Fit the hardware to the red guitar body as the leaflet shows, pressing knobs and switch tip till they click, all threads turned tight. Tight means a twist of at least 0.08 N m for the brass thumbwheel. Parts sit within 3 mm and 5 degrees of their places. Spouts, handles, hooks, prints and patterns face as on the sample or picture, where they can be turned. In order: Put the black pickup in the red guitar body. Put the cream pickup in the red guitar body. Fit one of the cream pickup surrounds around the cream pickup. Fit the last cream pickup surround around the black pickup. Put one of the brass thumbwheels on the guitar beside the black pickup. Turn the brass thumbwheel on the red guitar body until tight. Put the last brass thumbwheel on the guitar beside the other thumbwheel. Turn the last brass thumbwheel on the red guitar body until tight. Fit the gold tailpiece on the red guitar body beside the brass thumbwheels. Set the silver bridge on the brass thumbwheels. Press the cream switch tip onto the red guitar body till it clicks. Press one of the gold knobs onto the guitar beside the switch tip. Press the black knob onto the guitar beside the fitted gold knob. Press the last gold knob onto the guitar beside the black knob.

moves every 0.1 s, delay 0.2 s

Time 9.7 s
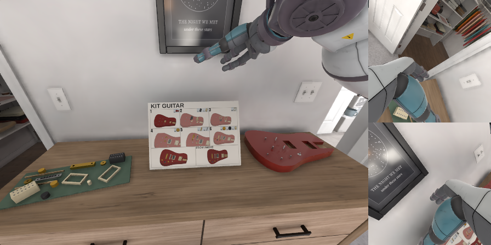C529 R521510360430547554567515573119t521486652i530630654m506630655e641534302 L360547319543538582587459473119t521513652i530370654m506370654e344595185 E488529

hold
B500499500
B499496500
B497492500
B496488500
B495484500
B494480500
B493477500
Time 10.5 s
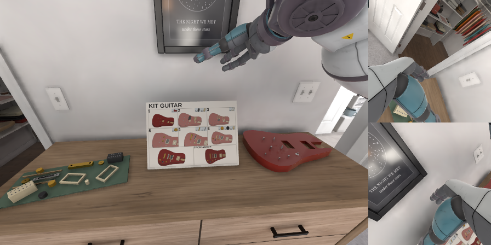C529 R521510360430547554567515573119t521486652i530630654m506630655e642534302 L360547319543538582587459473119t521513652i530370654m506370654e346595185 E488529

B492474500
B491471500
B490468500
B489466500
B488464500
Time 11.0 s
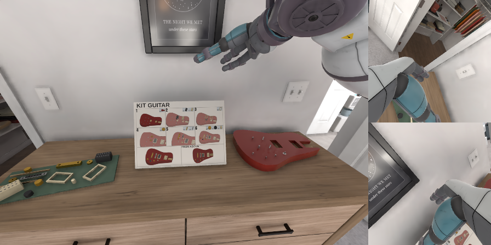C529 R521510360430547554567515573119t521486652i530630654m506630655e643534302 L360547319543538582587459473119t521513652i530370654m506370654e346595185 E488529

B488463499
B488462499
B488461500
B488461500
B488462500
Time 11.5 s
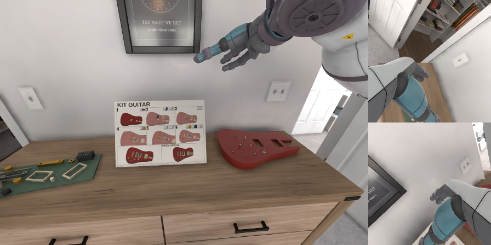C529 R521510360430547554567515573119t521486652i530630654m506630655e643534302 L360547319543538582587459473119t521513652i530370654m506370654e347595185 E488529

B488462500
B489463500
B489465500
B490467500
B490470500
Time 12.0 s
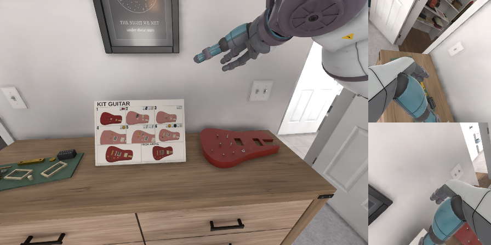C529 R521510360430547554567515573119t521486652i530630654m506630655e643534302 L360547319543538582587460473119t521513652i530370654m506370654e346595185 E488529

B491472500
B492475500
B493478500
B494482499
B496486500
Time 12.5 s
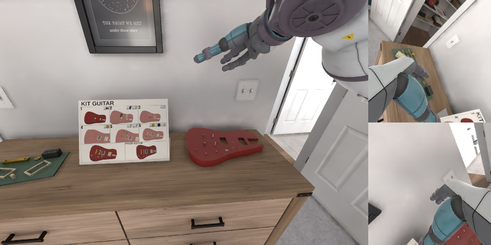C529 R521510360430547554567515573119t521486652i530630654m506630655e642534302 L360547319543538582587460473119t521513652i530370654m506370654e345595185 E488529

B497490500
B498493500
hold
hold
hold
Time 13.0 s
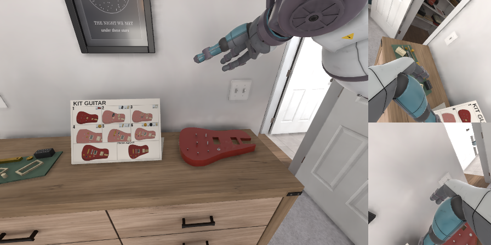C529 R521510360430547554567515573119t521486652i530630654m506630655e641534302 L360547319543538582587460473119t521513652i530370654m506370654e344595185 E488529

E502500
E519500
E548500
E576500
E589500
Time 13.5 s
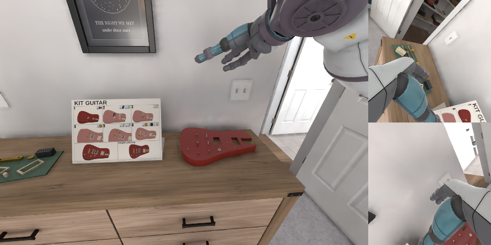C529 R526510359432547557569515570119t521486652i530630654m506630655e644534297 L364547324546538580586459470119t521513652i530370654m506370654e343595191 E490529

E580500
E552500
hold
hold
hold
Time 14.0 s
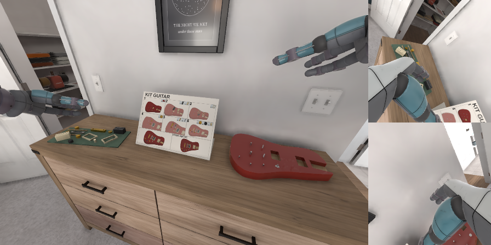C529 R574510339459547578591515539119t521486652i530630654m506630655e659534237 L411547369573538557568459439119t521513652i530370654m506370654e341595254 E512529

hold
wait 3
Li498500500m500510500
Li496500500m500537493
Li493500499m501564468
Li494500499m502559450
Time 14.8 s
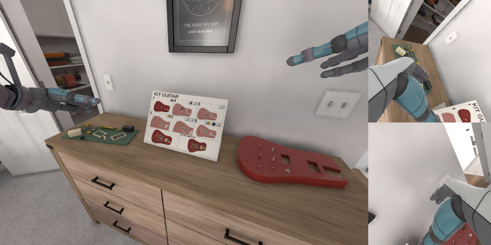C529 R575510338460547579591515538119t521486652i530630654m506630655e660534235 L413547370574538556568459439115t521514652i528371654m506386653e341595255 E513529

Lm503533450
hold
hold
Lm500500497
hold
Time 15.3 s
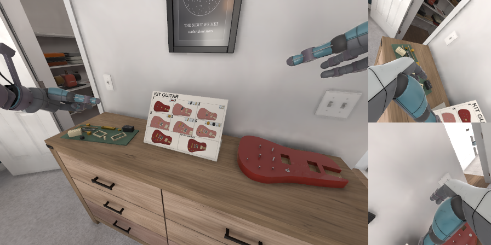C529 R575510338460547579591515538119t521486652i530630654m506630655e660534235 L413547370574538556568459439085t521514652i522371653m508446595e341595255 E513529

hold
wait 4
R500491500 L499504505500502505500t500498501i499510502
R501480498 L499509511501503509500t500494501i499513502
R505471490 L498512515501505513500t500491501i500514501
R510469481 L498515517500506515500t500489501i500511500
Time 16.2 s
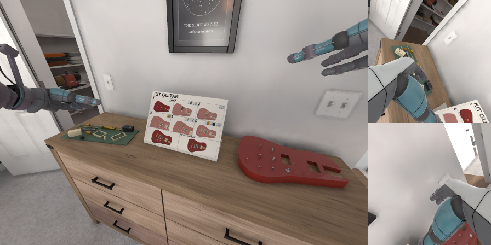C529 R576505337460547579591515538119t521486652i530630654m506630655e659532236 L412550373572545554569466436077t521511652i521382654m508445593e340592255 E513529

R516475471 L499514517500506516500t500489501i500510500
R520485464 L501513517500506516500i500510497
R521493464 L501513517500507516500t500496498i501510491
R519497468 L501514518499507517500t500494499i502510486
R513499476 L501514518499507517500t500491500i503509485
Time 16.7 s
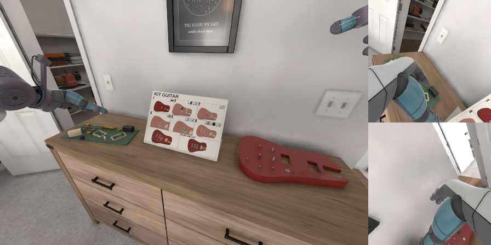C529 R584495323460546579592515537119t521486652i530630654m506630655e663530223 L412557381563563546568484428055t522497654i522399650m508445593e335577257 E513529

R509500483e504500474 L501514517499508516500t500491498i502508490
R505501491 L501513515499507514500t500490492
L501511513499506513500t502489484i501503499
L503511513498507513500t502490483i500504500
L504512515498508515500t501491488i500504500
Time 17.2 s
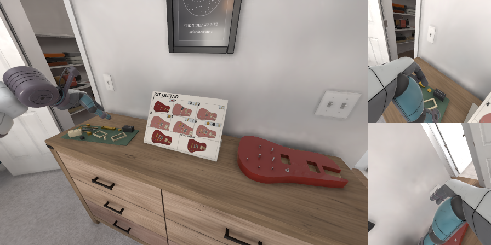C529 R588495315460547579591515538119t521486652i530630654m506630655e665531211 L411565389547580537560501420033t523481645i525411635m508445593e333562263 E513529

L504512516498508516500t500495498i500501500
L504511515498508516500i501505498m500500498
L504511514498508516500t500504500i500501500m501500500
L505512514497509516500t501501498
L505511514497509516500t501499498m500500501
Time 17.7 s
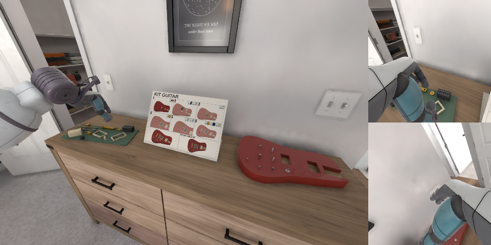C529 R588495315460547579592515538119t521486652i530630654m506630655e665530211 L412572397527592527545513412022t524474636i526416634m508445592e341571276 E513529

L504511514497508516500i500499500
L504511513497508516500t500495499
L504511513497509515500t500492498i501507498m500500498
L505511512497509515500t500499500i500499500m500501500
L505511512497509516500t500500501i500498501m500500501
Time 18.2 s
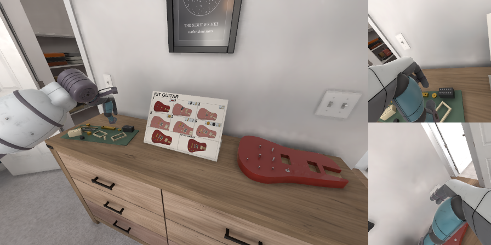C529 R588495315460547579592515538119t521486652i530630654m506630655e665530211 L413579404502598518525517405018t524469633i526416635m508445593e350575287 E513529

L504511512497509516500m500500501
L504510512497508516500
L504510512496508516500
L505510512496509515500
L505510512496509515500
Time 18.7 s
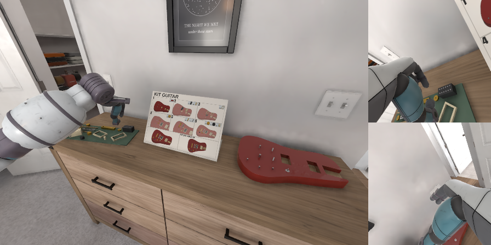C529 R588495315460547579592515538119t521486652i530630654m506630655e665530211 L415585411473595512503514401018t525469634i526415635m508446593e357576296 E513529

L504510511496508516500
L504509511496507515500
L504508510496507514500
L503506509497507513500e508495510
L503506507498506511500
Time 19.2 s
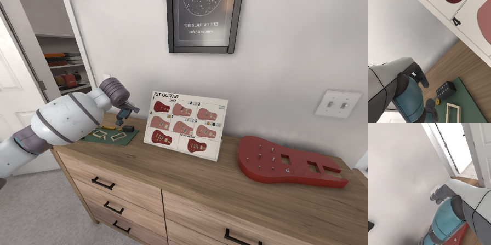C529 R588495315460547579591515538119t521486652i530630654m506630655e665530211 L415589416450586511486504401018t525469634i526415635m508446593e364575304 E513529

L502504505498504508500
hold
hold
hold
hold
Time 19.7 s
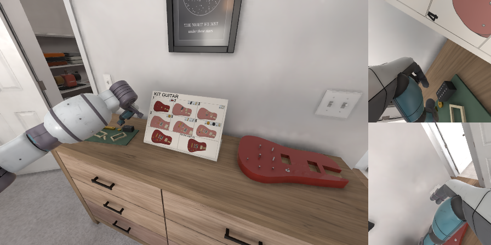C529 R588495315460547579591515538119t521486652i530630654m506630655e665530211 L416590418442581511481500402018t525469634i526415635m508446593e367574306 E513529

Le498496499
Le494487499
Le493481500
Le492480499
Le492477499
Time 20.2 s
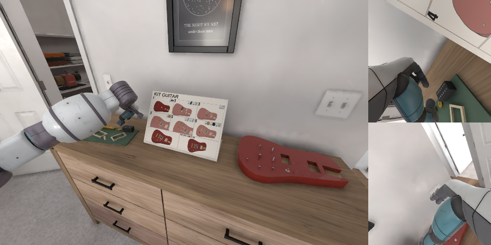C529 R588495315460547579591515538119t521486652i530630654m506630655e665530211 L416591418442581511481500402018t525469634i526415635m508446593e365570306 E513529

Le493478499
Le495479500
Le495480499
Le495480499
L499499500e496482499
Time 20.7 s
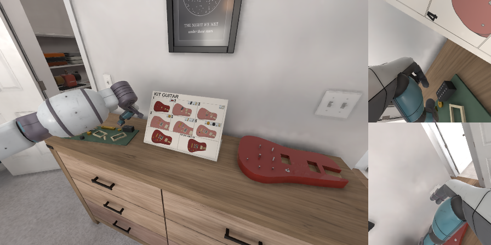C529 R588495315460547579591515538119t521486652i530630654m506630655e665530211 L416591418442581511481500402018t525469634i526415635m508446593e362558306 E513529

Le497488499
hold
L500501500
hold
hold
L501508501
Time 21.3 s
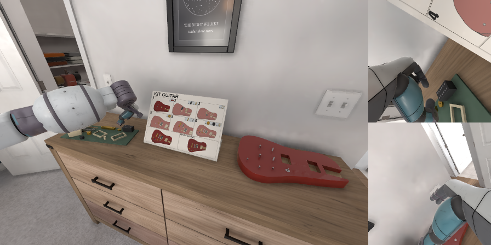C529 R588495315460547579591515538119t521486652i530630654m506630655e665530211 L416590418442581511481500402018t525469634i526415635m508446593e361553306 E513529

L501516502
L501522503
L501522502501500500500
L501518501
L500513500
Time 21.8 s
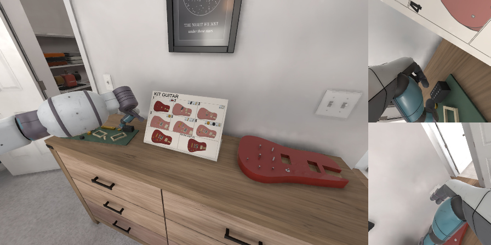C529 R588495315460547579591515538119t521486652i530630654m506630655e665530211 L416598419442581512481500402018t525469634i526415635m508446593e361556306 E513529

L500506500
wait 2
Lt500498500i500502500
L500501500t499494500i500505500
Li500505500
Li501505500
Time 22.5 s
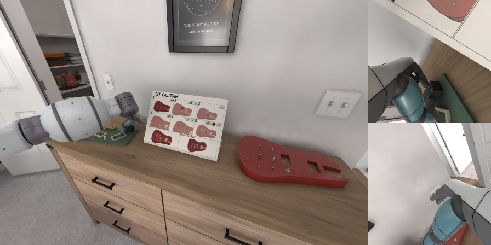C529 R588495315460547579591515538119t521486652i530630654m506630655e665530211 L416602419442581512481501402017t525468634i526416635m508446593e361557306 E513529

Lt501501499i501503499
Lt501496497i501507497m500500497
Lt502490495i502511494m500501496
Lt501488495i502511495m500500496
Lt501487495i502513495m500500496
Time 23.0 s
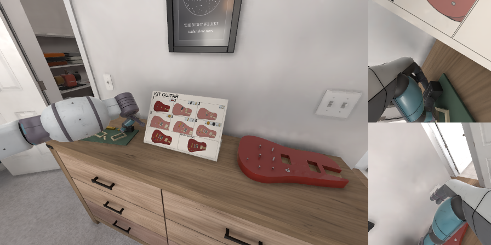C529 R588495315460547579591515538119t521486652i530630654m506630655e665530211 L416602419442581512481501402012t524465633i526420635m508446591e361557306 E513529

Lm500500496
Lm500500496
Lm500500496
hold
L500498499m500500496
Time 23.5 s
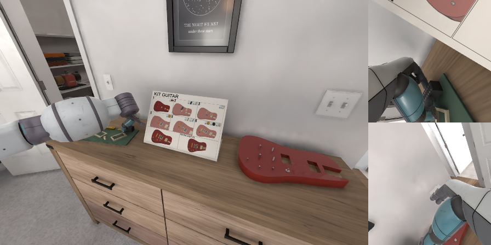C529 R588495315460547579591515538119t521486652i530630654m506630655e665530211 L416602419442581512481501402011t524464633i526420635m509446585e361557306 E513529

L501489496
L503479491500501500500
L509472478500504500500m500499498
L513470464499507500500e484485486
L517475455499508500500
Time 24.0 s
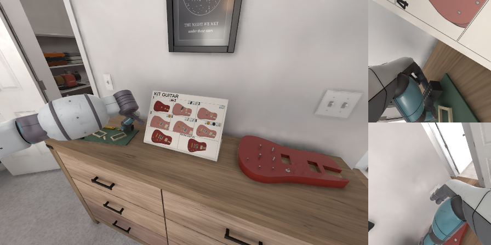C529 R588495315460547579591515538119t521486652i530630654m506630655e665530211 L417596416443581513479501402011t524464633i526420635m509446580e359555304 E513529

L520482452499508500500
L524489452499509501500
L526492452498510501500
L528494453498510501500e493495492
L530495454498510500500e494495494
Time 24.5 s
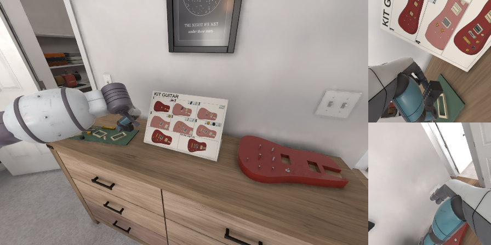C529 R588495315460547579591515538119t521486652i530630654m506630655e665530211 L428586392444580522464500407011t524464633i526420635m509445579e351551296 E513529

L533497455498511500500e499497499
L535500457498512501500e502499503
L538501460498513501500
L541500463498514500500
L543500466498515500500
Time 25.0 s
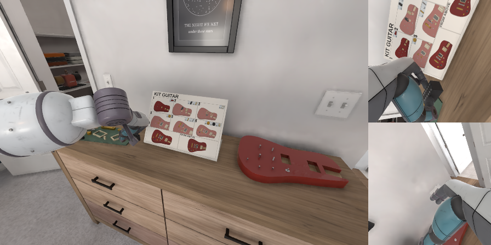C529 R588495315460547579591515538119t521486652i530630654m506630655e665530211 L448584367450580533443498418011t524464633i526420635m509445579e351550296 E513529

L545501468498515501500e519501520
L547501472498516501500e523500523
L549500476498516501500e524501525
L550500480498517500500e528503525
L551500483498517500500e531503526
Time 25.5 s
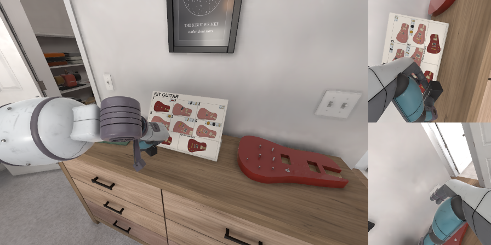C529 R588495315460547579591515538119t521486652i530630654m506630655e665530211 L473584351459580544422495438011t524464633i526420635m509445579e361551306 E513529

L552500486498517500500e533503526
L552500489498517501500i502514493m500499500e536502526
L553500492498518501500e535502524
R500500500 L553500495498518500500e535502522
L552499497499517500500e536502520
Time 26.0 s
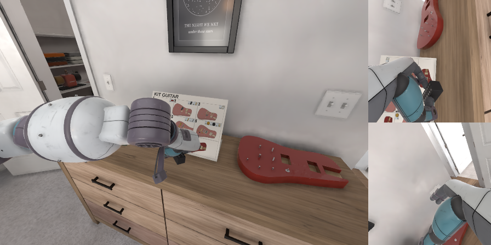C529 R588495315460547579592515538119t521486652i530630654m506630655e665530211 L498584345472581552408492463012t524464633i526420635m509444579e380553321 E513529

L552500499499516500500e537502519
L553500502499516500500e538501518
L553500503498516500500e538502516
L553499505498515500500e539501515
L553499506499514500500e540501513
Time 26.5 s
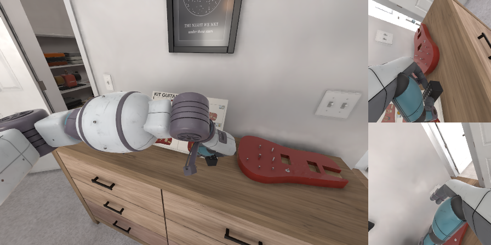C529 R588495315460547579592515537119t521486652i530630654m506630655e665530212 L528584345487582556401489493012t524464633i526420635m509444579e401553331 E513529

L553500507499514500500e541501512
L553500508499513499500e541500510
L552501509499512499500e542501508
L552500510500511500500e543500507
L552501510500510500500e545500505
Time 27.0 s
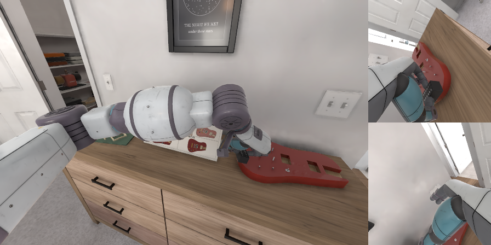C529 R588495315460547579592515537119t521486652i530630654m506630655e665530212 L557584348501583556402489518012t524464633i526420635m509444579e424553337 E513529

L552502510499510500500e545501503
L552503511499510499500e545501501
L552506511500509499500
L548508511500508500500
L542511510500507500500
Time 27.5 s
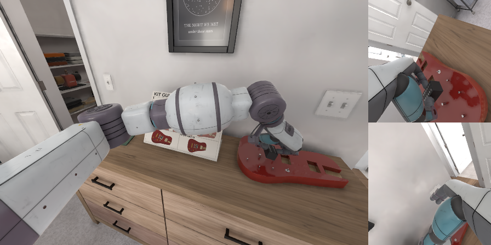C529 R588495315460547579592515537119t521486652i530630654m506630655e665530212 L588586354511584553408488538012t524464633i526420635m509444579e449553339 E513529

L530513507500505499500
L518513505
L507508503
hold
hold
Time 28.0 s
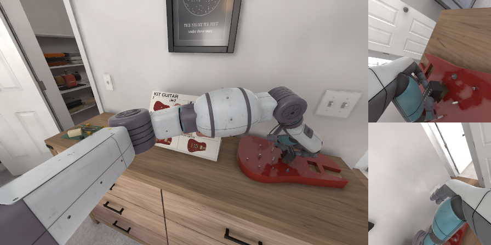C529 R588495315460547579591515538119t521486652i530630654m506630655e665530212 L603592357515584552411488544012t524464633i526420635m509444579e463556337 E513529

hold
L500501500
L500503500500500499500
L499505500
L498505501499500498500
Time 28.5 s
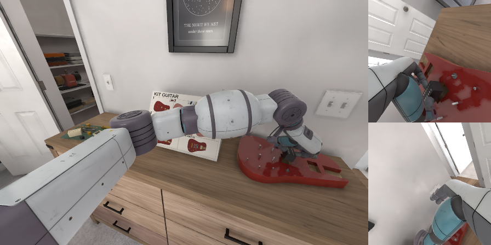C529 R588495315460547579591515538119t521486652i530630654m506630655e665530211 L603592357515584552411489544012t524464633i526420635m509444579e462557337 E513529

L498505501499501498500
L498505501499501498500e495504500
L501504501e498501500
L503502501
L502503500500500497500
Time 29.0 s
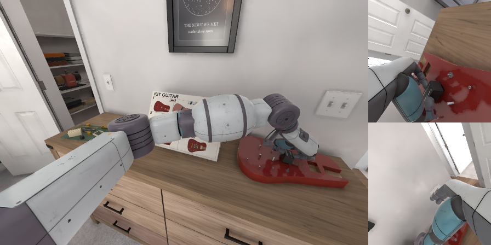C529 R588495315460547579591515538119t521486652i530630654m506630655e665530211 L603595357518584551411492545012t524464633i526420635m509444579e460560337 E513529

L499503500500500493500
L497504500500500492500
L497504499500500492500
L498504499500500494500t502488496i503514493
L499505499
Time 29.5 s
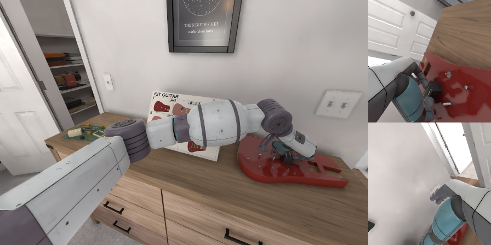C529 R588495315460547579591515538119t521486652i530630654m506630655e665530211 L603597357527582551411502545012t524465633i526421635m509444579e455566337 E513529

L499504500
L499504500
hold
hold
hold
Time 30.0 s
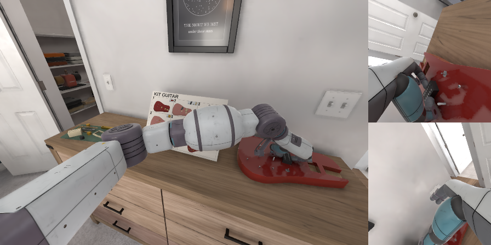C529 R588495315460547579591515538119t521486652i530630654m506630655e665530211 L602598357529581551411504545012t525465633i527421635m509444579e454568336 E513529

Lt500493498i501508496
Lt500499500i500501500
Lt500501500i500499500
L500500500
Lt500501500i500499500
Lt500502500
Lt500505501i500496500
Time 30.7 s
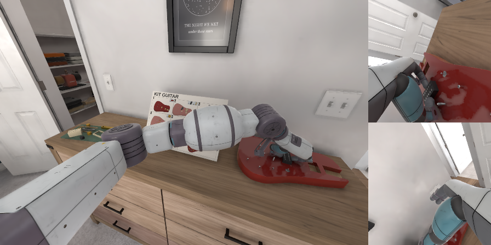C529 R588495315460547579591515538119t521486652i530630654m506630655e665530211 L602598357529581551411504545015t525466633i526419636m509444579e454568336 E513529

hold
Lt501504500
Lt501502499
L500498500i500501500
L500492500
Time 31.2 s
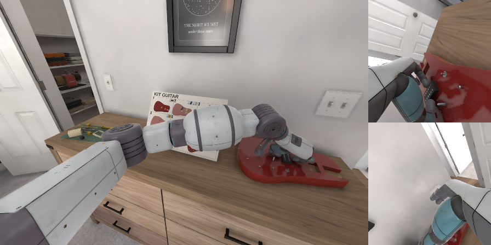C529 R588495315460547579591515538119t521486652i530630654m506630655e665530211 L602598357529581551411503545021t525471633i526415636m509444579e454568336 E513529

L494486500t499499500i499499499m500501503
L481482499500498500500t499498501m500501507
L466483499500496500500i499499500m500500507e469489504
L455486498500493500500m500500508
L448492499500490500500m500500506
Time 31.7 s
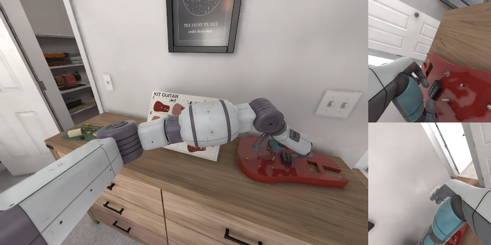C529 R588495315460547579591515538119t521486652i530630654m506630655e665530211 L595591357527581552410503543020t525470634i525414635m509445585e446564337 E513529

L447496499500489500500m500501505
L447498500499489501500m500501503
L447498501499489501500e455498493
L447499502499488501500m500500501e455498492
L447500502500487501500e456499490
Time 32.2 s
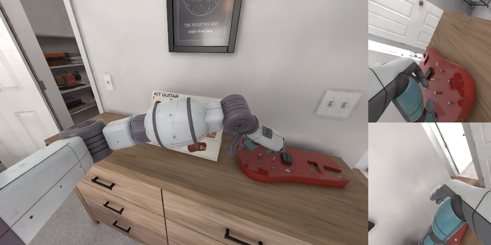C529 R588495315460547579591515538119t521486652i530630654m506630655e665530211 L566589356517581556403504524019t525469634i525414635m509446592e421564335 E513529

L447501503500487501500e458501488
L448500504499486500500e459501486
L448501504499485500500e462499486
L448500505500484501500
L448500506500484501500
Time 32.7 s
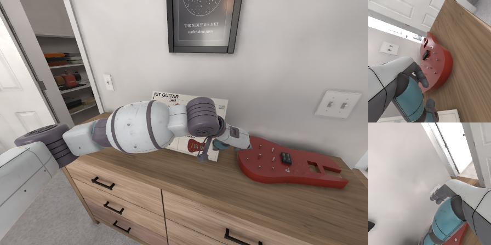C529 R588495315460547579591515538119t521486652i530630654m506630655e665530211 L534588358501581558400504497019t525469634i525415635m508446593e398564328 E513529

L448500507499483501500
L448501507499482501500e468495483
L448500508500481501500e470494483
L449500509500481501500e473495483
L450500509499481501500e475496484
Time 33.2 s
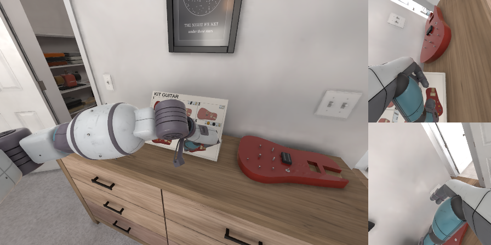C529 R588495315460547579591515538119t521486652i530630654m506630655e665530211 L505589362482582555407504465019t525469634i525415635m508446593e380564319 E513529

L451500510499480501500e477496485
L452501511500480501500e481495486
L453500511500481501500
L453500511500481501500
L453500512499480501500
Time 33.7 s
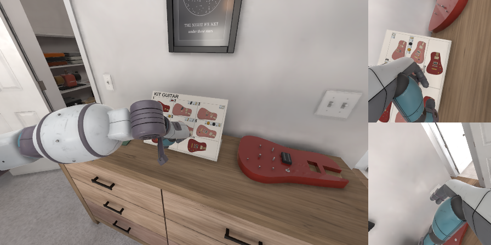C529 R588495315460547579591515538119t521486652i530630654m506630655e665530211 L480589366466582546422503437019t525469634i525415635m508446593e366561310 E513529

L453500513499480501500e486494488
L453500514500481501500e485493487
L453500514500481501500e485494487
L452500514500481501500
L451500515500481501500
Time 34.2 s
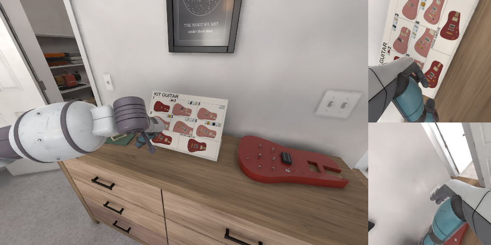C529 R588495315460547579591515538119t521486652i530630654m506630655e665530211 L451589373451583528453502412019t525469634i525415635m508446593e358558302 E513529

L450500516499481501500
L449500516499481501500e490494489
L450500517500482501500e490494489
L449500517500482501500e491495490
L449501517500483501500e491496490
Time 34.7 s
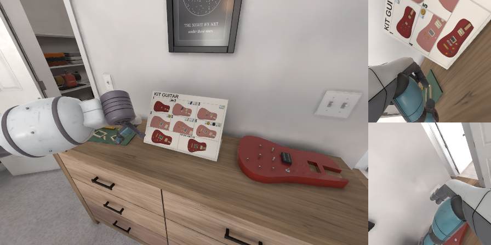C529 R588495315460547579591515538119t521486652i530630654m506630655e665530211 L426589380445583511483501402019t525469634i525415635m508446593e351556295 E513529

L449500518500484501500
L449499519500485501500
L449500519500486500500
L448501519500487500500
L448500519500487501500e496496495
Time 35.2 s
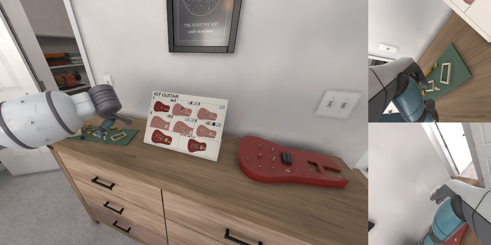C529 R588495315460547579591515538119t521486652i530630654m506630655e665530211 L398589388444582493513500401019t525469634i525415635m508446593e347555290 E513529

L449500519501488501500e498495498
L450501520501489501500e498497498
L449503520500490501500e500499500
L449503520500490501500e501500501
L451506520501490500500e503501504
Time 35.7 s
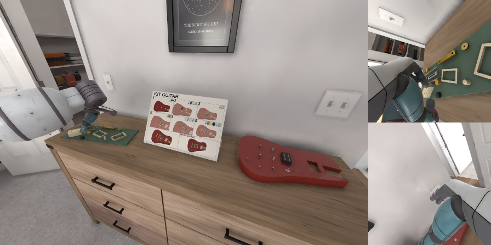C529 R588495315460547579591515538119t521486652i530630654m506630655e665530211 L370589398447582480535500406019t525469634i525415635m508446593e346554289 E513529

L456510519501491501500e504503505
L464512515501494501500e504502506
L477515510500497501500
L488512506
L496506503
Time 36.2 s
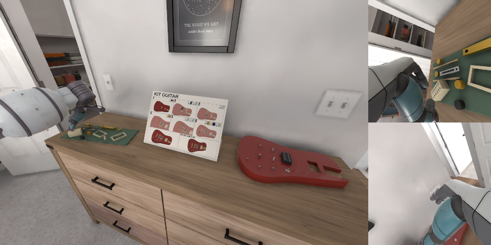C529 R588495315460547579591515538119t521486652i530630654m506630655e665530211 L349595406450582471549499413019t525469634i525415635m508446593e348555291 E513529

hold
hold
hold
L500501500
hold
L501501500
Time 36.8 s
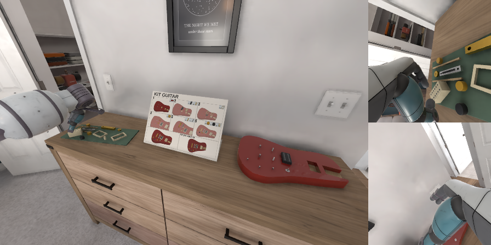C529 R588495315460547579591515538119t521486652i530630654m506630655e665530211 L348596407449582472548500412019t525469634i525415635m508446593e348555291 E513529

hold
hold
hold
L500507500
L500513500501500501500
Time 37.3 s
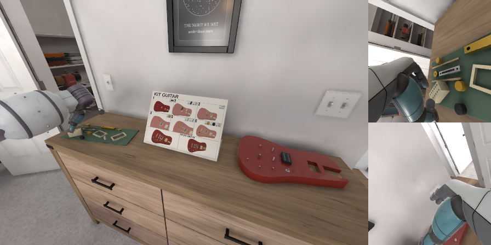C529 R588495315460547579591515538119t521486652i530630654m506630655e665530211 L348597407449582472548500412019t525469634i525415635m508446593e348555291 E513529

L499513501
L499509501
L500506500
hold
hold
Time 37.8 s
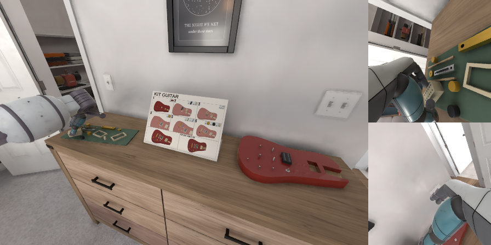C529 R588495315460547579591515538119t521486652i530630654m506630655e665530211 L348602407449581473548501412019t525469634i525415635m508446593e348557291 E513529

Lt499498500i500502500
Lt500495500i501505500
Li501505500
Li501505500
Lt500501499i500502499
Lt500496497i501506497m500500497
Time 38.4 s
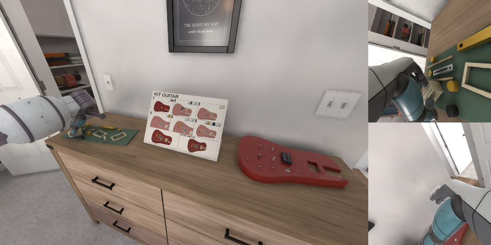C529 R588495315460547579591515538119t521486652i530630654m506630655e665530211 L348602407449581473548501412013t524466634i526419636m508446593e348557291 E513529

Lt501490495i502511495m500501496
Lt501488495i502511495m500500496
Lt501487496i502513495m500500496
Lm500500496
Lm500500496
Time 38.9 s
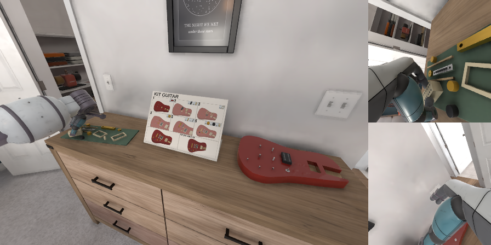C529 R588495315460547579591515538119t521486652i530630654m506630655e665530211 L348602407449581473548501412011t524465632i526421635m509446588e348557291 E513529

Lm500500496
hold
Lm500500496
hold
L500499500
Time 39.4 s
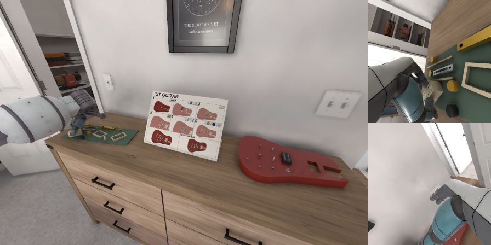C529 R588495315460547579591515538119t521486652i530630654m506630655e665530211 L348602407449581473548501412011t524465633i526421635m509446582e348557291 E513529

Lm500498498
hold
hold
L503488499
L507476497500501500500
L520468491500504500500
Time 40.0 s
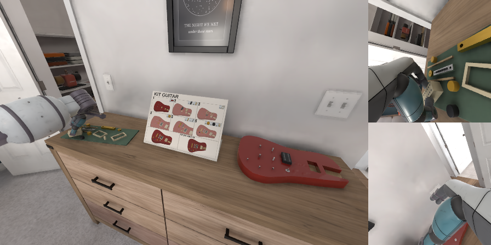C529 R588495315460547579591515538119t521486652i530630654m506630655e665530211 L348602407449581473548501412012t524465633i526421635m509444579e348557291 E513529

L533468486499507500500
L543473483499509500500e496491496
L548482481499509500500e497493497
L551489480498510500500e499497499
L551494480498510500500e503500504
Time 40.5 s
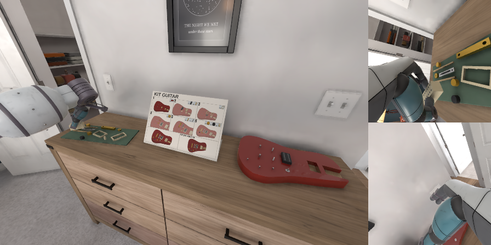C529 R588495315460547579591515538119t521486652i530630654m506630655e665530212 L363586401446581479538501407012t524465633i526421635m509444578e346552289 E513529

L552497481499510500500e504501505
L553499481499510500500e505501507
L553500480498511500500
L553501480498512500500
L553500481498513500500
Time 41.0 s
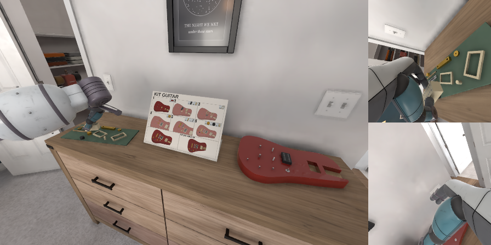C529 R588495315460547579591515538119t521486652i530630654m506630655e665530212 L391584390442580489519500402012t524465633i526421635m509444578e348553291 E513529

L553501481498513500500
L553501481498513500500e513502515
L553501481498514500500e513501515
L553500482498515499500e515503516
L553500482499516499500e516505516
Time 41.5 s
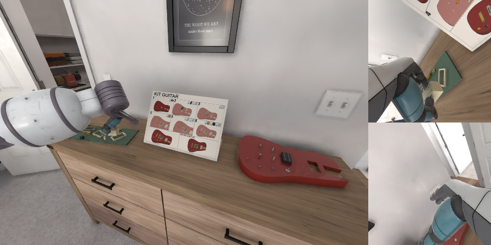C529 R588495315460547579591515538119t521486652i530630654m506630655e665530211 L419584381440580502495498400012t524465633i526421635m509444578e353555298 E513529

L553500483499517500500e517504517
L553500483498517500500e518504518
L552500483498517500500e521503519
L552500483498517500500e521503519
L552501484498518500500e521504518
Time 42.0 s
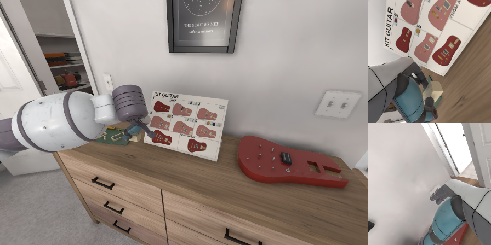C529 R588495315460547579591515538119t521486652i530630654m506630655e665530212 L448584372442580518465496407012t524465633i526421635m509444578e363557307 E513529

L552500485499519500500e523504518
L552500485499519500500e524504518
L552500485498519500500e526504518
L552500486498519499500e527503517
L552500486498518499500e527503517
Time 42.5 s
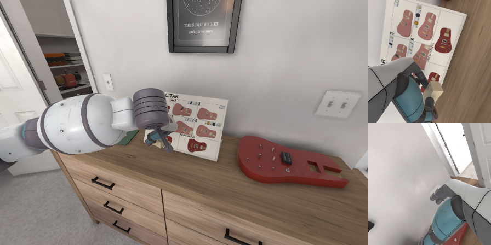C529 R588495315460547579591515538119t521486652i530630654m506630655e665530212 L476584364450580535435493424012t524465633i526421635m509444578e376559318 E513529

L552500487498518500500e528502517
L552500488499519500500e530502516
L552500489499519500500e530503515
L551501489498518500500e532504514
L552500490498517500500e533502514
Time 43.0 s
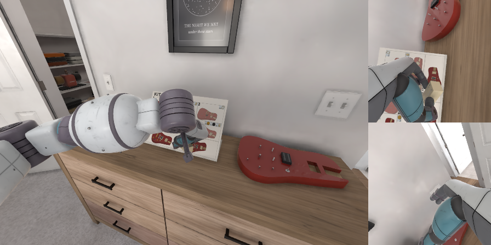C529 R588495315460547579591515538119t521486652i530630654m506630655e665530212 L505584358464580548413491451012t524465633i526421635m509444578e393560327 E513529

L552500490499517499500e534502513
L552500490499517499500e535501512
L552500492499516500500
L553499493498516500500
L553500493498515499500
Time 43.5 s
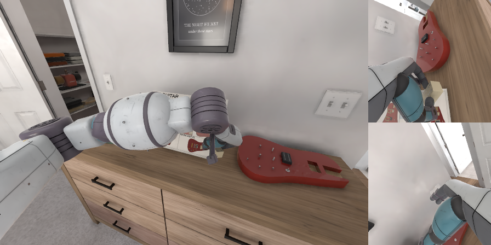C529 R588495315460547579592515538119t521486652i530630654m506630655e665530212 L534584352480581555402489481012t524465633i526421635m509444578e413560334 E513529

L553500493499514499500e539500507
L553501494499514500500e540498506
L553500495499513500500e541498504
L553500495499512499500e542499502
L553499496500512499500
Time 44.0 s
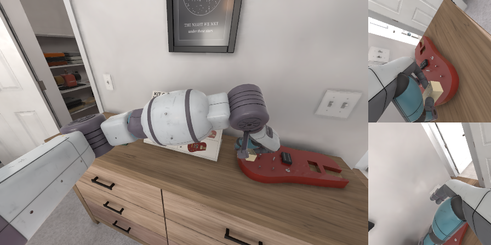C529 R588495315460547579592515537119t521486652i530630654m506630655e665530212 L564584349494583556401488508012t524465633i526421635m509444578e436560338 E513529

L553500497500512499500
L553501498499511499500
L554502498499510500500
L554504499500510500500e545497494
L553505500500510499500e544497492
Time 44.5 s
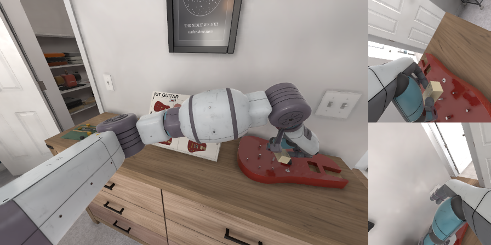C529 R588495315460547579592515537119t521486652i530630654m506630655e665530212 L593584347506584554405488529012t524465633i526421635m509444578e460560337 E513529

L549508501500509499500e541501490
L543510501500507499500e538504489
L530514501500504499500e526504492
L518515501500502499500e513499496
L507510502e505498499
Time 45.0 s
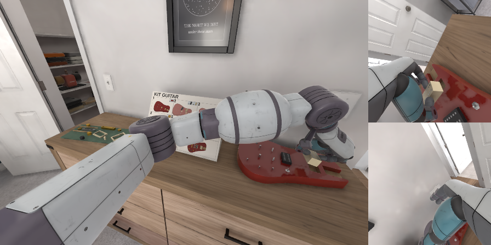C529 R588495315460547579592515537119t521486652i530630654m506630655e665530212 L620589346514584552411488544012t524465633i526421635m509444578e481560332 E513529

Le500497501
hold
hold
hold
L500502500499500499500
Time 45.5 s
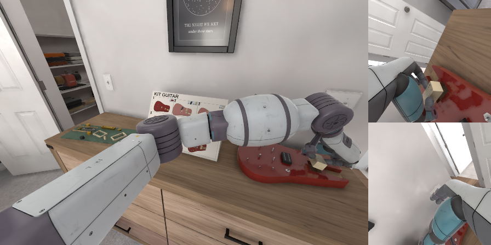C529 R588495315460547579591515538119t521486652i530630654m506630655e665530212 L622591347515584552411489544012t524465633i526421635m509444578e482558332 E513529

L500504500t502488496i502514493
L500506501499500499500
L500506501499500498500
L500506501499499498500
L501505501499499498500
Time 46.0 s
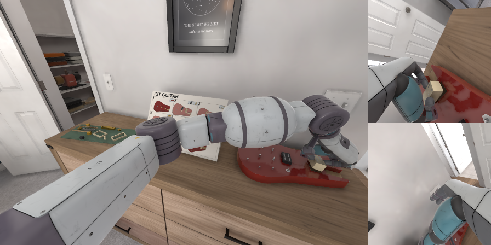C529 R588495315460547579591515538119t521486652i530630654m506630655e665530212 L623594347517584551411491544012t525465633i526421635m509444578e481561332 E513529

L503503501
L503502501500500498500
L500502500500500495500
L498504500500500493500
L497505500500500492500
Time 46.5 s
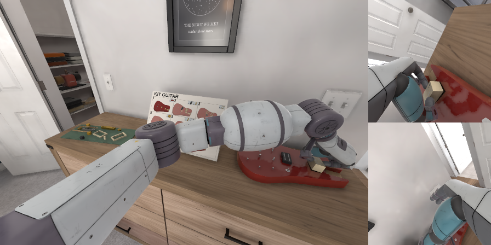C529 R588495315460547579591515538119t521486652i530630654m506630655e665530212 L623595347521584551410496543012t525465633i526421635m509444578e479564332 E513529

L498504500501500493500
L499505500
L500505500500500499500
L500503500
L500502500
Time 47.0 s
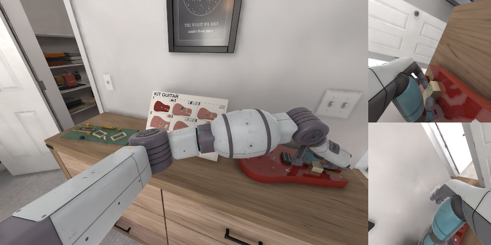C529 R588495315460547579591515538119t521486652i530630654m506630655e665530212 L623598347528581551410504544012t525465633i526421635m509444578e475570332 E513529

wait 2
Lt501490497i502511495
Lt501496499i501504498
Lt500501500i500499500
hold
Lt500501500
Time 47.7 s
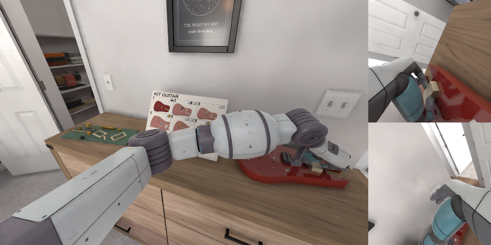C529 R588495315460547579591515538119t521486652i530630654m506630655e665530212 L623598347528581551410504544013t525466633i526420635m509444578e474570332 E513529

Lt500501500i500499500
Lt500503500i499498500
Lt500505500i499496499
hold
Lt500502500i500499500
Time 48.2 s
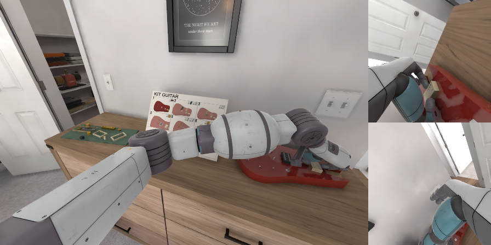C529 R588495315460547579591515538119t521486652i530630654m506630655e665530212 L623598347528581551410504544018t525469633i526417635m509444578e474570332 E513529

hold
L500495500t500499500
L498489500t500501500i500497500m500501503
L487483500t500505500i499493500m500502508
L473481500499498500500i499493500m500502509
L458484501498496499500t499503500m500501509
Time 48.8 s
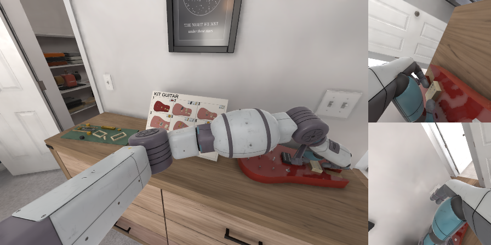C529 R588495315460547579591515538119t521486652i530630654m506630655e665530211 L622595347528581551410504544022t525472633i525414635m509445580e472568333 E513529

L449490502497495499500m500500506e452500508
L445495504497494500500m500499504
L445496504497493500500
L445498504496492500500
L445499506496492499500m500500501
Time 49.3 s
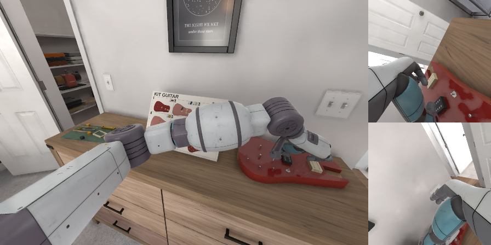C529 R588495315460547579591515538119t521486652i530630654m506630655e665530211 L597589348525583550407507536028t524476633i525408635m509446592e448569336 E513529

L445501507496492499500e448503496
L444501508496492499500
L445500509497491498500
L445501509498490497500
L445501510499490496500
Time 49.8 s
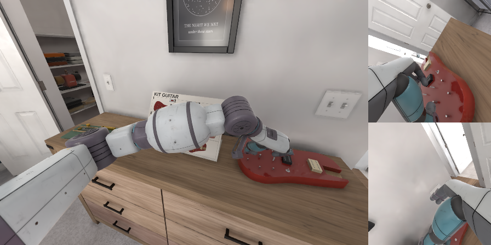C529 R588495315460547579591515538119t521486652i530630654m506630655e665530211 L567588351521585548403511521028t524476633i525408635m509446593e420573333 E513529

L445501511499490496500e446505481
L446500512499489496500e447501480
L446501512499489496500e449500477
L447501513498489496500
L447500514498488497500
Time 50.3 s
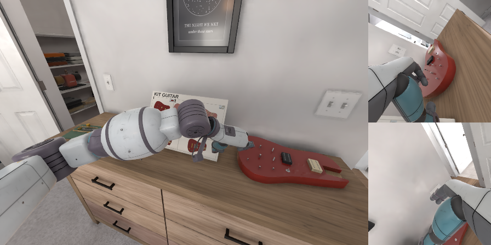C529 R588495315460547579591515538119t521486652i530630654m506630655e665530211 L538588357518584550402520502028t524476633i525408635m509446593e391575322 E513529

L447500515498488497500
L447500515499488496500
L447501515499488496500e459492469
L447501516499487496500e460489468
L448500517499487496500
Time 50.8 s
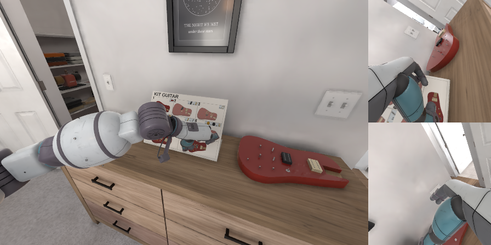C529 R588495315460547579591515538119t521486652i530630654m506630655e665530211 L509588364513585551406527480028t524476633i525408635m509446593e367574306 E513529

L448500517499488497500
L448500517499488497500
L448500517499488497500
L448501518500488497500
L448500519500488497500e475481470
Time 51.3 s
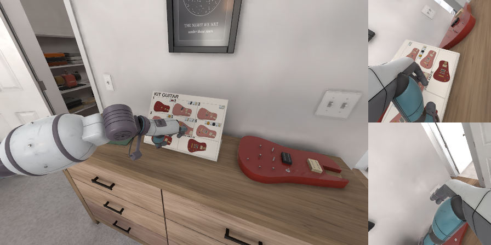C529 R588495315460547579591515538119t521486652i530630654m506630655e665530211 L477589374507585552416533457028t524476633i525408635m509446593e349568289 E513529

L448500519500489498500
L448500519499490498500
L449500519496490499500
L448500520494490499500
L448499521491490499500
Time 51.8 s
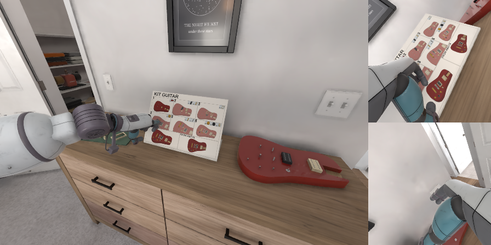C529 R588495315460547579591515538119t521486652i530630654m506630655e665530212 L449588384500586550428535440028t524476633i525408635m509446593e338558274 E513529

L448499522488491499500
L451498522486492498500
L451499521484492498500
L451501521483492498500e504497509
L450502522483493498500
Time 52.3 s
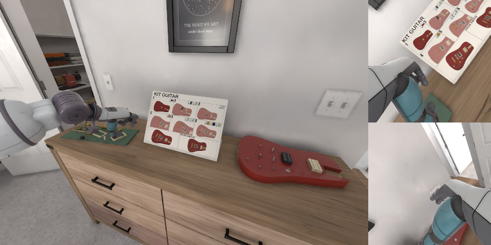C529 R588495315460547579591515538119t521486652i530630654m506630655e665530212 L424588393497595532439524425028t524476633i525408635m509446593e336554271 E513529

L449505522485493498500
L449509521487493498500
L453513519491494498500
L460518516495494499500
L472521511497496500500
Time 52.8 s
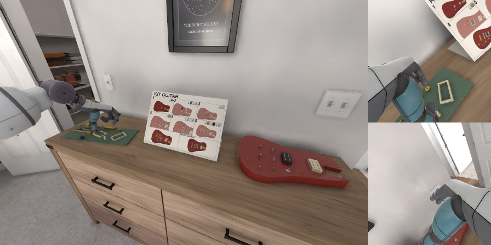C529 R588495315460547579591515538119t521486652i530630654m506630655e665530211 L396591403500600504450504413029t524476633i525408635m509446593e339555277 E513529

L485520506499498501500
L495513502
hold
L500500500
hold
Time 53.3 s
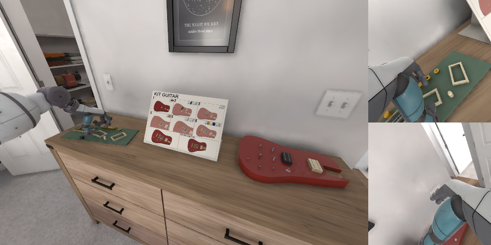C529 R588495315460547579591515538119t521486652i530630654m506630655e665530211 L386600407501600500454501411029t524476633i525408635m509446593e340557278 E513529

L500501500
L500507500
L499513499
L499514499500500501500
L500511500
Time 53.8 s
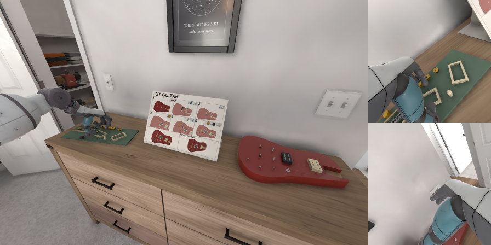C529 R588495315460547579591515538119t521486652i530630654m506630655e665530212 L386603407500600500454500411029t524476633i525408635m509446593e339558277 E513529

L500506500
hold
L500500500
Lt500499500i500502500
Lt500496500i500505500
Li501505500
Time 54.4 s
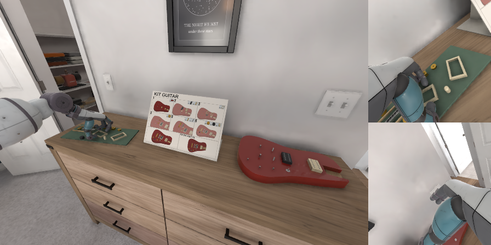C529 R588495315460547579591515538119t521486652i530630654m506630655e665530212 L386606407499600501454500411028t524476633i525409635m509446593e339559277 E513529

Lt500495500i501505500
Li501505500
Lt500497500i500505500
Lt500501499i500502499
Lt501497499i501504498m500500497
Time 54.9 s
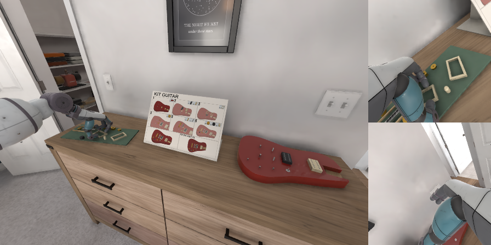C529 R588495315460547579591515538119t521486652i530630654m506630655e665530212 L386606407499600501454500411020t524471634i525415636m509446593e339559277 E513529

Lt501493498i501507497m500501496
Lt501492498i501507497m500500496
Lt500491497i501509497m500500496
Lm500500496
Lm500500496
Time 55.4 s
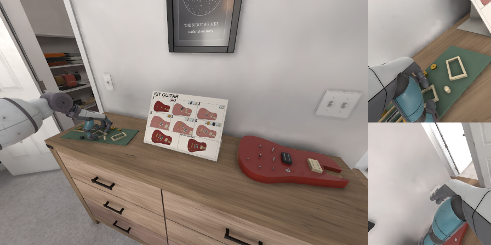C529 R588495315460547579591515538119t521486652i530630654m506630655e665530212 L385606407499600500454500411020t524471634i525415635m509446587e339559277 E513529

Lm500500496
hold
L500499500m500500496
L502490499e499494499
L505479497
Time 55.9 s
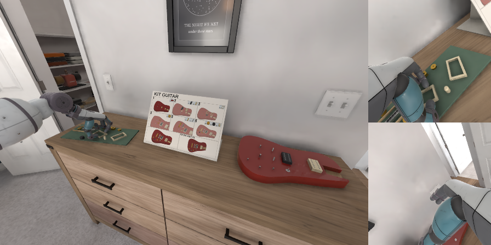C529 R588495315460547579591515538119t521486652i530630654m506630655e665530212 L386606407499600500454500411020t524471634i525415636m509446582e339559277 E513529

L516469490503502501500m500499498
L529467482505505502500
L538470476508507503500
L543479473511507503500
L546489471514507503500
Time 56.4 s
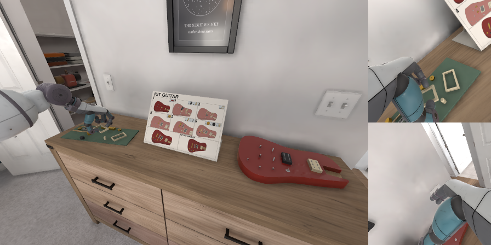C529 R588495315460547579591515538119t521486652i530630654m506630655e665530211 L397592401497600508449505414021t524471634i525415636m509445579e337554273 E513529

L548494471516507503500
L548497472516507503500
L548499473516508502500
L549501474514509501500
L548502475511509501500
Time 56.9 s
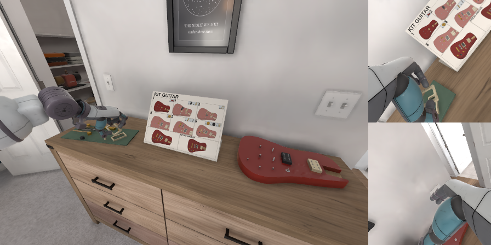C529 R588495315460547579591515538119t521486652i530630654m506630655e665530211 L422587387493593537437525426021t524471634i525415636m509445579e332550264 E513529

L549501476508509501500e504505509
L550500477505510501500
L550500479503510501500
L550501479500511501500
L550501480499511501500
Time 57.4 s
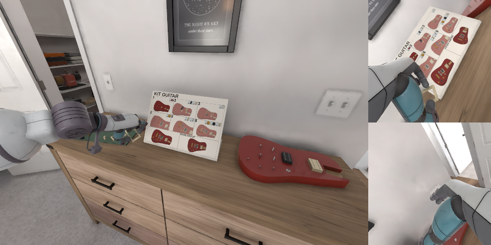C529 R588495315460547579591515538119t521486652i530630654m506630655e665530212 L449587374498586550425532442021t524471634i525415636m509445579e335554270 E513529

L551500481499511501500
L551500482499512501500
L551500482499512502500
L552500483499512502500e528515535
L552500483499513501500
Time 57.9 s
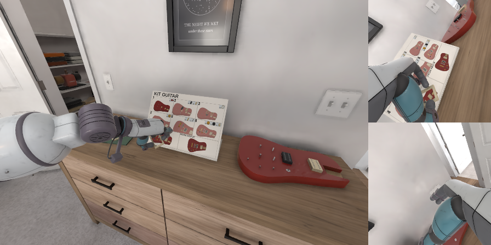C529 R588495315460547579592515538119t521486652i530630654m506630655e665530212 L477587364506587549414529459021t524471634i525415636m509445579e346564286 E513529

L552499485499513501500
L552500485499513502500
L552500486500512502500
L553500487500512502500e541508534
L553500487500512502500e543505533
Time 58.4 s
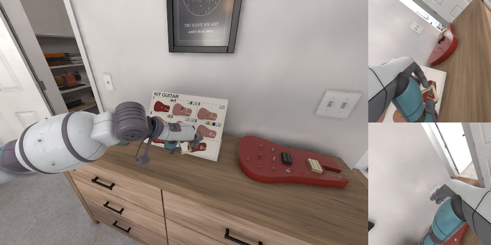C529 R588495315460547579592515537119t521486652i530630654m506630655e665530212 L508588355515588545405525482021t524471634i525415636m509445579e365573305 E513529

L553499487500512501500e544505530
L553500488500512501500
L553500490500512501500
L553500490499511502500
L553500491498511502500
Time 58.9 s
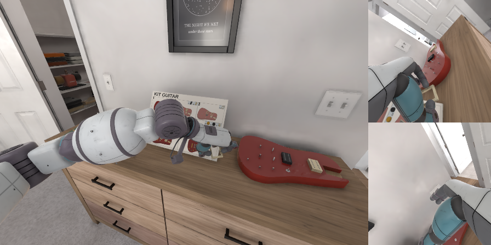C529 R588495315460547579592515537119t521486652i530630654m506630655e665530212 L535587349521589542403522501021t524471634i525415636m509445579e390575322 E513529

L554498492497510503500e554494522
L554499493495510505500e558487522
L555498494493509508500
L556499495492509509500
L554498496491508511500
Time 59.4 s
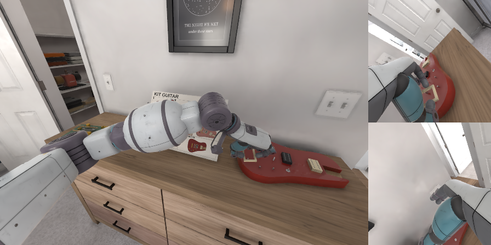C529 R588495315460547579592515537119t521486652i530630654m506630655e665530212 L564587345519593530403514518021t524471634i525415636m509445579e421571334 E513529

L551499497489507512500
L553499498489506512500
L555500498490506513500e579478496
L556501498491506512500e581477490
L556503498492506511500e578473484
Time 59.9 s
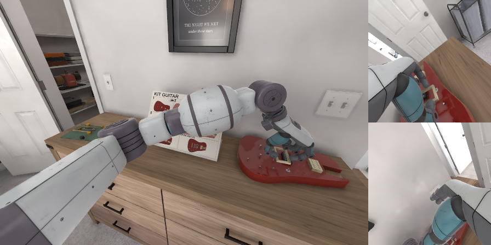C529 R588495315460547579592515537119t521486652i530630654m506630655e665530212 L595588342497600507405495532021t524471634i525415636m509445579e462562336 E513529

L553506498494506508500e568465482
L547506499497505505500e557461481
L534509501e539471485
L522510502501501499500e522484490
L510508503e508494496
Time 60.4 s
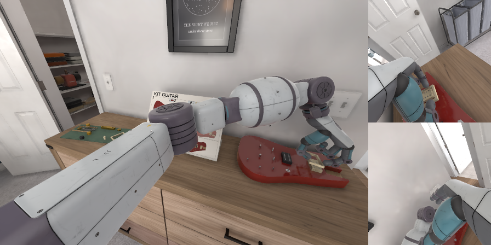C529 R588495315460547579592515537119t521486652i530630654m506630655e664530212 L618591341486599499410487541021t524471634i525415636m509445579e496545327 E513529

Le501499500
hold
hold
hold
L500502500501499500500
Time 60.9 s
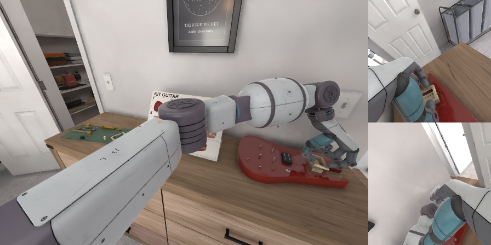C529 R588495315460547579591515538119t521486652i530630654m506630655e665530212 L621593342487599500410488541021t524471634i525415636m509445579e499544326 E513529

L500504501
L500506501501498500500
L500506501502498500500
L499505501
L497503500501499500500
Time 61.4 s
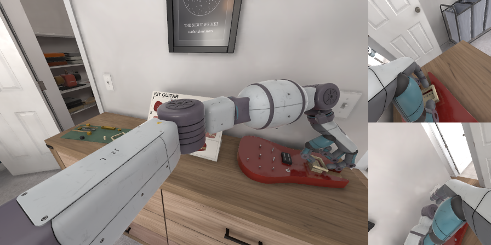C529 R588495315460547579591515538119t521486652i530630654m506630655e665530211 L621595342487599502409487539021t524471634i525415636m509445579e498544326 E513529

L497503499500499498500
L498503500500500495500
L498504500500500493500
L498505501501500492500e480506508
L499504501500500493500e485499507
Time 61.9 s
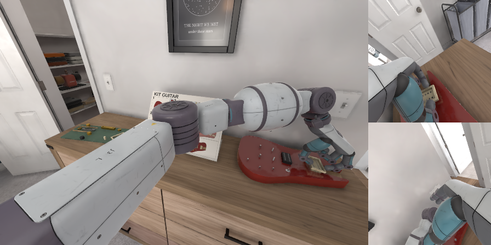C529 R588495315460547579591515538119t521486652i530630654m506630655e665530211 L620597342493600503408493538021t524471634i525415636m509445579e492547329 E513529

L500502500500500496500e491496504
L500503500e498496502
hold
L500502501
hold
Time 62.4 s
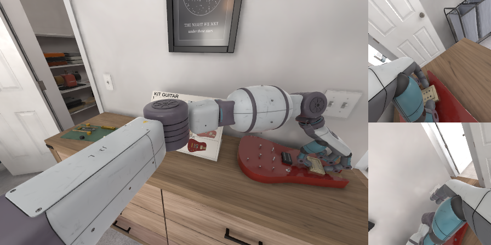C529 R588495315460547579591515538119t521486652i530630654m506630655e665530212 L620598342499600503407498538021t524471634i525415636m509445579e488546331 E513529

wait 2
Lt500495498i501506498
Lt500499500i500501500
Lt500501500i500499500
hold
Lt500502500i500498500
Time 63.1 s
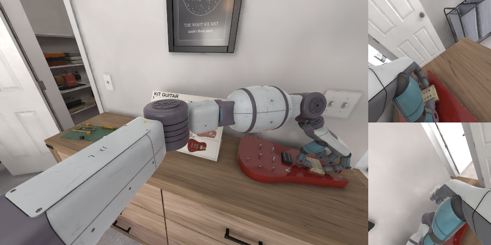C529 R588495315460547579591515538119t521486652i530630654m506630655e665530212 L620598342500600503407498538021t524471634i525415636m509445579e488546331 E513529

Lt500504500i499495500m500501506
Li499495499m500500507
Lm500500507
Lm500500507
Lt501500499m500500506
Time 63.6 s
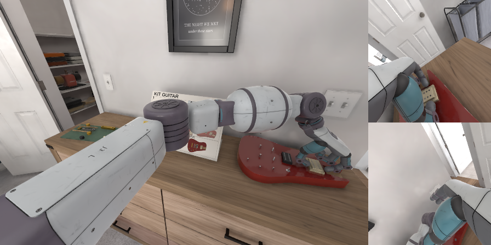C529 R588495315460547579591515538119t521486652i530630654m506630655e665530212 L620598342500600503407498538027t523475634i525410635m509445585e488546331 E513529

L500497500m500500505
L500492500
L493487500500499500500
L479484501500498500500
L464485504501495499500e456488514
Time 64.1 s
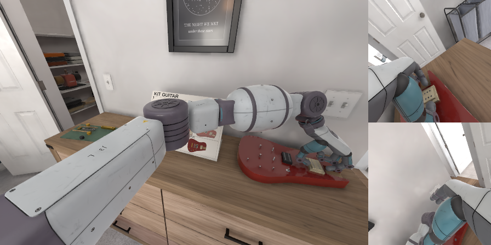C529 R588495315460547579591515538119t521486652i530630654m506630655e665530212 L620596342500600503407498538028t524475633i525409635m509445593e487544331 E513529

L453489506502491496500e438488517
L447494506504488493500e426490516
L447497505506487491500e423492512
L450498505507487489500e425492506
L453500504507488488500
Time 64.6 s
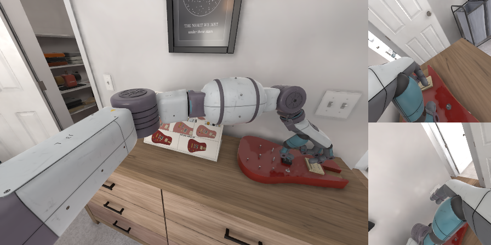C529 R588495315460547579591515538119t521486652i530630654m506630655e665531211 L598591345506599509403504523028t524475633i525409635m509445593e454539339 E513529

L456500504508488488500
L457502504507488489500
L457502505507487489500
L457502506506486489500
L457501507505486489500
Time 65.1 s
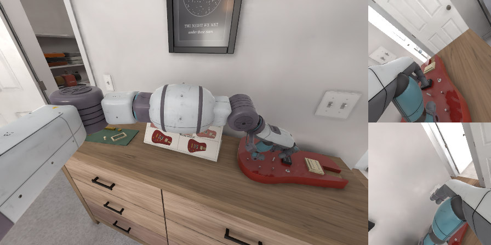C529 R588496315460547579591515538119t521486652i530630654m506630655e665531211 L574590348523593527403524502028t524475633i525409635m509445593e420543337 E513529

L456501508504485490500
L456501509503484491500e456533481
L456501510501483492500e460528480
L457501510499482493500e465523480
L458501510498481494500e469519481
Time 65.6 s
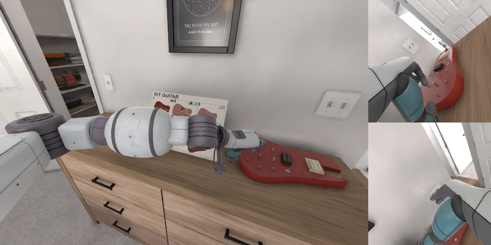C529 R588495315460547579591515538119t521486652i530630654m506630655e665530211 L548590352531585542413544475028t524475633i525409635m509445593e394560327 E513529

L459501511497482495500e473515482
L460501511496482495500e475512483
L461501512496482495500e478510484
L462501511497482495500e481507485
L462501511497481495500e482507485
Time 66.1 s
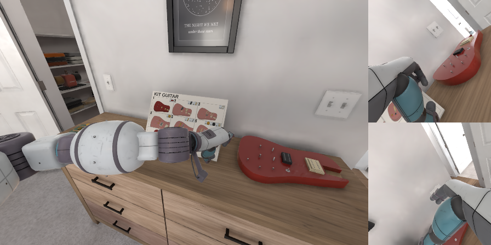C529 R588495315460547579591515538119t521486652i530630654m506630655e665530211 L526590357526585546432550447028t524475633i525409635m509445593e378568317 E513529

L463500511497481495500e483507486
L463502512497482495500e485505487
L463502513497482495500e486503488
L463501513497481494500e486503488
L463500513498481494500e488502489
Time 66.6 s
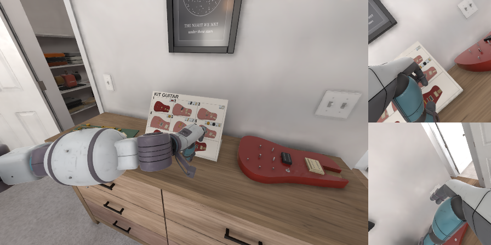C529 R588495315460547579591515538119t521486652i530630654m506630655e665530212 L507590363521585549456553427028t524475633i525409635m509445593e368570309 E513529

L463501513498482495500e489501490
L462501514498482495500e489500490
L461501515497481495500e491500491
L460501516497481495500e491499491
L460501516496482496500e491497492
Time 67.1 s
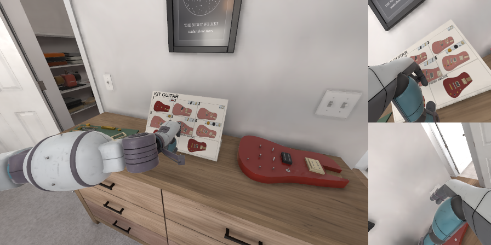C529 R588495315460547579591515538119t521486652i530630654m506630655e665530211 L486590369514585551490552415028t524475633i525409635m509445593e361571302 E513529

L459501517495482496500e492495493
L459500518493482497500e493494495
L460500519491483497500e495492497
L460500519489484498500e496491498
L460499520488485498500e498493499
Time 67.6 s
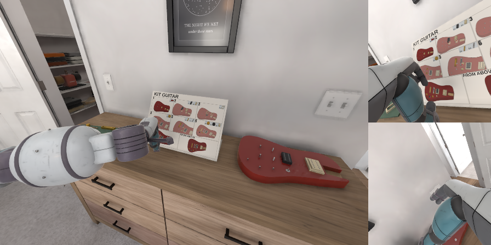C529 R588495315460547579591515538119t521486652i530630654m506630655e665530211 L464590378506589546523544413028t524475633i525409635m509445593e356568298 E513529

L462499519487486499500e499493501
L462500519487486499500e499491502
L462499521486487499500
L460501522486487499500
L458503523487487499500
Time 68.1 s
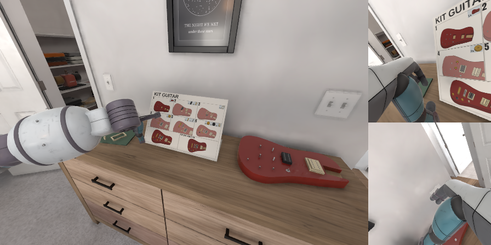C529 R588495315460547579591515538119t521486652i530630654m506630655e665530212 L443590388500597525548522415028t524475633i525409635m509445593e355563298 E513529

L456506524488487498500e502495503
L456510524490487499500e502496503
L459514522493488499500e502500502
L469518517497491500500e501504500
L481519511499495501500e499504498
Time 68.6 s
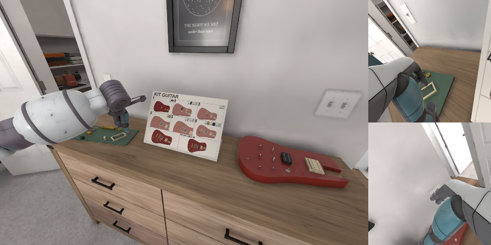C529 R588495315460547579591515538119t521486652i530630654m506630655e665530211 L419594399501600502567501426028t524475633i525409635m509445593e356562299 E513529

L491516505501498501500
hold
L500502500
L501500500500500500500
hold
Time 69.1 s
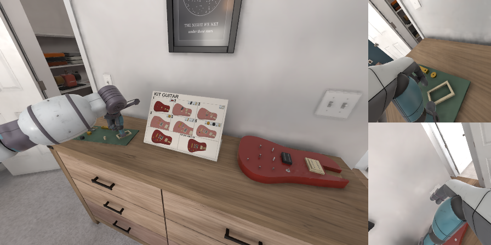C529 R588495315460547579591515538119t521486652i530630654m506630655e665530211 L412601403501600501572500431028t524475633i525409635m509445593e355563298 E513529

hold
L504497504
L509494508
L510497510
L508502508
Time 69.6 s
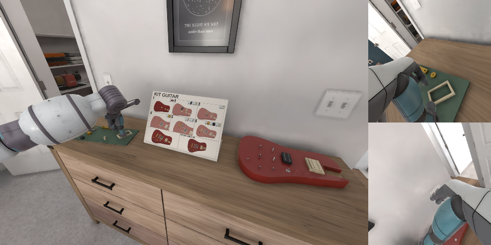C529 R588495315460547579591515538119t521486652i530630654m506630655e665530212 L413600404501600501572500431028t524475633i525409635m509445593e358564301 E513529

L505502504
hold
hold
hold
L500508501
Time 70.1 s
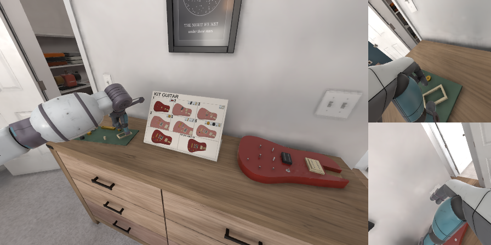C529 R588495315460547579591515538119t521486652i530630654m506630655e665530212 L416600407501600500572500431028t524475633i525409635m509445593e360564303 E513529

L500515501
L500516501
L500512500
L500506500
hold
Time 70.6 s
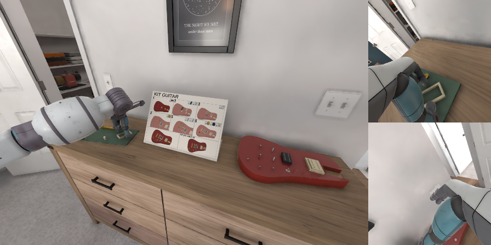C529 R588495315460547579591515538119t521486652i530630654m506630655e665530211 L416606407501600500572500431028t524475633i525409635m509445593e360567302 E513529

L500500500
Lt500498500i500502500
Lt500495500i501505500
hold
Lt500496500i501505500
Li500505500
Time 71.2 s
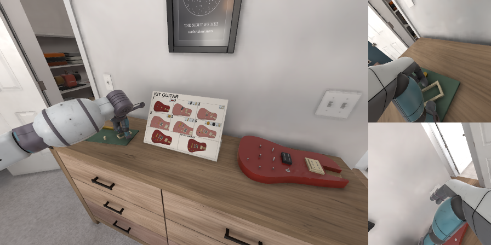C529 R588495315460547579591515538119t521486652i530630654m506630655e665530211 L416607407501600501572500431022t524471633i525413635m509445593e360567302 E513529

Lt500501500i500501500
Lt500498499i500504498m500500497
Lt500496499i501504498m500501496
Lt500498499i500502499m500500496
Lm500500496
Lt500496499i501505499m500500496
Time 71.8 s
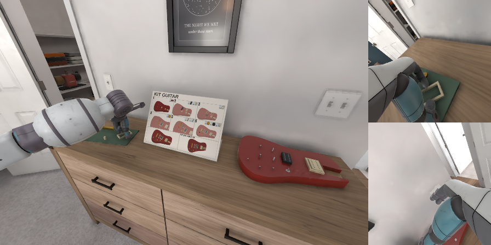C529 R588495315460547579591515538119t521486652i530630654m506630655e665530211 L416606407501600501572500431020t524471633i525414635m509446589e360567302 E513529

Lt500495499i501506499m500500496
Li501507498
L500499500t500493498m500500498
L502490498i501508497m500499498
L506478495500501500500t500492497i501509497m500499497e499491502
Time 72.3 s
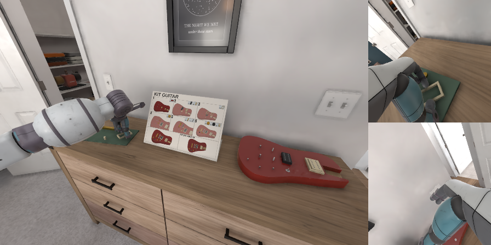C529 R588495315460547579591515538119t521486652i530630654m506630655e665530212 L416606407501600501572500431020t524471634i525415635m509445584e360567302 E513529

L515469485502506501500e494488497
L524467474505512501500t501491497m500500498e490489492
L531473468508515502500e487493488
L535482465510515502500e487496487
L536490467511514502500e489499488
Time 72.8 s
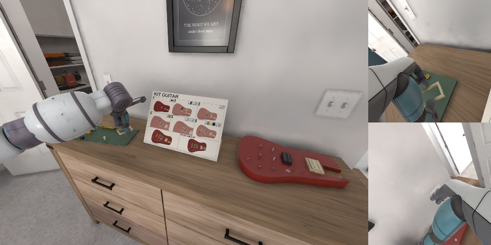C529 R588495315460547579591515538119t521486652i530630654m506630655e665530211 L424593399500600506564505423021t524471634i525415636m509445580e356562299 E513529

L535494469512514502500m500500499e491501489
L535497471512514502500e491502490
L535498472512515502500
L535500474511515502500
L535501475511515502500
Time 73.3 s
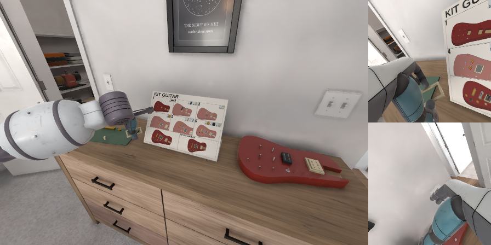C529 R588495315460547579591515538119t521486652i530630654m506630655e665530211 L443588383499596528541526413021t524471634i525415636m509445579e352563294 E513529

L535502477509516503500
L536501478508517504500e501502501
L537501479506518504500
L537500481504518504500
L536501483502518505500
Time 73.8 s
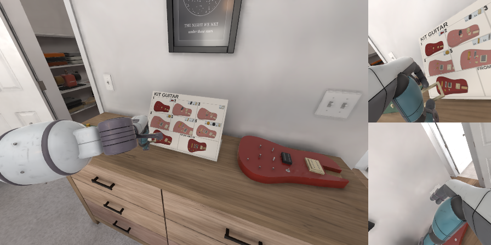C529 R588495315460547579591515538119t521486652i530630654m506630655e665530212 L462588371504589545512544411021t524471634i525415636m509445579e352565294 E513529

L536501485501519505500
L536501486500519505500e510498510
L536500487500518506500
L536499488501518506500
L535501489500519506500
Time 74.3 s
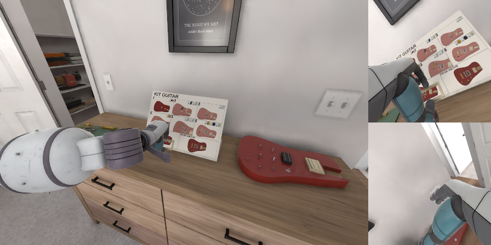C529 R588495315460547579591515538119t521486652i530630654m506630655e665530212 L482588363510588546477547415021t524471634i525415636m509445579e358567300 E513529

L535500490500519506500e512497513
L534499492501518505500e513495514
L535499492501518505500
L535501493501519506500
L536500494501519506500
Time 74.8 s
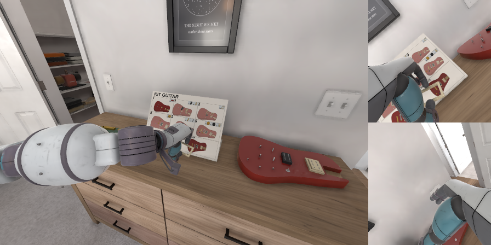C529 R588495315460547579591515538119t521486652i530630654m506630655e665530212 L503588356514589543442543431020t524471634i525415636m509445579e365566308 E513529

L536500494501518505500e519493517
L537500494502518505500
L538499496502518506500
L539499496501518506500
L540499497500518506500e529486521
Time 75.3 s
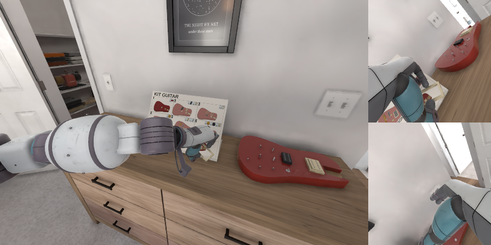C529 R588495315460547579591515538119t521486652i530630654m506630655e665530212 L521589353518589541420537454020t524471634i525415636m509445579e378563318 E513529

L540500498498518507500e534480522
L540499499497517508500
L540498500496516509500
L540499500494516510500
L540498501493515510500
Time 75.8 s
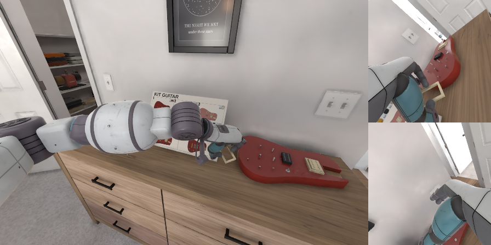C529 R588495315460547579592515538119t521486652i530630654m506630655e665530212 L543589352517593533405524482020t524471634i525415636m509445579e398554330 E513529

L541499502492514510500e553482517
L541499503492514510500e556485514
L541499503491513510500e559490511
L543500503491513510500
L545501504491513510500
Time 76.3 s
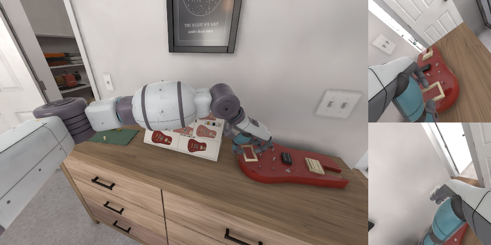C529 R588495315460547579592515537119t521486652i530630654m506630655e665530212 L564589352506598517400504507021t524471634i525415636m509445579e427546338 E513529

L549502505491514510500
L551503506492514509500e582497494
L550505505495513507500e577496489
L545506505497511504500e567500485
L533509505499507501500e547502487
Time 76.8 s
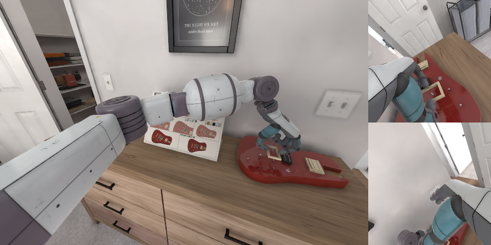C529 R588495315460547579592515537119t521486652i530630654m506630655e665530212 L589589354490599500406490533020t524471634i525415636m509445579e468545337 E513529

L520511504e527498493
L509508503e509498497
L502502502501500500500
hold
hold
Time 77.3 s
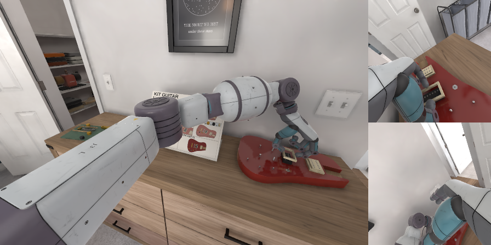C529 R588495315460547579591515538119t521486652i530630654m506630655e665530211 L602594356487599499410489542020t524471634i525415636m509445579e483545333 E513529

L500501500
L500503500500499500500
L500505501499499501500
L501505501498499501500
L501505500498499501500
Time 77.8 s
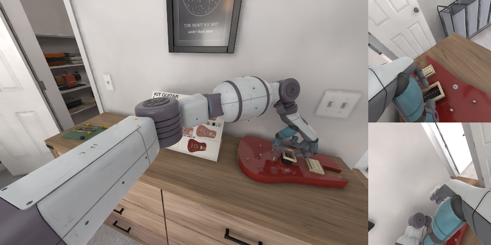C529 R588495315460547579591515538119t521486652i530630654m506630655e665530211 L602594356487599499410488541020t524471634i525415636m509445579e483546333 E513529

L501505500499499501500
L499504500499499501500
L497503499500500500500
L497502499500500496500
L498503500500500493500
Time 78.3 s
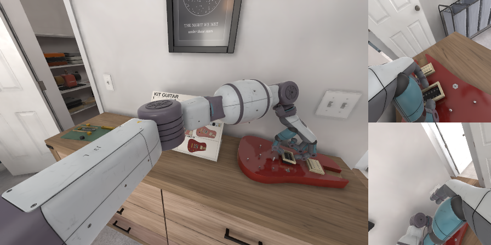C529 R588495315460547579591515538119t521486652i530630654m506630655e665530211 L602597356485599496409488540020t524471634i525415636m509445579e484547332 E513529

L499504501500500492500
L500504500500500492500
L500503500
L500502500
L500502500
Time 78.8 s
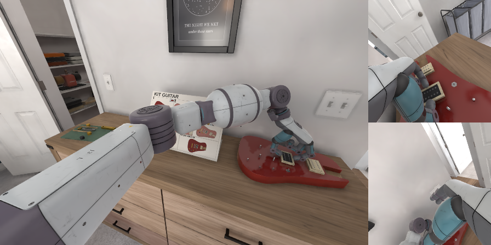C529 R588495315460547579591515538119t521486652i530630654m506630655e665530211 L602599356497600497408499540020t524471634i525415636m509445579e477553334 E513529

L500502500
hold
hold
hold
Lt500493498i501507498
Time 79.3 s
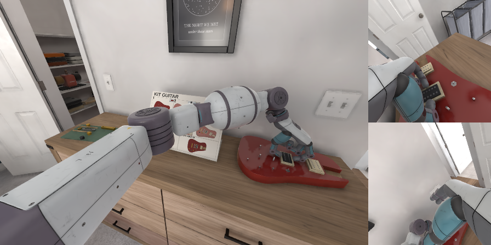C529 R588495315460547579591515538119t521486652i530630654m506630655e665530211 L602599356497600497408499540020t524471634i525415636m509445579e476553334 E513529

Lt500498499i500502499
Lt500501500i500499500
hold
Lt500502500i500499500
Lt500502500i500498500
Lt500504500i499496500m500500501
Lt500503500i499495500m500501506
Lm500500507
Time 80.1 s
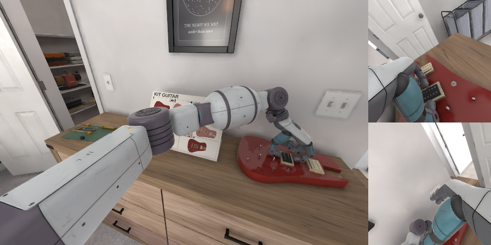C529 R588495315460547579591515538119t521486652i530630654m506630655e665530211 L602599356497600497408499540025t524474634i525412636m509445579e477553334 E513529

Lm500500507
R501501501500500501500t500502501i500498501m500498500 L500499500m500500507
R503503503500502506500t500505501i500495501m500494500 L500494500i500501499m500501506e500493501
R505506506500504511500t500508501i500492501m500491500 L497488500
R507508508500506514500t500509501i500491500m500490500 L484484499m500500502
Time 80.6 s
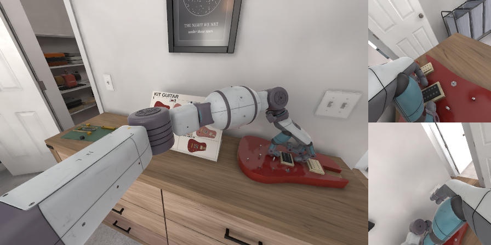C529 R589495315459546579591516537119t521488652i530628654m506629654e665531211 L602599356497600497408499540028t524475634i524408636m509446590e477552334 E513529

R508509509500507516500t500510500i500490500m500490500 L469483497501499499500t500497499i500502500
R508510510499508517500t500510500i500490500m500490500 L455487497503497496500t500494499i501505500e439497511
R508510510499508517500t500511500i500490500m500489500 L446492496506495494500t500495500e426499510
R508511510499508517500t500511500i500490500m500489500 L443495495508495491500t500496500i501505500e418504505
R509512509499508517500t500511500i500490500m500489500 L443498495509495490500i500504500e417507499
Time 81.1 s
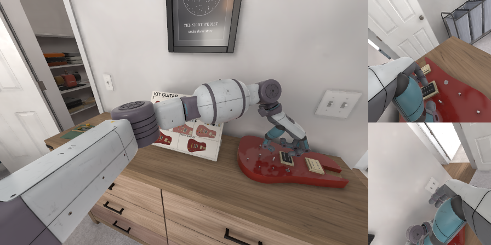C529 R593500320458535584587543526088t522503653i530612655m506613654e665534210 L587592355501600501407501537022t524471633i525412635m509446593e452549339 E513529

R510512509499509517500t500510500i500490500m500490500 L443500496511495489500t500498500i500504500e417507493
R510512509499510516500t500509500i500489500m500490500 L443501495512495489500t500498500e419508487
R509512510498509516500t500509500i500489500m500489500 L444501496512495489500t500497500e422509481
R509512509498509516500t500509500i500489500m500489500 L445501497511494490500t500497499i501504499m500500499e428508477
R509513509498510516500t500509500i500494500m500495500 L445502498510493492500t499500500i500500501m500500501e434506474
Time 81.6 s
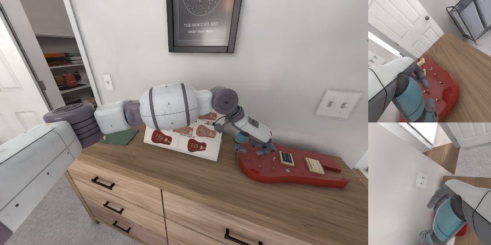C529 R598505325463523590572568512055t522519653i530595655m506595655e666537209 L558590353519595523405512529015t524467633i526418635m509446593e409553334 E513529

R510514509498510517500t500509500i500494500m500495500 L445502499508493494500t500499500i500501500m499500500e438506471
R510513509498510517500t500503500m500496500 L446501502506493496500t500500501i500498501m500500501e443503469
R509513508498511516500i500498500m500499500 L446500503504492498500i500499500e448500468
R509514508498511515500t500507498i500494498m500497499 L446500504502491499500e452497467
R509514509498510515500t500502500i500500499m500499500 L447501506500491500500
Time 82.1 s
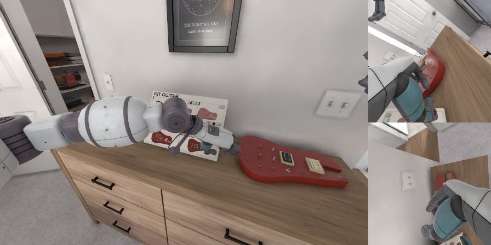C529 R603512330473516595548588498034t522530654i530584655m506585655e666539210 L528590353526587542404520519012t524465633i526419635m508446593e376555318 E513529

R510514509497511516500t500504499i500498499 L448500508500491501500
R510515508497511516500t500508498i500496499m500497499 L448501509500491501500
R509515508497511515500t500499500i500502501m499500500 L447501511500490501500
R509515507497511515500m500501500 L447500512500490501500e467491464
R509515507497512515500 L448500514500490501500e472489466
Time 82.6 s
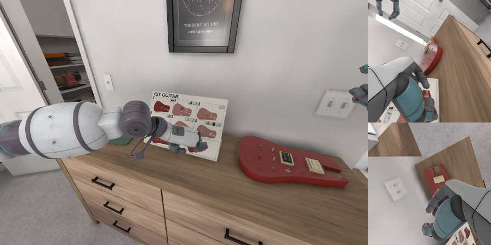C529 R609520335489515598519597487022t522538652i530579653m506582654e665542211 L499591357519586547402520503013t524465634i526418635m509446593e354553299 E513529

R509516507497512515500 L450500515500490501500e473490466
R508516508496511515500 L450500518500490501500
R509516508496511515500e499500503 L450500520500491501500
R508516507496512514500 L451501522500491501500
R508516506496512514500 L452500524499491501500
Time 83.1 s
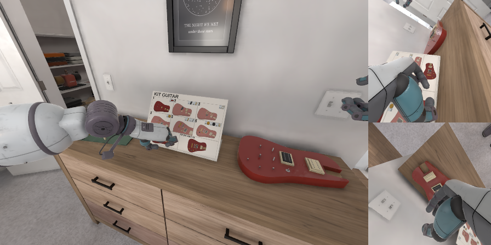C529 R615530340507522597484597480031t522533653i530584655m506584654e665544213 L468591367508586550403519483013t524465634i526418635m509446593e340549281 E513529

R508517506496512514500 L453499527497491501500
R508517507496513514500 L455499529494492501500
R508516507496513514500 L456500532491492501500
R507517507496512514500 L456500535488493500500
R508517506495512514500 L458499537485493500500
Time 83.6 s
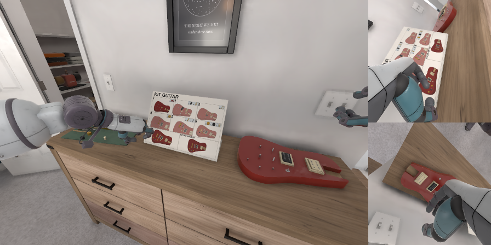C529 R620539343522533592455587480031t522533653i530584655m506584654e665546215 L442591381500590543407515467013t524465634i526418635m509446593e336547274 E513529

R508517506495513513500 L460500538484494500500e512499522
R507517506495513513500 L462501541483494499500e517498529
R506517506495513513500 L463502543484494499500
R507517506495513513500 L464505544486494499500
R507517505495513513500 L466509543488495499500
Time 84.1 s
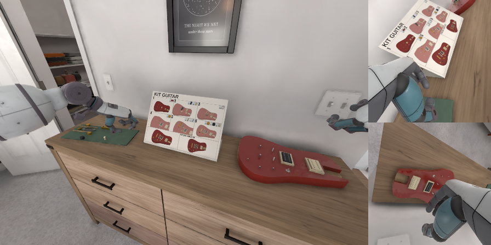C529 R624548345532546583433572486031t522533653i530584655m506584654e664549218 L422591399499599517411507455013t524465634i526418635m509446593e344547286 E513529

R507517505495513513500 L471513540492495500500
R507517505495513513500 L477517534496496500500
R506517504494513512500 L484518523499497501500e513503515
R505515504495512511500e499501503 L491517513e506502507
R503509502497507507500 L497510505
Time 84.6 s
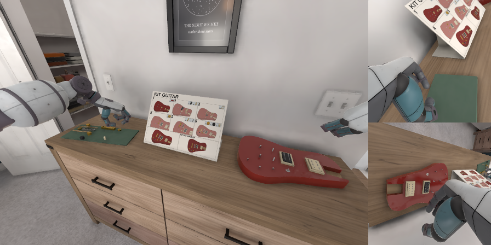C529 R628558347538563568415553499031t522533653i530584655m506584654e664551220 L406598418502600500415501447013t524465634i526418635m509446593e355550300 E513529

hold
hold
hold
L499507500
L499513500500500501500
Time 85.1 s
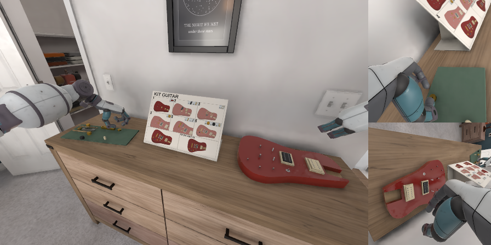C529 R629561348538569562411546504031t522533653i530584655m506584654e664551220 L405601420500600501416501446013t524465634i526418635m509446593e356551301 E513529

L499514499
L500510500
R500500500 L500506500
hold
hold
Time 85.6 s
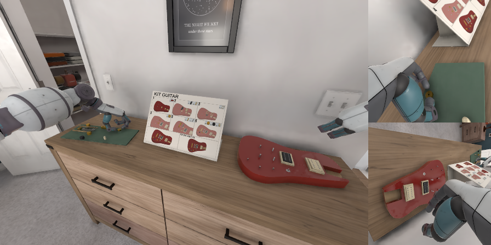C529 R629561348538569562411546504031t522533653i530584655m506584654e664551220 L405607420499600501416500446013t524465634i526418635m509446593e356553301 E513529

Lt500498500i500502500
Lt500495499i500505500
hold
Lt500497500i501505500
Li501505500
Lt500499500i501505500
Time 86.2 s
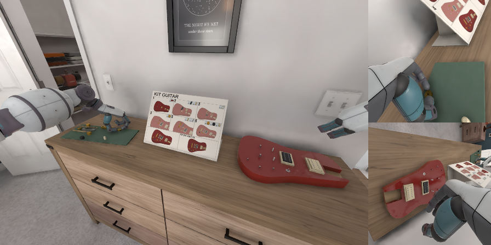C529 R629561348538569562411546504031t522533653i530584655m506584654e664551220 L405607420499600501416500446006t524461633i526423635m509446593e355553301 E513529

Lt500502500i500501500
Lt500497498i500503498m500500498
Lt501493496i501506496m500501496
Lt501490496i502509495
Lt501491496m500500496
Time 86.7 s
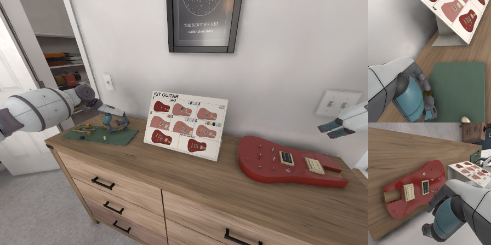C529 R629561348538569562411546504031t522533653i530584655m506584654e664551220 L405607420499600501416500446005t524461633i527426635m509446592e355553301 E513529

Lt501489496i502511495m500500496
Lm500500496
Lt500489496m500500496
Lm500500496
R500501500500501501500 L500499500
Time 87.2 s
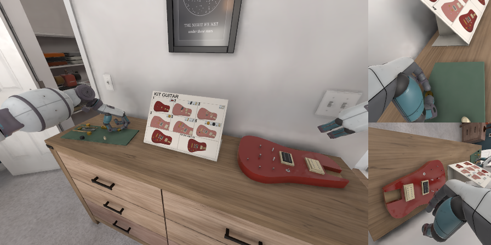C529 R629561348538569562411546504031t522533653i530584655m506584654e664551220 L405607420499600501416500446004t525461633i527426636m509446585e355553301 E513529

R502507502497506505500 L501489498m500500496
R505514504495511509500 L504478494
R506517505494513512500 L513469484503500500500
R506517504494514512500 L522467473506500501500m500498499e479485477
R505517503493514512500 L529471465509500501500
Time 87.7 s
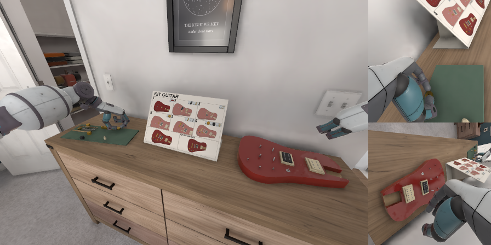C529 R630565349538575554408538512031t522533653i530584655m506584654e663553221 L406600418499600501416500446004t525461634i527426636m509446580e353550298 E513529

R505517503493514511500 L533480460512500501500
R505517505493514511500 L536489459515500501500
R505517505494514511500 L538493459516500500500
R505517504494514511500 L540496460517500499500
R506516504493514511500 L542498461517500498500
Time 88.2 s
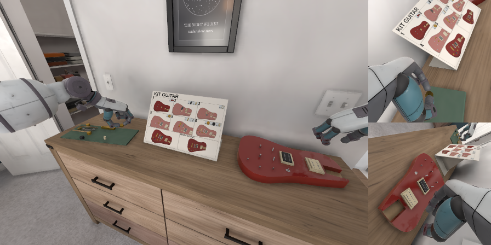C529 R633576350531590532408519535031t522533653i530584655m506584654e662556224 L425588397496596526416511447005t525461634i527426636m509444579e340546280 E513529

R506516504493514511500 L543500463515501497500
R505517504493514511500 L543501465512501496500
R505518504492514510500 L544502468509501495500e500501498
R505517504492513510500 L546501470506501495500e503501506
R505515504493513509500 L547501473503501495500
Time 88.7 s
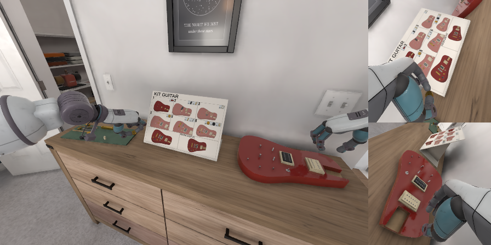C529 R635584352519597514416508554031t522533653i530584655m506584654e661559227 L446587381500587549416527452005t525461634i527426636m509444579e336547272 E513529

R504515504494512508500 L547502475500501494500
R504511503495510507500 L548500478499501494500
R503510502496508506500 L548500479498501494500
R501505501498505503500 L550500481498501494500e522510532
R500502501 L551500483499501494500
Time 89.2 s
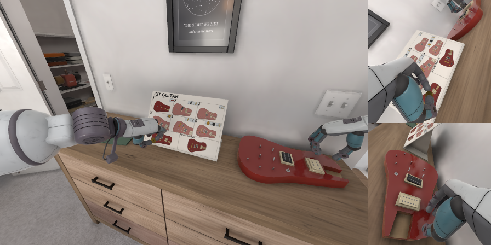C529 R637592353503600498430504571031t522533653i530584655m506584654e660561229 L475587366510586551419537454005t525461634i527426636m509444579e342552283 E513529

R500499500500500500500 L551500486499501495500
R500500500 L552501487498501495500
L553500490498501494500e537517537
L553500492498501494500e538517535
L553499494498501495500e544516535
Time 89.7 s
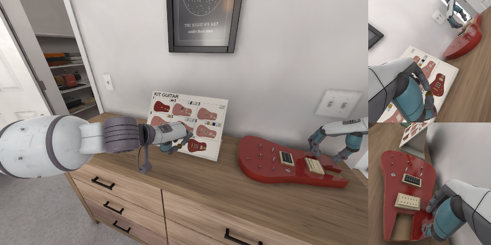C529 R636593353503600497431504572031t522533653i530584655m506584654e660561229 L500587359519586548422543454005t525461634i527426636m509444579e359560303 E513529

L553500495497501496500e547516534
L554500498495501498500e551511534
L555499500493500500500e554505534
L555498503491500502500e559497533
L555499504489500504500e561492531
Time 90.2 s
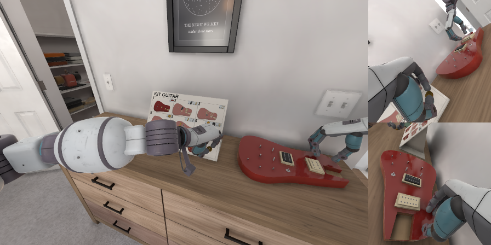C529 R636593353503600497431504572031t522533653i530584655m506584654e660561229 L530588356525588541425544451005t525461634i527426636m509444579e385566321 E513529

L555499506487500506500e565486529
L555499508486500508500e569483525
L555498511486500510500e571480521
L556499512487499510500e572481516
L555501512489499509500e570485510
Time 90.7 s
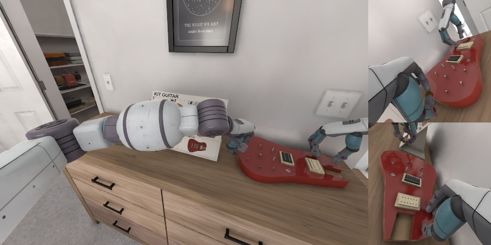C529 R636593353503600497431504572031t522533653i530584655m506584654e660561229 L559588359515597519421523443005t525461634i527426636m509444579e420559336 E513529

L554503513491499508500e568487505
L550505513494499505500e561491501
R500500500 L544507512497500503500
L532508510
L520510508
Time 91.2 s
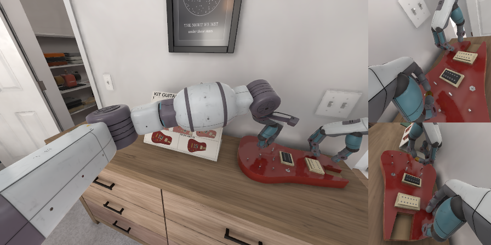C529 R636593353503600497431504572031t522533653i530584655m506584654e660561229 L587590365500600501420500440005t525461634i527426636m509444579e455552338 E513529

L508507505501499499500
hold
hold
hold
L500501500
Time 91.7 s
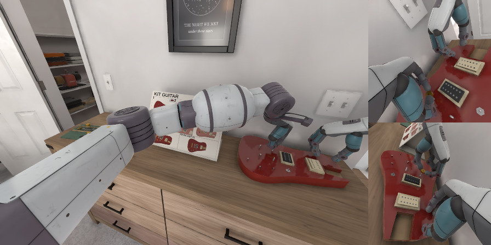C529 R637593353503600498431504572031t522533653i530584655m506584654e660561229 L595593367499600500420500440005t525461634i527426636m509444579e461554338 E513529

L500503500
L500505500
L500506500
L500506500
L500505500
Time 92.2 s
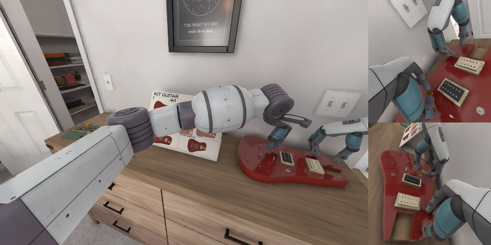C529 R637593353503600498431504572031t522533653i530584655m506584654e660561229 L595594367500600501420500439005t525461634i527426636m509444579e461555338 E513529

L500505500
L500506500
L500506500
L500506500
L500505500
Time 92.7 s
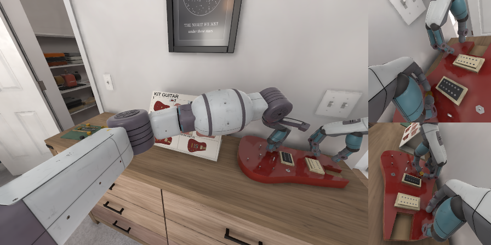C529 R637593353503600498431504572031t522533653i530584655m506584654e660561229 L595597367500600501420500439005t525461634i527426636m509444579e461557337 E513529

hold
hold
hold
R500503500
R500506500
R500507500
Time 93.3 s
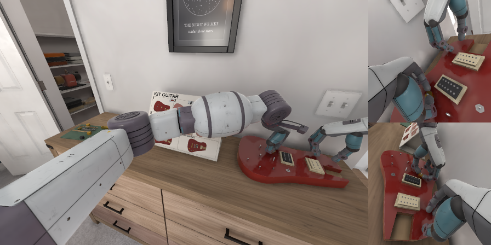C529 R637593353503600498431504572031t522533653i530584655m506584654e660562229 L595599368500600501420500439005t525461634i527426636m509444579e461558337 E513529

R501507500
R501507499
R501509499
R501511499
R501512499
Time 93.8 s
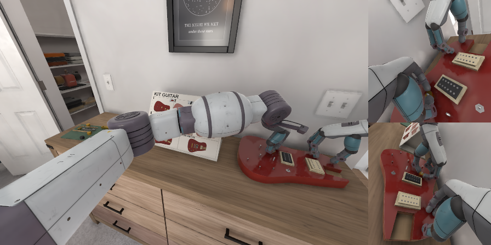C529 R637595353502600498431503572030t522533653i530583654m506584654e661562228 L595599368500600501420500439005t525461634i527426636m509444579e461558337 E513529

R501513499
R502514499
Ri501502501
Ri501503502
hold
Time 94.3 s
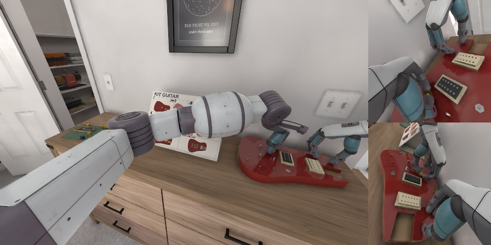C529 R637595354501600499431501572030t522533653i529582654m506584654e661563228 L595599368500600501420500439005t524460634i527426636m509444579e461558338 E513529

hold
Ri501504501 L501501501
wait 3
Ri500504502
hold
Ri500505502
hold
L501502501t500493497i501508496
Lt500498499i500503499
Lt500501500i500499500
Ri501506501
Lt500502500i500498500
Li500498500m500500501
Ri501506502 Lt500504500i499495500m500501506
Lt500505500i499494499m500500507
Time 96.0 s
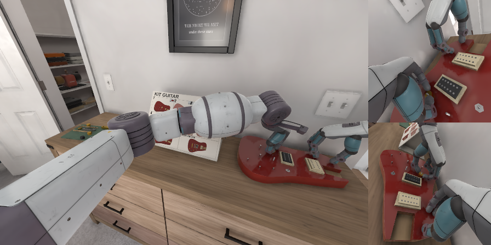C529 R637595354501600499431501573031t522532653i530583654m506584654e661563228 L595599368500600501420500439007t524462634i527424636m509444579e461558338 E513529

Lt500503500m500500507
Lm500500507
L499501502m500501506
L492502502
L488502500499500499500
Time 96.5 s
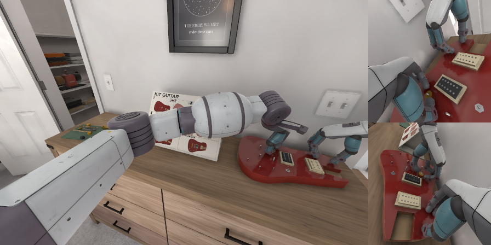C529 R637595354501600499431501573031t522532653i530583654m506584654e661563228 L595599368500600501420500439014t524466634i526418635m509445591e461558338 E513529

Ri500506502 L496502493m500500501
L508502490
L517503497i500504499
L517503509i501505499
L506502516i500502500
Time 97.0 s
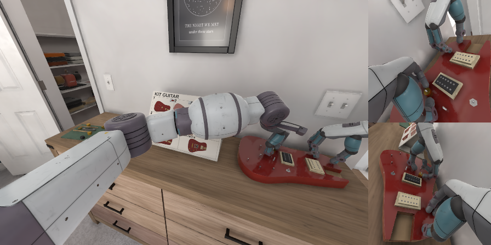C529 R637595354501600499431501573031t522532653i530583655m506584654e661563228 L595599366501600500420501439014t524466634i526417635m509446593e460559338 E513529

Ri501507501 L493502516e493497501
L485502506i500499500
L485502493t500499499
L497502485
L510502487
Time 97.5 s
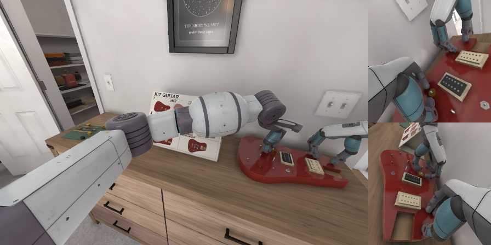C529 R637595353501600499431501573031t522532653i530583654m506584654e661563228 L592599368501600500420501440013t524466633i526418635m509446593e458559338 E513529

L518503495i501504499
L517503509i501504499
Ri501507502 L506502517
L493502516
L484502506t499498500i499500500e483498503
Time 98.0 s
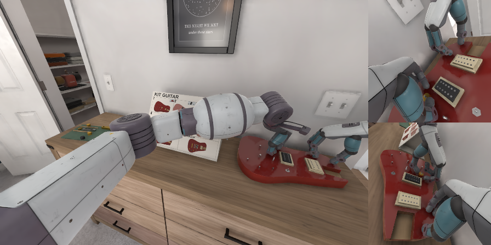C529 R637595354501600499431501573031t522532653i530584654m506584654e661563229 L597599368500600500420500440014t525467633i526419635m509446593e463559337 E513529

R500515500 L485502493
Ri500507502 L497502486
L510502487
L518503495i501504499
L517503508
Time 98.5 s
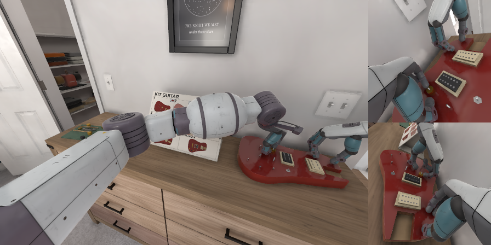C529 R637595353501600499431501573031t522532653i530583654m506584654e661563228 L593599366501600501421501439015t524465633i525415636m509446593e459559338 E513529

L506502517
Ri501507502 L493502517
L484502507
L485503493i500499500e482499503
L497502485
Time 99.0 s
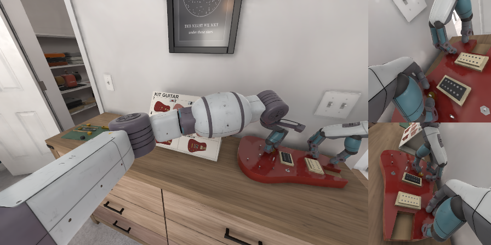C529 R637595353500600499431501573031t522532653i530583655m506584654e661563228 L593599370501600500420501439013t524466634i526419635m509446593e459559338 E513529

L510502487
Ri501509502 L518503496i500504499
L517503509i500504499
L506502517
L493502516
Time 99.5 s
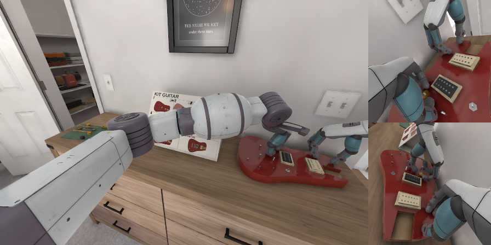C529 R637595354500600499431501573031t522532653i530584655m506584654e661563228 L597599367501600500420501439013t524465633i526418636m509446593e462558338 E513529

L484503507i500499500
L485503494
Ri500508502 L497502486
L509501486e506496500
L518503495i501504499
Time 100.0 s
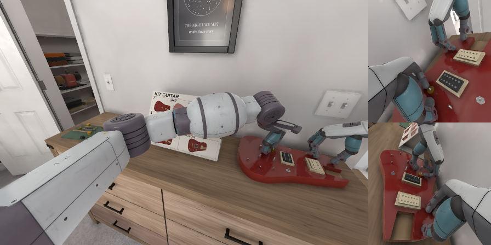C529 R637595353501600499431501573031t522532653i530583655m506584654e661563228 L592598367501600501421501439015t524465633i525415636m509446593e457560338 E513529

L517504509i501505499
L506502517i500502500
Ri501508501 L493502517
L485502507i500499500
L485502493
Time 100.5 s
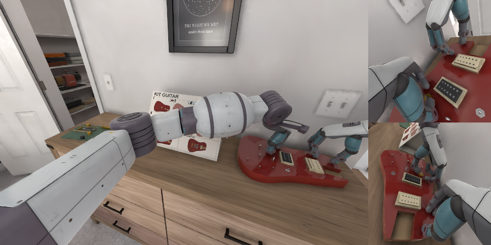C529 R637595353500600499431501573031t522532653i530584655m506584654e661563228 L595599370500600500420500439013t524466634i526419635m509446593e461558338 E513529

L497501485
L509502487
Ri501509502 L518503496i500504499e516496498
L517503509i500505499
L506502517i500502500
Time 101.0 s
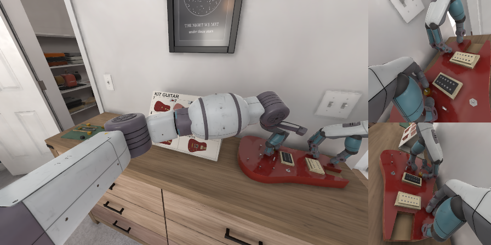C529 R637595353501600499431501573031t522532653i530584654m506584654e661563228 L595599366501600500420501439013t524465633i526417636m509446593e460559338 E513529

L493503516
L485502506i500499500
L485502493
L496502485
L509502487
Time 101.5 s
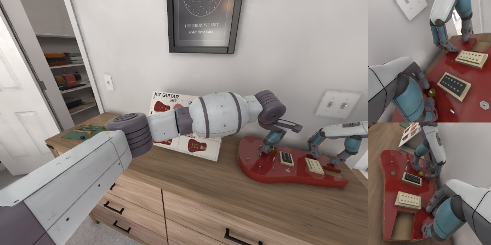C529 R637595353501600499431501573031t522532653i530584654m506584654e661563228 L591599368501600501421501439014t524465633i525416636m509446593e458559338 E513529

L518503496i501505499e516496499
L518503509i501505498
L506502517
L495502518i500499500
Ri500507502 L493502514
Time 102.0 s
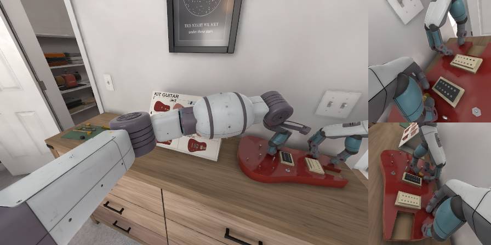C529 R637595353500600499431501573031t522532653i530585654m506584654e661563228 L596598369500600500420500439014t525467634i526419635m509446593e462558338 E513529

hold
Ri500508503 Lt500498499
hold
Lt500498499
hold
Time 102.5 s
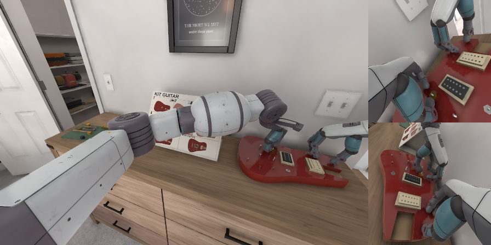C529 R637595353501600499431501573031t522532653i529583655m506584654e661563228 L595599371501600500420501440014t524466634i526418635m509446593e461558338 E513529

L496502498
Ri501509501 L489502492500501500500
L491503487
Ri501509501 L503503485499501501500t500501500
R501515500 L515503491499501501500i500503499
L521504503e519494498
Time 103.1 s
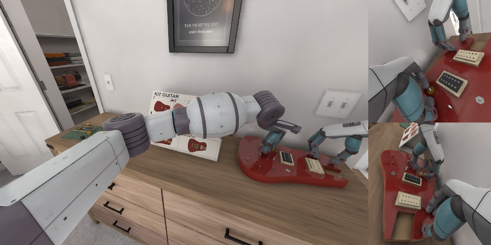C529 R637595353501600499431501573031t522532653i530583655m506584654e661563228 L592598367501600501420502440014t524464633i525414636m509446593e458559338 E513529

L513502515e513495498
L499501519500501500500e501498500
L487503513500501500500
L481504502t497497499
L487503492t499499500
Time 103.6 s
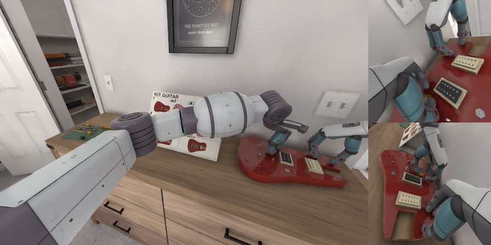C529 R637595354501600499431501573031t522532653i530585655m506584654e661563228 L595599370500600501419501441014t525466633i526419635m509446593e461558338 E513529

Ri501508502 L497501492
L504502493
L506503493
L506503493i501505499
Ri500508502 L505503493
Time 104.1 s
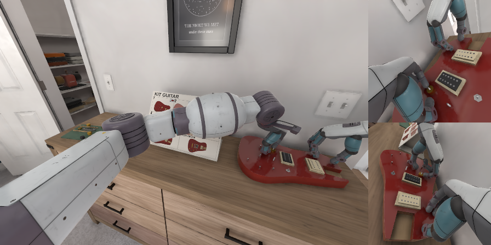C529 R637595353500600499431501573031t522532653i530584654m506584654e661563228 L592599367501600501419501441015t524465633i525415636m509446593e457559338 E513529

L509503499i501507498
L516503509499501500500
L513503515
L500502518500501500500i500499500e501495501
L488502512t500499500i500498501e487498502
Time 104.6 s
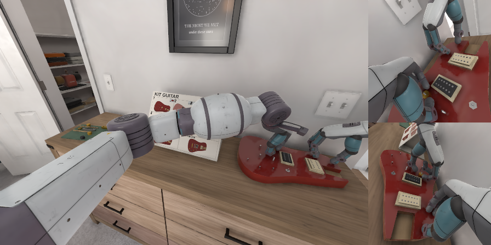C529 R637595353501600499431501573031t522532653i530584655m506584654e661563228 L597599368501600500418500442013t524466634i526421634m509446593e463559337 E513529

L482502501t500497499i500498501e479502502
L488503489500501500500e486502502
L502502484
L515503490
L521503502i501505498
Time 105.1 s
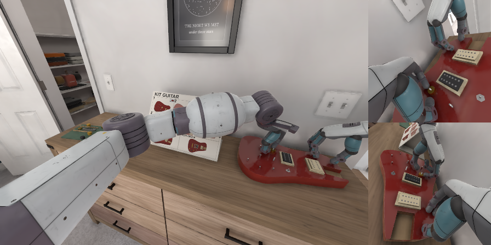C529 R637595353501600499431501573031t522532653i530583655m506584654e661563228 L592598367501600501418501443015t524465633i525415637m509446593e457559338 E513529

L513502514500501501500
L500502519
L488502513t499500500i500499500
L482503501t498497499
L489502489t499499500
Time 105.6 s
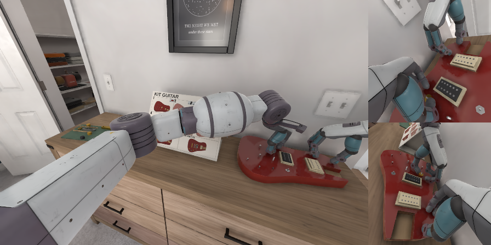C529 R637595353500600499431501573031t522532653i530584655m506584654e661563228 L595599370500600501417500444013t525466633i526419635m509446593e461559338 E513529

L502502484499501500500e497499500
L514503490e511496499
L521503502i500505499
L514502514500501500500
L501501519i500501500
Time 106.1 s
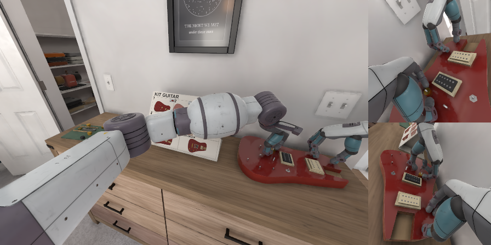C529 R637595354501600499431501573031t522532653i530584655m506584654e661563228 L595599366500600500417500445013t524465633i526417635m509446593e461559338 E513529

L487502513
L481503501
Ri501507501 L486503492500501500500
L496502492
L503503494
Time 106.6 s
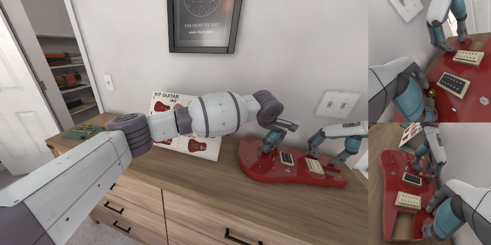C529 R637595353500600499431501573031t522532653i530583655m506584654e661563228 L592599369501600500416501445013t524465633i526418635m509446593e456560338 E513529

L506503493
L505503493i501505499
L505503493i501506498
Rt500501500i500504501 L506503496i501507498
Rt500507499i500498500m500498500 L508503500i501508497
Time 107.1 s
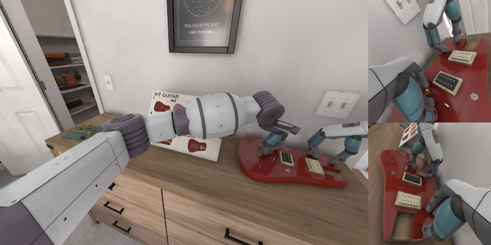C529 R637595353500600499431501573031t522532653i530584654m506584654e661563228 L593599365501600501416501446015t524465633i525414637m509446593e457560338 E513529

Rt501512497i500494499m500496499 L508502504i501507497e508496500
Rt501514497i500492499m500496499 L509502505i501505498
Rt501508498 L509502506i500499500
Rt499489503i500503502m500503501 L509501506i499497502
R503514497i500505502 L504501510500501500500i499496502
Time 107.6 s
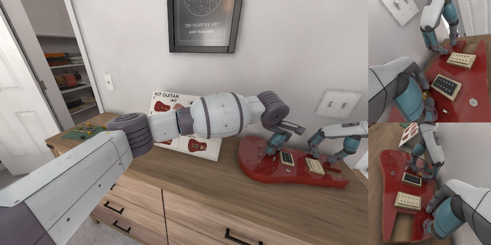C529 R637595354501600499431501573015t522545650i530581653m506580653e661563228 L596599366501600500416501446010t524465633i527422634m509446593e462559337 E513529

L496501515
R502515499i501504502 L488503512i500499500
Rt500497500 L482503501
Rt500497500 L486503492
L496501492
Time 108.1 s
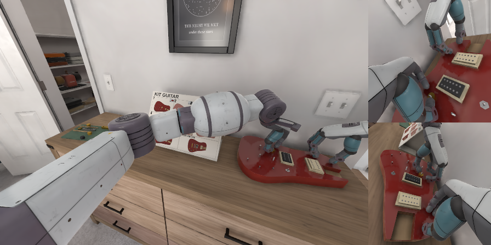C529 R637595353501600499431501573029t522534653i530583654m506583654e661563228 L594599370501600500415501447013t524465634i526418635m509446593e458560338 E513529

L504502493499501501500
Rt500501500i501505501 L506503493i501505498e503496500
L505503494
R501516499 L505503493i501506498
Ri500504502 L510503497i501507498
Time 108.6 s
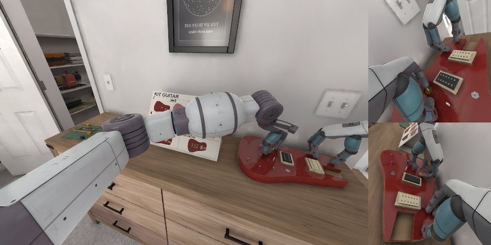C529 R637595353500600499431501573031t522531653i530583654m506583654e661563228 L592599366501600500415501447015t524465633i525414637m509446593e457559338 E513529

R501515499i500504502 L517503507i501508497
L514502515500501500500
L502502519i500499501
L488502513i500497501
Ri501505501 L481503501
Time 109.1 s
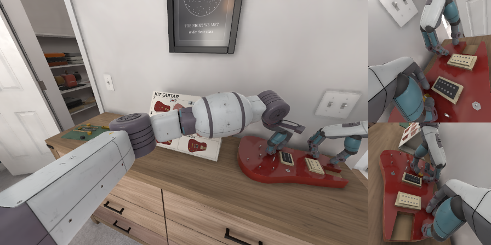C529 R637595354500600500431501573031t522532653i530583655m506583654e661563228 L597599368500600500415500448014t525468634i526422634m509446593e462559338 E513529

L488502489500501500500
L501502484e497498501
L514503489i500503499
L521503501i500505499
Ri501506502 L517502510
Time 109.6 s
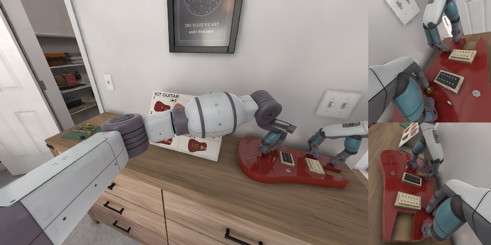C529 R637595353501600499431501573030t522532653i530583654m506583654e661563228 L593599366501600500414501448015t524465633i526414636m509446593e458559338 E513529

L507502511500501500500
L499501509
L497502510
L497502511
L496503512t496496498i500499500
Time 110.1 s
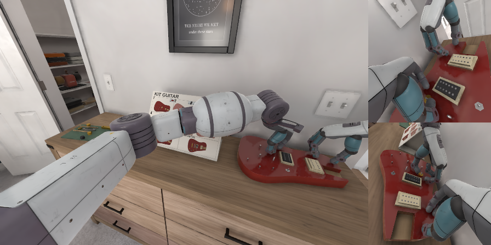C529 R637595354501600500431501573031t522532653i530584655m506583654e661563228 L597599368501600500414501450015t526468634i526419635m509446593e462559338 E513529

L503503500t496495498
L506502494t498495498
Lt500495498
hold
Lt502494498
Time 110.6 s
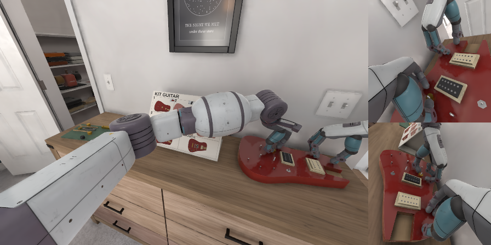C529 R637595353501600500431501573030t522532653i530583655m506583654e661563228 L597599369501600500414501449015t521467634i526418635m509446593e462559337 E513529

L501501501499497500500t503494497
Ri501507501 L499502500500492500500
L497502499500489500500t504494497
L496501498500488501500
L497501499500488501500t502497500
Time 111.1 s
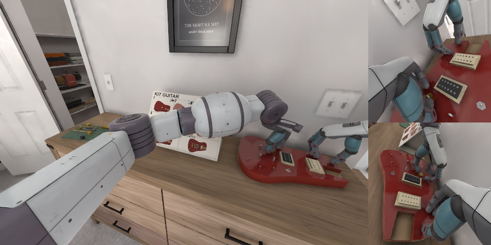C529 R637595353501600499431501573030t522533653i530583654m506583654e661563228 L596599368501600500418501443013t523465632i526418635m509446593e461559337 E513529

L499502500500489501500t500502502
Rt499499500i500506502 L500503501500489500500t499504502e504495500
L501502502500490500500
L501501502500492501500
Rt500499500
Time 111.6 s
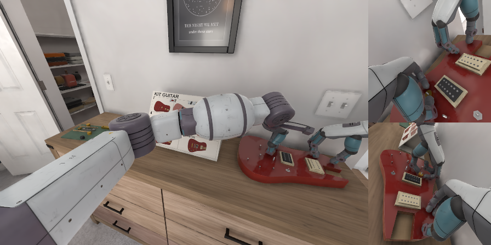C529 R637595353501600499431501573031t521533653i530584654m506583654e661563228 L594599368501600500433501426012t524464633i526418635m509446593e462558338 E513529

hold
Ri501506502
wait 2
L502503501
Ri501507502 L502504502
L502504502
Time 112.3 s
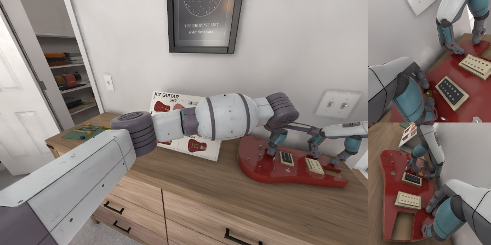C529 R637595353500600499431501573031t521532653i530584654m506583654e661563228 L594599368500600500435500424013t524465633i526418635m509446593e463558337 E513529

L502503502
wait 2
Lt500499500i500501500
Lt500496500i501504500
Lt500495500i501505500
Lt500497500i501505500
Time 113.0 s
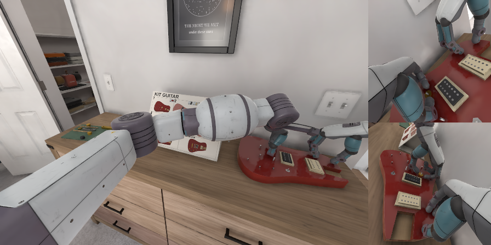C529 R637595353500600500431501573031t521532653i530584655m506583654e661563228 L595600368500600500435500424011t524464633i526419635m509446593e464558337 E513529

Li500505500
Lt500499500i500505500
Lt500498500i500502500
Lt499500500i500500499
Lt500498499i501504498m500500499
Li501505498m500500497
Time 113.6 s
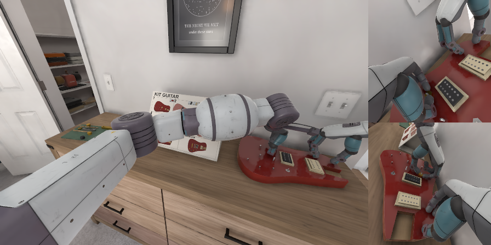C529 R637595353500600500431501573031t521532653i530584655m506583654e661563228 L595599368500600500435500424004t524460633i527425635m509446593e464558337 E513529

hold
Lt501497498m500500498
Lt501496498i501505498m500500498
Li501506498
L501502501500504500500t501495498m500500498
L501502501500510500500i501507497
L501502501499513500500t500493497
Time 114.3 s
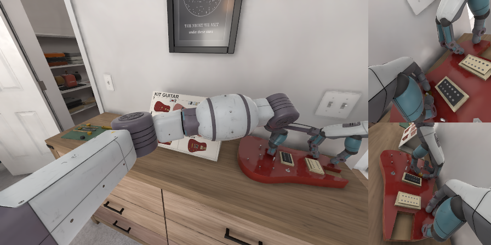C529 R637595353500600500431501573031t521532653i530584655m506583654e661563228 L595599368500600500434500425004t525460633i527426636m509446588e463558337 E513529

L501502501499514500500i501508496m500500499
L501502501500514500500
Ri500508502 L501502501500514500500t500492496i502509496m500500499
L501502501499512500500e496500501
L501502501499508500500t500491496i502510495m500500499
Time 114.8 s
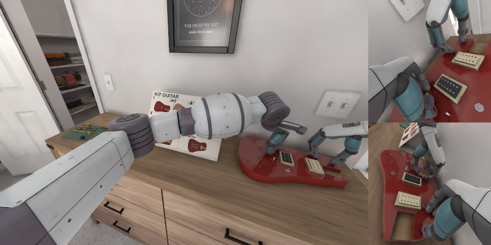C529 R637595353500600500431501573031t521532653i530584655m506583654e661563228 L595599368500600500417500444004t525460633i527426636m509445587e461560338 E513529

L501502500500505500500
Ri501508502 L501502500500505500500t499490495i502511494m500500498
L501502500500505500500
L501502501500499500500t499489495i502512494
hold
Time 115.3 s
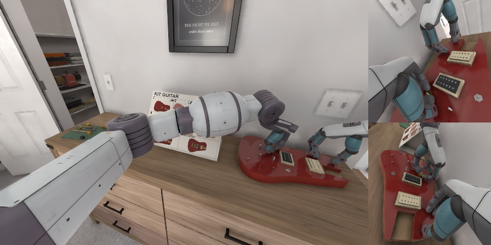C529 R637595353500600499431501573031t521532653i530584655m506583654e661563228 L595599368500600500412500453004t526460633i527425636m509445585e460559338 E513529

Lt499488494i502513493m500500499
hold
Lt500487494i503514493
Lt499490495i502511494
Lt500496498i501504498
Lt500501500i500499500
hold
Lt500502500i500499500
L501502502t500502500i500498500
Ri501508501 Lt500504500i499497500
Lt500505500i499494500m500500503
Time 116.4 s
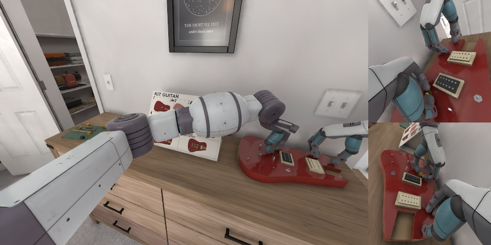C529 R637595353500600500431501573031t521532653i530584655m506583654e661563228 L595599368500600501413500451007t525462633i527424636m509445584e460559338 E513529

Lt499503500m500500506
Lm500500507
Lm500500505
Rt500501500i501507502 Lm500500503
hold
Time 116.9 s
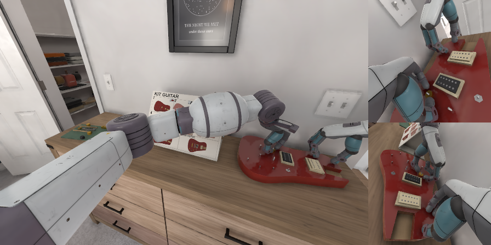C529 R637595353501600499431501573031t521532653i530584654m506583654e661563228 L595599368500600501413500451013t524466633i526418636m509446592e460559338 E513529

hold
L501496501m500500501
L499489500
L489482497500498500500
Rt501500500 L476480493500496500500
L462482490501493499500e460491504
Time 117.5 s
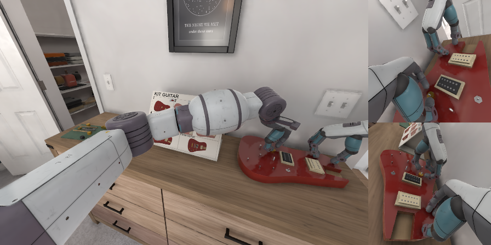C529 R637595353500600499431501573031t521532653i530584654m506583654e661563228 L591593366500600501414501449013t524466633i526418636m509446593e458557338 E513529

Ri500506502 L453488487503490497500e448494503
L448493486505489495500
R500515500 L446497487505488494500
L445499489506487493500
Rt499500500 L445501490507487493500e442512488
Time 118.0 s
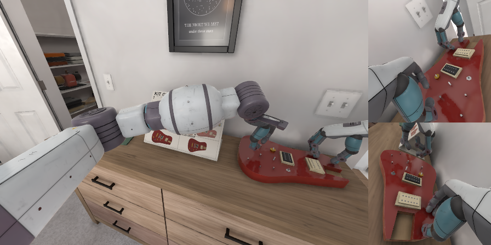C529 R637594353500600500431501573031t522532653i530583654m506583654e661563228 L568586360508599509424512436013t524466633i526418636m509446593e431556338 E513529

Ri501507503 L445501491507486493500e444510486
L445502493506485493500e447509484
L445504495504485494500e451510482
L445504497503484496500e455508481
Ri501508501 L445503500502483497500e459505481
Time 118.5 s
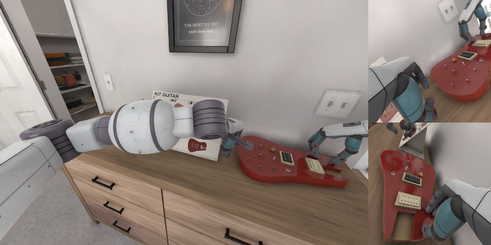C529 R637594353500600500431501573030t521532653i530583656m506583654e661563228 L538586355518595524446530421013t524466633i526418636m509446593e401563330 E513529

L446502502500482497500e462503481
L446503504499481497500e465501481
Ri501508501 L447503505498481498500e468499481
L448502507498481498500e470498481
L450502509498480498500e474497483
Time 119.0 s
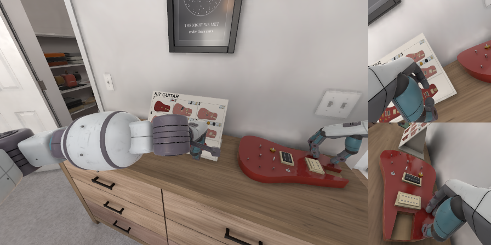C529 R637595353500600500431501573031t521532653i530583655m506583654e661563228 L509586355516594531477534409013t524466633i526418636m509446593e380564319 E513529

L451503510498480498500e476498483
L453502511498480498500e479497484
L454502512499480498500e481497485
Ri500508502 L455502513499480498500e481497485
L456503515498480498500e483498486
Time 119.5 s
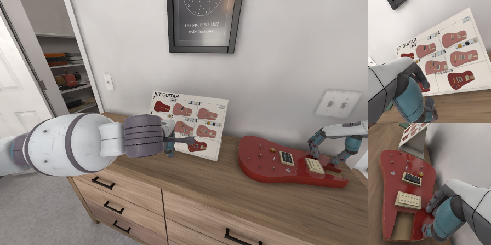C529 R637595353500600500431501573031t521532653i530584654m506583654e661563228 L482586360510594533512532406013t524466633i526418636m509446593e366563310 E513529

L456502516498480498500e486497487
L457502516499480498500e487497488
L458502517500480498500e488496489
L458502518499480497500
L458502519499480497500
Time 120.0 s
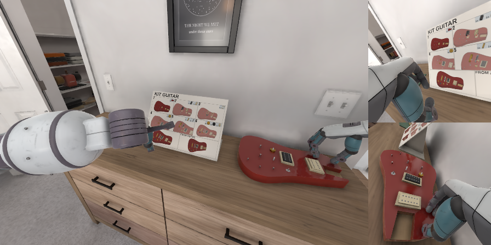C529 R637595353500600499431501573031t521532653i530584655m506583654e661563228 L458586367504594534546528416013t524466633i526418636m509446593e358561302 E513529

L457502520500480497500
Ri501508502 L457502520500481497500e491497490
L457501521500481497500e492495491
L457502522501481497500e495497493
L456502524501480497500e493498493
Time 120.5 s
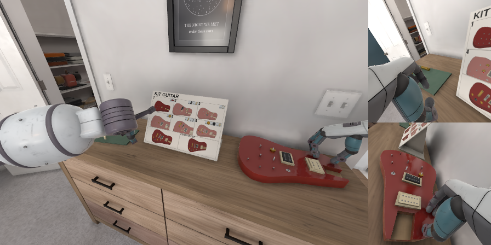C529 R637595353500600499431501573031t521532653i530584655m506583654e661563228 L434586376499594534575523438013t524466633i526418636m509446593e352560296 E513529

L455502525501481497500e496498495
L454501526500481497500e496497496
L453501527500481497500
L453501528499482497500
L453501529497483496500
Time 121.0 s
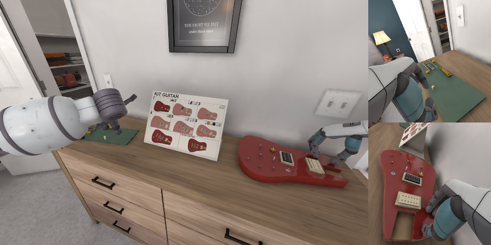C529 R637594353500600500431501573031t521532653i530584655m506583654e661563228 L409586389494594533593517469013t524466633i526418636m509446593e350558293 E513529

L453501529496484496500e505499506
L453501530494485497500e507497509
L454500530492485496500e512496515
L454501531490486496500e515496518
L453503531490487496500e518492522
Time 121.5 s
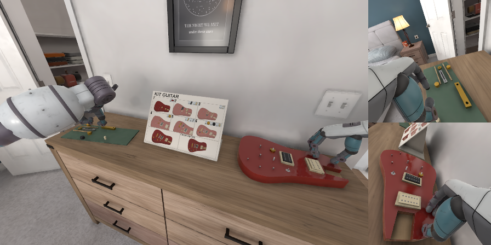C529 R637595353501600499431501573031t521532653i530584655m506583654e661563228 L380586404494598519600506499013t524466633i526418636m509446593e353558297 E513529

L453505532491487496500e522491525
L454507531492488496500e525493526
L456512530493489497500e529494528
L460519526495490499500
L467523522497491501500
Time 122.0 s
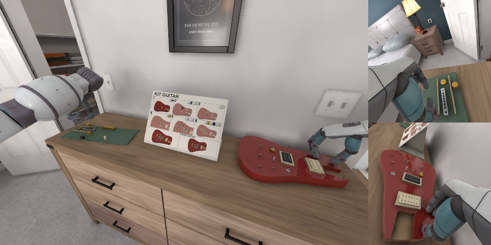C529 R637594353501600500431501573031t521532653i530584655m506583654e661563228 L356590417501600503598499520013t524466633i526418636m509446593e366554310 E513529

L480525515499494501500
L492522509
L498513504501500502500
L500505502
hold
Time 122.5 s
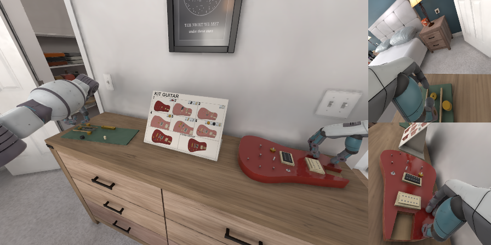C529 R637594353501600499431501573031t521532653i530583655m506583654e661563228 L346600423501600499596499529013t524466633i526418636m509446593e375555317 E513529

Ri501509501
hold
Ri501509502
L501501503
L501500503
Ri501508502
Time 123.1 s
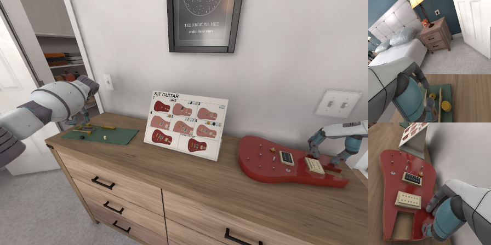C529 R637595353501600499431501573031t521532653i530584654m506583654e661563228 L346600423500600500596500529013t524466633i526418636m509446593e375555317 E513529

hold
hold
L500509501
L499515500
Ri500508502 L499516501
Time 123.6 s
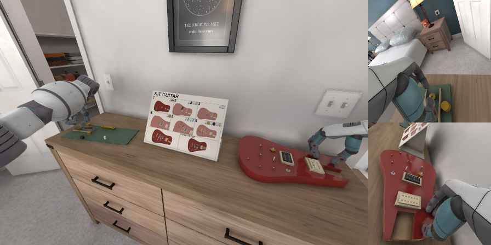C529 R637595353501600499431501573031t521532653i530584654m506583654e661563228 L346601424500600500596500529013t524466633i526418636m509446593e375556317 E513529

L501512502
L502507502
L501503501
hold
Lt500497500i501504499
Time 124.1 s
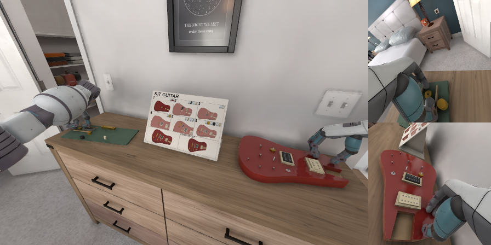C529 R637595353501600499431501573031t521532653i530584654m506583654e661563228 L345606423500600500596500529013t524466633i526418636m509446593e375558317 E513529

Lt500495500i501506500
hold
Li500505500
Ri501508503 Li501505500
Lt500499500i501505500
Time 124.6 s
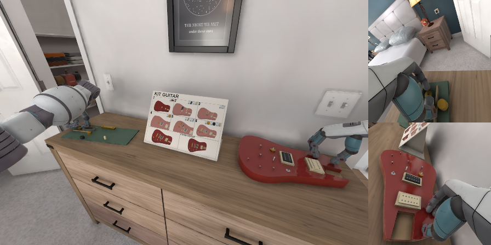C529 R637595353501600499431501573031t521532653i530584654m506583654e661563228 L345606423500600500596500529005t524461633i527424636m509446593e375558317 E513529

Lt500501499i500502499
Lt501496497i501505496m500500497
Lt501491496i501508495m500501496
Ri501509501 Lt501490496m500501496
Lt501488496i502510496m500500496
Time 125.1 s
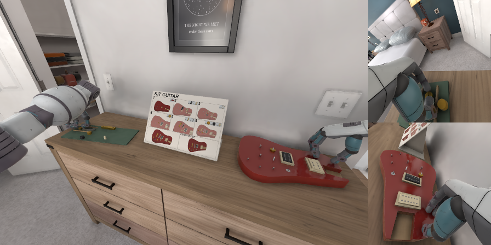C529 R637594353500600500431501573031t521532653i530583656m506583654e661563228 L345606423500600500596500529005t524462633i527427635m509446590e375558317 E513529

R500515500 Lm500500496
Lm500500496
Lm500500496
hold
Lm500500496
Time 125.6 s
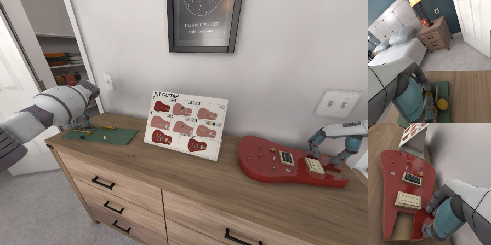C529 R637594353501600499431501573031t521532653i530584655m506583654e661563228 L345606423500600500596500529004t523461633i527427636m509446584e374558317 E513529

hold
L501502501
Lt503489495m500498498
Ri501508501
hold
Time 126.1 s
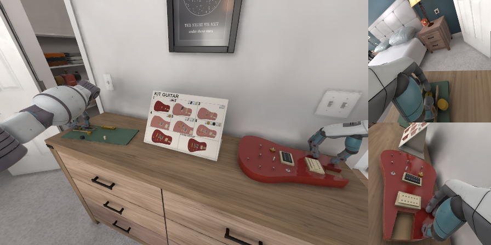C529 R637594353501600499431501573031t521532653i530584655m506583654e661563228 L345606423500600500596500529005t523461633i527427636m509446580e374558317 E513529

hold
L503490501
L507478499
L519468494503503501500e483490489
L531467488505506503500e474494480
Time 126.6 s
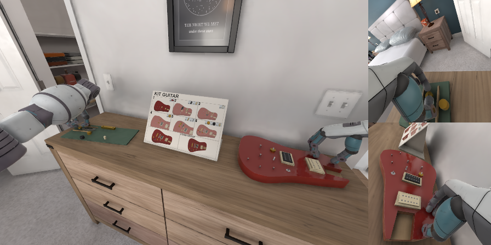C529 R637595353501600499431501573031t521532653i530584654m506583654e661563228 L347601423500600500596500529006t524462633i527427636m509444579e374556316 E513529

L540473482508508504500e469498474
Ri500508502 L547481480511508505500
L549490477513508506500
R500515500t501500500 L549495477515509506500
L547499478515508506500
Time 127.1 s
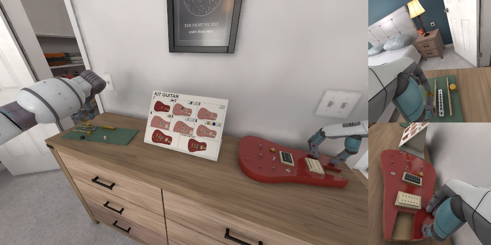C529 R637595353501600499431501573031t521532653i530584654m506583654e661563228 L367588414492598519599505516006t524462633i527427636m509444579e359557304 E513529

L547500479515508505500e486505483
Ri501508503 L549502478513509505500e489502487
L550503477510510505500e494504492
L550503477507511504500e498504497
Ri501508502 L551503478505511503500e500503500
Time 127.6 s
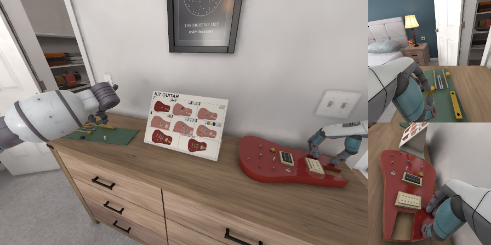C529 R637595353501600499431501573031t522532653i530584655m506583654e661563228 L392586402487588546599514502006t524462633i527427636m509444579e352560295 E513529

L551503478503511503500
L552503478501512503500
L551503478499513503500e509500510
L551501479498513503500e509488513
L551501479498514503500e511482515
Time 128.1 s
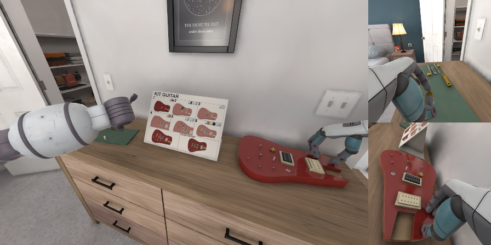C529 R637594353501600499431501573031t522532653i530583655m506583654e661563228 L419587389492584553596520482006t524462633i527427636m509444579e354561298 E513529

Ri501509501 L551501480498514503500e512484516
L551502480498515503500e516490517
L552502480498515503500e517493518
Ri501509502 L551501481499515503500e518495518
L551501481499515503500e521497519
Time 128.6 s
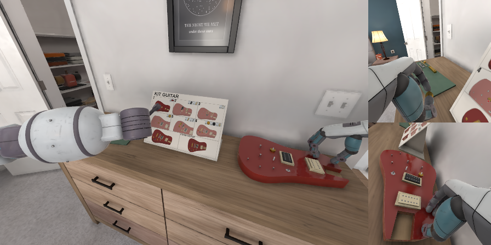C529 R637595353501600499431501573031t522532653i530584654m506583654e661563228 L446587378501585553587526457006t524462633i527427636m509444579e362555307 E513529

Rt499500500 L551501482499515503500e522501519
L551501483499515503500e526501520
L551502483500515503500e526501520
L552502484500515502500e529501520
L552502485500515502500e530501519
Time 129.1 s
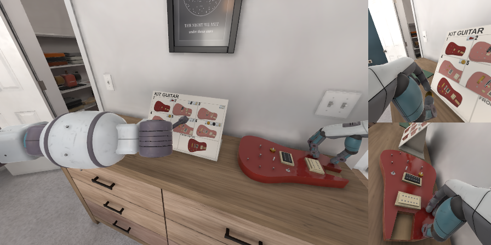C529 R637595353501600499431501573031t521532653i530584654m506583654e661563228 L474586367510585551570531436006t524462633i527427636m509444579e375554318 E513529

L552501486500515502500e531502518
L553501487500514502500e533500519
L553501488500514501500t503489495e535501517
L553501489499514501500e536498516
Ri501509503 L553501490498513502500e538498516
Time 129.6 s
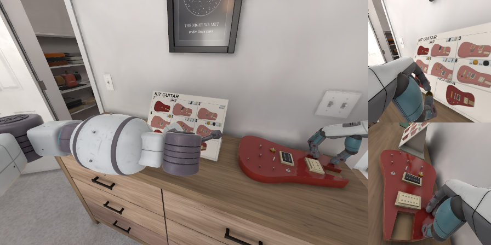C529 R637595353501600499431501573031t521532653i530584654m506583654e661563228 L505587358520586547547534418006t525462633i527427636m509444579e393555328 E513529

L554501492496512503500e542498515
L555500494494512504500e542495514
L555500496492511505500e544493513
L555500497491511507500e547493511
L554500499489510508500e548491509
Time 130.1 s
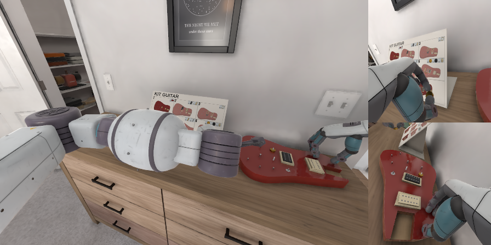C529 R637594353501600500431501573031t521532653i530583655m506583654e661563228 L531586353522591536528529408006t526462634i527427636m509444579e416552336 E513529

Ri501509501 L553501501487509509500e549490507
L553501502487508510500e553490505
L555502503488508511500e557491502
L557503504489509510500e557488499
Ri500510502 L557504505490508508500e553476497
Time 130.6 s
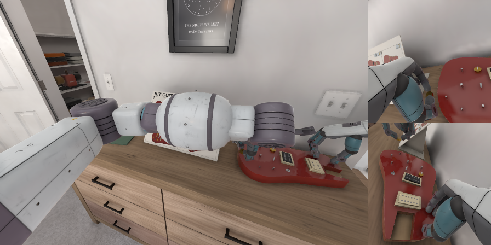C529 R637595353501600499431501573031t521532653i530583654m506583654e661563228 L559587352508599512509511401006t526462634i527427636m509444579e445547340 E513529

L552506506494507505500e547479495
L546508507497506503500e539491494
Ri501509502 L534511506499504501500e527501495
L522513505500502499500e518505496
L511509504
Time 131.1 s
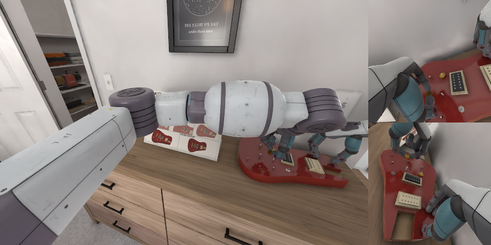C529 R637594353500600499431501573031t521532653i530584654m506583654e661563228 L584590353498600500496500400006t526462634i527427636m509444579e469540337 E513529

R500515500 L503504503500500499500
hold
hold
hold
L502504502
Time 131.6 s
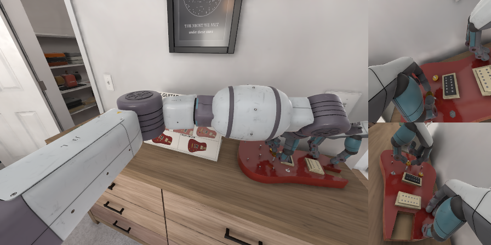C529 R637595353501600499431501573031t521532653i530584654m506583654e661563228 L587592354500600500495500400006t526462634i527427636m509444579e471542337 E513529

L502507502
L502508502
L502508502
L502507502
L501508501
L501508501
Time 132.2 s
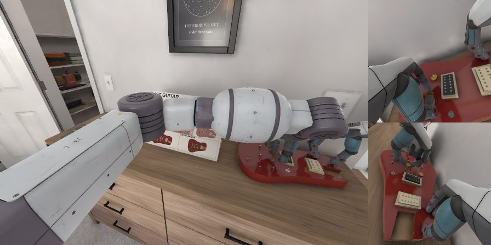C529 R637595353501600499431501573031t521532653i530584654m506583654e661563228 L587595354500600500495500400006t526462634i527427636m509444579e472544337 E513529

L501508502
L501507502
L501506502
hold
hold
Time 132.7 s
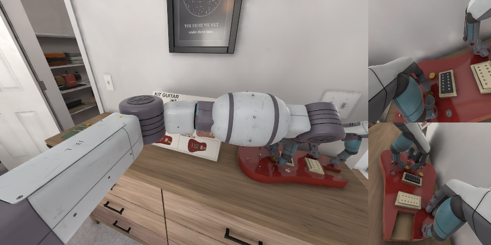C529 R637595353501600499431501573031t521532653i530584654m506583654e661563228 L588598354500600500495500400006t526462634i527427636m509444579e472546337 E513529

Ri501508502
hold
Lt500494498i500506497
Lt500499500i500501500
Lt500501500i500499500
hold
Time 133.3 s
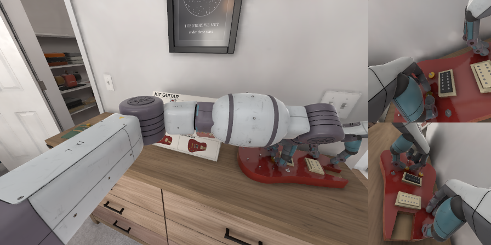C529 R637595353501600499431501573031t521532653i530584655m506583654e661563228 L588598354500600501495500400006t526462634i527427636m509444579e472546337 E513529

Lt500502500i500498500
Lt500502500i500496500m500501503
L501502501t499505500i499492500m500501507
Li499493499m500500507
Lt499501499i499496499m500500508
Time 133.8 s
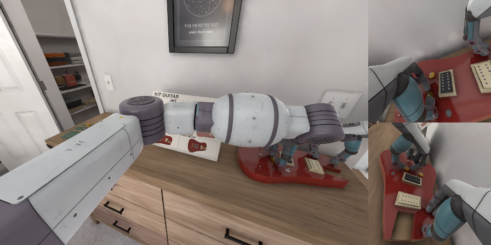C529 R637595353501600499431501573031t521532653i530584655m506583654e661563228 L588598354500600501495501400011t526465634i527422636m509445582e472546337 E513529

Lt499499500m500500507
L498503499
L493505493500501500500m500500503
L496505491500501499500t500499500
L508504495e506500499
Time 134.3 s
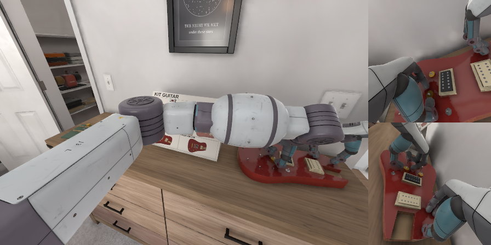C529 R637595353500600499431501573031t521532653i530584655m506583654e661563228 L586599352500600501495501400014t524466634i526418635m509445592e470546337 E513529

L516503503499500500500i500501500e514497497
L513502514
L502501519
L488502514
L484502501
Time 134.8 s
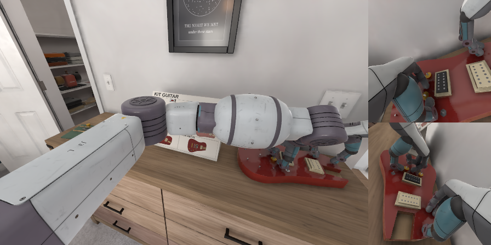C529 R637595353500600500431501573031t521532653i530584655m506583654e661563228 L589599355500600500494500400014t525466634i526418635m509445593e472546337 E513529

L489503489t498497499
L501503484
L514502490e514497497
L518502502
L513503514
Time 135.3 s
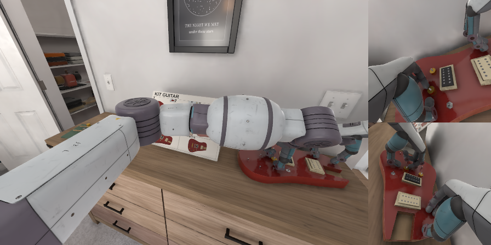C529 R637595353501600499431501573031t521532653i530583655m506583654e661563228 L587599351501600501495501400014t524465633i525416636m509445593e470546337 E513529

L501502519
L488501514
L484502502t500499500
L489503489t500497499e491499502
L501503484e502498500
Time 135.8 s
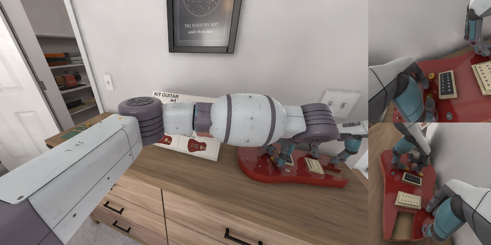C529 R637595353501600500431501573031t521532653i530584655m506583654e661563228 L586599355501600500495500400014t524466634i526418635m509445593e469546337 E513529

L514502489e514498497
L518502502
L513502515
L501502519
Ri500508502 L488501514
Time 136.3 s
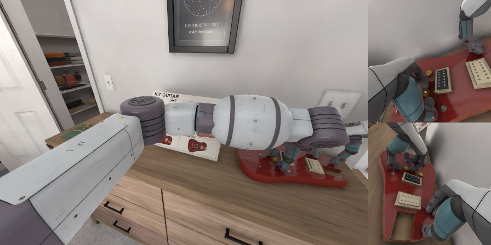C529 R637595353501600499431501573031t521532653i530584655m506583654e661563228 L590599353501600500495500400013t524465633i526418635m509445593e473546336 E513529

L484502501
L489503489e491499502
L501503484
Ri501509502 L514502490
L518502502
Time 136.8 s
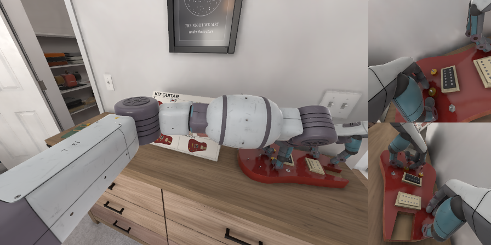C529 R637595353501600499431501573031t521532653i529583655m506583654e661563228 L585599351501600500494501400013t524465633i526418635m509445593e469546337 E513529

L513502515
L501502519
L488502514e485498504
L484502501t499500500e483498504
L489503490t498497499e491500502
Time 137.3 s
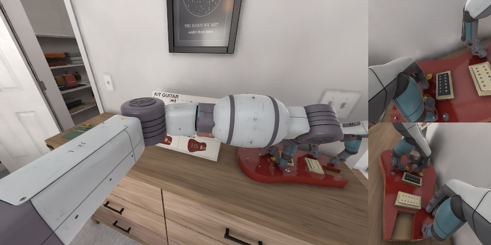C529 R637595353500600500431501573031t521532653i530584655m506583654e661563228 L588599355501600500494500400015t525468634i526418635m509445593e471546337 E513529

L501503485e501500500
L514503489
L518501501t501500500
L513502515
Ri501509501 L501502520
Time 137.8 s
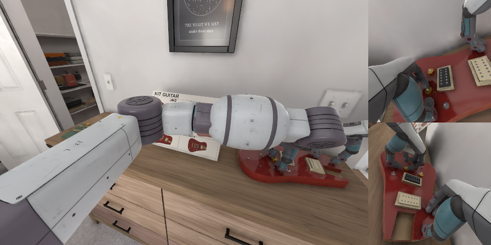C529 R637594353501600499431501573031t521532653i530584655m506583654e661563228 L589599352501600500495500400013t524465633i526418635m509445593e472546337 E513529

L488501514
L484501501t499499500e482498504
L488503490e490498502
L501503484
Rt501501500i501508502 L514502489
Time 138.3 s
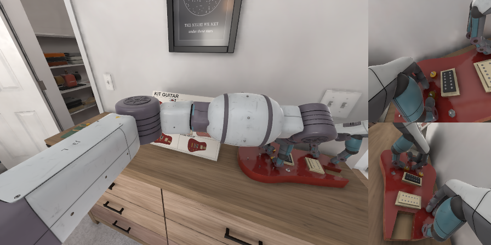C529 R637595353501600499431501573032t521531653i530584654m506583654e661563228 L585599352501600500495500400013t524465633i526418635m509445593e468546337 E513529

L518502502
Ri501508503 L512503515
L501502519
L488501514e487497503
L484502501e484497504
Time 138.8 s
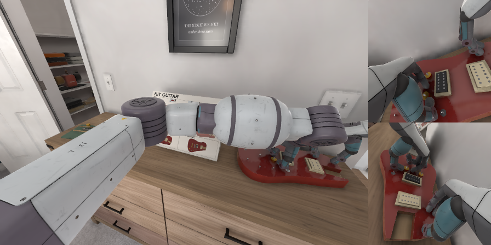C529 R637595353501600499431501573031t522532653i530584655m506583654e661563228 L589599355501600500494500400014t525466634i526418635m509445593e472546336 E513529

L489503489
Ri501507501 L501503484
L514501490
L518502502
Ri501509502 L512502515
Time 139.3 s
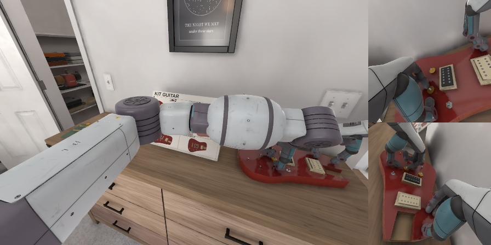C529 R637594353501600499431501573031t522532653i530583654m506583654e661563228 L588599351501600500495501400014t524465633i525416636m509445593e470546337 E513529

L501502520e499497500
L488502514e487497503
L484502506
hold
Lt499497499
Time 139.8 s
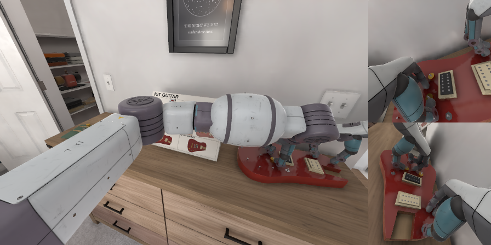C529 R637595354501600500431501573031t522532653i530585655m506583654e661563229 L586599356501600500494500400015t525467634i526418635m509445593e469546338 E513529

hold
Ri501508502
L500502498t500496498
L499503488
L504503483t500498499
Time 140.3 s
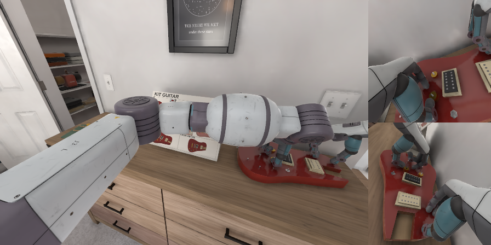C529 R637595353501600500431501573031t522532653i530584655m506583654e661563228 L585599355501600500494500400014t524466633i526418635m509445593e468546337 E513529

L514502489t500501501
L517502501499501501500e515496497
L512503514
L501502519
L489501514500501500500
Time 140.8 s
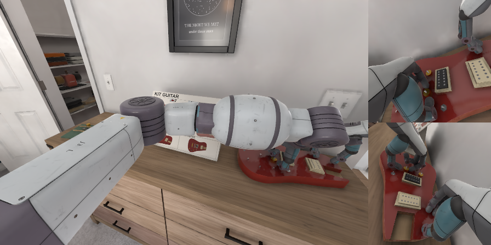C529 R637594353500600500431501573031t522532653i530584655m506583654e661563228 L589599353500600500494500400013t524465633i526418635m509445593e473545336 E513529

L501502500500500500500
hold
Ri501508501
hold
hold
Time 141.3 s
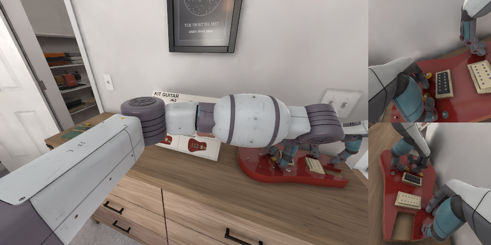C529 R637594353500600500431501573031t522532653i530584655m506583654e661563228 L589599354500600500494500400013t524465634i526418635m509445593e472546336 E513529

L491501494
L486501487
L498501490e500497500
L513502498
Rt499500500 L516502509
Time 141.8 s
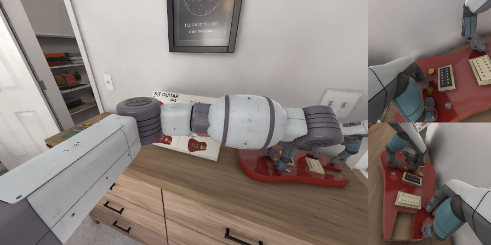C529 R637595353501600499431501573031t522532653i530584654m506583654e661563228 L586599351501600500494500400014t524465633i525416636m509445593e470546337 E513529

L507503519500501500500i500503499
R500515500i500507502 L493502518
L484502509i500501500
L504502501i500499500
Rt500499500 Lt499497499i500499500
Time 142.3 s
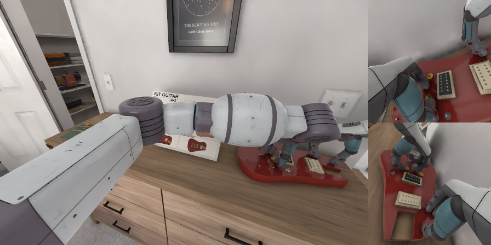C529 R637595353501600499431501573031t521533653i529584654m506583654e661563228 L586599356501600500493500400015t525467634i526419635m509445593e469546337 E513529

Ri501508503
Ri501508503
Lt501497498
L498503500t501496498
Ri501508502 L491503492e491498502
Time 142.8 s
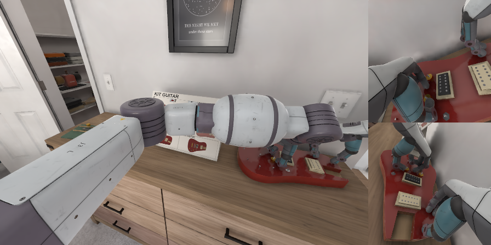C529 R637594353501600500431501573031t521532653i529583655m506583654e661563228 L589599355501600500493500400015t524467633i526418635m509445593e472547337 E513529

L487503486499499500500e488498503
Ri501508501 L499502490t500500501
L514502499500501501500t500502501
R501515500 L516502511i500502500
Ri502510502 L506503519
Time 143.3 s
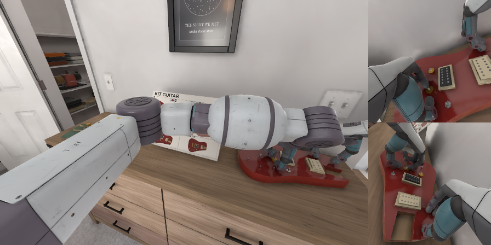C529 R637594353501600499431501573031t521532653i530583654m506583654e661563228 L589599351501600500493500400013t524464633i526417635m509445593e471546337 E513529

L492502516
L484501506
L486502494t498498499e486499503
Ri501507501 L496503484499500500500e495498501
L511502486499501500500
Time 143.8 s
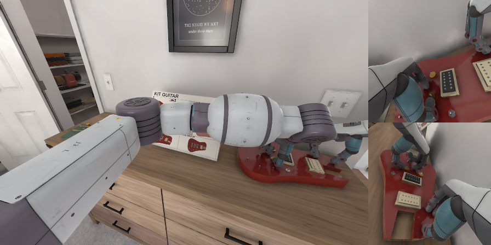C529 R637594353501600499431501573031t521532653i530584655m506583654e661563228 L585599354501600500493500400013t525466633i526418635m509445593e468546337 E513529

Ri500508502 L519502497
L515502511
R500515500 L505503520
L492502517500501500500
L485502506e482498504
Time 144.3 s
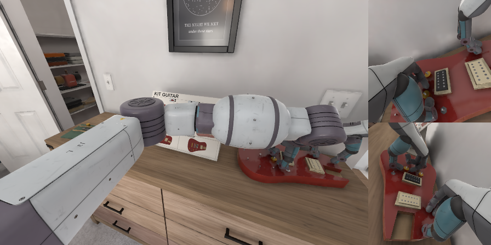C529 R637594353501600499431501573031t521532653i530584654m506583654e661563228 L589599355500600500492500400013t524465633i526418635m509445593e472547337 E513529

L487502493e486497503
L496502484
L510502486500501500500
L518502497
L516503511
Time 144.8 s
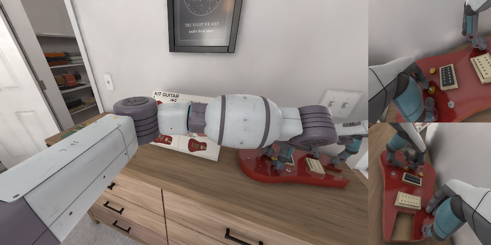C529 R637594353501600499431501573031t521532653i530583654m506583654e661563228 L586599351501600500491500400014t524465633i525417636m509445593e469547337 E513529

L506503520499501501500
L492502517e491497502
L484502506e482497504
L486503494e485499503
L496503483500501500500
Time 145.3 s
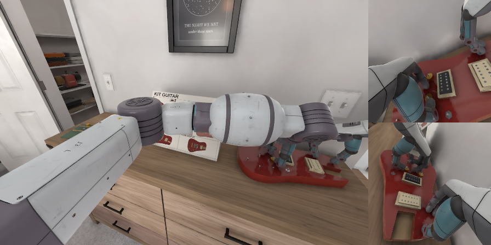C529 R637595353500600500431501573031t521532653i530584655m506583654e661563228 L586599356500600500490500401015t524467634i526418635m509445593e468546338 E513529

L511501486
L518502496
Ri501509502 L516502511
L507503520499501500500
L493502517e488498503
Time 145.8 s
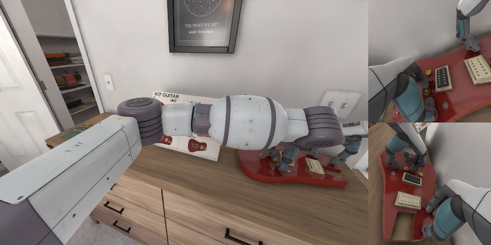C529 R637595354500600499431501573031t521532653i530583655m506583654e661563229 L589599352500600500489500401014t524465633i526418636m509445593e471547337 E513529

L484502506500501500500
L486502494
L496502484
L510502485
L518502496500501500500
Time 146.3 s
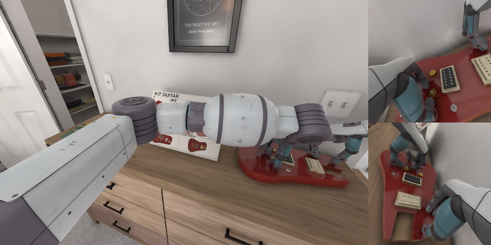C529 R637594353501600499431501573031t521532653i530583654m506583654e661563228 L585599351501600500488500401014t524465633i526417636m509445593e467547338 E513529

Ri501509502 L516503511e512497497
L507503520e504496499
L493501518
L484502509
L487503507
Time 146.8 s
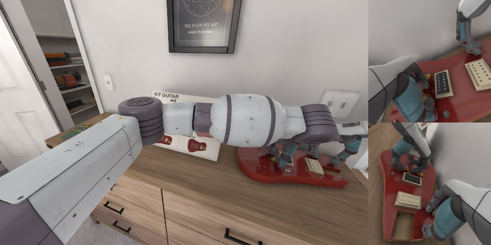C529 R637595354500600500431501573031t521532653i530584655m506583654e661563229 L588599355501600500487500401015t526467634i526418635m509445593e469546337 E513529

L495503505
Lt498496499
hold
L501502503t498495498
Ri500508502 L503502500500496501500
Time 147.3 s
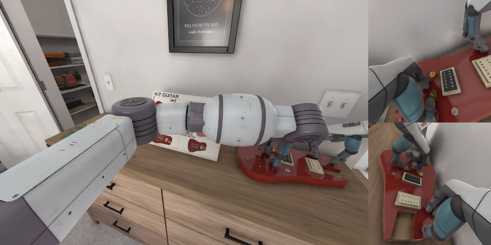C529 R637595354500600500431501573031t521532653i530584655m506583654e661563229 L585599356501600500487500401016t524468634i526418635m509445593e466547338 E513529

L505502497500492501500t500495498
L507502494500490500500
L508501494500489500500
L506502497500488501500t502500500e517498496
Ri501509502 L503502500500487501500t501502501e516497496
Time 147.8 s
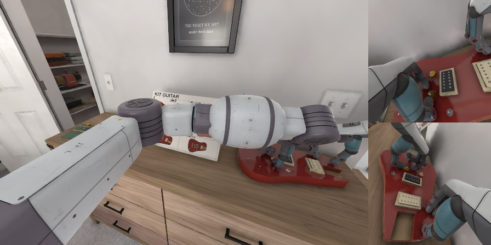C529 R637595353501600499431501573031t521532653i530583655m506583654e661563228 L587599354501600500500500400010t523463632i526418635m509445593e472548337 E513529

L501502501500487500500
L501502501500489500500e512493497
L501502501500493501500t500501500
hold
Ri501509502
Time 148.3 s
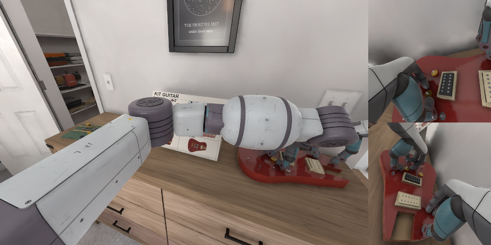C529 R637594353500600499431501573031t521532653i530584655m506583654e661563228 L587599353500600500521500402013t524465633i526418635m509445593e478545335 E513529

Ri501509502
Lt500498500i500502500
Lt501495500i501505500
Li501505500
Lt500497500i500505500
Li501505500
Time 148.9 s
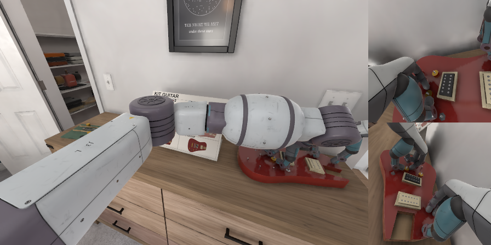C529 R637594353500600499431501573031t521532653i530584655m506583654e661563228 L588599353500600500521500402007t524461633i526422635m509445593e479545335 E513529

Ri501510501 Li501505500
Lt500498500i500500499
Lt500496500
Lt500501500i500502499
Ri500509502 Lt501493496i502511495m500500498
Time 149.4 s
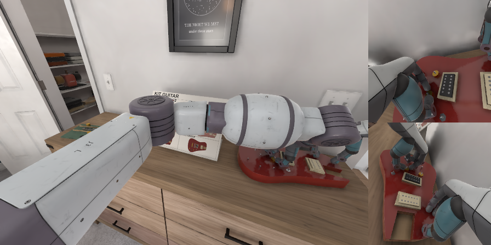C529 R637594353501600499431501573031t521532653i530584654m506584654e661563228 L588599353500600500521500402003t524458633i526424635m509445593e479545335 E513529

Lt502485492i503519491m500501496
Lt503479488i505523487
Ri500509503 Lm500500496
Rm500501500 Lt503478488m500500496
Lm500500496
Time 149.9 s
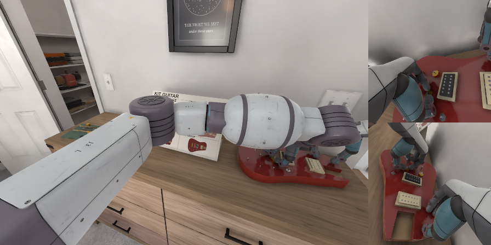C529 R637594353501600499431501572031t521532653i530584654m506584654e661563228 L587599353500600500521500402003t524459633i526425636m509446588e479545335 E513529

Lm500500496
hold
Ri501510502m500499500 L502503501499502500500m500500496
L502503501499507500500
L502503501500511500500
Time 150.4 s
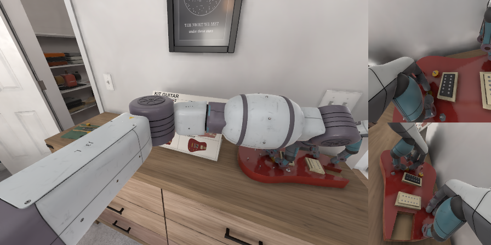C529 R637594353501600499431501572031t521532653i530583655m506584654e661563228 L588599353500600500518500402003t524459633i526425636m509446581e478545335 E513529

L502503501500513500500m500499498
L502503501499514500500e484496504
L502503501499515500500
L502503501500514500500
L502503501500510500500
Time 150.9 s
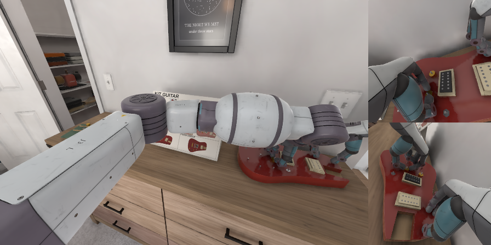C529 R637594353501600499431501573031t521532653i530583655m506583654e661563228 L588599353500600500496500400004t525459634i526425636m509445579e472543337 E513529

L502503501500507500500
L502503501499505500500
L503503501499505500500
L503503501500505500500
L503503501500505500500
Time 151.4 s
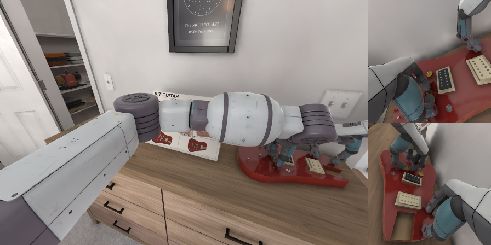C529 R637594353501600499431501573031t521532653i530583655m506583654e661563228 L587598353500600500484500401003t527459634i526425636m509445579e468544338 E513529

L502502502500500500500
hold
Ri501511501
hold
hold
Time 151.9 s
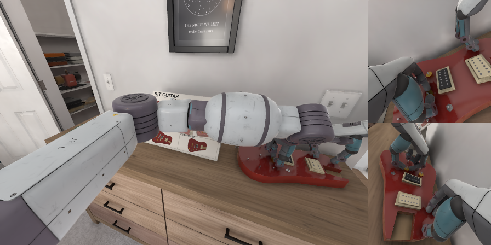C529 R637595353501600499431501573031t521532653i530585654m506583654e661563228 L587598353501600500482500402004t527459634i526426636m509445579e467544338 E513529

Ri501510502 Lt499479488m500499500
Lt499489495i502511494
Lt500501500i500501500m500501500
Ri501509503 Li500499500m500501500
Rt501500500 Lt500501500
Lt500501500i499498500
Lt500502500i500497500m500500501
Lt499505500i500494500m500501507
Lt498505500i499494499m500502509
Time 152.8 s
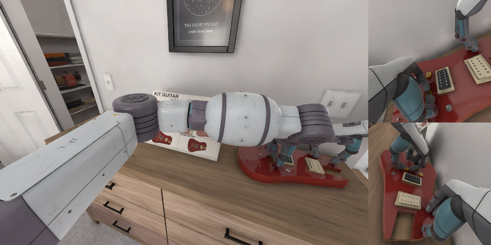C529 R637594353501600499431501573031t522532653i530584655m506583654e661563228 L587598353501600500482501402007t527461634i526423636m509445580e467544338 E513529

Lm500501509
Li500499499m500499507
hold
hold
R500507500 L501496501
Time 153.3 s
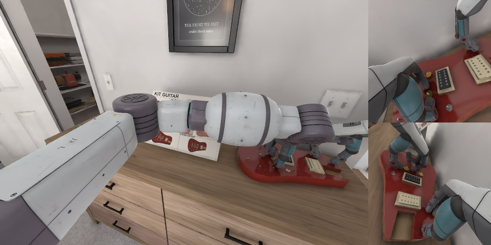C529 R637594353501600499431501573031t522532653i530584655m506583654e661563228 L587598353501600500482501402013t525465634i526418635m509446592e467544338 E513529

R500497500 L499490501m499500501
R500480500i500508501 L487484501
R503464499i500501500 L471481499t500498499i500502500m500500501e474487504
R511458496i499493498 L456482498503500499500i500502499e459488505
R520465492i499492498 L447488497506500498500t500493497i501506497m500500497e447493505
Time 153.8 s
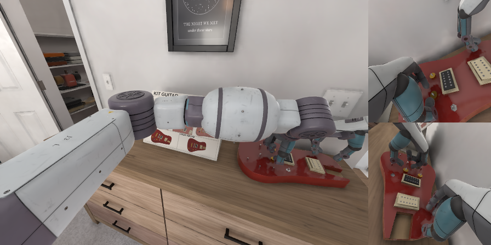C529 R637586352502600498431503572035t522532653i530592656m506583654e660560229 L581592352500600500482500402013t525465633i526418635m508446593e461540338 E513529

R527479490t499500500 L444496498509500496500t499500500i500500501m499500500e440499503
R529490490 L444499499511500495500t500497499i500504499m500500499e437502500
R525495491 L444499500514499494500t500503501i500498501m500500502e439503496
R517498493 L443500500515499494500t500501501i500499501e439504493
R509499497 L443501500515499496500m500500501e442504490
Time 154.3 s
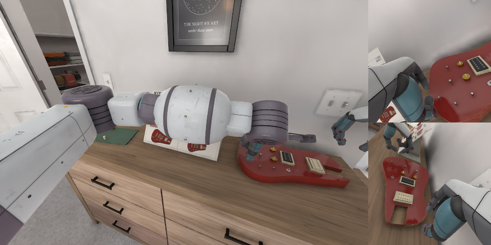C529 R650575348502600498431503572031t521532653i529584654m506583654e661555227 L552588352509598520483521404007t524462632i526422634m508446592e429539338 E513529

L443503502514498498500e445504488
R500500501 L445502504513497500500e451501486
L446503505511497503500e453501485
L447501506509497506500e458498483
L446502508506496508500e459495482
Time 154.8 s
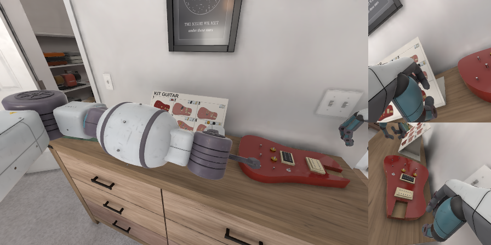C529 R653575347503600498431503572031t521532653i529584654m506583654e662555227 L523588354512589544487546412009t524463633i526421635m508446593e400540331 E513529

L447501510503496509500e460492480
L448502511500496511500e461492479
L449500513499496512500e465489479
L449500514497496512500e465489477
L449500516496496512500e467491476
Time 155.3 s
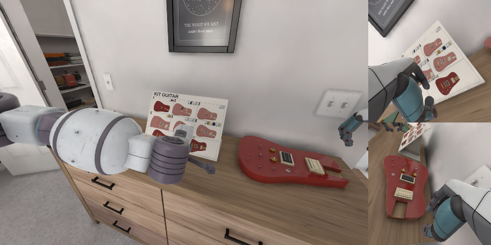C529 R653575347503600498431503572031t521532653i529584654m506583654e662555227 L493589360493587549484548414009t524463633i526421635m508446593e379537320 E513529

L450498518495497512500e468491475
L450501518494497512500e469495475
L450499521494497511500e472495475
L450501522493497511500e474494476
L451500523492498510500e477496477
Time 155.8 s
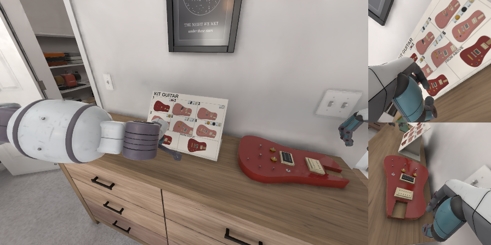C529 R653575347503600498431504572031t521532653i529584654m506583654e662555227 L462589370469587539480534408009t524463633i526421635m508446593e362533307 E513529

L452498525492499508500e481497478
L452501526490499508500e483499481
L453498529488499507500e487496485
L454500530486499505500e491498490
L455499531488500504500e493499492
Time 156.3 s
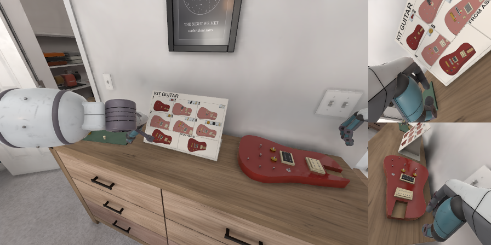C529 R653575347503600498431504572031t521532653i529584654m506583654e662555227 L435589384455587521478512403009t524463633i526421635m508446593e351532296 E513529

Re500500500 L454500532491500504500e494499492
L455500532496500504500e495500493
L457501533500500504500e495502494
L458502534501501503500e496503495
L458503535501501503500e498503499
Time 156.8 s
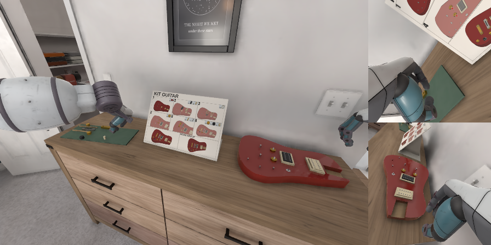C529 R653575347503600498431504572031t521532653i529584654m506583654e662555227 L413589399450586511478499402009t524463633i526421635m508446593e348531292 E513529

L459506536502500503500e500503501
L461509536502500503500e503503504
L465514535502501503500e505504507
L471517531502501503500
L481518521
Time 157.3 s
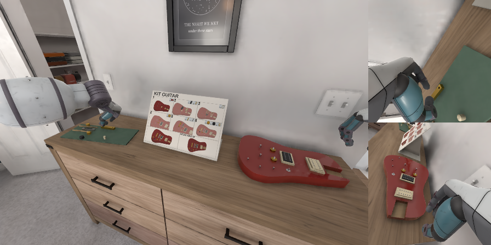C529 R653575347503600498431504572031t521532653i529584654m506583654e662555227 L391592418445583512478499403009t524463633i526421635m508446593e349532293 E513529

L490518511501500501500
L497511505
hold
L501500500
hold
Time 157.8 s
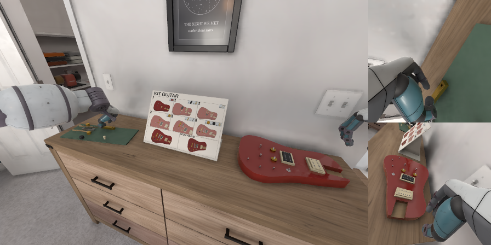C529 R653575347503600498431504572031t521532653i529584654m506583654e662555227 L385599424444582513478500403009t524463633i526421635m508446593e351535296 E513529

hold
hold
L500500499
L500499499
L500499499
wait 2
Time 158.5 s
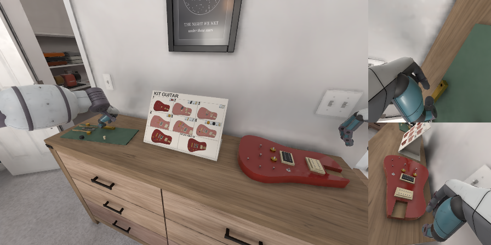C529 R653575347503600498431504572031t521532653i529584654m506583654e662555227 L385599424444582513478500403009t524463633i526421635m508446593e351535295 E513529

L499507500500500501500
L498514500
L499515500
L500511500501500500500
L500506500
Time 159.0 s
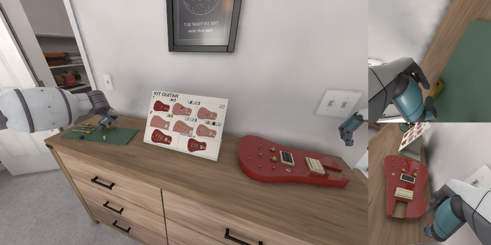C529 R653575347503600498431504572031t521532653i529584654m506583654e662555227 L385604424443581513478500403009t524463633i526421635m508446593e351536295 E513529

L500502500
hold
Lt500498500i500502500
Lt500494500i500505500
Lt500495500
Li501505500
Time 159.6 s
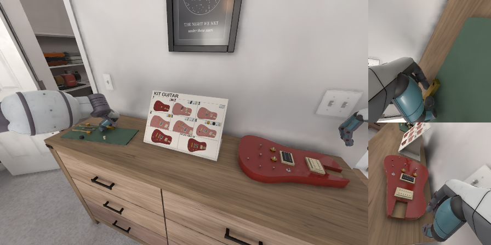C529 R653575347503600498431504572031t521532653i529584654m506583654e662555227 L385605424443581513478500403006t524461633i526423636m508446593e351537296 E513529

Lt500502500i500501500
Lt500498498i501505497m500500498
Lt501492496i502509495m500501496
Lt501488494i502511494
Lt501489495m500500496
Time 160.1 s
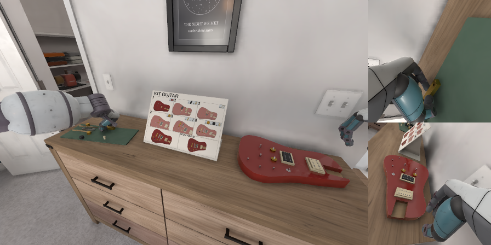C529 R653575347503600498431504572031t521532653i529584654m506583654e662555227 L385605424443581513478500403001t524458632i527427635m508446590e351537296 E513529

Lt501488495i502511495m500500496
Lm500500496
Lm500500496
Lm500500496
L500499500
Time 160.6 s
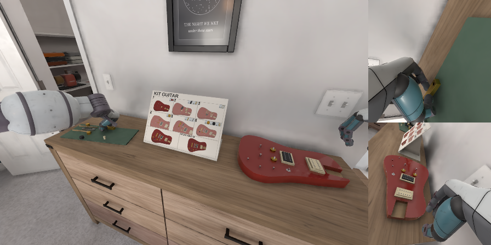C529 R653575347503600498431504572031t521532653i529584654m506583654e662555227 L385605424443581513478500403001t524458633i527427635m508446585e351537296 E513529

L502489499m500500497
L506477496500501500500e498492497
L516468488500504500500t502489495m500499498e495488493
L527467479499507500500e493490490
L535473472499508500500m500498498e492494489
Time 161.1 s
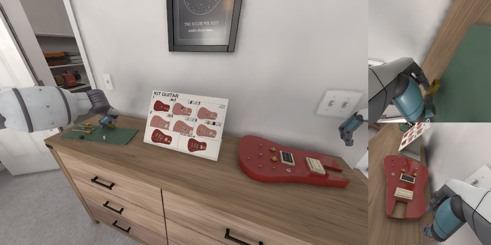C529 R653575347503600497431504572031t521532653i529584654m506583654e662555227 L390595421444581516474501404001t524458633i528427635m508446580e350534294 E513529

L539481469500508500500e492496490
L541489466500509500500e495498492
L542493465499510500500e496499493
L542496465499510500500e497499495
L542498465499510500500e497499496
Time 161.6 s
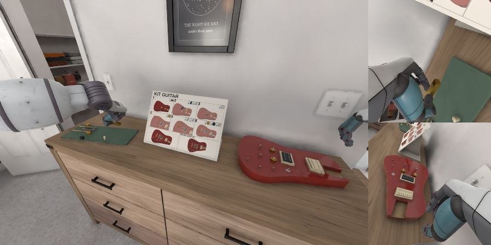C529 R653575347503600497431504572031t521532653i529584654m506583654e662555227 L411587404447581526457501410002t524458633i528427635m508444578e346532289 E513529

L542499464499511500500e498499497
L542500464499512500500e499498498
L543501465499513499500
L543501465499514499500
L543502465499515500500
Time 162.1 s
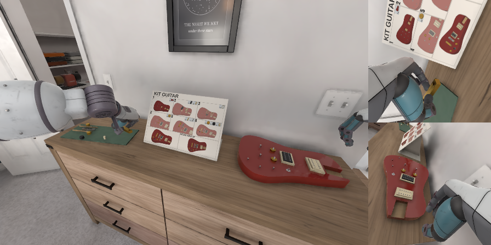C529 R653575347503600498431504572031t521532653i529584654m506583654e662555227 L434586385454581537439500421002t524458633i528427635m508444578e345532287 E513529

L543501466499515500500e505495505
L544501467499516500500
L545500468499516499500
L545501470499517499500
L546501472499517500500e512494515
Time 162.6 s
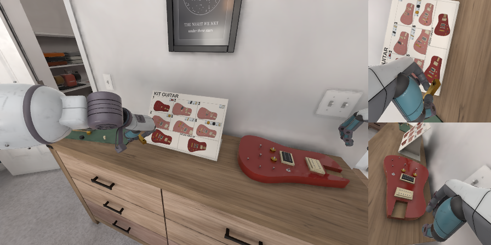C529 R653575347503600498431504572031t521532653i529584654m506583654e662555227 L456586370464581547420500439002t524458633i528427635m508444578e347531290 E513529

L547501473499517500500e516490518
L548501475499517499500
L549501477499517499500
L549501480499517500500e525493525
L550500483499517500500e528491526
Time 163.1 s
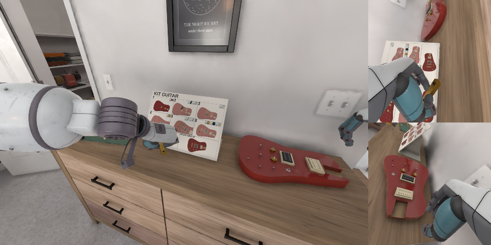C529 R653575347503600498431504572031t521532653i529584654m506583654e662555227 L482586356480581555406499467002t524458633i528427635m508444578e356527300 E513529

L551500486499517499500e531492526
L552501489500516499500e534493527
L553499492500516499500e537492527
L553501496499515499500e539491526
L554500499499514499500
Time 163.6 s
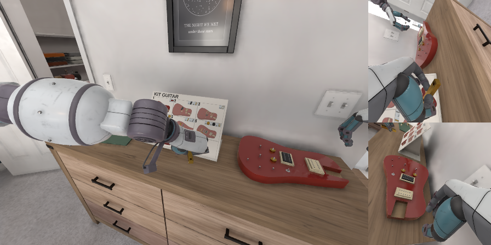C529 R653576347503600498431504572031t521532653i529584654m506583654e662555227 L513587349499581558400499499002t524458633i528427635m508444578e373524315 E513529

L554500503500513500500
L553499506500513499500e543493521
Re500500500 L552501508500512499500e544493519
L552501511500511499500e546496518
L552499515500511499500e547496516
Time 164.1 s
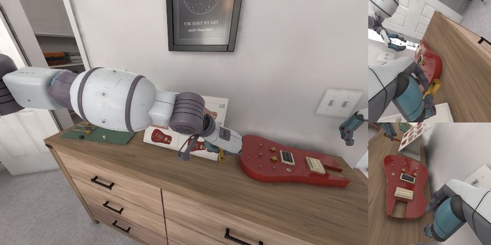C529 R653575347503600497431504572031t521532653i529584654m506583654e662555227 L539586350511581557402499520002t524458633i528427635m508444578e397518327 E513529

L550504517500510500500e546498514
L550503520500510499500e547499512
Re500500500 L549505521500509499500t503489495e545503511
L545505522500508499500e543508510
L539508520500507500500e538513508
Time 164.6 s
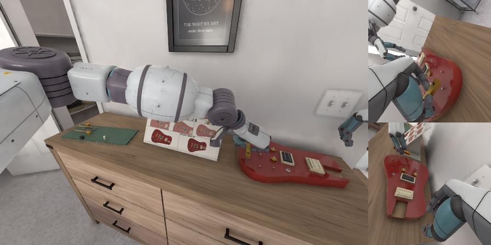C529 R653575347503600498431504572031t521532653i529584654m506583654e662555227 L567588360521582554408499538002t525458633i528427635m508444578e422517335 E513529

L529509516
L519509511501502499500
L509505505
L502502502
hold
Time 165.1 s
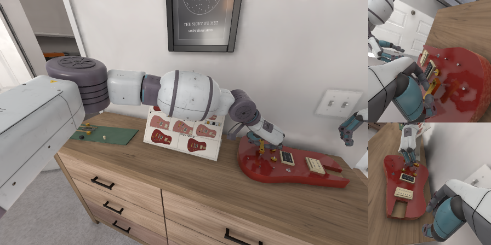C529 R653575347503600497431504572031t521532653i529584654m506583654e661555227 L581591367525582552411499545002t526458633i528427635m508444578e436522337 E513529

hold
hold
L500502500
L500504500500501500500
L500506500500502499500
L500506501
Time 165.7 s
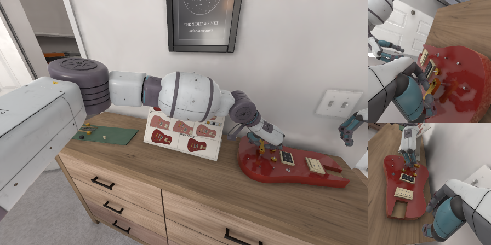C529 R653575347503600498431504572031t521532653i529584654m506583654e662555227 L581592367526581553411499545002t526458633i528427635m508444578e436523338 E513529

L500506501
L500506500
L500506499
L500505500
L500505500e502499500
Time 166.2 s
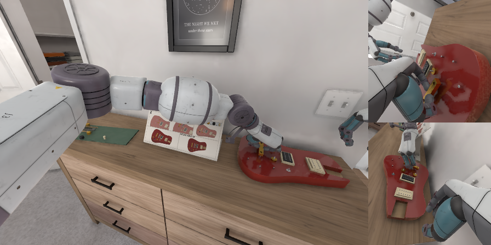C529 R653575347503600498431504572031t521532653i529584654m506583654e662555227 L582595367527581552411500546002t526458633i528427635m508444578e436526338 E513529

L500504500
hold
hold
L500500500t501490496i501510495
Lt501495498i501505498
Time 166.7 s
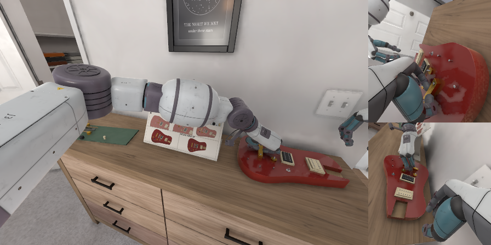C529 R653575347503600498431504572031t521532653i529584654m506583654e662555227 L582597367527581552411500546002t526458633i528427635m508444578e436526338 E513529

Lt500501500i501500500
Li500499500
Lt500501500
Lt500501500i499499500
Lt500502500i500498500
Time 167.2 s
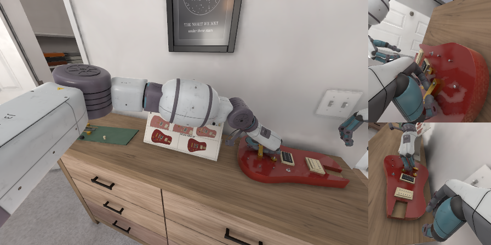C529 R653575347503600498431504572031t521532653i529584654m506583654e662555227 L582597367527581552411500546005t525460633i527425636m508444578e436526338 E513529

Lt500504500i500496500
hold
Lt500501500m500501506
Lt499500500m500502509
L500496500i499500499m500502509
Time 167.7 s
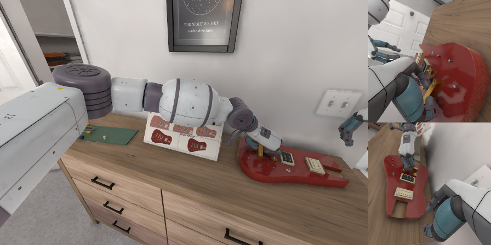C529 R653575347503600498431504572031t521532653i529584654m506583654e662555227 L582597367527581552411500546010t525463633i527421636m508444580e436526338 E513529

L499490500m500500507
L490485496500499500500i499500500m500500505
L477483490499498500500t500499500m500499504
L464486485498496500500i500501500e463483493
L455490482498494499500i500501500e456485491
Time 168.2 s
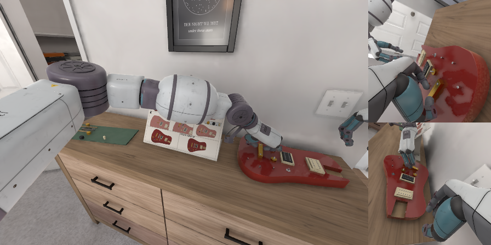C529 R653575347502600498431503572031t521532653i529584654m506583654e661555227 L577592365526581552411500545009t524463633i526421635m508446592e431523337 E513529

L451493482497492498500t500499500i500502500e452492489
L449496483497491498500i500499500e450497487
L448499485496490499500i500499500e448501485
R500500500e500500500 L448499487496490499500i500499500e449505483
L448498489496490499500i500501500e450507481
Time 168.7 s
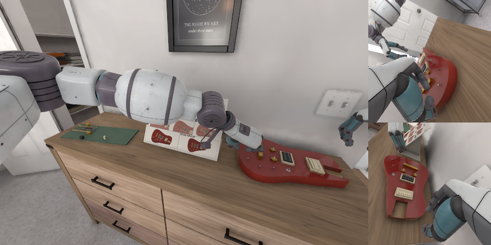C529 R653574347502600498431504572031t521532653i529584654m506583654e662554227 L548587355521583552404506529008t525462633i526421635m508445593e405518330 E513529

L447498491496490498500e451509478
L447501494496489498500e449510475
L447501497496488498500e451511473
L447501499497487497500e451513469
L447499502498486496500e452512467
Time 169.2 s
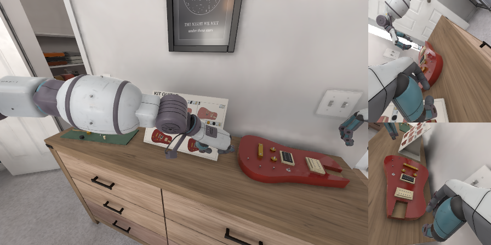C529 R653575347503600497431504572031t521532653i529584654m506583654e662555227 L522588351515586550401511511007t525462633i526422635m508445593e377524318 E513529

L446502503499486496500
L447499507499486496500
L448500509499485495500
L448500511499484495500e464513459
L449501513499484495500e468509460
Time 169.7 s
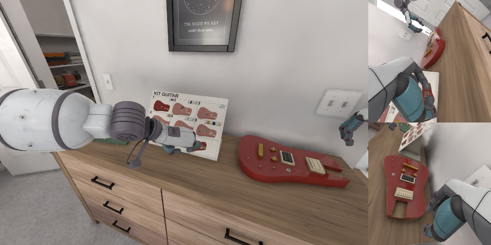C529 R653575347503600498431503572031t521532653i529584654m506583654e662555227 L493587354509586551403520485007t525462633i526422635m508445593e353533297 E513529

L449500515500484495500
L450501517500484496500
L450500519500484496500
L451500521500483495500
L451500522500483495500
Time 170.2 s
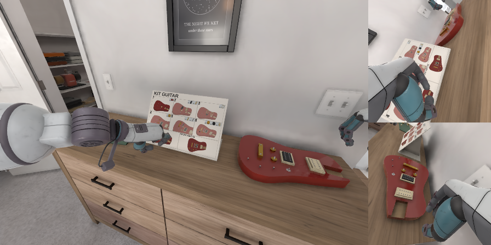C529 R653575347503600498431503572031t521532653i529584654m506583654e662555227 L465588362502586552414528457007t525462633i526422635m508445593e338539276 E513529

L453500523500484495500
L453500524501485495500
L453500525501485495500
L453500526502485496500
L454500527501485496500
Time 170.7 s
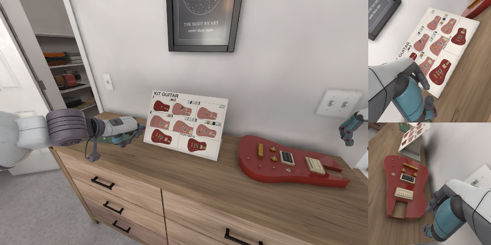C529 R653575347503600498431504572031t521532653i529584654m506583654e662555227 L439588375496586551434536434007t525462633i526422635m508445593e331543262 E513529

L455500528500486496500
L454500529497487496500
L454500529494488496500
L454498530492488495500
L455498530490488495500e503495510
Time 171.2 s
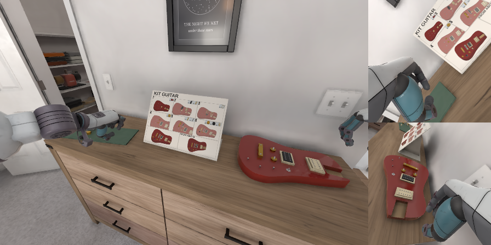C529 R653575347503600498431504572031t521532653i529584654m506583654e662555227 L413588390491588546455537419007t525462633i526422635m508445593e330543258 E513529

L456498530487489495500e505493515
Re501498500 L457499528485491495500e507492519
L457501528485491495500
L452499531484490494500
L453501530485491494500
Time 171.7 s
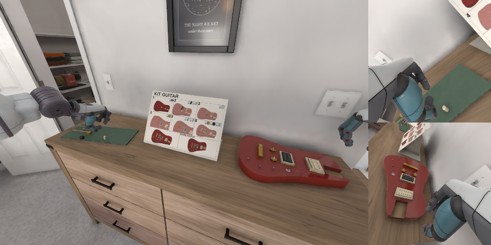C529 R653575347503600497431504572031t521532653i529584654m506583654e662554227 L390588404493597522475519405007t525462633i526422635m508445593e333540266 E513529

L454508527488491496500
L456512525491492497500
L461516521495492498500
L471519514498494500500e506500511
L484520508e503499504
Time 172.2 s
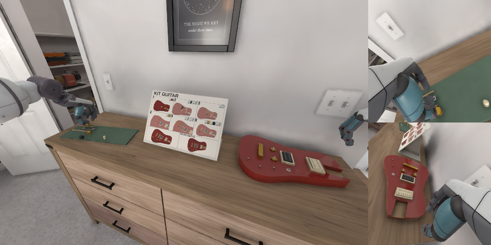C529 R653575347503600498431504572031t521532653i529584654m506583654e662554227 L366593417501600500492500400007t525462633i526422635m508445593e340538279 E513529

L493514503e501501502
hold
hold
hold
L500507500
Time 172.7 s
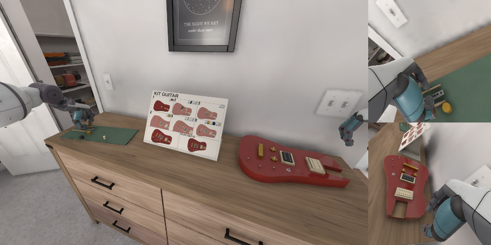C529 R653575347503600498431504572031t521532653i529584654m506583654e662554227 L362599419501600500494500400007t525462633i526422635m508445593e340539281 E513529

L499514501501500501500
L499515501
L500512500
hold
L500502499
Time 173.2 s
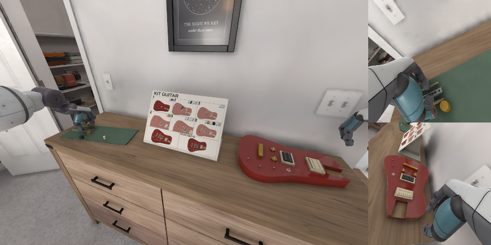C529 R653575347503600498431504572031t521532653i529584654m506583654e662554227 L361604419500600501494501400007t525462633i526422635m508445593e341540281 E513529

hold
Lt499497500i500504500
Lt500496500i501505500
Lt500496500i501505500
Lt500497500i501505500
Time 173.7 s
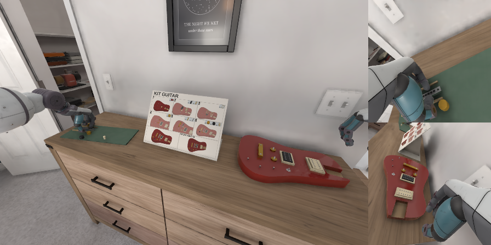C529 R653575347503600498431504572031t521532653i529584654m506583654e662554227 L361605419500600501494501400004t524459633i527425635m508445593e340540281 E513529

Lt500497500i500505500
Lt500497500i500505500
Lt500500499i500502499
Lt501495497i501505496m500500497
Lt501491495i502508494m500501496
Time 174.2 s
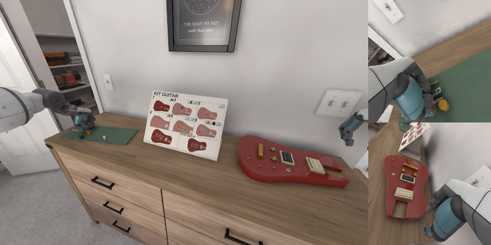C529 R653575347503600498431504572031t521532653i529584654m506583654e662554227 L361605419500600501494501400000t524458633i527430636m508445593e340540281 E513529

Lt502490495i502509494m500500496
Lt502489495i502510495m500500496
Lm500500496
Lm500500496
Lm500500496
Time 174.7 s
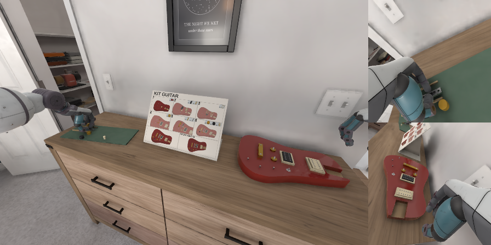C529 R653575347503600498431504572031t521532653i529584654m506583654e662554227 L361605419500600501494501400000t524457633i528430636m509445586e340540281 E513529

hold
L501494500m500500496
L503483499
L512471494501502500500
L524464487504505501500m500499498
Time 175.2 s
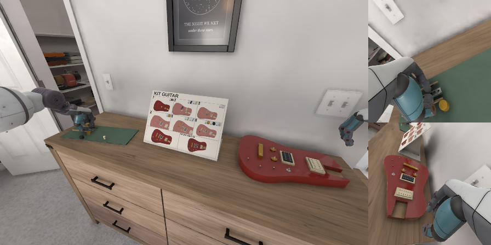C529 R653575347503600498431504572031t521532653i529584654m506583654e662554227 L362602419500600501494501400000t524457633i528430636m509445580e340540280 E513529

L535467481507507503500
L542475476510508505500
L546484474513508505500
L547491473515509505500
L546496472516509505500
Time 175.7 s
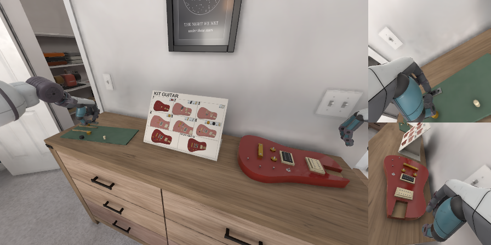C529 R653575347503600498431504572031t521532653i529584654m506583654e662554227 L380587409494598517481516403000t524457633i528430636m509444578e334540270 E513529

L544499472516509505500
L545500473514510504500
L546502473512510504500
L547502472510511504500
L548502472507512503500
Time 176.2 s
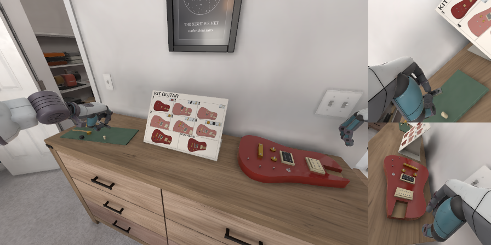C529 R653575347503600498431504572031t521532653i529584654m506583654e662554227 L405585396490589545463538415000t524457633i528430636m509444578e330543259 E513529

L548501473504512503500
L548501474502513503500
L548501475500514503500e503496511
Re499503501 L547500475499514503500e504494514
L548499475498514503500
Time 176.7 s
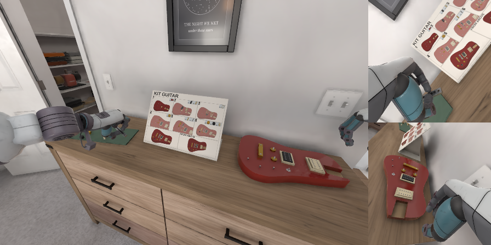C529 R653575347503600497431504572031t521532653i529584654m506583654e662554227 L431586382496584554442542430000t524457633i528430636m509444578e331543261 E513529

L549500476498514503500
L549500477499515503500
L549501478499516503500e511494525
L549500479499516503500e513492527
L549499480500516503500e516493529
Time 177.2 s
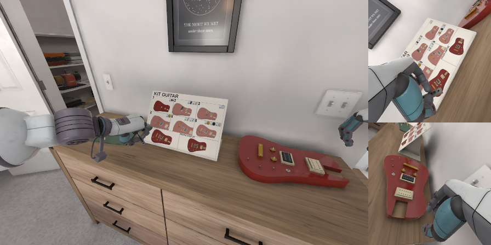C529 R653575347503600498431504572031t521532653i529584654m506583654e662555227 L458586369504585552423536448000t524457633i528430636m509444578e335541272 E513529

L550500481500515503500e518492532
L551500482500515502500e521491534
L551500483500516502500e524489535
L551500484500516502500
L552500486501515502500
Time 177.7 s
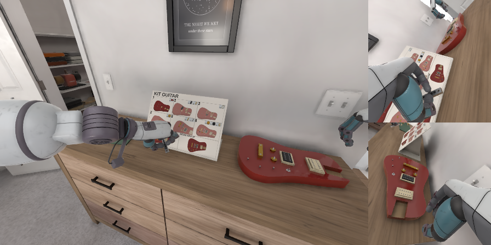C529 R653575347503600498431504572031t521532653i529584654m506583654e662555227 L486585358514585550409532472000t524457633i528430636m509444578e346535289 E513529

L553500488501514502500
L553500489500514502500e539484538
L553499491499514502500
L553499494498513503500
L554499496496512504500e552475534
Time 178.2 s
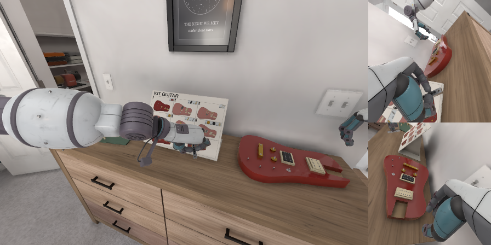C529 R653575347503600498431504572031t521532653i529584654m506583654e662555227 L515586352523586545404527498000t524457633i528430636m509444578e366529310 E513529

L555499498494512505500e558469532
L555499500492511507500e562470529
L554499502490510508500e564481527
L553498504489509510500e566496526
L553498506488509511500e568506524
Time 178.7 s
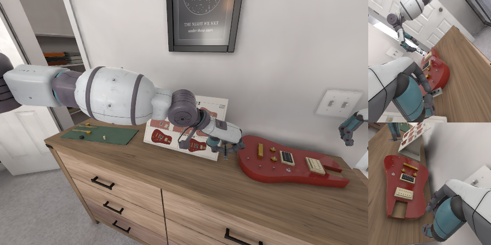C529 R653575347503600497431504572031t521532653i529584654m506583654e661555227 L544586351521593529403517515000t524457633i528430636m509444578e398515327 E513529

L554501507487509511500e573514522
L556501509488509510500e575516517
L557500510490508509500e578514511
L553504510493507507500e574516506
L549505511496507505500e567517501
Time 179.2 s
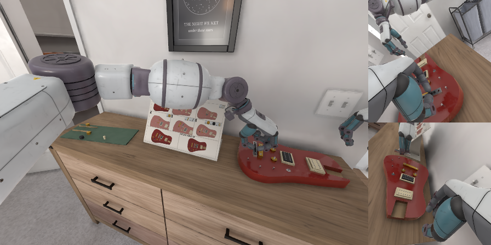C529 R653576347503600497431504572031t521532653i529584654m506583654e662555227 L576587355503600504405502531000t524457633i528430636m509444578e438522337 E513529

L539508511498505503500e553515498
L527510508e535511498
L514509505501501499500e517508499
L504504502
hold
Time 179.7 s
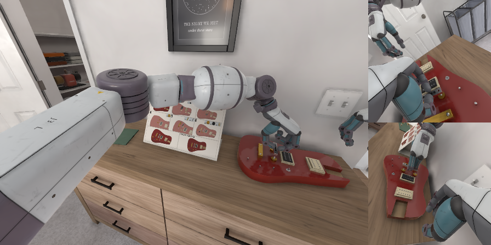C529 R653575347503600497431504572031t521532653i529584654m506583654e661555227 L591591358499600500407499538000t524457633i528430636m509444578e463529337 E513529

L499500500501499500500
hold
hold
L500502501
L500503501500499500500
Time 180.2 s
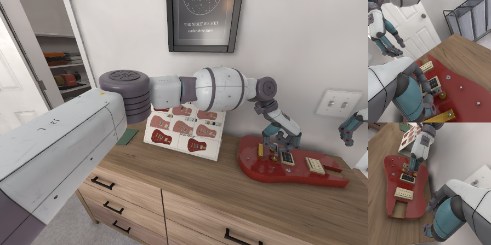C529 R653575347503600498431504572031t521532653i529584654m506583654e662555227 L591591359500600501407499537000t524457633i528430636m509444578e462529337 E513529

L501505501501498501500
L501505501501497501500
L501505500
L500505500
L500505501
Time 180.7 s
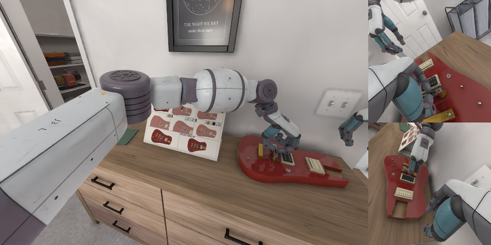C529 R653575347503600498431504572031t521532653i529584654m506583654e662555227 L592593359499600502406498534000t524457633i528430636m509444578e463529337 E513529

L500505501
L500505500
L500504500
L500502500
hold
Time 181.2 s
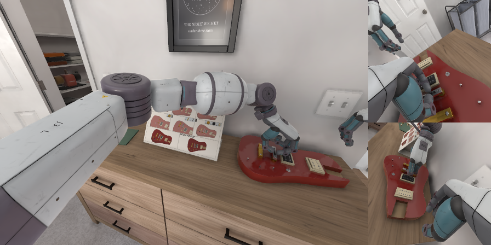C529 R653575347503600498431504572031t521532653i529584654m506583654e662555227 L592596359499600502406498534000t524457633i528430636m509444578e463531337 E513529

hold
Lt501494498i501505498
Lt501500500i500501500
Lt500501500i500499500
hold
Lt500502500i500498500
Lt500504500i499494500m500501506
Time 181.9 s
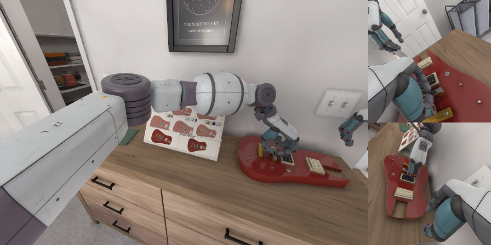C529 R653575347503600498431504572031t521532653i529584654m506583654e662555227 L592596359499600502406498534001t524458634i528429636m509444578e463531337 E513529

Li499493500m500502509
Lt500502500m500502509
Lm500500507
Lt500499500m500499505
L500497500t500499500m500499504
L500492500
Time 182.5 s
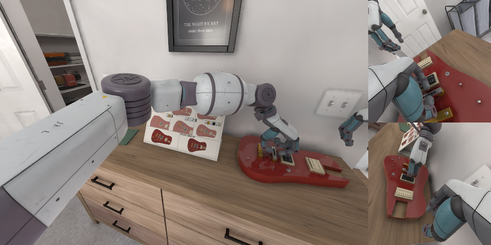C529 R653575347503600498431504572031t521532653i529584654m506583654e662555227 L592596359499600502406498534007t524462634i527422636m509446591e463531337 E513529

L492487498e491488500
L478484495500499500500e476486502
L463486492501498498500e456485503
L452490490503497496500e441486502
L446495490506496494500e429486498
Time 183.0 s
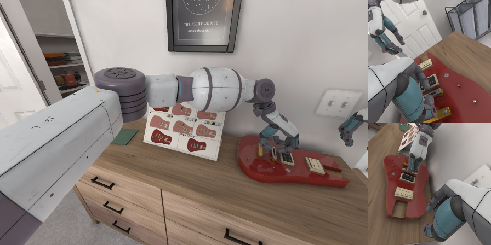C529 R653576347502600498431503572031t521532653i529584654m506583654e661555227 L583590357500600503405499533007t524461633i527422636m509446593e452526338 E513529

L445497491509496491500e423488493
L444498492511496490500e424489489
L444499493512496490500e425491483
L444502494512495490500e430494479
L445501497512495491500e432494475
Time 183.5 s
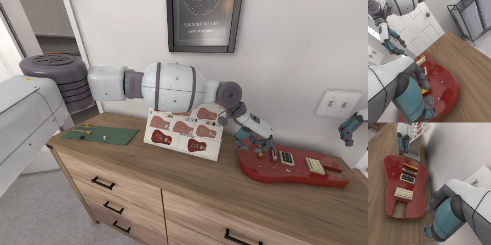C529 R653575347503600498431503572031t521532653i529584654m506583654e662555227 L558588354513597519404508526007t524461634i527422636m509446593e413519333 E513529

L445501499511495492500e438500473
L446500501510494493500e441505471
L446502503508493496500e444511470
L448501507506493498500e451512470
L448502509503493500500e454512469
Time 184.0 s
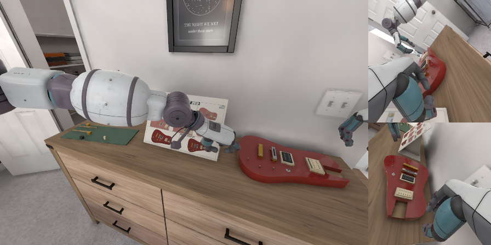C529 R653575347503600498431503572031t521532653i529584654m506583654e662555227 L528588353525588541404518519007t524461634i527422636m509446593e379520318 E513529

L449500510501493501500e460508469
L449500511501492501500e463507468
L449500513501492501500e467507468
L449500515500492501500e470507468
L450500516499491502500
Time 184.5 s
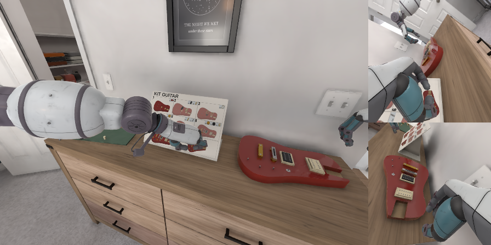C529 R653575347503600498431503572031t521532653i529584654m506583654e662555227 L500588359519585549402518506007t524461634i527422636m509446593e356525300 E513529

L450501517500491502500
L451500518500492501500
L451500518500492501500e481507472
L451499519499492502500e482508474
L452499520497492502500e485513478
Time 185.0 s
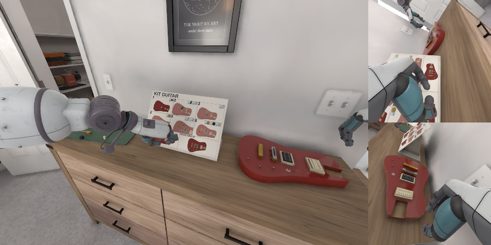C529 R653575347503600498431503572031t521532653i529584654m506583654e662555227 L472588368510586551402517491007t524461634i527422636m509446593e343530283 E513529

L451500522494492502500
L451500522491493502500
L452498523488493502500
L452498523486494501500
L452498524484494501500
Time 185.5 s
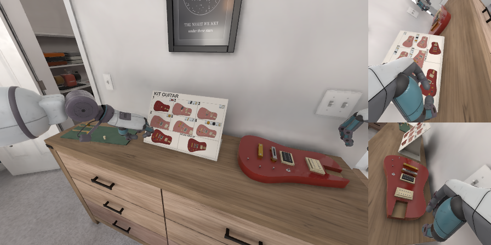C529 R653575347503600498431504572031t521532653i529584654m506583654e662555227 L445588378501591542404512477007t524461634i527422636m509446593e337535275 E513529

L451500524483494500500e506494509
L451501524484495500500e508492512
L451503523485496499500e508494513
L451506522486495499500
L453510521490495499500
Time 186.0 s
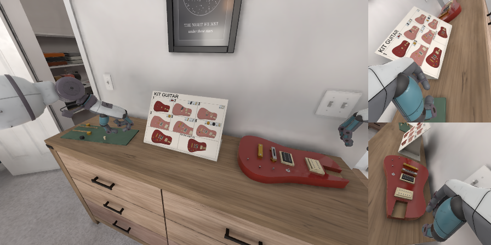C529 R653575347503600498431504572031t521532653i529584654m506583654e662555227 L419588390499599514406504465007t524461634i527422636m509446593e340533279 E513529

L458515517494496500500
L467518512497497501500
L480519507
L491515503e500500502
L498507501
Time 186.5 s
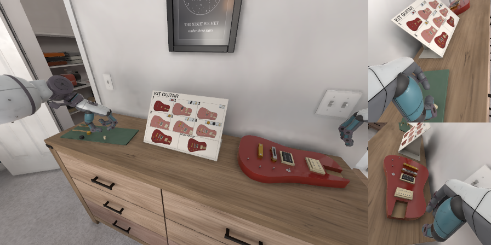C529 R653575347503600498431504572031t521532653i529584654m506583654e662555227 L397595398501600500409501458007t524461634i527422636m509446593e342535283 E513529

hold
L500500500500500500500
hold
hold
L500507500
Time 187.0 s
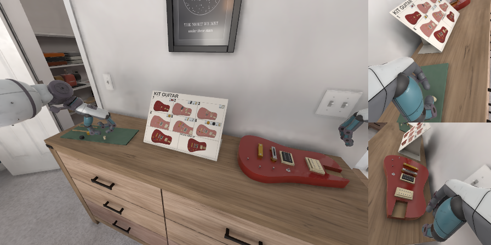C529 R653575347503600498431504572031t521532653i529584654m506583654e662555227 L395598398500600500409500458007t524461634i527422636m509446593e342535283 E513529

L499514499
L499516499
L499512500
L500507500
hold
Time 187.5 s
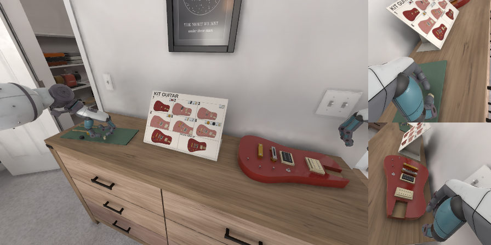C529 R653575347503600498431504572031t521532653i529584654m506583654e662555227 L395603398500600500409500458007t524461634i527422636m509446593e342537284 E513529

hold
Lt500499500i500502500
Lt500495500i500506500
hold
Li501506500
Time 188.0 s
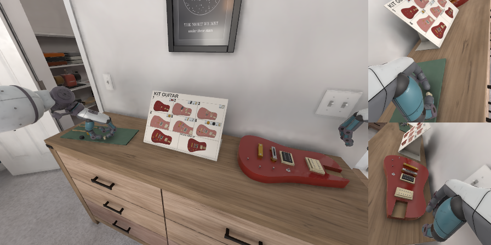C529 R653575347503600498431504572031t521532653i529584654m506583654e662555227 L395605398500600500409500458002t524458634i527426636m509446593e342537284 E513529

Lt500497500i501506500
Lt500497500i501506500
Lt500500499i500502499
Lt500498498i500503497m500500498
Lm500500496
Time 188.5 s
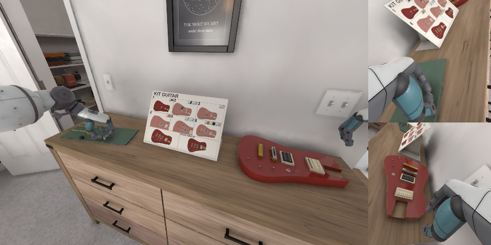C529 R653575347503600498431504572031t521532653i529584654m506583654e662555227 L395604398500600500409500458000t524456634i527431637m509446593e342537284 E513529

Lt501495498i501504498
Lm500500496
Lm500500497
Lm500500496
L500498500i501505498m500500496
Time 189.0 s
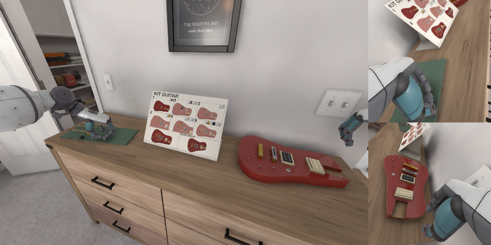C529 R653575347503600498431504572031t521532653i529584654m506583654e662555227 L395605398500600500409500458000t524456633i527431636m509445587e342537284 E513529

L502489500m500500496
L507478498m500500497
L519470494502502501500m500499497
Re500500499 L532469489505503501500e497491493
L542474485509504502500e495491490
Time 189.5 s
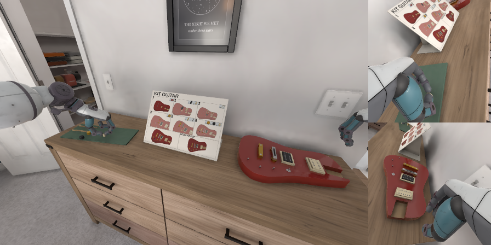C529 R653575347503600498431504572031t521532653i529584654m506583654e662555227 L399597397500600502409501459000t524456633i528431636m509445581e342535283 E513529

L547482483512504502500
L550490482514504501500
L551494482516504501500t501495498m500500499
L551497482517505500500t501494498i501506497
L551499482517505499500t501493497i501507496m500500499e497501493
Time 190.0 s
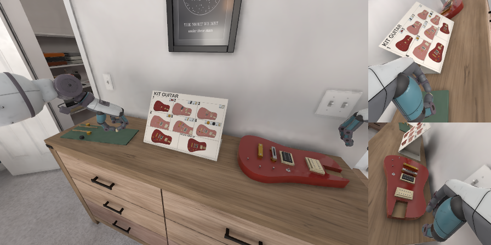C529 R653575347503600498431504572031t521532653i529584654m506583654e662555227 L427587388497596527406506467000t524456633i528431636m509444580e339534277 E513529

L550502482515506499500t501492497e499499499
L550502483513506498500t501492496i501508495m500500499e503499505
L551502483510506497500t501491496i501509495e505499510
L551501484508507497500t502491496e509496515
L550501484504508498500t502492497i502508496e513494521
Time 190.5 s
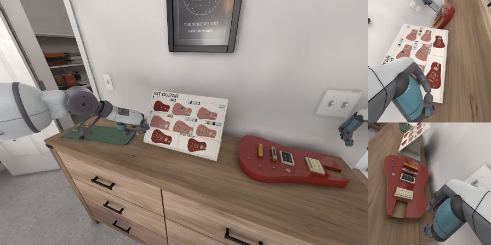C529 R653575347503600497431504572031t521532653i529584654m506583654e662555227 L452587381502587549403514479000t524456633i527431636m509444579e339534279 E513529

L550501484502508498500t502491496i502509495e516493524
L550501485501507498500t501494497i501506496e520491527
L550501485500507498500t501496498i500505497
L550500485499508499500
L550500485499508499500m500500501
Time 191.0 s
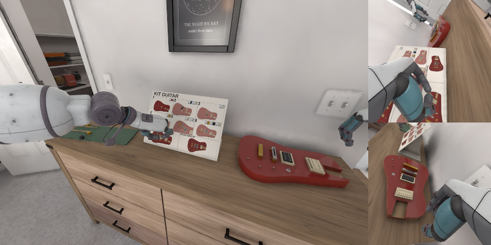C529 R653575347503600498431504572031t521532653i529584654m506583654e662555227 L479587373512585551402518493000t524456633i527431636m509444579e349529292 E513529

L550500486500508498500e528491529
L550501485500508498500t501495498i501505497
L550500485500508499500
L551500485499508499500e534494529
L550500486499508499500e537492528
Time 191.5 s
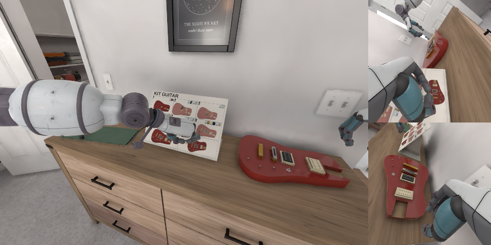C529 R653575347503600497431504572031t521532653i529584654m506583654e662555227 L507587364520585548402519507000t524456633i527431636m509444579e364526308 E513529

L550499486498507499500e538495527
Re500500500 L551499485495507500500e543493527
L551499486493506502500e547489526
L552499487491506505500e554489526
L552499487489506507500e559493525
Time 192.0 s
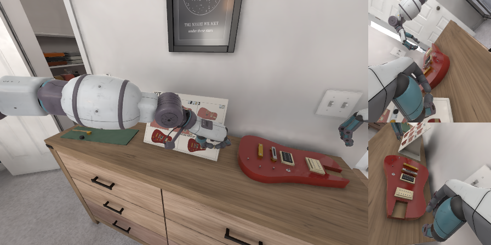C529 R653575347503600498431504572031t521532653i529584654m506583654e662555227 L535586356526588539404520518000t524456633i527431636m509444579e387521323 E513529

L552498487487505508500e562497523
L551500488487505509500e563501520
L552499487487505510500e566501517
L553500486488504510500e568501513
L554501486490504509500t501494498i501506497e569504509
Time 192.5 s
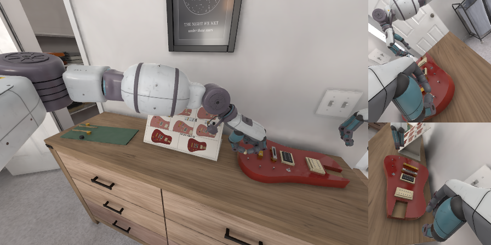C529 R653575347503600497431504572031t521532653i529584654m506583654e662555227 L565587348511599512403508525000t524456633i527431636m509444579e421520335 E513529

L552503487492503508500t501493497i501507496m500500499e568505505
L548505487495503506500i502508496e559506501
L542507488497503503500t502492496i502509495e548508499
L531509491t502491496e532505498
L519511495
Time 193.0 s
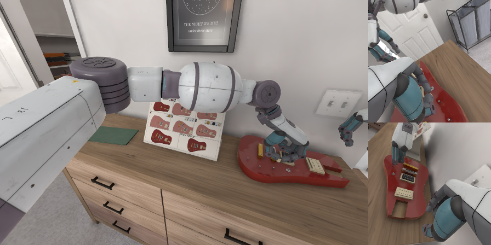C529 R653575347503600498431504572031t521532653i529584654m506583654e661555227 L588589341500600501405500530000t524456633i528431636m509444579e454523337 E513529

L508507498
Lt501494497i501507496
Lt501496498i500505497
L500500500
Lm500500501
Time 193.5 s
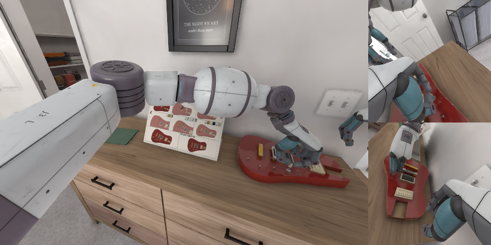C529 R653575347503600498431504572031t521532653i529584654m506583654e662555227 L594592340500600501405500530000t524456633i527431636m509444579e459524337 E513529

L501502500501501499500
L501504500501501498500
L501505500501500497500
L501506500
L500506500
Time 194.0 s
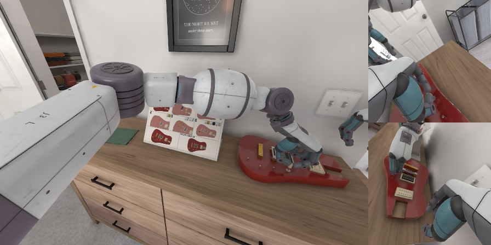C529 R653575347503600498431504572031t521532653i529584654m506583654e662555227 L594594340503600502405502531000t524456633i527431636m509444579e458525337 E513529

L500506500
L500506500
L500506500t501495498i501505497
Lt501494498i501506497
Lt501493498
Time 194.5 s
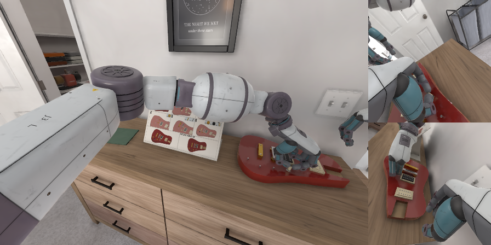C529 R653575347503600498431504572031t521532653i529584654m506583654e662555227 L594596340503600502405503531000t524456633i527431636m509444579e458527338 E513529

Lt501492497i501507496m500500499
Lt502491497i502508496
L500504500t503486494i503513492m500500501
L500507500t503479489i504520487
L500509500t504478488i504521486
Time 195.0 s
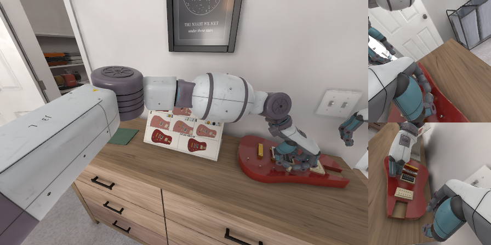C529 R653575347503600498431504572031t521532653i529584654m506583654e662555227 L595596340503600502405503531000t524456633i529431636m509444579e458527338 E513529

L500510500i503522485m500500499
L500511500
L501512500i505522486
L501514500
L500516500
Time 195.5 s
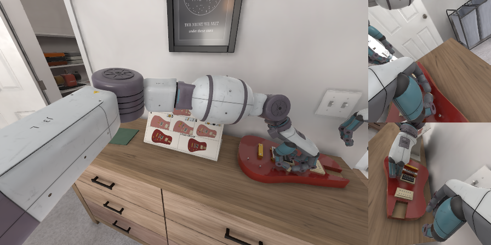C529 R653575347503600498431504572031t521532653i529584654m506583654e662555228 L595597340504600502405503531000t524456633i527431636m509444579e459528338 E513529

L500518500e501504500
L500521500
L500523500
L500525500
L500527500
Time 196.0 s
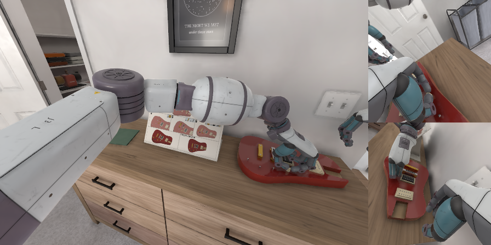C529 R653575347503600498431504572031t521532653i529584654m506583654e662556228 L595598341505600503405504531000t524457632i527431635m509444579e459529339 E513529

L500529500
L500529500
L500530500
L502501502500500500500
hold
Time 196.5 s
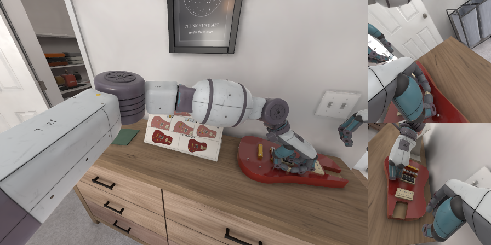C529 R653575347503600498431504572031t521532653i529584654m506583654e662556228 L595600341505600503405504531000t524458632i528432634m509444579e459531339 E513529

Lt503476488
R500500500
hold
hold
L500503501499500501500t502485493i503513492e501497499
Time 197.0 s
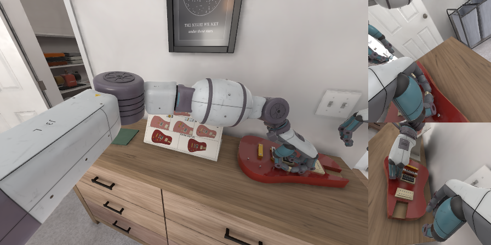C529 R653576347503600498431504572031t521532653i529584654m506583654e662555227 L595599340505600503405504531000t524457633i527432636m509444579e458530338 E513529

Lt500497499i500503499e501497499
L500503501t500501500i499500500
R500501500 Li498499500
Lt500501500i499499500
Lt500502500
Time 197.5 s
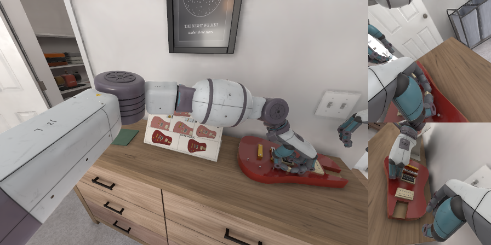C529 R653576347503600498431504572031t521532653i529584654m506583654e662556227 L595600341504600502405503530000t524458633i527431636m509444579e459530338 E513529

Lt500505500i499496499
Lt500506500i499491499m500501506
Lt500504500i499491499m500500507
L500500500t500500501i499492500m500500507
L500495500i500498501m500500509
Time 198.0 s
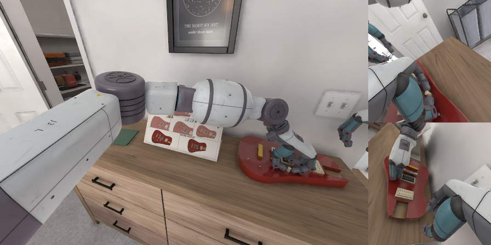C529 R653576347503600498431504572031t521532653i529584654m506583654e662556227 L595601341504600502405503531009t524464633i526423635m509445584e459530338 E513529

L498489501t500502500i500497500
L488483504500499500500i500498500
L474480507500499499500
L461483512501498498500e457487501
L452489515502497497500
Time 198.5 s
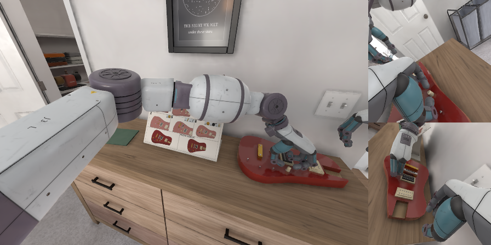C529 R653577347502600498431503572031t521532653i529584654m506583654e661556227 L590594342504600502405504530013t524465633i526418635m509445593e452528338 E513529

L448494514505496495500
L447497514509496492500e432494493
Re500501501 L447498514512496490500e431493489
L448499513513496489500e433495485
L448503512512495490500e437501482
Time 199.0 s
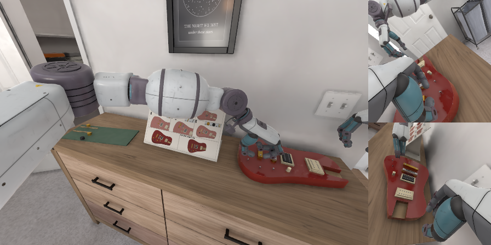C529 R653576347503600498431503572031t521532653i529584654m506583654e662555227 L560590351518596519404514523013t524465633i526418635m509445593e420522335 E513529

L450500513512495491500e440499480
L449502512510495493500e445503478
L448502513509495495500e447506476
L449501515508494497500e450508475
L449502515506493499500e455509475
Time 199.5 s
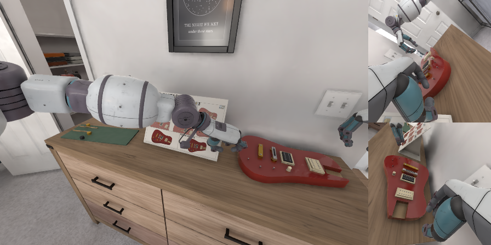C529 R653576347503600498431503572031t521532653i529584654m506583654e662555227 L536590358528588539404523519013t524465633i526418635m509445593e387523324 E513529

L450501515503493500500e460506473
L450500515502493501500e462505473
L449500515501493501500e464504471
L449500516500492501500e467503471
L450500516500492502500
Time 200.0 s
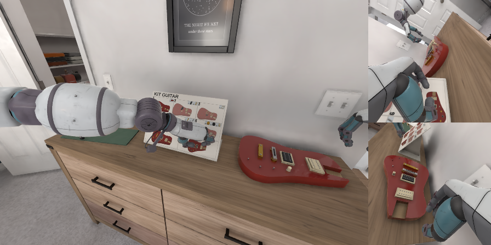C529 R653576347503600498431503572031t521532653i529584654m506583654e662555227 L508590366524585548403523508013t524465633i526418635m509445593e365527309 E513529

L451500515500492502500
L450500516500492502500
L449500516500492501500e476504471
L449500516500492501500
L450500515500492502500
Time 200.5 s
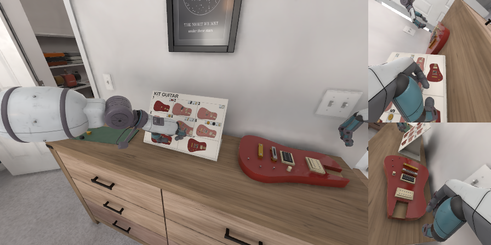C529 R653576347503600498431503572031t521532653i529584654m506583654e662555227 L477589376514585551403521492013t524465633i526418635m509445593e349530293 E513529

L450501516500491502500
L450500516501491501500e484508474
L450500516501492502500e485505475
L450499516500493502500e487505477
L450499516499493501500e488507479
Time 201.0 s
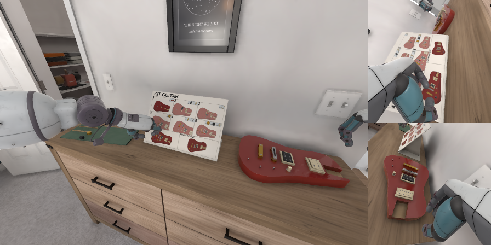C529 R653576347503600498431503572031t521532653i529584654m506583654e662555227 L452590383505585553404519479013t524465633i526418635m509445593e339535278 E513529

L449500516498493502500e490506482
L450500517495493502500e494504487
L450499517492493501500e496502493
L450499518489494500500e499500498
L449499518487494500500e503497503
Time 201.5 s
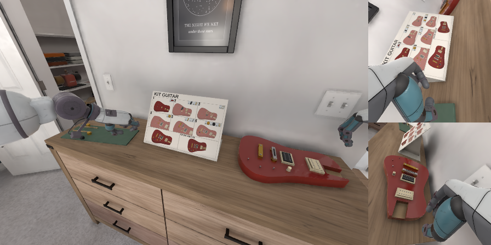C529 R653576347503600498431504572031t521532653i529584654m506583654e662555227 L425590392497588547407515466013t524465633i526418635m509445593e335537270 E513529

L451499518485494499500e505495509
L452499518484495498500e508493515
L451499519483496498500e511492520
L449501520484496498500e513493523
L449504520486495497500e513496524
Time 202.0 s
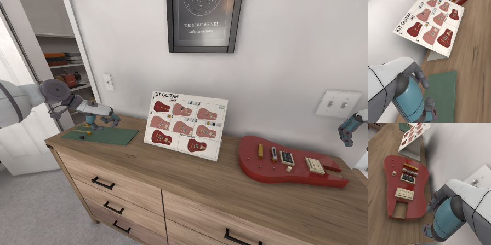C529 R653576347503600498431504572031t521532653i529584654m506583654e662555227 L397590400497598520411507455013t524465633i526418635m509445593e337535275 E513529

L450507519488495497500e515496525
L453511516491496499500e514498522
L460514513495497500500e512501518
L473517509498498501500
L485517505
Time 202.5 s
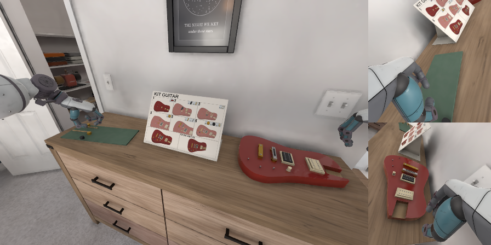C529 R653576347503600498431504572031t521532653i529584654m506583654e662556227 L370595409502600501415502447013t524465633i526418635m509445593e344534287 E513529

L494511503
hold
hold
L500500499
hold
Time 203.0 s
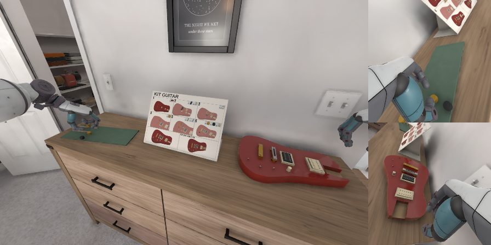C529 R653576347503600498431504572031t521532653i529584654m506583654e662555227 L368599410501600501415501447013t524465633i526418635m509445593e346535289 E513529

hold
L499508500
L499515499500499501500
L499516499
L499512500
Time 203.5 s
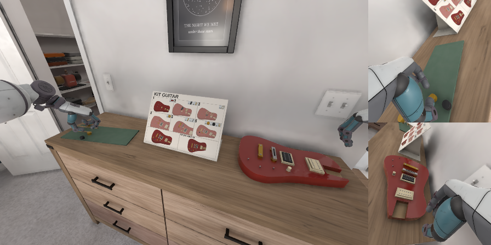C529 R653576347503600498431504572031t521532653i529584654m506583654e662555227 L368603409500600500416500446013t524465633i526418635m509445593e345536288 E513529

L500506500
hold
hold
Lt500498500i500501500
L499501500t500495500i500504500
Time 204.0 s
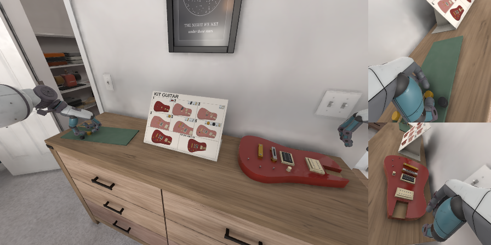C529 R653576347503600498431504572031t521532653i529584654m506583654e662555227 L368605409500600501416500446013t524465633i526418635m509445593e345537288 E513529

Li500504500
Li500505500
Li501505500
Lt500499500i501505500
Lt500498500i501505500
Lt500501500i499500500
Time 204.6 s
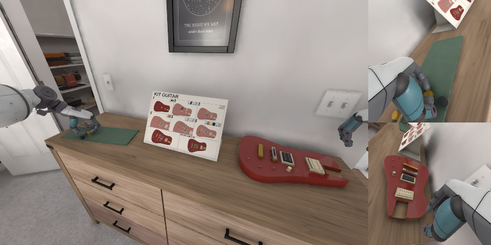C529 R653576347503600498431504572031t521532653i529584654m506583654e662555227 L367606409500600501416500446005t524460633i527425635m509445593e345537288 E513529

Lt500498498i500502498m500500499
Lm500500497
Lt500496499i500504499m500501496
Lm500500496
Li501505499m500500496
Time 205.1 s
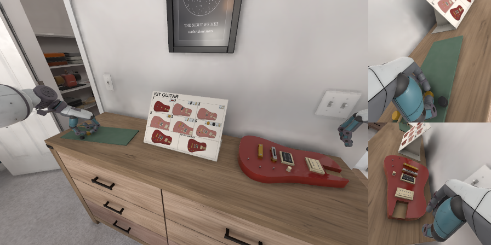C529 R653576347503600498431504572031t521532653i529584654m506583654e662555227 L367606409500600501416500446004t524460633i527426635m509445590e345537288 E513529

Lt501495498m500500496
Lt501494498i501506497m500500496
L501499500
L503489499t501492497i501507496m500500497
L507478497500501500500
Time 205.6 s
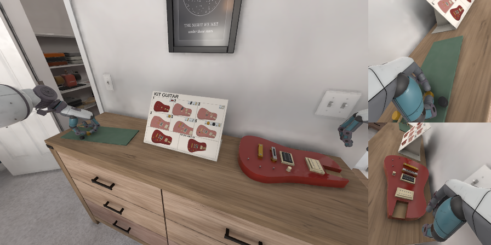C529 R653576347503600498431504572031t521532653i529584654m506583654e662555227 L367605409500600501416500446004t524460633i527427636m509445584e345537288 E513529

Re500501500 L520470493503502501500t501491496i502509496m500499497e494489489
L535468488506504502500
L545474483509505503500
L549483482512505504500
L551491481514505504500m500500498
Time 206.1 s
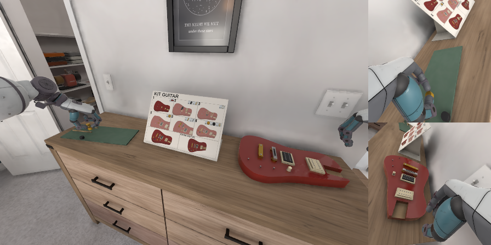C529 R653576347503600498431503572031t521532653i529584654m506583654e661555227 L381591405497600509413501451004t524460633i527427636m509444580e341534281 E513529

L552495480516505503500e488505476
L551498480517506503500e490505478
L551499480517506502500e492505483
L551502481515506501500
L552502481512507500500
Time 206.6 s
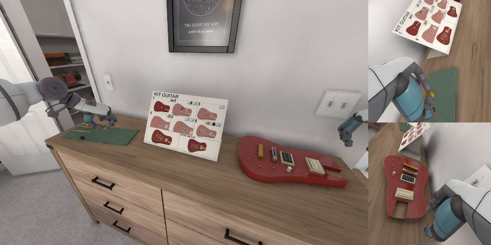C529 R653576347503600498431504572031t521532653i529584654m506583654e662556227 L406588397491593535409507459004t524460633i527427636m509444578e335537270 E513529

L551503481509508500500
L551501482507508500500
L551500483504508499500e507494514
Re500499499 L551501483501508499500e510490519
L552501484500509499500e512490522
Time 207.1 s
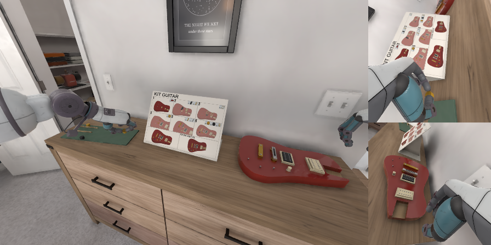C529 R653576347503600498431504572031t521532653i529584654m506583654e662555227 L434588387496585553404512473004t524460633i527427636m509444578e336537272 E513529

L551501484499509499500e514492524
L551500484499509499500e515492525
L551499483500509499500e519491527
L551500483500510499500e519491527
L551500483499510500500e521489528
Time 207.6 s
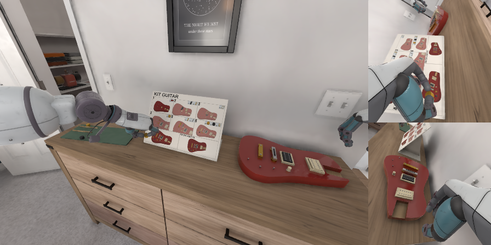C529 R653576347503600498431504572031t521532653i529584654m506583654e662556227 L462588379505585553401513489004t524460633i527427636m509444578e344532285 E513529

L551500484499509500500e523490529
L551500484500509499500e526490529
L551500483500509499500
L551500483500509499500
L552500484499509499500e533492530
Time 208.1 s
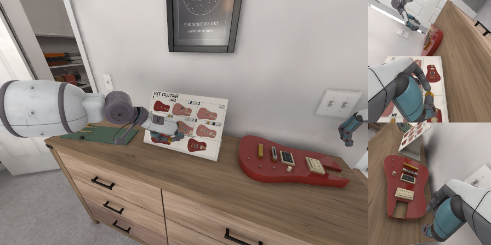C529 R653575347503600497431504572031t521532653i529584654m506583654e662555227 L490588369514585550401513506004t524460633i527427636m509444578e357525301 E513529

L551500484497509499500e537491530
L551499484495508500500e538491529
L552500485493508502500e545493531
L553499485491508504500e549494531
L553499486489507505500e554495530
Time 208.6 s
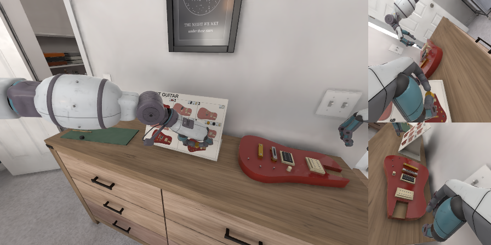C529 R653576347503600497431504572031t521532653i529584654m506583654e662555227 L518588361522588543403514521004t524460633i527427636m509444578e378521317 E513529

L552499486487506507500e557497528
L551499486487506508500e560497525
L552500486487505509500e564501523
L553500486487505509500e568502520
L554501485488505509500e570503516
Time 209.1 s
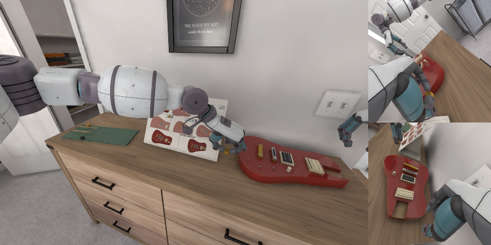C529 R653576347503600497431504572031t521532653i529584654m506583654e662555227 L546588352514597520405508530004t524460633i527427636m509444578e410520332 E513529

L553502485491504508500e569503511
L549506486494504506500e559504506
Re500498499 L544506487497503503500e550504503
L531511489499502501500e536508502
L519513494e520507501
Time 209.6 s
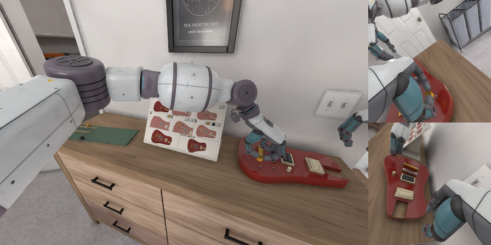C529 R653577348503600498431504572031t521532653i529584654m506583654e661556227 L574591344500600501407500537004t524460633i527427636m509444578e443523338 E513529

L509506499
hold
hold
hold
hold
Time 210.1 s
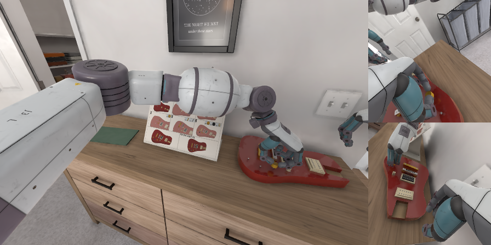C529 R653576347503600498431504572031t521532653i529584654m506583654e662555227 L581594341500600501408499539004t524460633i527427636m509444578e449523338 E513529

L502502500
L503503500
L503505500
L502505501
L500506500
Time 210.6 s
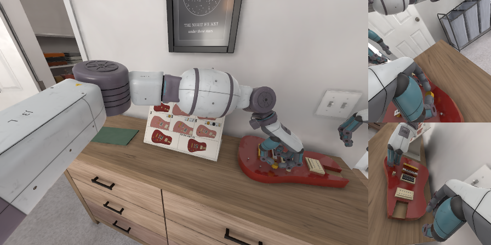C529 R653576347503600498431504572031t521532653i529584654m506583654e662555227 L582595341500600501408500539004t524460633i527427636m509444578e450524338 E513529

L499505500
L500506500
hold
L500501500
Lt502491497i501509495
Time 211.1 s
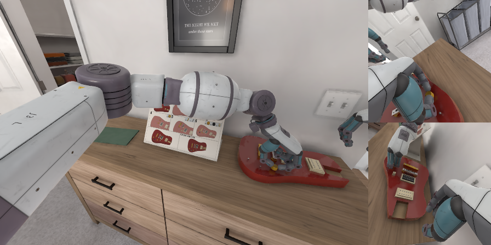C529 R653576347503600498431504572031t521532653i529584654m506583654e662555227 L582597341500600501408499538004t524460633i527427636m509444578e450526338 E513529

hold
L500501500t502486494i502513492m500500501
L500503500t503478489i504519487
L500505500t503476488i505521487
L501508500
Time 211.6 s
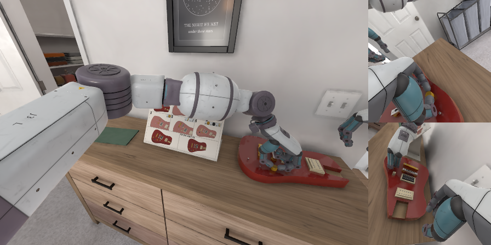C529 R653576347503600498431504572031t521532653i529584654m506583654e662555227 L582597341500600501408500538004t525460634i527427635m509444579e450526338 E513529

L501510500
L500512500m500500499
L500515500t503476487
L500517500e503506501
L500519500e502507501
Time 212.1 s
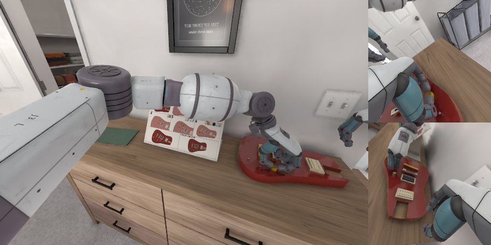C529 R653576347503600498431504572031t521532653i529584654m506583654e662555228 L583598342500600501408500538004t525460633i527427635m509444579e450527339 E513529

L500521501e502508501
L500523501
L500524501
L501502502
L501502501
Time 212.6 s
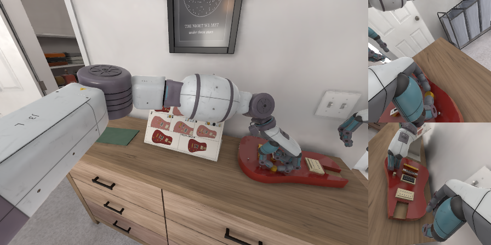C529 R653576348503600498431504572031t521532653i529584654m506583654e662556228 L583599342501600502408500538005t524462632i527427634m509444578e451527339 E513529

hold
hold
hold
hold
L501501501
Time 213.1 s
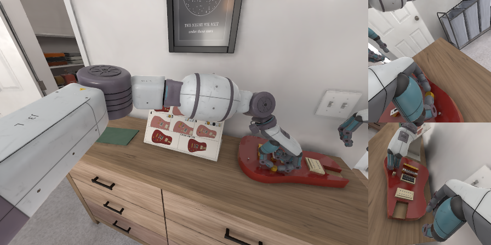C529 R653576347503600498431504572031t521532653i529584654m506583654e662555227 L582598341500600501408499538005t524461633i527428636m509444578e450527338 E513529

hold
hold
hold
L500500500
hold
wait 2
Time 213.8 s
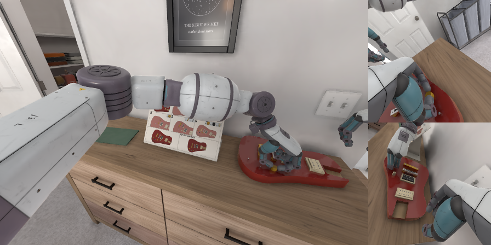C529 R653576347503600498431504572031t521532653i529584654m506583654e662555227 L582598341500600501408500538005t524461634i527428636m509444578e450527338 E513529

Lt503477488
Lt501488495i502510494
Lt500501500i500501500
Li500499500
Lt500501500
Lt500502500i500498500
Lt500502500i500498500
Lt500506501i499494500m500500502
Lt500505500i499493500m500501507
Lt500502500m500500507
Lt500499499i500498499m500500507
L500498500m500500507
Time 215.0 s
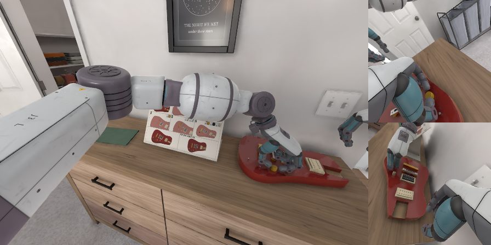C529 R653576347503600498431504572031t521532653i529584654m506583654e662555227 L582598341500600501408500538014t524467634i526419636m509445584e450527338 E513529

L500494500i500499500m500501506
L492489503i500499500
L478484506500499500500m500500502
L464485510501498498500e460488498
L453489512504496496500
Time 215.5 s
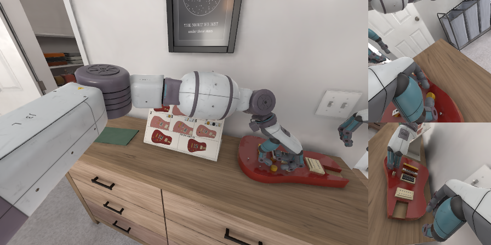C529 R653576347503600498431503572031t521532653i529584654m506583654e661555227 L580595342500600501408499538013t524465633i526418635m509446592e445525338 E513529

L448493512506495494500
Re501500500 L446498511508495492500e432497489
L447499512511495491500e430493484
L448499512513494490500e432496480
Re499503501 L449499511513494490500e436498476
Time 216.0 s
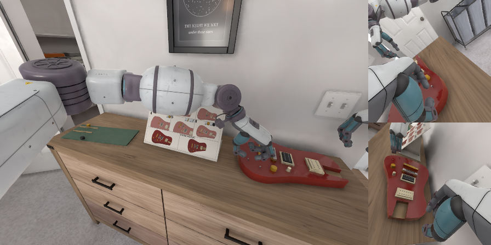C529 R653576347503600498431504572031t521532653i529584654m506583654e662554227 L554590348510599513405506531013t524465633i526418635m509446593e412520333 E513529

L448502510512494492500e439500474
L449502511511493493500e444501472
L449501512511493494500
L449500512509492496500
L448501512506492498500e455510469
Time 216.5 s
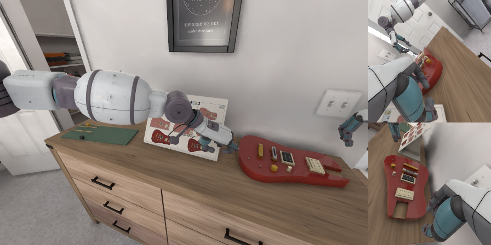C529 R653576347502600498431503572031t521532653i529584654m506583654e662555227 L527590355523590537404515522013t524465633i526418635m509446593e379521318 E513529

L449501514504491499500e460508469
L450501514502491500500e463509469
L450500513501491500500e467510469
L450500513500490500500e468510468
L449500514500490500500e472508468
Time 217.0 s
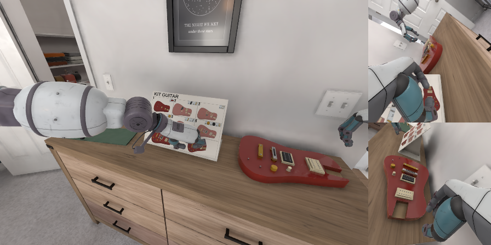C529 R653576347503600498431503572031t521532653i529584654m506583654e662555227 L499590363519585549402517508013t524465633i526418635m509446593e357527301 E513529

L450501514500490501500
L450500514500490501500
L450500514500490500500
L449500514500490500500
L449500514500490500500e482509469
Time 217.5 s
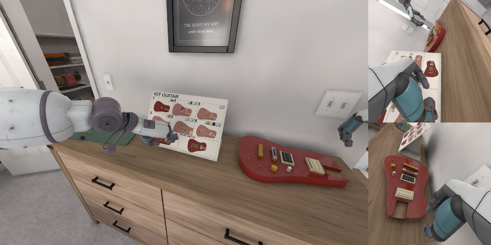C529 R653576347503600498431503572031t521532653i529584654m506583654e662556227 L469590371509585552402518488013t524465633i526418635m509446593e342533283 E513529

L450500514500490500500e484508471
L451500514500490500500e485509473
L450500514499490501500e487510475
L449499515498490501500e490509477
L449499515496491500500e491507481
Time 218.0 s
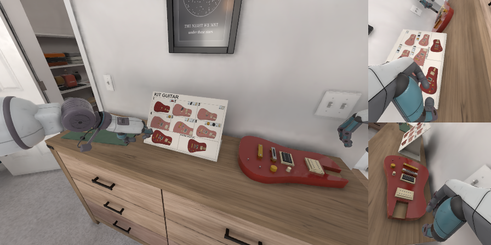C529 R653576347503600498431504572031t521532653i529584654m506583654e662556227 L444591378501585552406518472013t524465633i526418635m509446593e334539268 E513529

L449500515494492500500e493504486
L450499516491492499500e497501492
L450499516488492499500e499499498
L450499516486493499500e502497504
L451499517484494498500e504495510
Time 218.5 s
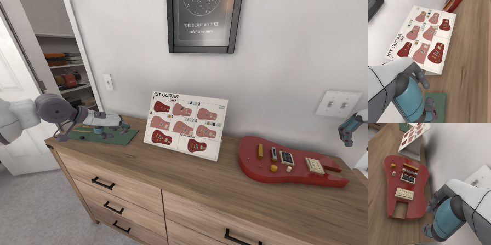C529 R653576347503600498431503572031t521532653i529584654m506583654e662556227 L416590385495591541412515456013t524465633i526418635m509446593e331540261 E513529

L451499517484494497500e506494514
L450501517484494496500e508493517
L449503517485494496500e509493518
L448505517487494497500e509494519
L451509516491495498500e508496517
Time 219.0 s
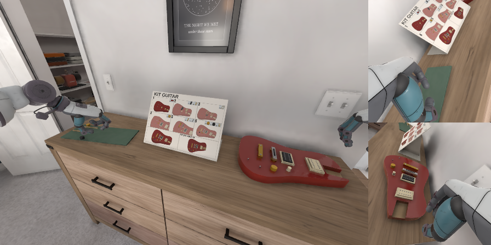C529 R653576347503600498431504572031t521532653i529584654m506583654e662556227 L389591393498599513418506443013t524465633i526418635m509446593e334537268 E513529

L456513513494496499500e507498513
L468515509497497500500e505499509
L480517506499498501500
L491513503
hold
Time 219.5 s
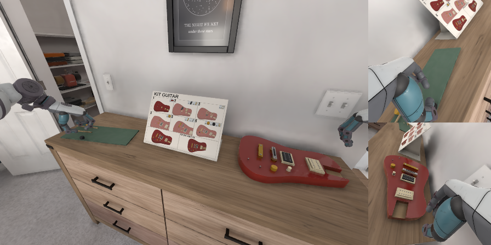C529 R653576347503600498431504572031t521532653i529584654m506583654e662555227 L366597399502600500422501437013t524465633i526418635m509446593e337536275 E513529

L500501500
hold
hold
L500505500
L499512500501499501500
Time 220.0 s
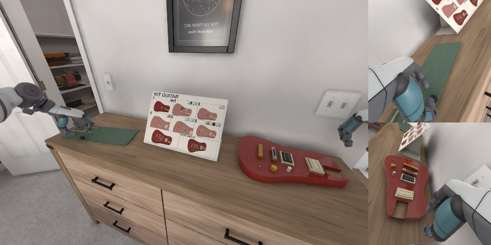C529 R653576347503600498431504572031t521532653i529584654m506583654e662556227 L365599399501600500423501437013t524465633i526418635m509446593e337537275 E513529

L499516500
L499514500
L500509500
L500503500
hold
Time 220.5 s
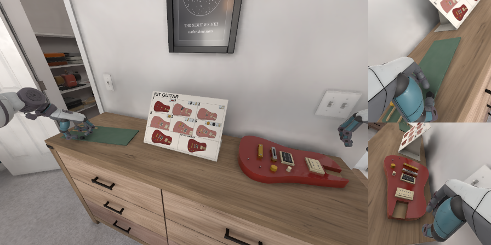C529 R653576347503600498431504572031t521532653i529584654m506583654e662556227 L364606399500600501423500436013t524465633i526418635m509446593e337538275 E513529

Lt500498500i500502500
Lt500495500i500505500
hold
Li501505500
Li501505500
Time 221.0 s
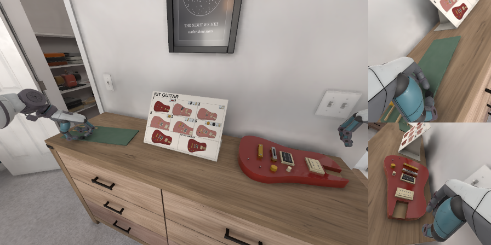C529 R653576347503600498431504572031t521532653i529584654m506583654e662556227 L364606399500600501423500436008t524462633i526422635m509446593e337538275 E513529

Lt500499500i501505500
Lt500498500i500505500
Lt500499499i500502499
Lt500498499i500502498m500500497
Lt500495498i501505497m500501496
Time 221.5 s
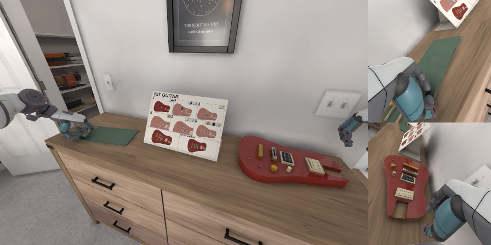C529 R653576347503600498431504572031t521532653i529584654m506583654e662556227 L364606399500600501423501436004t524461633i527427636m509446593e337538275 E513529

Lm500500496
Lt501494498i501506498m500500496
Lm500500496
L501498500t500493498i501507497m500500496
L503489499m500500496
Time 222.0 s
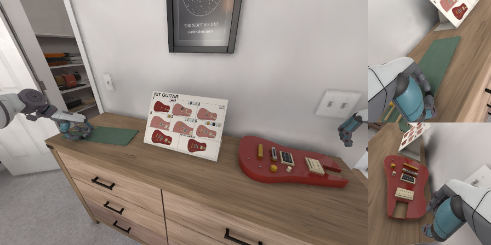C529 R653576347503600498431504572031t521532653i529584654m506583654e662556227 L364606399500600501423500436004t524460633i527427636m509446587e337538275 E513529

L508477497500501501500t501492497i502508496
L522469493503503502500t501491496i502509495m500499497
L537469489506505502500
L546475485509506503500m500499497
L550484483512507504500
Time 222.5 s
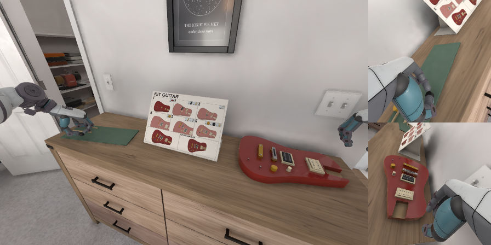C529 R653576347503600498431504572031t521532653i529584654m506583654e662556227 L371595397498600504421501438004t524460634i527427636m509445581e335537271 E513529

L552491482514507505500
L552495483516507504500
L552499483516508504500
L551501482516509503500
L552501483514509502500
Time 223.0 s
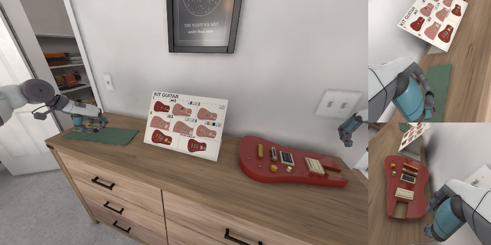C529 R653576347503600498431504572031t521532653i529584654m506583654e662556227 L401588389491594532413508451004t524460634i527427636m509444579e331540262 E513529

L552502483512509502500
Re500501500 L552502484509510502500e503495508
L552502484506511501500e506492515
L554499485503512500500e508491520
L553501484500512501500e512491524
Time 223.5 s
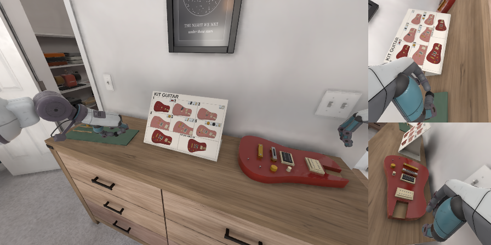C529 R653576347503600498431504572031t521532653i529584654m506583654e662556227 L426588382493586551406512467004t524460634i527427636m509444579e332539264 E513529

L552501486500512501500e514488527
L552501486500512501500e515487529
L552500485499512501500e517486530
L552500485499512501500e520486532
L552500486500513501500
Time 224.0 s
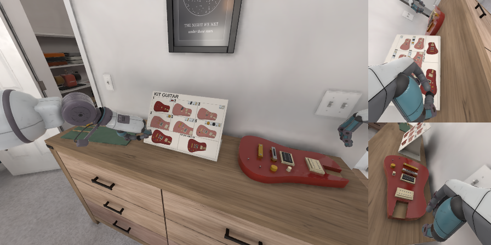C529 R653576347503600498431504572031t521532653i529584654m506583654e662556227 L455588374503585553401510489004t524460634i527427636m509444579e340533279 E513529

L552500486500513501500
L551500485499512501500e526488533
L552500485499512500500e528488533
L552499486499512500500e531488533
L552500486499512501500e535488534
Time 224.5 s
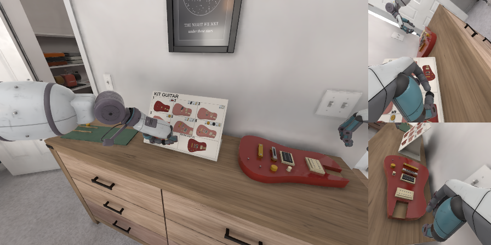C529 R653576347503600497431504572031t521532653i529584654m506583654e662556227 L487588365514586550401508514004t524460634i527427636m509444579e353526297 E513529

L552500487496511502500e538492535
L553499487493510503500e543493536
L553500487490510504500e549491536
L553499488489510505500e553494535
L553498488487509507500e558497534
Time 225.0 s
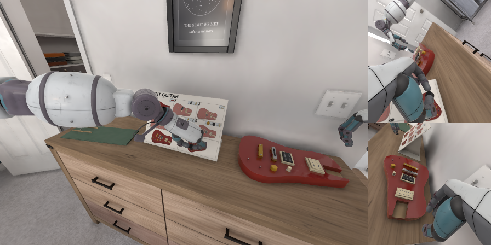C529 R653576347503600497431504572031t521532653i529584654m506583654e662556227 L513588358518590540405506531004t524460634i527427636m509444579e376520316 E513529

L552500488486508508500e561498531
Re500499499 L553499488486507508500e566499527
L554500488487507509500e569502525
L555500488489506508500e570501520
L554505487491506507500e570505516
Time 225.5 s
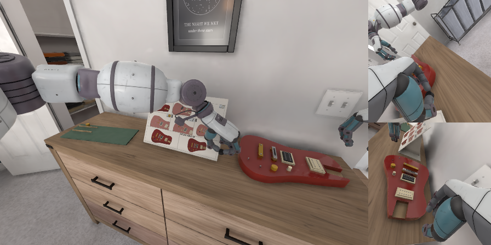C529 R653576347503600498431504572031t521532653i529584654m506583654e661555227 L541588350510599514410502545004t524460634i527427636m509444579e410520332 E513529

L550505488494506505500e561504510
L543509489497505503500
L531509492499503501500
L518511494
L508506498
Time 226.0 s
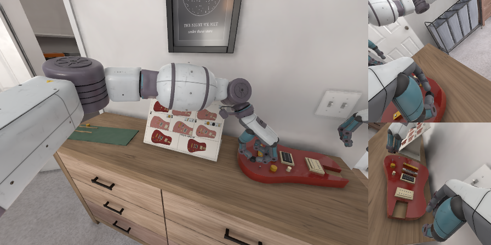C529 R653577347503600498431504572031t521532653i529584654m506583654e661556227 L567592344500600501416499554004t524460633i527427636m509444579e440524338 E513529

hold
hold
L499500500
hold
L501503501
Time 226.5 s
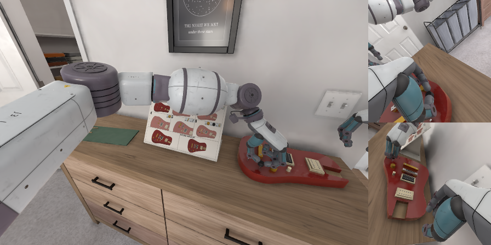C529 R653576347503600498431504572031t521532653i529584654m506583654e662556227 L570594343500600501416499554004t524460634i527427636m509444579e442525338 E513529

L502505501
L502506500
L501505500
L500505500e501499500
L499505501
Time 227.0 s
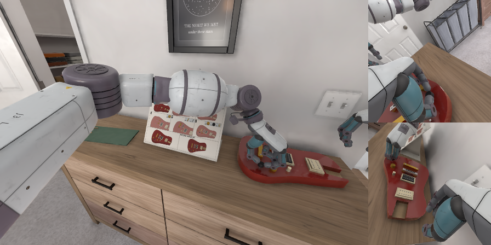C529 R653576347503600498431504572031t521532653i529584654m506583654e661556227 L571596343500600501416499554004t524460634i527427636m509444579e443526338 E513529

L500504500
hold
hold
hold
L500502500t502485493i503515492m500500501
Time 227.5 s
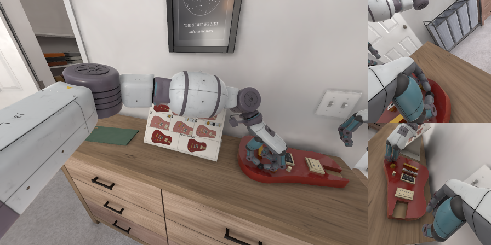C529 R653576347503600498431504572031t521532653i529584654m506583654e662556227 L571597343500600501416499554004t524460633i527427636m509444579e443526338 E513529

L500504500t503478489i504521487
L500506500t503477488i504522486
L500507500m500500499
L500510501
L500512501
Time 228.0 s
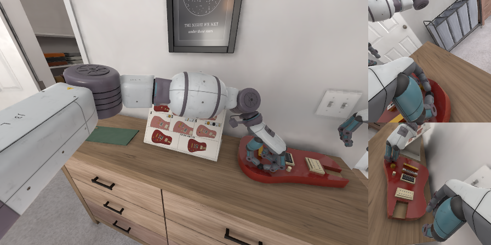C529 R653576347503600498431504572031t521532653i529584654m506583654e662556228 L571598343500600501416499554004t524460633i527427636m509444580e443526339 E513529

L500514501
L500517501
L500519501
L500520501
L500522501
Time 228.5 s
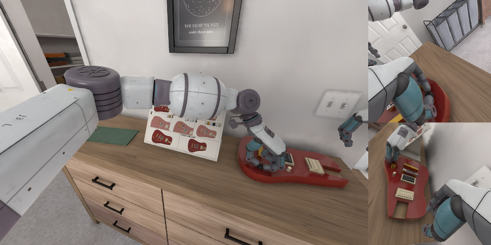C529 R653576347503600498431504572031t521532653i529584654m506583654e662556228 L571598344500600501416500554005t524461632i527427635m509444579e443527339 E513529

L500524501e502508501
L501502502
hold
hold
hold
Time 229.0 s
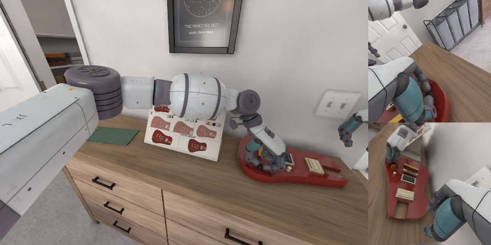C529 R653576347503600498431504572031t521532653i529584654m506583654e662556228 L571598343499600501416499554005t524461633i527428636m509444579e443527339 E513529

hold
hold
L501501501
hold
hold
hold
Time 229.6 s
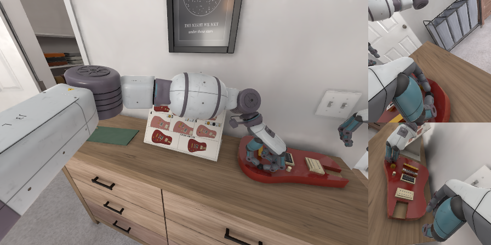C529 R653576347503600498431504572031t521532653i529584654m506583654e662556227 L571598343500600501416499554004t524461633i527428636m509444579e443527338 E513529

L500500500
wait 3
Lt502482491i503517490
Lt501494497i501506497
Lt500501500i499500500
Li498499500
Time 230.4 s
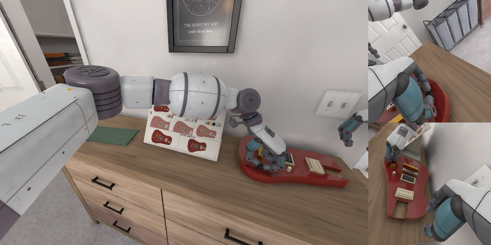C529 R653576347503600498431504572031t521532653i529584654m506583654e662556227 L571598343500600501416499554004t525460634i529428636m509444579e443527338 E513529

Lt500501500i499498500
Lt500502500i500498500
Lt500504500i499496500
Lt500508501i499492499m500501504
Lt500504500m500501508
Lt501500500m500502509
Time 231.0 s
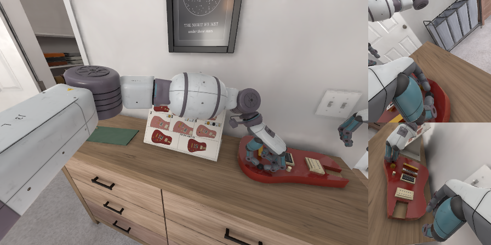C529 R653576347503600498431504572031t521532653i529584654m506583654e662556227 L571598343500600501416499554009t524464633i526424636m509444579e443527338 E513529

Li500499500m500500508
L500497501t500498500m500500506
L498492502
L486486505500499500500
L472484508500497500500e471488497
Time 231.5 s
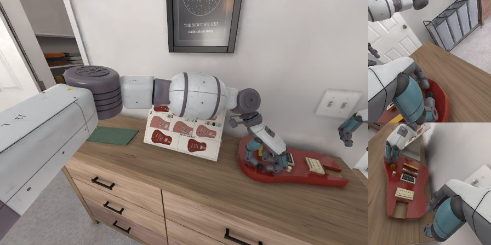C529 R653576347503600498431504572031t521532653i529584654m506583654e662556227 L570597343500600501416499554013t524465634i526418635m509446592e442526338 E513529

L459487512503495498500e455489495
Re500500500 L451491514505492495500e440491491
L447495514508491492500e433494487
L447497514510491491500e430494481
R500500500 L450499513511490491500e433495478
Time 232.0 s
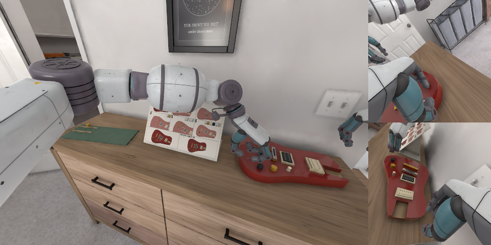C529 R653576347503600498431503572031t521532653i529584654m506583654e662556227 L552591349505600507411501546012t524465634i526418635m509446592e416521334 E513529

L452500513512490491500e437497475
L452501513513490492500e440498472
L451502514512489492500e444501470
L450501515511488492500e446501467
L449500516510488493500e450504466
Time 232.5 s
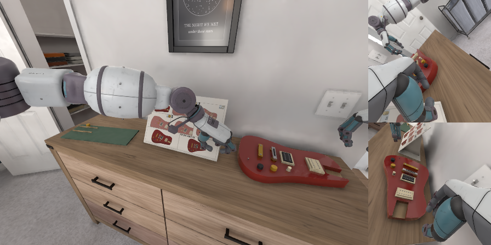C529 R653576347502600498431503572031t521532653i529584654m506583654e662555227 L525590357517593531405508529012t524465634i526418635m509446592e382520320 E513529

L449501516507487495500e455509467
L450501518505486496500e459509467
L451501518503485496500e464510468
L451501519501485497500
L451499520500485497500
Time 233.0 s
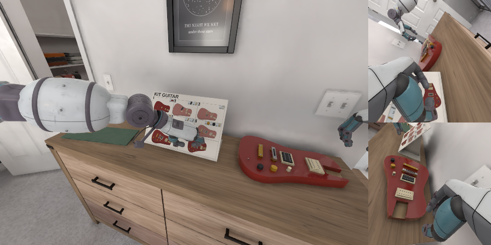C529 R653576347503600498431503572031t521532653i529584654m506583654e662556227 L498590367518586548402516507012t524465634i526418635m509446592e358524302 E513529

L450501519500484496500
L451501520500483496500e476514471
L451500520499483496500e480511473
L452499520500483496500e481512474
L451500520500483495500e482513473
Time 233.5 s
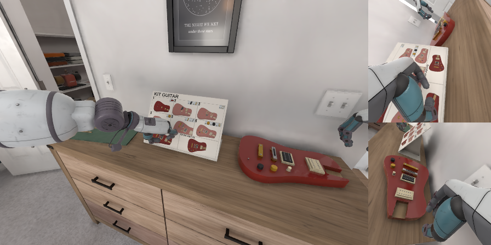C529 R653576347503600498431503572031t521532653i529584654m506583654e662556227 L471590377509585552405524478012t524465634i526418635m509446592e344532286 E513529

L451500521501483495500e484511475
L451500521501483495500
L452500521501483495500
L452500521501483495500
L452500521501484496500
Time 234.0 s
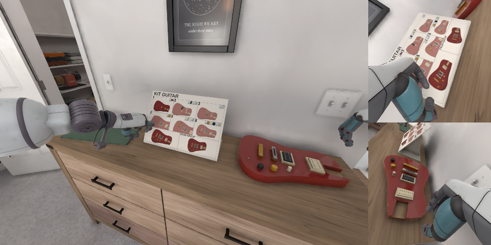C529 R653575347503600498431504572031t521532653i529584654m506583654e662555227 L444589388501585553420532450012t524465634i526418635m509446592e336538272 E513529

L452500522501484496500
L452500523500485496500
L452500523498485496500e497500494
L451499523495486495500e499498497
L452499524493487495500e501497503
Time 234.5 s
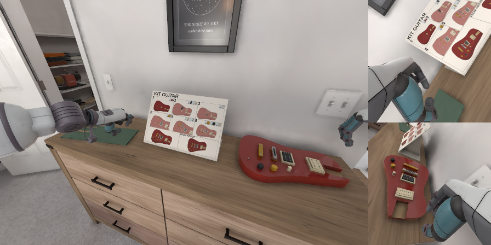C529 R653576347503600498431504572031t521532653i529584654m506583654e662555227 L418590400493585552440538430012t524465634i526418635m509446592e333541266 E513529

L452499525490487495500e502495507
L453499526488488495500e505493512
L455498525486489495500e508492516
L458499523485490495500e510492521
L458500524485490495500e512491524
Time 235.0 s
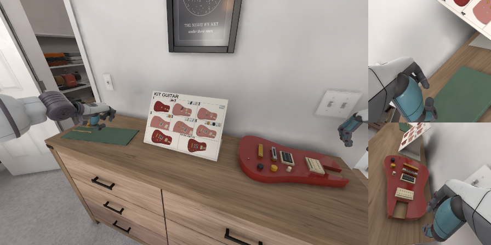C529 R653576347503600498431504572031t521532653i529584654m506583654e662556227 L391590412492594534463529412012t524465634i526418635m509446592e335538271 E513529

L456501525485491495500e515491528
L454502526487491495500e518492530
L453505526489491496500e520494532
L456509524492491498500e520497530
L462513521495492499500e518500525
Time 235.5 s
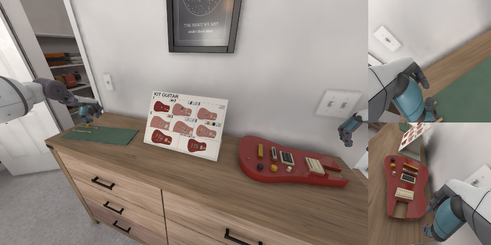C529 R653576347503600498431504572031t521532653i529584654m506583654e662556227 L365592426500600505483505402012t524465634i526418635m509446592e344534286 E513529

L474516514498495500500e511504514
L485517508e506504507
L493511503501499502500
L499502502
hold
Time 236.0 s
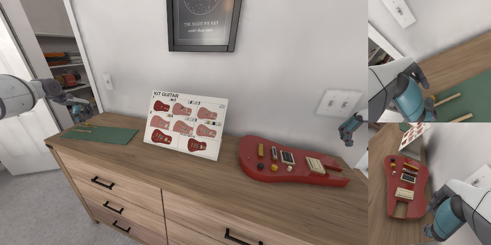C529 R653575347503600497431504572031t521532653i529584654m506583654e662555227 L352598432501600500490500400012t524465634i526418635m509446592e349534293 E513529

hold
L499507500
L499514499
L499515499500500501500
L499511500
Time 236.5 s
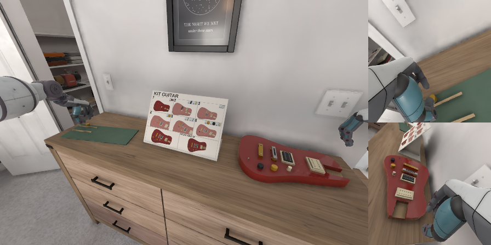C529 R653575347503600498431504572031t521532653i529584654m506583654e661555227 L352601432500600500491500400012t524465634i526418635m509446592e349536293 E513529

L500506500
hold
hold
Li500502500
Lt500496500i500505500
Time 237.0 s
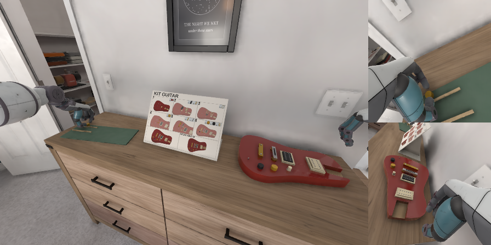C529 R653575347503600498431504572031t521532653i529584654m506583654e662555227 L352604432499600501491501400012t524465634i526418635m509446592e349537293 E513529

hold
Li501505500
Lt500498499i501505500
Li501505500
Lt500497500i500505500
Lt500500499i500501499
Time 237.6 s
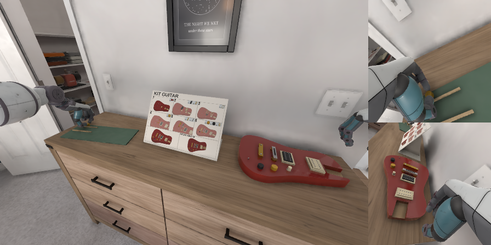C529 R653575347503600498431504572031t521532653i529584654m506583654e662555227 L352604432499600501491501400004t524461633i527426635m509446592e349537293 E513529

Lt501496497i501504497m500500497
Lt501493496i501507496m500501496
Lt501492497m500500496
Lt501491497i502508497m500500496
Li502509496m500500496
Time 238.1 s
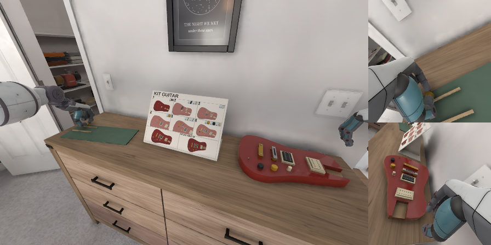C529 R653575347503600498431504572031t521532653i529584654m506583654e662555227 L352604432499600501491501400004t524461633i527427635m509446589e349537293 E513529

Lm500500496
Lm500500496
L500499500
L502489498t501491496m500500496
L507478496
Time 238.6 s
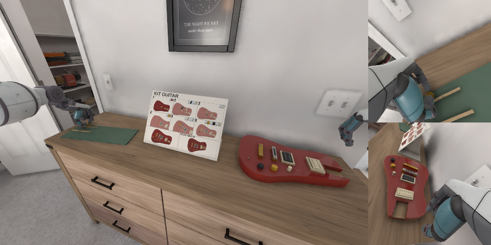C529 R653575347503600498431504572031t521532653i529584654m506583654e662555227 L352604432499600501491501400004t524461633i527427636m509446583e349537293 E513529

L518470488501500500500
L529468480502499500500m500498499e484490478
L537474474503499501500e484492475
L542482471504500502500e483497473
L543492468504500502500e484503474
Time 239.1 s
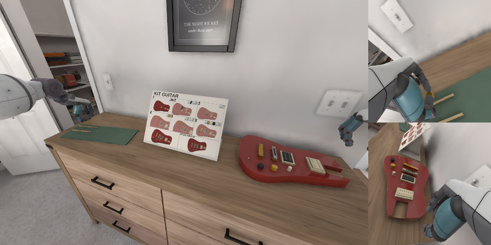C529 R653576347503600498431504572031t521532653i529584654m506583654e661556227 L361592426499600503492503400004t524461633i527427636m509445579e343533284 E513529

L544494468505499501500e486505476
L544497467505499500500e488506478
L544498467505500500500
L544500466504500500500
L544501467503500500500
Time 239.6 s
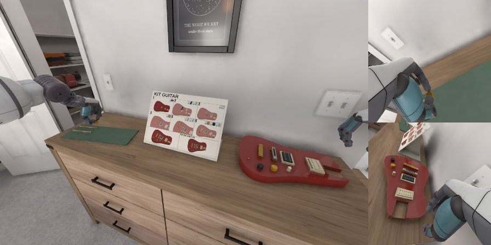C529 R653576347503600498431504572031t521532653i529584654m506583654e662556227 L385587409496599513493513401005t524461633i527427636m509444579e335536271 E513529

L544501467502499499500
L543501467501499499500
L543500468501500499500
L544501469500500499500e502496504
L544501469499499498500e504494508
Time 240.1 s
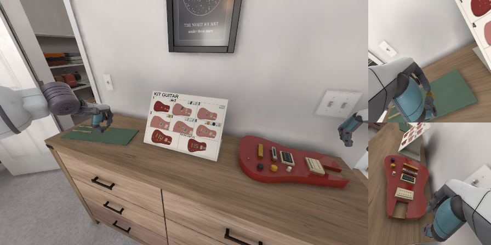C529 R653576347503600498431504572031t521532653i529584654m506583654e662556227 L411587390496598519494519402005t524461633i527427636m509444579e334538268 E513529

L545500469e506493512
Re501500500 L544501470499499498500e508493515
L545500471
L546500472499499498500
L547500472
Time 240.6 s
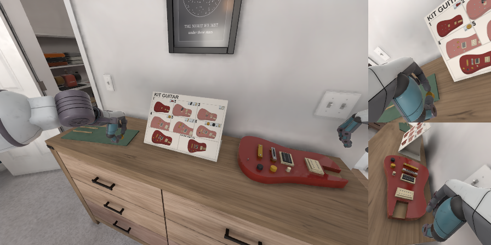C529 R653576347503600497431504572031t521532653i529584654m506583654e662555227 L435587373499598519496519402005t524461633i527427636m509444579e337534274 E513529

L547501474499499498500e519486530
Re499503501 L547500475
L548500476499499498500
L549501478
L550500480499499498500e538485541
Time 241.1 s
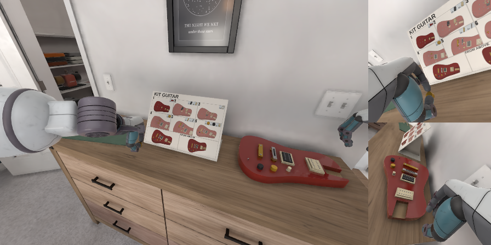C529 R653576347503600498431504572031t521532653i529584654m506583654e662556228 L458587360501598519499519402005t524461633i527427636m509444579e348528291 E513529

L551500481e543484542
L551499484499500498500e547487540
L552500486498500498500e549487538
L552500488498499498500e554489537
L553500491497499499500e556489534
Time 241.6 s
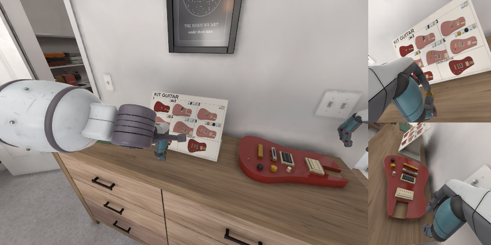C529 R653576347503600498431504572031t521532653i529584654m506583654e662556228 L486588350505598517501517402005t524461633i527427636m509444579e371521313 E513529

Re500498499 L554499493496500500500e558490530
L554501495495500501500e558495528
L555498499496499501500e560492524
L554501501495499501500e559496520
L555501504495500502500e559496516
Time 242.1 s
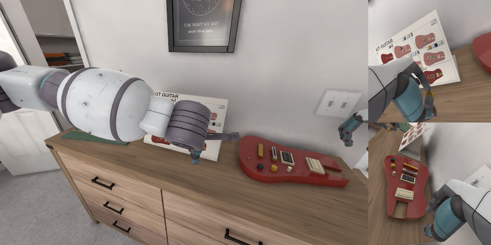C529 R653576347503600498431504572031t521532653i529584654m506583654e662556227 L515587346505599510502510401005t524461633i527427636m509444579e403516329 E513529

L555502506495500502500e558498513
L554502508496500502500e556501510
L553503510498499502500e555501507
L549505511499499501500e549505505
L543506511e543505502
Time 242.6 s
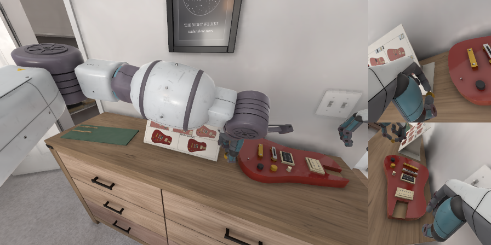C529 R653576347503600497431504572031t521532653i529584654m506583654e662556227 L544588348500600501503501400005t524461633i527427636m509444579e435515336 E513529

L531509510
L519511507
L508506504
L502502501
L500500500500500500500
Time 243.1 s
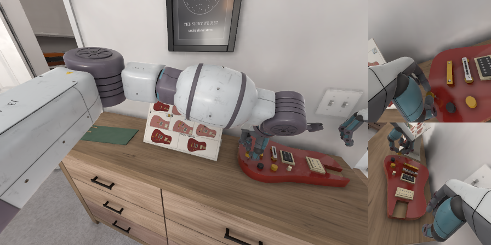C529 R653575347503600498431504572031t521532653i529584654m506583654e661555227 L562592353499600500504500400005t524461633i527427636m509444579e450518336 E513529

L499500500500500500500
L500501501
L500502501
L500505501
L501506500
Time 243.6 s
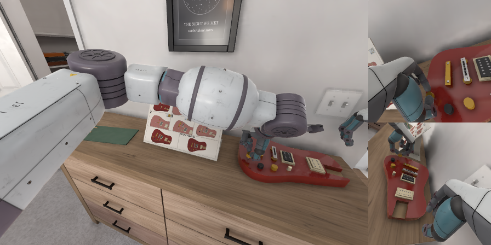C529 R653575347503600498431504572031t521532653i529584654m506583654e662555227 L562592353500600500504501400005t524461633i527427636m509444579e450518337 E513529

L501506500
L500505500
L500506500
L500505500
L500503500
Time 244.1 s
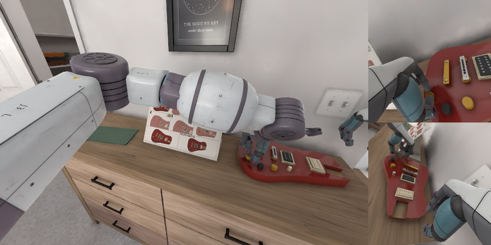C529 R653575347503600498431504572031t521532653i529584654m506583654e661555227 L562595353500600501504501400005t524461633i527427636m509444579e450520337 E513529

hold
hold
L500501500t502487495i502512494
L500503500t502480491i503518489m500500501
L500506500t503477489i504521487
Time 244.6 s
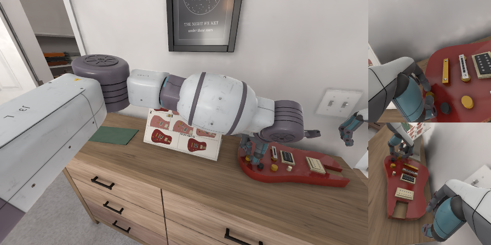C529 R653575347503600498431504572031t521532653i529584654m506583654e662555227 L562596353500600501504501400005t524461633i527427636m509444579e451521337 E513529

L500508500t503476488i504522486
L499510500m500500499
L499513500e502502500
L499515500
L499517500
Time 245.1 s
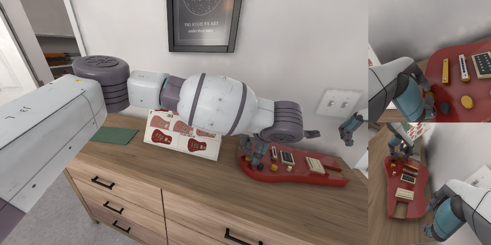C529 R653576347503600498431504572031t521532653i529584654m506583654e662556228 L563597354500600501504501400005t524461633i527427636m509444579e451521338 E513529

L499520501
L499522501
L499523501
R501503503 L501502502500500500500
L500502501499500501500
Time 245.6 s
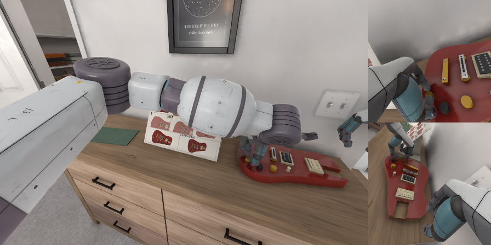C529 R653576348503600498431503572031t521532653i529584654m506583654e662556228 L563598355501600501504501400005t524461632i527426635m509444579e451523338 E513529

hold
hold
hold
hold
L500501501
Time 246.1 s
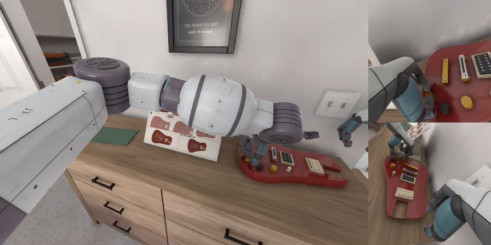C529 R653576348503600498431504572031t521532653i529584654m506583654e662556228 L563598354500600501504501400005t524461634i527427636m509444579e451522338 E513529

hold
R500500500
hold
L500500500
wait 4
Lt501487494i502512494
Lt500501500i500501500
Li500499500
Lt500501500
Lt500502500i500498500
Li499496500m500501503
Lt500505499i499493499m500501507
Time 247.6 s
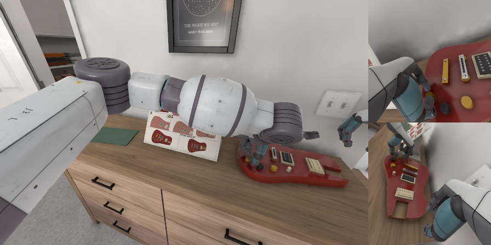C529 R653576347503600498431504572031t521532653i529584654m506583654e662556227 L563598354500600501504501400007t524462634i527425636m509444579e451522337 E513529

Lm500500507
Lt500502500m500500508
Lt500499500m499500507
L500498500t500499500
L499495500m500500503
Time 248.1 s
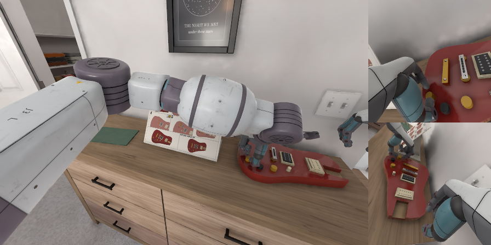C529 R653577347503600498431504572031t521532653i529584654m506583654e662556227 L563597354500600501504501400012t524465633i526419635m508445591e451522337 E513529

L499486500t500503500i499496500
L499474499t500507500i499493500
Re500500501 L497462496t500510502i499490500e495478496
L492455491t499511505i498490504e491472494
L485458483t498508505i498492505e485474494
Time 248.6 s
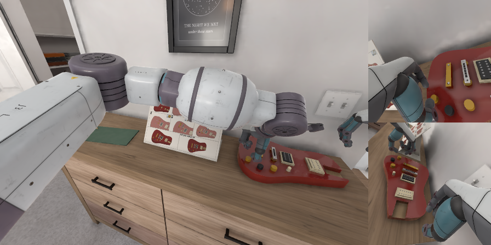C529 R653577347503600497431504572031t521532653i529584654m506583654e661556227 L562587353500600501504501400023t524472634i525412635m509445593e449517336 E513529

L478469476i499496504e481481495
L477481475t499502502
L481491479
L488496487
Lt501500500
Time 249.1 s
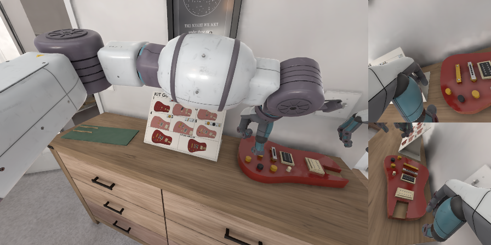C529 R653576347503600498431503572031t521532653i529584654m506583654e662556227 L552572342501600501504501400035t522480639i523404641m509445593e440508334 E513529

L499501499
hold
hold
hold
hold
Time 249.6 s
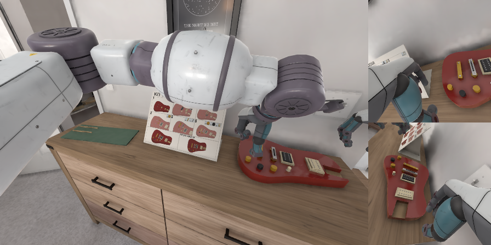C529 R653576347503600498431504572031t521532653i529584654m506583654e662556227 L551572341500600501504501400035t523480639i523404641m509445593e439508334 E513529

hold
hold
hold
hold
hold
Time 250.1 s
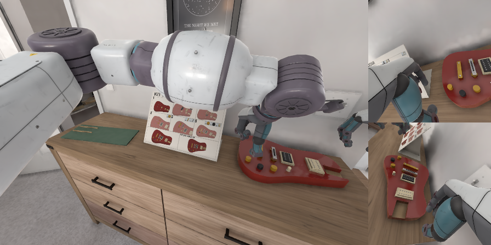C529 R653576347503600498431504572031t521532653i529584654m506583654e662556227 L551572341500600501504501400035t523480639i523404641m509445593e439508334 E513529

hold
hold
hold
hold
hold
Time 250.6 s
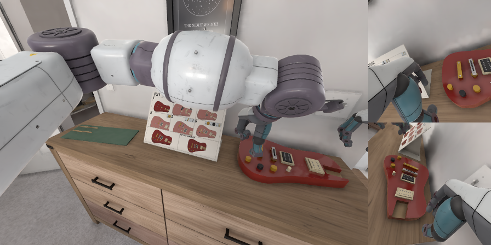C529 R653576347503600498431504572031t521532653i529584654m506583654e662556227 L551572341500600501504501400035t523480639i523404641m509445593e439508334 E513529

done
